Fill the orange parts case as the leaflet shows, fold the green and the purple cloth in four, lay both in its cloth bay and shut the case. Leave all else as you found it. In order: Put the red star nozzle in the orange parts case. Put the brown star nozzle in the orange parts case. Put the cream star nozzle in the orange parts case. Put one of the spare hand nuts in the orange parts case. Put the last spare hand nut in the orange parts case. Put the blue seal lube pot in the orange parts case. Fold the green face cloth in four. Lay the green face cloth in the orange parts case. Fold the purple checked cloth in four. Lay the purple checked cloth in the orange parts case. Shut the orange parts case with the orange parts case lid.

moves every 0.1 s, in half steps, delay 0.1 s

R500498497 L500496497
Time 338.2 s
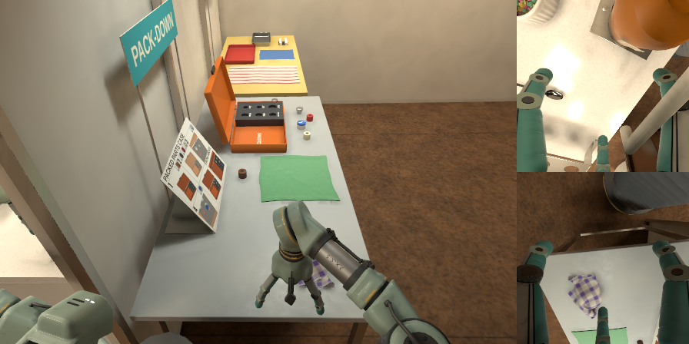C538 R514676355500600500420500560142t500418647i571541647m429541647e556632301 L315670412500600500580500441142t500582647i571459647m429459647e319617342

R500494497 L500492497
R500482497e498484504 L500482497e501486504
R500466497e500468503 L500466497e500470503
R500448497e498452501 L500448497e501454504
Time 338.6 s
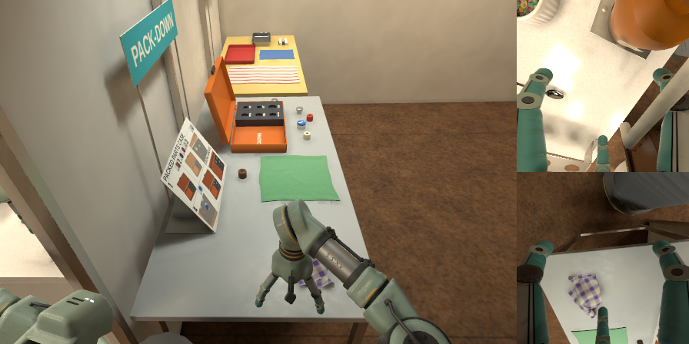C538 R514675355500600499420500560142t500418647i571541647m429541647e556631301 L315669412500600500580500440142t500582647i571459647m429459647e319616342

R499440496e497446502 L499438496e504446505
R500440497e497446502 L500438497e504446505
R500442497e497446502 L502442496e504446505
R500446497e498448501 L502446496e502450506
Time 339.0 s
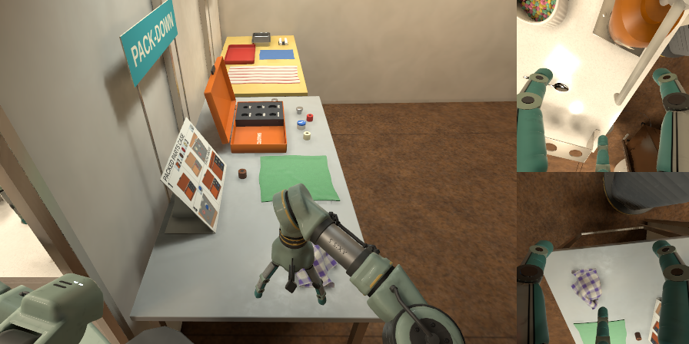C538 R514664355500600500420500560142t500418647i571541647m429541647e555621300 L315658412500600500580500441142t500582647i571459647m429459647e320606342

R500450497e498452501 L500450497e501454504
R500452497e500454503 L500450497e501456504
R500454497e500456503 L500452497e501456504
R500452497e500456503 L500452497e501454504
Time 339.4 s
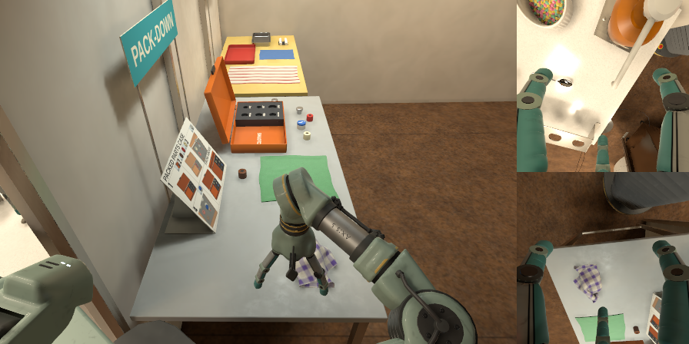C538 R514655355500600500420500560142t500418647i571541647m429541647e555612300 L315649412500600500580500441142t500582647i571459647m429459647e320597342

R501458494e500458503 L500458497e498458504
R501470494e502470503 L502470496e495468504
hold
R500496497
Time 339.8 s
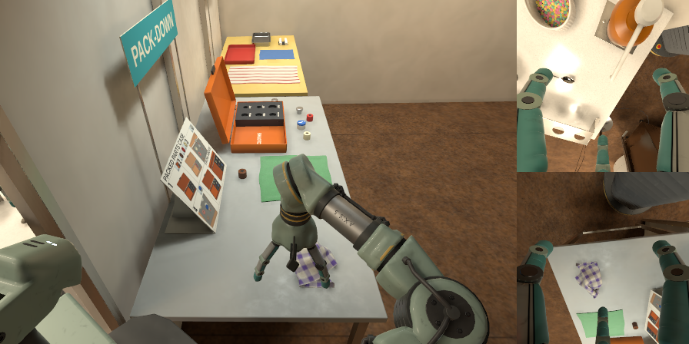C538 R514648355500600500420500560142t500418647i571541647m429541647e556604300 L315642412500600500580500441142t500582647i571459647m429459647e319589342

hold
hold
L499494496
hold
B500498502
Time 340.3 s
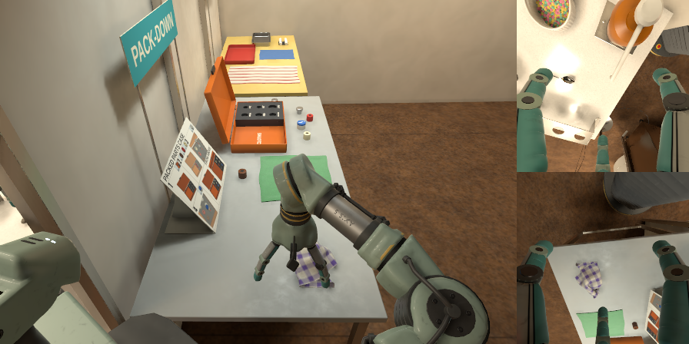C538 R514648355500600500420500560142t500418647i571541647m429541647e556604301 L315642412500600500580500441142t500582647i571459647m429459647e319589342

B501491511
B503480523
B505468536
B506458547
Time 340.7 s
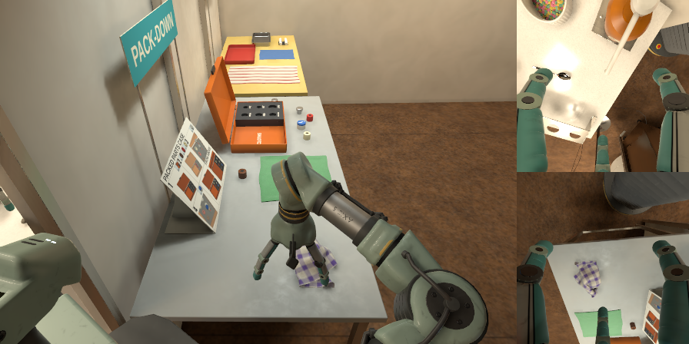C538 R513648357500600499418501557142t500418647i571541647m429541647e559604302 L313643407501600499582499443142t500582647i571459647m429459647e320588336

B508449557
B510443564
B511438570
B512436573
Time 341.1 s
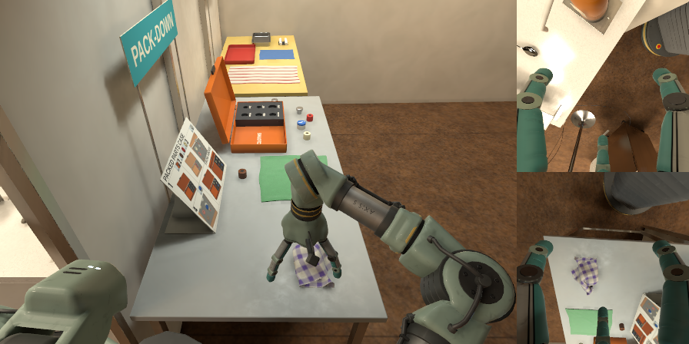C538 R520648358500600500410500543142t500418647i571541647m429541647e572604313 L314642375500600500591500458142t500582647i571459647m429459647e331588307

B512435575
B512436573
B511439569
B509445563
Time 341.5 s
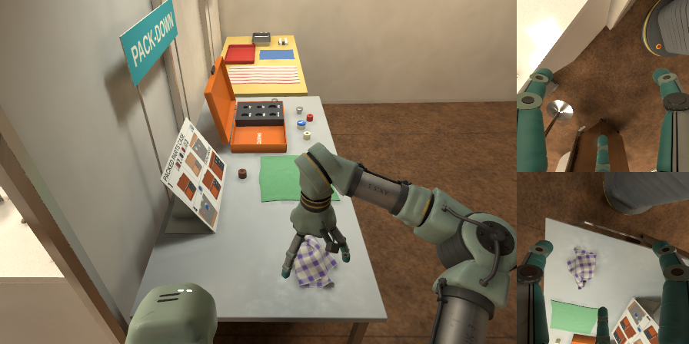C538 R525648364500600499402500522142t500418647i571541647m429541647e586604332 L321642335500600500598500479142t500582647i571459647m429459647e353589273

B508452555
B506461544
B504471533
B502482520
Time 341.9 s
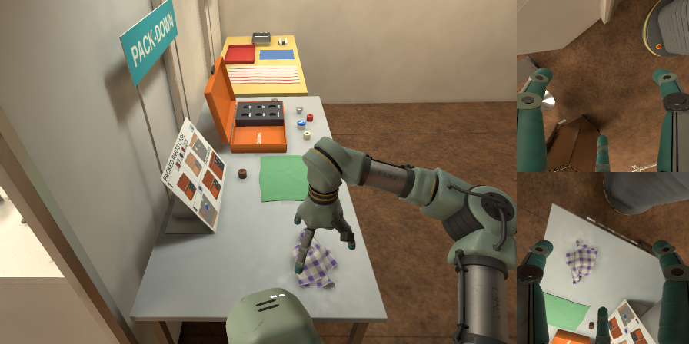C538 R529648369500600500400500505142t500418647i571541647m429541647e593604347 L332642306500600500600500495142t500582647i571459647m429459647e374589250

B501492508
B501495503
B502489504
B502480507
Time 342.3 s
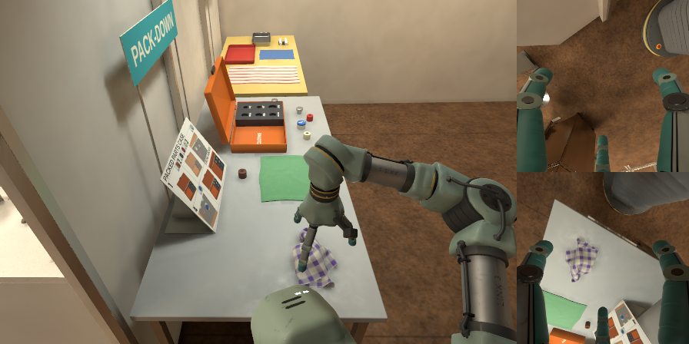C538 R529648370500600500400500501142t500418647i571541647m429541647e595604351 L335642300500600500600500499142t500582647i571459647m429459647e379589245

B503472510
B505464513
B506457516
B506451519
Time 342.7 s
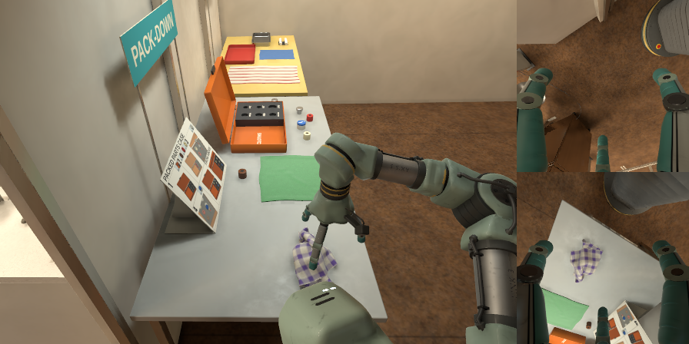C538 R537648372500600500400500499142t500418647i571541647m429541647e605604354 L345642296500600500600500502142t500582647i571459647m429459647e392588242

B507446521
B509441523
B509437525
B509433526
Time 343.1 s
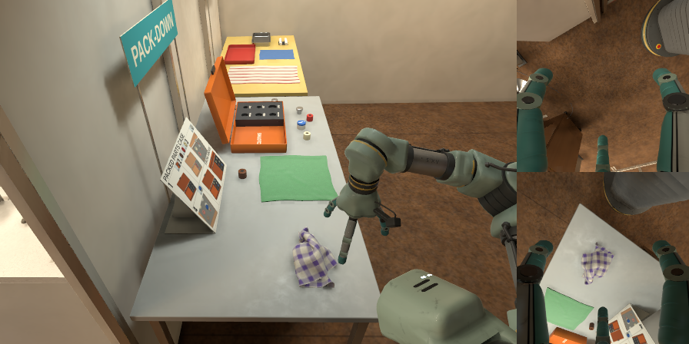C538 R553648377500600500400500492142t500418647i571541647m429541647e621604363 L366643289501600500600499508142t500582647i571459647m429459647e416588238

B510431526
B510429527
B510429527
R499498498 B510430527
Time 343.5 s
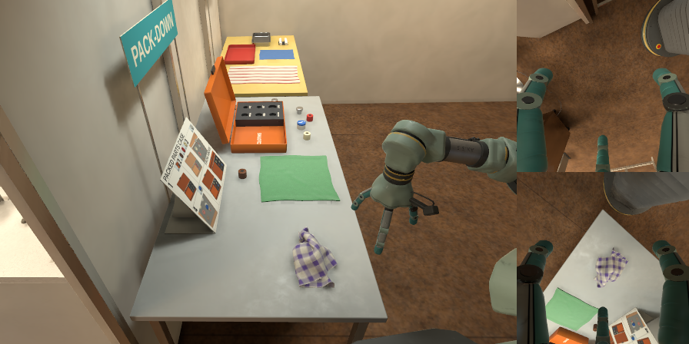C538 R574648384500600500401500484142t500418647i571541647m429541647e642604376 L395642281500600500599500516142t500582647i571459647m429459647e447588235

B510432527
B509434526
B509437524
B508441522
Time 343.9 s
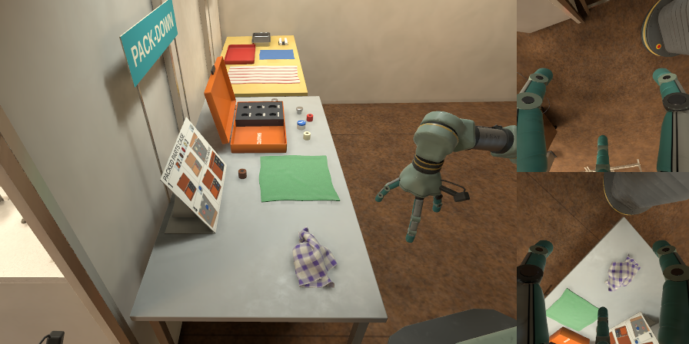C538 R591648392500600500403500477142t500418647i571541647m429541647e662604390 L419642277500600500597500523142t500582647i571459647m429459647e479589234

B507446521
B506452518
B506459516
B505466513
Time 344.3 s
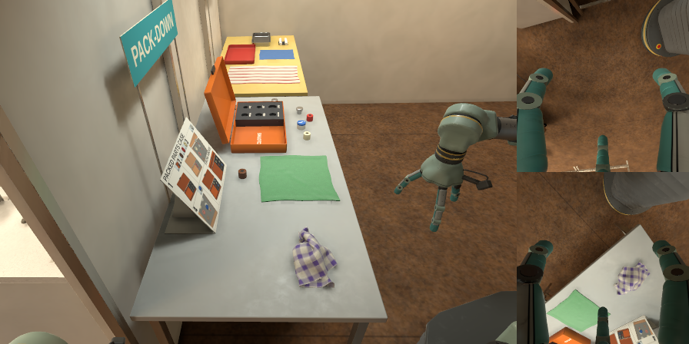C538 R609648401500600500405500470142t500418647i571541647m429541647e677604403 L446642274500600500595500530142t500582647i571459647m429459647e504589236

B503473510
B502481507
B502489505
hold
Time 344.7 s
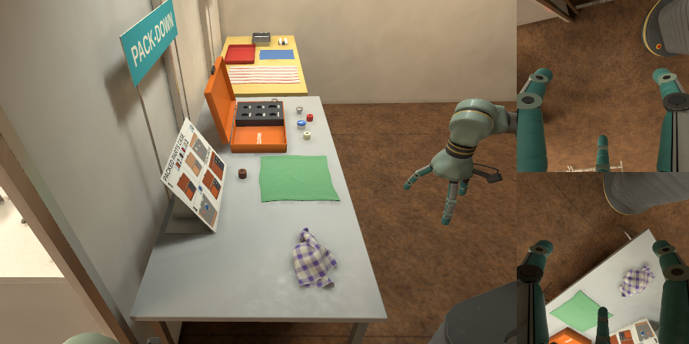C538 R616648406500600499406500467142t500418647i571541647m429541647e684604410 L458642274500600500594500533142t500582647i571459647m429459647e517589237

B504495502
B509489505
B514482509
B520476511
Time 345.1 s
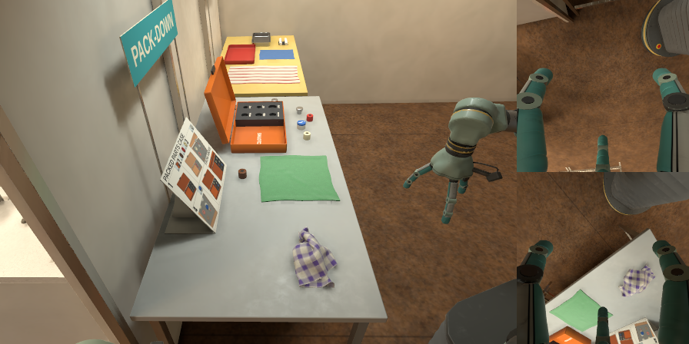C538 R615648407501600500406501466142t500418647i571541647m429541647e685604413 L458643273501600500594499534142t500582647i571459647m429459647e520589239

B525470514
B529464517
B533459519
B537455521
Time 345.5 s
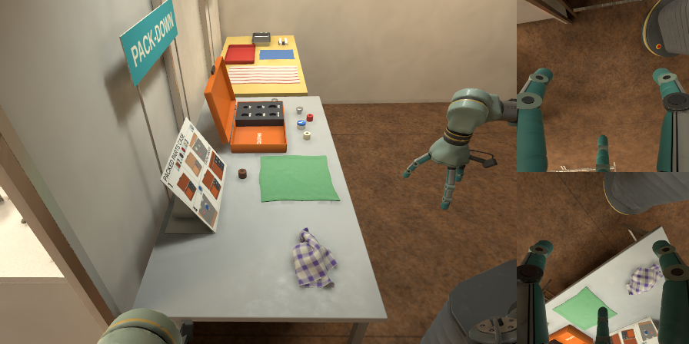C538 R621648422500600500407500462142t500418647i571541647m429541647e690604429 L469642281500600500593500538142t500582647i571459647m429459647e531588248

B540452523
B543450524
B544448525
B545446526
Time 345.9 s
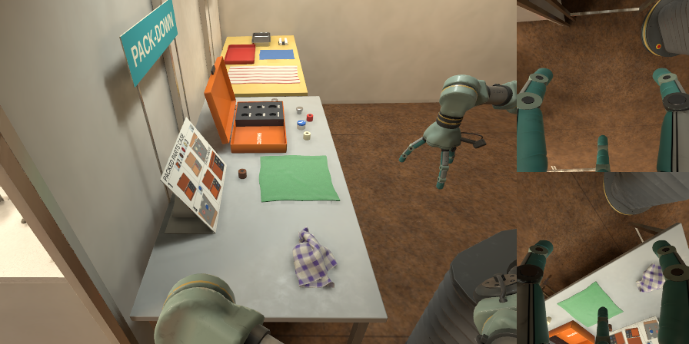C538 R625648443500600500410500456142t500418647i571541647m429541647e693604455 L484642292500600500590500544142t500582647i571459647m429459647e548588264

B546445526
B545446526
B544448525
B542450524
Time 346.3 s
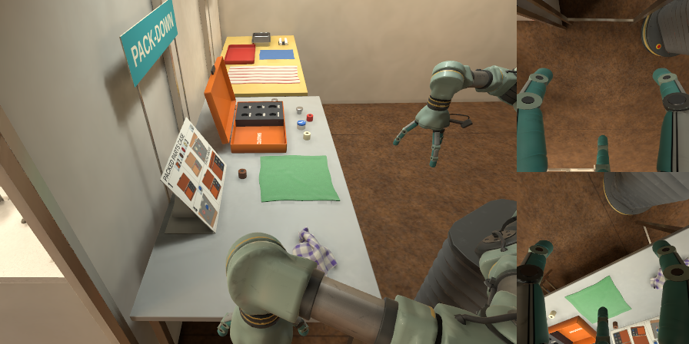C538 R629648468500600500414500449142t500418647i571541647m429541647e695604486 L500642307500600500586500551142t500582647i571459647m429459647e566589283

B539452522
B536456521
B533460519
B529465516
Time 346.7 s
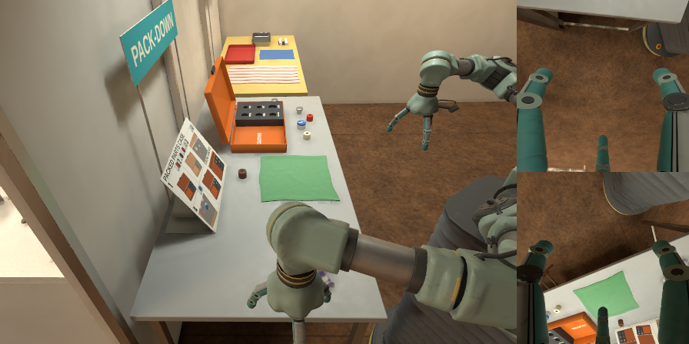C538 R630648491500600500418500443142t500418647i571541647m429541647e695604512 L512642321500600500582500557142t500582647i571459647m429459647e580589302

B524471513
B519477511
B514483508
B508490505
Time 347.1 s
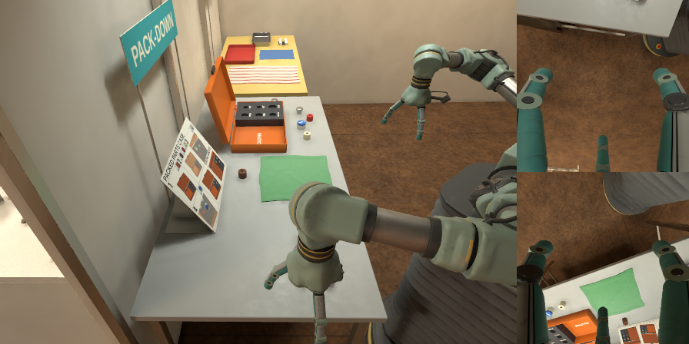C538 R631648505500600499420500440142t500418647i571541647m429541647e695604529 L520642331500600500580500560142t500582647i571459647m429459647e589589314

B503496502
B503498501
B507495501
B513492502
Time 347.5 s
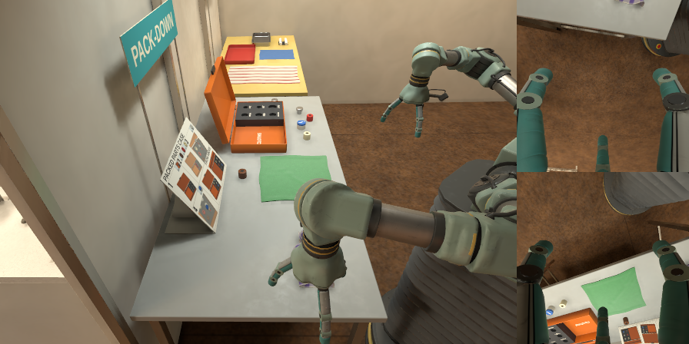C538 R631648507500600500421500439142t500418647i571541647m429541647e695604533 L522642332500600500579500561142t500582647i571459647m429459647e591589317

B518488503
B523485504
B528481505
B533479506
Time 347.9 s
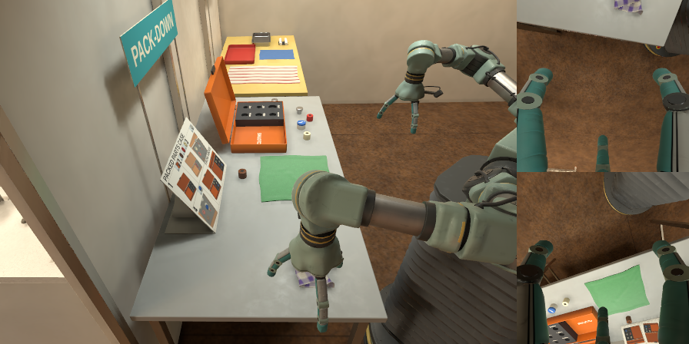C538 R629648516500600500421500439142t500418647i571541647m429541647e693604542 L522642340500600500579500562142t500582647i571459647m429459647e590588325

B537476507
B540474508
B544471508
B548469508
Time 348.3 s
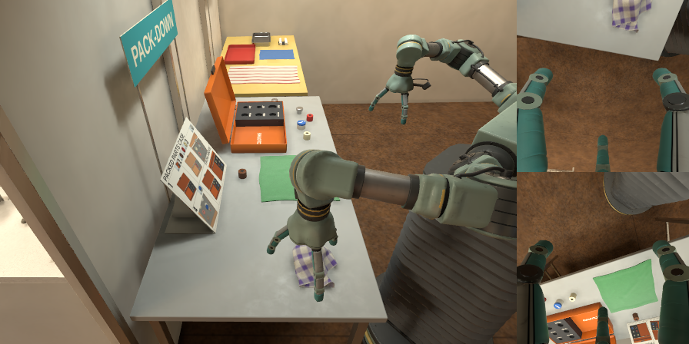C538 R625648533500600500422500437142t500418647i571541647m429541647e689604561 L521642355500600500577500563142t500582647i571459647m429459647e591589341

B551467509
B554465510
B557463510
B558462510
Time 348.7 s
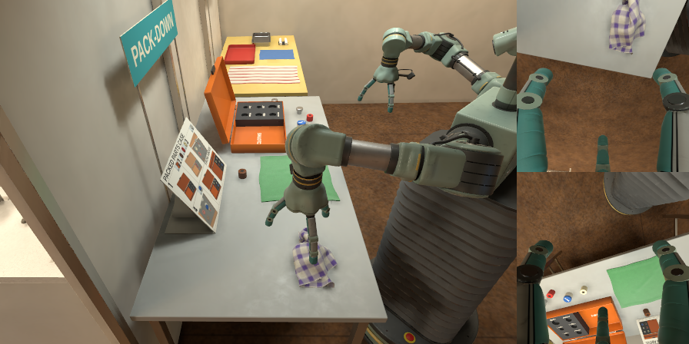C538 R620648558500600500424500435142t500418647i571541647m429541647e682604587 L521642376500600500576500565142t500582647i571459647m429459647e590588365

B559461511
B561461511
B562460511
B561460511
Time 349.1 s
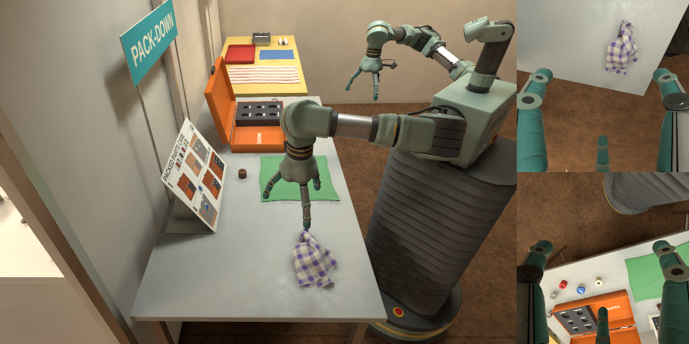C538 R612648586500600500426500432142t500418647i571541647m429541647e674604617 L519642402500600500573500568142t500582647i571459647m429459647e589589392

B561460511
B561461511
B559462511
B557463510
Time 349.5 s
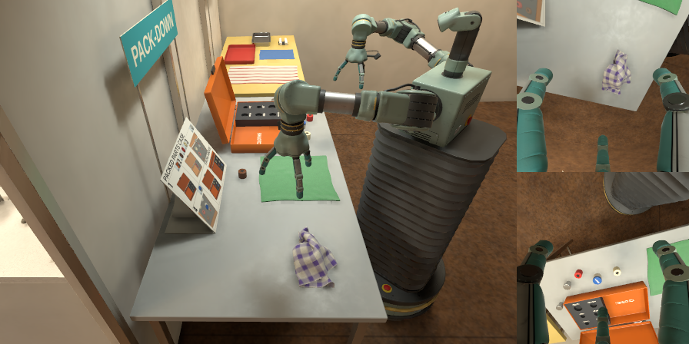C538 R604648615500600500429500430142t500418647i571541647m429541647e664604648 L517642428500600500571500570142t500582647i571459647m429459647e587589421

B556464510
B553465510
B550467509
B547470508
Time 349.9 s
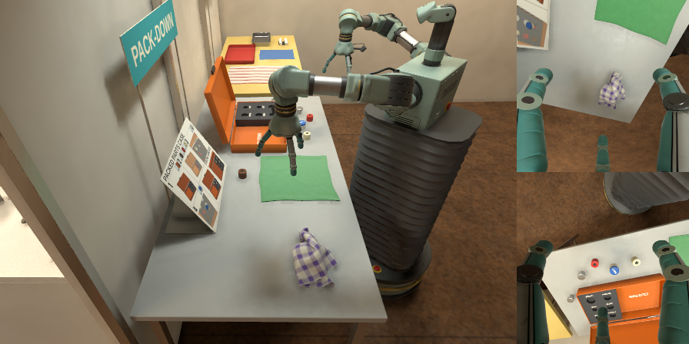C538 R595648641500600500431500428142t500418647i571541647m429541647e654604676 L514642451500600500569500572142t500582647i571459647m429459647e585589446

B544472508
B540474507
B535477506
B531480505
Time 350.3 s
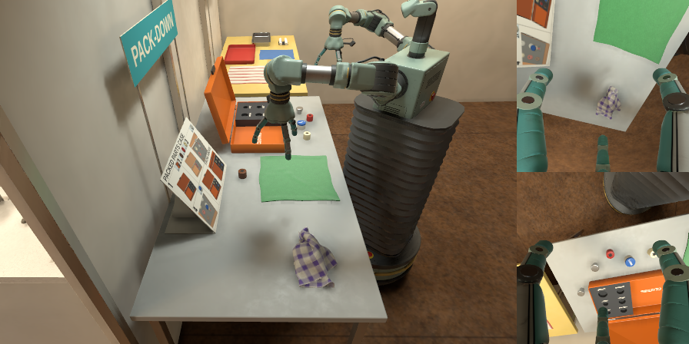C538 R587648662500600500433500426142t500418647i571541647m429541647e646604698 L511642470500600500567500574142t500582647i571459647m429459647e582589467

B526482505
B521485504
B517489503
B512493502
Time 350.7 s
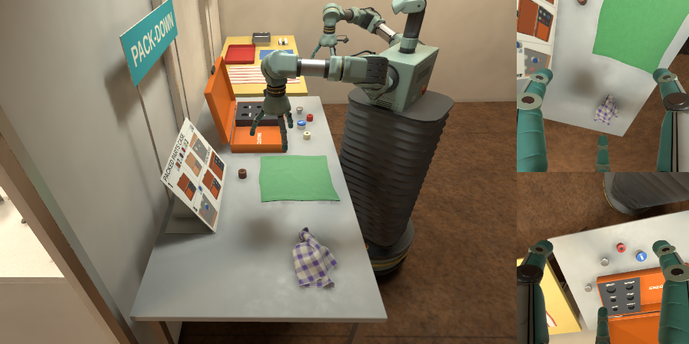C538 R583648675500600500434500425142t500418647i571541647m429541647e641604712 L509642482500600500566500575142t500582647i571459647m429459647e580589479

B506496501
hold
hold
hold
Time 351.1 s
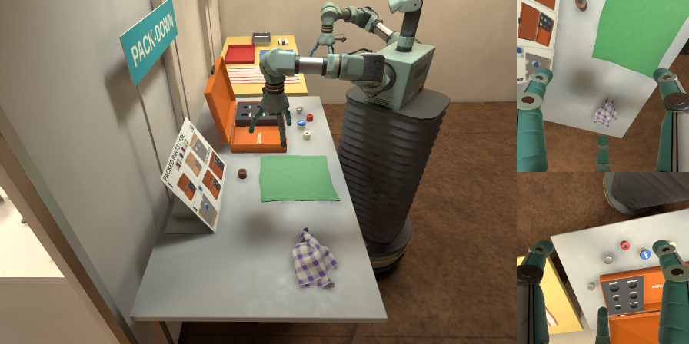C538 R581648678500600500434500425142t500418647i571541647m429541647e639604715 L508642485500600500566500575142t500582647i571459647m429459647e579589483

hold
hold
hold
hold
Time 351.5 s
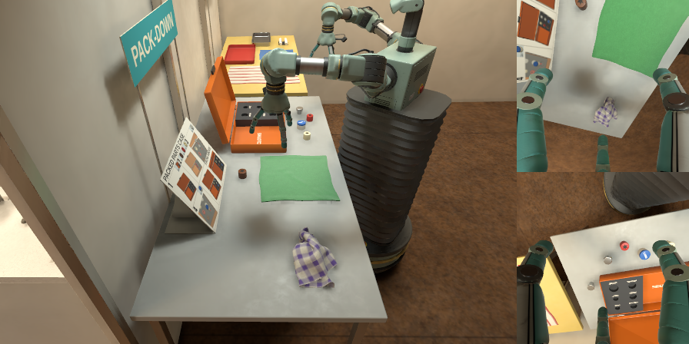C538 R582648678500600500434500425142t500418647i571541647m429541647e640604715 L509642485500600500566500575142t500582647i571459647m429459647e579589483

hold
hold
R500514493500496500500t500507500i494496500m506496500 L494516512500494500500t500492500i493504500m507504500
R494534489500492500500t500512500i490494500m510494500 L482534526500486500500t500488500i489506500m510506500
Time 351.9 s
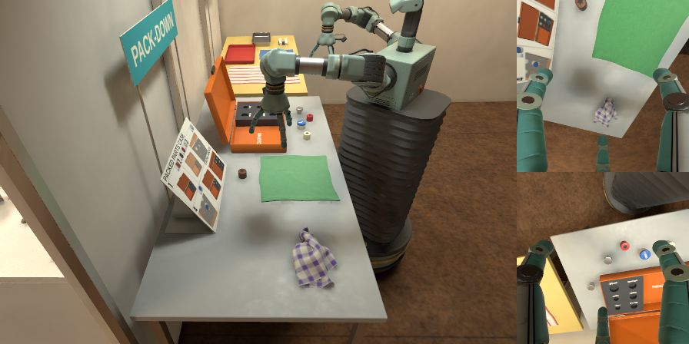C538 R582648678500600500434500425142t500418647i571541647m429541647e639604715 L508642485500600500566500575142t500582647i571459647m429459647e579589483

R491546484500488500500t500511500i490495500m510495500 L474548535500482500500t500489500i490506500m510506500
R488548484500488500500t500509499i491495499m509495499 L471550535500480500500t500492500i491505500m509505500
R490546483500488500500t500506500i491495500m509495500 L473550533500480500500t500494500i490506500m510506500
R492546483500488500500t500505500i491494500m509494500 L477548533500480500500t500495500i490506500m510506500
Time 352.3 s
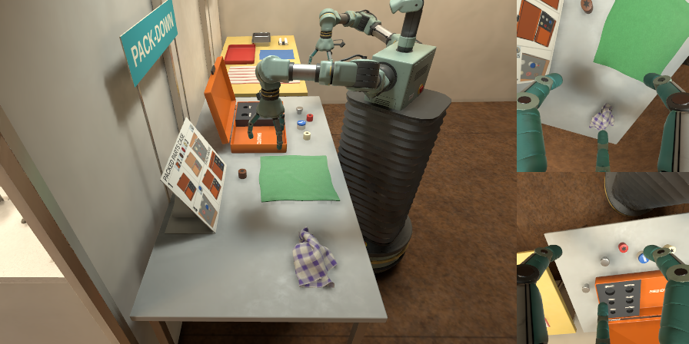C538 R579656676501600500439500421120t500432647i559534647m441534647e636609715 L504650490501600500558500581120t500568647i559466647m441466647e574593483

R492546483500488503500t500505500i490494500m510494500 L477548533500480503500t500495500i491505500m509505500
R492546483500488503500t500507500i490494500m510494500 L475548534500480503500t500493500i490506500m510506500
R492546483500488500500t500508500i490494500m510494500 L474548535501482502500t500492500i490506500m510506500e461544505
R491544484500488500500t500508500i490494500m510494500 L474548535500482500500t500491500i490506500m510506500e460546507
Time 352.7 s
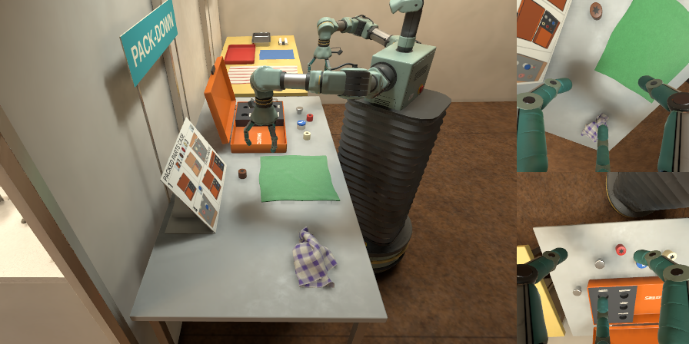C538 R578664673500600500444500417100t500438647i548528647m452528647e633615715 L499659495500600500548500588100t500562647i548472647m452472647e568599483

R490546483500488500500t500508500i490494500m510494500 L475550534500482500500t500491500i490506500m510506500
R490546483500488500500t500508500i490495500m510495500 L475550534500480500500t500492500i491505500m510505500
R492546483500488500500t500508500i495498500m505498500 L475548534500480500500t500492500i495503500m505503500
R491544484500488503500t500511500i496498500m504498500 L475548534498480501500t500489500i496502500m504502500
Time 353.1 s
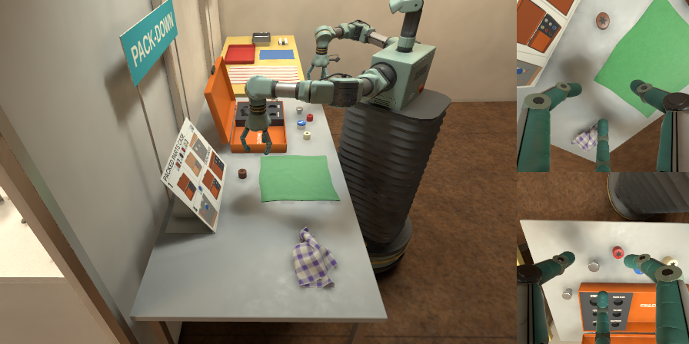C538 R575674669501600500452500412071t500450647i535520647m465520647e630620713 L493670503501600500536500593071t500550647i535480647m465480647e562607484

R492546483500488503500t500512500 L475548534500480503500i499501500m501501500
R492546483500488500500t500505499i491494498m509494498 L475548534501482502500t500494498i490506497m510506497
R492546483500488500500t500502500i499499500m501499500 L474548532501482502500t500497500i499500500m501500500
R490544483500488500500t500502500 L474550532500480500500t500495499i495503499m505503499
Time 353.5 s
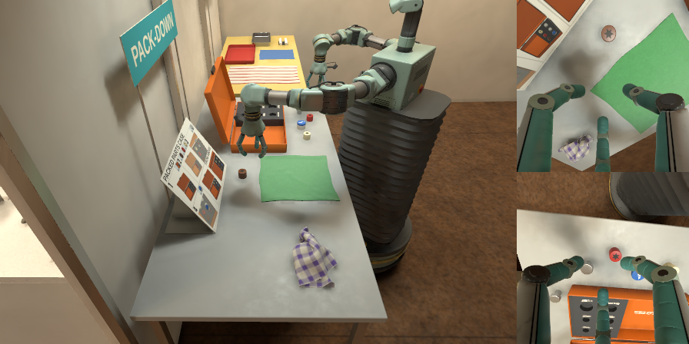C538 R573682667500600500458500409058t500461647i531518647m469518647e627626711 L489678508500600500525500597059t500540647i532482647m468482647e555614487

R490546483500488500500 L474550532498480501500t500498501i504498501m496498501
R490546483501488502500 L475550534498480501500t500499500
R492546483501488502500 L475548534500482500500
R492544483498488501500 L477548533501482502500
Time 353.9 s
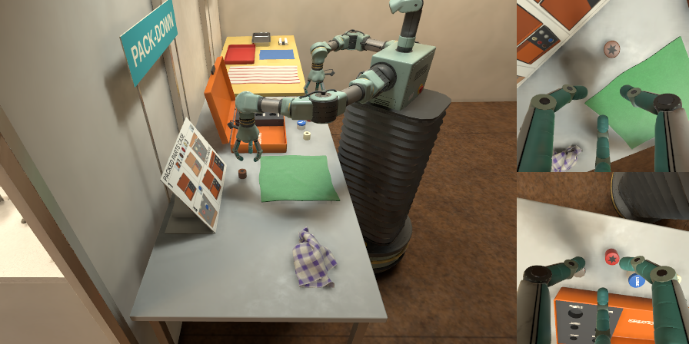C538 R570691663501600500465500406055t500464647i530517647m470517647e624631709 L483688514500600500513500599052t500536647i529484646m471484646e549624491

R490544483498488501500 L477550533501482502500
R488544481500488500500 L477550533498480501500
R488546481501488502500 L477552533498480501500
R490546480500488500500 L477552530498482501500
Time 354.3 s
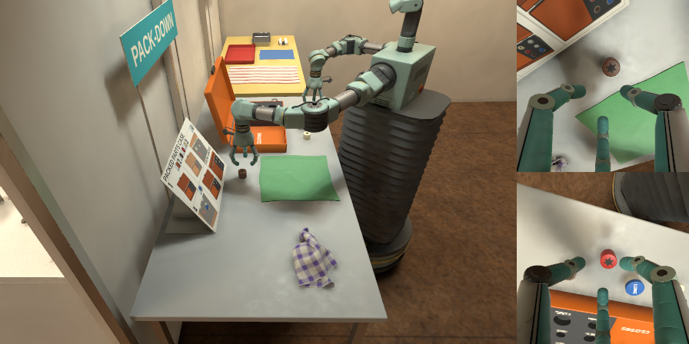C538 R568699660500600500472500404055t500464647i530517647m470517647e621637706 L478698520500600500501500600055t500536646i531483647m469482647e544635496

R490544483500488500500 L477552530501482502500
R491542482500488500500 L481548527501482502500
R495526486 L487532520
hold
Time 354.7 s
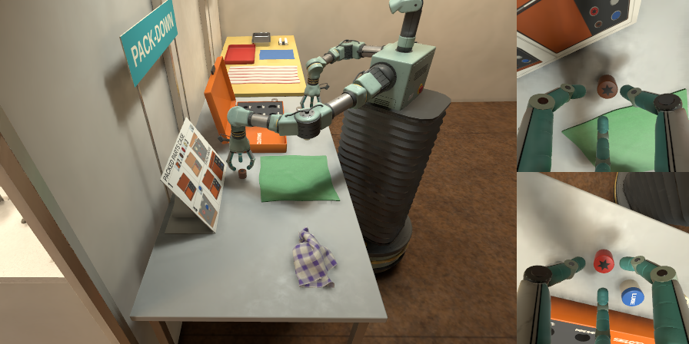C538 R566708657501600500480500402055t500464647i530517647m470517647e618642702 L473708526500600500488500599055t500536646i531482647m469482647e539645503

hold
hold
R503498500
hold
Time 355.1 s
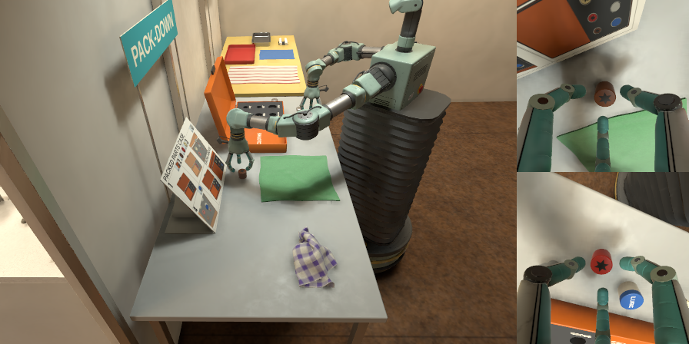C538 R565711655500600500482500402055t500464647i530517647m470517647e617643702 L472711528500600500485500599055t500536646i531482647m469482647e539646504

hold
R503496500 L506496501
L508494501
hold
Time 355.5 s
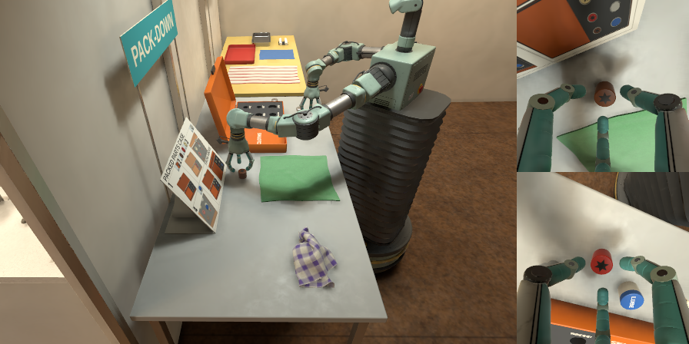C538 R565711655500600500482500402055t500464647i530517647m470517647e617643702 L472711528500600500485500599055t500536646i531482647m469482647e539646504

hold
hold
R498514501 L510510500
R494530502 L516524501
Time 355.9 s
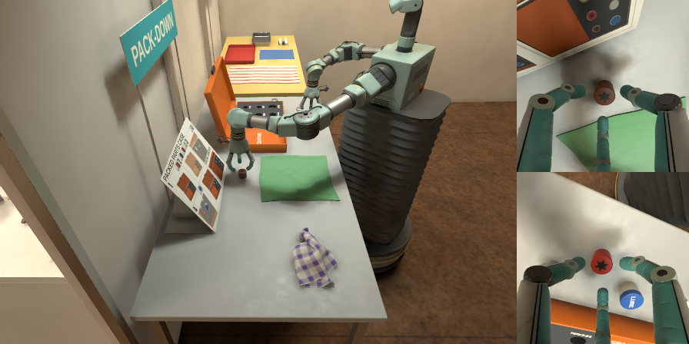C538 R565711656500600500482500402055t500464647i530517647m470517647e617643702 L472711528500600500485500599055t500536646i531482647m469482647e539646504

R496540501 L514536499
R498536501 L509534498
R503524500 L504522499
L503508500
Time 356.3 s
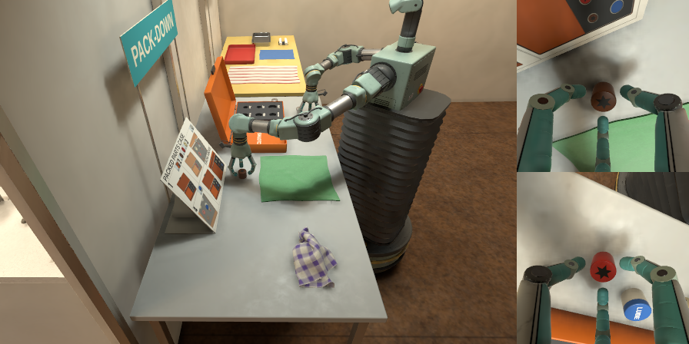C538 R564718656501600500482500402055t500464647i530517647m470517647e617647701 L474717528500600500485500599055t500536646i531482647m469482647e540648503

R503500500
Rt500504500i496498500m504498500 Lt500496500i496502500m504502500
Rt500512500i490494500m510494500 Lt500488500i489506500m511506500
Rt500512500
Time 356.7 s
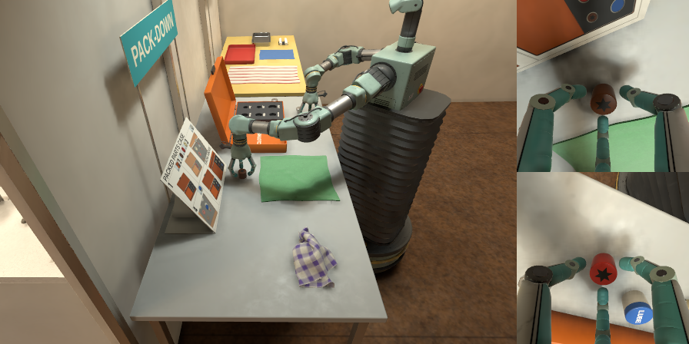C538 R564719656500600500482500402051t500466647i529516647m471516647e617648700 L474718528500600500485500599051t500533646i529484647m471483647e540648504

Rt500506498i491495497m509495497 Lt500494498i491505497m508505497
Rt500512495i483490492m517491492 Lt500498500i497501500m503501500
Rt500513494i482488490m516491491 Lt500495499i494503498m507504498
Rt500511496i487490494m511494495 L506496501t500489497i487507495m513507495
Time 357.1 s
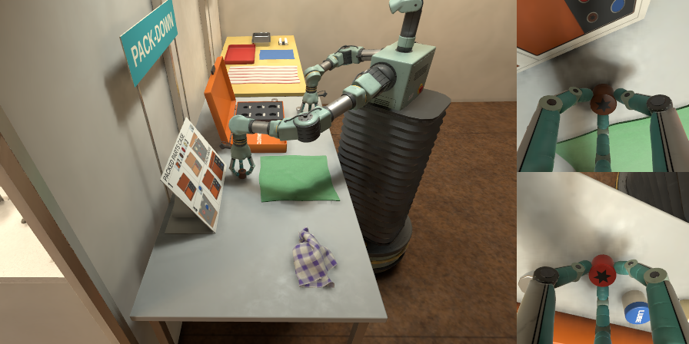C538 R564719656500600500482500402032t500474646i521513646m482510645e617648700 L474718528500600500485500599035t500526646i522488647m478487647e540648504

Rm510495496 Lt500484493i480512489m521512489
Rt500511496i487490494 Lt500487494i483510491m517510491
Lt500489495i486508493m514509493
Lt500491496i488507494m513508494
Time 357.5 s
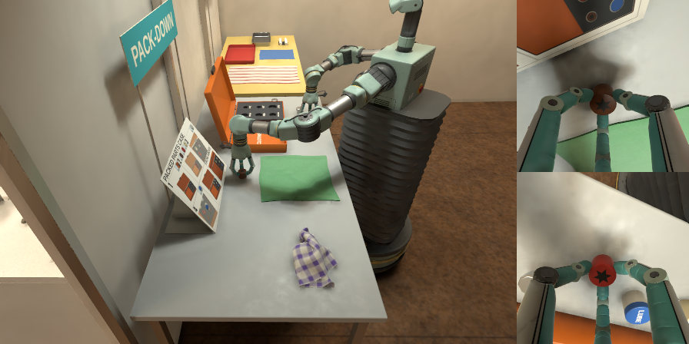C538 R564719656500600500482500402032t500474646i521513646m482510645e617648700 L474718528500600500485500599032t500524646i520488646m479488646e540648503

Lt500491497i488507495m512507495
Ri488489494 Li489507495
hold
Li489506495
Rm509494496
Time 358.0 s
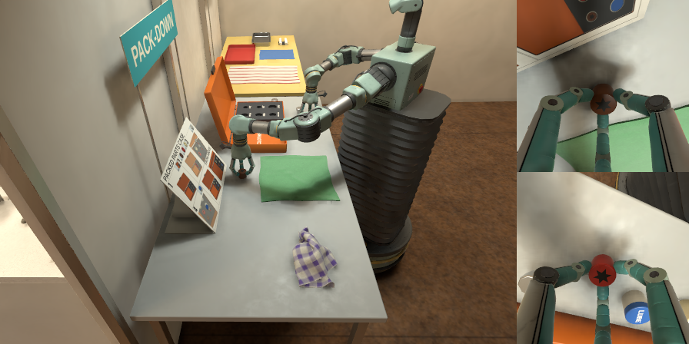C538 R564719656500600500482500402032t500474646i521513646m482510645e617648700 L474718528500600500485500599032t500525646i521489646m479488646e540648503

Lm511507495
R504496499 Lt500491497i490506496
Lm510506496
hold
Ri489489494m508494496
Lt500492497i491505496
Lm509506496
R504482502 L504480502t500493497
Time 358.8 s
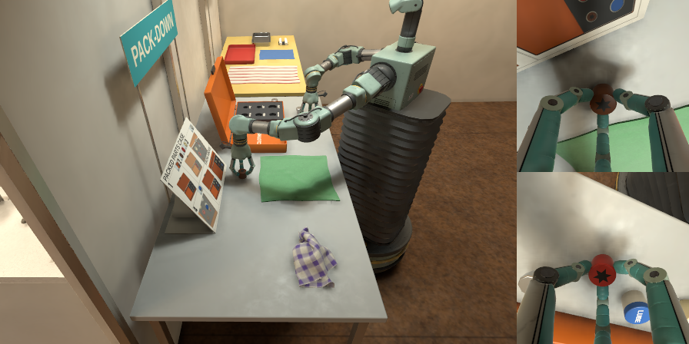C538 R564719656500600500482500402032t500474646i522512646m482510645e617648700 L474718528500600500485500599032t500525646i521488646m479488646e540648503

R505454504 L505452504
R514426509 L508422517
R530408517 L514402535
R550406530i489488494 L521404557t500491497i490506496m511507495
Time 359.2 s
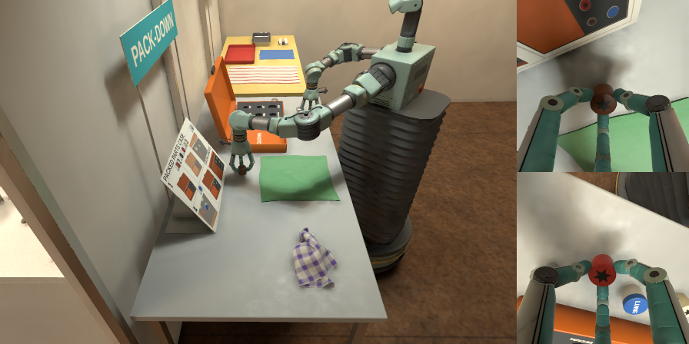C538 R564714656500600500482500402032t500474646i522512646m482510645e618644702 L474713528500600500485500599032t500525646i521488646m479488646e540645502

R566412541 L526416578
R579430551500498500500i488487493m509494495 L530442595
R589454558t500514494i486487492m511492494 L533466610
R598472566t500515494i484486491m512491494 L536488621499500498500
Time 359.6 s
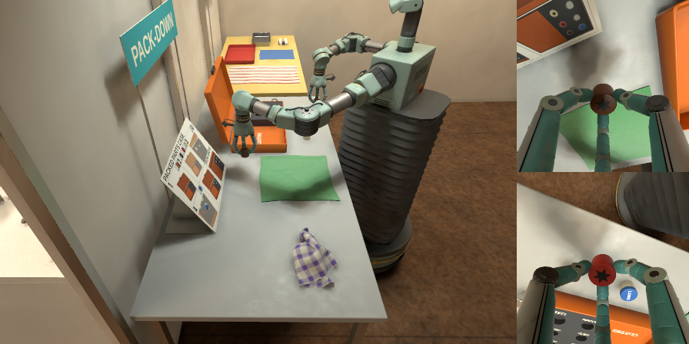C538 R573698662500600500482500402032t500474646i522512646m482510645e627633711 L477697540499600500485500599032t500525646i521488646m479488646e538642504

R600482572t500511496i489489494m507494497 L537494625
R598484579 L538498627
R597484582 L538496627e466516571
R599484581m506495496 L538498627i491506496m510506496e465508577
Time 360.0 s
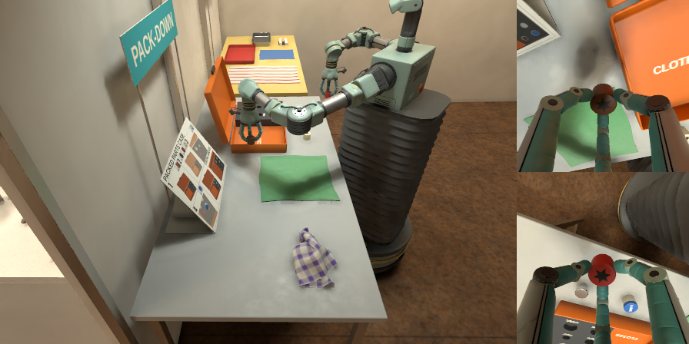C538 R593692676499600500483500401032t500473646i522512646m483510645e646630723 L484695565500600500485500599032t500525646i521488646m479488646e532647514

R602484576 L537496625e464500582
R605486569 L538498627e466500588
R609488561 L537496625e469496591
R612488555t500512495 L537496625e472498599
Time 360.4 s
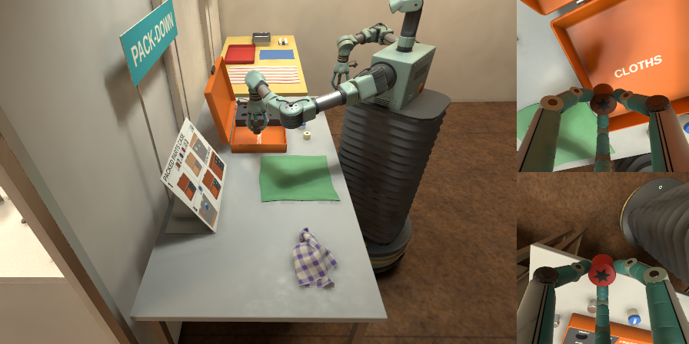C538 R611690690500600500483500401032t500473646i522512646m482510644e670628730 L491695588500600499485501599032t500525646i521489646m479488646e526647528

R616486550 L537498625e476494604
R596488538 L538498627t500492497m509507496
R556492518500500500500t500513495i488488494m507494497 L537496625
Rt500514494i487487493m508493496 L535498626e494494615
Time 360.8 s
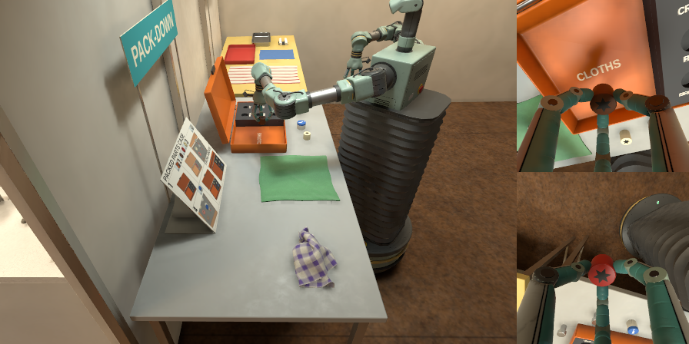C538 R631688700499600500483500401032t500473646i522512646m482510644e695626730 L498695612500600499485501599032t500525646i521489646m479488646e522646547

R502498499t500513495i488488494m507494497 L534498625e499490618
L533504620e506488614
L533512610e512496606
L531524597e518506597
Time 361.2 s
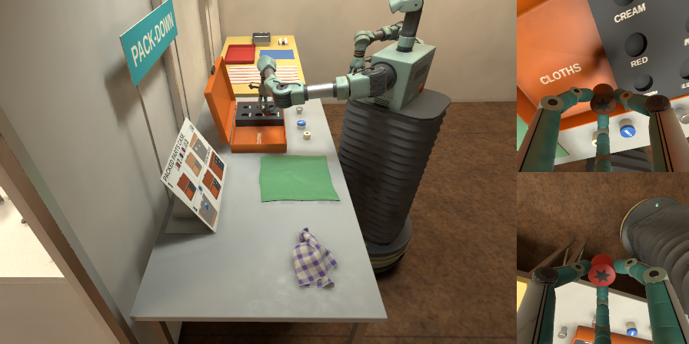C538 R634688701500600500483500401032t500474646i522512646m482510645e698626729 L504696635500600499485501599032t500525646i521489646m479488646e522645568

Ri489488494m506494497 L527538582
L519538558
Rm505495497 L510524530
hold
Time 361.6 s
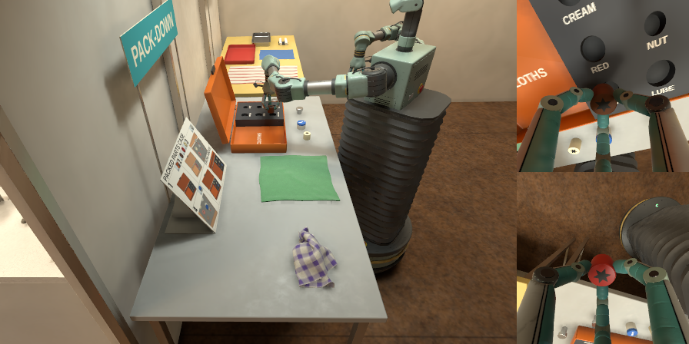C538 R634688701500600500483500401032t500474646i522512646m482509645e698626729 L509702652500600499485501599032t500525646i521489646m479488646e525647583

hold
hold
L500498497
hold
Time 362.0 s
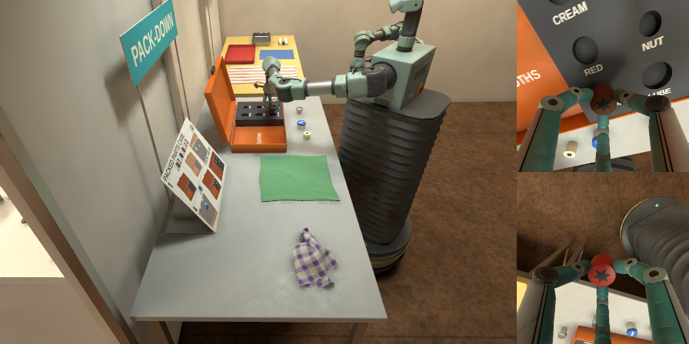C538 R634688701500600500483500401032t500474646i522512646m482510645e698626729 L509703653500600500485500599032t500525646i521489646m479488646e526647584

R499498498
hold
R499498496
hold
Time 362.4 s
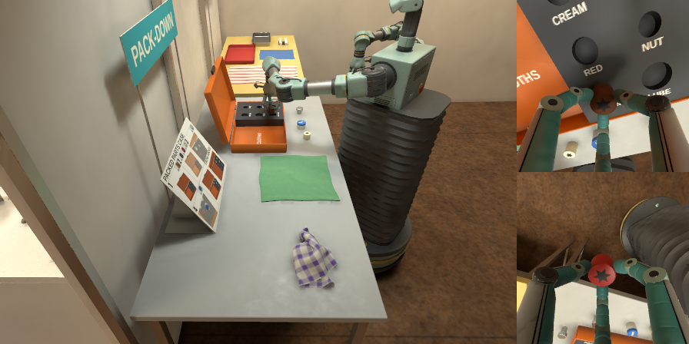C538 R634688701500600500483500401032t500474646i522512646m482510645e698626729 L509703653500600500485500599032t500525646i521489646m479488646e526648584

hold
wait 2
L505500496
L508504494
Rm504495498 L511506494
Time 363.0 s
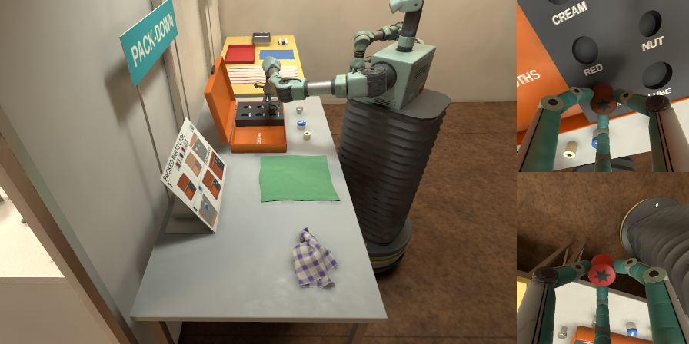C538 R633688701500600500483500401032t500474646i522512646m482510645e698626729 L509703653500600500485500599032t500525646i521489646m479488646e526648584

L509508496
L506508495
L505510496
L502510496
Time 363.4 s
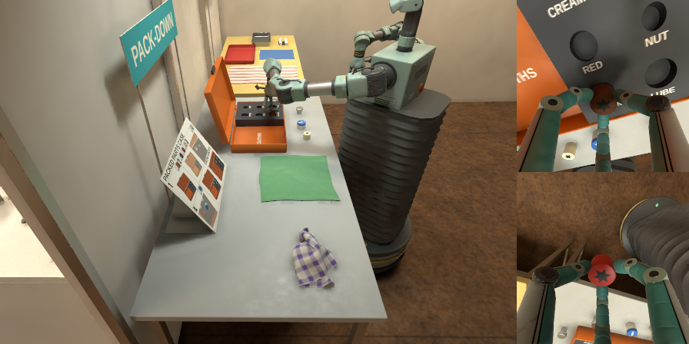C538 R633688701500600500483500401032t500474646i522512646m482509645e698626729 L511705652500600500485500599032t500525646i521489646m479488646e526649584

L502512499
L502510499
L500512497
L500512497
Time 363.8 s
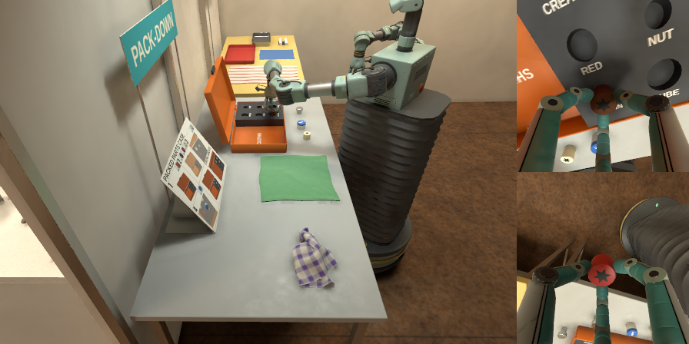C538 R634688701500600500483500401032t500474646i522512646m482509645e698626729 L511708653500600500485500599032t500525646i521489646m479489646e526651583

L500510497t500491496m511506495
hold
L500500497
Lt500490497i490507496m511508495
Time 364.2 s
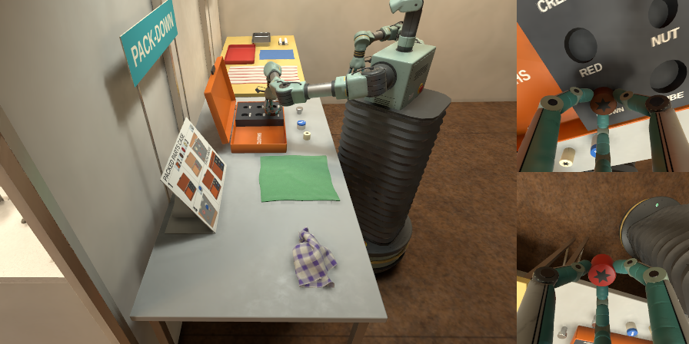C538 R633688701500600500483500401032t500474646i522512646m482509645e698626729 L511710652500600500485500599032t500525646i521489646m479488646e526652584

Lt500489496i489508495m512508494
hold
Lt500490496i489507495
Li490507496m511508495
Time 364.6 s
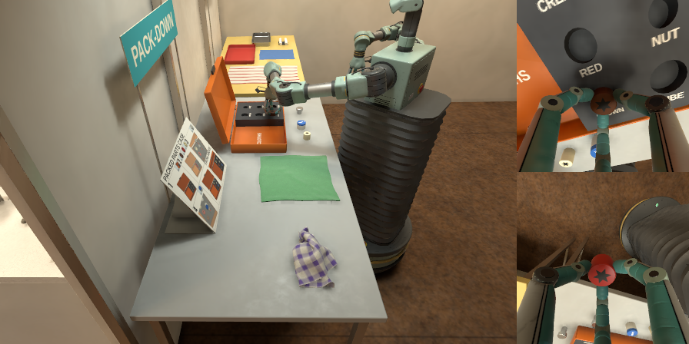C538 R633688701500600500483500401032t500474646i522512646m482509645e698626729 L511710652500600500485500599032t500525646i521489646m479488646e526652583

L499498496
Li490506496
Lm510507495
L499496496t500491496
Li491506496
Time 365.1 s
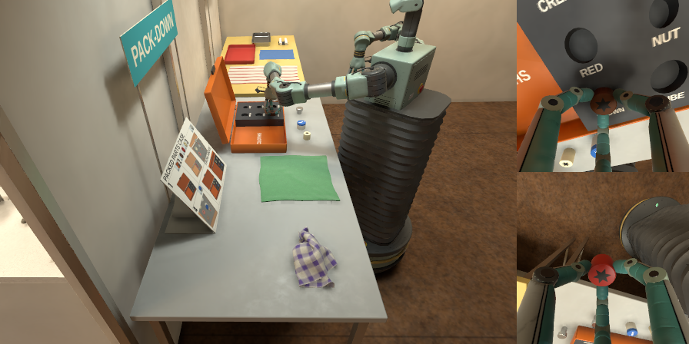C538 R634688701500600500483500401032t500474646i522512646m482509645e698626729 L511710652500600500485500599032t500525646i521489646m479488646e526652583

R500496497
hold
Rt501514494m503494498 Lt500496498i496503498m505503498
Lt500501500i500499500m499500500
Lt500502500i502499500m499499500
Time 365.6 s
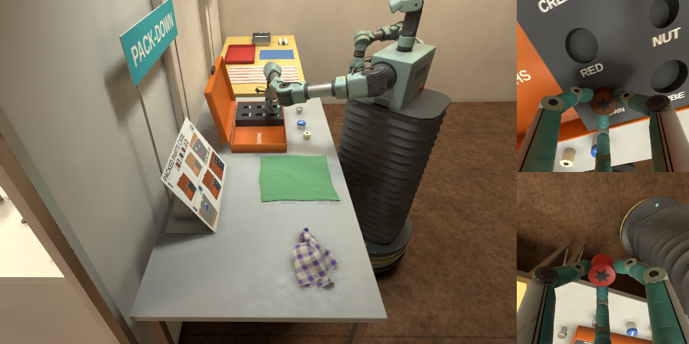C538 R634688701500600500483500401032t500474646i522512646m482509645e698626729 L511710652500600500485500599033t500525646i521489646m479489646e526652583

Lt500503500i503498500m498498500
L500498497t500503500i504498500m497498500
Rm505496498 Lt500504500i505497500m496497500
Lt500502500
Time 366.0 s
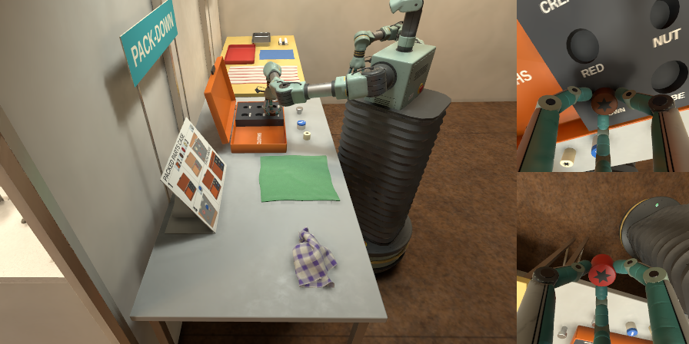C538 R633688701500600500483500401032t500474646i522512646m481508645e698626729 L510709652500600500485500599039t500529646i524487647m476487646e526652583

hold
L502476499t500501500
L502448499
L502420499t500501501
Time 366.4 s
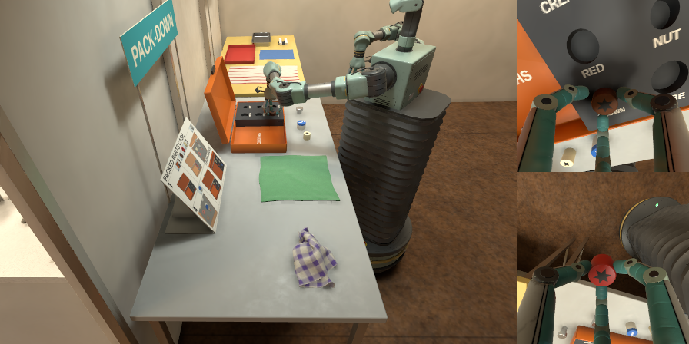C538 R633688701500600500483500401032t500474646i522512646m481509645e698626729 L511709652500600500485500599046t500531646i527485647m473485646e526651583

L503410498
L502428496
L502460496
hold
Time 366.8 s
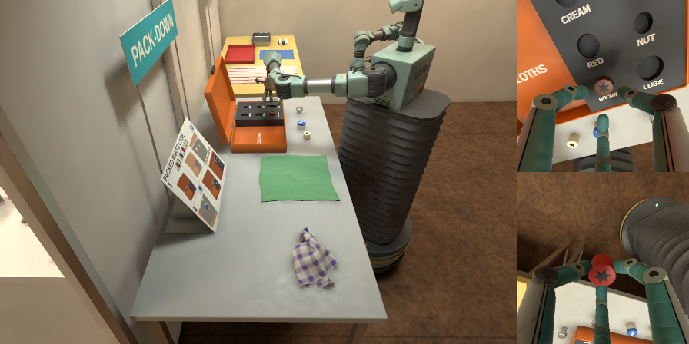C538 R634688701500600500483500401032t500474646i522512646m481509645e698626729 L511694652500600500485500599047t500532647i527485647m473485646e524642583

hold
hold
B500500501
Rt501513495m506497498 B500499506
B500498514
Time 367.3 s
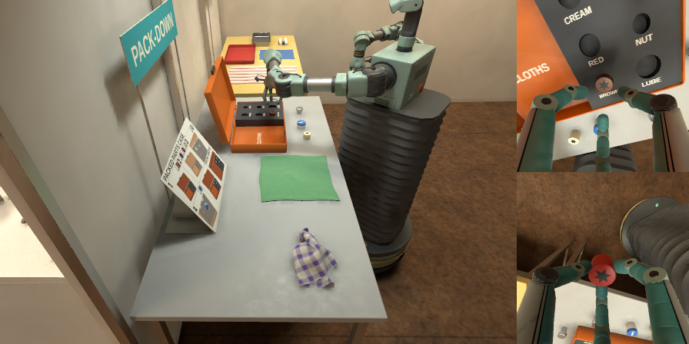C538 R633688701500600500483500401032t500474646i522512646m481509645e698626729 L511693652500600500485500599047t500532647i527485647m473485646e524641583

B500496523
B501495531
B501494539
B501493547
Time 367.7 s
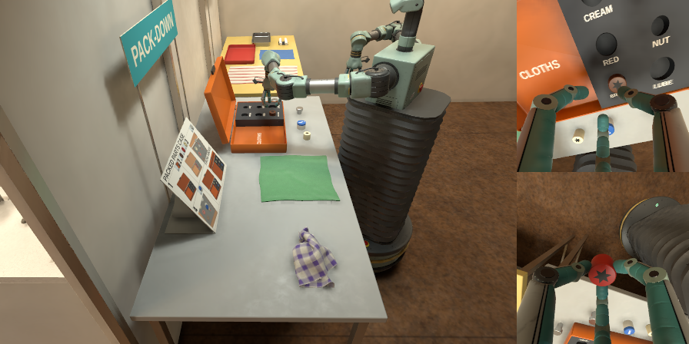C538 R627688700499600500490500401032t500474646i522512646m482509645e690626733 L508693644500600500479500598047t500532647i527485647m473485646e526641576

B501491554
B502490561
Rt501512495m504497497 B502490567
B502489571
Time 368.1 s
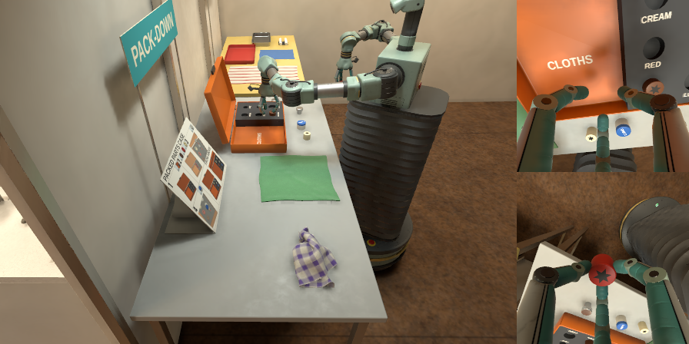C538 R615688698500600500503500400032t500474646i522512646m482509645e669626740 L504693626500600500466500594047t500532647i527485647m473485646e532641559

B502489575
Rt501513495i488487493m506496498 B502488579
Rm507495497 B502488581
Rt501514494i487487492 B502487583
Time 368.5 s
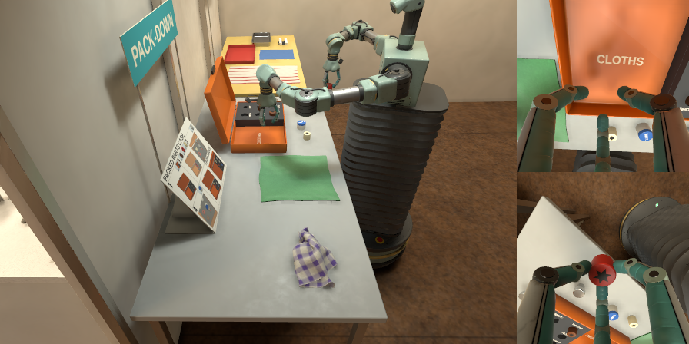C538 R592688690500600500528500404032t500474646i522512646m481509645e637626744 L503693593500600500443500582047t500532647i527485647m473485646e545641536

Rm506496497 B502487583
Rt501513495i488487493 L502498499 B502487582
B502488580
B502488578
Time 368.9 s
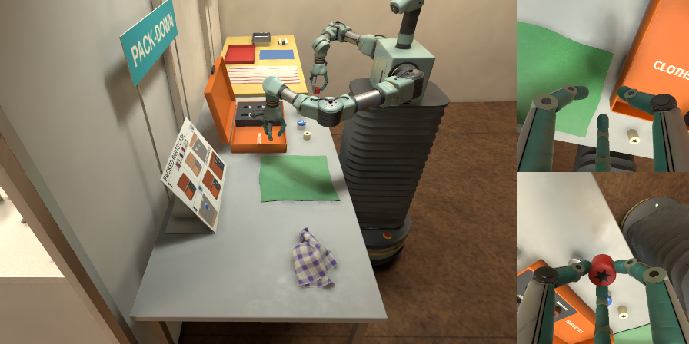C538 R573688676500600500551500414032t500474646i522512646m482509645e603626740 L510693560500600500425500566047t500532647i527485647m473485646e565641516

B502489575
B502489570
B501490565
B501491559
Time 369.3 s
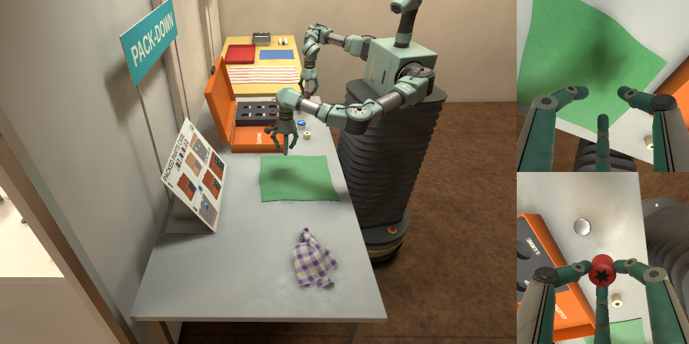C538 R558688660500600500569500427032t500474646i522512646m482509645e574626729 L523693532500600500412500547047t500532647i527485647m473485646e586641502

B501492553
B501493545
B501494537
B501495529
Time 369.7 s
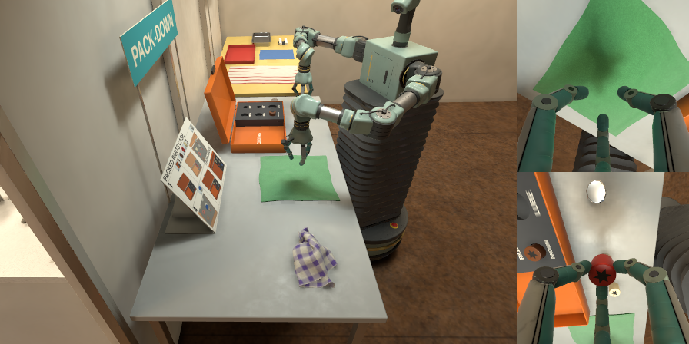C538 R550688647500600500580500439032t500474646i522512646m482509645e555626717 L537693515500600500405500532047t500532647i527485647m473485646e604641495

B500497521
B500498512
hold
hold
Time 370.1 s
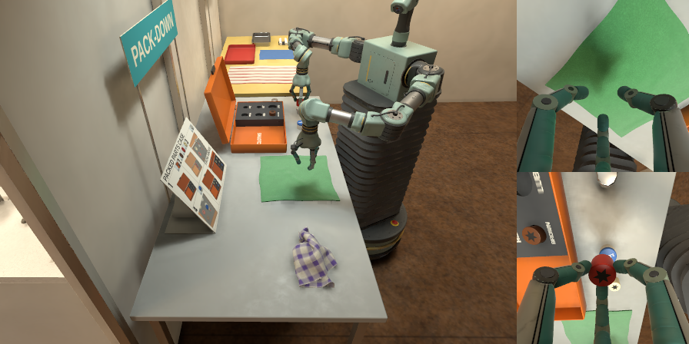C538 R548688641500600500583500445032t500474646i522512646m482509645e547626711 L543693509500600500403500526047t500532647i527485647m473485646e611641493

hold
hold
R460502507
R419508516t501513495i488486493m506497498
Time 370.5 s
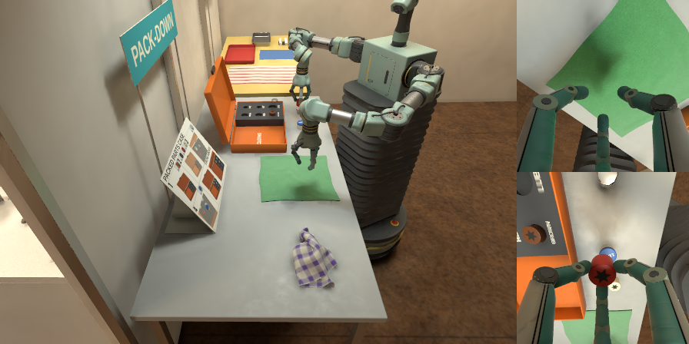C538 R547688641500600500584500445032t500474646i522512646m482509645e547626711 L543693509500600500403500526047t500532647i527485647m473485646e611641493

R393512524
R389514526t501514494i487486492m507496497
R388514525t501516494i485485491m509495496
R388514525t501517492i483484489m511494494
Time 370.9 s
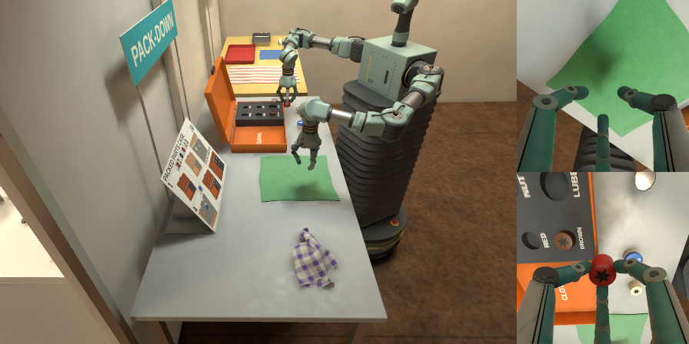C538 R528690645501600499583499445032t500474646i522512646m482509645e548627713 L543693509500600500403500526047t500532647i527485647m473485646e611641493

R390512523i482483489m512493494
R390514523t501517493
R397518520t501516493
R409526519
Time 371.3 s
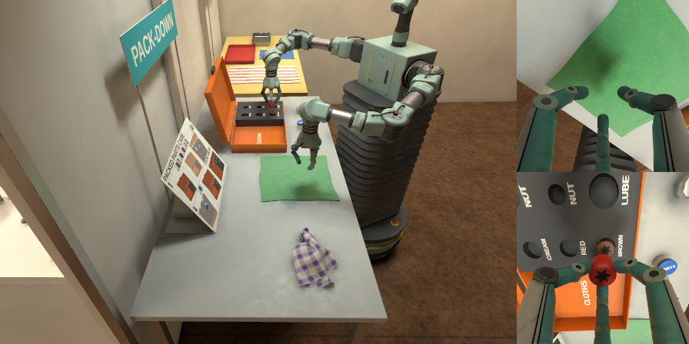C538 R509693649501600499583499445031t500474645i522512646m482509645e546628710 L543693509500600500403500526047t500532647i527485647m473485646e611641493

R422536516
R434538515
R459528509t501517493i481483488
hold
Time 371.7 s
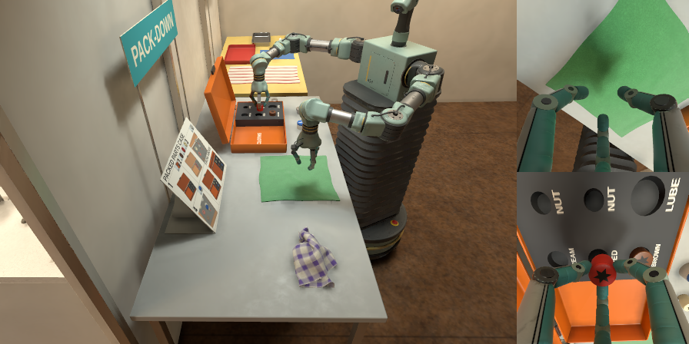C538 R492701653501600499583499445031t500474645i522511646m482509644e542631703 L543693509500600500403500526047t500532647i527485647m473485646e611641493

R499498498501500502500t501514494i484485490m508495496
Rt501511496i488487493m504497498
R504496499501500502500t501512495i487487492
Rt501513495m505497498
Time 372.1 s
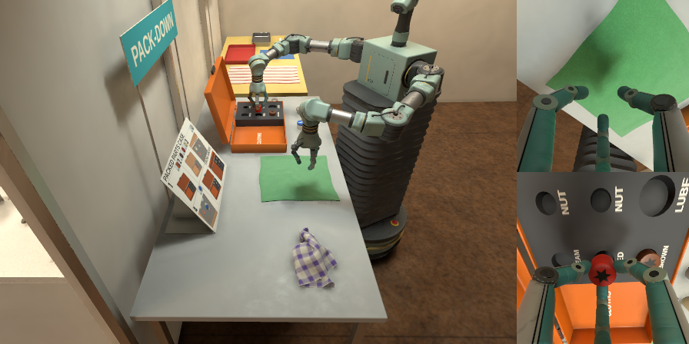C538 R491701653500600500583500445032t500474646i522511646m482509645e542631702 L543693509500600500403500526047t500532647i527485647m473485646e611641493

Rt501514495
hold
hold
R503494498
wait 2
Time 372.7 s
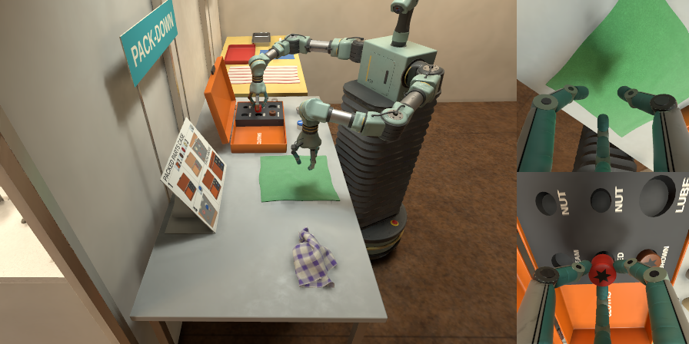C538 R491702653500600500583500445032t500474646i522512646m482510645e542631702 L543693509500600500403500526047t500532647i527485647m473485646e611641493

hold
R503498498
R505502496
R505506496
R504508495t501513495i487487493m505497498
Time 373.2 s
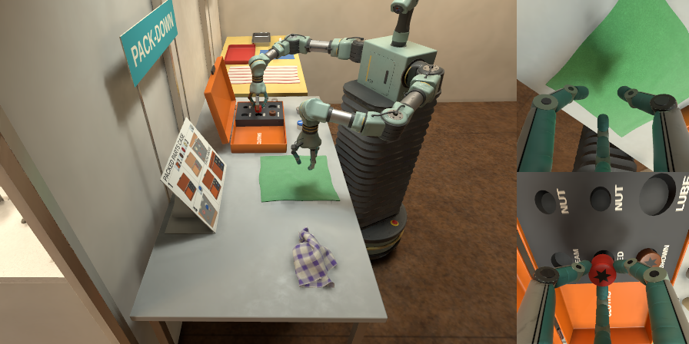C538 R491702653500600500583500445032t500474646i522512646m482510645e542631702 L543693509500600500403500526047t500532647i527485647m473485646e611641493

R504508495
R504508495
R505508496
R503510498
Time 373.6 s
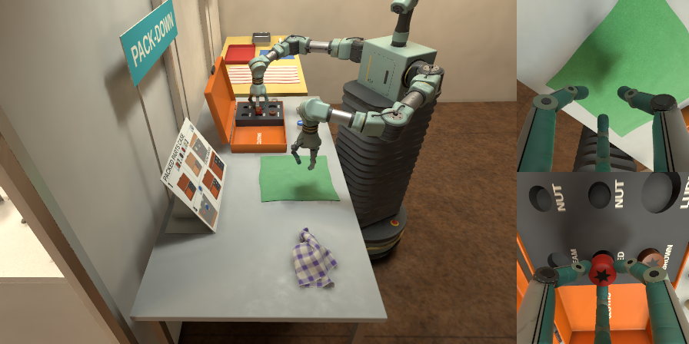C538 R491704652500600500583500445032t500474646i522512646m482510645e541633701 L543693509500600500403500526047t500532647i527485647m473485646e611641493

R504510499
R504510499
R504510499
R503510500
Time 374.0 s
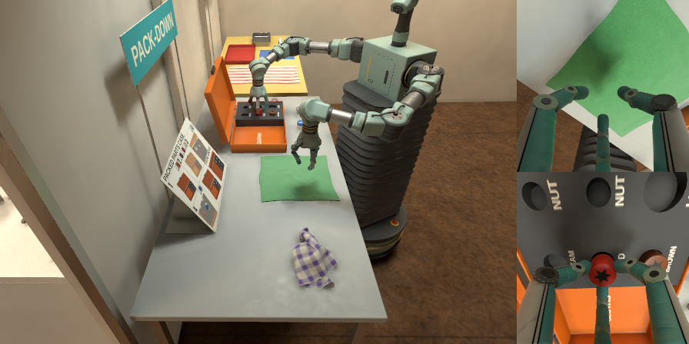C538 R491707652500600500583500445032t500474646i522512646m482510645e541634701 L543693509500600500403500526047t500532647i527485647m473485646e611641493

R502510499
R503510498t501513494i486487492m506496497
Rt501513495i487487493m505497498
R503500500t501513495
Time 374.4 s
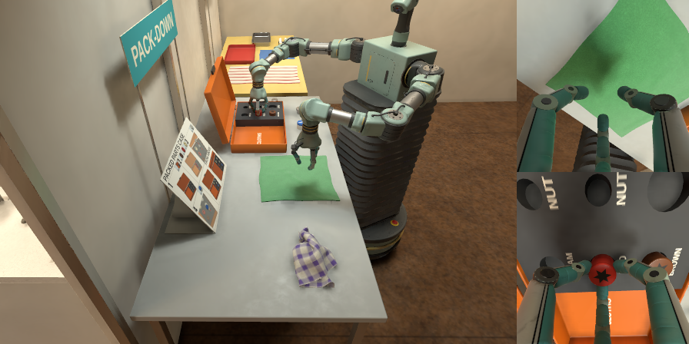C538 R491709652500600500583500445032t500474646i522512646m482510645e541635700 L543693509500600500403500526047t500532647i527485647m473485646e611641493

Rt501513495
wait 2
Rt501509496i490491495m504498498
Rt500503499i497497499m501499500
Rt500499500i501500500m499500500
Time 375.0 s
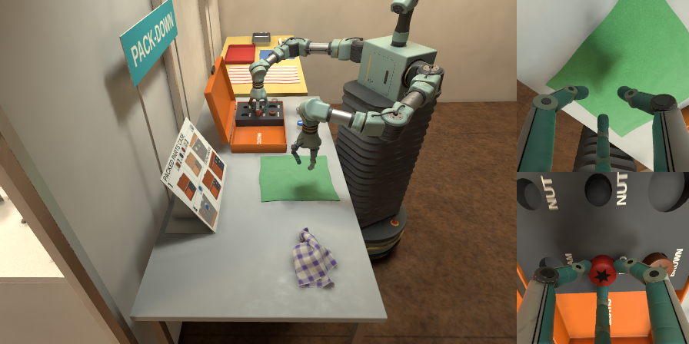C538 R491709652500600500583500445032t500474646i522512646m482510645e541635700 L543693509500600500403500526047t500532647i527485647m473485646e611641493

Rt500498500i502501500m498501500
Rt500497500i503501500m497502500
Rt500497500m497502500
Ri502501500m497502500
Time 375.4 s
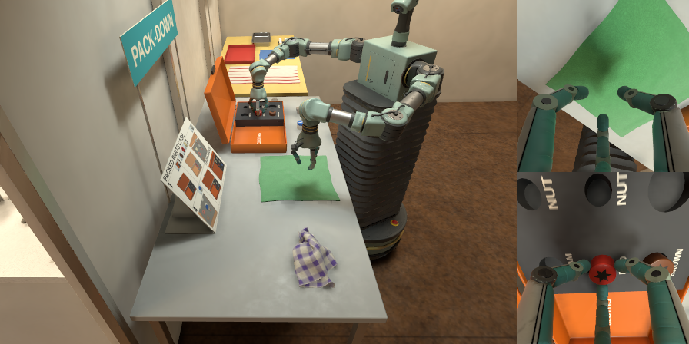C538 R491709652500600500583500445037t500471646i525513647m480511645e541635700 L543693509500600500403500526047t500532647i527485647m473485646e611641493

Ri502502500m495503501
R503488498m496503501
R506462495m496503501
R516434491t500495501i504503500m494504501
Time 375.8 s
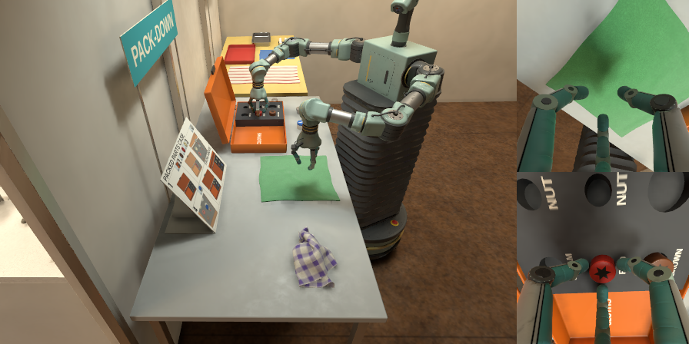C538 R491709652500600500583500445044t500469646i527515647m475514646e541635700 L543693509500600500403500526047t500532647i527485647m473485646e611641493

R539422475e500458503 Le494500505
R565430456
R587452439
R599474432
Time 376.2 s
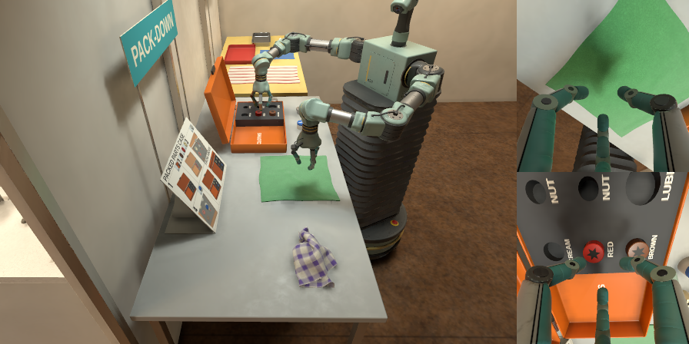C538 R497697647499600500583501445054t500465647i531517647m470517647e542629702 L543693509500600500403500526047t500532647i527485647m473485646e611641493

R603488427
R606496425
R606498425499498498500
R607498426
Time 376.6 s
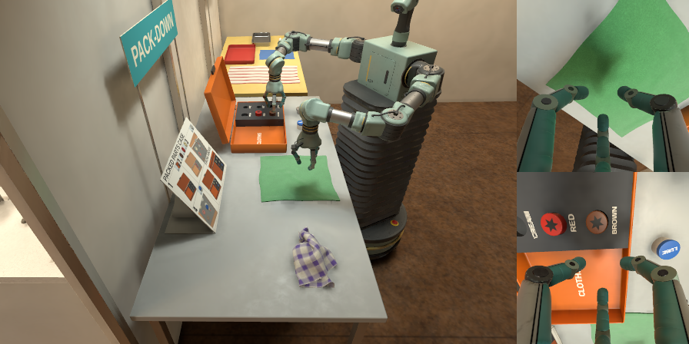C538 R515694634499600500583501445055t500464647i531518647m469517647e541628700 L543693509500600500403500526047t500532647i527485647m473485646e611641493

R607496426
R606498428
R602502430
R596510435
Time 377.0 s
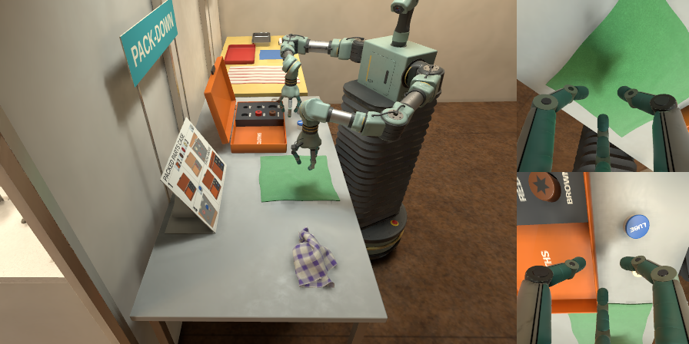C538 R535694620499600500584501445055t500464647i531518647m469517647e537630690 L543693509500600500403500526047t500532647i527485647m473485646e611641493

R582530446e484528429
R566548455e489536438
R553562465
R544564472
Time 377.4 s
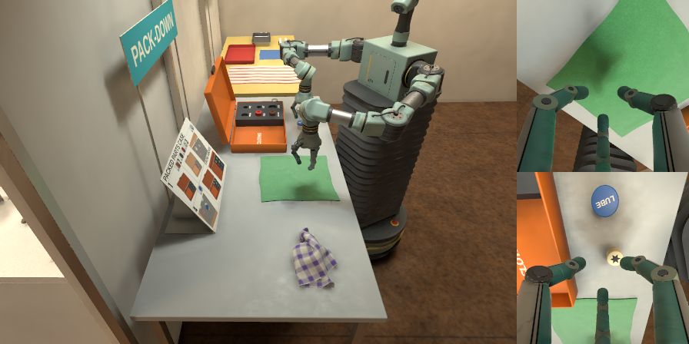C538 R549698610499600500584501445055t500464647i531518647m469517647e534634677 L543693509500600500403500526047t500532647i527485647m473485646e611641493

R528542484
hold
R504502499
hold
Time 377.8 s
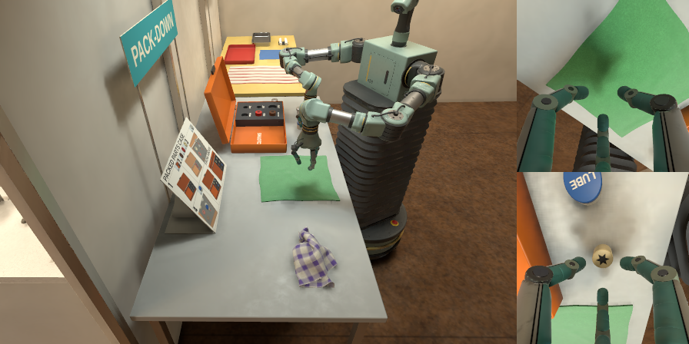C538 R555708605500600500584500445055t500464647i531518647m469517647e533641671 L543693509500600500403500526047t500532647i527485647m473485646e611641493

hold
hold
hold
R500498503
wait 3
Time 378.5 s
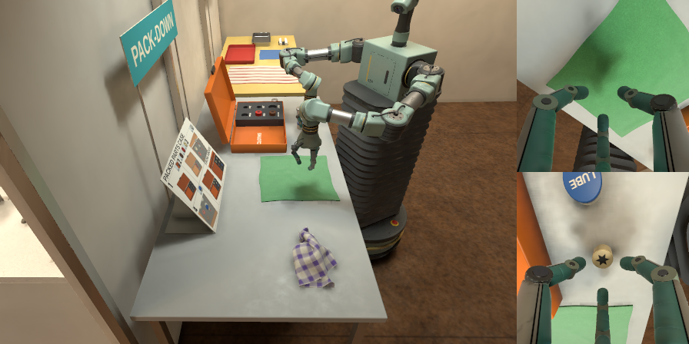C538 R555708605500600500584500446055t500464647i531518647m469517647e534641672 L543693508500600500403500526047t500532647i527485647m473485646e611641493

R501512512
R500528517
R502542516
R502542509
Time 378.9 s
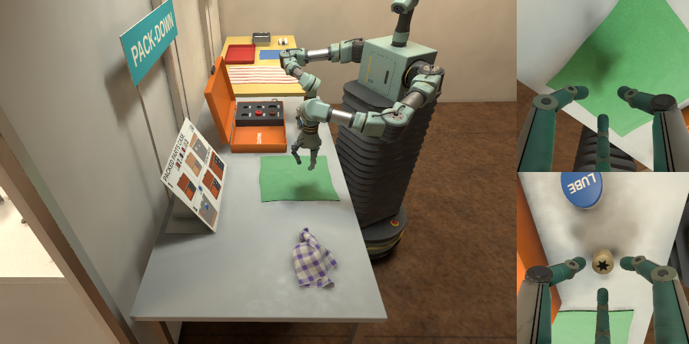C538 R555711607500600500584500446055t500464647i531518647m469517647e534642673 L543693508500600500403500526047t500532647i527485647m473485646e611641493

R502528503
hold
hold
Rt500505500i496498500m504498500
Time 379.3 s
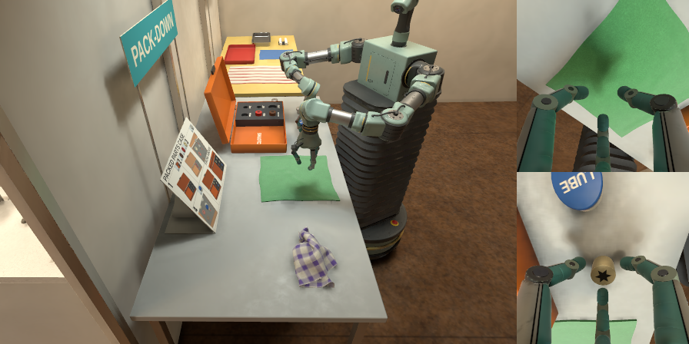C538 R555716608500600500584500445055t500464647i531518647m469517647e535646674 L543693509500600500403500526047t500532647i527485647m473485646e611641493

Rt500512500i489494500m510494500
Rt500507498i492495498m508496498
Rt500503500i498499500m502499500
Rt500502499i498499499m502499499
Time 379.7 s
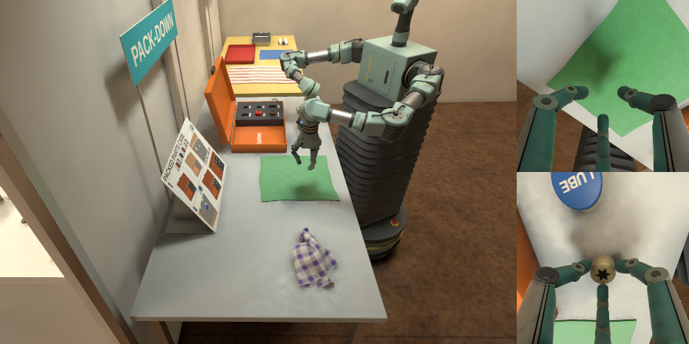C538 R555716608500600500584500445037t500473646i523513646m477513646e535646674 L543693509500600500403500526047t500532647i527485647m473485646e611641493

Rt500511496i487493495m513493495
Rt500502500i498499500m502499500
Rt500502500i497498499m504498499
Rt500502500i497498499m503498499
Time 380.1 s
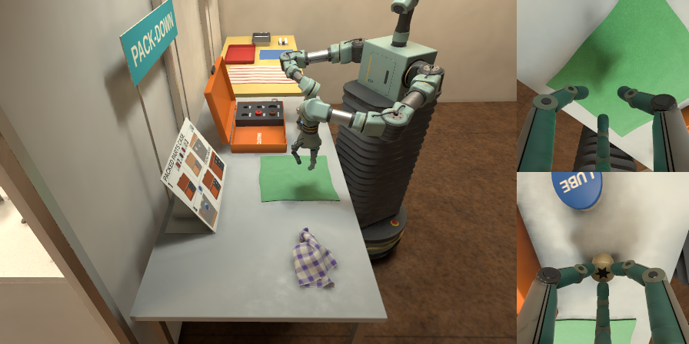C538 R555716608500600500584500446027t500478645i518511645m482511645e535646674 L543693509500600500403500526047t500532647i527485647m473485646e611641493

Rt500504499i495497499m505497499
Rt500505498i494496498m506496498
Rt500505498i493496497m507496497
Rt500505499i492496497m508496497
Rt500504499
R501498502t500502500i494497498m506497498
Rt500502499
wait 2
R501498502
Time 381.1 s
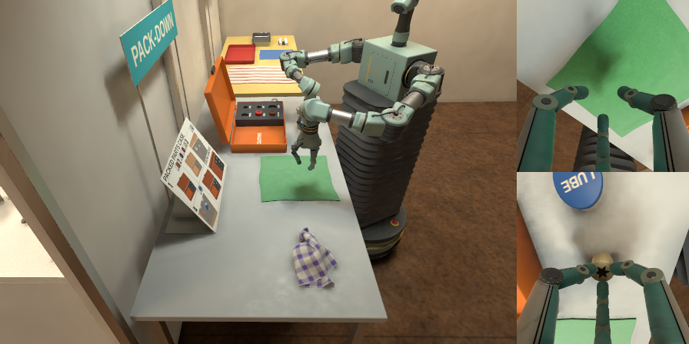C538 R555716608500600500584500446023t500481645i518510645m483509645e535646674 L543693509500600500403500526047t500532647i527485647m473485646e611641493

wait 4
R503498500t500501500i496498498m504498498
Rt500495501i502502500m497502500
Rt500488502i509505501m491506501
Rt500487502i511507502m489507502
Rt500489501
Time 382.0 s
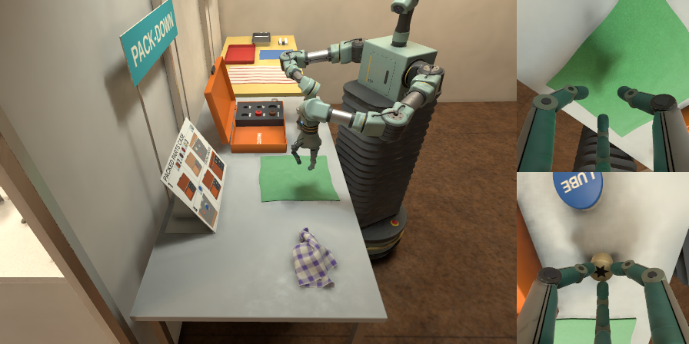C538 R555716608500600500584500445030t500476645i520511645m480511645e535646674 L543693509500600500403500526047t500532647i527485647m473485646e611641493

Rt500493501
hold
Rt500501500
R503506500
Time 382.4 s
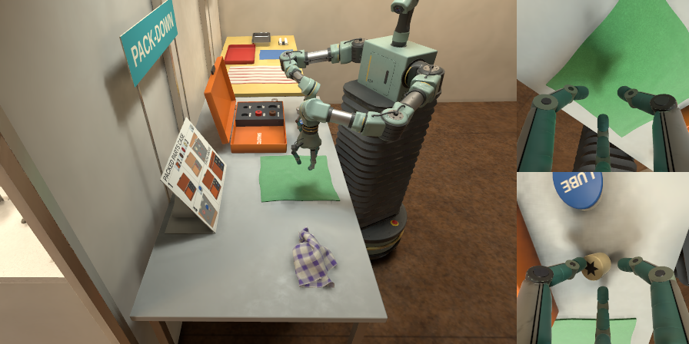C538 R555716608500600500584500445050t500465647i528516647m472516647e535646674 L543693509500600500403500526047t500532647i527485647m473485646e611641493

R502518499i499499500m501499500
R502522499t500509500i496497500m504497500
Rt500506500
Rt500497500i495498500m505498500
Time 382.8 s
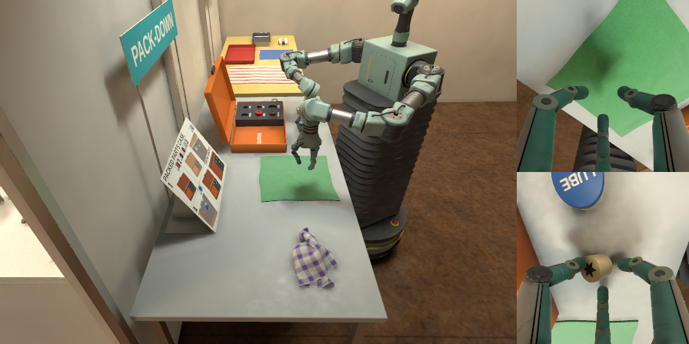C538 R555718608500600500584500445047t500468647i527515647m473515647e535647673 L543693509500600500403500526047t500532647i527485647m473485646e611641493

Rt500493500i495498500m505498500
R501498502t500507498i493497497m507497497
Rt500521494i482490491m518490491
Rt500528489i472485483m527485483
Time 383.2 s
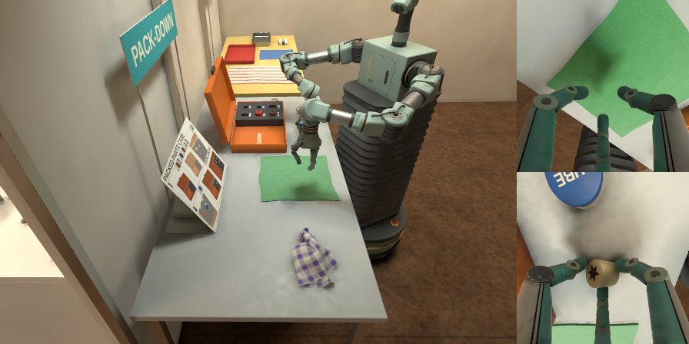C538 R555719607500600500584500446041t500468646i524513647m477513647e535648673 L543693509500600500403500526047t500532647i527485647m473485646e611641493

Rt500523490i470484482m529484482
Rt500520491i471485483m528485483
Rt500516492i472486484m528487484
Rt500516493i474488486m526488486
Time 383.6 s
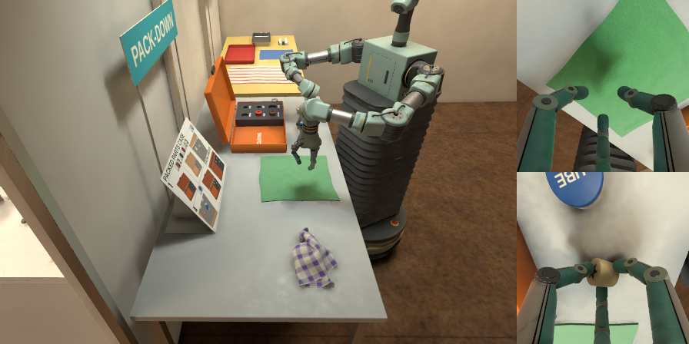C538 R555719607500600500584500446032t500478645i523511645m478511645e535648674 L543693509500600500403500526047t500532647i527485647m473485646e611641493

Rt500515493m526489486
hold
Rt500514494i474489486
R501480502
R498452501i474490487m526490487
R487422500504500505500
R474406502510500513500
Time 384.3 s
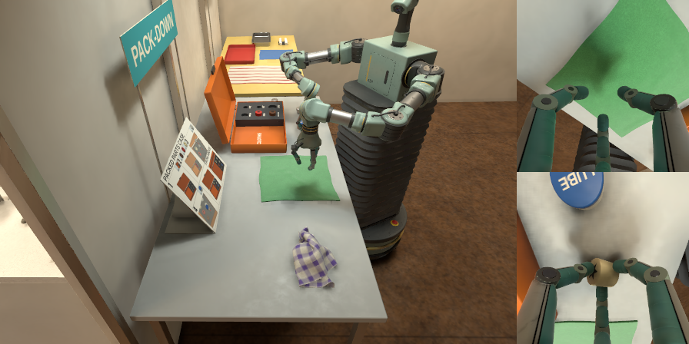C538 R555717608500600500584500445032t500478645i522511645m478511645e535646674 L543693509500600500403500526047t500532647i527485647m473485646e611641493

R455408504516500521500t500513495i474490487m526491487
R438420504519500528500t500512495i475491487
R421444505524502535500i476491488m525492488
R406466506529502541500t500511495i477492489m523493489
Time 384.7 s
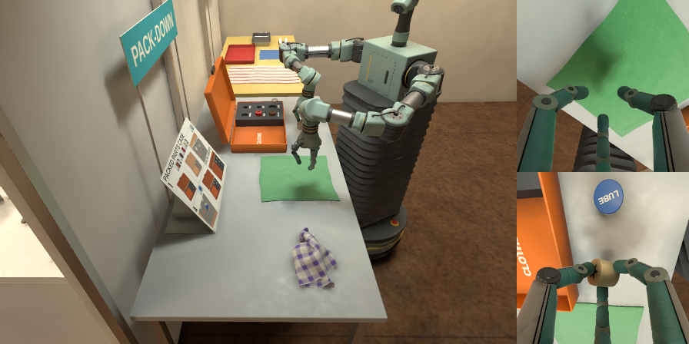C538 R547700608489599508583514446032t500478645i522512646m478512646e533632670 L543693509500600500403500526047t500532647i527485647m473485646e611641493

R398484507531504544500i477493489
R395496507532504546500t500510495
R396510506529502541500
R399520506525500536500t500509496m523493489
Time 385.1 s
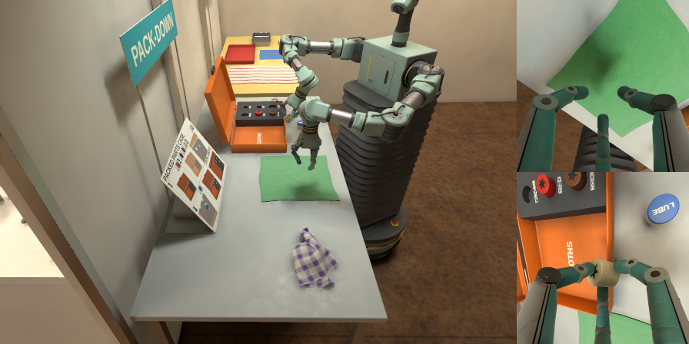C538 R530696610467591524576541449032t500478645i522513646m478512646e533621659 L543693509500600500403500526047t500532647i527485647m473485646e611641493

R402530509521500532500i475492488m524493488
R404538510520502530500t500510496m525492488
R409542509520502530500
R413544508520500530500
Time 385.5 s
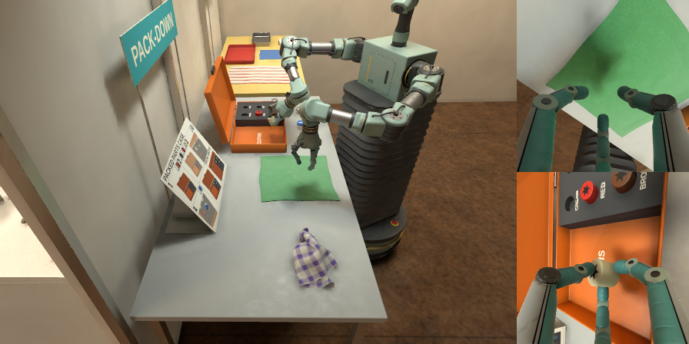C538 R508700612447575540562566458032t500479644i522513646m478513646e533622650 L543693508500600500403500526047t500532647i527485647m473485646e611641493

R426548506517500525500t500509496i476494489m524493489
R444554505509500516500
R464556505505500506500
R478554504t500508497m524494489
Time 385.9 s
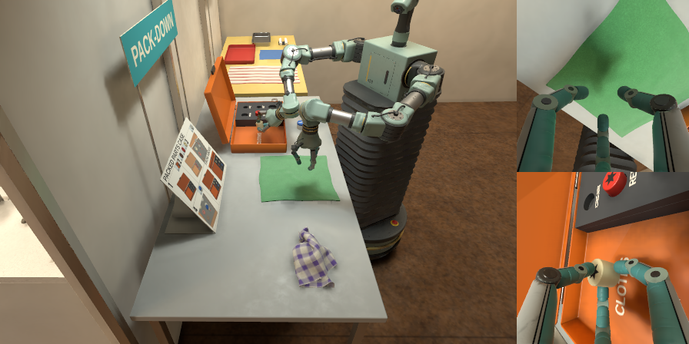C538 R495707613438562548551578465032t500479645i522513646m478513646e534630641 L543693508500600500403500526047t500532647i527485647m473485646e611641493

R491546502
R498538501498498501500
R501524502t500507497
Ri477494489m523495489
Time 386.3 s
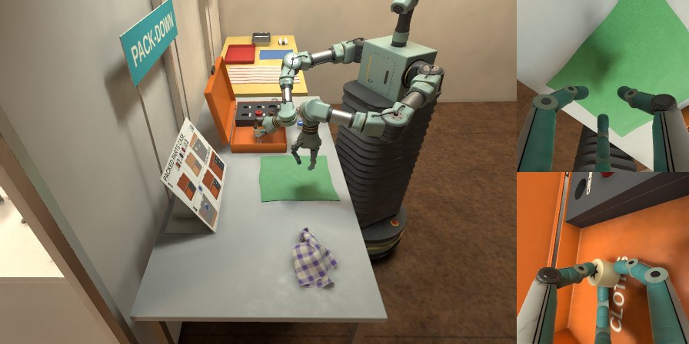C538 R490718613437560548550580466032t500479645i522513646m478513646e535638640 L543693509500600500403500526047t500532647i527485647m473485646e611641493

Ri477495490m524495489
hold
Rm525494488
Rt500506498i478493490m523493489
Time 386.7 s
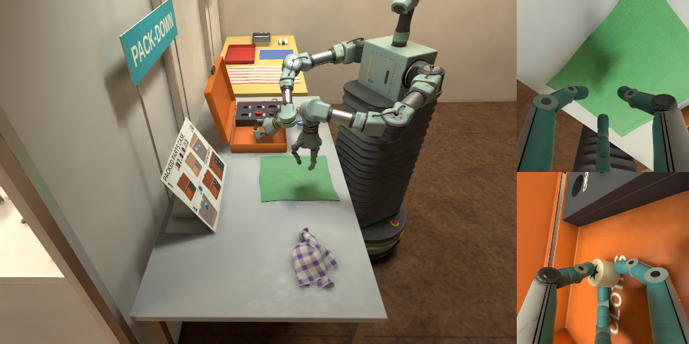C538 R490719613436560548550580466033t500478645i522513646m478513646e535639640 L543693508500600500403500526047t500532647i527485647m473485646e611641493

Rt500503499i489497496m512497496
Rt500500499i500501500m500501500
Rt500499500i501501500m499501500
R501500504t500498500i501502500m498502500
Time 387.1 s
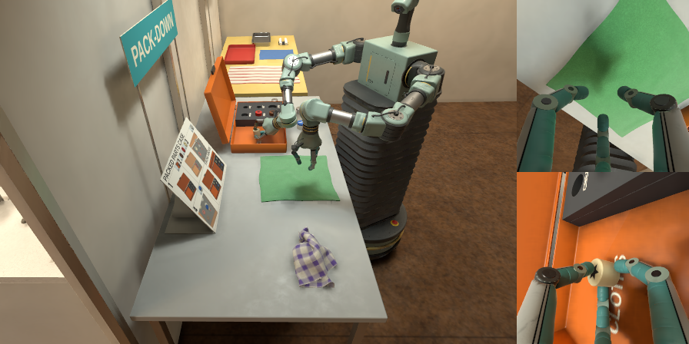C538 R490719613436560548550580466035t500477644i524513646m477513646e535639640 L543693508500600500403500526047t500532647i527485647m473485646e611641493

R501488504492500486500t500496501i502502500m497502500
R499472506479502468500t500490501i506505500m493504500
R496460508467502453500t500489501i507504500m493504500
R496462508459500446500t500492501i504502500
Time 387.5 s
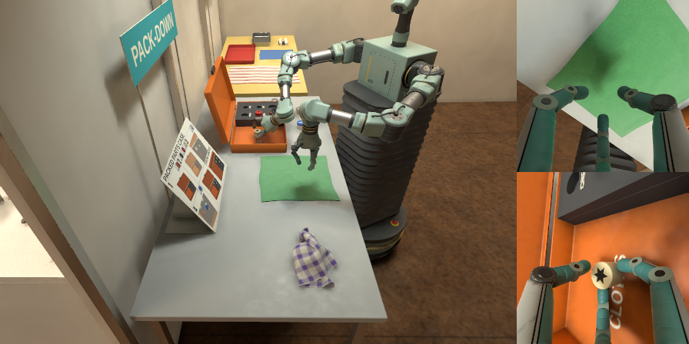C538 R490717613444571543559570460047t500470646i528517646m472516646e534637644 L543693508500600500403500526047t500532647i527485647m473485646e611641493

R496468508455500441500
R495466506454500442500m499500500
R494464505454500442500
R494462505454500442500
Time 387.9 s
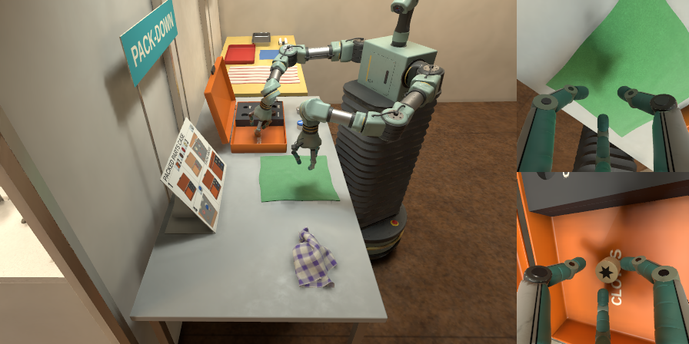C538 R490712614475595520577531445056t500464646i531518646m469518646e532634662 L543693509500600500403500526047t500532647i527485647m473485646e611641493

R498470504464500452500
R501480502
hold
R504496499499500498500
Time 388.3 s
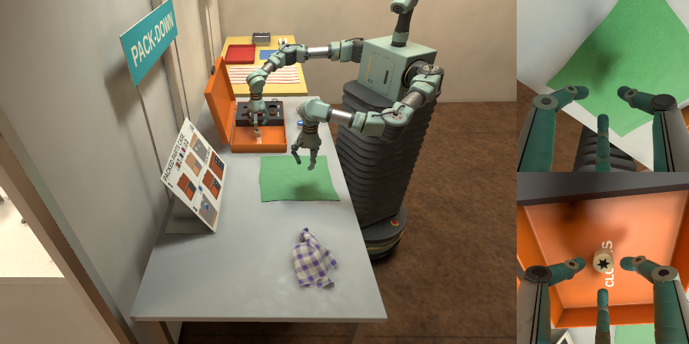C538 R490708614500600500582500442056t500464646i531518646m469518646e533635669 L543693509500600500403500526047t500532647i527485647m473485646e611641493

hold
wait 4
R504498502
hold
hold
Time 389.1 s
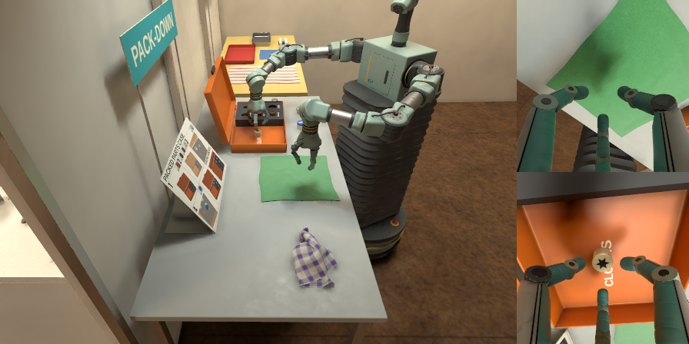C538 R490708614501600500581499442056t500464646i531518646m469518646e533635669 L543693509500600500403500526047t500532647i527485647m473485646e611641493

hold
R502518499
R502536496
R502550496
R500544497
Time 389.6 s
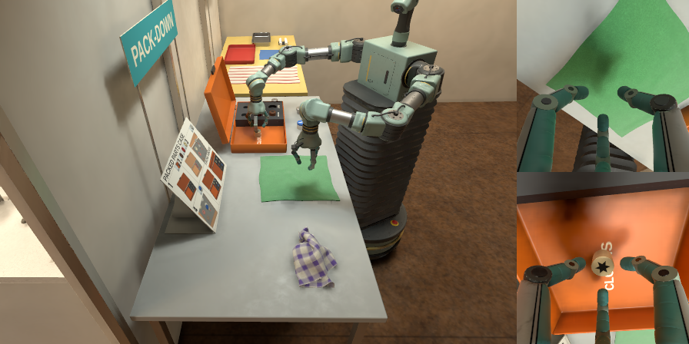C538 R490712613501600500582499442056t500464646i531518646m469518646e533637668 L543693509500600500403500526047t500532647i527485647m473485646e611641493

R503528500
R503510500
hold
Rt500503500i497498500m503498500
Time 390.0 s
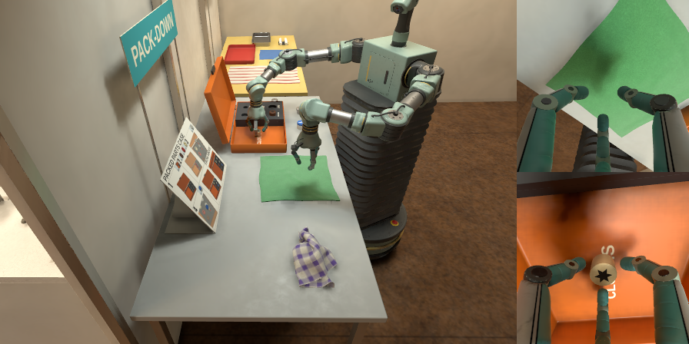C538 R490717613501600500582499442056t500464646i531518646m469518646e533641666 L543693509500600500403500526047t500532647i527485647m473485646e611641493

Rt500511500i490494500m510494500
Rt500511500
Rt500502500i497498500m503499500
Rt500509497i488493495m512493495
Rt500514494i482490491m517490491
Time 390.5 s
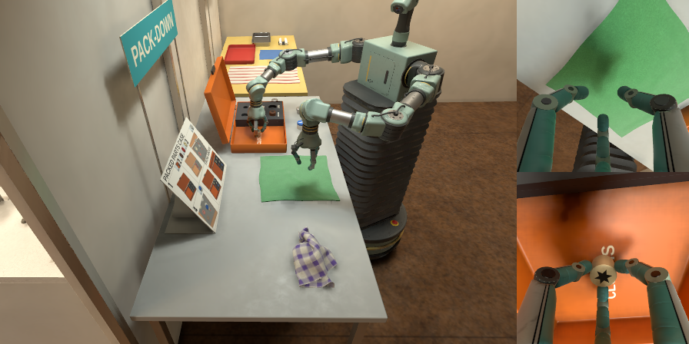C538 R490717613501600500581499442037t500474646i523513646m477513646e533641666 L543693509500600500403500526047t500532647i527485647m473485646e611641493

Rt500510497i489494496m511494496
Rt500511496i488493495m512493495
Rt500512495i486491493m514492494
Rt500513495i484490493m515491493
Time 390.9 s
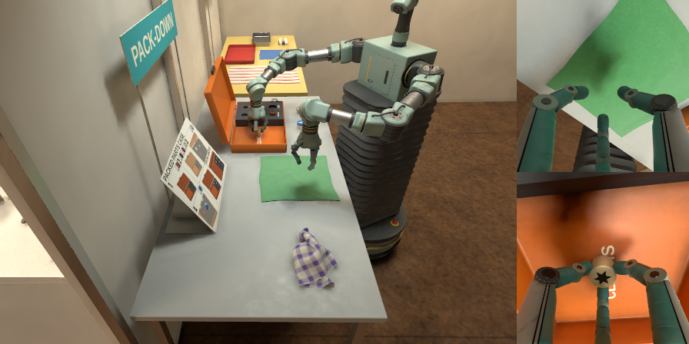C538 R490717613501600500581499442032t500476646i521512645m480512645e533641666 L543693509500600500403500526047t500532647i527485647m473485646e611641493

Ri485490493
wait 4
R503496500
hold
hold
R503470500
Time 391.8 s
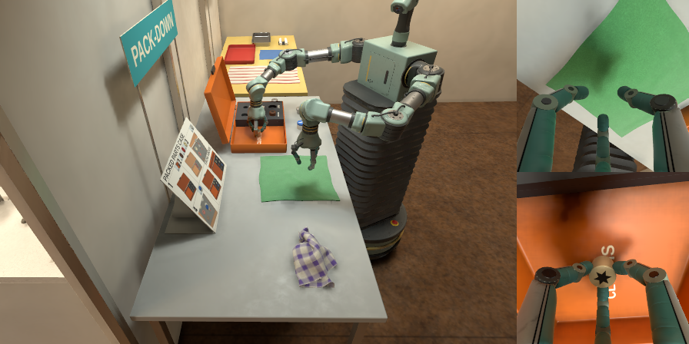C538 R490717613501600500581499442032t500476646i520512645m480512645e533641666 L543693509500600500403500526047t500532647i527485647m473485646e611641493

R503444500
R502420503i484490492m515491493
R498416511i484489492m516491493
R488416534t500514494
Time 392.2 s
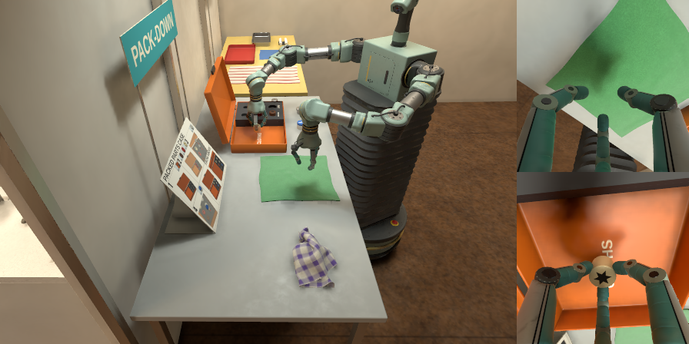C538 R489708613501600500581499442032t500476646i520512645m480512645e533636668 L543693509500600500403500526047t500532647i527485647m473485646e611641493

R478424557i483489491m516490492
R466442581
R460464593
R454482602501500502500i484490492m515491493
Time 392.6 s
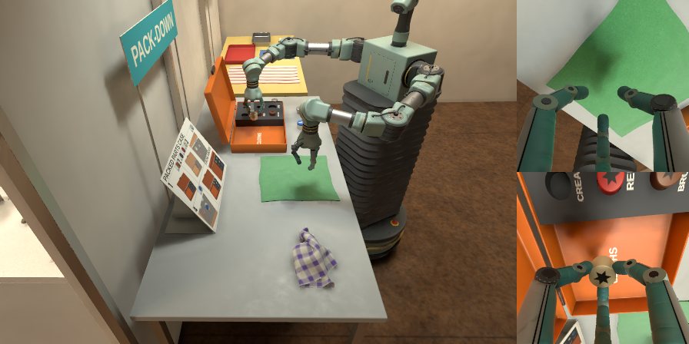C538 R485695624501600500581499442031t500476646i520512645m480512645e533628674 L543693509500600500403500526047t500532647i527485647m473485646e611641493

R454492602
R458506597
R462520586
R468532574
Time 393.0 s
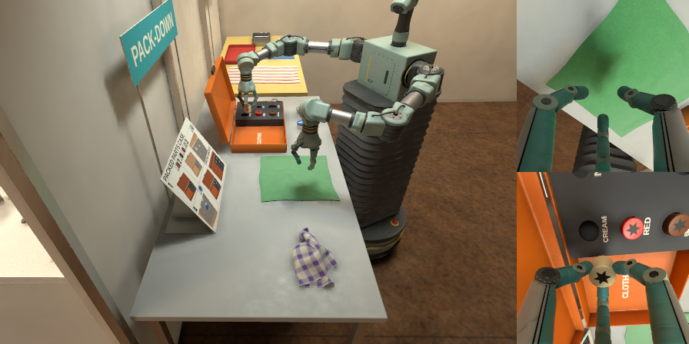C538 R476695642500600500582500442032t500476646i520512645m480512645e535627681 L543693509500600500403500526047t500532647i527485647m473485646e611641493

R474538562
R485526539
R494512519
R502498503
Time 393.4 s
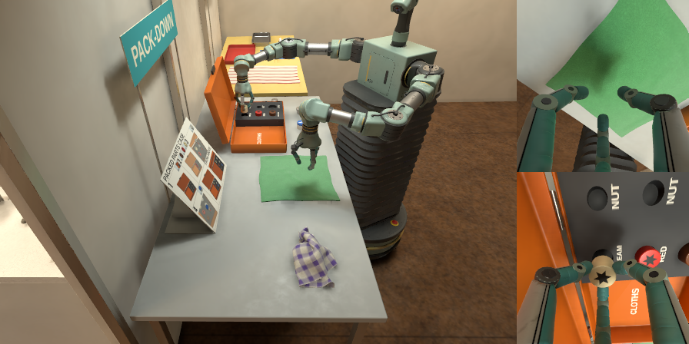C538 R471701653500600500582500442031t500476646i520512645m480512645e535631683 L543693509500600500403500526047t500532647i527485647m473485646e611641493

hold
hold
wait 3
R505496496
hold
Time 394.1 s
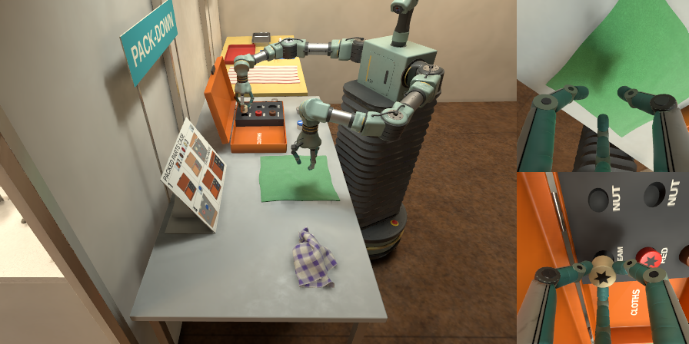C538 R471701653500600500582500442031t500476646i520512645m480512645e535631683 L543693509500600500403500526047t500532647i527485647m473485646e611641493

hold
hold
R504498499
R504502499
R504506499
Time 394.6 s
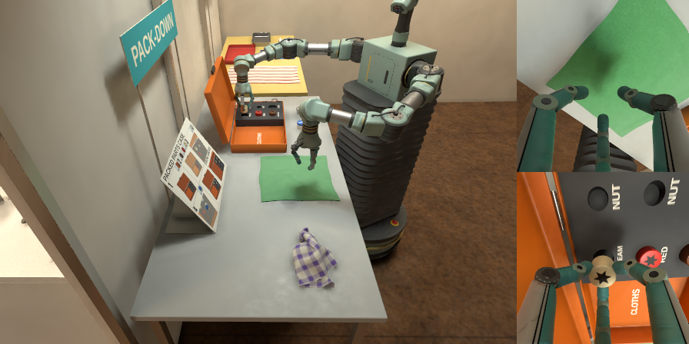C538 R471701653500600500582500442031t500476646i520512645m480512645e535631683 L543693509500600500403500526047t500532647i527485647m473485646e611641493

R504510499
R504510499
R504510499
R504508499
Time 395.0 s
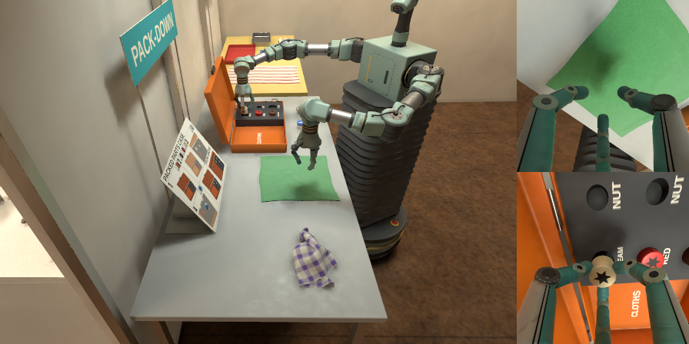C538 R471704653500600500582500442031t500476646i520512645m480512645e535633683 L543693509500600500403500526047t500532647i527485647m473485646e611641493

R504510499
R504510499
R504510499
R504510499
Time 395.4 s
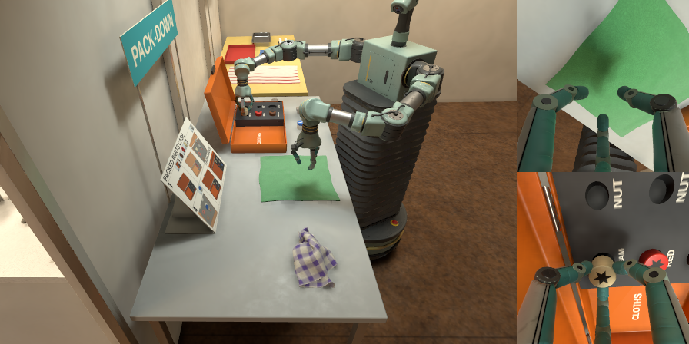C538 R471706652500600500582500442031t500476646i520512645m480512645e535634682 L543693509500600500403500526047t500532647i527485647m473485646e611641493

R506508501
R503512500
R502494499
R502486499
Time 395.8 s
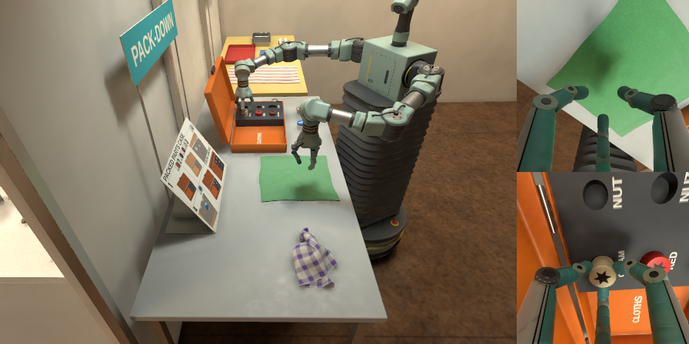C538 R471708653500600500582500442031t500476646i521512645m480512645e535635682 L543693509500600500403500526047t500532647i527485647m473485646e611641493

hold
hold
hold
R504496499
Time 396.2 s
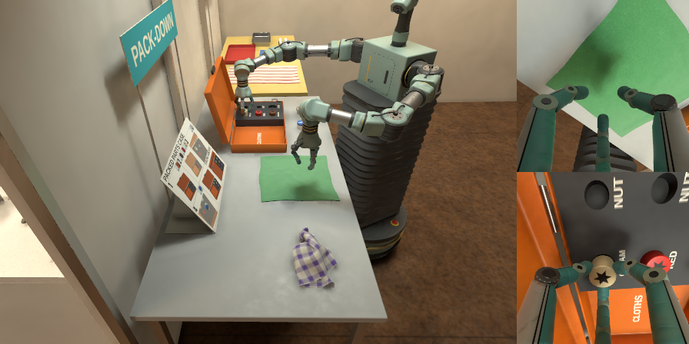C538 R471707653500600500582500442032t500476646i521512645m480512645e535635682 L543693509500600500403500526047t500532647i527485647m473485646e611641493

R504498499
R504502499
R504506499i485489492
R504510499
R504508499
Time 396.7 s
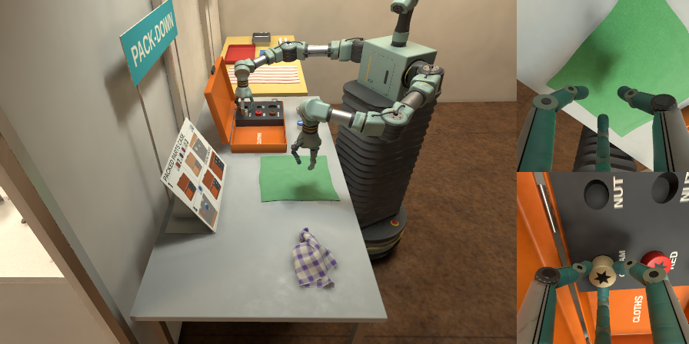C538 R471708652500600500582500442032t500476646i521512645m480512645e535635682 L543693509500600500403500526047t500532647i527485647m473485646e611641493

hold
hold
hold
Rt500510496i488492495m511492495
Rt500504499i496497499m504497499
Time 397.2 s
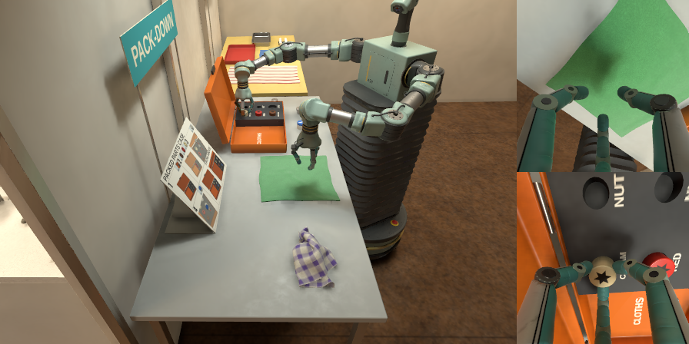C538 R471709652500600500582500442032t500476646i521512645m480512645e535636682 L543693509500600500403500526047t500532647i527485647m473485646e611641493

Rt500499500i501500500m499500500
Rt500498500i502501500m498501500
Rt500497500i502501500m497502500
Rt500497500i502502500m497502500
Ri502501500
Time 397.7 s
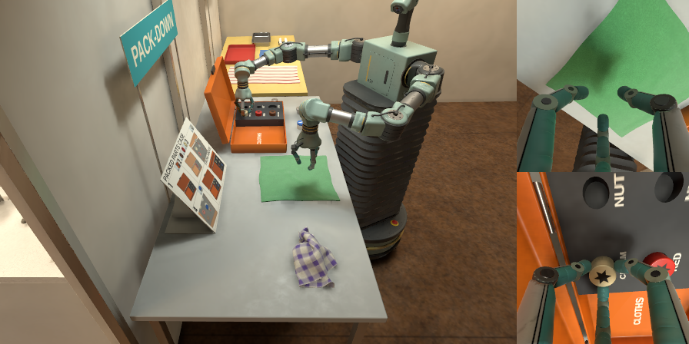C538 R471709652500600500582500442037t500473646i523513646m478513646e535636682 L543693509500600500403500526047t500532647i527485647m473485646e611641493

Ri502501500m498501500
Rt500498500i502501500m498501500
Ri502502500m498501500
R506490501t500496500i504503500m495502500
R508464501t500493500i506504500m493503500
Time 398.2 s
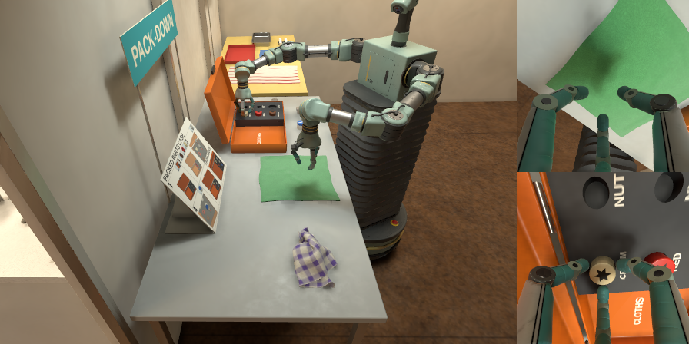C538 R471709652500600500582500442045t500469646i526515646m474515646e535636682 L543693509500600500403500526047t500532647i527485647m473485646e611641493

R518434504
R545420513
R579428525
R607452535
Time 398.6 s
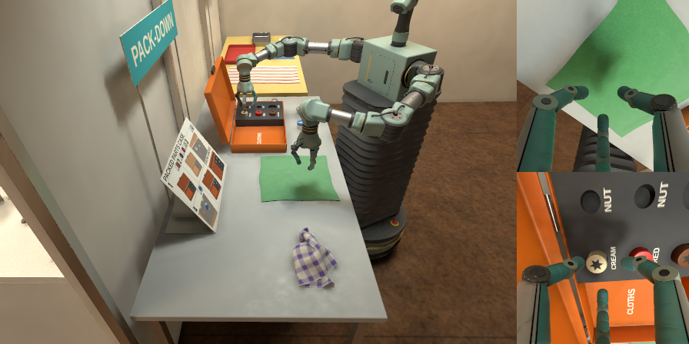C538 R476699654500600500582501442058t500463646i532518646m468518646e536630688 L543693509500600500403500526047t500532647i527485647m473485646e611641493

R622474538
R627490539
R629496538
R629498538
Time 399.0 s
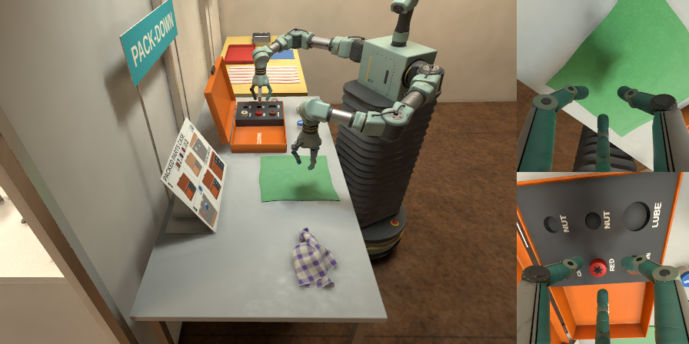C538 R495694660499600500582501442058t500463646i532519646m468518646e546626709 L543693509500600500403500526047t500532647i527485647m473485646e611641493

R629498538499500498500
R630498539
R630498539
R627500539
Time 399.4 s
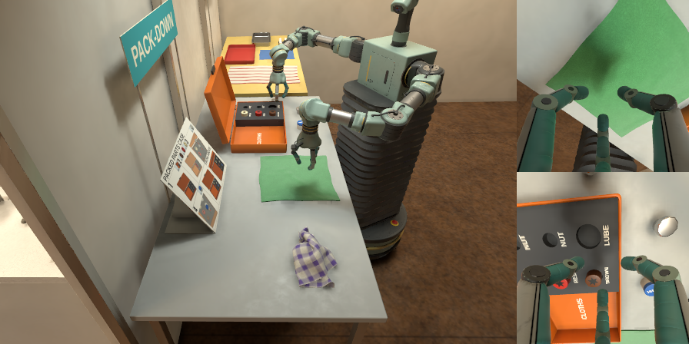C538 R521694668499600500581501442058t500463646i532519646m468518646e558628725 L543693509500600500403500526047t500532647i527485647m473485646e611641493

R621506537
R604522532
R588542526
R573558520
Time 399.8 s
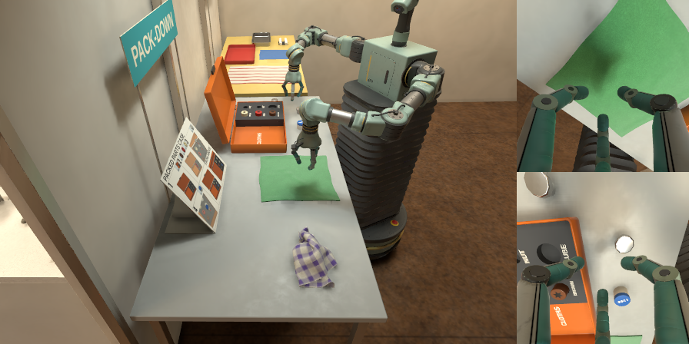C538 R542697674499600500581501442058t500463646i532519646m468518646e572630737 L543693509500600500403500526047t500532647i527485647m473485646e611641493

R560564517
R538544511
hold
R504500499
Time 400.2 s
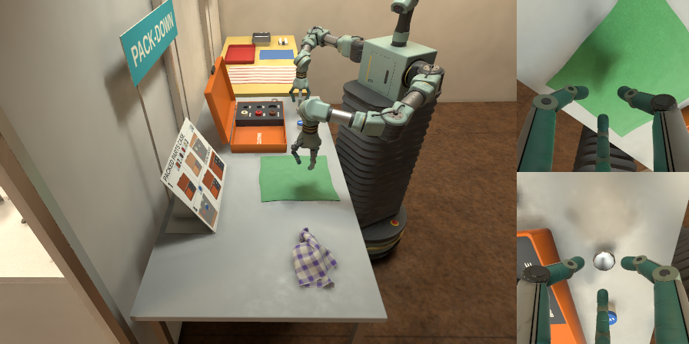C538 R552707677500600500581500442058t500463646i532519646m468518646e578632741 L543693509500600500403500526047t500532647i527485647m473485646e611641493

hold
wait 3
R500498500
hold
hold
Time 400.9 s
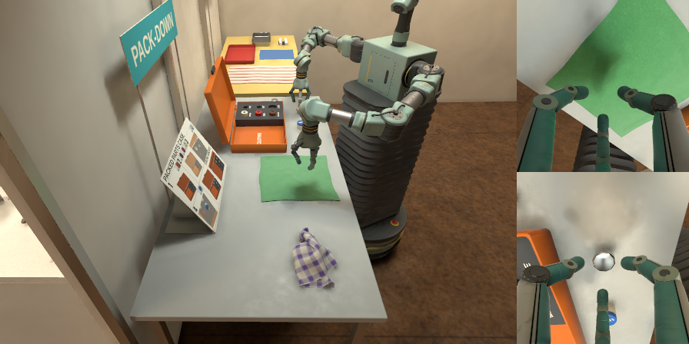C538 R551707677500600500581500442058t500463646i532519646m468518646e578632741 L543693509500600500403500526047t500532647i527485647m473485646e611641493

hold
R506512498
R506526498
R506536498
R504534499
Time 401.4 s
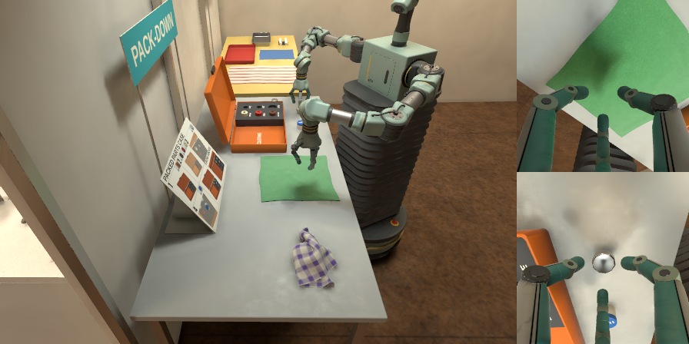C538 R552709677500600500582500442058t500463646i532519646m468518646e578633740 L543693509500600500403500526047t500532647i527485647m473485646e611641493

R503532500
R502528499
R502518499
hold
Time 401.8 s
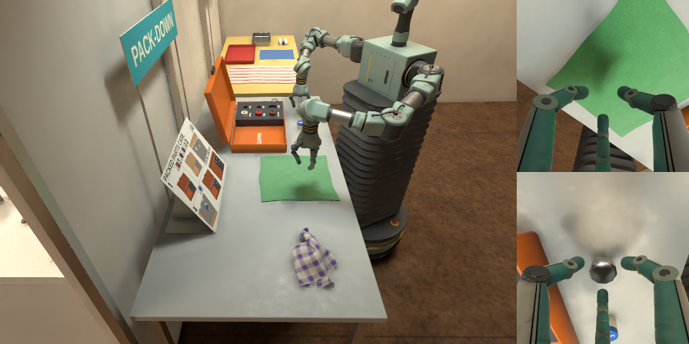C538 R552717677500600500582500442058t500463646i532519646m468518646e576634739 L543693509500600500403500526047t500532647i527485647m473485646e611641493

hold
Rt500503500i497498500m503499500
Rt500511500i490494500m510495500
Rt500511500
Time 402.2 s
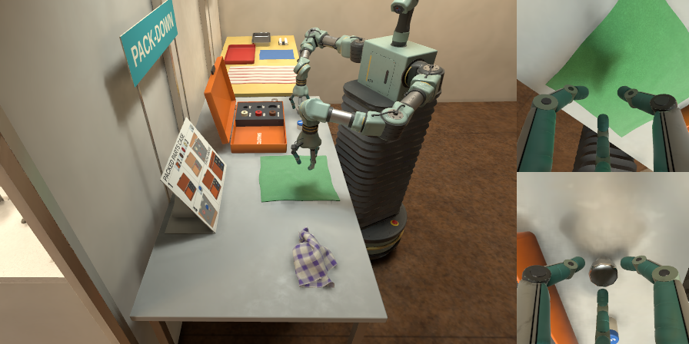C538 R552718677500600500582500442055t500464646i531518646m469518646e576634739 L543693509500600500403500526047t500532647i527485647m473485646e611641493

Rt500502500i498499500m502499500
Rt500508497i488493495m511493496
Rt500517493i478487489m521488490
Rt500523490i472484484m527484485
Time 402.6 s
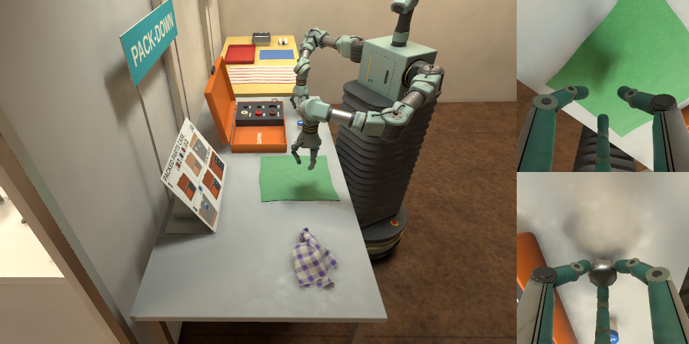C538 R552718677500600500582500442036t500473646i522513645m478513645e576634739 L543693509500600500403500526047t500532647i527485647m473485646e611641493

Ri474485485m525486485
Rt500520491i476486486m523487487
R504496499t500519491i477486487m522487487
Rt500518492i478487488m521488488
Rm520488489
R502492499t500517492i479487488
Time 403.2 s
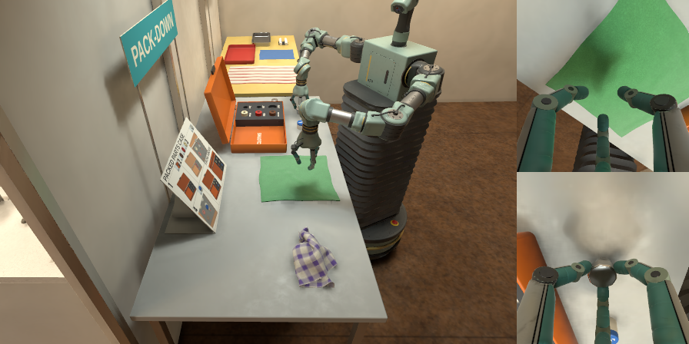C538 R552718677500600500582500442034t500474645i522513645m479512645e576634739 L543693509500600500403500526047t500532647i527485647m473485646e611641493

R499468498
R494438499
R477410500
R457398500
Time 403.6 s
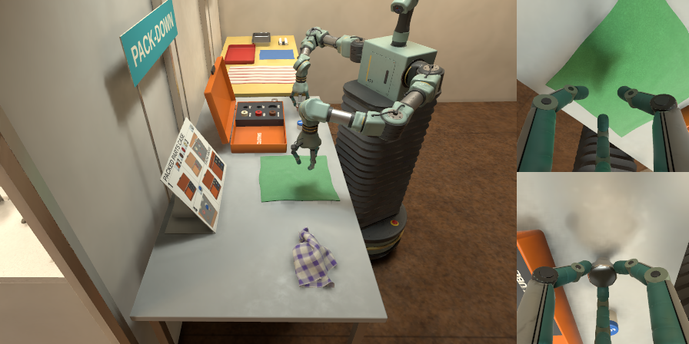C538 R551711677500600500582500442034t500474645i522513645m479512645e577633740 L543693509500600500403500526047t500532647i527485647m473485646e611641493

R433406498
R418424497
R398452497e448484464 Le497500502
R385476497e439484456
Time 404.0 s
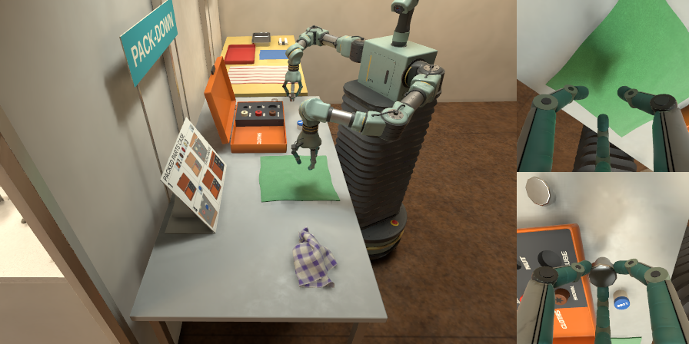C538 R538695677500600500582500442034t500474645i522513645m479512645e575631739 L543693509500600500403500526047t500532647i527485647m473485646e611641493

R375490497e433486448
R373494498e431492442
R373494498e432490436
R375496497
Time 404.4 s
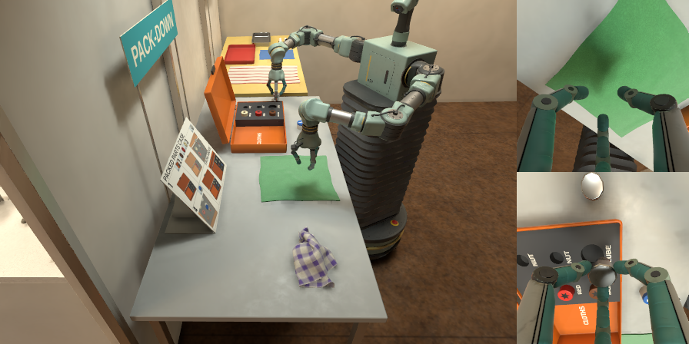C538 R514694677501600500582499442034t500474645i522513645m479512645e564628730 L543693509500600500403500526047t500532647i527485647m473485646e611641493

R375496497
R376498499
R382502499
R390512498
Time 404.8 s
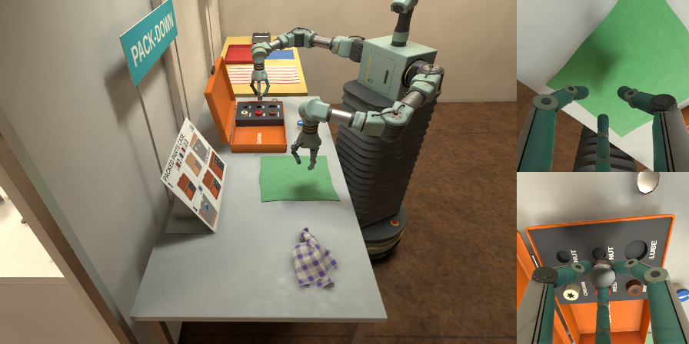C538 R493694677501600499582499442034t500474645i522513645m479512645e551627717 L543693509500600500403500526047t500532647i527485647m473485646e611641493

R405526497t500518492i479486488m520487488
R420534498
R453528501
hold
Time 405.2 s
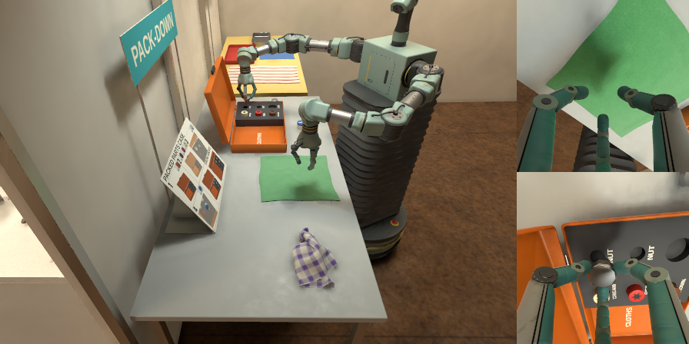C538 R473700677501600499582499442034t500474645i522512645m479512645e541630700 L542693509500600500403500526047t500532647i527485647m473485646e611641493

R500500503
hold
R504496499
hold
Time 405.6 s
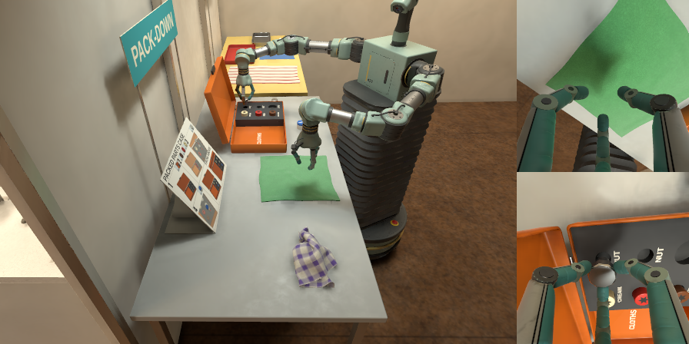C538 R471701677500600500582500442034t500474645i522512645m479512645e539631697 L543693509500600500403500526047t500532647i527485647m473485646e612641493

hold
hold
R506494498
hold
R506494498
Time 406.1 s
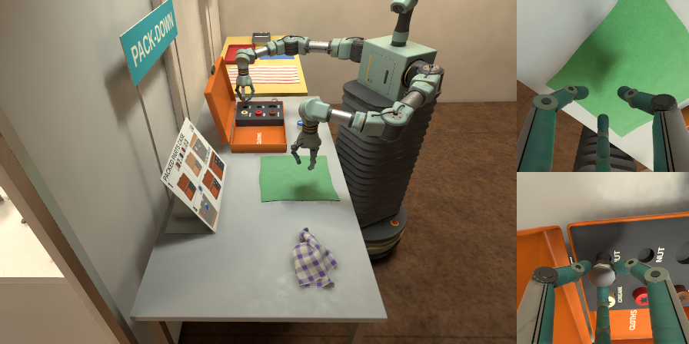C538 R471701677500600500582500442034t500474645i522512645m479512645e539631697 L543693509500600500403500526047t500532647i527485647m473485646e611641493

hold
hold
R504498499
R504502499
R506506498
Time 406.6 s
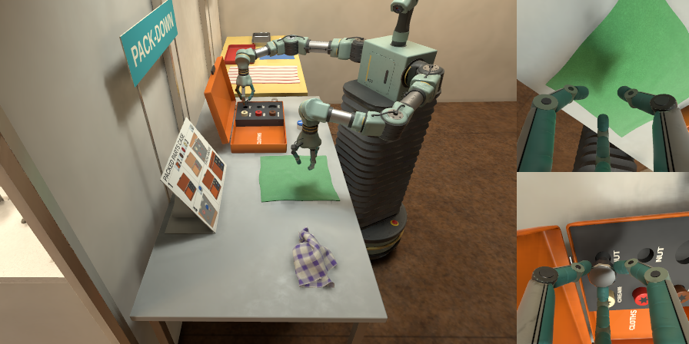C538 R471701677500600500582500442034t500474645i522512645m479512645e539631697 L543693509500600500403500526047t500532647i527485647m473485646e611641493

R506508498
R506508498
R504508499
R504508499
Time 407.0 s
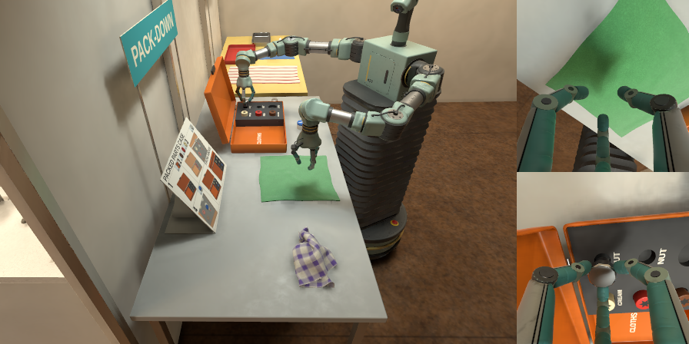C538 R472703677500600500581500442034t500474645i522512645m479512645e539633697 L543693509500600500403500526047t500532647i527485647m473485646e611641493

R504508499
R504508499
R503508498
R503508498
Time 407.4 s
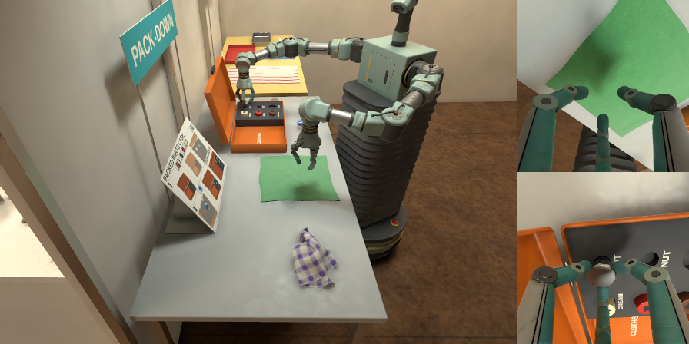C538 R472706677500600500582500442034t500474645i522512645m479512645e539634696 L543693509500600500403500526047t500532647i527485647m473485646e611641493

R504508499m520486488
R504508499
R504506499
hold
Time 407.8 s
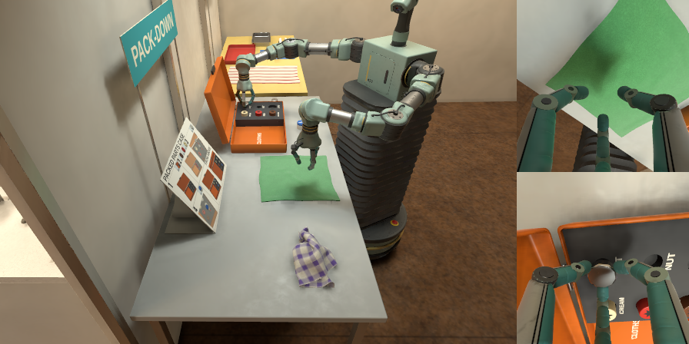C538 R472709677500600500582500442034t500474645i522512645m479512645e539635696 L543693509500600500403500526047t500532647i527485647m473485646e611641493

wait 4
R506494501
hold
hold
R504494499
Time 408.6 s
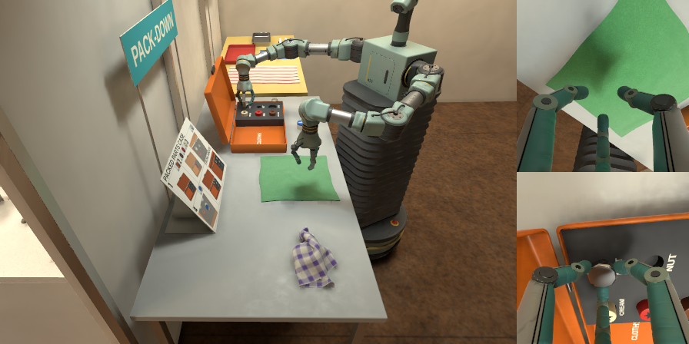C538 R472709677500600500582500442034t500474645i522512645m479512645e539636696 L543693509500600500403500526047t500532647i527485647m473485646e611641493

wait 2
Rt500511496i487491494m512491494
Rt500502499i498498499m502498499
Rt500499500i501501500m499501500
Rt500498500i502501500m498501500
Rt500498500i502501500m498501500
hold
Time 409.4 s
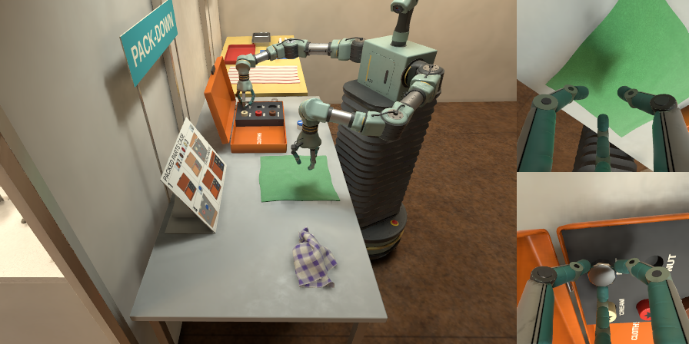C538 R472709677500600500581500442039t500471646i524513646m477513645e539636696 L543693509500600500403500526047t500532647i527485647m473485646e611641493

hold
Rt500499500i502502500m497502500
R506486501t500498501i503502501m497502501
R508456501m497502501
R518430511500506500500t500494501i506503501m494504501
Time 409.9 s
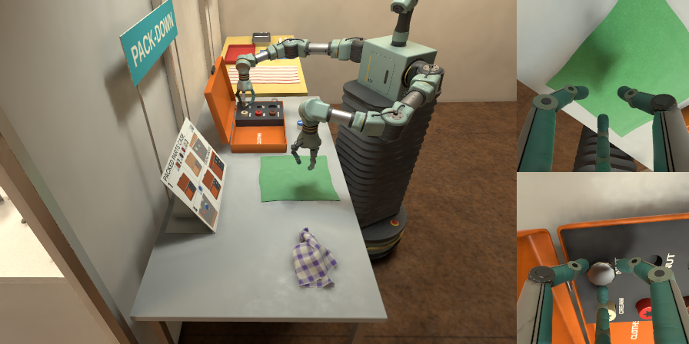C538 R472708677500600500582500442046t500469646i527515646m474515646e539635696 L543693509500600500403500526047t500532647i527485647m473485646e611641493

R542422526500520500500i505503500
R568436546500536500500t500496500
R586458560500546500500
R596478568500550500500
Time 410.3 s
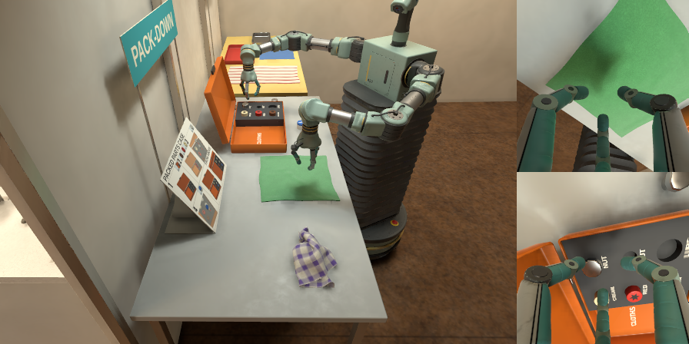C538 R478696681500600500575500433056t500464647i532518646m469518646e544629707 L543693509500600500403500526047t500532647i527485647m473485646e611641493

R600492570499552498500
R600496570499552498500
R599500568499552498500
R593510563502548499500
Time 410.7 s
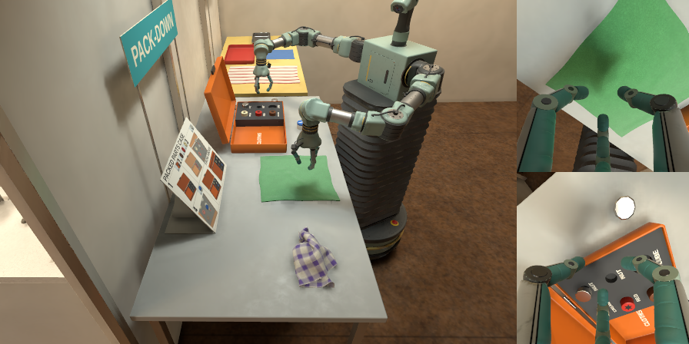C538 R498694696499600500545500411058t500463647i532518646m468518646e559629726 L543693509500600500403500526047t500532647i527485647m473485646e611641493

R577530552500542497500
R560548543500534497500
R549562535499530498500
R541556527500524500500
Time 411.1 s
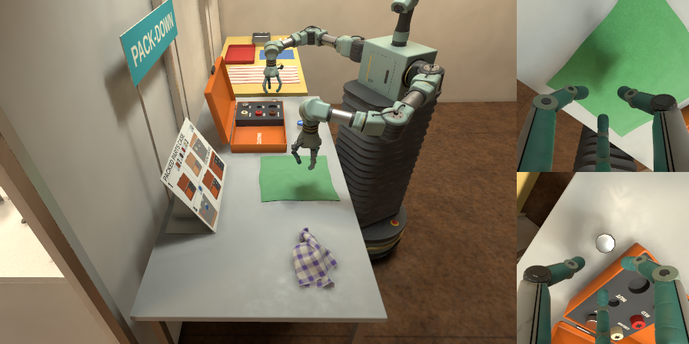C538 R511701705500600500521500402058t500463647i532518646m468518646e572631737 L543693509500600500403500526047t500532647i527485647m473485646e611641493

R526534515500514500500
hold
hold
hold
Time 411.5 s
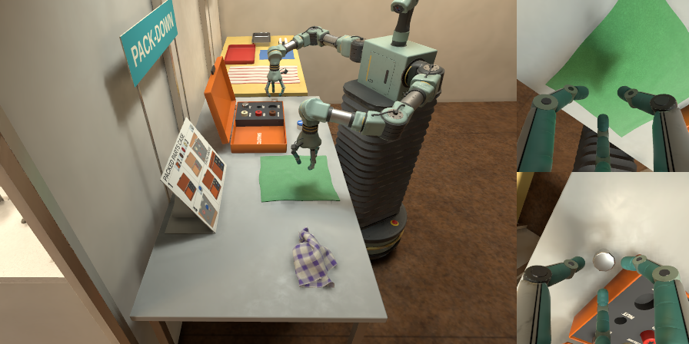C538 R515707708500600500512500401058t500463647i532518646m468518646e577632740 L543693509500600500403500526047t500532647i527485647m473485646e611641493

hold
hold
R502498499
hold
R502498499
R502496499
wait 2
R502512499
R500528497
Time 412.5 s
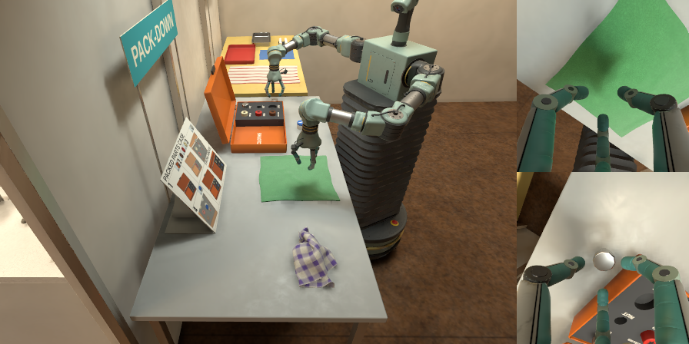C538 R515707708500600500512500401058t500463647i532518646m468518646e576632740 L543693509500600500403500526047t500532647i527485647m473485646e611641493

R500536497
R500532497
R502530499
R504528499
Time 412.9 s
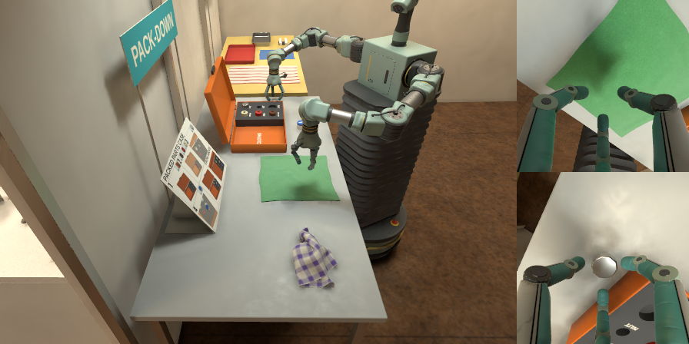C538 R514714708500600500512500401058t500463647i532518646m468518646e575633738 L543693509500600500403500526047t500532647i527485647m473485646e611641493

R504518499
hold
R502498499
Rt500505500i497498500m503498500
Rt500512500i490494500m510494500
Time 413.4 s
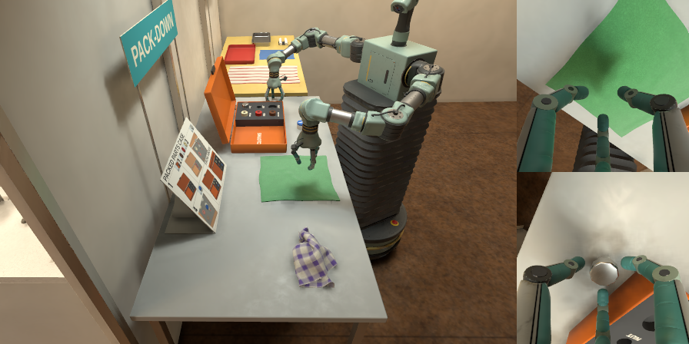C538 R515717708500600500512500401058t500463647i532518646m468518646e574633738 L543693509500600500403500526047t500532647i527485647m473485646e611641493

hold
Rt500504499i495497499m505497499
Rt500509496i487493495m512493495
Rt500515493i481489490m517490491
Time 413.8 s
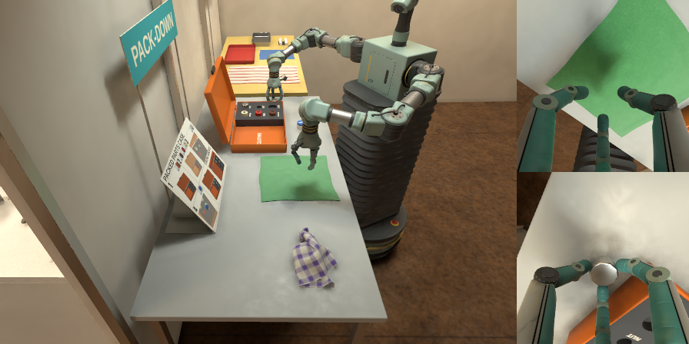C538 R515717708500600500512500401040t500473647i525515647m477513646e574633738 L543693509500600500403500526047t500532647i527485647m473485646e611641493

Rt500515494i482488491m516491492
Rt500516493i481487490m517491491
Rt500517493i480486490m517491491
hold
hold
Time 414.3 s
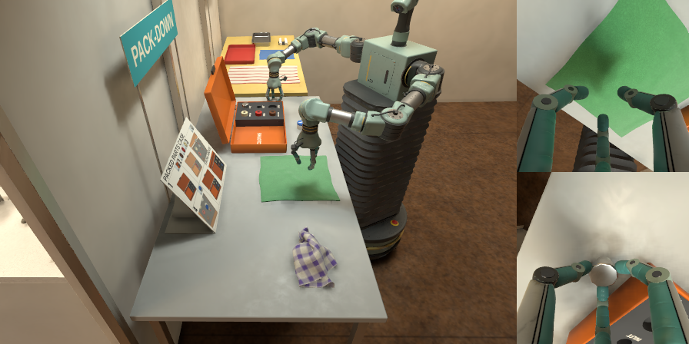C538 R515718708500600500512500401035t500474646i523514646m480511644e574633738 L543693509500600500403500526047t500532647i527485647m473485646e611641493

hold
R502468499
R498440494t500516493i481486489
R490414483
R480406467
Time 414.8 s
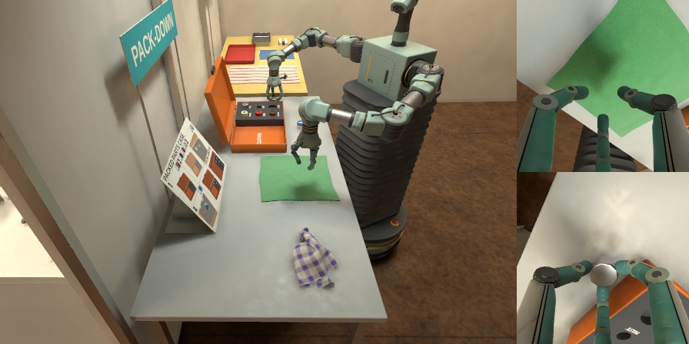C538 R514713708500600500512500401034t500474646i523514646m480511644e575633738 L543693509500600500403500526047t500532647i527485647m473485646e611641493

R469406453i482485490m516491492
R461416442e449480463 Le495502504
R449444426
R440470415
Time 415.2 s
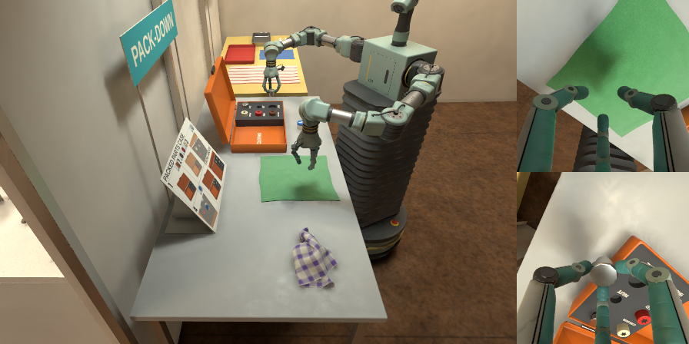C538 R509697700500600500512500401034t500474646i523514646m480511644e570630735 L543693509500600500403500526047t500532647i527485647m473485646e611641493

R439498413
R443514418
R450528427
R460534440
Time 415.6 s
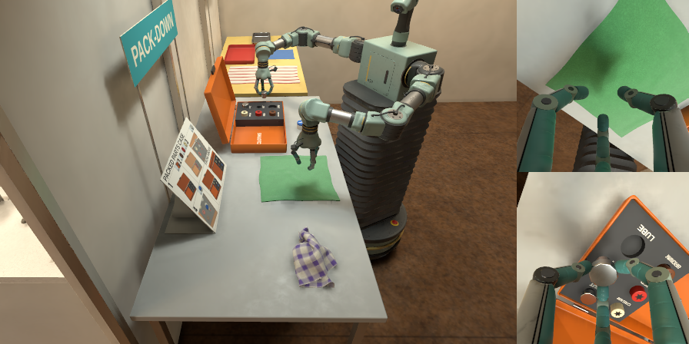C538 R497696685501600500512500401034t500474646i523514646m480511644e556629723 L542693509500600500403500526047t500532647i527485647m473485646e611641493

R478524461
hold
R502498496
R503496500500500503500
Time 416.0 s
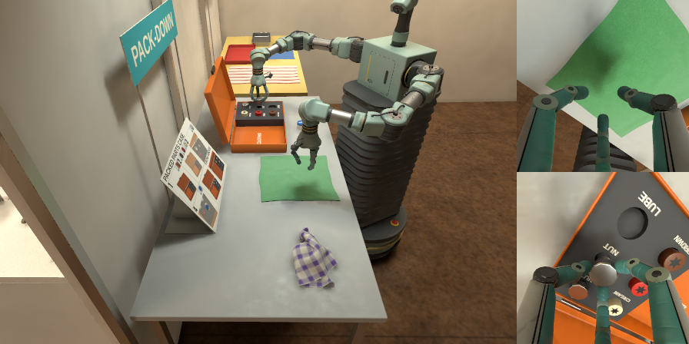C538 R491701677501600500512500401034t500474646i523514646m480511644e550631715 L542693509500600500403500526047t500532647i527485647m473485646e611641493

hold
hold
hold
R503500498
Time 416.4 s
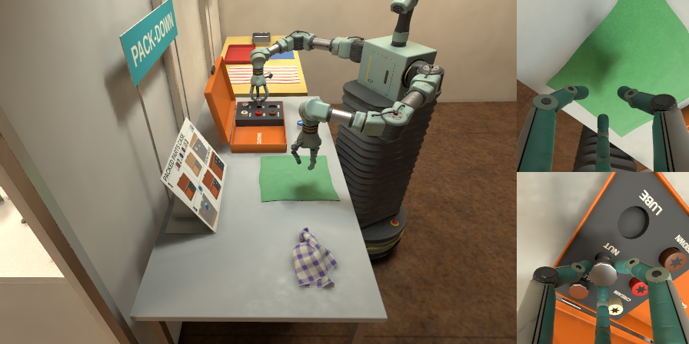C538 R491701677500600500512500401034t500474646i523514646m480511644e550631716 L543693509500600500403500526047t500532647i527485647m473485646e611641493

R502504499i482484490m515490492
R502508499
R502508499
R502508499
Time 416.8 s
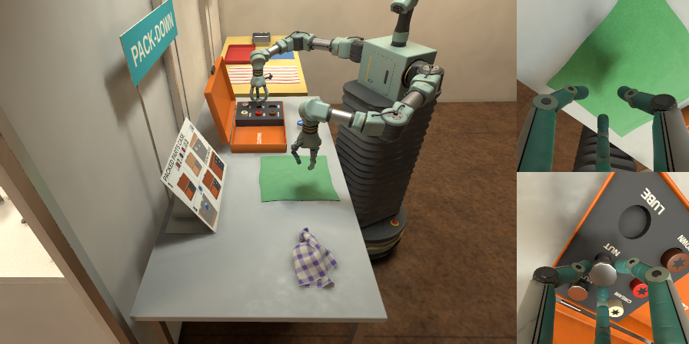C538 R491703677500600500512500401034t500474646i524513646m481511644e550631715 L543693509500600500403500526047t500532647i527485647m473485646e611641493

R502508499
R502508499
R502508499
R502508499
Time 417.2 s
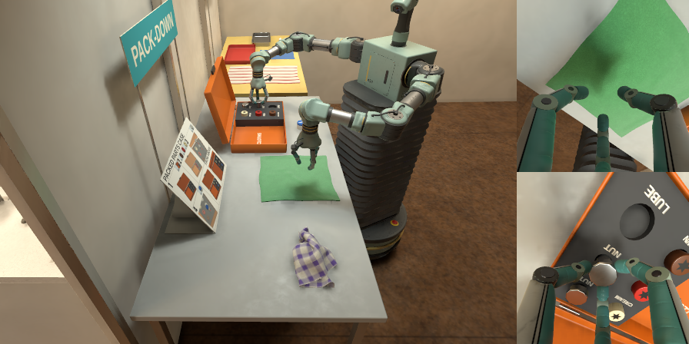C538 R491705677500600500512500401034t500474646i524513646m481511644e550632715 L543693509500600500403500526047t500532647i527485647m473485646e611641493

R502508499
R503508498
R504508499
R504506499
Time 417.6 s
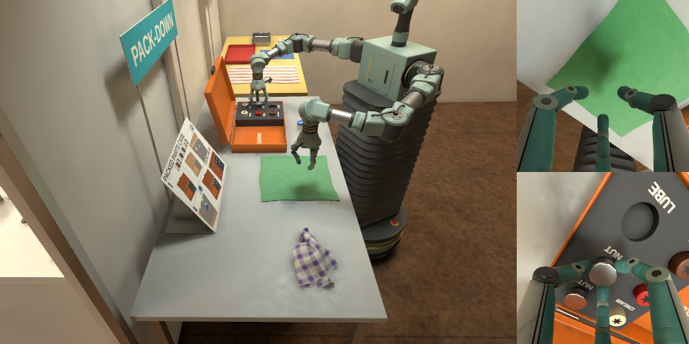C538 R491708677500600500512500401034t500474646i524513646m481511644e549634715 L543693509500600500403500526047t500532647i527485647m473485646e611641493

hold
R502498499
hold
hold
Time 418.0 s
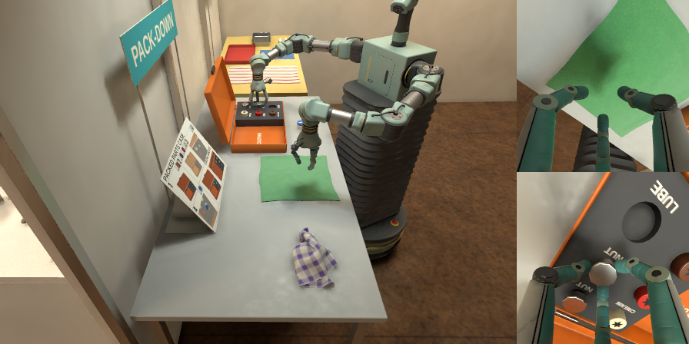C538 R491709677500600500512500401034t500474646i524513646m481511644e549634715 L543693509500600500403500526047t500532647i527485647m473485646e611641493

R504496499t500516493i482486490m514490492
Rt500508497i491492496m507495497
Rt500499500i500500501m500501500
Rt500499500i501501500m499501500
Rt500498500i502501500m498502500
Rt500498500i502501499m498501500
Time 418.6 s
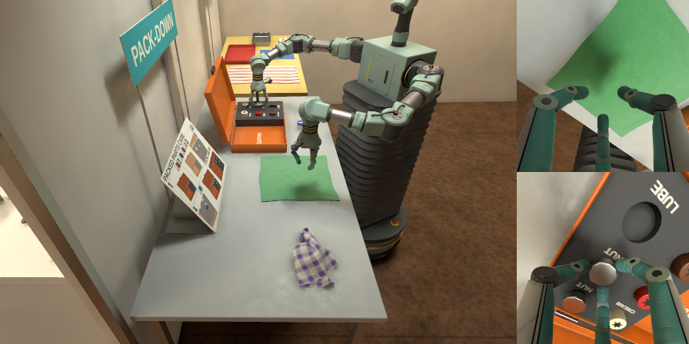C538 R491709677500600500512500401038t500472646i525514647m479512645e549634715 L543693509500600500403500526047t500532647i527485647m473485646e611641493

Rm498501500
Rt500499500m497501500
Rt500499500i500501500m497502501
R505476496t500490501i508505501m489506502
R510444493m489506502
R532424479500494500500t500492500i507504501m491505501
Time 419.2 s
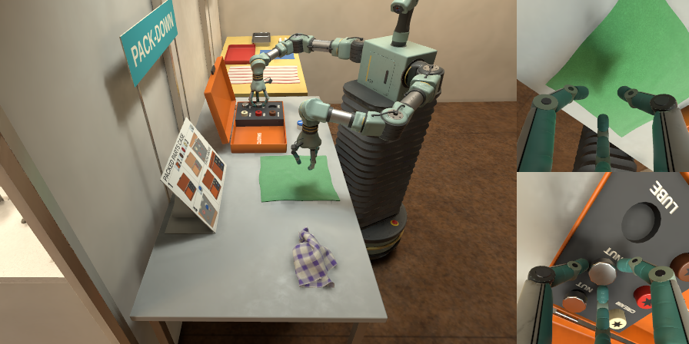C538 R491708677500600500512500401048t500467646i528516646m473515646e550634715 L543693509500600500403500526047t500532647i527485647m473485646e611641493

R560424460500482500500
R587444442500472500500
R604468432502468499500
R610486427500468497500e501490502 Le494500505
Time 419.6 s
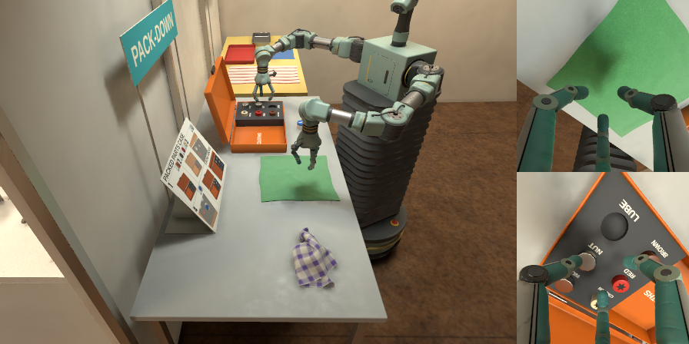C538 R500695670499600500522500402065t500459647i535520647m465520647e552629718 L543693509500600500403500526047t500532647i527485647m473485646e611641493

R612496423500466497500
R612498420499466498500
R612498420499466498500
R614498421499466498500
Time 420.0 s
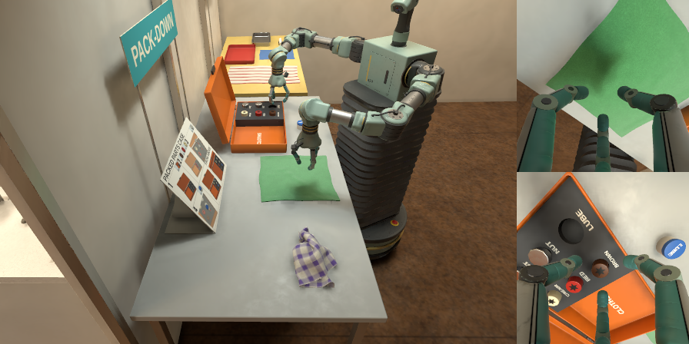C538 R520694656500600500542501409065t500459646i535520647m465520647e552628718 L543693509500600500403500526047t500532647i527485647m473485646e611641493

R612500425499466498500
R601512434500470500500
R586532445499474498500
R570552457499478498500e471524449
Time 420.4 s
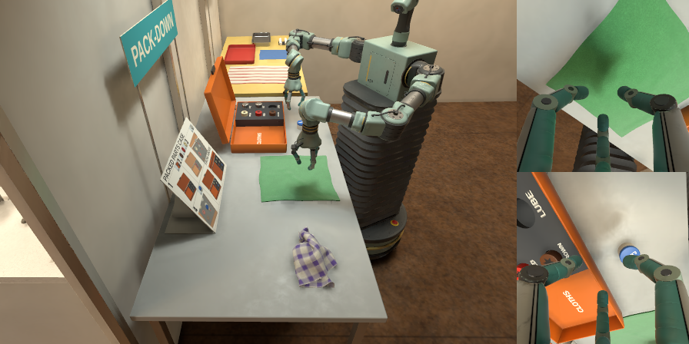C538 R540695642499600500560500420065t500459646i535520647m465520647e547629712 L543693509500600500403500526047t500532647i527485647m473485646e611641493

R559566463500480497500e473532451
R542554473500486500500
R525530486500492500500
hold
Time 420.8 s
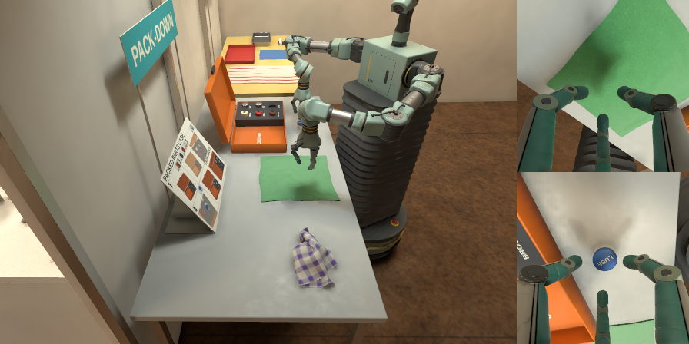C538 R551706635500600500570500428065t500459646i535520647m465520647e542634703 L543693509500600500403500526047t500532647i527485647m473485646e611641493

hold
hold
hold
R500500500
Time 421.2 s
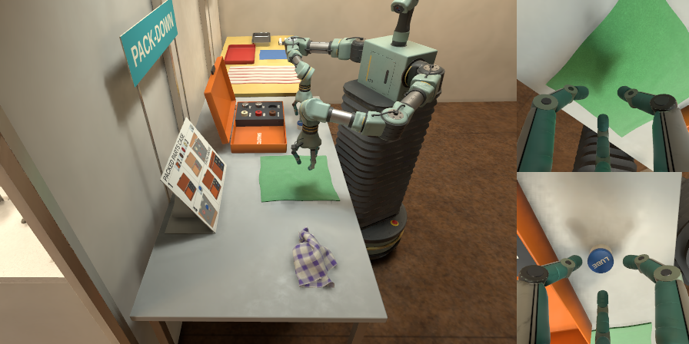C538 R552707634500600500571500429065t500459646i535520647m465520647e542635702 L543693509500600500403500526047t500532647i527485647m473485646e611641493

R497512500
R494528499
R496534501
R498534501
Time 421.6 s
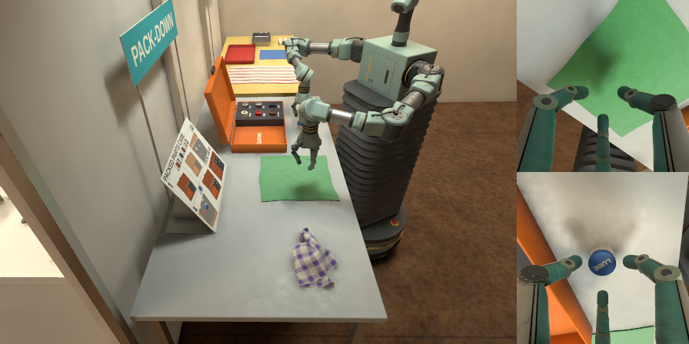C538 R551711634500600500571500429065t500459646i535520647m465520647e542636702 L543693509500600500403500526047t500532647i527485647m473485646e611641493

R501532502
R501530502
R502520499
hold
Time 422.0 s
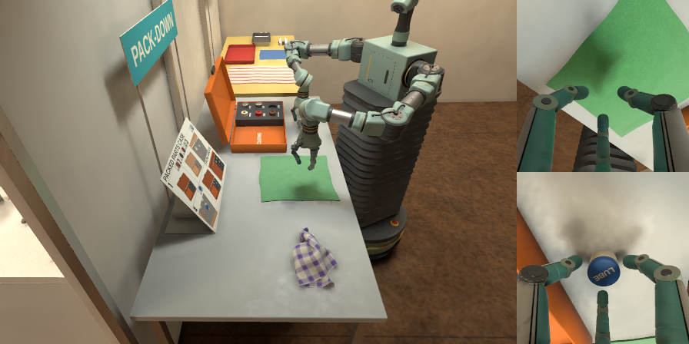C538 R550717634500600500571500429065t500459646i535520647m465520647e543640702 L543693509500600500403500526047t500532647i527485647m473485646e611641493

hold
R503498500t500504500i496498500m504498500
Rt500512500i490494500m511494500
Rt500509500i493496500m507496500
Rt500507498i490495497m509495497
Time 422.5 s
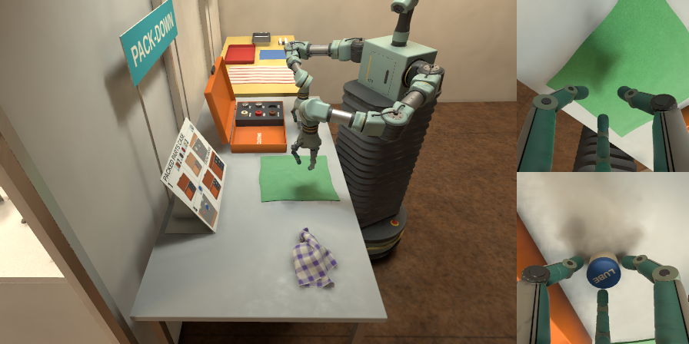C538 R550718634500600500571500429056t500464647i531518647m469518647e542641702 L543693509500600500403500526047t500532647i527485647m473485646e611641493

Rt500515495i480489492m519489492
Rt500517494i478487490m521488491
Rt500518493i478486489m522488490
Ri479487490m521488491
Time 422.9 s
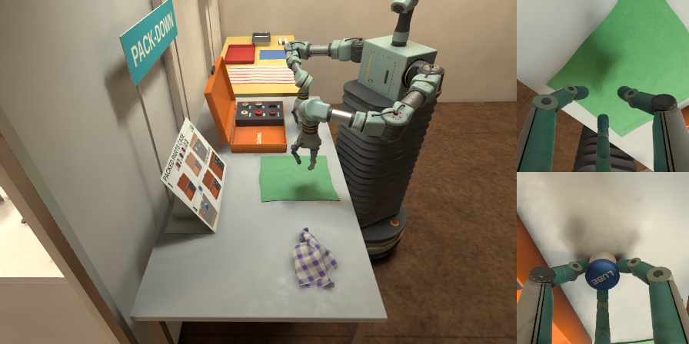C538 R550718634500600500571500429042t500470646i525515646m475514645e543641702 L543693509500600500403500526047t500532647i527485647m473485646e611641493

Rt500517494i480488491m519489492
Rt500516494i481488491m518489492
Rt500515495i482488492
Rt500514495m517490492
R503492500i483489493m517490493
R500466503m516490493
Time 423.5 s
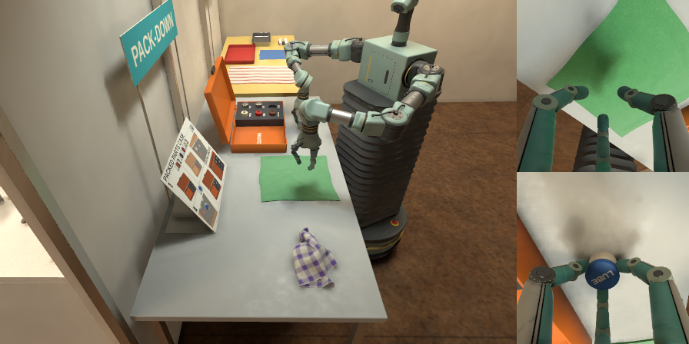C538 R550718634500600500571500429042t500470646i525514646m476514645e543641702 L543693509500600500403500526047t500532647i527485647m473485646e611641493

R495436506
R484410519t500514495i484489493
R471400535m515491493
R454408552
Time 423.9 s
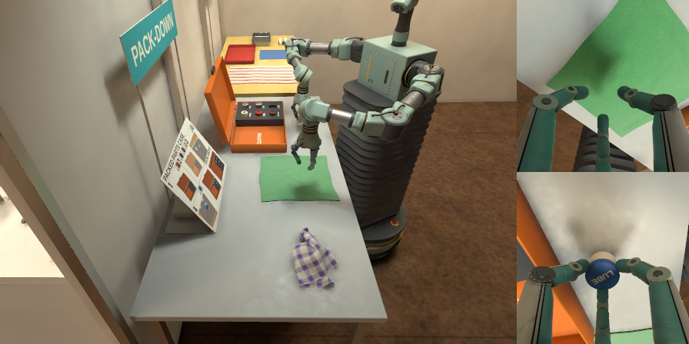C538 R549711635500600500571500429042t500470646i525514646m476514646e543636704 L543693509500600500403500526047t500532647i527485647m473485646e611641493

R440426563
R427456576
R417480586
R414494595
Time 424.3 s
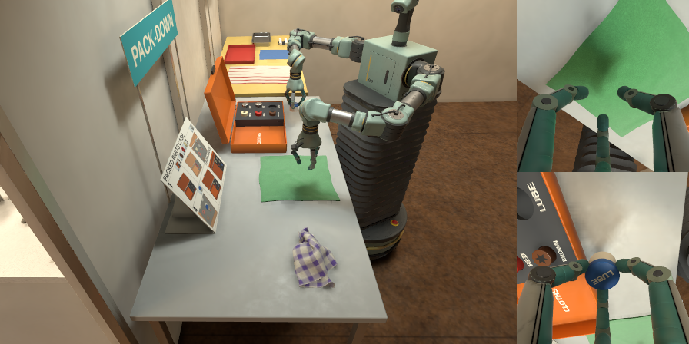C538 R540695645500600500571500429042t500470646i525514646m476514645e550628716 L543693509500600500403500526047t500532647i527485647m473485646e611641493

R416498598e539496545
R423504594e531498534
R427514586e520498520
R434528572e507510510
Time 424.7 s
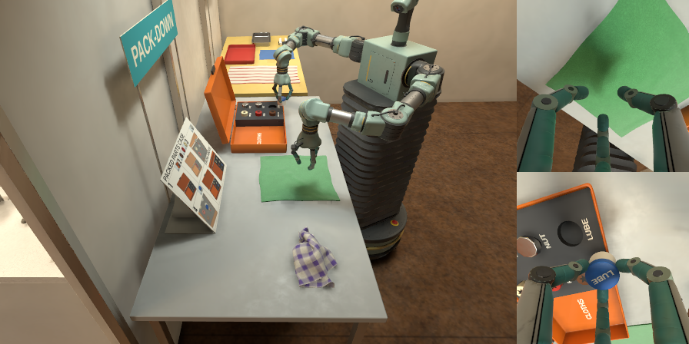C538 R523695665501600500571499429042t500470646i525514646m476514645e558627725 L543693509500600500403500526047t500532647i527485647m473485646e611641493

R446536561e501512502
R468528537
Rt500513495m514490493
hold
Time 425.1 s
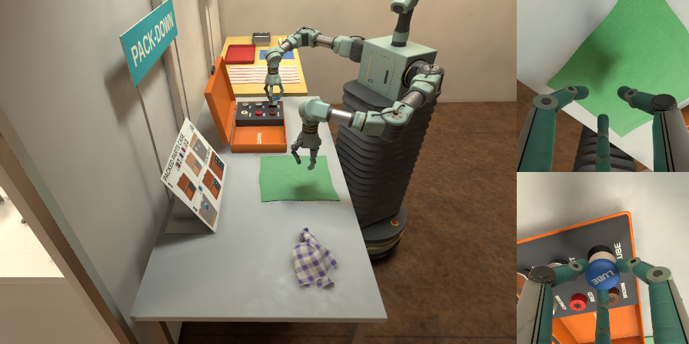C538 R512701676501600500571499429042t500470646i525514646m476514645e560629727 L543693509500600500403500526047t500532647i527485647m473485646e611641493

R503496498
hold
hold
R503502498
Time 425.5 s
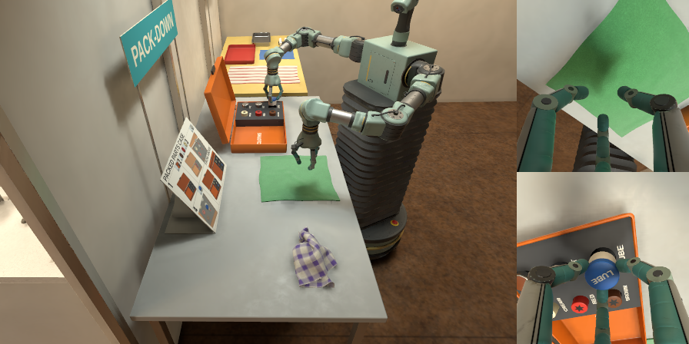C538 R511701677500600500571500429042t500470646i525514646m476513645e560629727 L543693509500600500403500526047t500532647i527485647m473485646e611641493

R503506498
R505508496
R505508496
R505510496
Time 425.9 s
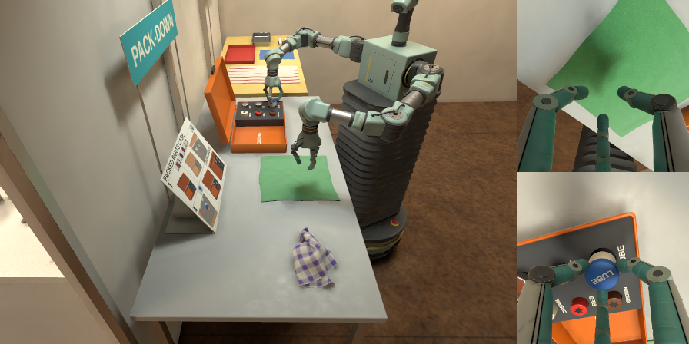C538 R512703676500600500571500429042t500470646i525514646m476513645e560630727 L543693509500600500403500526047t500532647i527485647m473485646e611641493

R503510498t500515495i484488493m515490493
R502510499
R502508499
R503508498
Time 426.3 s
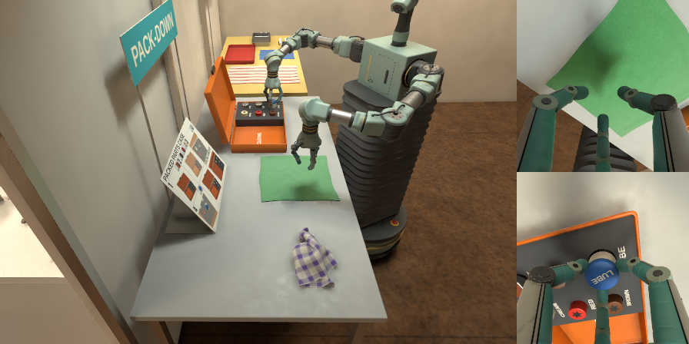C538 R512705676500600500571500429042t500470646i525514646m476513645e559630726 L543693509500600500403500526047t500532647i527485647m473485646e611641493

R503510498
R503512498t500514495i485489493m513490494
R502496499
hold
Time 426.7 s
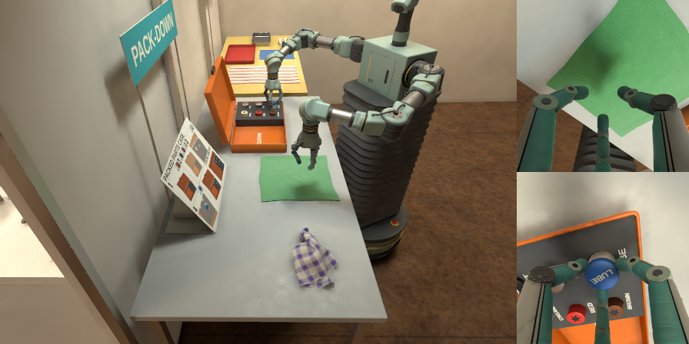C538 R512707676500600500571500429042t500469646i526513646m476513645e559631726 L543693509500600500403500526047t500532647i527485647m473485646e611641493

Rt500516494i483490493
hold
hold
hold
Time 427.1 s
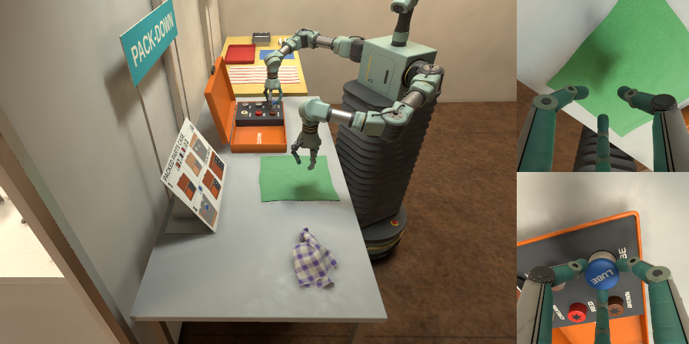C538 R512706676500600500571500429042t500469646i526513646m476513645e559631726 L543693509500600500403500526047t500532647i527485647m473485646e611641493

hold
R503500498t500515495i485489493m513490494
R503504498498500501500
R503508498
R503510498
R503508498
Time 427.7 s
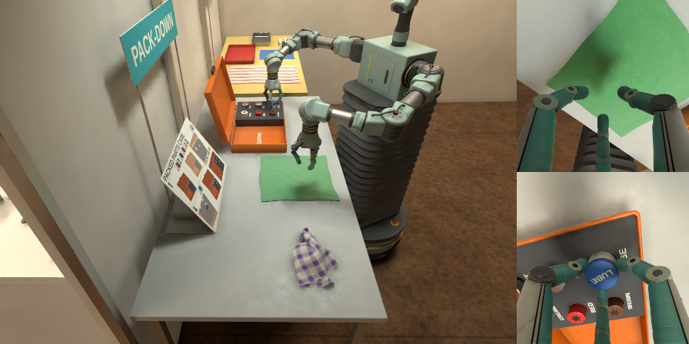C538 R512707676500600500571500429042t500469646i526513646m476513645e559631726 L543693509500600500403500526047t500532647i527485647m473485646e611641493

hold
hold
hold
Rt500510497i489493496m509493497
Rt500503499i497498499m503498499
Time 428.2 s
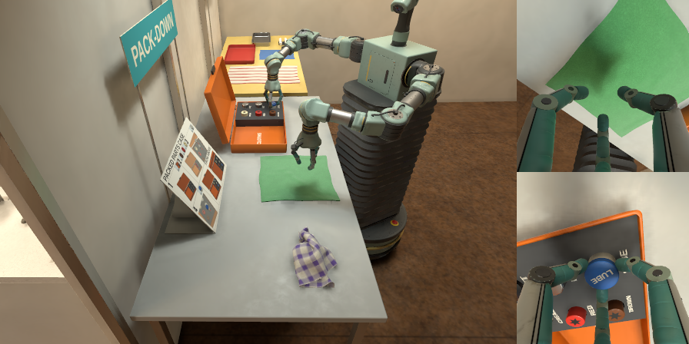C538 R512709676500600500571500429042t500469646i526513646m476513645e559632726 L543693509500600500403500526047t500532647i527485647m473485646e611641493

Rt500499500i501500500m499500500
Rt500498500i502501500m498501500
Rt500497500i503502500m497502500
Rt500497500m497502500
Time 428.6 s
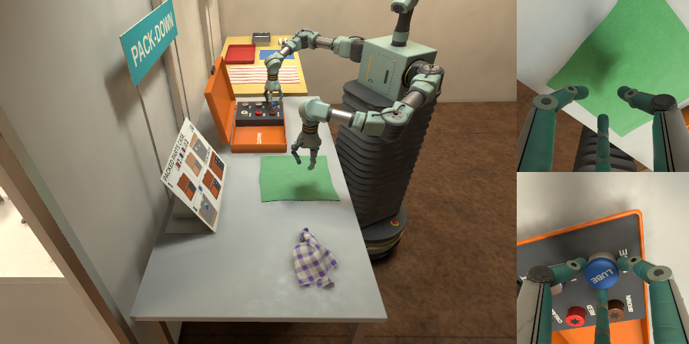C538 R512709676500600500571500429046t500467646i528514646m474514646e559632726 L543693509500600500403500526047t500532647i527485647m473485646e611641493

Ri502501500
Ri502502500m497502500
R503492500i502503500m497502500
R504468499m498502501
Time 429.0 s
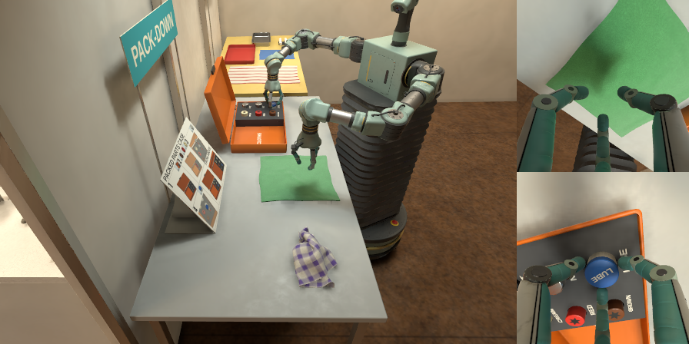C538 R512709676500600500571500429053t500464646i531516646m471516646e559632726 L543693509500600500403500526047t500532647i527485647m473485646e611641493

R506444495t500505500i495499500m503499501
R516434481i496498500
R526438465t500505500i496498500m504498500
R540446450t500503499i497498499m504498499
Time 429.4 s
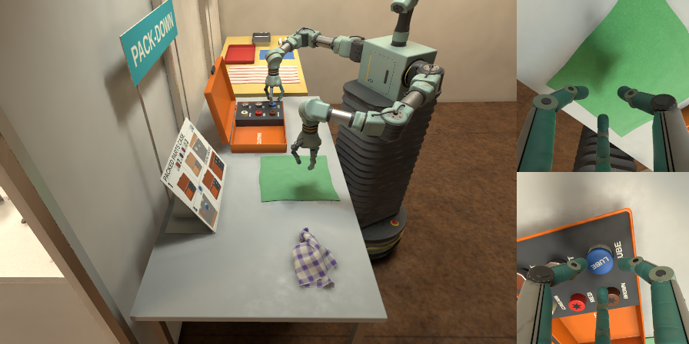C538 R513700674500600499571500429048t500468646i528516646m472516647e560630727 L543693509500600500403500526047t500532647i527485647m473485646e611641493

R542454446t500508498i490495497m510494497
R529470463t500502499i497499499m503499499
Rt500505499i494497498m506497498
Rt500496502i504502502m495503502
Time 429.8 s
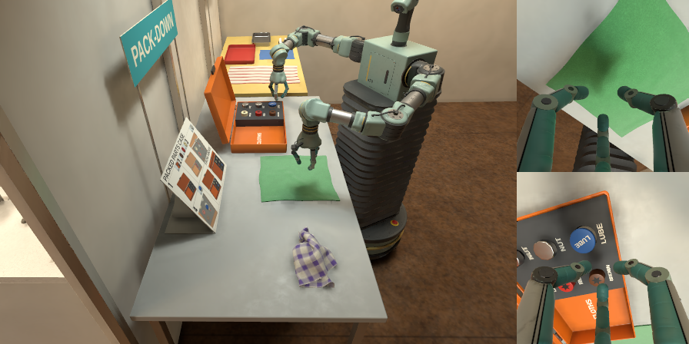C538 R519693666499600500571500429035t500473645i522513645m478512645e558627725 L543693509500600500403500526047t500532647i527485647m473485646e611641493

hold
Rt500496501
B500501499
B501506495
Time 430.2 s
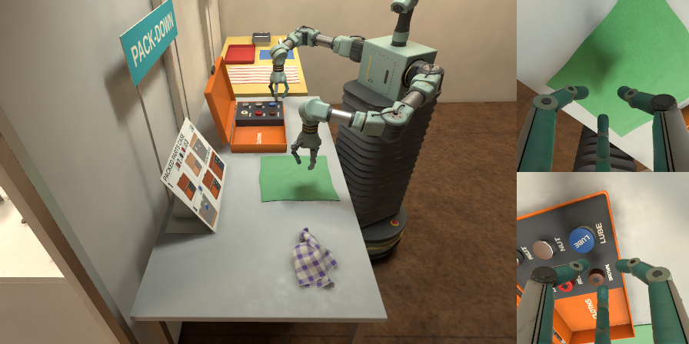C538 R519693666500600500571500429043t500470647i525514646m474515647e558627725 L543693509500600500403500526047t500532647i527485647m473485646e611641493

B503515489
B505526481
R506494491 B508536473
B510545466
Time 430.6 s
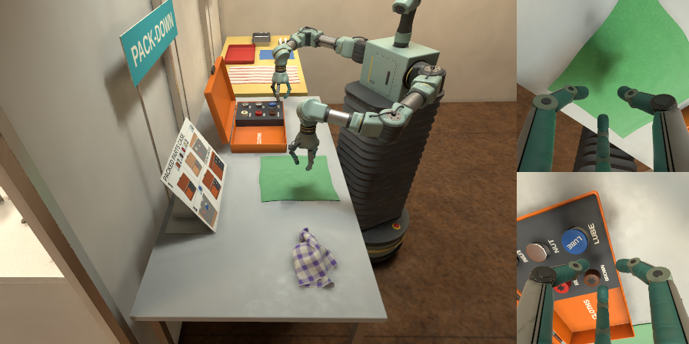C538 R523693665500600499568499426044t500470646i525515646m474515647e563627722 L540693507500600499405501530047t500532647i527485647m473485646e609641489

B511553461
B513558457
B514562454
B515565451
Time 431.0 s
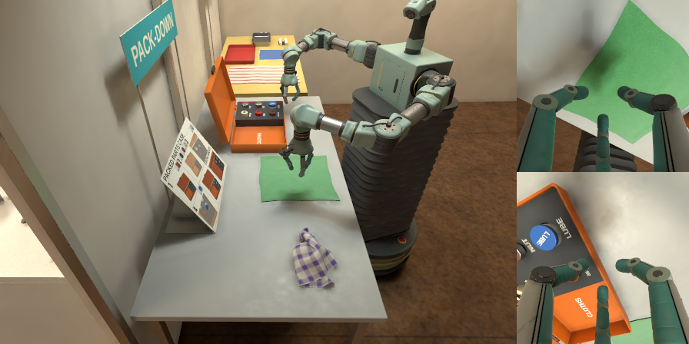C538 R535693656500600500558500419044t500470646i525515646m474515647e580627710 L532693497500600500409500541047t500532647i527485647m473485646e599641473

B515566450
B515564451
B514562454
B513558457
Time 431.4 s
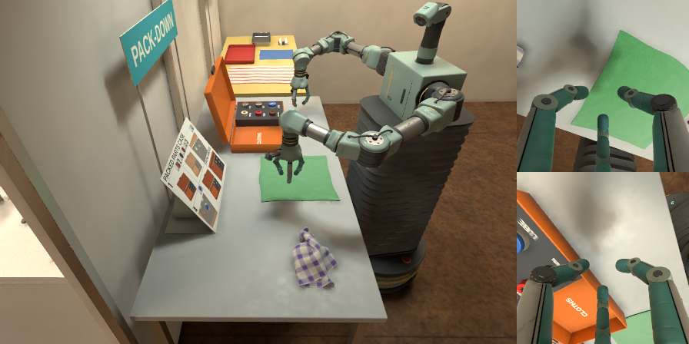C538 R547693645500600500546500411044t500470646i525515646m474515647e600627692 L521693488500600500416500554047t500532647i527485647m473485646e584641455

B511552461
B510545466
B508536473
B505526480
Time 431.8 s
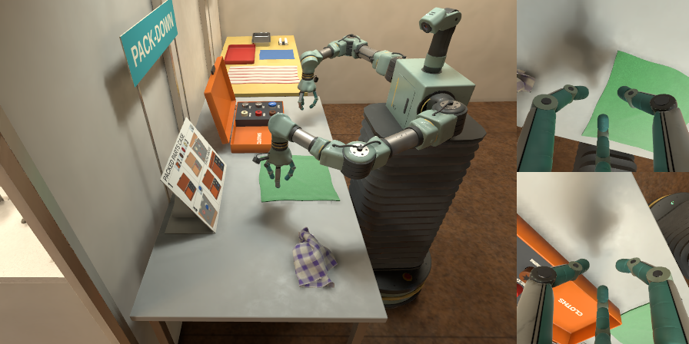C538 R555693635500600500535500406044t500470646i525515646m474515647e614627675 L512693482500600500423500564047t500532647i527485647m473485646e569641441

B503516488
hold
hold
hold
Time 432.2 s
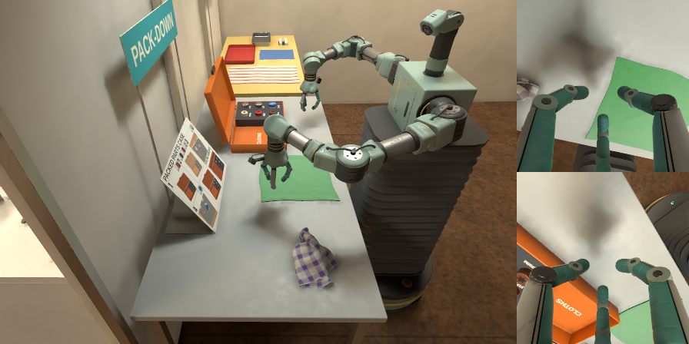C538 R557693632500600500532500405044t500470646i525515646m474515647e619627669 L509693481500600500425500566047t500532647i527485647m473485646e564641437

hold
hold
hold
hold
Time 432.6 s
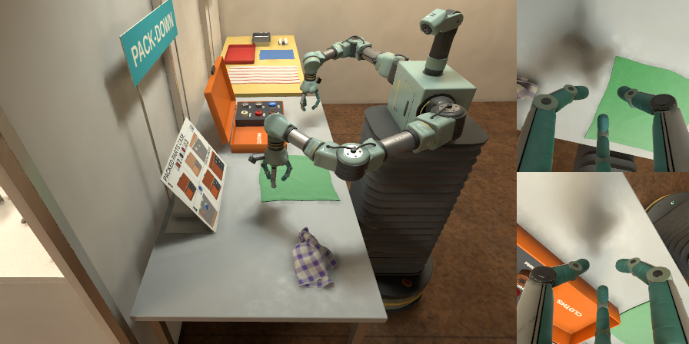C538 R557693633500600500533500405044t500470646i525515646m474515647e618627669 L509693482500600500425500566047t500532647i527485647m473485646e564641437

hold
hold
R480502457500488503500 L540506523500470500500t500498500i499500500m501500500
R459506416500474503500 L574514544500440500500t500495498i494503498m506503498
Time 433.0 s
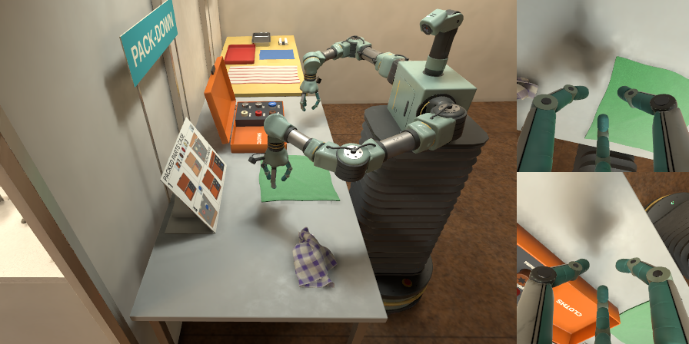C538 R557693633500600500533500406044t500470646i525515646m474515647e618627669 L510693482500600500424500565047t500532647i527485647m473485646e564641437

R443508385500466503500 L597520559500422500500t500499500i499500500m501500500e513538488
R441508382500464503500 L599520561500418500500e508530497
R441508382499464506500 L601518564500416500500m498499501e502524506
R442510383499466506500 L604518567500416500500e501530512
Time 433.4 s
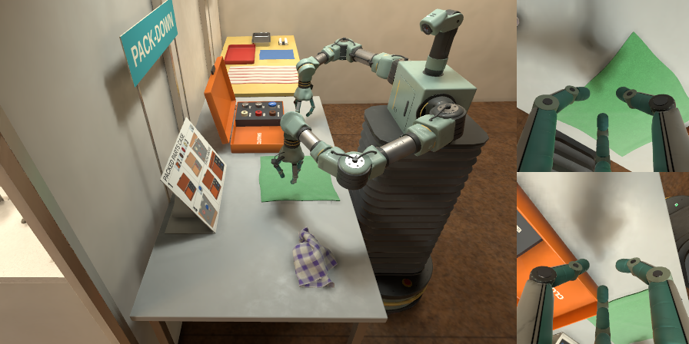C538 R546695613498600499552500415044t500470646i525515646m474515647e602627661 L526697492500600500403500522043t500530647i526485646m475485646e566647435

R443510385499466506500 L604518567502416499500e497528520
R441510386499466506500 L602520566502416499500e495528526
R440510385499464506500 L601520564502416499500e491522532
R442510383499464506500 L600522562502418499500e489518538
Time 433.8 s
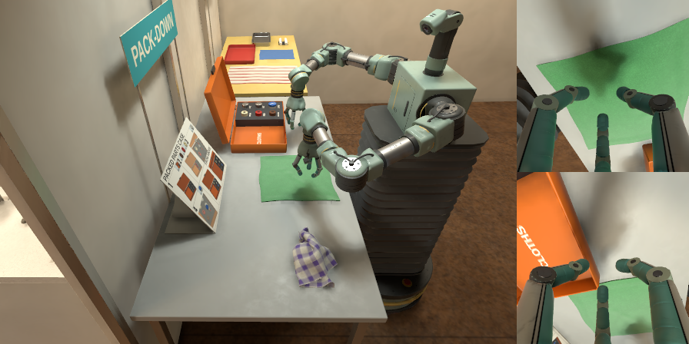C538 R535698592495600498570502428044t500470646i525515646m474515647e585628648 L545701505500600500405500469044t500530647i526485646m474485646e566652438

R442508383500464507500 L592526558502422499500e490522540
R443508385500466507500 L584532552502428499500e493526543
R443508385502466506500 L572542546500436500500e495530539
R443510385502466506500 L561544537500446500500e498528537
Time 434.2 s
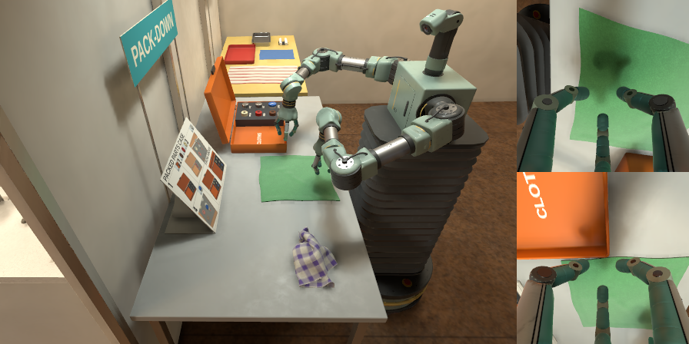C538 R524699573493600497583504444044t500470646i525515646m474515647e571630630 L560706514500600500426500432044t500530647i526485646m474485646e565656445

R443510385502466506500 L540532523500466500500e500520523
R441510386500464507500 L518512511502484499500e500510510
R443510385500464507500
R444512387502466506500
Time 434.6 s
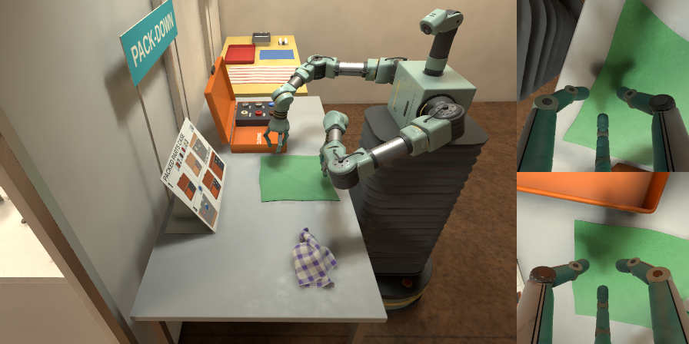C538 R511702549491599496594508466044t500470646i525515646m474515647e561631609 L568712519500600500446500416044t500530647i526485646m474485646e564659450

R448516394502468506500
R450526405502470506500 L502498499
R458538419500474507500
R466544433502478506500
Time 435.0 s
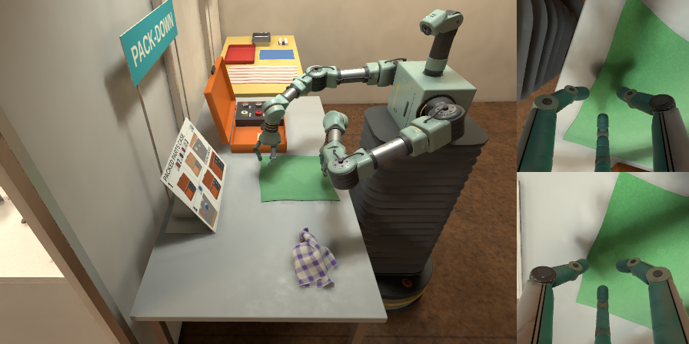C538 R501707530489599495599510487044t500470646i525515646m474515647e558635584 L568712519500600500446500416044t500530647i526485646m474485646e564659450

R480532460501486504500
R492514483
hold
hold
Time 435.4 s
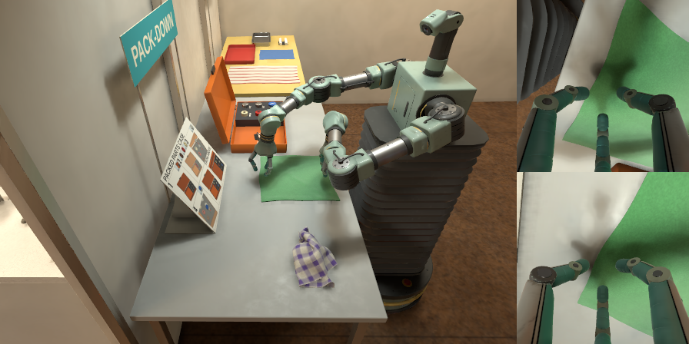C538 R497712522488599495599512495044t500470646i525515646m474515647e559640569 L568712519500600500446500416044t500530647i526485646m474485646e564659450

hold
hold
hold
R505498504
R506498505
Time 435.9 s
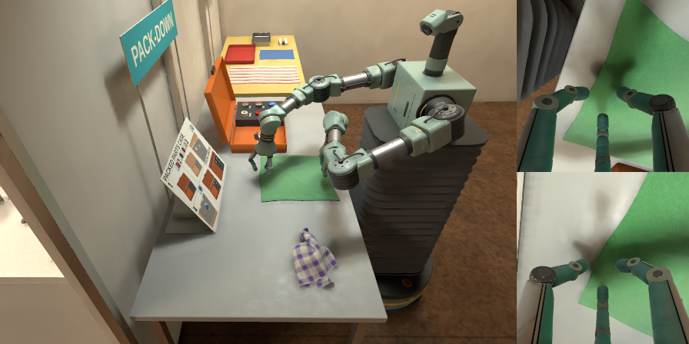C538 R497712523487599495599513495044t500470646i525515646m474515647e559640569 L568712519500600500446500416044t500530647i526485646m474485646e564659450

hold
hold
hold
hold
R504512502500496500500 L506520511498496501500e500506513
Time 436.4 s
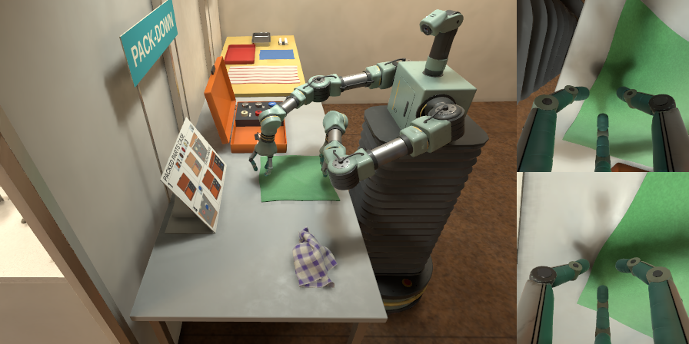C538 R497712523487599495599513495044t500470646i525515646m474515647e559640570 L568712519500600500446500416044t500530647i526485646m474485646e564659450

R504528502500492503500 L510540520498492501500e500514520
R506542501 L509552518e503522518
R504542502 L506546511
R504528502 L502528503
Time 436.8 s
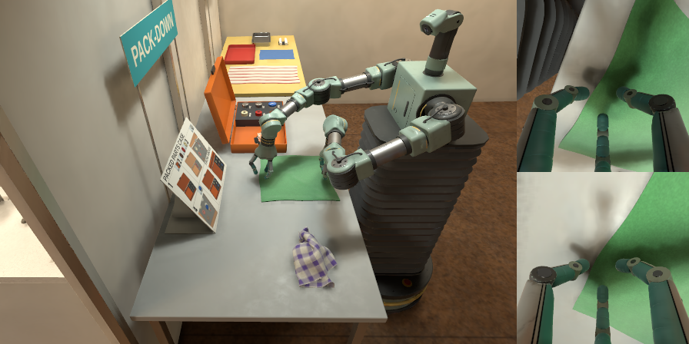C538 R497717523486599495599514498044t500470646i525515646m474515647e560643569 L569718522500600500448500414044t500530647i526485646m474485646e564661452

R504510502500500500500
hold
L503498500
hold
hold
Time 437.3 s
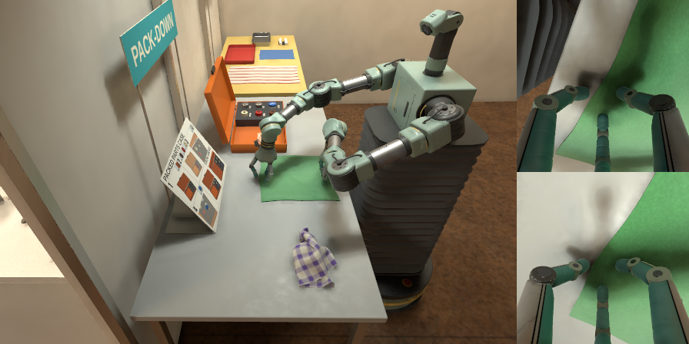C538 R497721523486599495599513498044t500470646i525515646m474515647e560646568 L569722522500600500449500414044t500530647i526485646m474485646e565664453

R504500502 L503500500
R503502500 L503502500
R503504500 L503504500
R506504501 L503504500
R504504502
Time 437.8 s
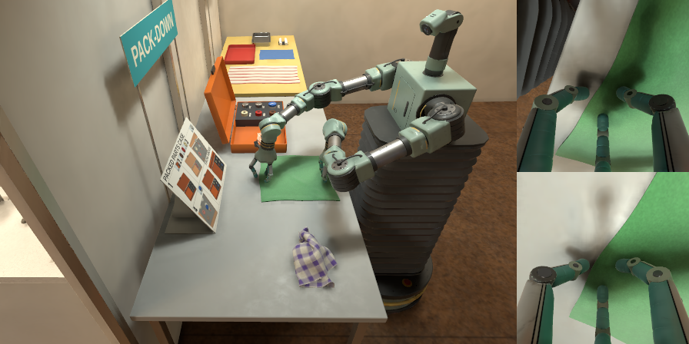C538 R497722523487599495599513498044t500470646i525515646m474515647e560646567 L569722522499600500449500414044t500530647i526485646m474485646e565664452

R504502502t500504500i497498500m504498500 Lt500495499i497502500m503502500
Rt500505500i496498501m505497500 L503504500t500494500i496502500m504502500
Rm505497500 Li496502500
Rt500505500i496498500m505497499 Lt500495500i496502500m504502500
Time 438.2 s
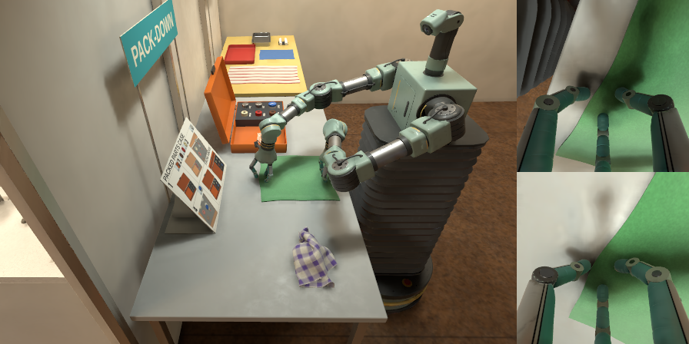C538 R497722523487599495599513498038t500473646i523513646m476514647e561647567 L569723522499600500449499414039t500527646i524486646m475486646e565664452

Rt500505500i496498500m505497500 L503504500t500495500i496502500
Rt500505500i496498500m505497500 Lt500495500i496502500m504502500
Rt500505500i496498500m504498500 Lt500495500i496503500
Rt500505500i497498500m505497499 Lt500495500i496503500m504501500
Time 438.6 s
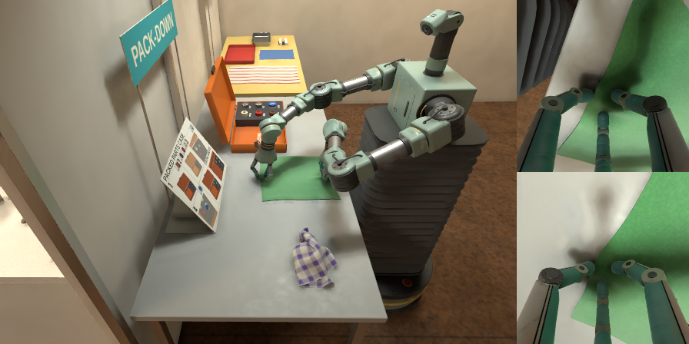C538 R497722523487599495599513498027t500479646i519511646m482511647e561647567 L569723522499600500449499414030t500521647i520488647m478488646e565664452

R502502503t500505500i497497500m505497499 Lt500495500i496503500m504501500
Rt500505500i497497500m505497500 Lt500495500i496502500m504501500
Rt500505500i497497500m504497500 Lt500495500i495502500m504501500
Rt500505500i497497501m504497500 Lt500495500i495502500m505501500
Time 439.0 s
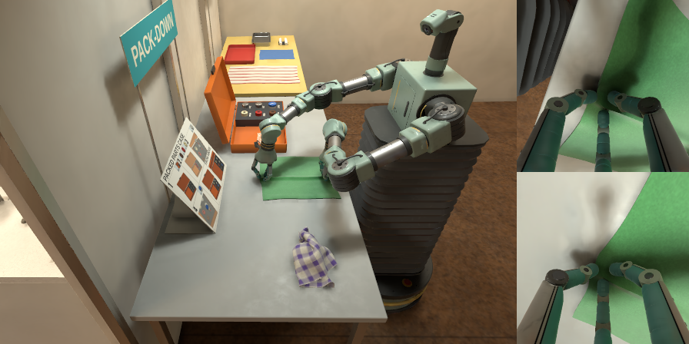C538 R497722523487599495599513498017t500485647i516510646m486509647e561647567 L569723522499600500449499414021t500516647i515492647m480490646e565664452

R502502503t500505500i497497500m505496499 Lt500495500i495503500m505501500
Rt500505500i496497500m505496499 Lt500495500i495503500m505501500
Rt500505500i496497500m505496499 L504504499t500494500i495503500m506501500
Rt500506500i500499500m503497500 Lt500494500i494504499m506501500
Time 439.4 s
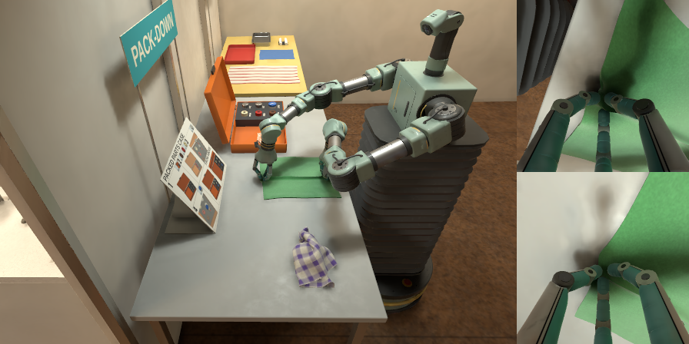C538 R497722523487599494599513498010t500491647i513509647m489507647e561647567 L569722522499600500449499414013t500511647i511494648m482491647e565664452

Rt500506499m501498499 Lt500499499i493504498m502499499
Rt500507499 Lt500498499i496503498m504500499
Rt500509495i487492494m514491492 L506504501t500487494i485509491m515507493
Rt500516489i477486485m524485483 Lt500478488i475515481m526513485
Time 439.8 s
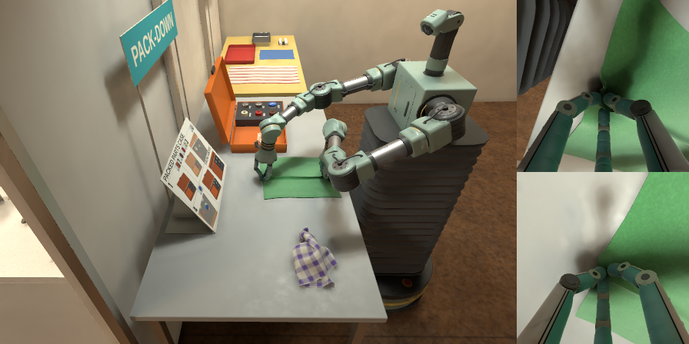C538 R497722523487599494599513498005t500497647i513509647m490507647e561647567 L568722522499600500449499414010t500509647i509494649m482492647e565664452

Rt500521483i470482477m531481474 L506504501t500473482i468519472m531516477
Ri475485480 Lt500475483m528515479
Rt500520485m529481475
hold
hold
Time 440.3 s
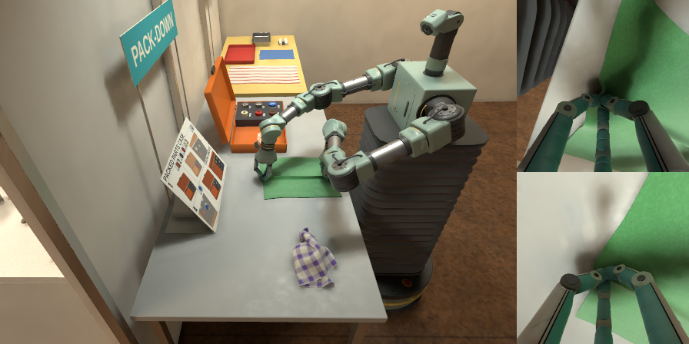C538 R497723523487599494599513498000t500499645i507505644m494506646e561647567 L569722522499600500449499414003t500506647i506494647m488494645e565664452

R504484505
R504474505i476485480m528482476
R502476506t500510492i484490488m518487485
R505486504t500489499i502500498m498498496
Rt500480501i516508502m484507500
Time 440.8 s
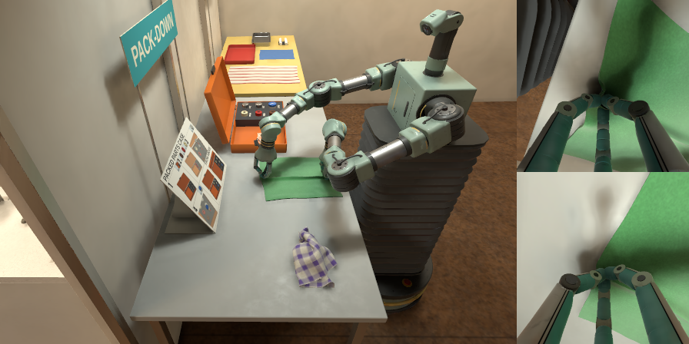C538 R497720523486599495599514498000t500498645i507505644m494506646e560645568 L569723522499600500449499414003t500506647i507494647m488494645e565664452

Rt500477502i517510503m483510501
Rm486509503
Ri506504501
hold
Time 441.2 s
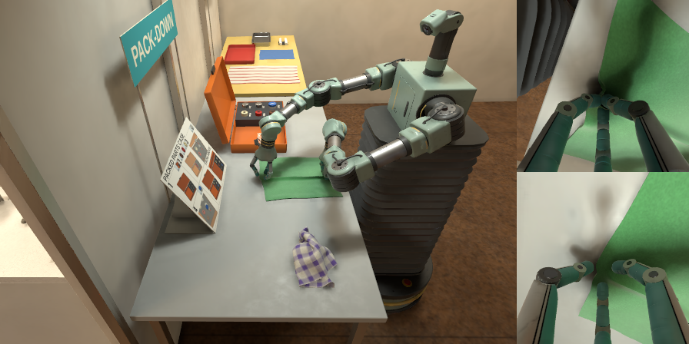C538 R497719523486599495599513498035t500475646i522512646m478512646e560645569 L569723522499600500449499414003t500506647i506493647m488494645e565664452

R504500502
R504510502
R504520502
R504518502
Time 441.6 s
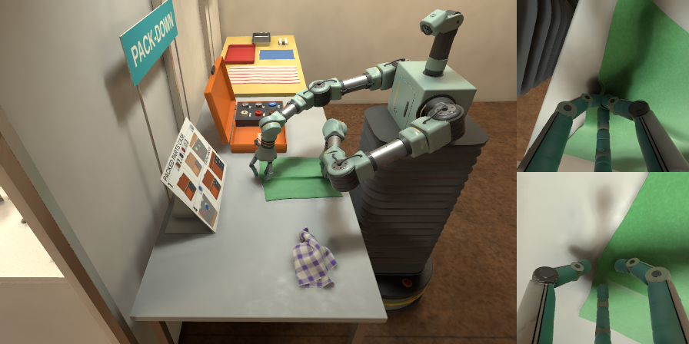C538 R497720523486599495599513498039t500472647i524514646m476514647e560645568 L569723522499600500449499414003t500506646i506493647m488494645e565664452

hold
hold
Ri501501501
hold
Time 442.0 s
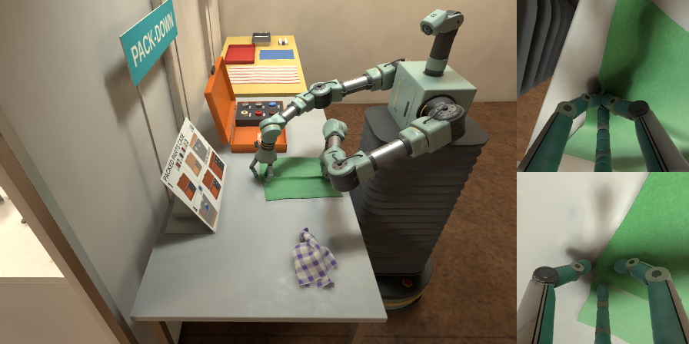C538 R497722523487599495599513498039t500472647i523513646m476514647e561647567 L569723522499600500449499414003t500506646i506493647m488494645e565664453

hold
Ri502501502m499500500
R504502502
Ri502502502
R504504502m499501500
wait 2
Ri503502502
Rt500504500i498499501m503498500
Rt500505500i496498501m504498500
Rt500505500i496498500m504498500
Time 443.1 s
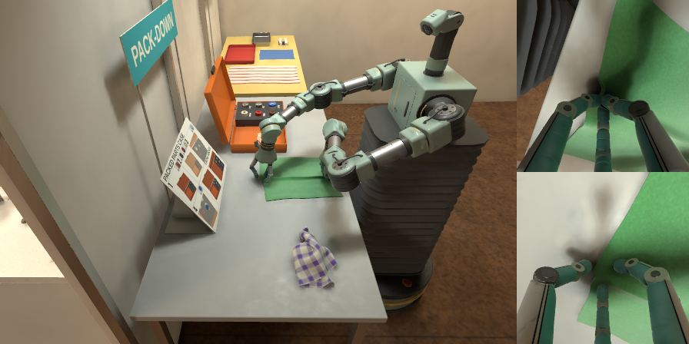C538 R497722523487599495599513498036t500474647i522512646m477513647e561647567 L569723522499600500449499414003t500506646i506493647m488494645e565664452

R504502502t500505500i496498500m504498500
Rt500505500i497498501m504498500
Rt500505500i497499501m504498500
R502502503t500505500i497499501m504498500
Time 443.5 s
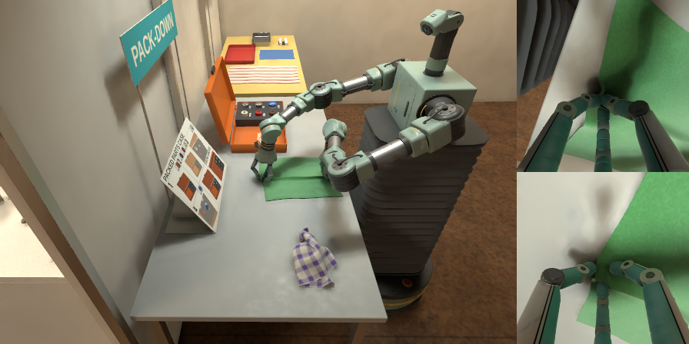C538 R497722523487599495599513498024t500481647i517509646m481511647e561647567 L569723522499600500449499414003t500506646i506493647m488494645e565664452

Rt500505500i496498501m504498500
Rt500505500m505497500
R502504503t500505500i496498500
R502504503t500505500i495498500m506497499
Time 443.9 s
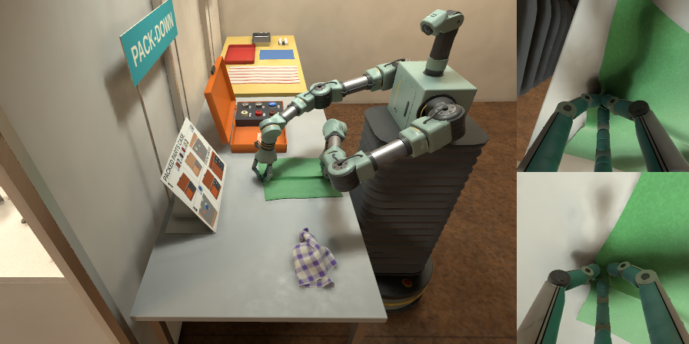C538 R497722523487599494599513498016t500487647i514508647m483510647e561647567 L569722522499600500449499414003t500506646i506493647m488494645e565664452

Rt500505500i495498500m506497499
Rt500506499i498499500m502499499
Rt500507499i501500500
Rt500506497i493495497m508495496
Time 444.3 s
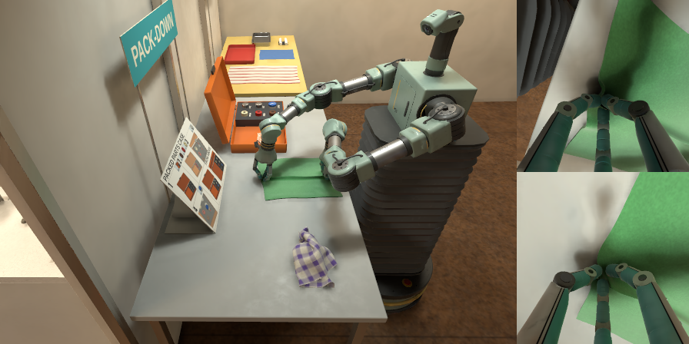C538 R497722523487599494599513498011t500490648i511507647m485509648e561647567 L569723522499600500449499414003t500506646i506493647m488494645e565664452

R504502505t500514491i482488489m520488489
Rt500522485i473483479m529483479
R504502505t500524484i472483477m530482477
hold
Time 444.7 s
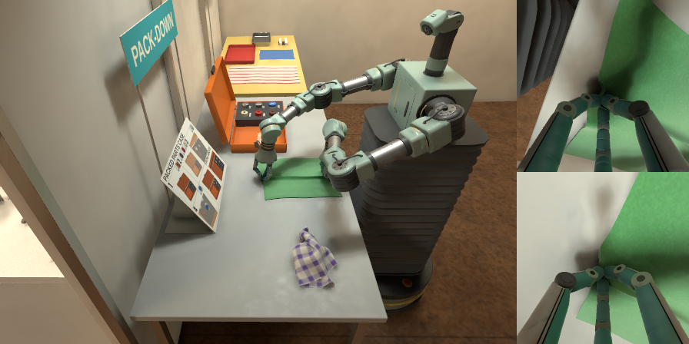C538 R497722523487599494599513498004t500493646i507506645m488507646e561647567 L569723522499600500449500414003t500506646i506493647m488494645e565664452

Ri474483478
R502502503
hold
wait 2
R502476503 L503476500
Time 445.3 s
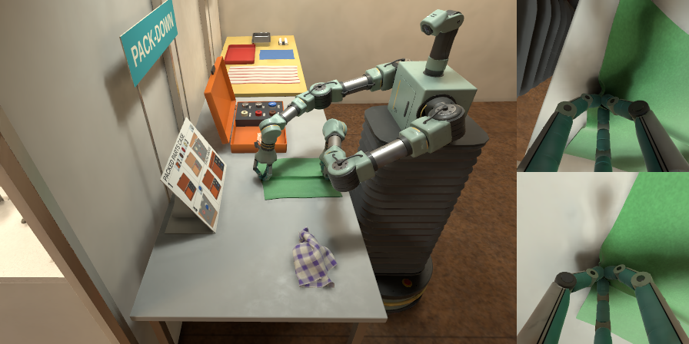C538 R497722523487599494599513498004t500493646i507506645m488507646e561647567 L569723522499600500449499414003t500506646i506493647m488494645e565664452

R502448503502500499500 L502448499500500497500
R502418499i474484478 L501420494
R503404490t500522485 L503406490
R502394483 L502396483
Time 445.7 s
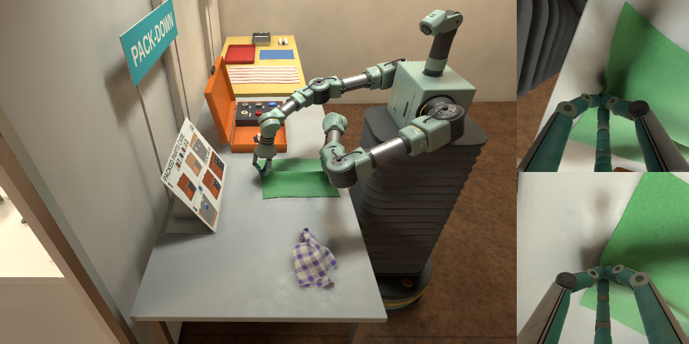C538 R497713522487599495599513498002t500494646i506504645m489507646e560642568 L568713521500600500449500414003t500506646i506493647m488494645e563659452

R502392476498500501500 L500392477
R500394467496500505500 L497394467
R499398458494500509500 L497400457
R497404447492500513500 L496406445
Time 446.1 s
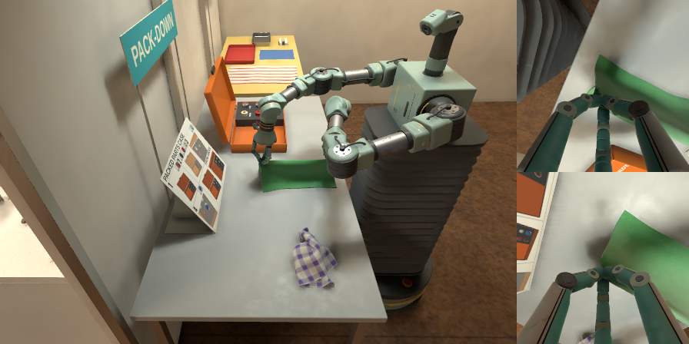C538 R496694517485599494599515498002t500494646i506504645m489507646e559630567 L568694516500600500449500414003t500506646i506493647m488494645e561646449

R497410437490500517500 L495412436
R495416431487500520500 L493418428
R495424431486500521500 L494426429
R497450452 L497450452
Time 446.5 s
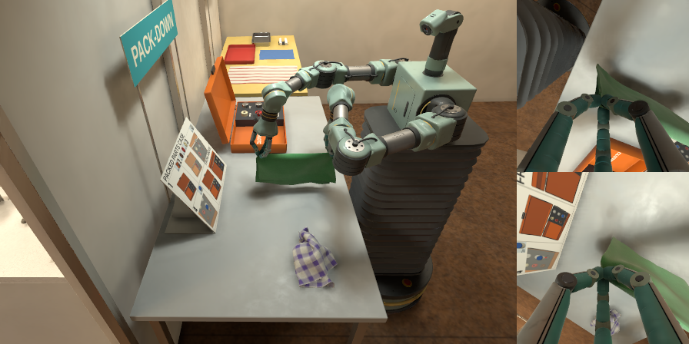C538 R494678505475596488597525497002t500494646i506504645m489507646e560621562 L566678504500600500449500414003t500506646i506493647m488494645e564634437

R500476480496500508500 L500476480
hold
L502498503
hold
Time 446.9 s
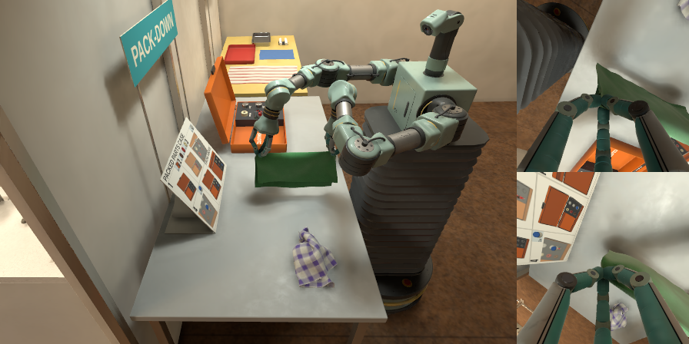C538 R494673500471594485596529496002t500494646i506504644m488507646e561619559 L566673499501600500449501414003t500506646i506493647m488494645e567630431

hold
hold
hold
hold
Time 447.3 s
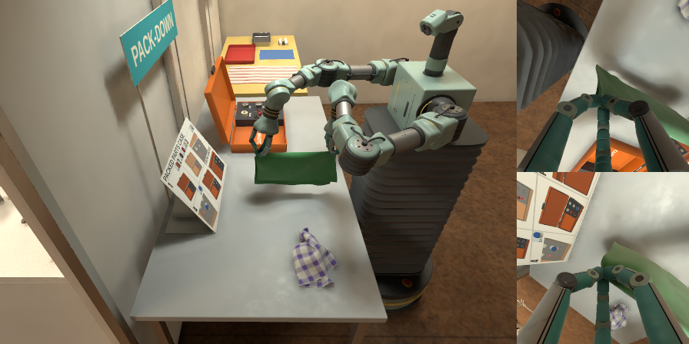C538 R494673500470594485596529496002t500494646i506504644m488507646e561619559 L566673499501600500449500414003t500506646i506493647m488494645e567629431

hold
hold
hold
hold
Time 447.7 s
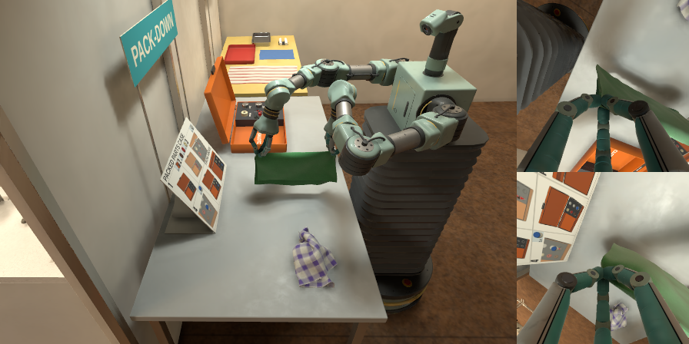C538 R494673500470594485596529496002t500494646i506504644m488507646e561619559 L566673499501600500449500414003t500506646i506493647m488494645e567629431

hold
hold
hold
hold
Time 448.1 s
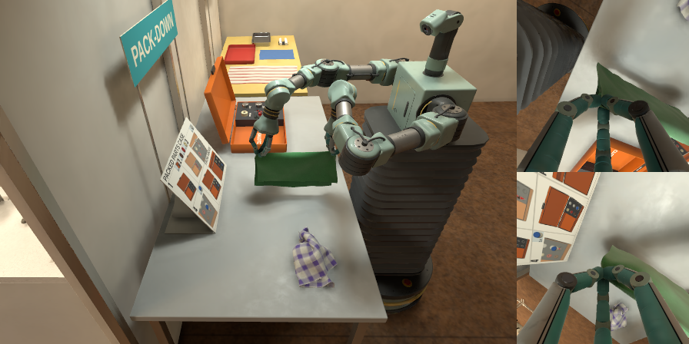C538 R494673500470594485596529496002t500494646i506504644m488507646e561619559 L566673499501600500449500414003t500506646i506493647m488494645e567629431

hold
hold
hold
hold
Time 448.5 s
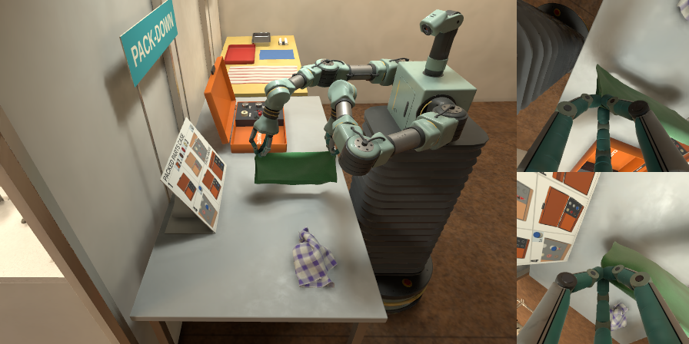C538 R494673500470594485596529496002t500494646i506504644m488507646e561619559 L566673499501600500449500414003t500506646i506493647m488494645e567629431

hold
hold
hold
hold
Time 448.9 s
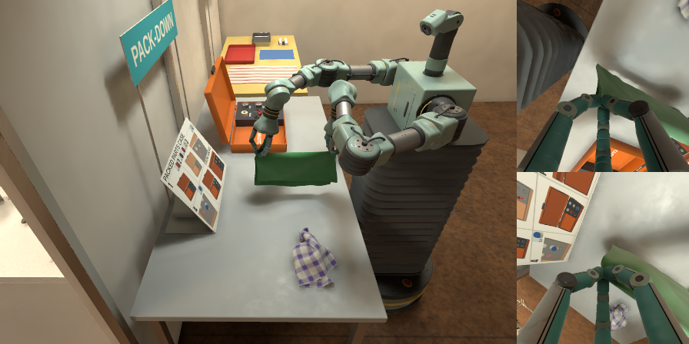C538 R494673500470594485596529496002t500494646i506504644m488507646e561619559 L566673499501600500449500414003t500506646i506493647m488494645e567629431

hold
hold
hold
hold
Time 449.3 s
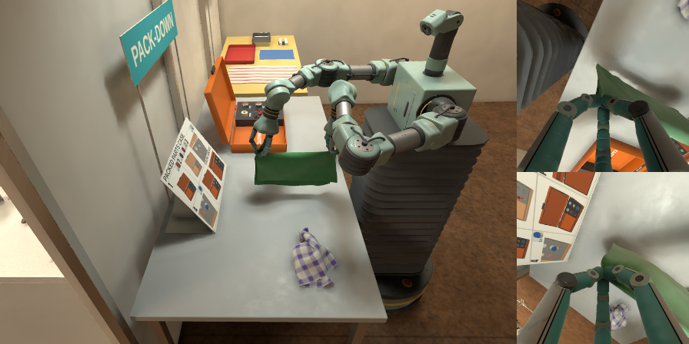C538 R494673500470594485596529496002t500494646i506504644m488507646e561619559 L566673499501600500449500414003t500506646i506493647m488494645e567629431

hold
hold
hold
hold
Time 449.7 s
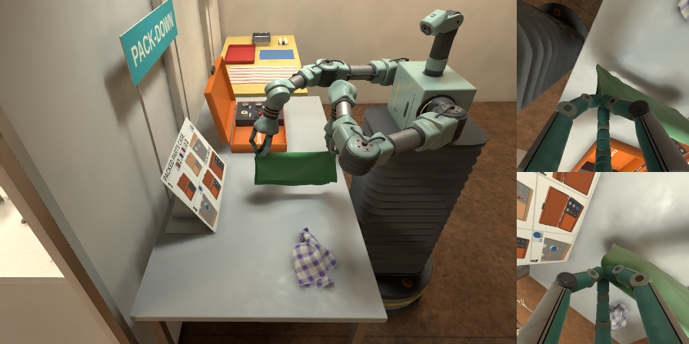C538 R494673500470594485596529496002t500494646i506504644m488507646e561619559 L566673499501600500449500414003t500506646i506493647m488494645e567629431

hold
hold
hold
hold
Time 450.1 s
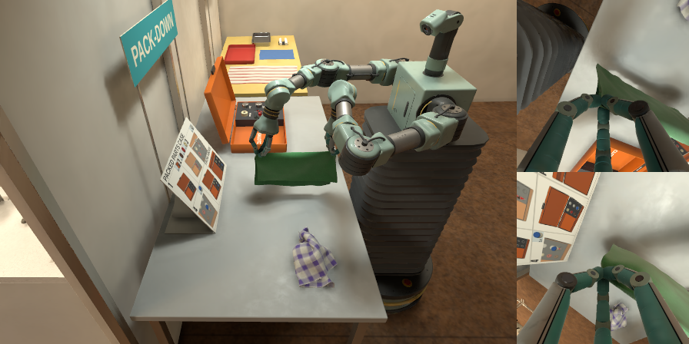C538 R494673500470594485596529496002t500494646i506504644m488507646e561619559 L566673499501600500449500414003t500506646i506493647m488494645e567629431

hold
hold
hold
hold
R504532522502500496500 L501534522
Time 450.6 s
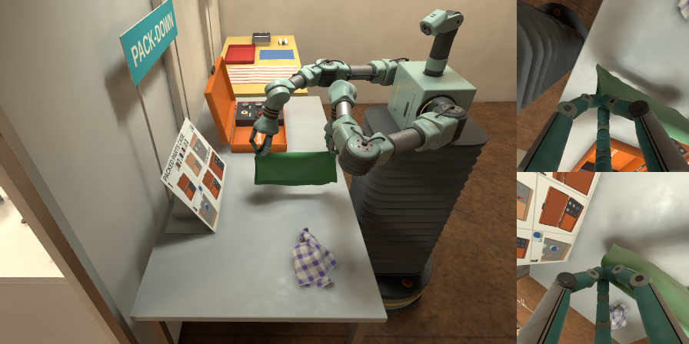C538 R494673500470594485596529496002t500494646i506504644m488507646e561619559 L566673499501600500449500414003t500506646i506493647m488494645e567629431

R503564540504500492500 L501566542498498501500
R503584563508500487500 L501584562
R500576576509500486500 L502578576
R501566584509500486500 L504568585
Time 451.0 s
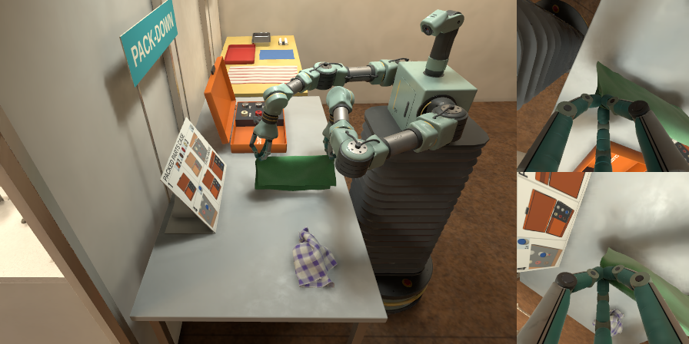C538 R494683505475596487597525497002t500494646i506504644m488507646e560624562 L565683504500600500449500414003t500506646i506493647m488494645e564636437

R504560585509500486500 L505562589
R506556584509500488500 L505560586
R504556582507500490500 L504562585
R505556579506500491500 L504560582
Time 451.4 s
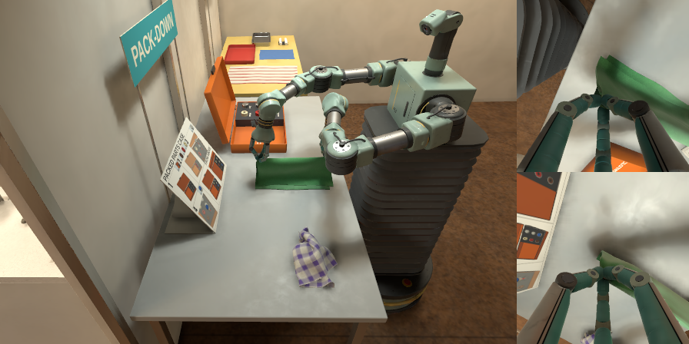C538 R494695521484598493599516498002t500494646i506504645m489507646e559630569 L566695519501600499449499414003t500506646i506493647m488494645e560644451

R504556578506500491500 L503560580
R504554575506500491500 L504558578
R503550570504500492500 L504556572
R505548564504500495500 L504550565
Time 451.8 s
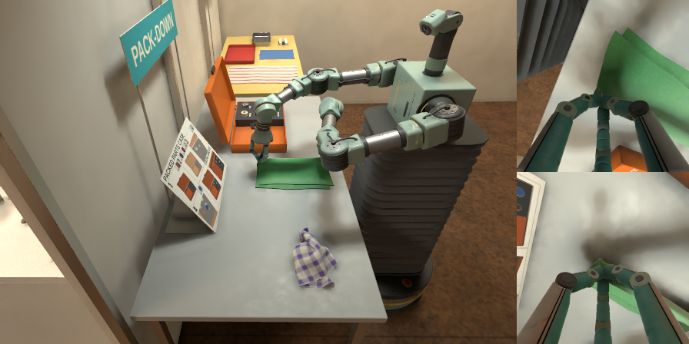C538 R494705533489599496599511499002t500494646i506504644m489507646e558635577 L566704532501600499449499414003t500506646i506493647m488494645e559652465

R505544556502500496500 L503546558
R504542552502500496500 L503542553e505518549
R503536548t500521485i475486479m528483478 L503538548t500476484i471520474
R504524532502500499500t500513491i483490487m521487486 L503524533t500485490i480515483m520510487
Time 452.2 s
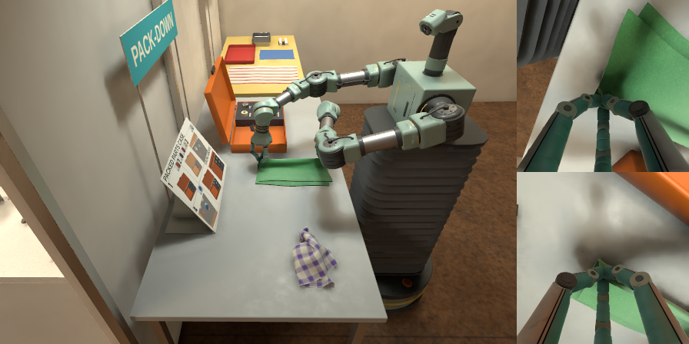C538 R494715546494600498600506499002t500494646i506503644m489507646e558640582 L566715545500600499449499414003t500506646i506493647m488494645e560658476

Rt500497498i499500497m505496496 Lt500502497i498504495m505502497
Rt500486501i511507502m494503501 Lt500514500i511496499m494496501
Rt500484502i513509503m492505501 L503498498t500515501i513494500m493494502
Rt500486502i514509503m492506501 Lt500513501i514493501m492493502
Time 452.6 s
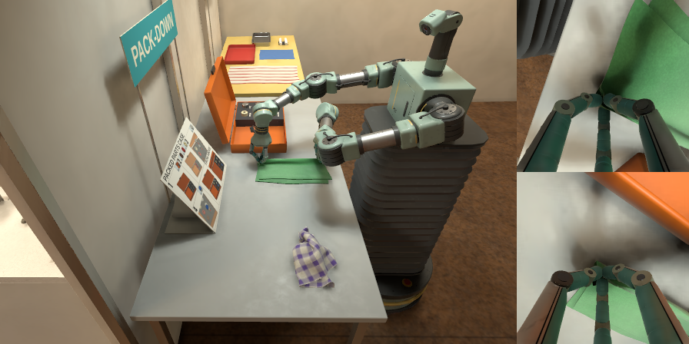C538 R494718550494600498600506499007t500489645i509504644m487507645e558642584 L566718549500600499449499414008t500512645i509494645m487494645e561659480

Rt500495500i506504501m496503500 Lt500505500i506497501m496497501
R506498501i501501500m499501500 Lm499499500
Rt500501500 L502492499t500499500i499501500
Rt500501500i499499500 L502466499
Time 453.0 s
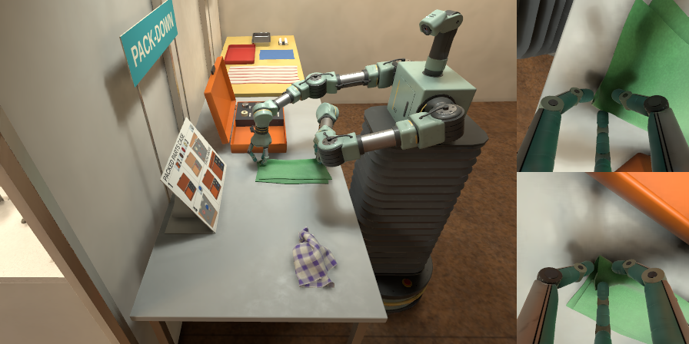C538 R494719550494600498600506499030t500477646i520512647m481512646e558643584 L566719549500600499449500414030t500523646i520488647m480488647e561659480

R506490501 L502438499t500505500i504498500m496498500
R506462501 L495422496t500513500i511493500m488494500
R506432501500502500500t500496500i504502500m496502500 L484428489500496500500t500517500i515491500m485492500
R513422500500508500500t500489500i509506500m491505500 L457450473500484500500
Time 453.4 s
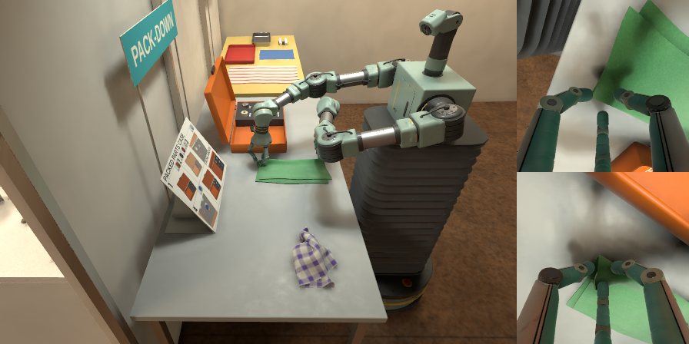C538 R494717551494600498600506499029t500478647i519511647m481512646e558641585 L566710549500600499449500414039t500528647i524487646m476486647e559653480

R523432500499520498500i509505500 L429476453500474500500m494496500
R537456502498546497500 L407492440500466500500
R548474504498572497500 L402500436500466500500
R558490507496588495500e506504551 L401500435500464500500
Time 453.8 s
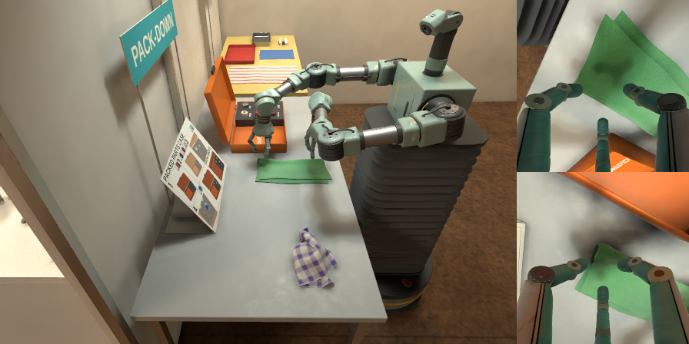C538 R497705551495600498599505486048t500467647i528516647m473516646e558633591 L554704542500600500462500408064t500540647i535480646m465480647e558648473

R562496506496592495500e508512547 L403502438498466501500
R565502506496594495500 L408508442500466503500
R563500507498594494500 L415514447500470503500
R563512507498594494500 L428532452501472502500
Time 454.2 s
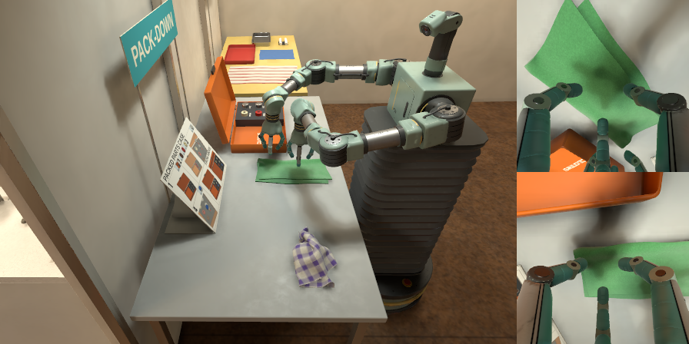C538 R508704552496600499575502434050t500467647i529516647m472517646e560633602 L535704531500600499483499401065t500541647i535480646m465480647e558647465

R560520507498592494500 L440538460500478500500
R556528505499592496500 L463526475500486500500
R554536505499588496500 L484512489
R537526502500560497500 L499500498500498503500
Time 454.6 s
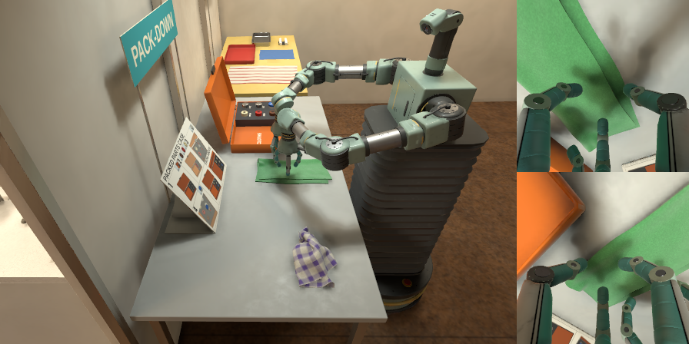C538 R517707553498600499533500405050t500467647i529516647m472517646e562638609 L524710524501600500497500400065t500541647i535480646m465480647e559650463

R520512503499530498500
R506500501500508500500
hold
hold
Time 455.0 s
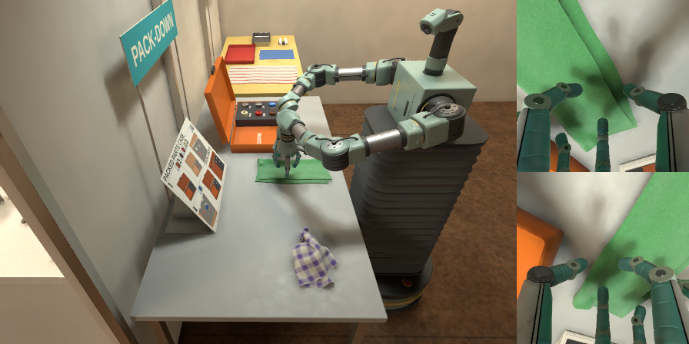C538 R523711554500600499498499400050t500467647i529516647m472517646e563642612 L523711523500600499499499400065t500541647i535480646m465480647e559650463

hold
hold
R503498498 L504496499
hold
hold
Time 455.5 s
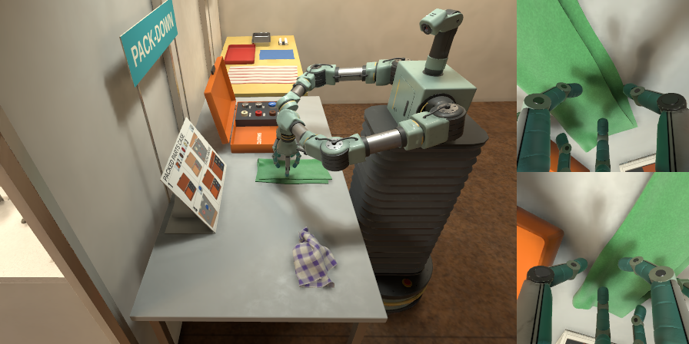C538 R523711553500600499499499400050t500467647i529516647m472517646e563642611 L523711523500600499499499400065t500541647i535480646m465480647e559650463

R502496499 L503496500
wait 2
R506510505 L508510487
R510522510502500499500 L512524473
R511532512 L511534469502502499500
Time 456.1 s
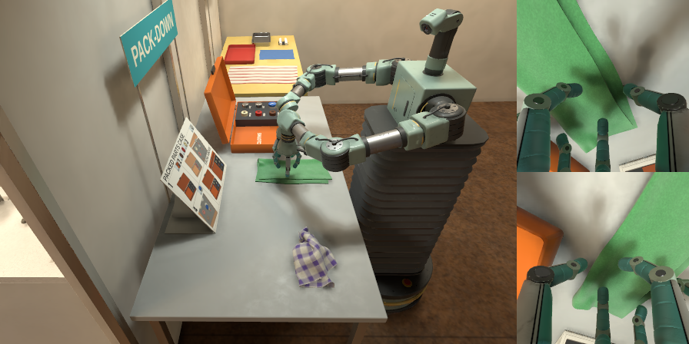C538 R523712553500600499499499400050t500467647i529516647m472517646e563642611 L523711523500600499499499400065t500541647i535480646m465480647e559651462

R509534506 L509534476
R505534504 L506532488
R504532502 L504530495
R503520500 L503520500
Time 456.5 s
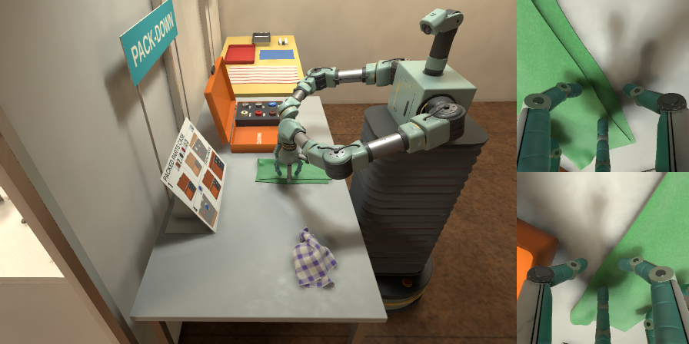C538 R525719555500600500499500400050t500467647i529516647m472517646e564646612 L525719518501600500498500400065t500541647i535480646m465480647e561655458

R503508500
hold
hold
L502500499
R503502500 L502502499
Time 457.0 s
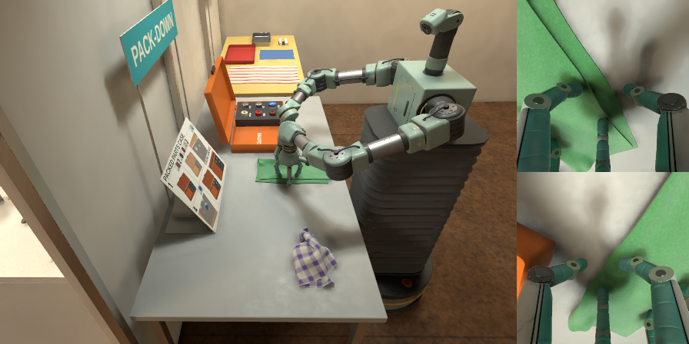C538 R525721555500600500499500400050t500467647i529516647m472516646e564648612 L525721518500600500498500400065t500541647i535480646m465480647e561657458

R503504500 L502504499
R503506500 L502504499
R502506499 L503504500m499500500
R502506499 L503504500
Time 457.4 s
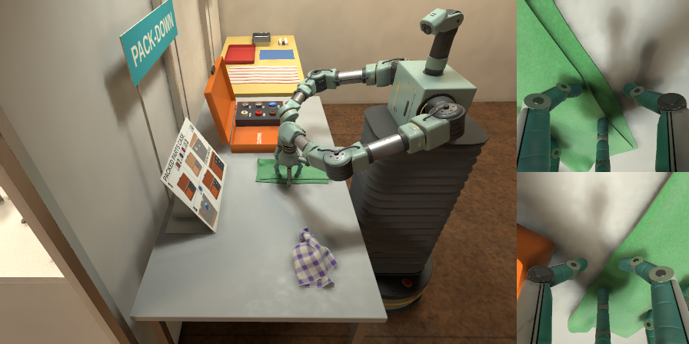C538 R525722555500600500499500400050t500467647i529516646m472517646e564648612 L525722518500600500498500400065t500541647i535480646m465480646e562657458

Ri500501500 Li500500501
Rm499500501 L502506499
R503506500 Lt500498500i498501500m502501500
Ri499501501 Lt500494499i493504499m507504499
Rm498501501 L503506500t500499500i498500500m501500500
Lt500492499i489506498m510505498
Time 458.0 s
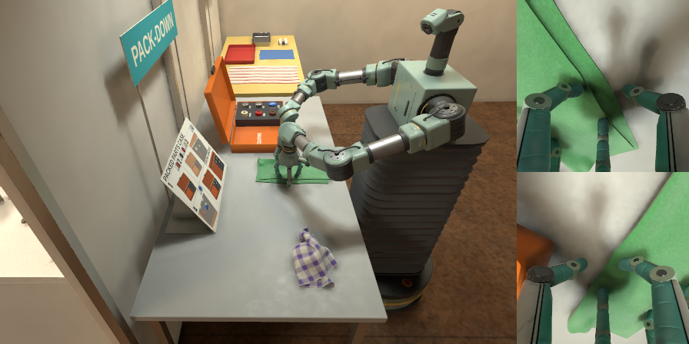C538 R525722555500600500499500400050t500467647i529516646m472516646e564649611 L525722518500600501498501400061t500538646i534481646m467481646e562658458

L501504502t500498501i498501501m502501501
L502504503t500495499i494503499m506503499
Rt500502500i498499500m501499500 Lt500489497i486508496m514508496
Rt500506498i492496498m508496498 L504504502t500499500i499500501m500499501
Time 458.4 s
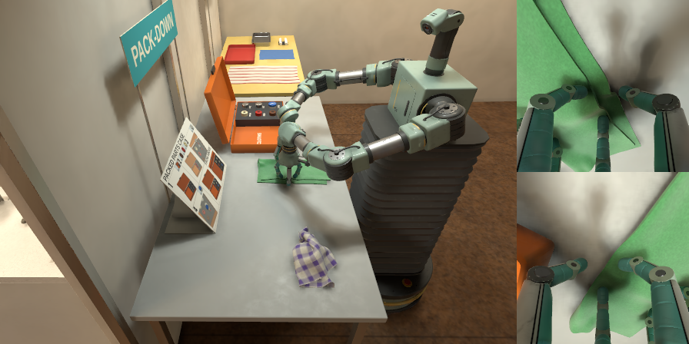C538 R525722555500600500499500400049t500467647i528516646m472516646e564649611 L525722519500600501498501400050t500534646i529484646m472484645e562658459

R503506498t500505500i496498500m504498500 L501504502t500495499i493504499m506503499
Rt500504499i495496499m505497499 L501502502t500486495i484510493m516510493
R503504498t500510497i488492495m512492495 L502504503t500477490i474515485m525515486
R503504498t500503501i498498501m502498501 Lt500481492i477514487m523514487
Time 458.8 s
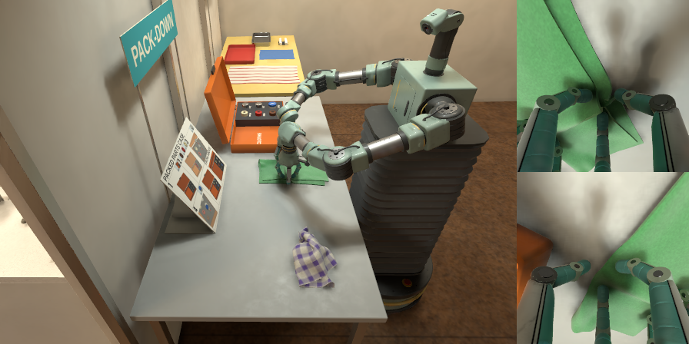C538 R524722554500600499499499400039t500472646i524514646m476514645e564649611 L525722520500600501498501400029t500523644i519489643m481489643e561658460

Rt500501502i500499502m500499502 L503502500t500487495i483510490m517509491
R504502499t500500502i501499503m499500503 L503504500t500489496i483510491m515507493
Rt500504501i499499502m500499502 L504504502t500488495i482511489m516508491
R505504496t500504500i499498501m502499501 L502506503t500487494i480512488m517508490
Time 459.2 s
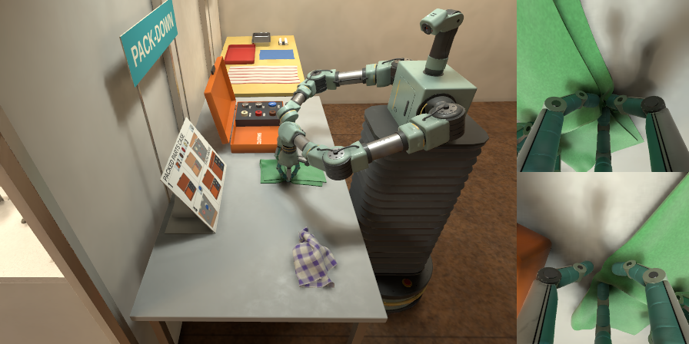C538 R524722554500600500499500400029t500476647i519512645m482511645e564649611 L525723520500600500498500400008t500513641i512493641m490496640e561658460

Rt500505500i498498501m503498501 L502506503t500486493m518509489
R502506496t500504500i497498501m503498501 L502506503i479512487
R503506498t500505500m504498501 L504506502t500485493
R503506498t500504500i496498500m505498500 L504506505t500485492m518508488
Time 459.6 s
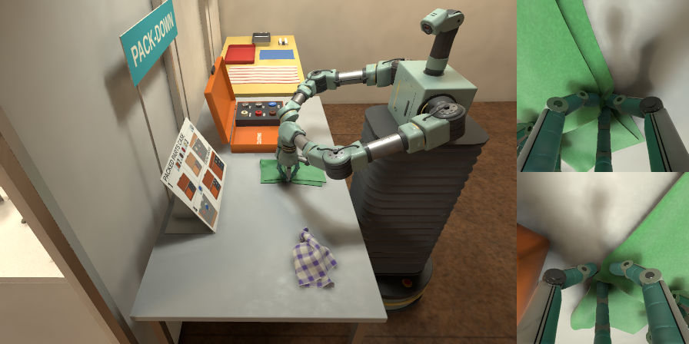C538 R524722553500600500499500400022t500482647i517509646m483509647e564649610 L525723521500600500498500400007t500512642i511494642m491497641e561658461

R503506498t500506500i495498500m506498500 Li478512486
R503508498i495498500m502501499 L504506505t500485492
R505508496i495498500
R505508496t500510495i489495495m513494494 L504506505i478513485m518507488
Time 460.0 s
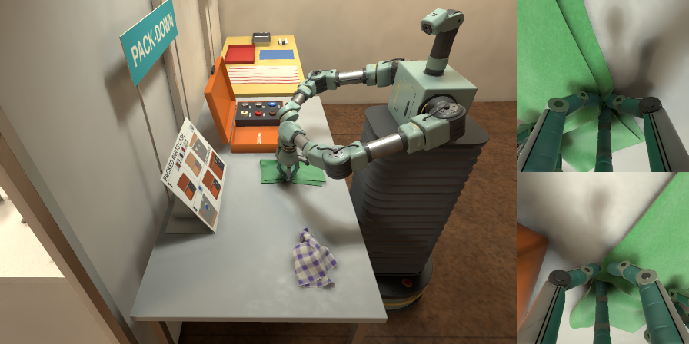C538 R524722553500600500498500400017t500485648i515507647m484507647e564649610 L525723522500600500498500400006t500512642i511493642m492498640e561658462

R503506498t500518490i479490487m524488487 Lt500484491
Rt500525484i470485478m533483478
hold
hold
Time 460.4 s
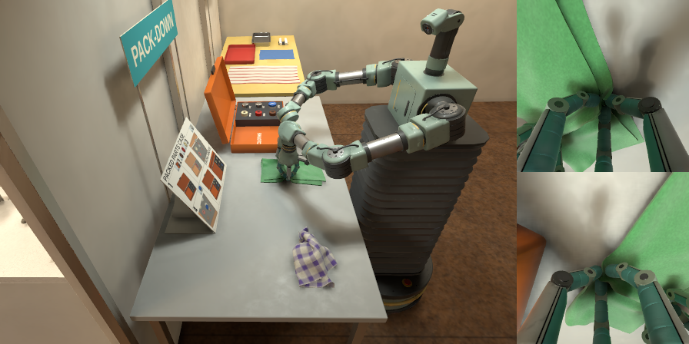C538 R525722552500600500499500400006t500491646i511506645m489503644e564649609 L525723522500600500498500400006t500512643i511493642m492498640e561658462

Ri474485480
R503490500 L503492500
R503464500 L503464500
R503434500 L503432500
R506406501 L506402501m519508487
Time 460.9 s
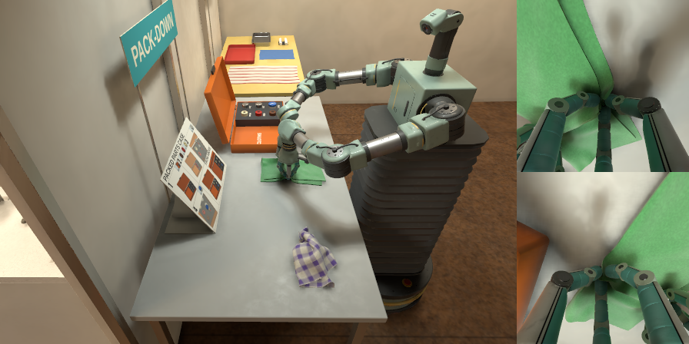C538 R525720552500600500499500400006t500491646i510506645m489503644e564648609 L525721522501600500498500400006t500511643i511493643m492498641e561657462

R510390500 L510388500
R512382499 L512382499500498500500t500484491
R512380499 L510380497
R513380500 L513380498i477514484
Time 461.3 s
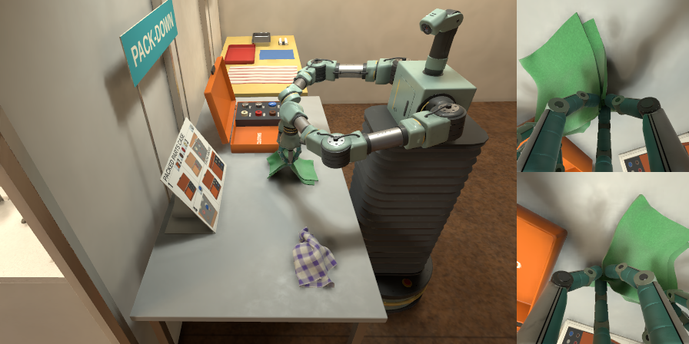C538 R526699552500600500499500400006t500491646i510506645m489503644e563636612 L526700522500600500499500400005t500511643i511493643m492498641e558645460

R518382501 L516382498
R524382499 L522382499
R530382500 L529382498t500483490
R534384499 L532384499
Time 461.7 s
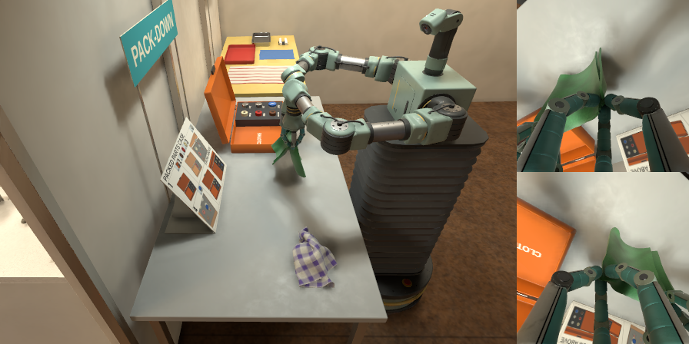C538 R529678552500600500499500400006t500491646i510506645m489503644e563622614 L529678522500600500499500400005t500511643i511493643m492498641e557631458

R530408500 L529408498m520509486
R518446501 L517446500
hold
hold
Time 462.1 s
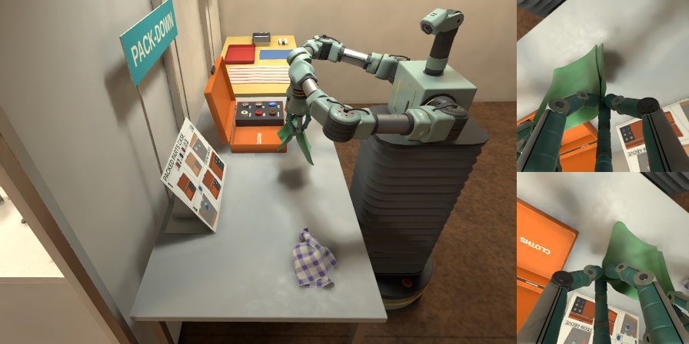C538 R533663552500600500499500400006t500491646i510506645m489503644e565611614 L533664522500600500499500400005t500511643i511493643m492498641e558619458

hold
hold
hold
hold
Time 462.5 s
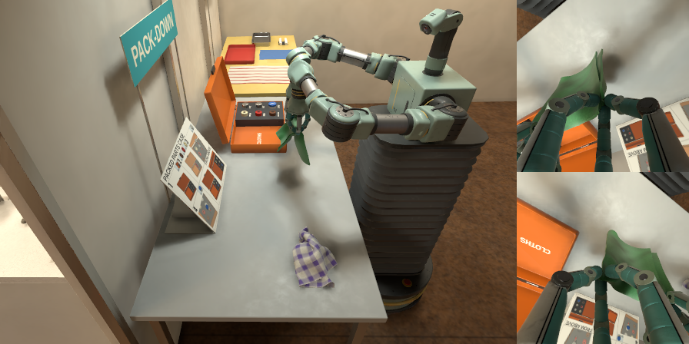C538 R533663552500600500499500400006t500491646i510506645m489503644e565611614 L532664522501600500499500400005t500511643i511493643m492498641e558619458

R504498499 L506498498
hold
L503498498
hold
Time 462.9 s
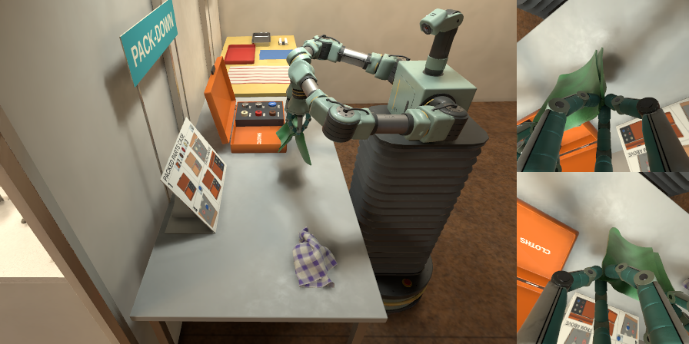C538 R533663552500600500499500400006t500491646i510506645m489503644e565611615 L533664522500600500499500400005t500511643i511493643m492498641e558619458

hold
hold
hold
hold
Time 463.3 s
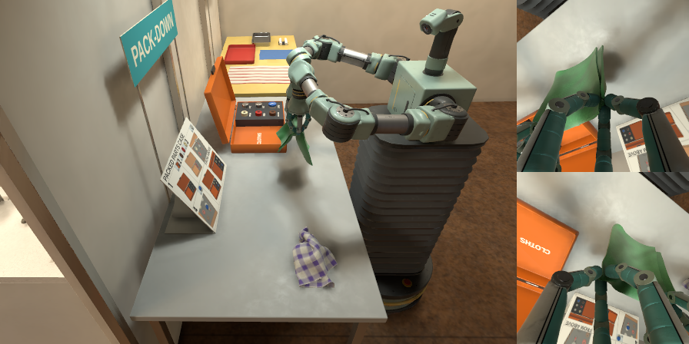C538 R533663552500600500499500400006t500491646i510506645m489503644e565611615 L533664522501600500499500400005t500511643i511493643m492498641e558619457

hold
hold
hold
hold
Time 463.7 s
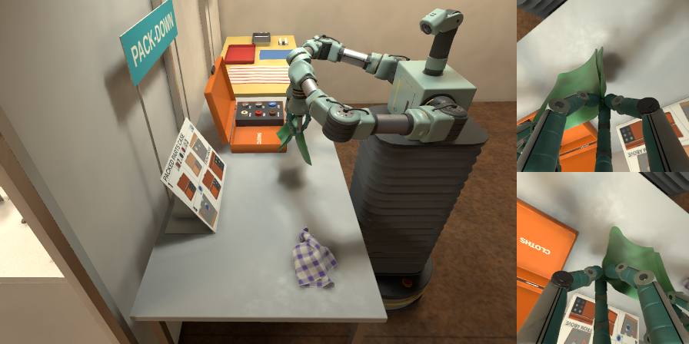C538 R533663552500600500499500400006t500491646i510506645m489503644e565611615 L533664522501600500499500400005t500511643i511493643m492498641e558619457

hold
hold
hold
hold
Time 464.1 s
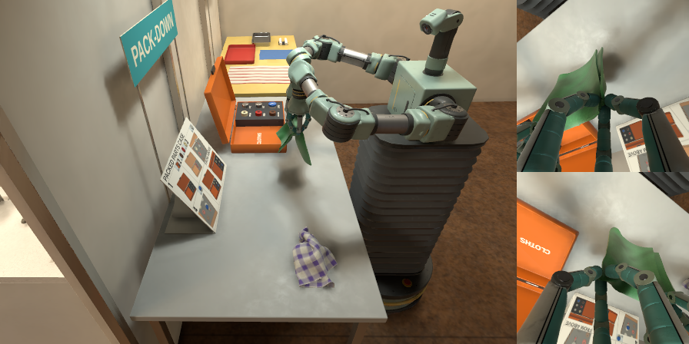C538 R533663552500600500499500400006t500491646i510506645m489503644e565611615 L533664522501600500499500400005t500511643i511493643m492498641e558619457

hold
hold
B500497500
B501490500
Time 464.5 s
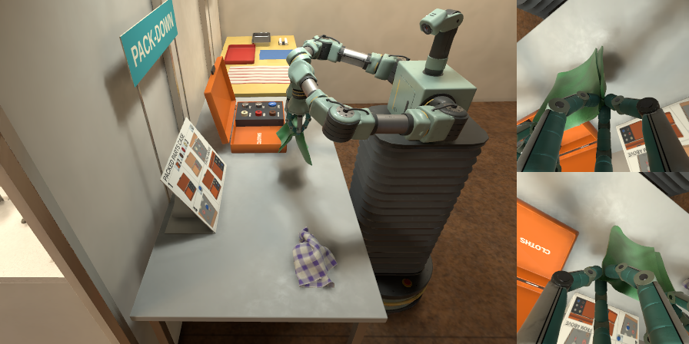C538 R533663552500600500499500400006t500491646i510506645m489503644e565611615 L533664522501600500499500400005t500511643i511493643m492498641e558619457

B503479500
L502498509498500501500 B504467500
B504457501
B505449501
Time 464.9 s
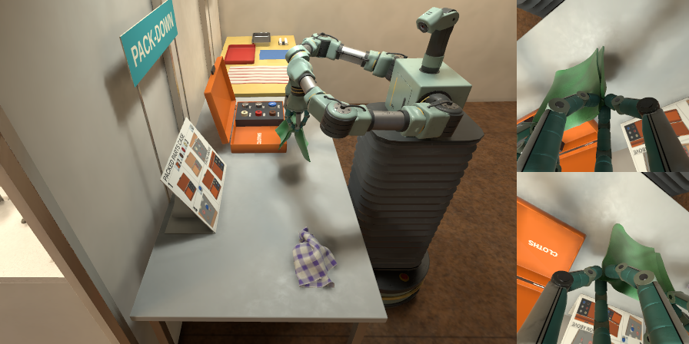C538 R532663562500600501499501400006t500491646i510506645m489503644e565611623 L532664531500600501499501400005t500511643i511493643m492498641e557619466

B506443500
B507440500
B507438501
B507438501
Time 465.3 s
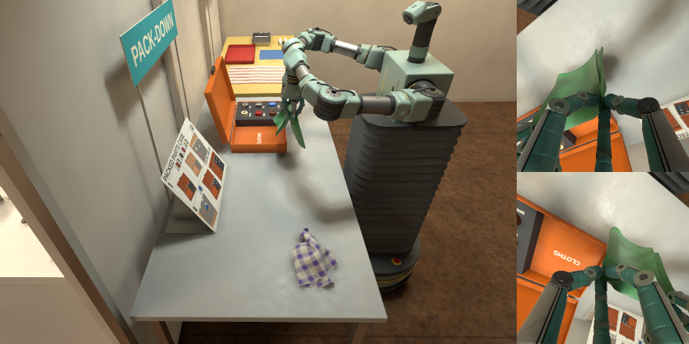C538 R530663588500600500499500400006t500491646i510506645m489503644e562611647 L530664557500600500499500400005t500511643i511493643m492498641e555619490

B507440500
R504496499 B506445500
B505452500
B504460500
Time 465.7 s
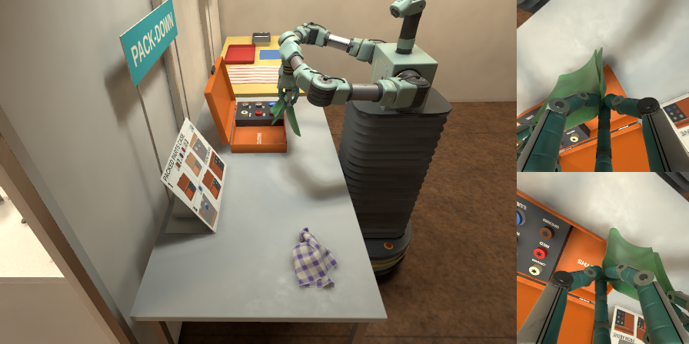C538 R527663613500600500499500400006t500491646i510506645m489503644e560611672 L527664583500600499499500400005t500511643i511493643m492498641e553619515

B503470500
B502481500
hold
hold
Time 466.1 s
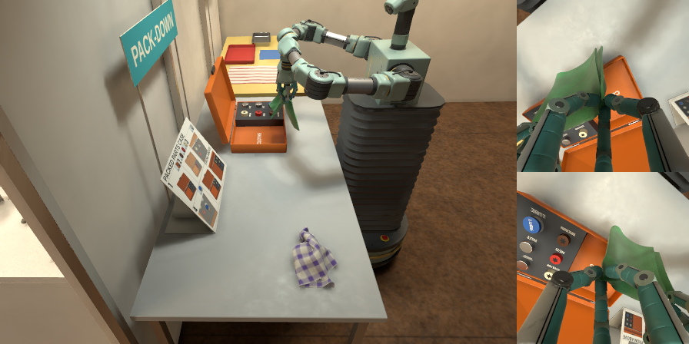C538 R526663625500600500499500400006t500491646i510506645m489503644e558611685 L526664594500600500499500400005t500511643i511493643m492498641e552619528

hold
hold
hold
hold
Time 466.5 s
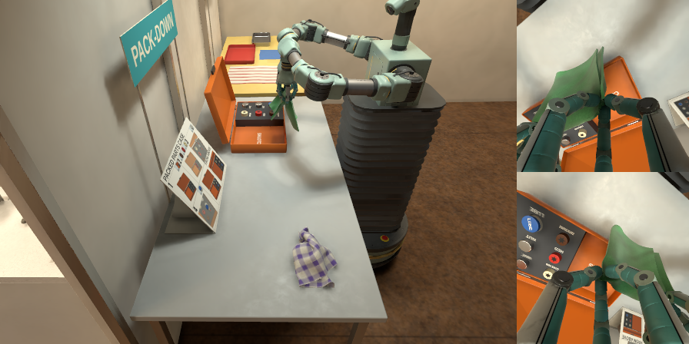C538 R526663623500600500499500400006t500491646i510506645m489503644e558611686 L526664592500600500499500400005t500511643i511493643m492498641e552619529

hold
hold
hold
hold
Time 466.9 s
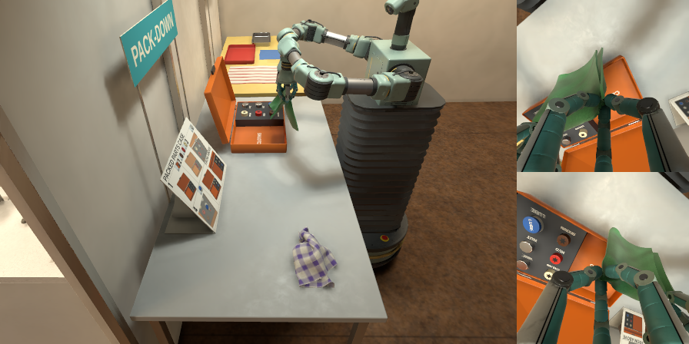C538 R526663624500600500499500400006t500491646i510506645m489503644e558611686 L526664593500600500499500400005t500511643i511493643m492498641e551619529

hold
hold
hold
hold
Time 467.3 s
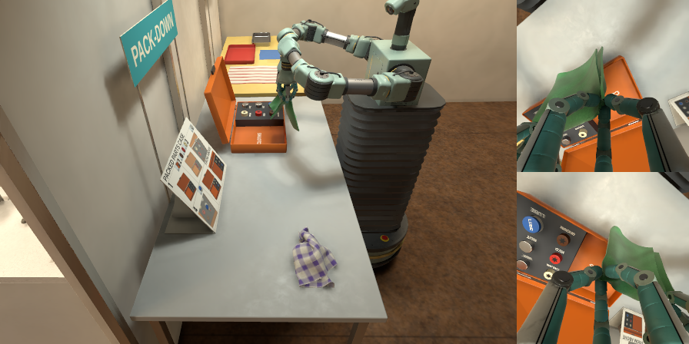C538 R526663624500600500499500400006t500491646i510506645m489503644e558611686 L526664593500600500499500400005t500511643i511493643m492498641e552619529

hold
hold
hold
hold
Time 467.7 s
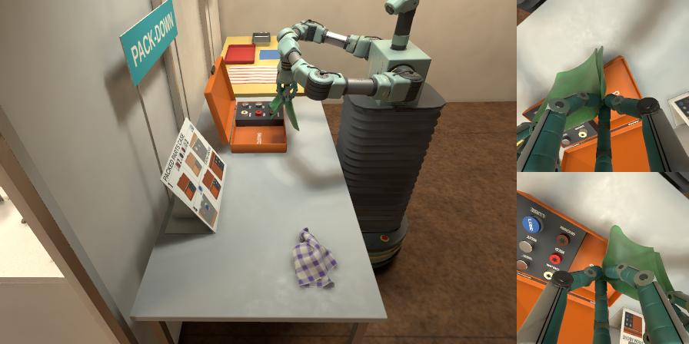C538 R526663624500600500499500400006t500491646i510506645m489503644e558611686 L526664593500600500499500400005t500511643i511493643m492498641e552619529

hold
hold
R456498498498500504500 L458498497501500504500
R412498496499500508500 L412496496503500510500
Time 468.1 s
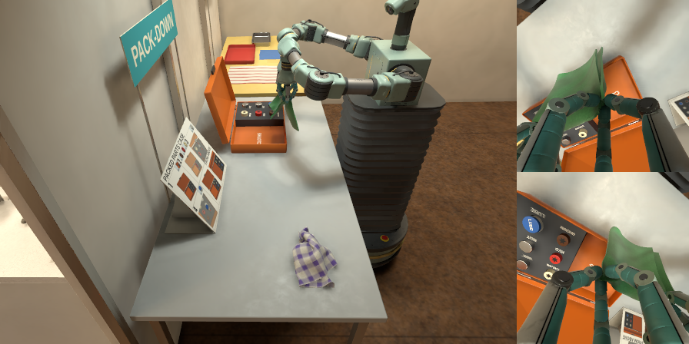C538 R526663624500600500499500400006t500491646i510506645m489503644e558611686 L526664593500600500499500400005t500511643i511493643m492498641e552619529

R379498496498500511500 L378496495504500512500
R374498495498500511500 L372498494504500515500
R375498494498500511500 L374498493504502515500
R381502495497500512500 L380498493504502515500
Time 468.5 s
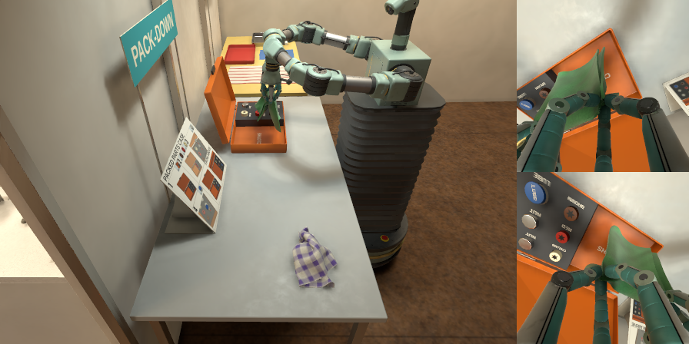C538 R504663623495600499499499400006t500491646i510506645m489503644e556611677 L504664593493600502499502400005t500511643i511493643m492498641e551617535

R389510496498500514500 L388506495503502518500
R400520498498502517500 L399518496503500518500
R416536498497500520500 L415538497503500520500
R430552500497500522500 L430552498504500522500
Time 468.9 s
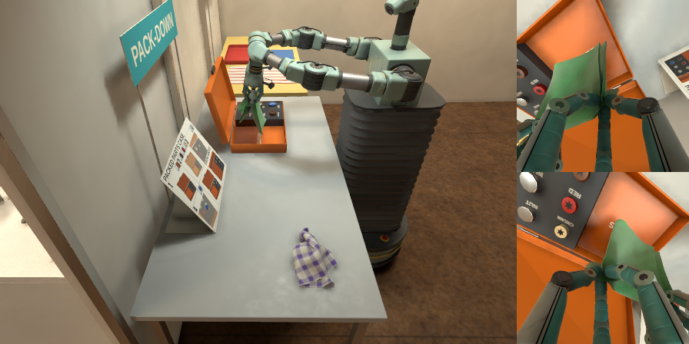C538 R483666622487599497499497400006t500491646i510506645m489503644e553613661 L483666592485599505498505400005t500511643i511493643m492498641e550618548

R446564501497500525500 L446564498505500524500i477514483
R460570500497500522500 L462570499505500524500
R483574500 L482574499502500513500
R504574499500500500500 L504574499500500503500
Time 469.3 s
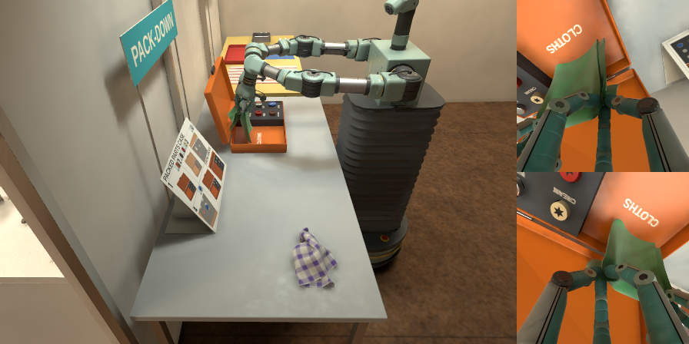C538 R473677623476597495499495400006t500491646i510506645m489503644e551622658 L473677592473596507497507400005t500511644i510493643m492498641e549626551

R527570499502500496500 L527570499496498495500
R546564501505502496500 L547564499494498495500
R563558500507502500500 L562558499491498494500
R573554500508502501500 L571554501489500496500
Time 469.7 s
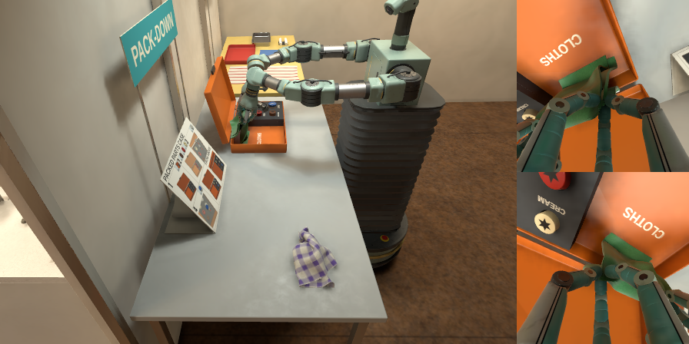C538 R477692622476597497499497400006t500491646i510506645m489503644e551630661 L477692592474596505498504400005t500511644i510493643m492498641e549635548

R577548499505500504500 L576548500492500499500e507542457
R576546500502500503500 L574546499497500502500
R574544499500500503500 L573542497
R572540498500500503500 L572540498500500503500
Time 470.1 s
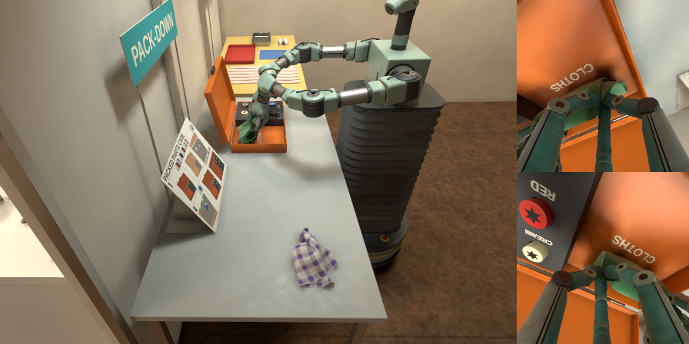C538 R490701622474597501499500400006t500491646i510506644m489503644e553634673 L490701592474597501498500400005t500511644i510493643m492498641e550642539

R567540499500500503500 L567540499500500503500
R563538500 L563540500500500503500e509526473
R556538501 L557538499e507516477
R552536499 L552536499e507516482
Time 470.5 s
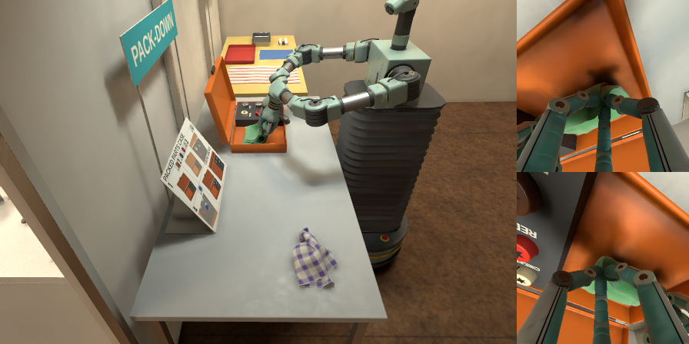C538 R502709622472596500499500400006t500491646i510506644m489503644e555639680 L502709592472596500498500400005t500511644i510493643m492498641e552648531

R547534499 L549534498e508522487
R544532499t500521486i475486481m527488481 L544532499i477514484m520509486e509524488
R530520500t500514491i482490488m520492488 L530520500t500489494i484510490m513505492
Rt500499497i497498497m505501497 L514508499t500501500i497502499m500497501
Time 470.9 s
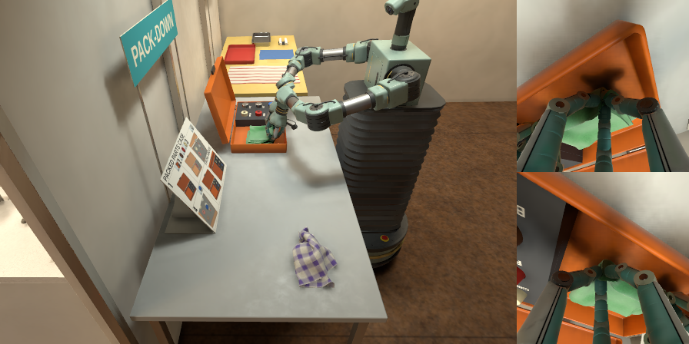C538 R510716622473596500499500400006t500490646i510506644m489503644e557644684 L510716592472596500498500400005t500511644i510493643m492498642e554651527

R506500501t500489501i507505502m494507502 Lt500509503i507497503m490491505
Rt500488501i509506502m492509502 Lt500510503i509496503m489490505
Rt500489502i509506502m491509502 L503498500t500510502i508496502m490491504
Rt500496500i504503501m495504501 Lt500504500i504498501m495496501
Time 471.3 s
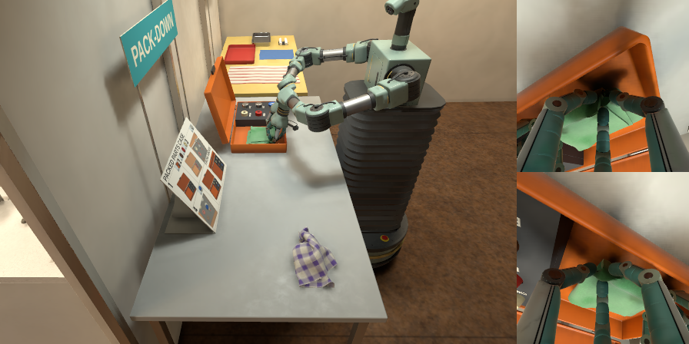C538 R511717622473596500498500400024t500479646i517510646m483509646e557645684 L511717591472596500498500400024t500521647i517490646m483490646e554652527

Ri501500500m499501500 Lt500500499i501499500m499500500
R502492499t500501500m501499500 L503492500t500499500
R502472499 L502472499
R502446499i499500500 L502446499
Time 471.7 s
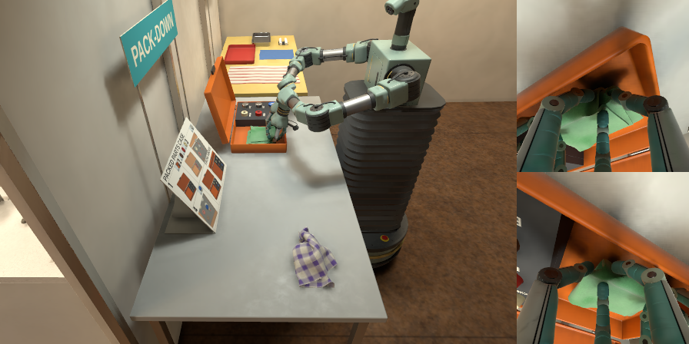C538 R511716622473596500498500400029t500477646i520511647m481511646e557645684 L511716592472596500498500400029t500522646i519489647m480489647e554652527

R503430500 L502430499
R503426500 L503424500
R503426500 L503426500
R502430499 L502430499
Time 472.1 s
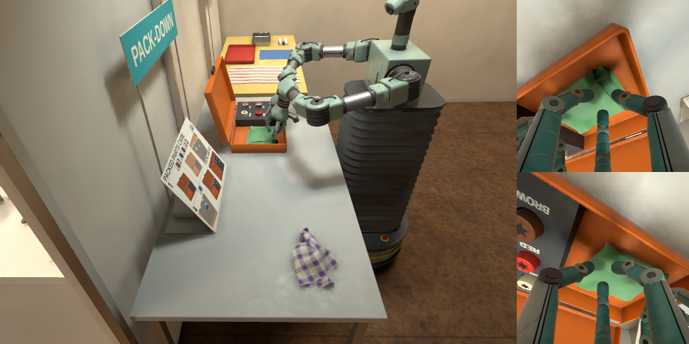C538 R511704622472596500498500400028t500478647i519511647m481511646e556638685 L511704591472596500498500400029t500522647i519489646m481489647e553645526

R502450499 L502452499
L502476499
hold
hold
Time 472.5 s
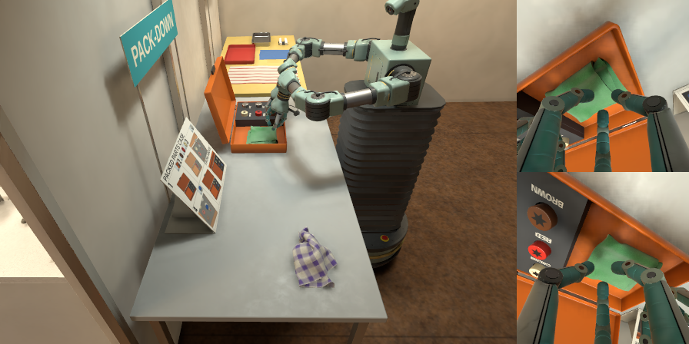C538 R511697622473596500498500400028t500478647i519511647m481511646e556632686 L511697591472596500498500400029t500522647i519489646m481489647e552639525

hold
L503496500
hold
hold
R501498502 L501496502
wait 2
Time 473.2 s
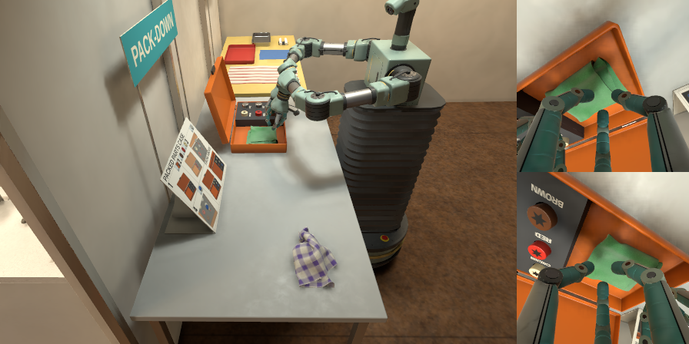C538 R511697622473596500499500400028t500478647i519511647m481511646e556632686 L511697591472596500498500400029t500522647i519489646m481489647e552639525

hold
hold
B500503500
B499510500
B499517500
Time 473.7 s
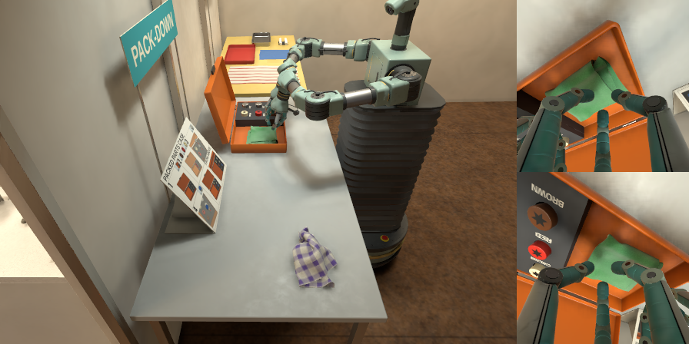C538 R511697622473596500498500400028t500478647i519511647m481511646e556632685 L511696592472596500498500400029t500522647i519489646m481489647e552638525

B498524500
B498532500
B497538499
R502496496 B497544499
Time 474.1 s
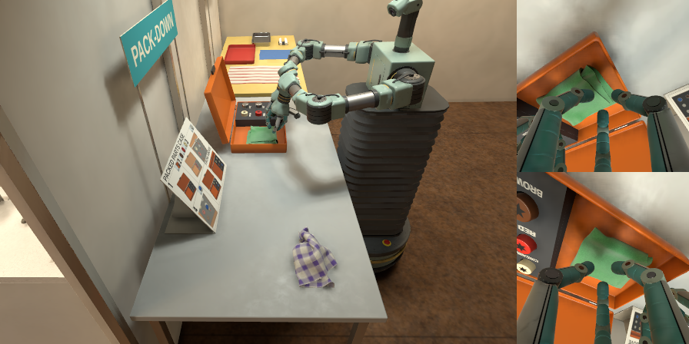C538 R512697612473596500498500400028t500478647i519511647m481511646e557632675 L511696582472596500498500400029t500522647i519489646m481489647e553639515

B497549500
B497554500
B496558500
B495563500
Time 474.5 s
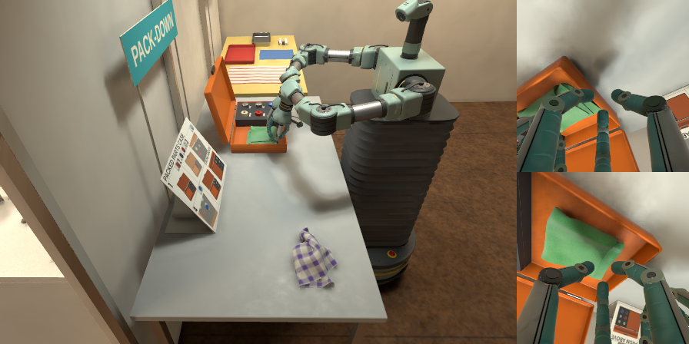C538 R513697591473596500498500400028t500478647i519511647m481511646e558632655 L512696561472596500498500400029t500522647i519489646m481489647e554639494

B495566500
B496568499
B496570499
B495571500
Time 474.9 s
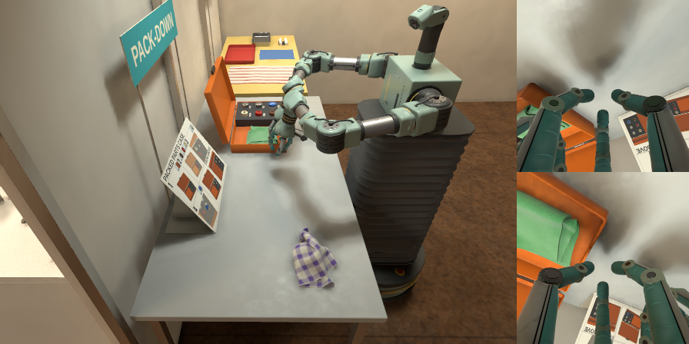C538 R514696563473596500498500400028t500478647i519511647m481511646e560632627 L514696533472596500498500400029t500522647i519489646m481489647e555638466

B495571500
B495571500
B495570499
B495568499
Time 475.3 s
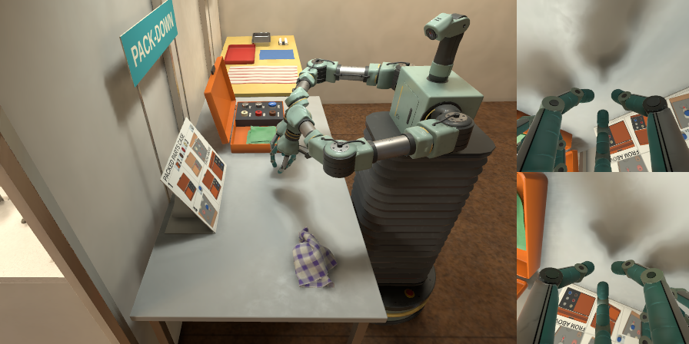C538 R516697532473596500498500400028t500478647i519511647m481511646e561632596 L515696502472596501498500400029t500522647i519489646m481489647e556638436

B495566500
B496563500
B496558500
B496553500
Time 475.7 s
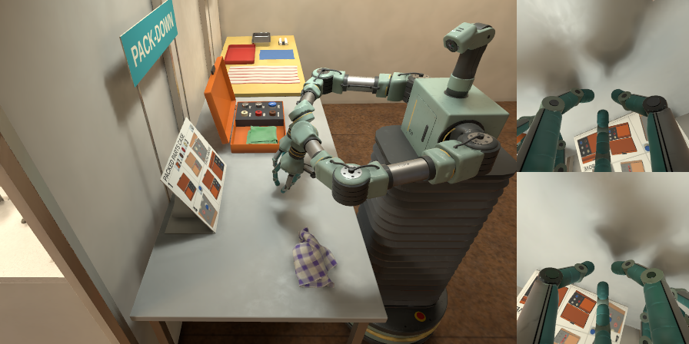C538 R517697504473596501498500400028t500478647i519511647m481511646e563632567 L517696473472596501498500400029t500522647i519489646m481489647e558639407

B497549500
B497543499
B497537499
B498530500
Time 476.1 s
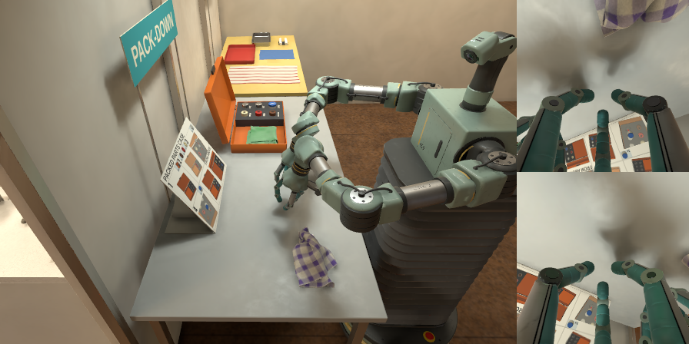C538 R518697482473596501498500400028t500478647i519511647m481511646e564632546 L518696452472596501498500400029t500522647i519489646m481489647e559639386

B499524500
B499517500
B499510500
hold
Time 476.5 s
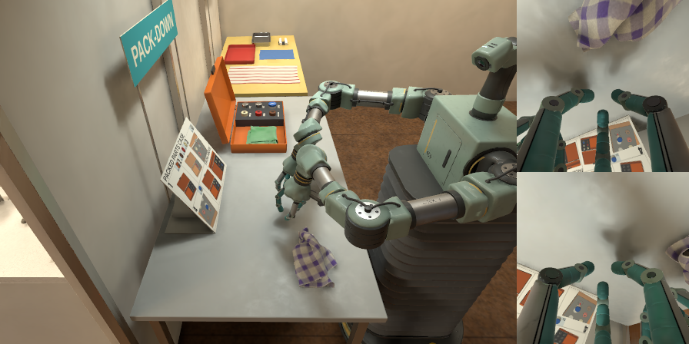C538 R519697471473596501498500400028t500478647i519511647m481511646e565632535 L518696441472596501498500400029t500522647i519489646m481489647e559639375

hold
hold
hold
hold
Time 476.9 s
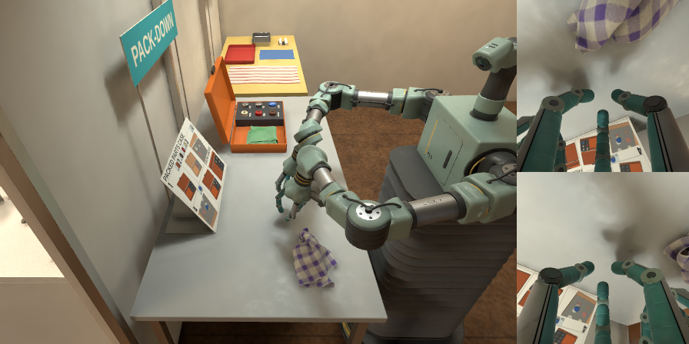C538 R519697471473596500498500400028t500478647i519511647m481511646e565632534 L518696441472596500498500400029t500522647i519489646m481489647e559638374

hold
R520502470508470497500t500493500i506503500m494504500 L524488459496512495500t500507500i506497500m494497500
R538506444515438494500t500490500i509505500m491505500 L548480421494524492500t500509500i507496500m493496500
R549508423520418490500t500492500 L564480392492532489500t500507500
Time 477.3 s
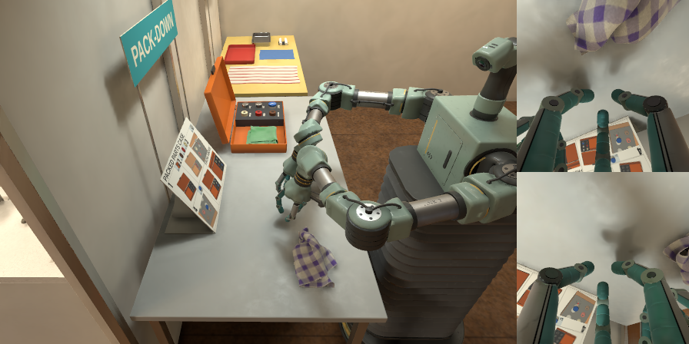C538 R520697470473596500502501400031t500476647i520512647m480512646e564632533 L519696439473596500496499400031t500524647i521488646m479488647e560638372

R550506417522414489500 L569488385493534488500
R551508419520414490500 L567490386493534488500
R550508420517414490500 L567492389493534488500m499499500
R549510423514414489500 L566492392492534486500
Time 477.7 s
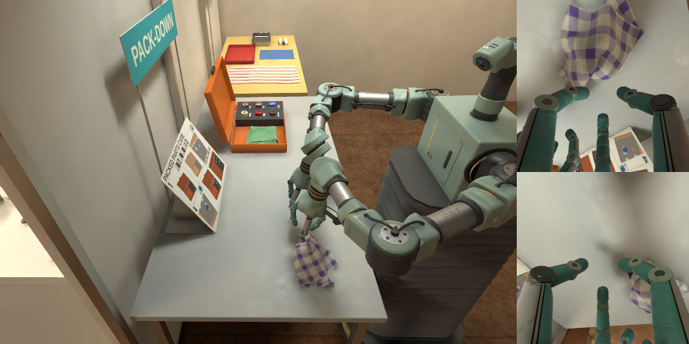C538 R529699455480598500554511417048t500468647i528516647m472516646e561628521 L531694418480598501475496403045t500531647i526485647m474485647e567634352

R550510424514412489500 L566494392494534485500
R550510424513412490500 L565494391495534486500
R549508423512412489500 L565494391495534486500
R549508423510412490500 L568492391496534488500
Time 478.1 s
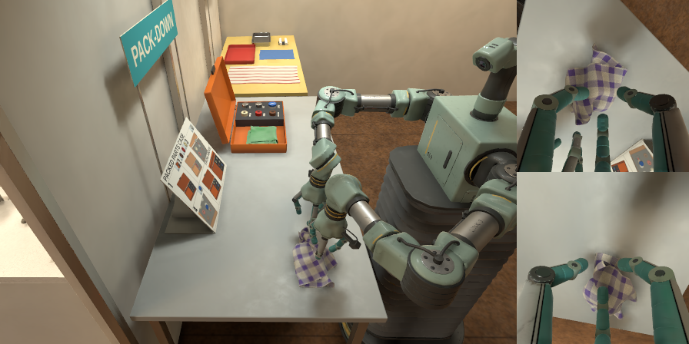C538 R538701440487599500591512460048t500468647i528516647m472516647e559626507 L543693397488599501454495412046t500531647i526485647m473484647e580631333

R549508423507412490500 L566492392498534487500
R550510424506412491500 L566492392498534487500
R550512424504412489500 L562494400498532487500
R550514424503412490500 L544494432498522491500
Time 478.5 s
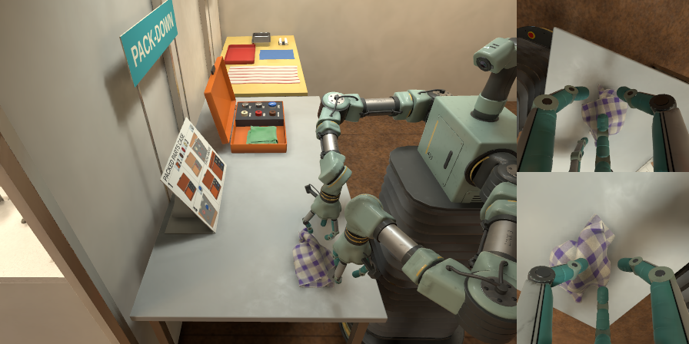C538 R545703427493600500599507508048t500468647i528516647m472516647e560625492 L554692379495600501437498422046t500531647i526485647m473484647e597629318

R547516429502416489500
R532512453500442493500
R514504479
hold
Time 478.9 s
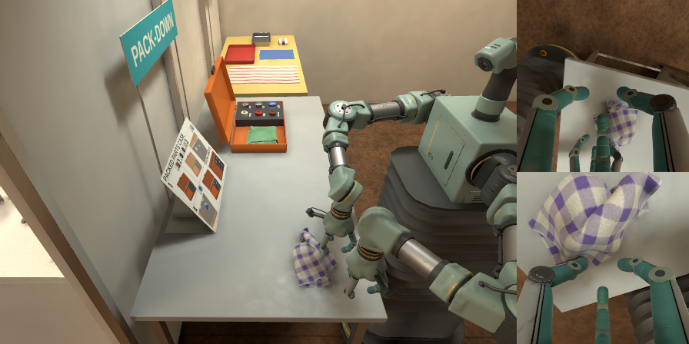C538 R555707412500600500579500562048t500468647i528516647m472516647e562627479 L561692367500600501428500431046t500531647i526485647m473484647e605628313

R502496503500500500500
hold
hold
R502522496500508500500t500501500
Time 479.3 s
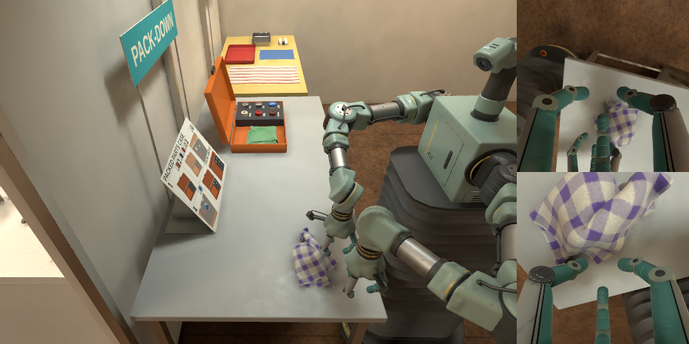C538 R555707411500600500577500564048t500468647i528516647m472516647e562627479 L560692368500600500428500430046t500531647i526485647m473484647e605628313

R503544490498516501500t500504499i495497499m505497499
R504558489498518501500t500501500i498499500m501499500
R504556492498516501500t500503499i496498499m504498499
R505552496500510500500t500499500i501501500m499501500
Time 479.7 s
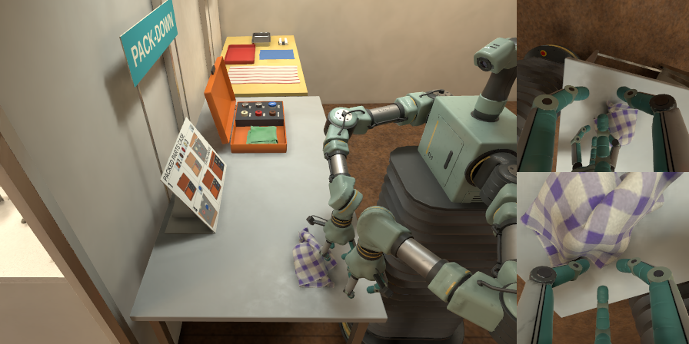C538 R555713410500600500581500558043t500470646i525515646m474515646e563632477 L560692368500600500428500430046t500531647i526485647m473484647e605628313

R503542500
R501526502
Rm499500501
hold
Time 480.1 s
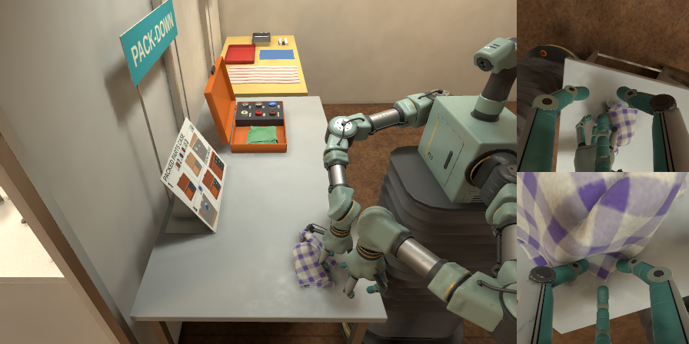C538 R555722409500600500584500554044t500470646i526515646m474515646e564638475 L560692368500600500428500430046t500531647i526485647m473484647e605628313

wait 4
R502496503
hold
hold
hold
R502498503
R502502503
R502504503
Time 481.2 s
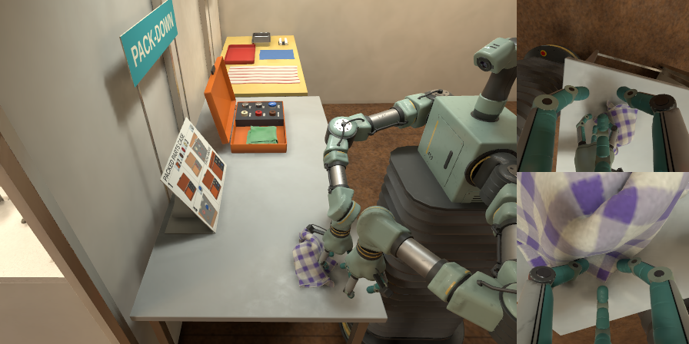C538 R555722409500600500584500554045t500470646i526515646m473515647e564639475 L560692368500600500428500430046t500531647i526485647m473484647e605628313

R501506502
R501504502
R501504502
hold
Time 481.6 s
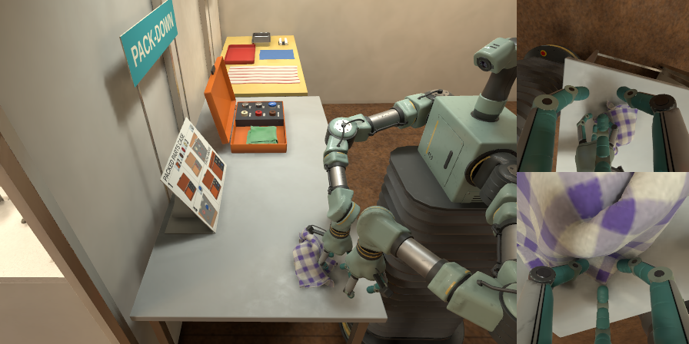C538 R555723409500600500584500554045t500470646i526516646m473515647e564639475 L560692368500600500428500430046t500531647i526485647m473484647e605628313

Rt500500501i501499501
Rt500504501i497498501m505497500
hold
Rt500505500i497497500m505497500
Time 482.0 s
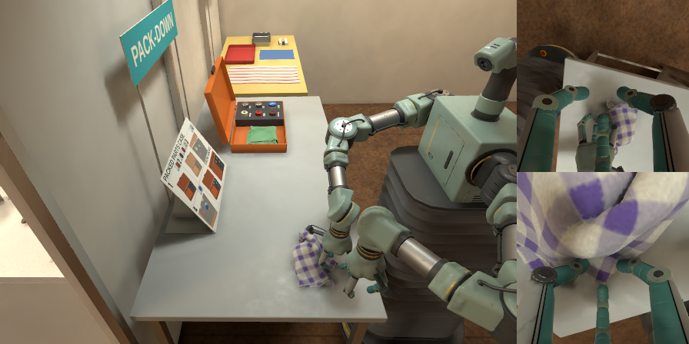C538 R555723409500600500584500554041t500472647i525515646m476514647e564639475 L560692368500600500428500430046t500531647i526485647m473484647e605628313

Rt500506500i496497500m505497500
Rt500505500m505497500
R505502504t500505500i497498500m505497500
Rt500505500i497498501m505497500
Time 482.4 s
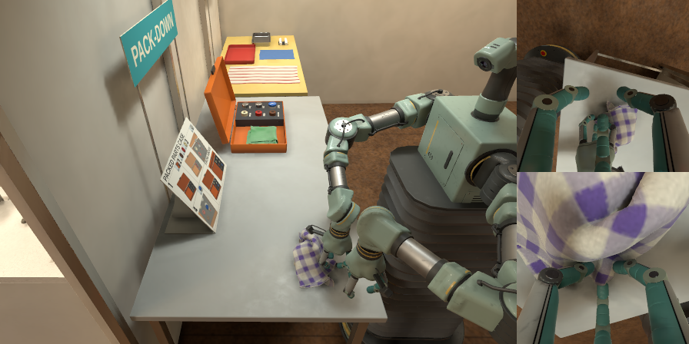C538 R555723409500600500584500554030t500478647i521512646m481511647e564639475 L560692368500600500428500430046t500531647i526485647m473484647e605628313

Rt500505500i497498501m505497500
R504504502t500505500i496498500m505497500
Rt500505500i496498500m505497500
Rt500504500i496498500m505497499
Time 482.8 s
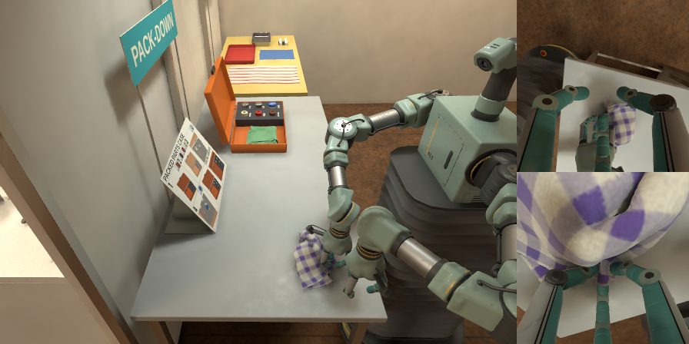C538 R555723409500600500584500554017t500485646i517510646m487507647e564639475 L560692368500600500428500430046t500531647i526485647m473484647e605628313

R504502502t500504501m505497500
Rt500504501i497498501m505497500
Rt500504500i497498500m505498500
R504504505t500505500i496497500m506497499
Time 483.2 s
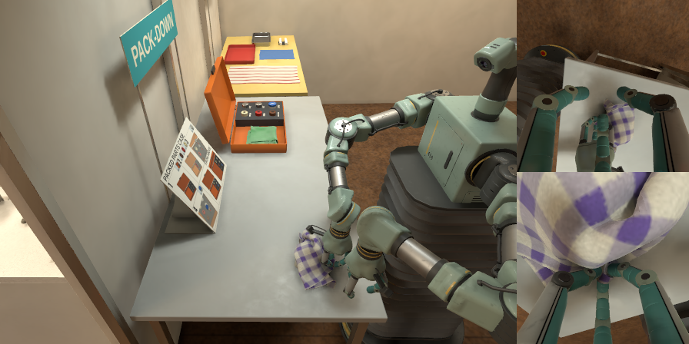C538 R555723409500600500584500554008t500490647i514508647m491505647e564639475 L560692368500600500428500430046t500531647i526485647m473484647e605628313

Rt500506500i495497500m506496499
Rt500501499m502499499
R504504505i494496499
Rt500513494i487492493m515491491
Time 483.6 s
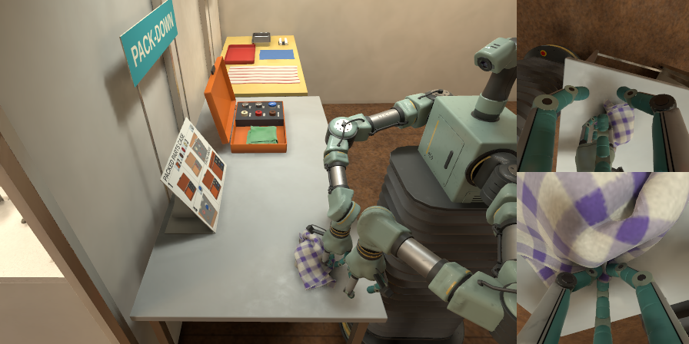C538 R555723409500600500584500554006t500490648i511507648m492505648e564639475 L560692368500600500428500430046t500531647i526485647m473484647e605628313

Rt500523488i477487484m526485482
Rt500529482i470483475m533481472
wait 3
R502474503
R499450506
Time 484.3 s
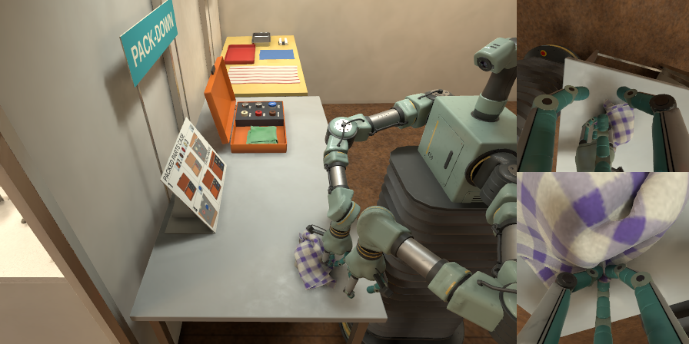C538 R555723409500600500584500554002t500492647i509506647m493505648e564639475 L560692368500600500428500430046t500531647i526485647m473484647e605628313

R486428511
R473422521
R461418527
R454418532
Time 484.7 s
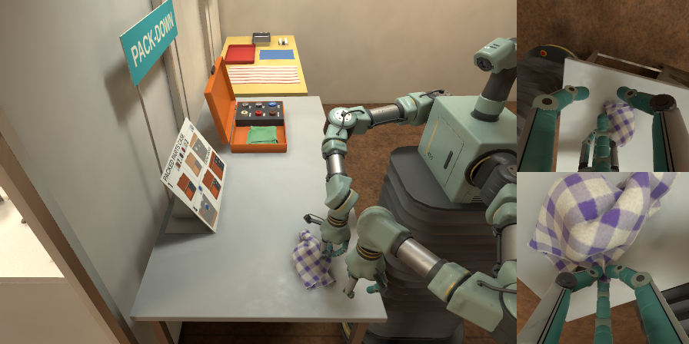C538 R551710411500600500584500554002t500492647i509506647m494505648e562631478 L560692368500600500428500430046t500531647i526485647m473484647e605628313

R448422534
R443428538
R440438543
R435444547
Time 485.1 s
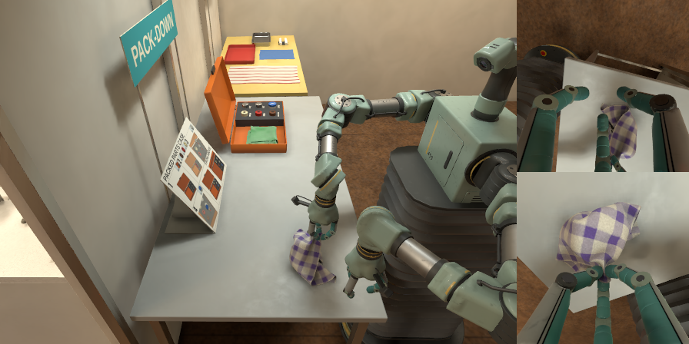C538 R541697418500600500584500554002t500492647i509506647m494505648e561622483 L560692368500600500428500430046t500531647i526485647m473484647e605628313

R430452550
R427458553
R427462556
R430464553
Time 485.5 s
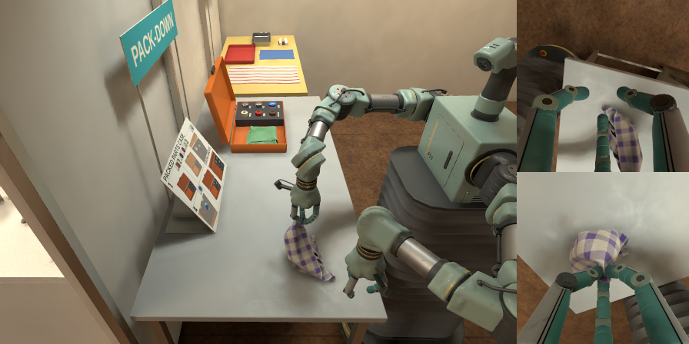C538 R528688427500600500584500554002t500492647i509506647m494505648e561617488 L560692368500600500428500430046t500531647i526485647m473484647e605628313

R453474538
hold
hold
hold
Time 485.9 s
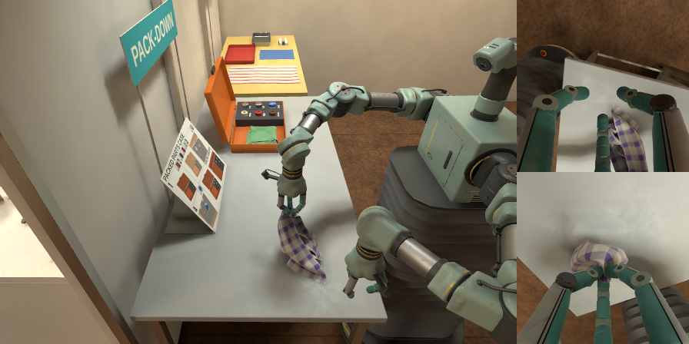C538 R520685433500600500584500554002t500492647i509506647m494505648e561615490 L560692368500600500428500430046t500531647i526485647m473484647e605628313

hold
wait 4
R504498502 L489510526500530500500t500499500m501501500
L476524551500560500500
L468534570498580501500
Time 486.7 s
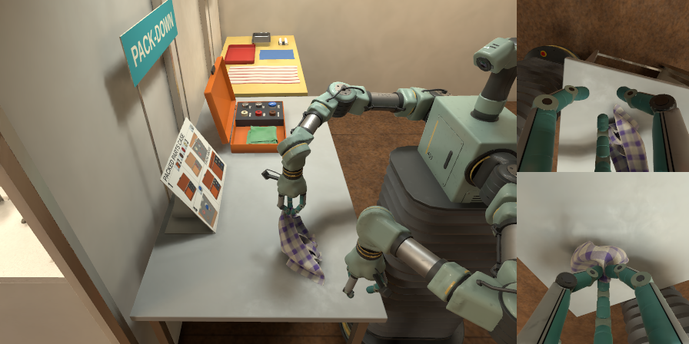C538 R520685432500600500584500554002t500492647i509506647m494505648e561615490 L560692369500600501425500434045t500531647i526485647m473485647e604628314

L464534572498582501500
R502498503 L466534571500582500500
L468532570500582500500
L468534570500582500500
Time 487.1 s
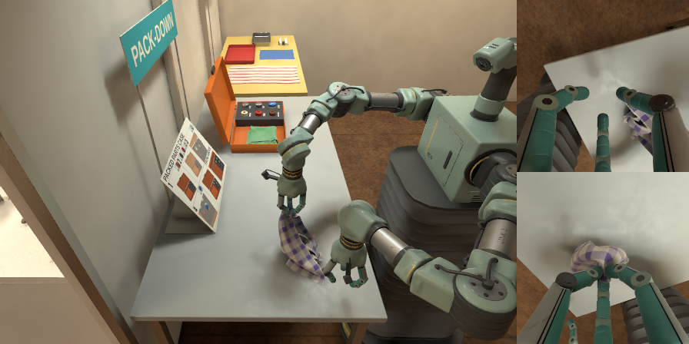C538 R520685433500600500584500554002t500492647i509506647m494505648e561615490 L554698380500600500404500473044t500530647i526485647m474485647e591630323

L469536569501582502500
L469538566501580502500
L471536562501572502500
L481524542498548501500
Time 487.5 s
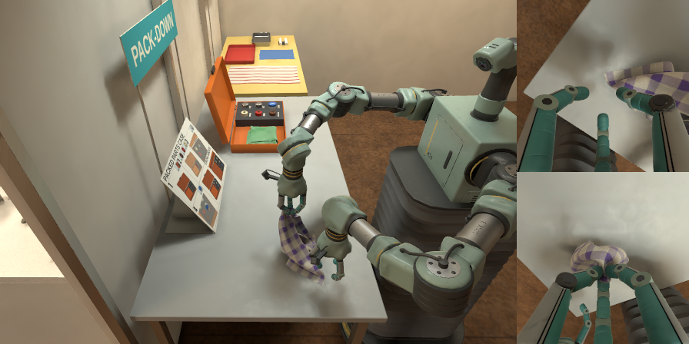C538 R520685432500600500584500554002t500492647i509506647m494505648e561615489 L547706394501600500405501532044t500530647i526485647m474485647e580632334

hold
L501500504501506502500
L503496500
hold
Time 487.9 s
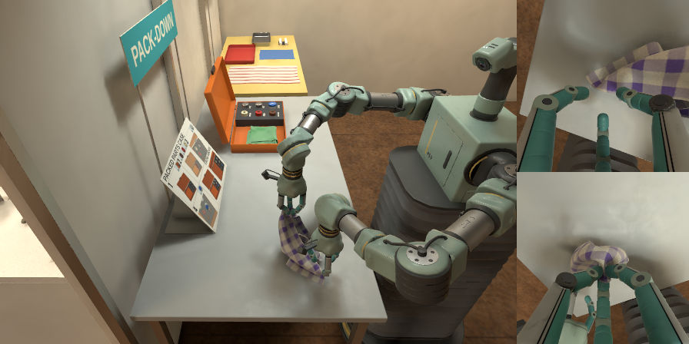C538 R520685433500600500584500554002t500492647i509506647m494505648e561615489 L544710399500600499414500552044t500530647i526485647m474485647e575633339

hold
L500516503
L498536501e494520509
R502498503 L500546500e494522509
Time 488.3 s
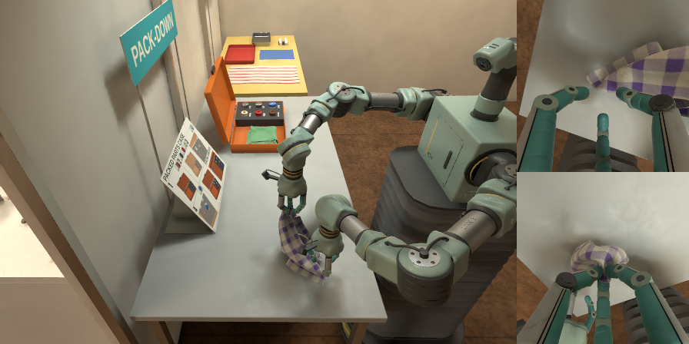C538 R520685432500600500584500554002t500492647i509506647m494505648e561615489 L544710399500600500414500552044t500530647i526485647m474485647e576633338

L502542499498498501500e496524508
L503538500e496524508
L503534500e498524507
L501520502500500500500
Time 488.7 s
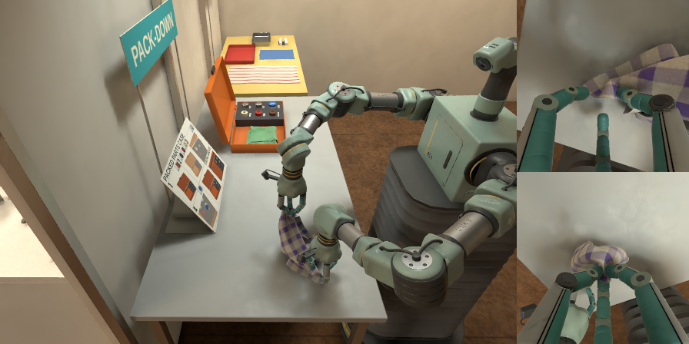C538 R520685432500600500584500554002t500492647i509506647m494505648e561615489 L544719398500600500414500551044t500530647i526485647m474485647e575638340

hold
hold
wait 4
L504500502
L504502502
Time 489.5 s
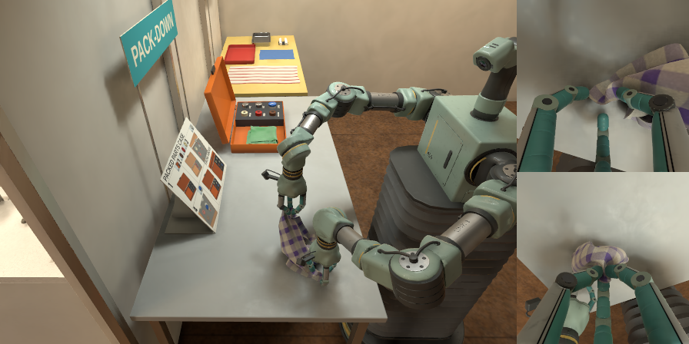C538 R520685432500600500584500554002t500492647i509506647m494505648e561615489 L544722398500600500414500551044t500530647i526485647m474485647e575639340

L504504502
L501504502
L501504502
hold
Lt500501500
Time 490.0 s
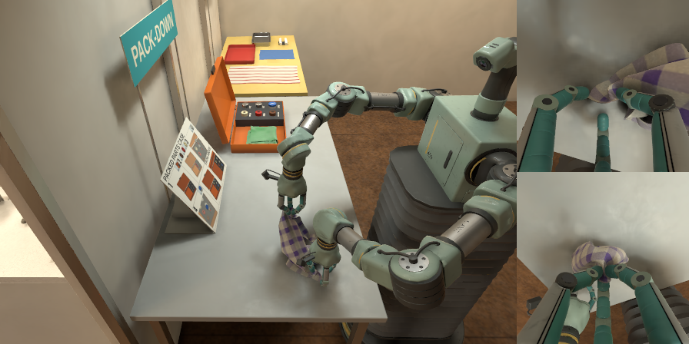C538 R520685432500600500584500554002t500492647i509506647m494505648e561615489 L544723399500600500414500551044t500529646i526485647m474485647e575640340

hold
Lt500496500i496502500m505503500
L503504500t500497501
Lt500497501i496502500m505503500
Lt500496501i496503500m505503500
Lt500495500i496503500m505503500
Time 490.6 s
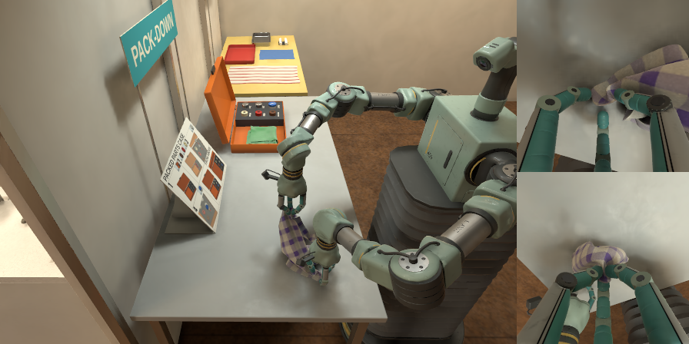C538 R520685433500600500584500554002t500492647i509506647m494505648e561615489 L543723399499600500414499551036t500526646i523486647m478488647e575640340

Lt500495500i496503500m505503500
Lt500495500i496502500m505503500
L507504500t500495500i496502500m505503500
Lt500495500i495502500m505503499
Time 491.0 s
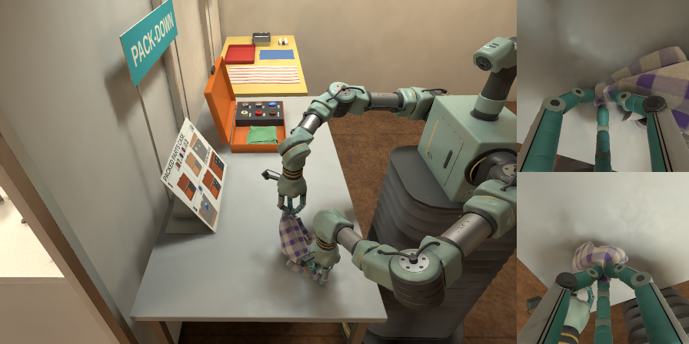C538 R520685432500600500584500554002t500492647i509506647m494505648e561615489 L543723399499600501414499551024t500521646i518490647m484491647e575640340

Lt500495500i495502500m505503499
Lt500496500i495503500m505503500
Lt500501500i495503500m504502500
Li495503500m504502500
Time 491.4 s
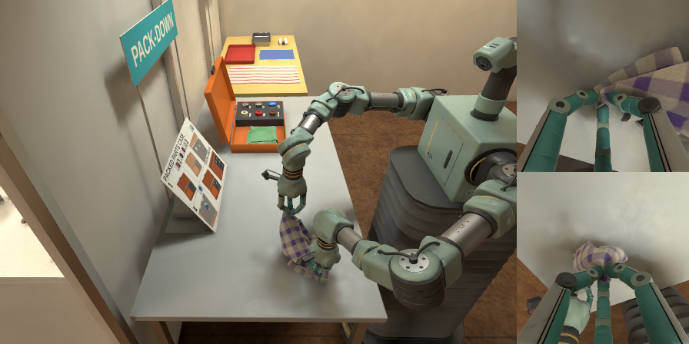C538 R520685432500600500584500554002t500492647i509506647m494505647e561615489 L543723399499600500414499551012t500516646i513492647m490494647e575640340

Li495504499m505503499
Li494504499m505502500
Li494504499m506502500
L503506500i498501499m506502500
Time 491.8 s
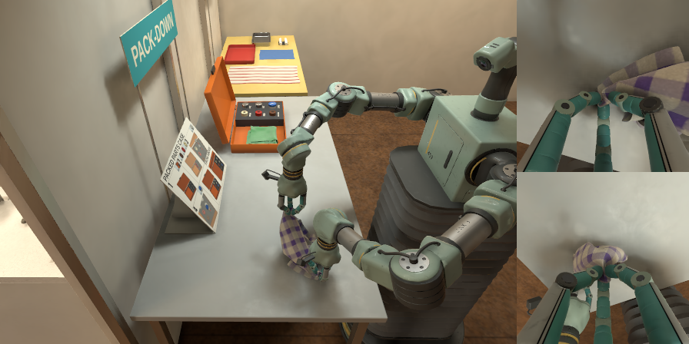C538 R520685432500600500584500554002t500492647i509506647m494505647e561615489 L544723399499600500414499551009t500518646i510494648m493497648e575640340

L503506500t500496499i492504496m508503496
L503504500t500486494i480511487m519510486
Lt500478489i470516477m528515476
Lt500477487i467517473m531516472
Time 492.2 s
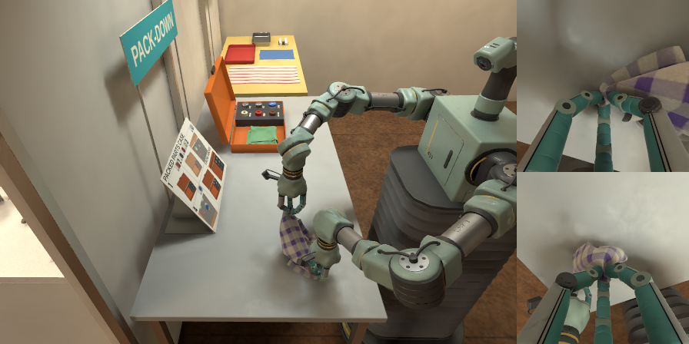C538 R520685433500600500584500554002t500492647i509506647m494505647e561615489 L544723399500600500414500551005t500515646i510496647m495499647e575640340

Lt500478487
hold
Lm530515473
L503502500
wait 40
R502468503 L503472500
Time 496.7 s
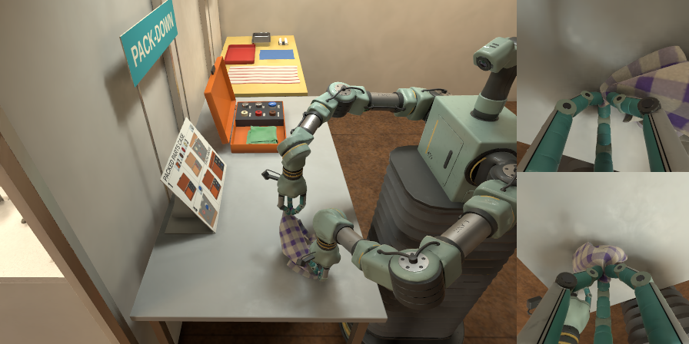C538 R520685432500600500584500554002t500492647i509506647m494505647e561615489 L544723399500600500414500551003t500514645i509496647m495500647e575640340

R504438505 L503442500
R508418511500496503500 L504416502
R518416524500492500500 L510406503
R528418544500482500500 L511396502
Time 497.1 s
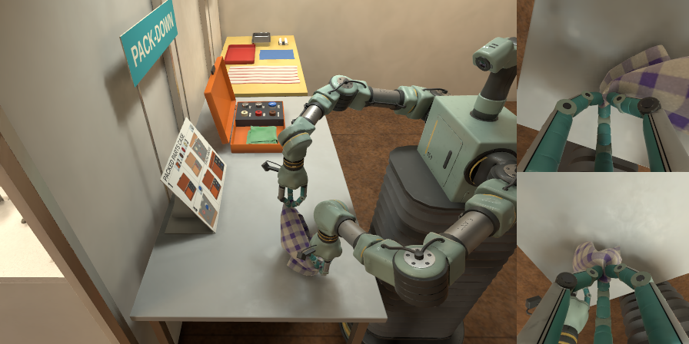C538 R520675433500600500583500555002t500492647i509506647m494505647e562609490 L544713398500600500414500551003t500514645i509497647m495500647e575635339

R536422561500474500500 L512388503
R542426569500470500500 L512382503
R545430569500468500500 L512380506
R546432568500468500500 L510380507
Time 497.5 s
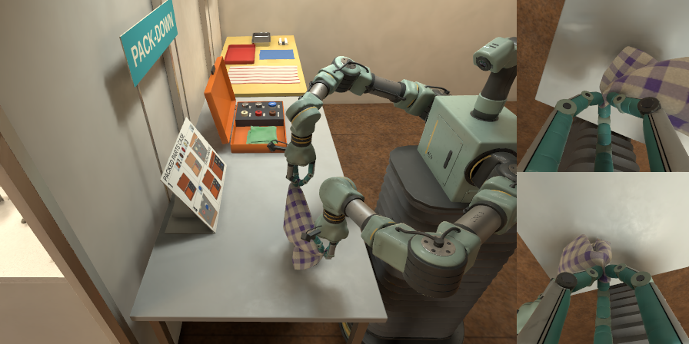C538 R527661444500600500573501568002t500492647i509506647m494504647e564598502 L545692399499600500414499551003t500514645i509497647m495500647e577623337

R547436565502470499500 L509382508
R546438561502470499500 L507382510
R546440558502470499500 L507382510499500498500i468516474
R548440557500470500500 L507380512
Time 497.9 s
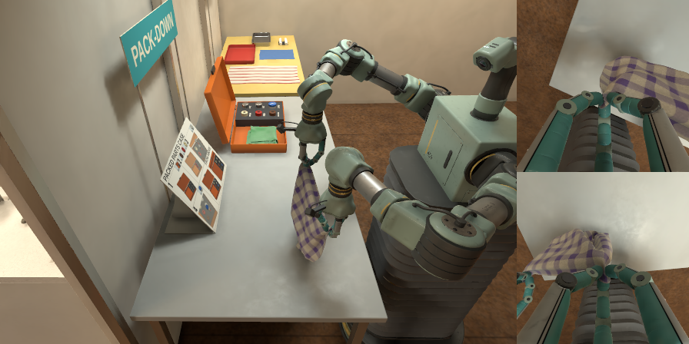C538 R535650454500600500558501581001t500492648i509506647m494504647e569589515 L547670400499600500414499551003t500514645i509497647m495500647e579611337

R547440555500472500500 L506382515
R545440553502472499500 L506382518
R546442551502470499500 L506382521
R546442548503470500500 L507382522
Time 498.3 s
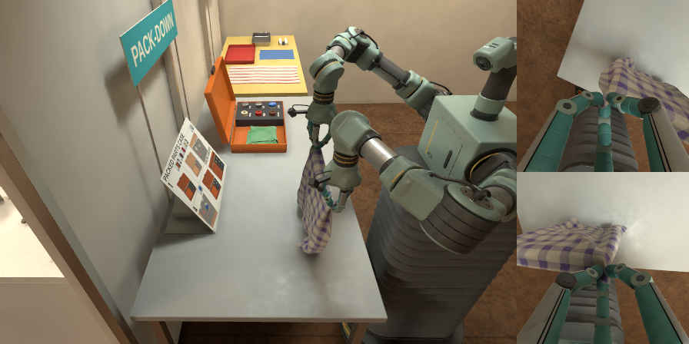C538 R543639463499600499542501591001t500491648i510505647m494503647e576582526 L548648404500600500414500552003t500515645i509497647m495500647e581598341

R544446545502472499500 L507390522
R530462533 L504424515
R516482518503492498500 L502464506
L499492498
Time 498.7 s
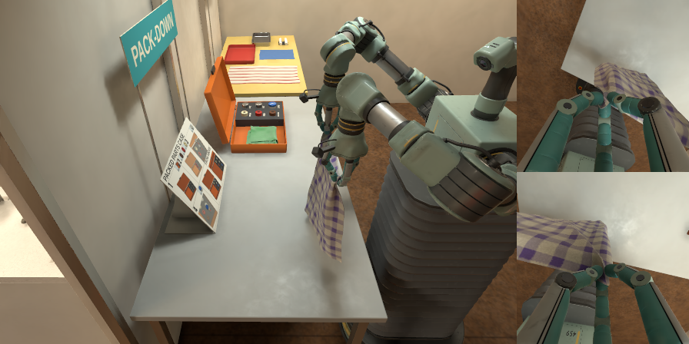C538 R550630470499600499528501596001t500492647i510505647m494502647e582576533 L549631407500600500414500552003t500515646i509497647m495500646e583586347

L498500497
hold
R502500503
hold
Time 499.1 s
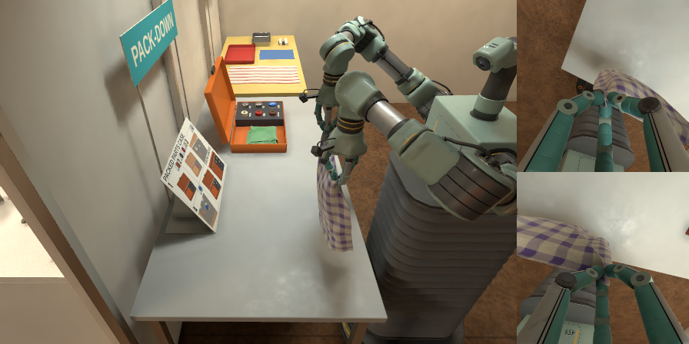C538 R550630470500600499528501596001t500492647i510505647m494502647e583576533 L548631407500600500414500552003t500515646i508498646m495501646e583585347

hold
hold
hold
hold
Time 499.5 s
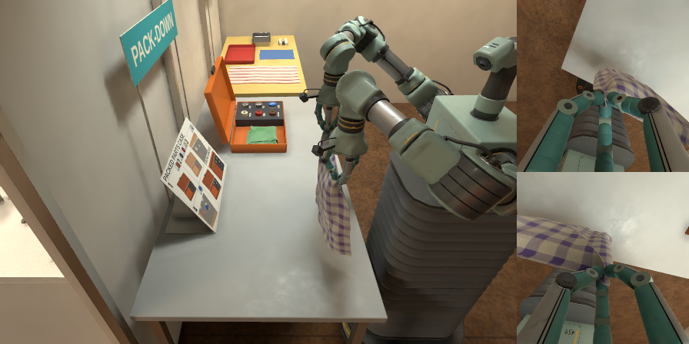C538 R550630470500600500528500596001t500492647i510505647m494502647e583576533 L549631407500600500414500552003t500515646i508498646m495501646e583585347

hold
hold
hold
hold
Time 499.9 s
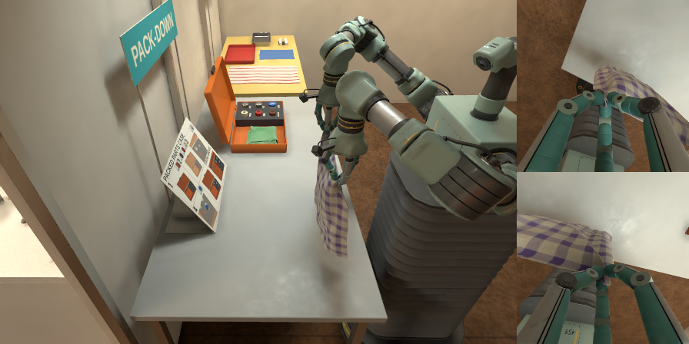C538 R550630470500600500528500596001t500492647i509505647m494502648e583576533 L549631407500600500414500552003t500515646i508498646m495501646e583585347

hold
hold
hold
hold
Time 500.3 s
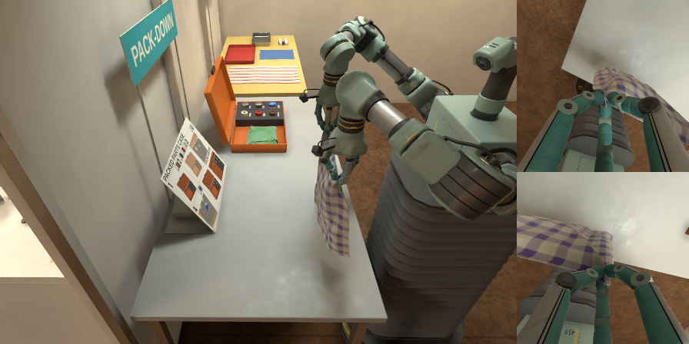C538 R550630470500600500528500596001t500492647i509505647m494502648e583576533 L549631407500600500414500552003t500515646i508498646m495501646e583585347

hold
hold
hold
hold
hold
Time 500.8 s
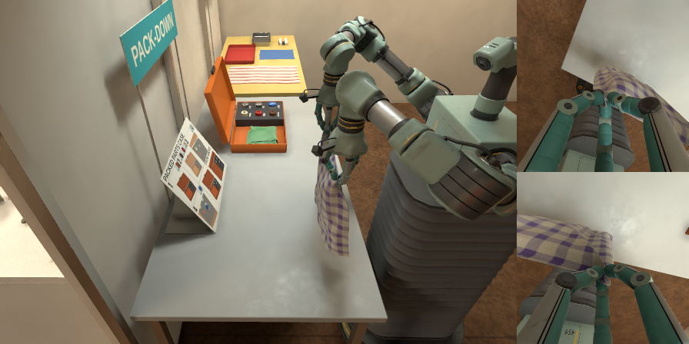C538 R550630470500600500528500596001t500492647i509505647m494502648e583576533 L549631407500600500414500552003t500515646i508498646m495501646e583585347

hold
hold
hold
R538516501500478500500 L537514499500526500500
R573532500502460499500 L573528500498550501500
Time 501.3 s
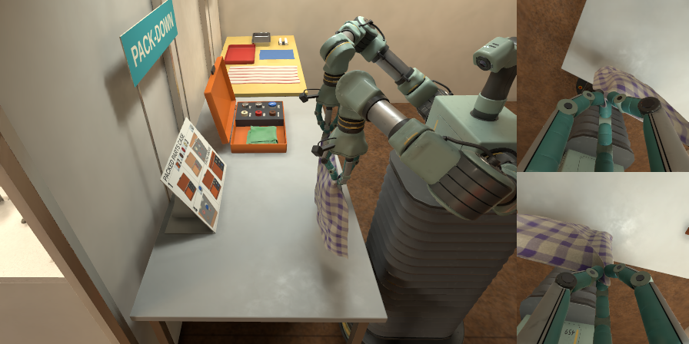C538 R550630470500600500527500596001t500492647i509505647m494502648e583576533 L549631407500600500415500552004t500515646i508498646m495501646e583585347

R589546498503452500500 L587540502498558501500
R574552499502458499500 L574548502498550501500
R537564499502472499500 L536560501500532500500
R498572501 L498570501
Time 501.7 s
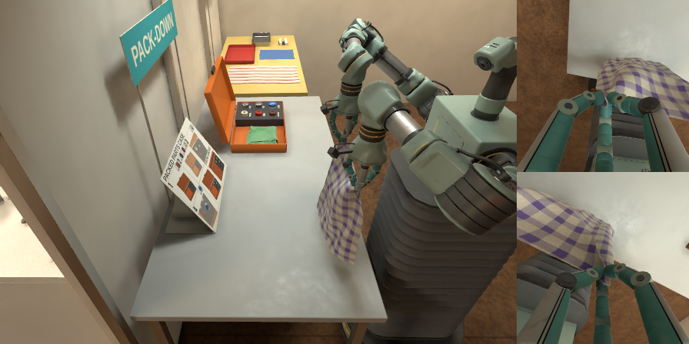C538 R564639469499600500500500600000t500493647i509506647m494503648e583579537 L563638407499600499437500577004t500515646i508499646m494501646e585589342

R468576501 L466576501
R451576502 L450576500
R441572502 L440572500
R437570503 L434568499500500500500
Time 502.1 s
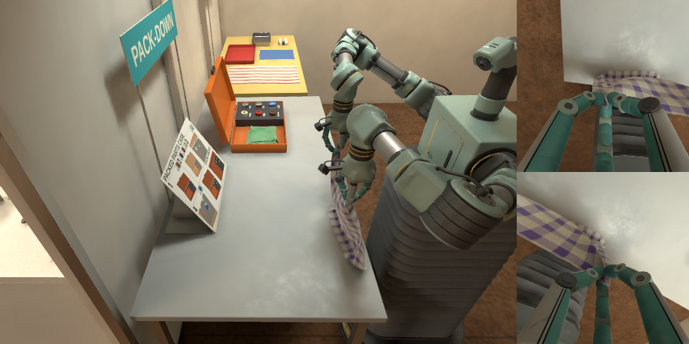C538 R558652469500600500497500600000t500493647i509506647m494503648e578586537 L557652408500600500439500579004t500515646i508499646m494501646e581596342

R430566503 L427566500
R427566503 L423566501
R422566504 L422566499
R422568504 L422566499
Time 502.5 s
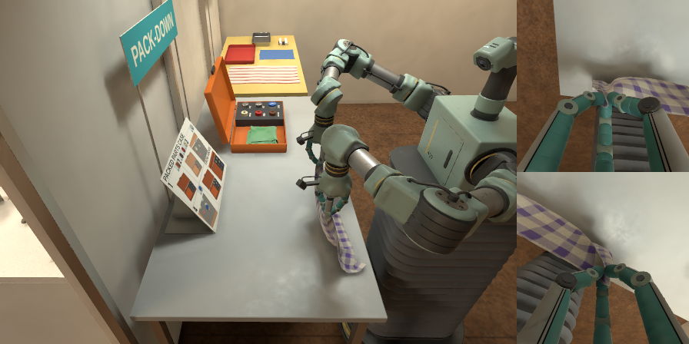C538 R545664469500600500497500600000t500493647i509506647m494503648e572594534 L543664408501600500439501580004t500515646i508499646m494501646e576603345

R422566504 L422566499
R422566504 L422566499
R424566502 L422566499
R425568504 L422566499
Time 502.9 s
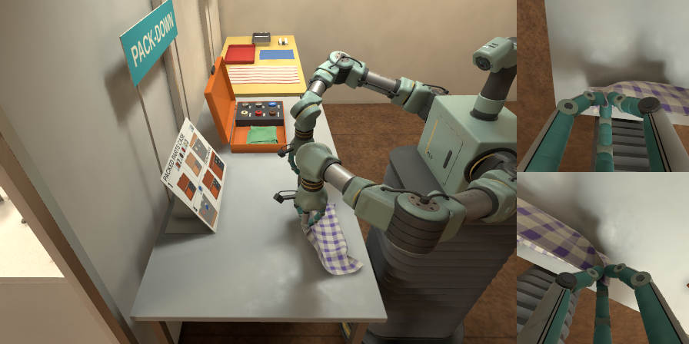C538 R530676470501600500497500600000t500493647i509506647m494503648e567603529 L529676408501600500439501580004t500515646i508499646m494501646e570611350

R427566503 L423564498
R428562504 L426562498
R432558504 L430558498
R435554504 L433554498
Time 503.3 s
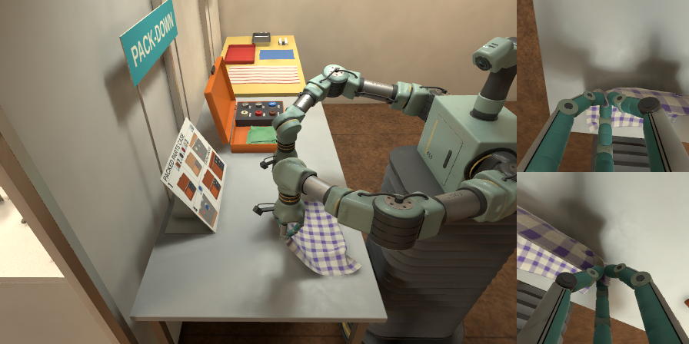C538 R516688470501600500497500600000t500493647i509506647m494503648e563612522 L515688408501600500439501580004t500515646i508499646m494501646e565618358

R440550503 L438550497
R442548503 L440546497
R444546502 L443546498
R448542504 L448542497
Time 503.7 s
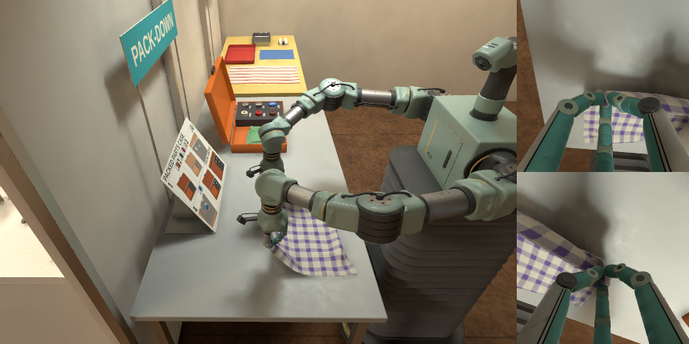C538 R504697470501600500497500600000t500493647i509506647m494503648e560621513 L503697408501600500439500580004t500515646i508499646m494501646e561625367

R465528504 L466528498
L486512498
hold
hold
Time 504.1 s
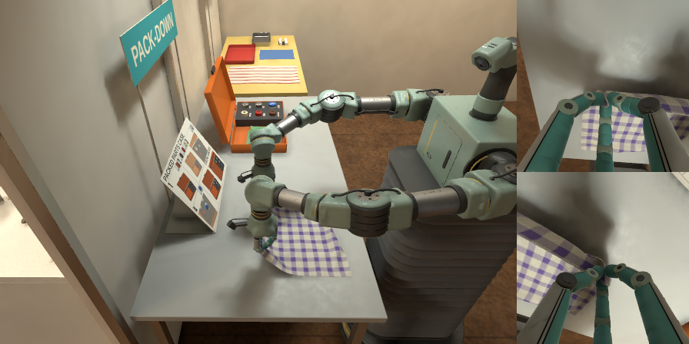C538 R498702470501600500497500600000t500493647i509506647m494503648e559628504 L497701409501600500439500580004t500515646i508499646m494501646e559629375

hold
L502500496
R491502504499500506500 L488502497499500506500
R468504504496500518500 L465504497500500513500
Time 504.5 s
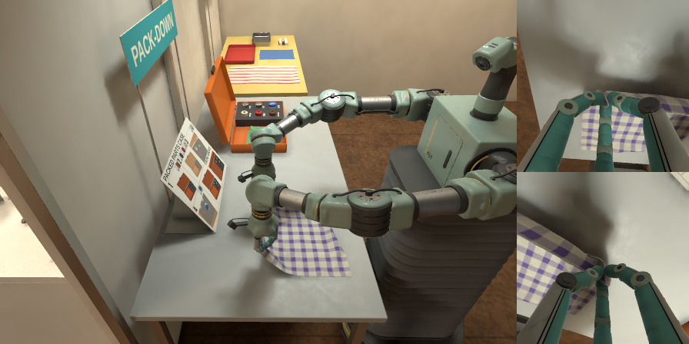C538 R498702470500600500496500600000t500493647i509506647m494503648e559628504 L497701409500600500439500580004t500515646i508499646m494501646e559629375

R448504504496500528500 L445506497498502521500
R441504505494500532500 L438506497499502526500
R441506505495500534500 L438508497501500527500
R442506506494500535500 L439506496502500529500
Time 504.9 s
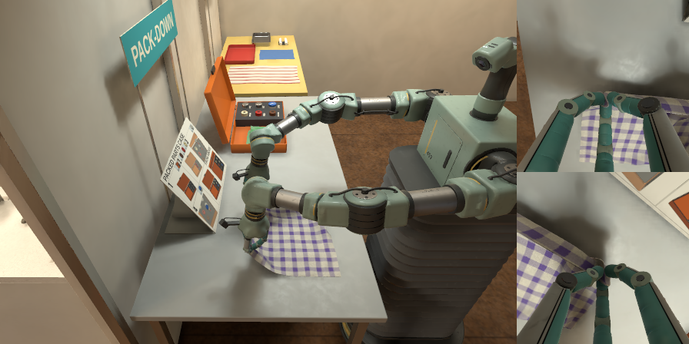C538 R488702470484599497496502600000t500493647i509506647m494503648e559629505 L486702409488599501441492580004t500515646i508499646m494501646e558631379

R442506503495500534500 L440506497501500532500
R444508505494500532500 L443506498501500534500
R457508503495500526500 L455506497502500529500
R477504503498500517500
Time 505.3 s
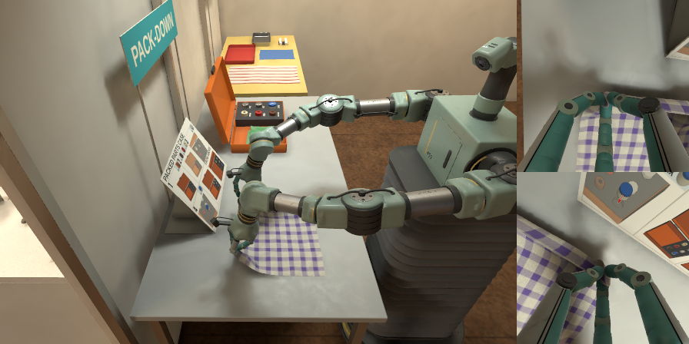C538 R476704471465593494495505600000t500493647i509506647m494503648e559633506 L475704409470595503443480580004t500515646i508499646m494501646e558635382

hold
hold
hold
hold
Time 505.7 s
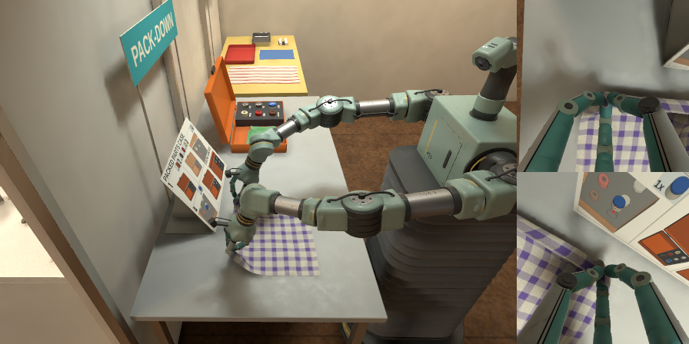C538 R473704471460591493495505600000t500493647i509506647m494503648e559634506 L472704409466594503444477580004t500515646i508499646m494501646e558636381

R534494505504500485500 L533492500498498487500
R559486505507498472500 L563486500497496470500
R576482505508496464500 L584480502497494460500
R582484506508496461500 L590484502497494460500
R585492506506498465500 L591490501496496468500
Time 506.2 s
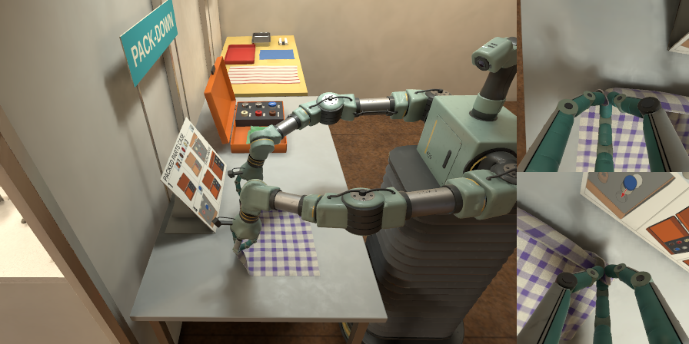C538 R481702471473596495495503600000t500493647i509506647m494503648e559631507 L481702409480598501440486579004t500515646i508499646m494501646e558633381

R584498504507498472500 L591498501497496480500
R585506506506498478500 L593506500499496486500
R584510504506496481500 L593512500500496490500
R582516506504496482500 L588516501498496491500
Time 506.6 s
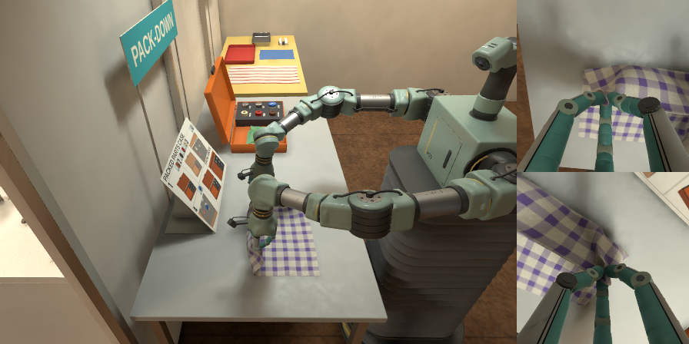C538 R496702471491600498493501600000t500493647i509506647m494503648e559626511 L497702410495600500437497577004t500515646i508499646m494501646e559629372

R580520507502496486500 L587520502
R578524506 L582524503499496496500
R575526506502498496500 L580526502
R574528504 L577528502
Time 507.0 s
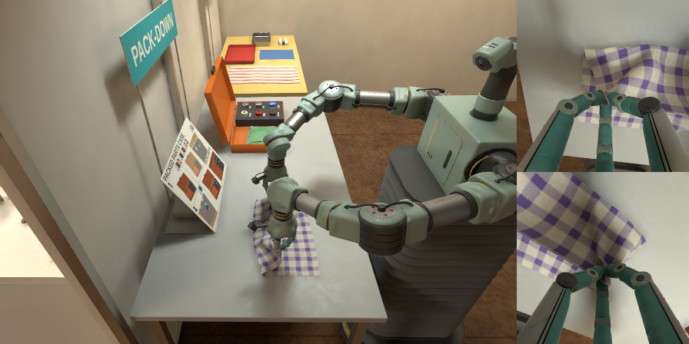C538 R510705472499600499491500600000t500493647i509506647m494503648e561625519 L513705410499600499435499576004t500515646i508499646m494501646e563629362

R571528504502498499500 L576530500500498500500
R566532505 L570532500
R561534504500498500500 L564534502
R556536505 L556536501499498498500
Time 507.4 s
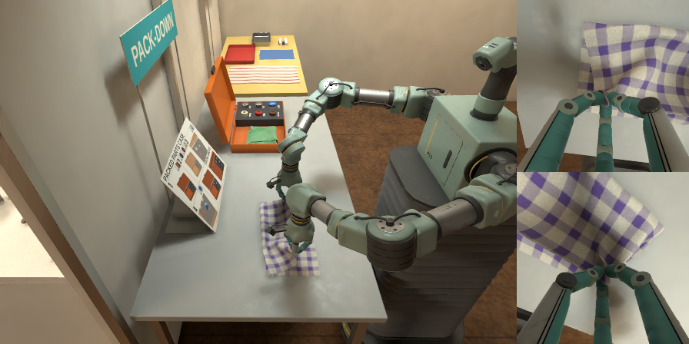C538 R523710472499600500490500599000t500493647i509506647m494503647e562626526 L526711411499600500434499575004t500515646i508499646m494501646e566632355

R551538504 L550536500
R545536503 L544534499
R538530504t500526483i471483476m531483473 L537530499t500478487i470514476m531513474
R525518503t500516489i480488484m521488482 L524520499t500485491i479509484m522508483
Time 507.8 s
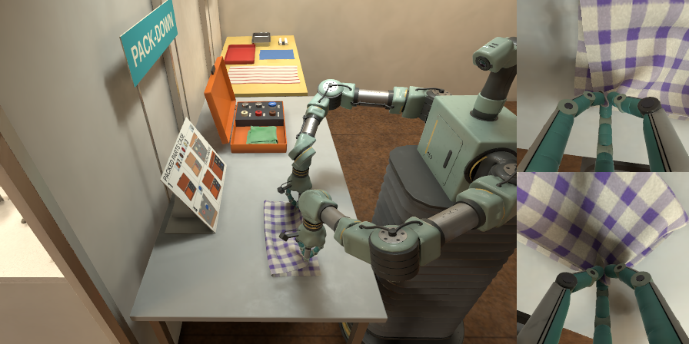C538 R532717473499600500489500599000t500493647i509506647m494503647e563629530 L535717411499600499434500575004t500515646i508499646m494501646e567636352

Rt500498496i497498495m502500494 Lt500498497i497498495m502496495
Rt500485500i510505500m487508499 L504502499t500507501i511490500m487488500
Rt500483501i512507501m485510500 Lt500510502i513489501m485487501
Rt500485501i513507502m485510501 Lt500510503i514490503m485488502
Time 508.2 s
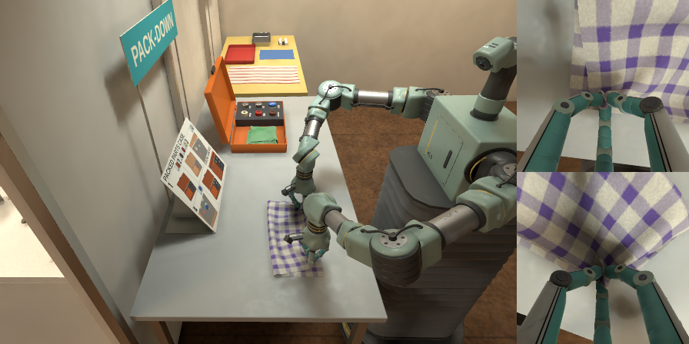C538 R535719473499600500489500599004t500490645i509506645m492503646e563630530 L538720411499600499434500575005t500515644i509497645m492499645e568638351

R503500500t500495500i506503501m493504501 Lt500504501i506496501m493495501
Ri501501500m499501500 Lm499499500
Rt500502500 L503492500t500499499
Rt500501500 L503466500
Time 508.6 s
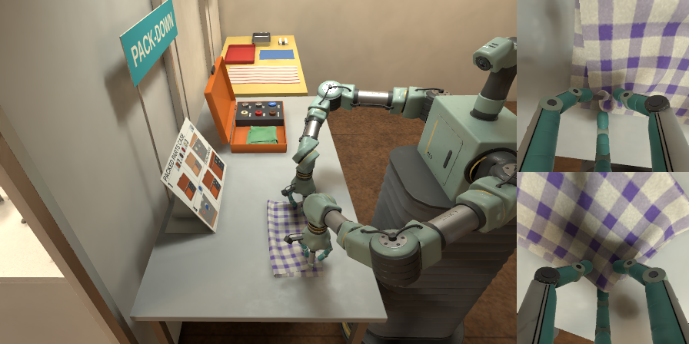C538 R535720473500600500489500599034t500475646i521512647m478513646e563630530 L538720411499600499433500575034t500525647i521487647m478487647e568638351

R503492500 L501436502t500504500i504498500m496498500
R503464500 L499418506500504500500t500509500i507496500m492496500
R503434500500502500500t500495500i504502500m496502500 L494422515500512500500m493496500
R502418499500508500500t500487500i512506500m489506500 L467448540500536500500
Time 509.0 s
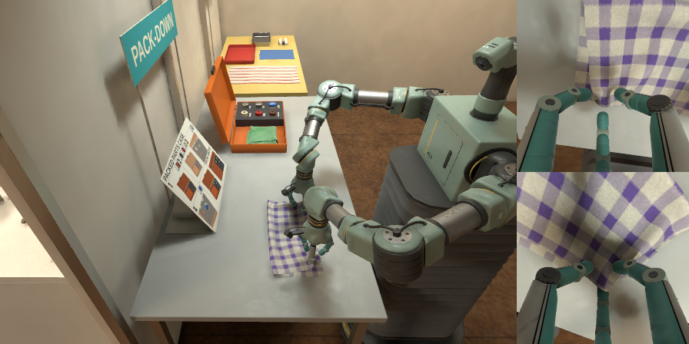C538 R535718473500600500489500599033t500476646i521512646m479512646e563629531 L538711411499600499434500575041t500529647i524486646m476486646e568632350

R504424495500518500500t500485500i514508500m487508500 L441474567500562500500i502499500
R503450488500544500500m490506500 L424494585499578498500
R506478481499570498500i505503500 L419498592498582501500
R507494472499586498500 L419498592498582501500
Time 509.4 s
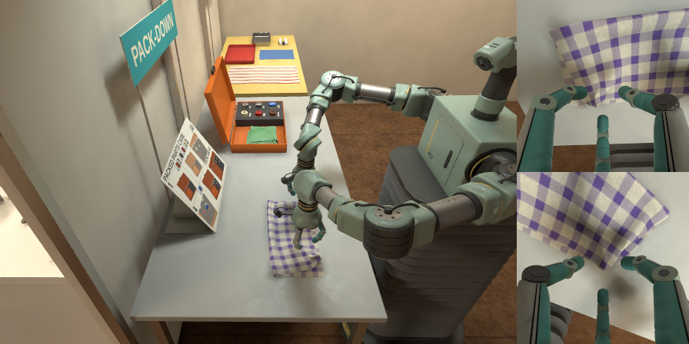C538 R535706472499600500497500600058t500462646i532518647m469518646e564621531 L531705419499600500456500590050t500533646i528483647m472484646e563627362

R508498471500590500500 L421498588500582500500
R508496471501590502500 L428504580500578500500
R508498471500590500500 L434514572501572502500
R509498468500592500500 L441528565501566502500
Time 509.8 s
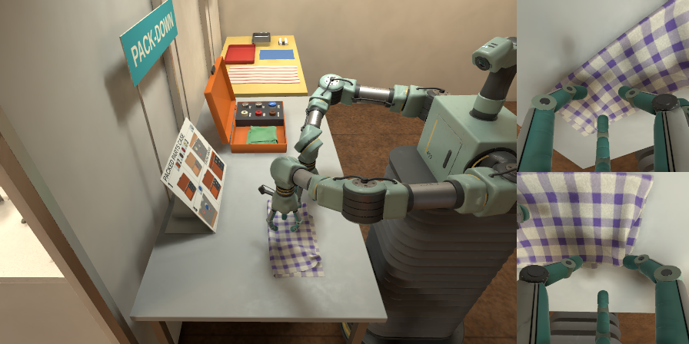C538 R536704467500600500554500584064t500460646i535520647m465520646e563624528 L514705437500600499512501599050t500533646i528483647m471484646e557627385

R507498470500592500500 L451536555501556502500
R508498471500592500500 L470528533500536503500
R508498471500590500500 L490512513500516503500
R508498471500592500500 L500500500
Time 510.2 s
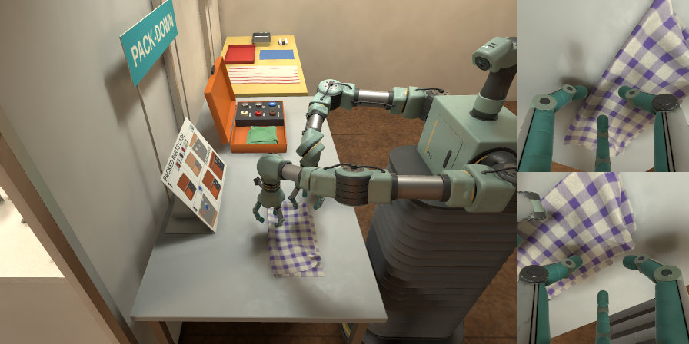C538 R537705461500600500592500540064t500460646i535520647m465520646e562627525 L504711448500600499546500589050t500533646i528483647m471483646e558634405

R507500470501592502500
R507506470501592502500e497538480
R507510472500590500500e496542475
R506518475500590500500
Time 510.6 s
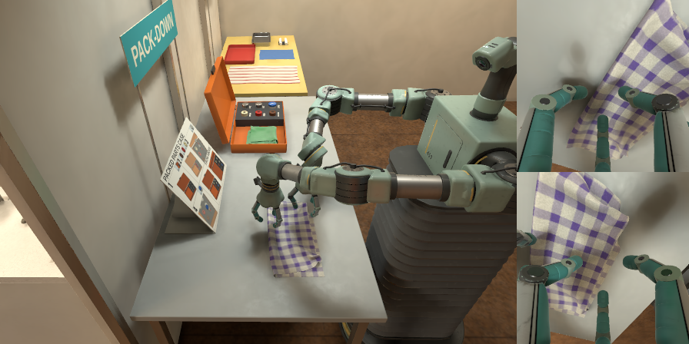C538 R538705456500600500598500482064t500460646i535520647m465520646e561632521 L503712448499600499548501588050t500533646i528483647m471483646e558635406

R506520475500592500500
R506522475498592501500
R507522477500586500500
R505516484500558500500
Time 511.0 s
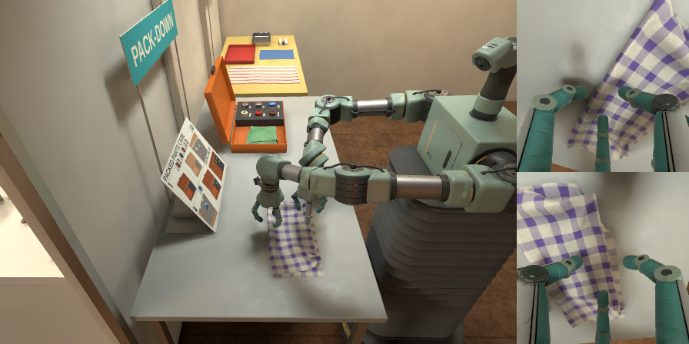C538 R538709451500600500572500430064t500460646i535520647m465520646e561639517 L503712449499600499548501588050t500533646i528483647m471483646e558635405

R504506492501528502500
hold
hold
hold
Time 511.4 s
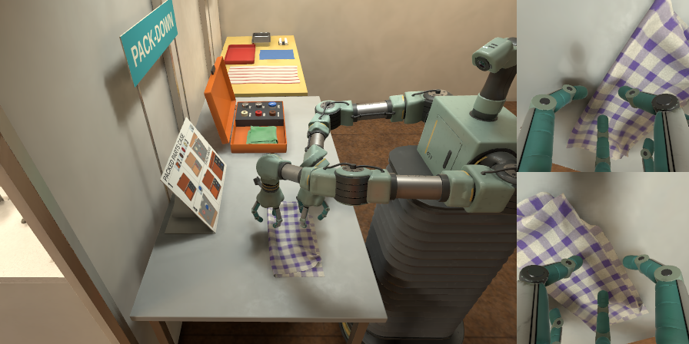C538 R539711449500600500551500414064t500460646i535520647m465520646e561643515 L503712448499600499548501588050t500533646i528483647m471483646e558635405

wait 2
L506498498
R502496499
L505498496
hold
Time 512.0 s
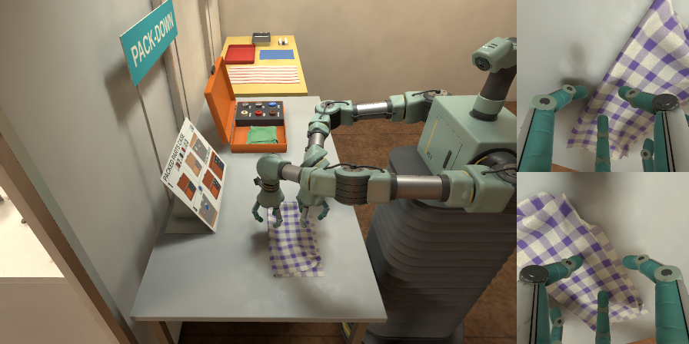C538 R539711449500600500551501414064t500460646i535520647m465520646e561643515 L504712448499600499548501588050t500533646i528483647m471483646e558635405

R502498499
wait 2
R515512496 L503510498500502500500
R526526491499502498500 L500522497502504499500
R528536491 L500532497502504499500
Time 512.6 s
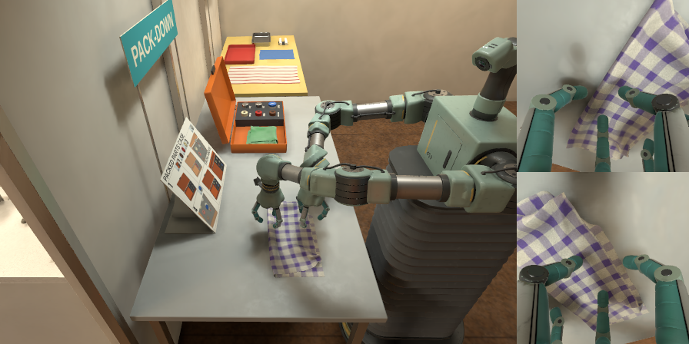C538 R539711449500600500551501414064t500460646i535520647m465520646e561643515 L504712448499600499548501588050t500533646i528483647m471483646e558635405

R520538493 L500532497502504499500
R512536496 L503532498
R506532498 L503530498
R503520500 L504520499
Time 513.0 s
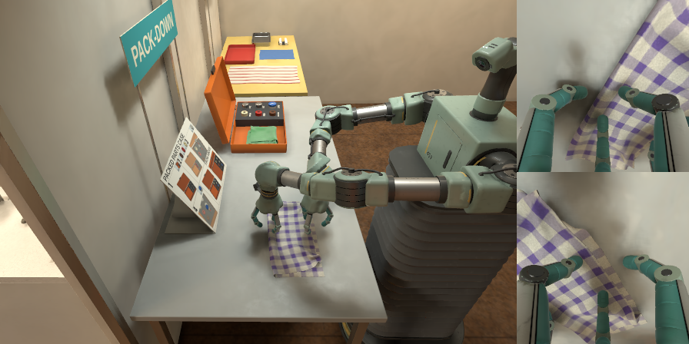C538 R543719448501600500551500414064t500460646i535520647m465520646e562649514 L503719448500600500550500586050t500533646i528483647m471483646e558640408

hold
hold
hold
hold
R503500500 L506500498
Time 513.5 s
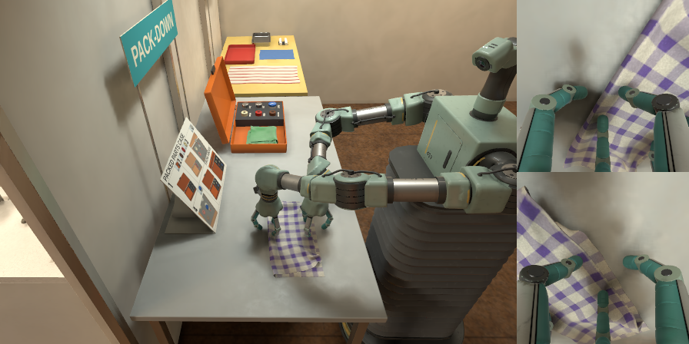C538 R543722448501600500551500414064t500460646i535520647m465520646e562650514 L503722448500600500550500586050t500533646i528483647m471483646e559643409

R503504500 L506504498
R503508500 L506506498
R502508499 L504506499
R502508499 L504506499
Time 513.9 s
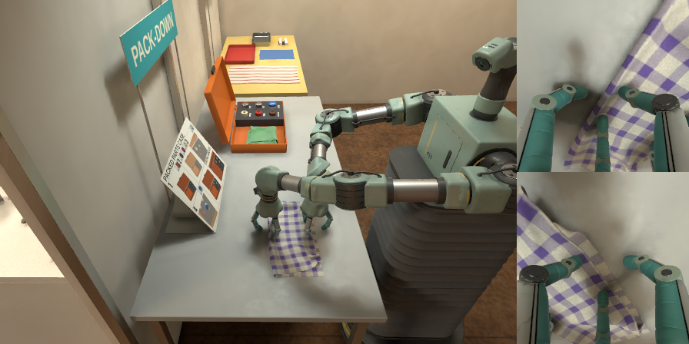C538 R543723448501600500551500414065t500460646i535520647m465520646e562651514 L503723448500600500550500586050t500533646i528483647m472483646e559643409

L504508499
Rm499500501
Lt500500501
Rt500504500i494497499m505497500 Lm500500501
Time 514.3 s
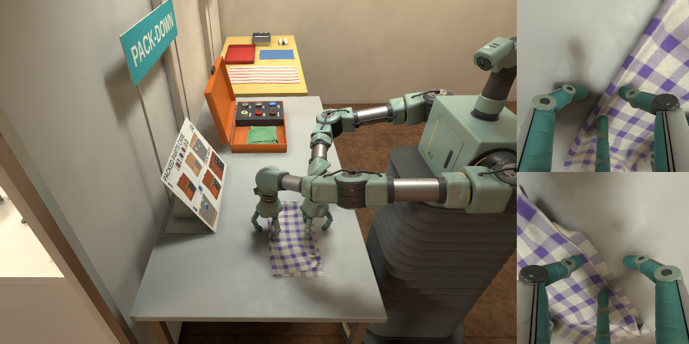C538 R543723448500600500551500414064t500460646i535520647m466520646e562651514 L503723448500600500550500586050t500533646i528483647m471483646e559644411

R500504500t500509498i488493497m511494498
Rt500512498i485491496m514491497 L505506496m500501501
R503506500t500512497i487492496m514492496
R503504500t500508499i492496498m509495498 Lm500501501
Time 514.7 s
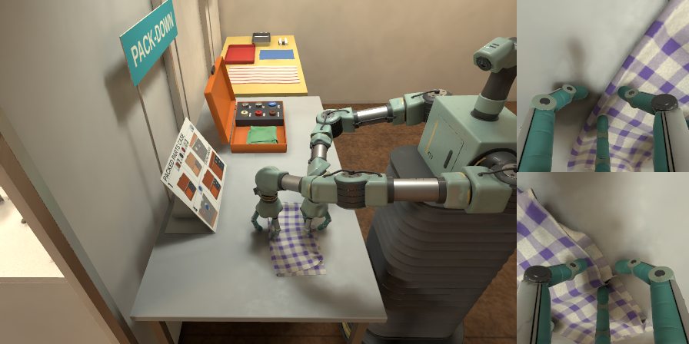C538 R542723448500600500551500414040t500469644i522513643m476514644e562651514 L503723448501600500550499586050t500533647i528483647m471483646e559644411

Rt500504500i498499500m504499500 L504504499t500501500
R502504499t500501501i502501502m499501502
Rt500501501 L504504499t500498500i498502500m502501501
R500504497t500500502i503501502m497501502 Lt500494498i494504498m506504498
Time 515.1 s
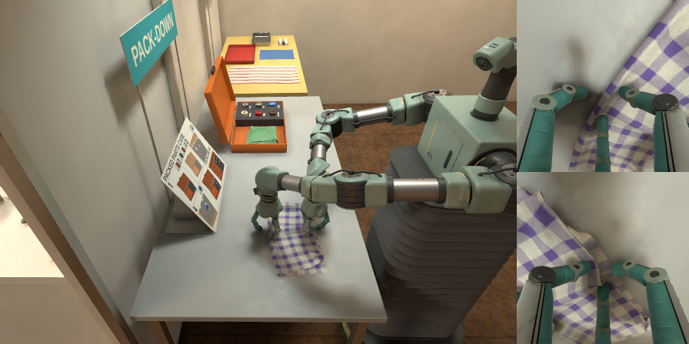C538 R542724448500600500551500414031t500473644i519511643m481511644e562651514 L503723448501600500550500586050t500533647i528483647m472484646e559644410

R499506498t500501501i500500501m499500501 L506504498t500488496i486508495m514508495
R499506498t500505499i494497498m504497498 L506504498t500480493i477513489m523513489
R499506498t500510497i487493494m511493495 L508502497t500478491i475514486m525514486
R500504500t500516494i480489489m518489490 L508502497t500483493i481511489m519511489
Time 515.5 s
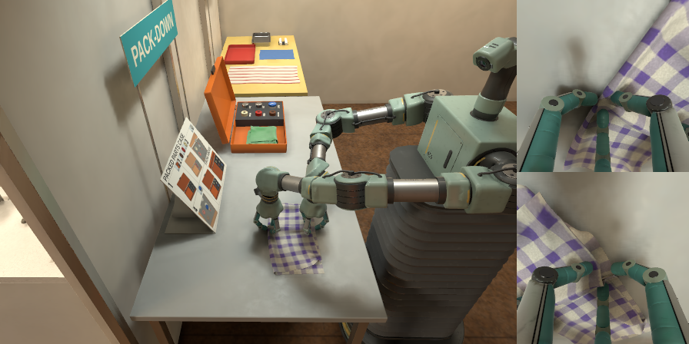C538 R541724448500600500551500414029t500476644i519511644m482511644e562651513 L503724448501600500551500586021t500521643i515491642m485491642e559644410

R502502499t500516494i482489489m518490490 Lt500490497i490506496m511506495
R503502500t500514495i486492493m515492492 L507502500t500492498i491504498m509505497
R500502500m515493492 L509504498t500489496i488506495m513506494
Rt500511496i487493493m516493492 L509506498t500488496i489505496m512506495
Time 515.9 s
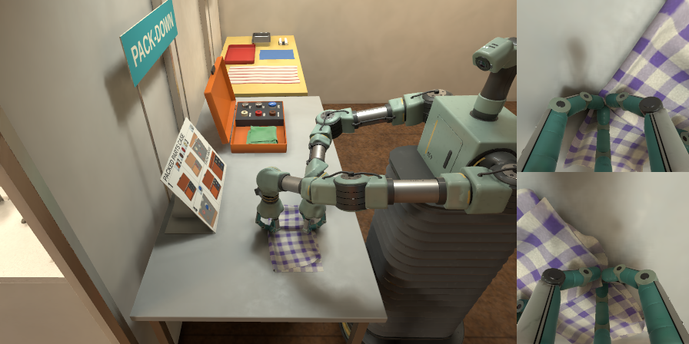C538 R541724448500600500551500414003t500488641i506503639m491504640e562652513 L504724448500600500550500586003t500513642i507497639m492497640e559644408

R498506501t500512494i485492491m517492490 L509506498t500490498i492504498m509504498
R497506500t500514493i484492490m518491489 L510506497t500493498i494503499m506503499
R497506500t500514493i483491489m519491488 Lt500492497i493504497m508504497
R497506500t500515492m520490487 L509510496i492505496m508505496
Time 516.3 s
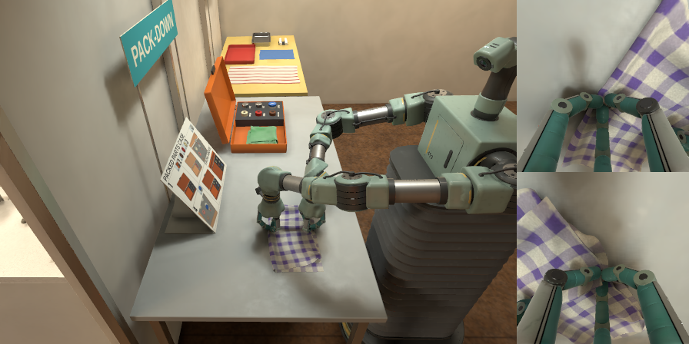C538 R540724448500600500551500414002t500489642i506503640m491504641e562652513 L504723448500600500550500586003t500512644i507496642m493495642e559643408

R496506501i482490488 L509508496t500489495i489507494m511507494
R496506501i482490487 L510508497t500483490i481511487m519512486
R496504501m521489486 Lt500481488i479513484m521513483
R496504501t500515492 L509508498m521513483
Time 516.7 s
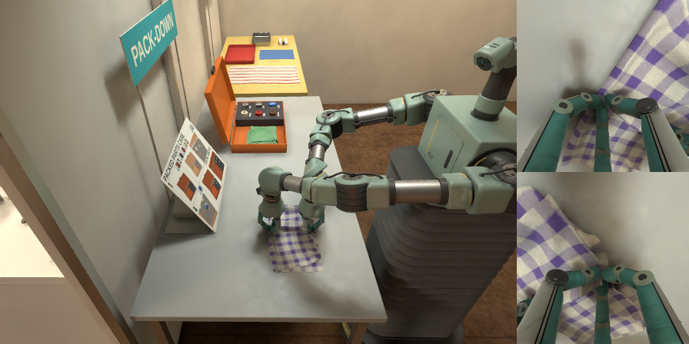C538 R540724448501600500551499414002t500489642i506503641m491504642e562651513 L505723448500600500550500586002t500511644i506496642m494495643e558643406

Rt500515491 L509508498
Ri481490487m521489485 L509506498
hold
hold
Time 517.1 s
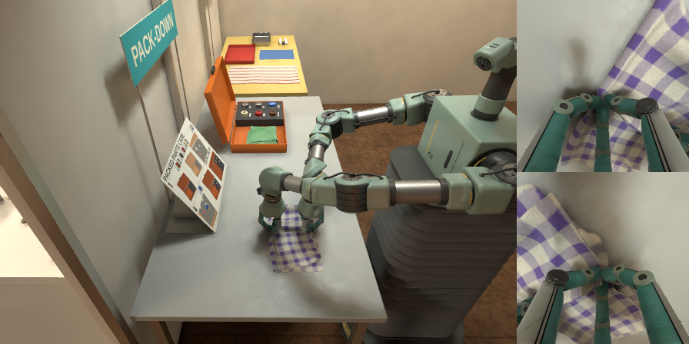C538 R539724447501600500551499414002t500489643i506503641m491504642e562651513 L506723448500600500550500586001t500510644i505496642m494496643e558643406

Rt500516491
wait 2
R500486500i481489486 L506488498
R500468500 L506468498
R500450500 L504452499
R503446500m522488484 L504444499
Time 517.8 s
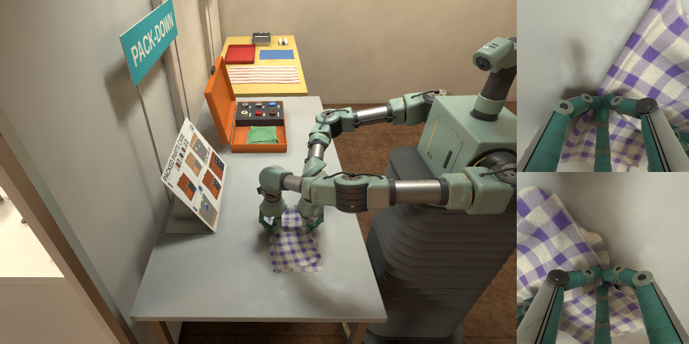C538 R539722448501600500551500414002t500490643i506503641m491504642e562650513 L506721448500600500550500586000t500510644i505495642m494496643e558641404

R504460502 L506460498
R506480501i480489485 L506478498
Rt500517490 L504494499
hold
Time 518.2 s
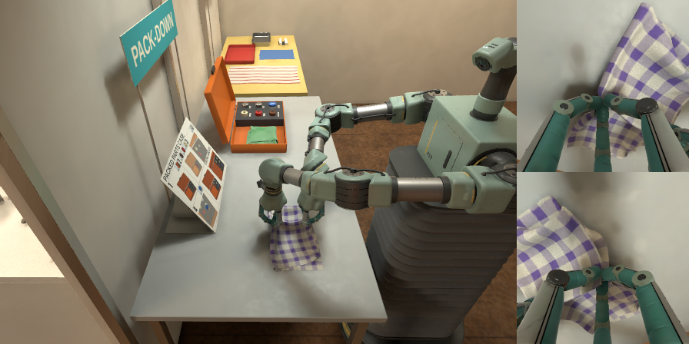C538 R539715448500600500551500414002t500489643i506503641m492504643e561645514 L506714448500600500550500586000t500510644i505495642m494496643e557636402

hold
hold
hold
R503470500 L504470499
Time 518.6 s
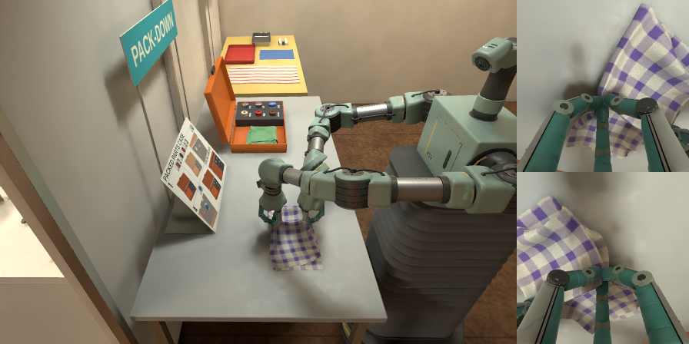C538 R539715448501600500551500414002t500490643i506503642m491504643e561645514 L506714448500600500550500586000t500510644i505495642m494496643e557636403

R501442502 L503444498498498501500
R502414506500492503500 L505416494498490501500
R506404511500480503500 L509406488500480500500
R506396518500468500500 L513396480500466500500
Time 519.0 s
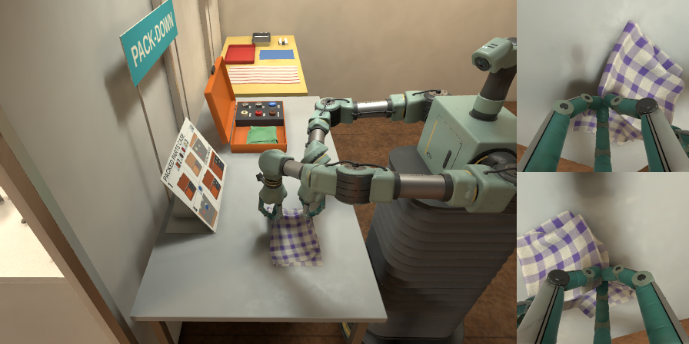C538 R539704448500600500553500415002t500490643i506503642m491504643e560640515 L506704447500600499547501588000t500510644i505495642m494496643e557630401

R505394524502456499500 L516394475500456500500
R504396532502442499500 L522396466500442500500
R501402537500430500500 L529402463502432499500
R497412540500424500500 L537412459502422499500
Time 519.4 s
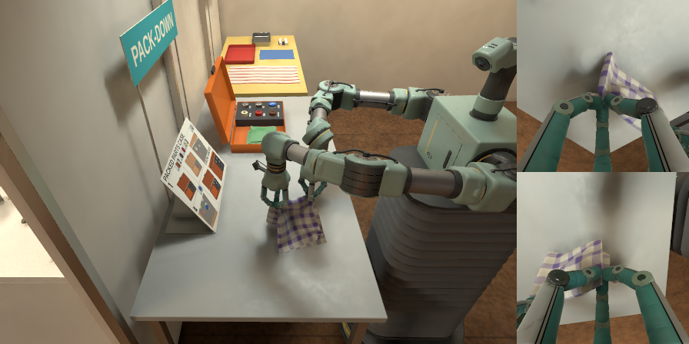C538 R539685453500600500576500435002t500490643i506503642m491504643e561625519 L509685442499600500518500598000t500510644i505495642m494496643e558617393

R493422538500420500500 L544420462500418500500
R489430536502418499500 L551430464500418500500
R486436531502418499500 L554434469500418500500
R482440526500418500500 L561440474499418498500
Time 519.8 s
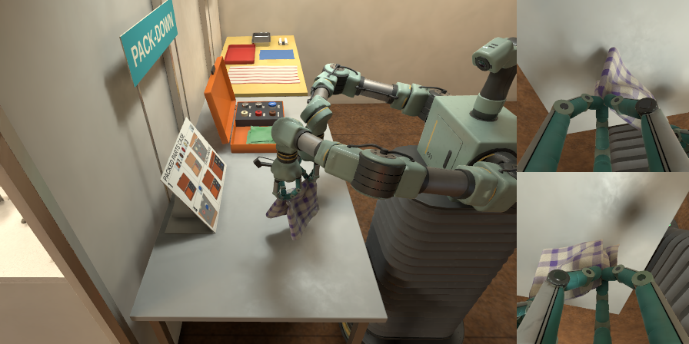C538 R538671460500600500598500481001t500490643i506503642m492504643e564612525 L516671435499600500467500595000t500510644i505496642m494496642e561606382

R480444520500418500500 L564444479499418498500
R478446517500418500500 L566448485502418499500
R480450513501422502500 L563452487502422499500
R486466508501446502500 L544468492500446500500t500482489
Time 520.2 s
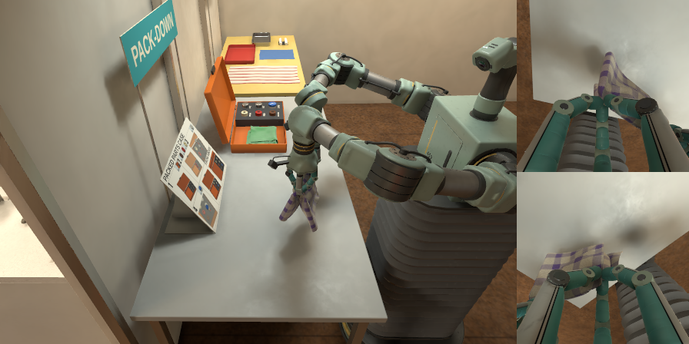C538 R533661464500600500595500532001t500490643i506503642m492504643e566603526 L528661432499600500424499565000t500510644i505495642m495496642e565600372

L522484496499474498500
hold
hold
hold
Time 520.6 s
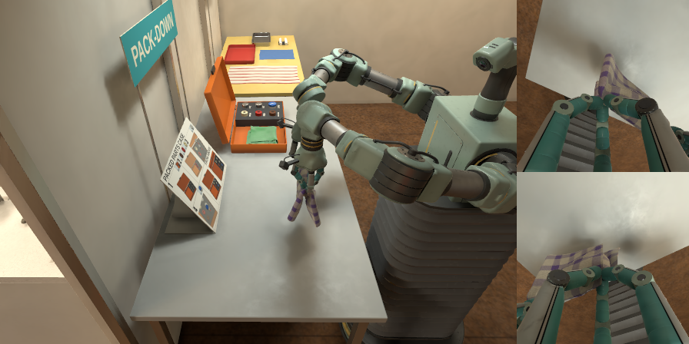C538 R532658465500600500588500548001t500490643i506503642m492504643e567599526 L532658431500600500414500551000t500510644i505495642m495496642e566598369

hold
hold
hold
R504498499
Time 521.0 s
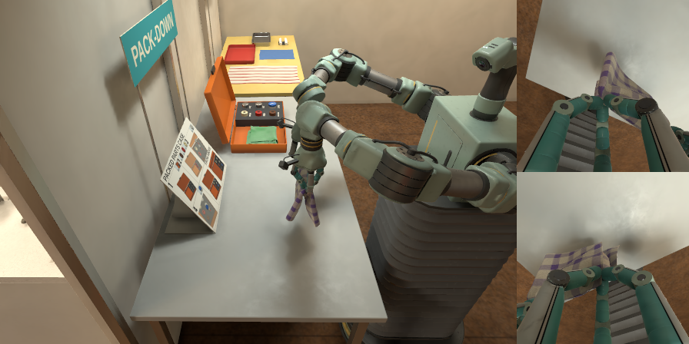C538 R532658465500600500588500548001t500490643i506503642m492504643e567599526 L532658431500600500414500551000t500510644i505495642m495496642e566598369

hold
hold
hold
hold
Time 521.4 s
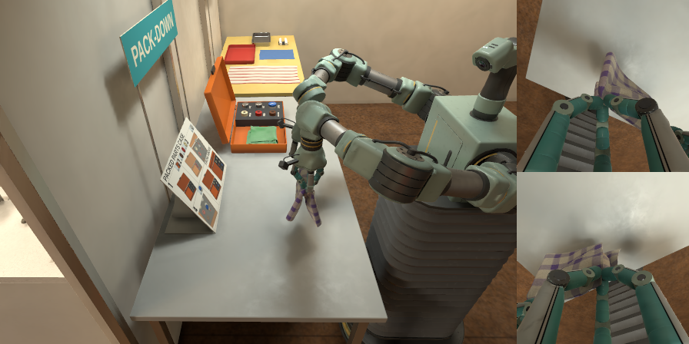C538 R532658464500600500588500548001t500490643i506503642m492504643e567599526 L531658431500600500414500551000t500510644i505495642m495496642e566598369

hold
hold
hold
hold
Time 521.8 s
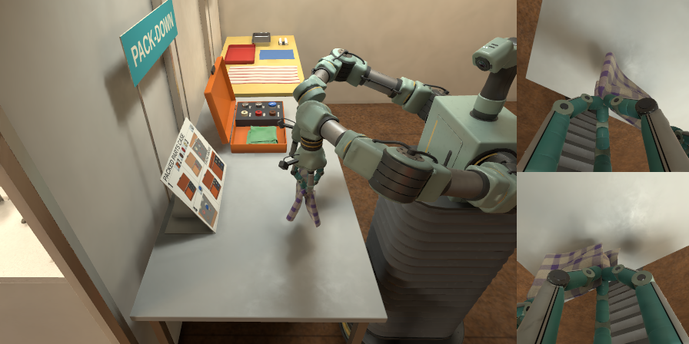C538 R532658464500600500588500548001t500490643i506503642m492504643e567599526 L531658431500600500414500551000t500510644i505495642m495496642e566598369

hold
hold
hold
hold
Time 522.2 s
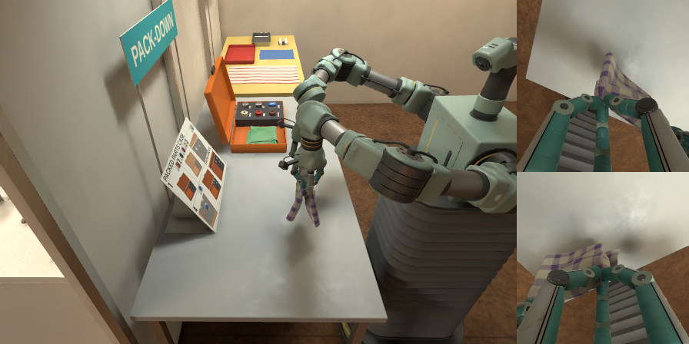C538 R532658464500600500588500548001t500490643i506503642m492504643e567599526 L531658431500600500414500551000t500510644i505495642m495496642e566598369

hold
hold
hold
B500498500
B501492500
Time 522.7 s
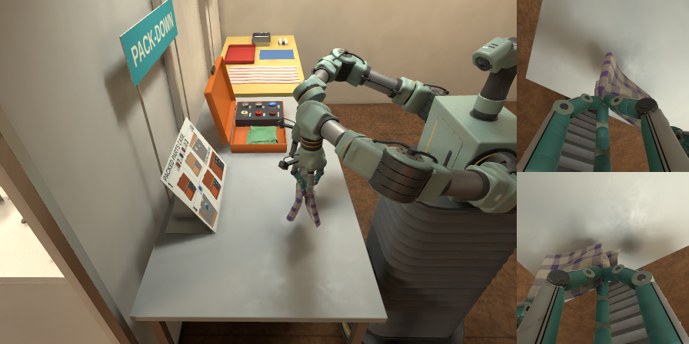C538 R532658464500600500588500548001t500490643i506503642m492504643e567599526 L531658431500600500414500551000t500510644i505495642m495496642e566598369

B501485500
B501478500
B502471500
B503464501
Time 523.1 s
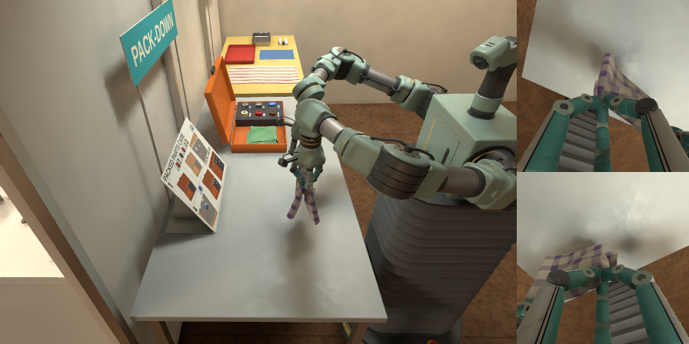C538 R532658469500600501588500548001t500490643i506503642m492504643e567599532 L531658436500600500414500551000t500510644i505495642m495496642e566597375

B503458501
B504453500
B504448500
B504443500
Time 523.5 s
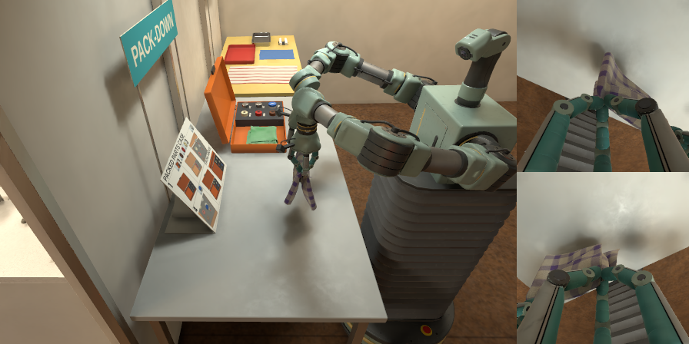C538 R531658487500600500588500548001t500490643i506503642m492504643e566599549 L530658454500600500414500551000t500510644i505495642m495496642e565598393

B504439501
B505436501
B505433500
B505431500
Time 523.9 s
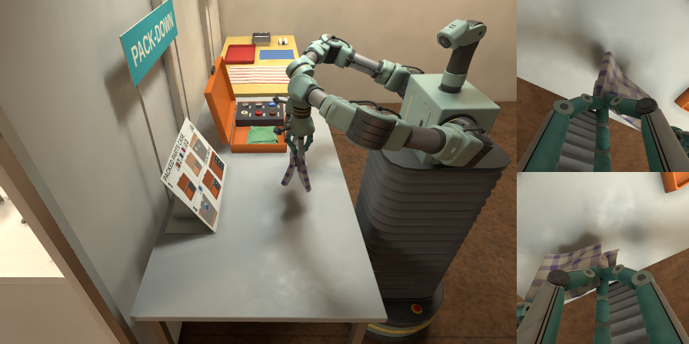C538 R530658510500600500587500548001t500490643i506503642m492504643e565599575 L529658476500600500414500551000t500510644i505495642m495496642e564598418

B505430501
B506429501
B506430500
B505431500
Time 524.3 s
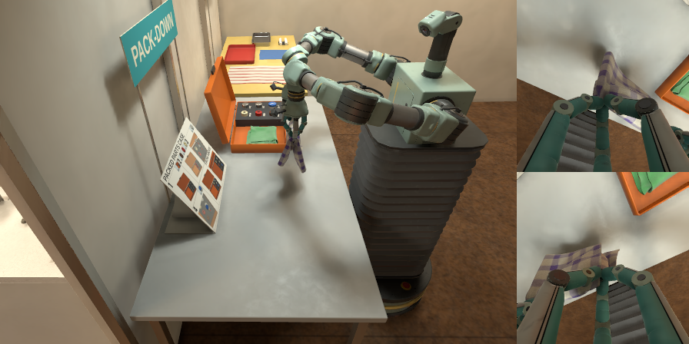C538 R528658543500600500587500549001t500490643i506503642m492504643e563599605 L527658510500600500414500551000t500510644i505495642m495496642e562598449

B505433501
B505435501
B504439500
B504443500
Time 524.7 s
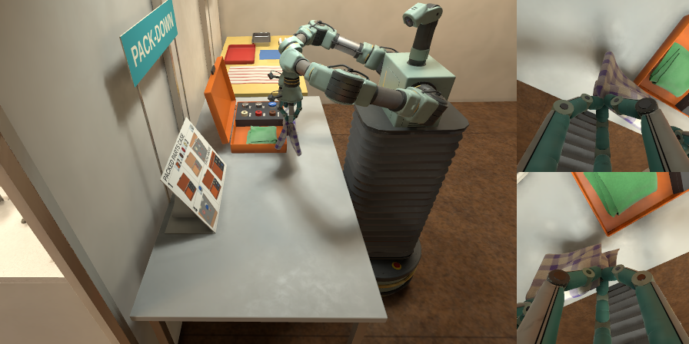C538 R526658569500600500587500549001t500490643i506503642m492504643e561599634 L526658536500600500414500551000t500510644i505495642m495496642e561597478

B504447501
B504452501
B503458500
B503464500
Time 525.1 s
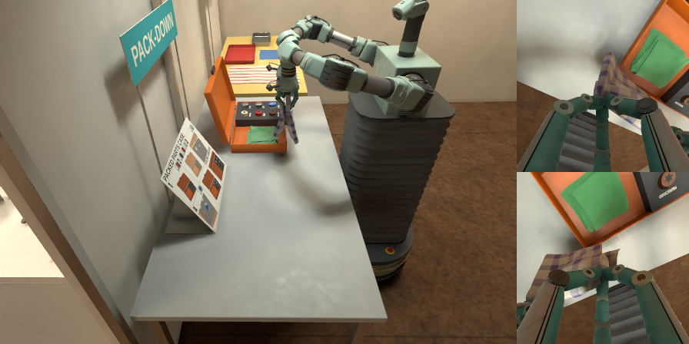C538 R524658596500600500587500549001t500490643i506503642m492504643e559599657 L524658563500600499414500551000t500510644i505495642m495496642e559597501

B502470500
B501477500
B501484500
B501491500
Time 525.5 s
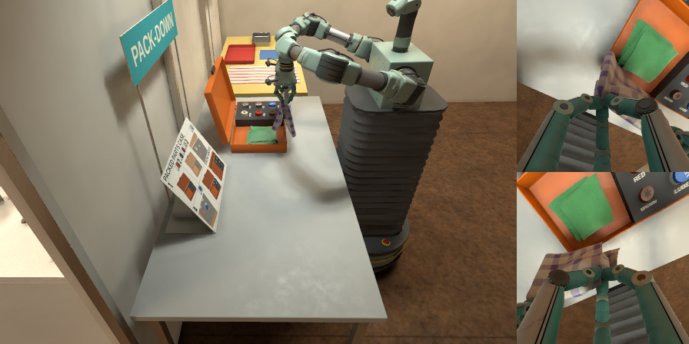C538 R524658610500600500587500549001t500490643i506503642m492504643e558599671 L523658576500600499414500551000t500510644i505495642m495496642e559598514

hold
hold
hold
hold
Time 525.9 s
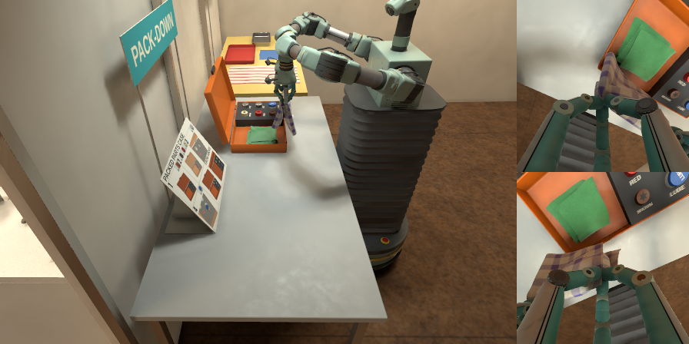C538 R523658611500600500587500549001t500490643i506503642m492504643e558599673 L523658578500600500414500551000t500510644i505495642m495496642e558598516

hold
hold
hold
hold
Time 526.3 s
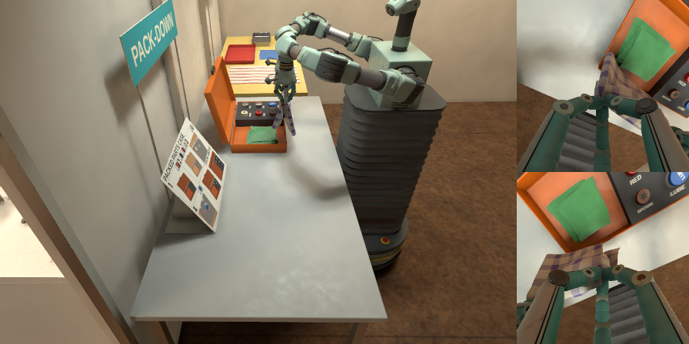C538 R523658611500600500587500549001t500490643i506503642m492504643e558599673 L523658578500600500414500551000t500510644i505495642m495496642e558598517

hold
hold
hold
hold
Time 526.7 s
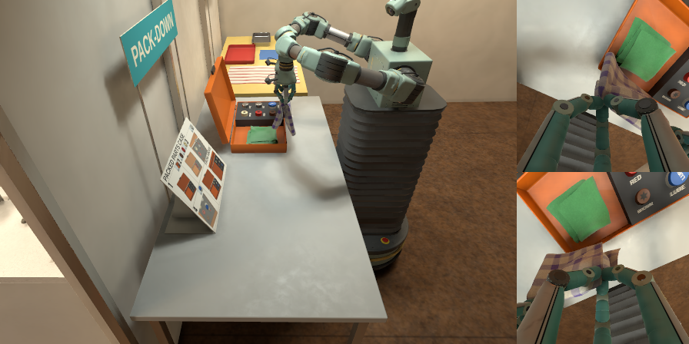C538 R523658611500600500587500549001t500490643i506503642m492504643e558599673 L523658578500600500414500551000t500510644i505495642m495496642e558598517

hold
hold
R460498513498500504500 L460498513502500506500
R417498526499500508500 L417498526504500512500
R387498536498500511500 L385498534504500515500
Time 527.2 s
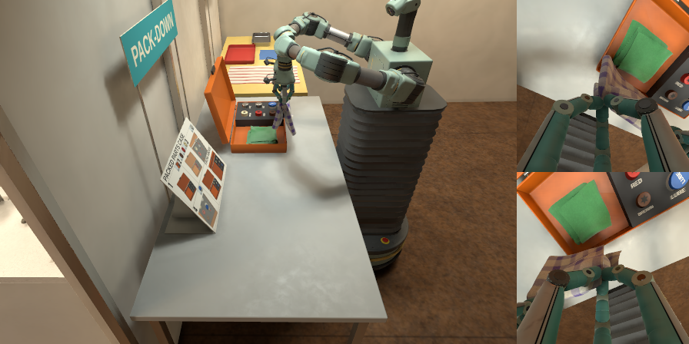C538 R519658612498600500587502549001t500490643i506503642m492504643e558599673 L519658579498600501414498551000t500510644i505495642m495496642e558598518

R381498538498500511500 L382500537503500518500
R382498539497500512500 L382498537503502518500
R387498536498500514500 L385498534504502519500
R394504532499500516500 L392504529506502521500
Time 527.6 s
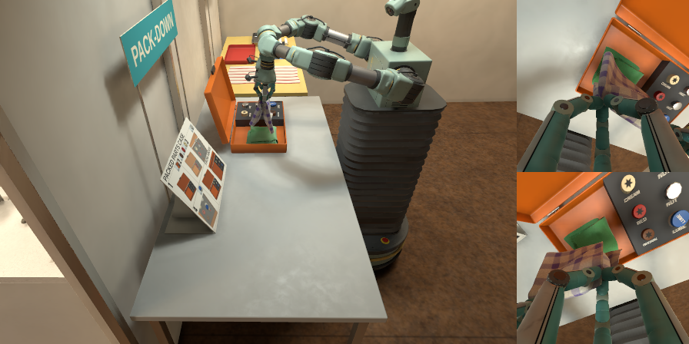C538 R499659619493600498587507549001t500490643i506503642m492504643e556602667 L499659585490599503415490551000t500510644i505495642m495496642e554601532

R401514525498500517500 L401514525506500521500
R415530517497500522500 L414530515505500524500
R429544509497500525500 L428544507507500525500
R450556503497500522500 L447556503505500524500
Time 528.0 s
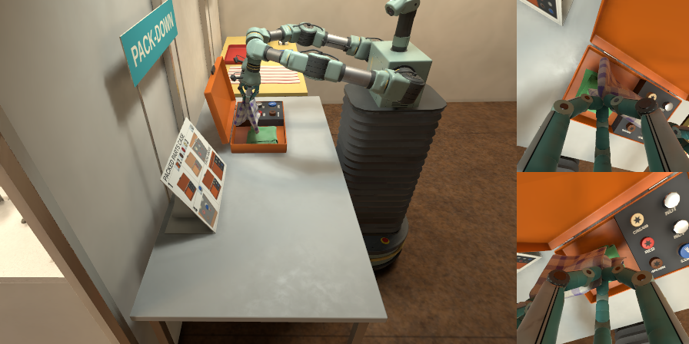C538 R478662624481598497586518548001t500490643i506503642m492504643e553607658 L477662590476597507417476551000t500510644i505495642m495496642e551608547

R469564499496500515500 L468564501505500516500
R496568498499500506500 L496568498501500504500
R519568498503500498500 L520568497498500497500
R544564499505500496500 L544564499493498490500
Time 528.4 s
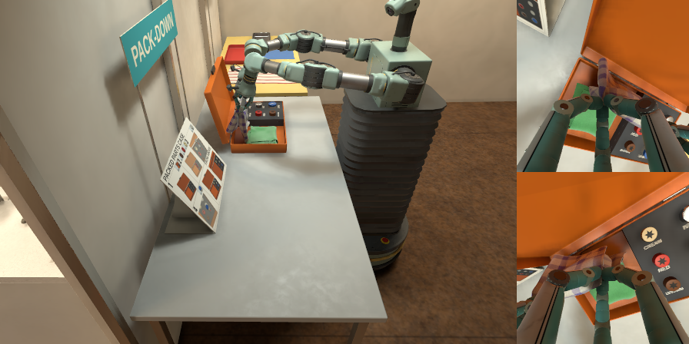C538 R472675624474597496584525548001t500490643i506503642m492504643e551616659 L472675591469595509419469550000t500510644i505495642m495496642e550617547

R560560500506502498500 L559558498488498491500
R570554500506502501500 L567554499488498491500
R572552498 L573552500491500494500
R570550500503500500500 L570552497
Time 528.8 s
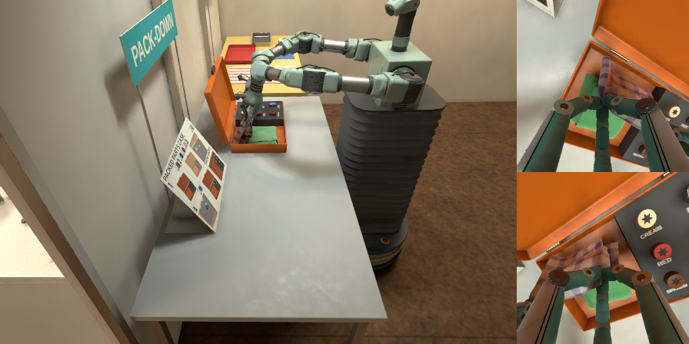C538 R482686624475597499585522548001t500490643i506503642m492504643e552620667 L482686591474597502417477551000t500510644i505495642m495496642e549620542

R567550499501500502500 L569550498498500501500
R564550499500500503500 L563550497500500503500
R563548497500500503500 L563548497500500503500
R562546499500500503500 L562546499500500503500
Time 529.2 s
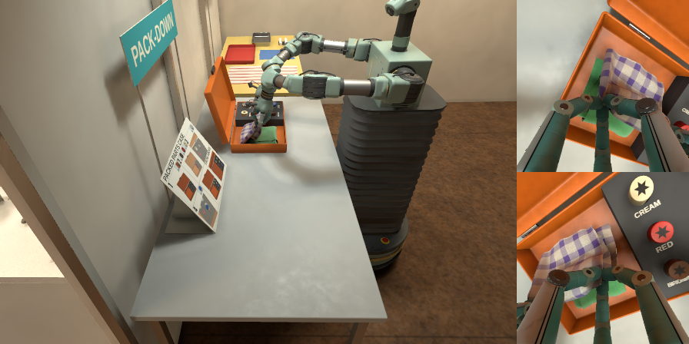C538 R493695624474596500584523549001t500490643i506503642m492504643e554623676 L492695590474597501417477552000t500510644i505495642m495496642e549622534

R557544499 L559544498
R553542500 L552540499
R550538500 L549538498
R546536498 L547536499
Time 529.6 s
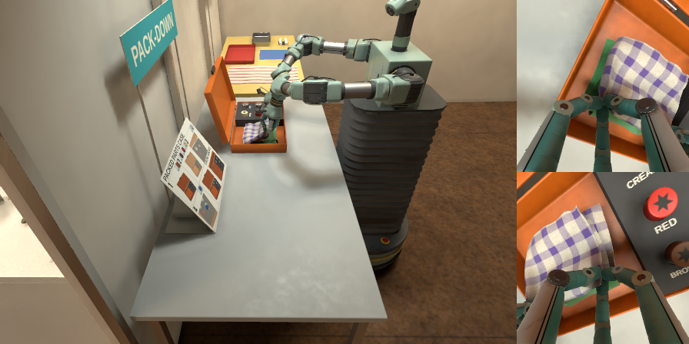C538 R504705624472596500584524548001t500490643i506503642m492504643e556627681 L504704590472596500418476552000t500510644i505495642m495496642e550626529

R542532499 L544532499m520512484
R530520500t500510494i487493491m515492490 L529520498t500489494i488509491m513508491
R517508500t500498500i501501500m501500499 L514508499t500502500i502501500m498500500
Rt500490503i512508505m491506504 Lt500511503i513495504m488494504
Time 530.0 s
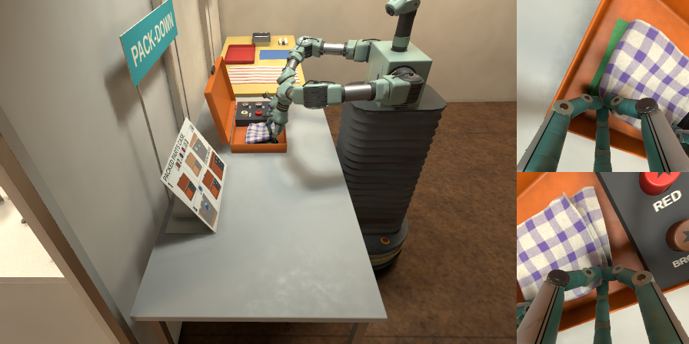C538 R511710624472596500584524548002t500489643i506503642m492504643e556631684 L510710590472596500418476552000t500510644i505495642m494496642e550629528

Rt500489503i514509505m489507504 Lt500512503i515493504m486492504
R502496499t500491502m490507503 Lt500510503m488493504
Rt500496501i505503501m495503501 Lt500504501i505497502m495497502
R502496499t500499500 Lt500501500
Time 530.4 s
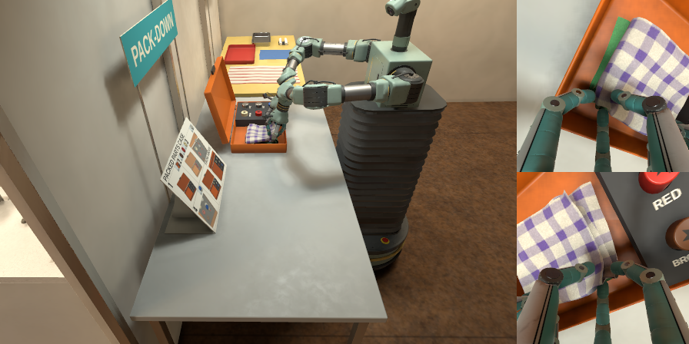C538 R511710624473596500584524548028t500478646i519511647m481511647e556631684 L510710590473596500418476552028t500522647i519489646m481489647e550629528

R502492499 L502492499t500499499
R502472499 L502472499
R502446499 L502446499
R503430500 L503430500m500500499
R503426500 L503424500
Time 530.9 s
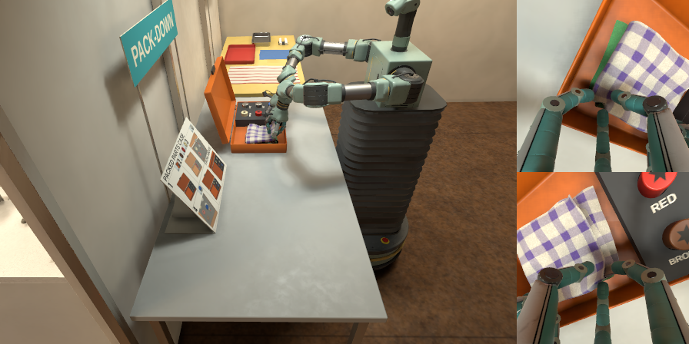C538 R511706624473596500584524549029t500478646i520511646m481511647e557628684 L510706590473596500418477552028t500522646i519489647m481489647e550626527

R503426500 L503426500
R502430499 L502430499
R503452500 L502452499
R503476500
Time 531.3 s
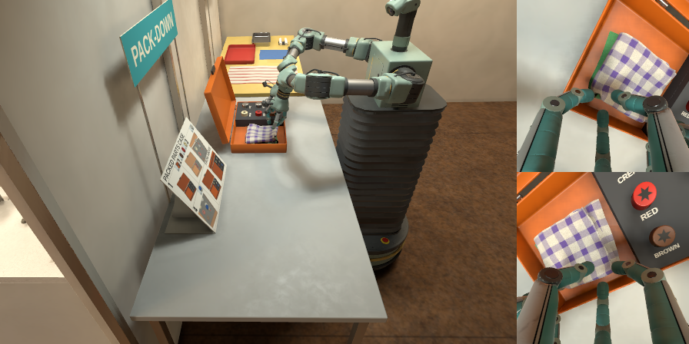C538 R511693624472596500584524548029t500478646i520511646m481511647e558620685 L510693590473596500418476552028t500522646i519489647m481489646e551617526

hold
hold
R502498499
hold
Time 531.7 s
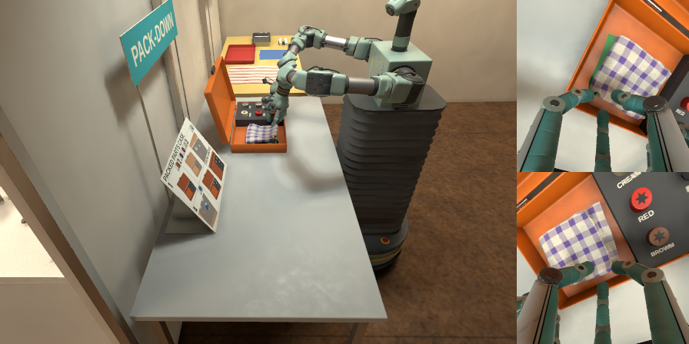C538 R511690624473596500584524549029t500478646i520511646m481511647e558618685 L510690590473596500418477552028t500522646i519489647m481489646e551616526

hold
hold
R502498499
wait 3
R470468507498508511500t500491500i507504500m492504500 L530496467500500497500
R438440514494516519500t500483500i515509500m485509500 L559494433500500493500
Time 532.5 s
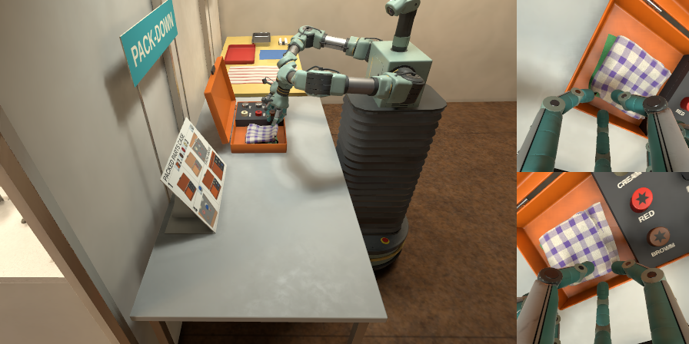C538 R511690624473596500584524548029t500478646i520511646m481511647e558618685 L510690590473596500418476552028t500522646i519489647m481489646e551616526

R414418520492520526500t500481500i516510500m484509500 L581490408500500490500
R413416521492522526500t500488500 L586492405500500487500
R413416521492522526500i506503500 L584492406499500486500
R411416522491520527500 L583494407499500486500
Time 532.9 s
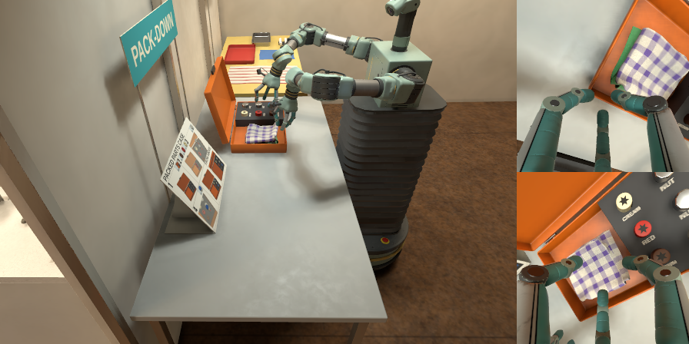C538 R497678627460592500585537538066t500458646i535521647m465520647e559614686 L522689576478597501417481552028t500522646i519489647m481489646e556614511

R411418522489520528500m499501500 L581494408499500486500
R413420524489520528500 L580492407499500486500
R413418524489518528500 L579490405500500487500
R414418522486518528500 L578492404500500487500
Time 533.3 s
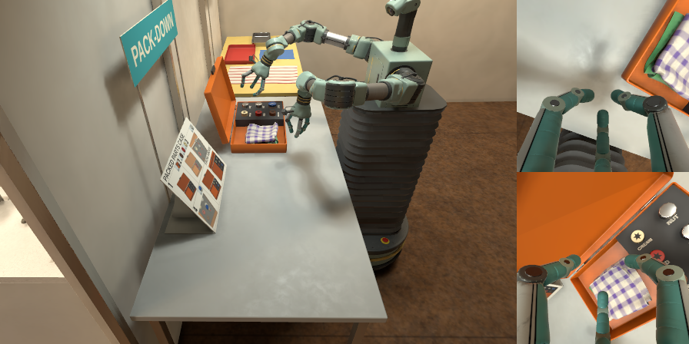C538 R479663631445584501581553524070t500457646i537521647m463521647e559610684 L537688559486599500415488552028t500522646i519489647m481489646e565613493

R414416522486518528500 L580494407500500487500
R413418524486518528500 L582494410499500486500
R413418524485516529500 L588492414498500487500
R417426523485514526500 L585492423499500488500
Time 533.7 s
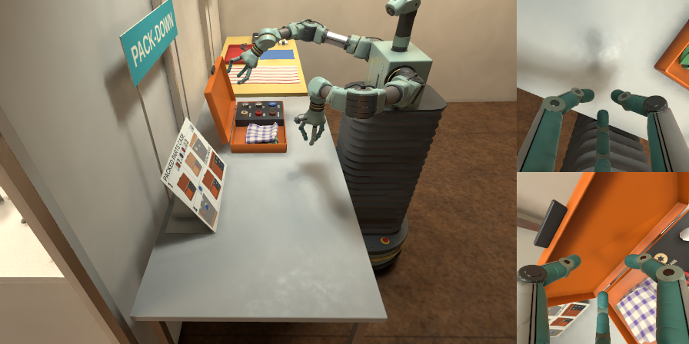C538 R462648635432573501573568509070t500457646i537521647m463522647e557609680 L552687541494600501415494552028t500522646i519489647m481489646e579613476

R446448518489510518500 L560494450498500491500
R477474510 L529496478
hold
hold
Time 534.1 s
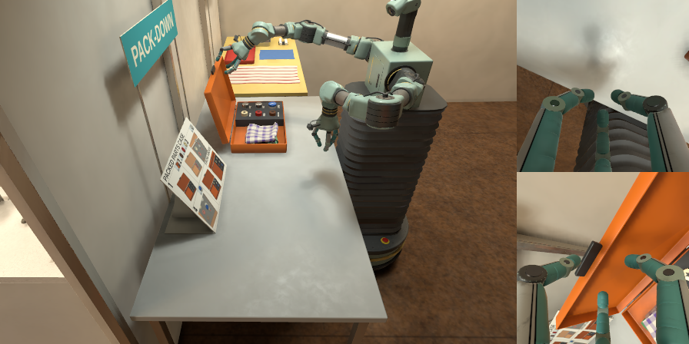C538 R451637638424565501565576500070t500457646i537521647m463522647e556609674 L563687530499600500414499552028t500522646i519489647m481489646e591614466

hold
hold
hold
R506496501
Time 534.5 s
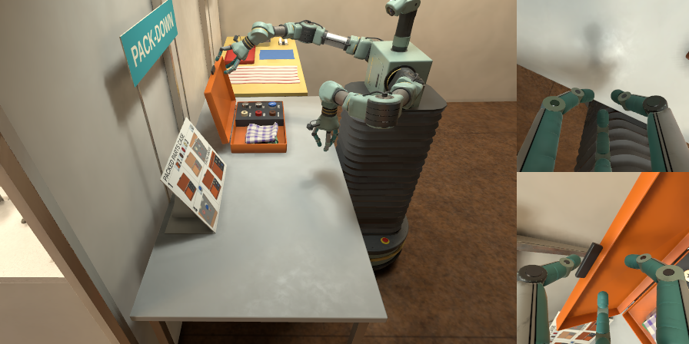C538 R450638639423564501564577499070t500457646i537521647m463522647e556609675 L563687530500600500414500552028t500522646i519489647m481489646e591614467

hold
R505496504
hold
hold
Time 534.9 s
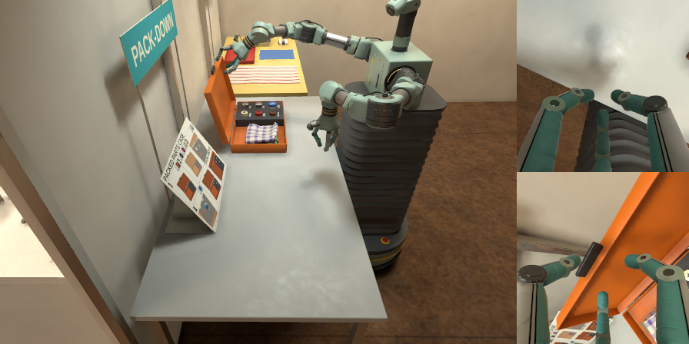C538 R450638638423564501564577499070t500457646i537521647m463522647e556609675 L563687530500600500414500552028t500522646i519489647m481489646e591614467

hold
R478504501499500498500
R454512502499500496500
R447518503
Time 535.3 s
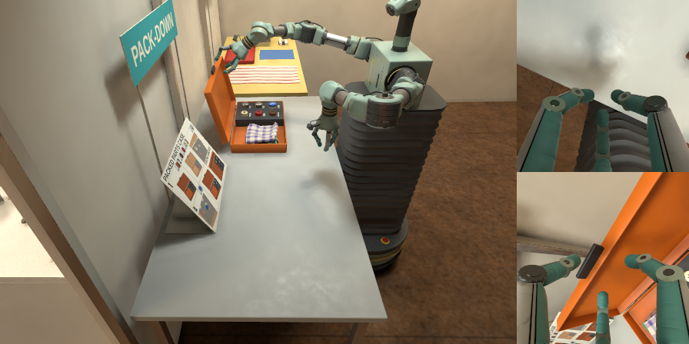C538 R450637639423564501564577499070t500457646i537521647m463522647e555609674 L563687530500600500414500552028t500522646i519489647m481489646e591614467

R457518503500500497500
R468516504500500497500
R484526505
R500536503500502497500
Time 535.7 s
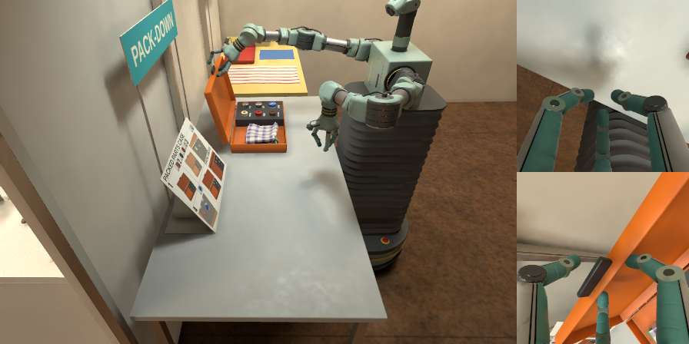C538 R439642639426567501567574499070t500457646i537522647m463522647e552613656 L563687530500600500414500552028t500522646i519489647m481489646e591614467

R521530504499502496500
R540514503499500496500
R552498506498500494500
R565488503500500490500
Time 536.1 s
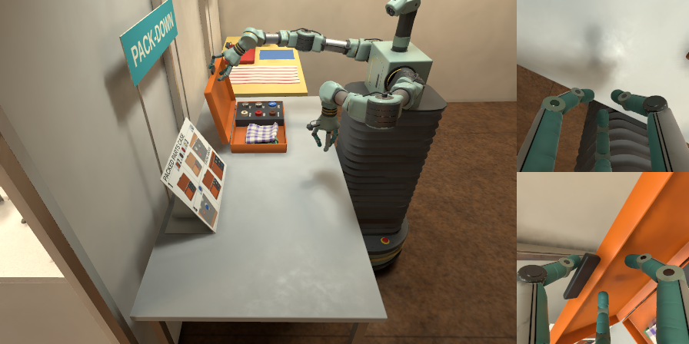C538 R442647639428569501569572499071t500456647i537521647m463522647e552615659 L563687530500600500414500552028t500522646i519489647m481489646e591614467

R577482502500500483500t500501500i499500500m501499500
R587478502499500478500t500504499i496498499m504497499
R591480501500500477500t500513498i486492497m514491497
R591484501499500478500t500519496i479488493m521488493
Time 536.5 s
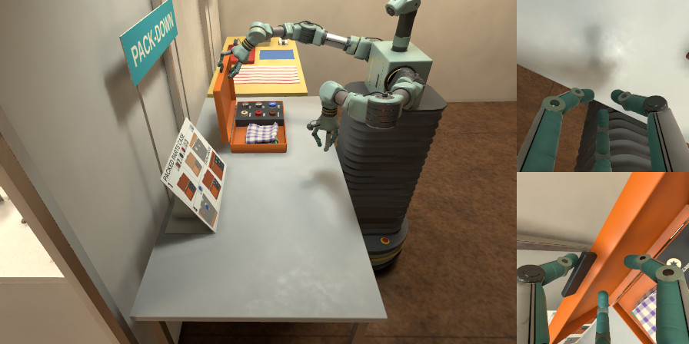C538 R456644639435576501576565499068t500455646i535520646m465520646e555610672 L563687530500600500414500552028t500522646i519489647m481489646e591614467

R590488502500500480500t500525493i474485489m526485488
R590492502500500483500m519489491
R590496502499500486500t500493504i511506507m489506507
R591500501500500490500t500495503i511504507m489504507
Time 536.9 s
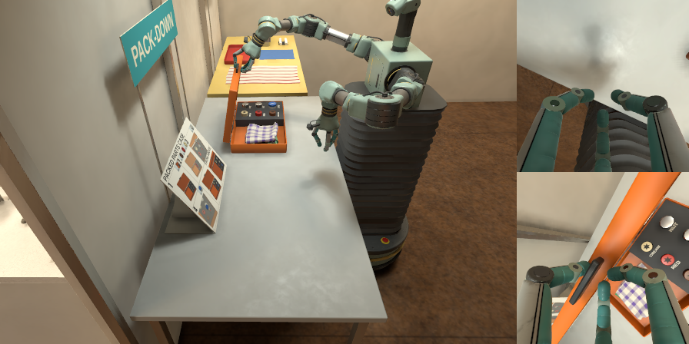C538 R472643639444583501583556499022t500473643i512509639m489509639e559603681 L563687530500600500414500552028t500522646i519489647m481489646e591614467

R591506501500500493500t500499501i506501504m494501504
R591518501t500503499i499499500m500499500
R587524502499500496500t500502500i502501501m498501501
R584530502499500496500t500499501i506504502m493504502
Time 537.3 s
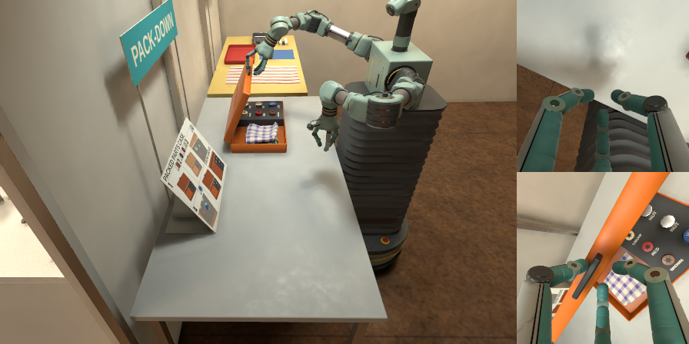C538 R489645638447585501585553498036t500469645i521512645m479512645e565601691 L563687530500600500414500552028t500522646i519489647m481489646e591614467

R580534500501500494500t500499501i506504502
R580538500501500494500t500497501i506504501m494504501
R576540500501500494500t500500501i503501500m498502500
R561530501498500494500t500495500i505503500m495503500
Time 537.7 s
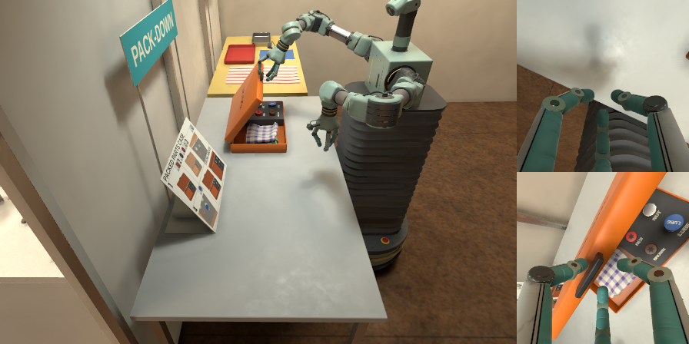C538 R503652638449586501586551499048t500467647i527516647m472516647e568602698 L563687530500600500414500552028t500522646i519489647m481489646e591614467

R538516501498500494500t500499500i501500500m499500500
R511498502499500496500t500494500i505503500m494502500
R492490503501500494500t500496500m495501500
R482492503500500493500m494501500
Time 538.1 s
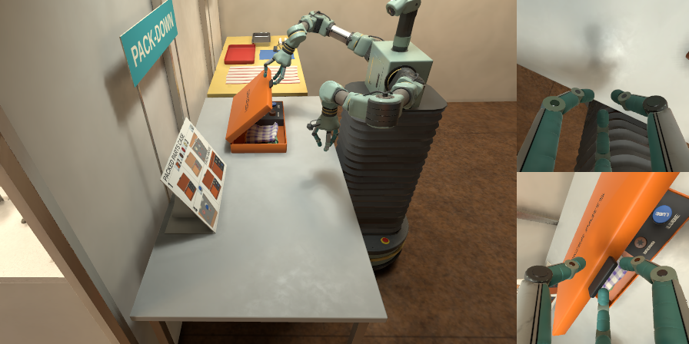C538 R509655638452588501588548498058t500463647i531518647m468520647e570604701 L563687530500600500414500552028t500522646i519489647m481489646e591614467

R479500506500500490500i501501500
R483514508499500488500t500495500i505503500m492500500
R490526510500500490500t500499500i501501500m495497500
R500538510501502492500t500491500i508504500m489500500
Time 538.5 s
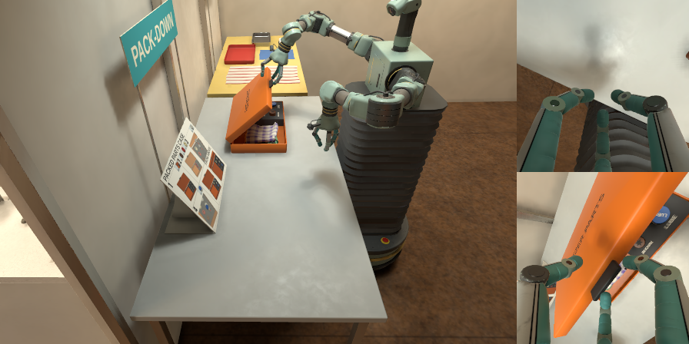C538 R507654639457590500590543499066t500460647i534520647m465526646e569604699 L564687530500600500414500552028t500522646i519489647m481489646e590614467

R510544510501502494500i507504500m489499501
R518552511502502499500m488494501
R527556509502502506500t500499500i502501500m491490502
R532560509501504512500t500494500i505503500m487490502
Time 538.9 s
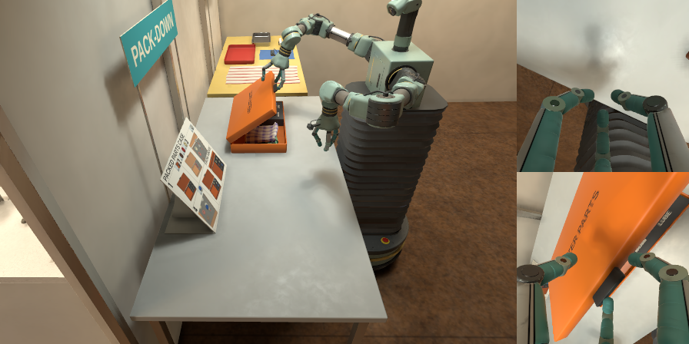C538 R511662641462593499593537500086t500451647i542524647m457535644e569607701 L563687530500600500414500552028t500522646i519489647m481489646e590614467

R532562506501504514500m489487502
R529562505501504512500m490485502
R526562505501504512500i502502500m491483502
R522562503501504512500t500494500i506503500m488485501
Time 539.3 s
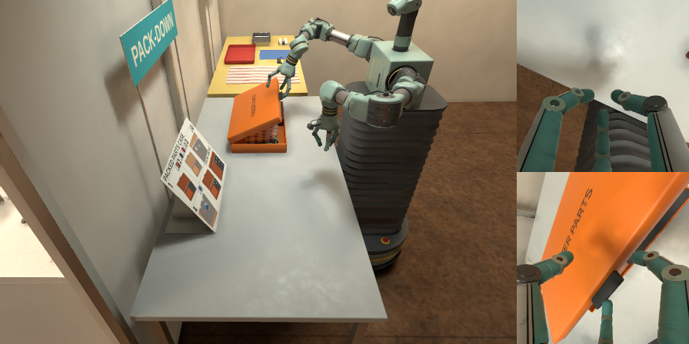C538 R518673642457590499590543500096t500446647i546526647m451537646e571613706 L564687530500600500414500552028t500522646i519489647m481489646e590614467

R520560503m489484501
R514556502500506510500m490483500
R511552502m491481500
R508550501500506510500m494482500
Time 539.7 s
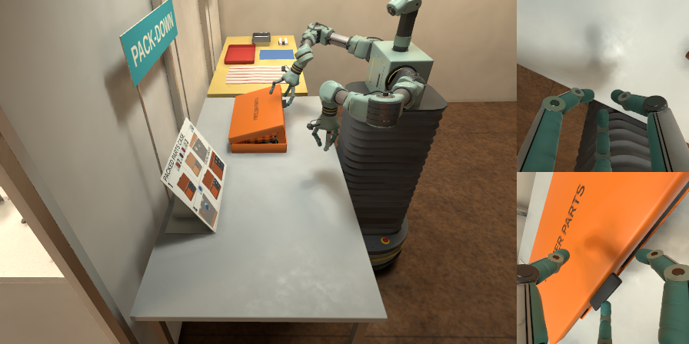C538 R523684643454589500589546500106t500441647i551529647m446537646e572620709 L563687530500600500414500552028t500522646i519489647m481489646e590614467

R506548501t500499500i502501500m494481500
R504546502t500497500i503502500m492481500
R501542502499506506500t500497500m492481500
R498538501m493480500
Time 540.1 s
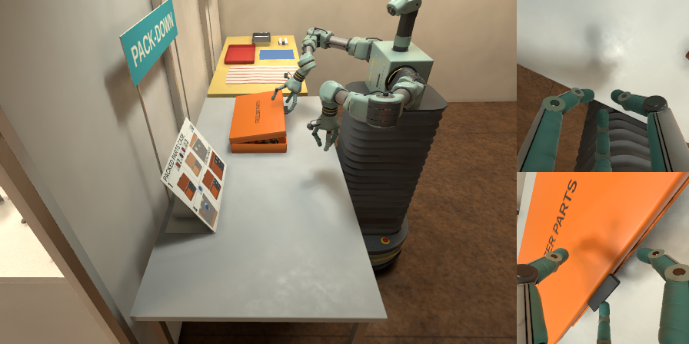C538 R526693644452588500588548501110t500439647i553530647m444535646e572626710 L564687530500600500414500552028t500522646i519489647m481489646e590614467

R497536500t500498500i502501500
R494532499t500497500i502502500m494481500
R493532500499506506500t500498500m495480500e494520492
R493528500
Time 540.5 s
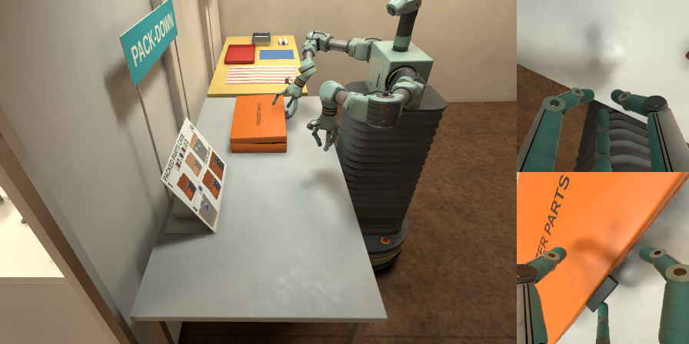C538 R527701644452588500588548501115t500436647i555532647m441535646e572631710 L563687530500600500414500552028t500522646i519489647m481489646e590614467

R492524499m497479500
R492522499m499479500
R488526501
R487522502m501482500
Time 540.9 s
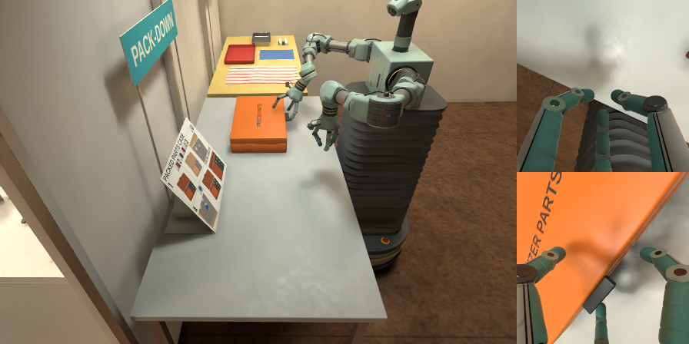C538 R528705644452588499588548501117t500435647i556533647m438531646e572634710 L564686530499600500414500552028t500522646i519489647m481489646e590615467

R488510501m503482500
Rm506486500
Rm508488501
Rm508489501
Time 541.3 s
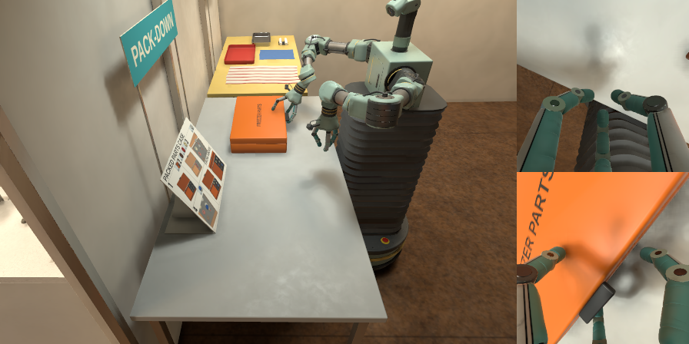C538 R526708645451587500587549501116t500435647i556533647m437526646e572636709 L563687530500600500414500552028t500522646i519489647m481489646e590615467

Rt500498500i502501500m507491501
R501494502t500493500i507503500m502495502
R514494502m502496502
R534490502m502497502
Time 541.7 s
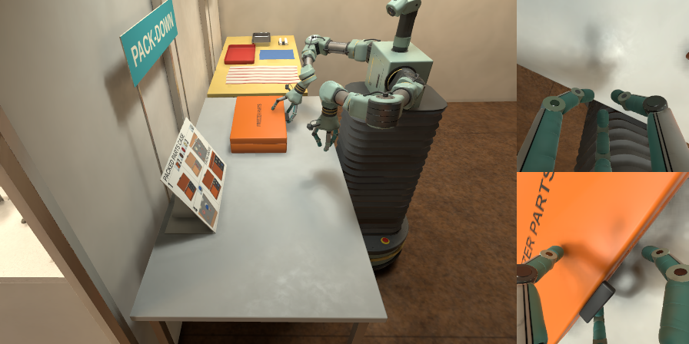C538 R527708644451587501587549500122t500431647i560534647m437527647e572636709 L563687530500600500414500552028t500522646i519489647m481489646e591615467

R551488501m502499502e501482502
R562472506499502496500m500505501e504460509
R564450515499500486500m499510499e514444519 Le497496502
R565432529498500474500m499509498e533438533
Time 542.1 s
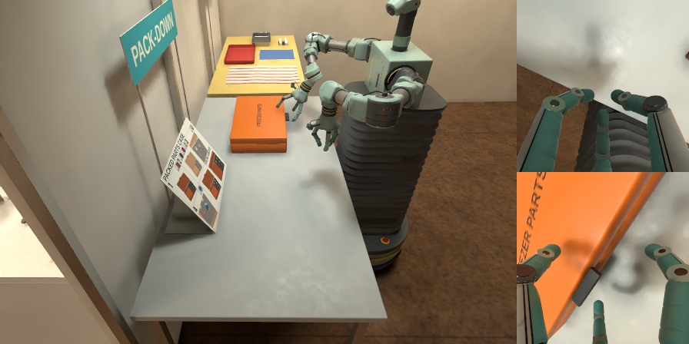C538 R536705645451587501587549499124t500428647i562535647m439528649e572633710 L563687530500600500414500552028t500522646i519489647m481489646e590614467

R565424543499500466500
R572430556500500460500m499503499
R581444564499500456500
R589458568498500451500
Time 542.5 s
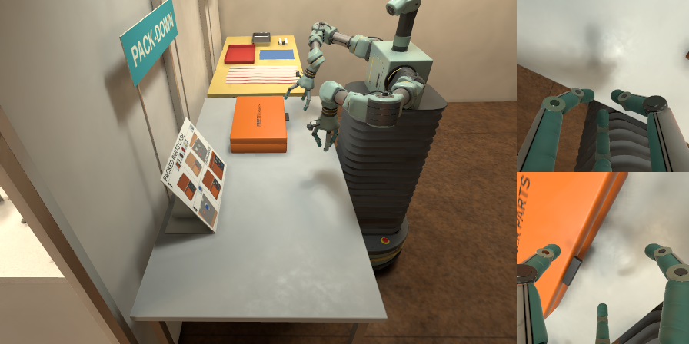C538 R548693653471596501596529498127t500428647i562535647m438535647e581622718 L563687530500600500414500552028t500522646i519489647m481489646e590614467

R592462568498500451500
R574472552498498461500
R543484527
hold
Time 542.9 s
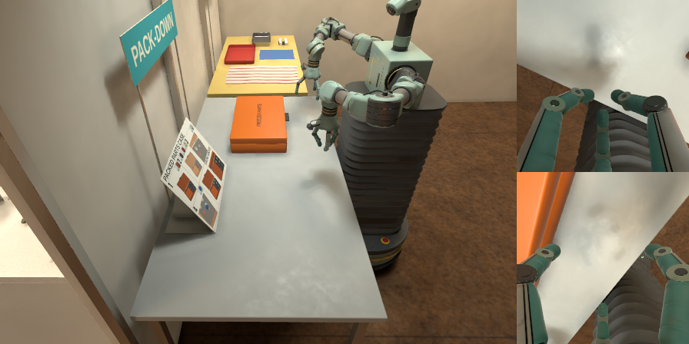C538 R564687664497600499600503499127t500428647i562535647m438536647e594618728 L563687530500600500414500552028t500522646i519489647m481489646e590614467

R503498500500500497500
hold
hold
hold
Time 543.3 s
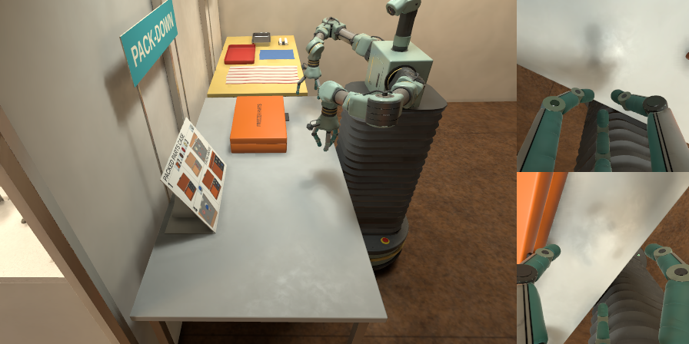C538 R565687664499600499600501499127t500428647i562535647m438536647e595618728 L563687530500600500414500552028t500522646i519489647m481489646e590614467

hold
hold
hold
hold
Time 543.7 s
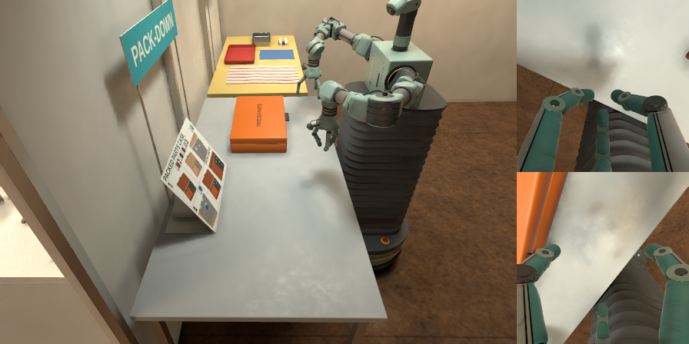C538 R565687664499600499600501499127t500428647i562535647m438536647e595618728 L563687530500600500414500552028t500522646i519489647m481489646e590614467

hold
hold
hold
hold
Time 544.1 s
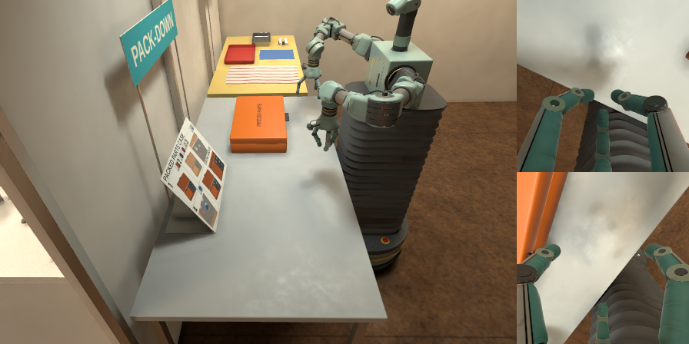C538 R565687664499600499600501499127t500428647i562535647m438536647e595618728 L563687530500600500414500552028t500522646i519489647m481489646e590614467

done
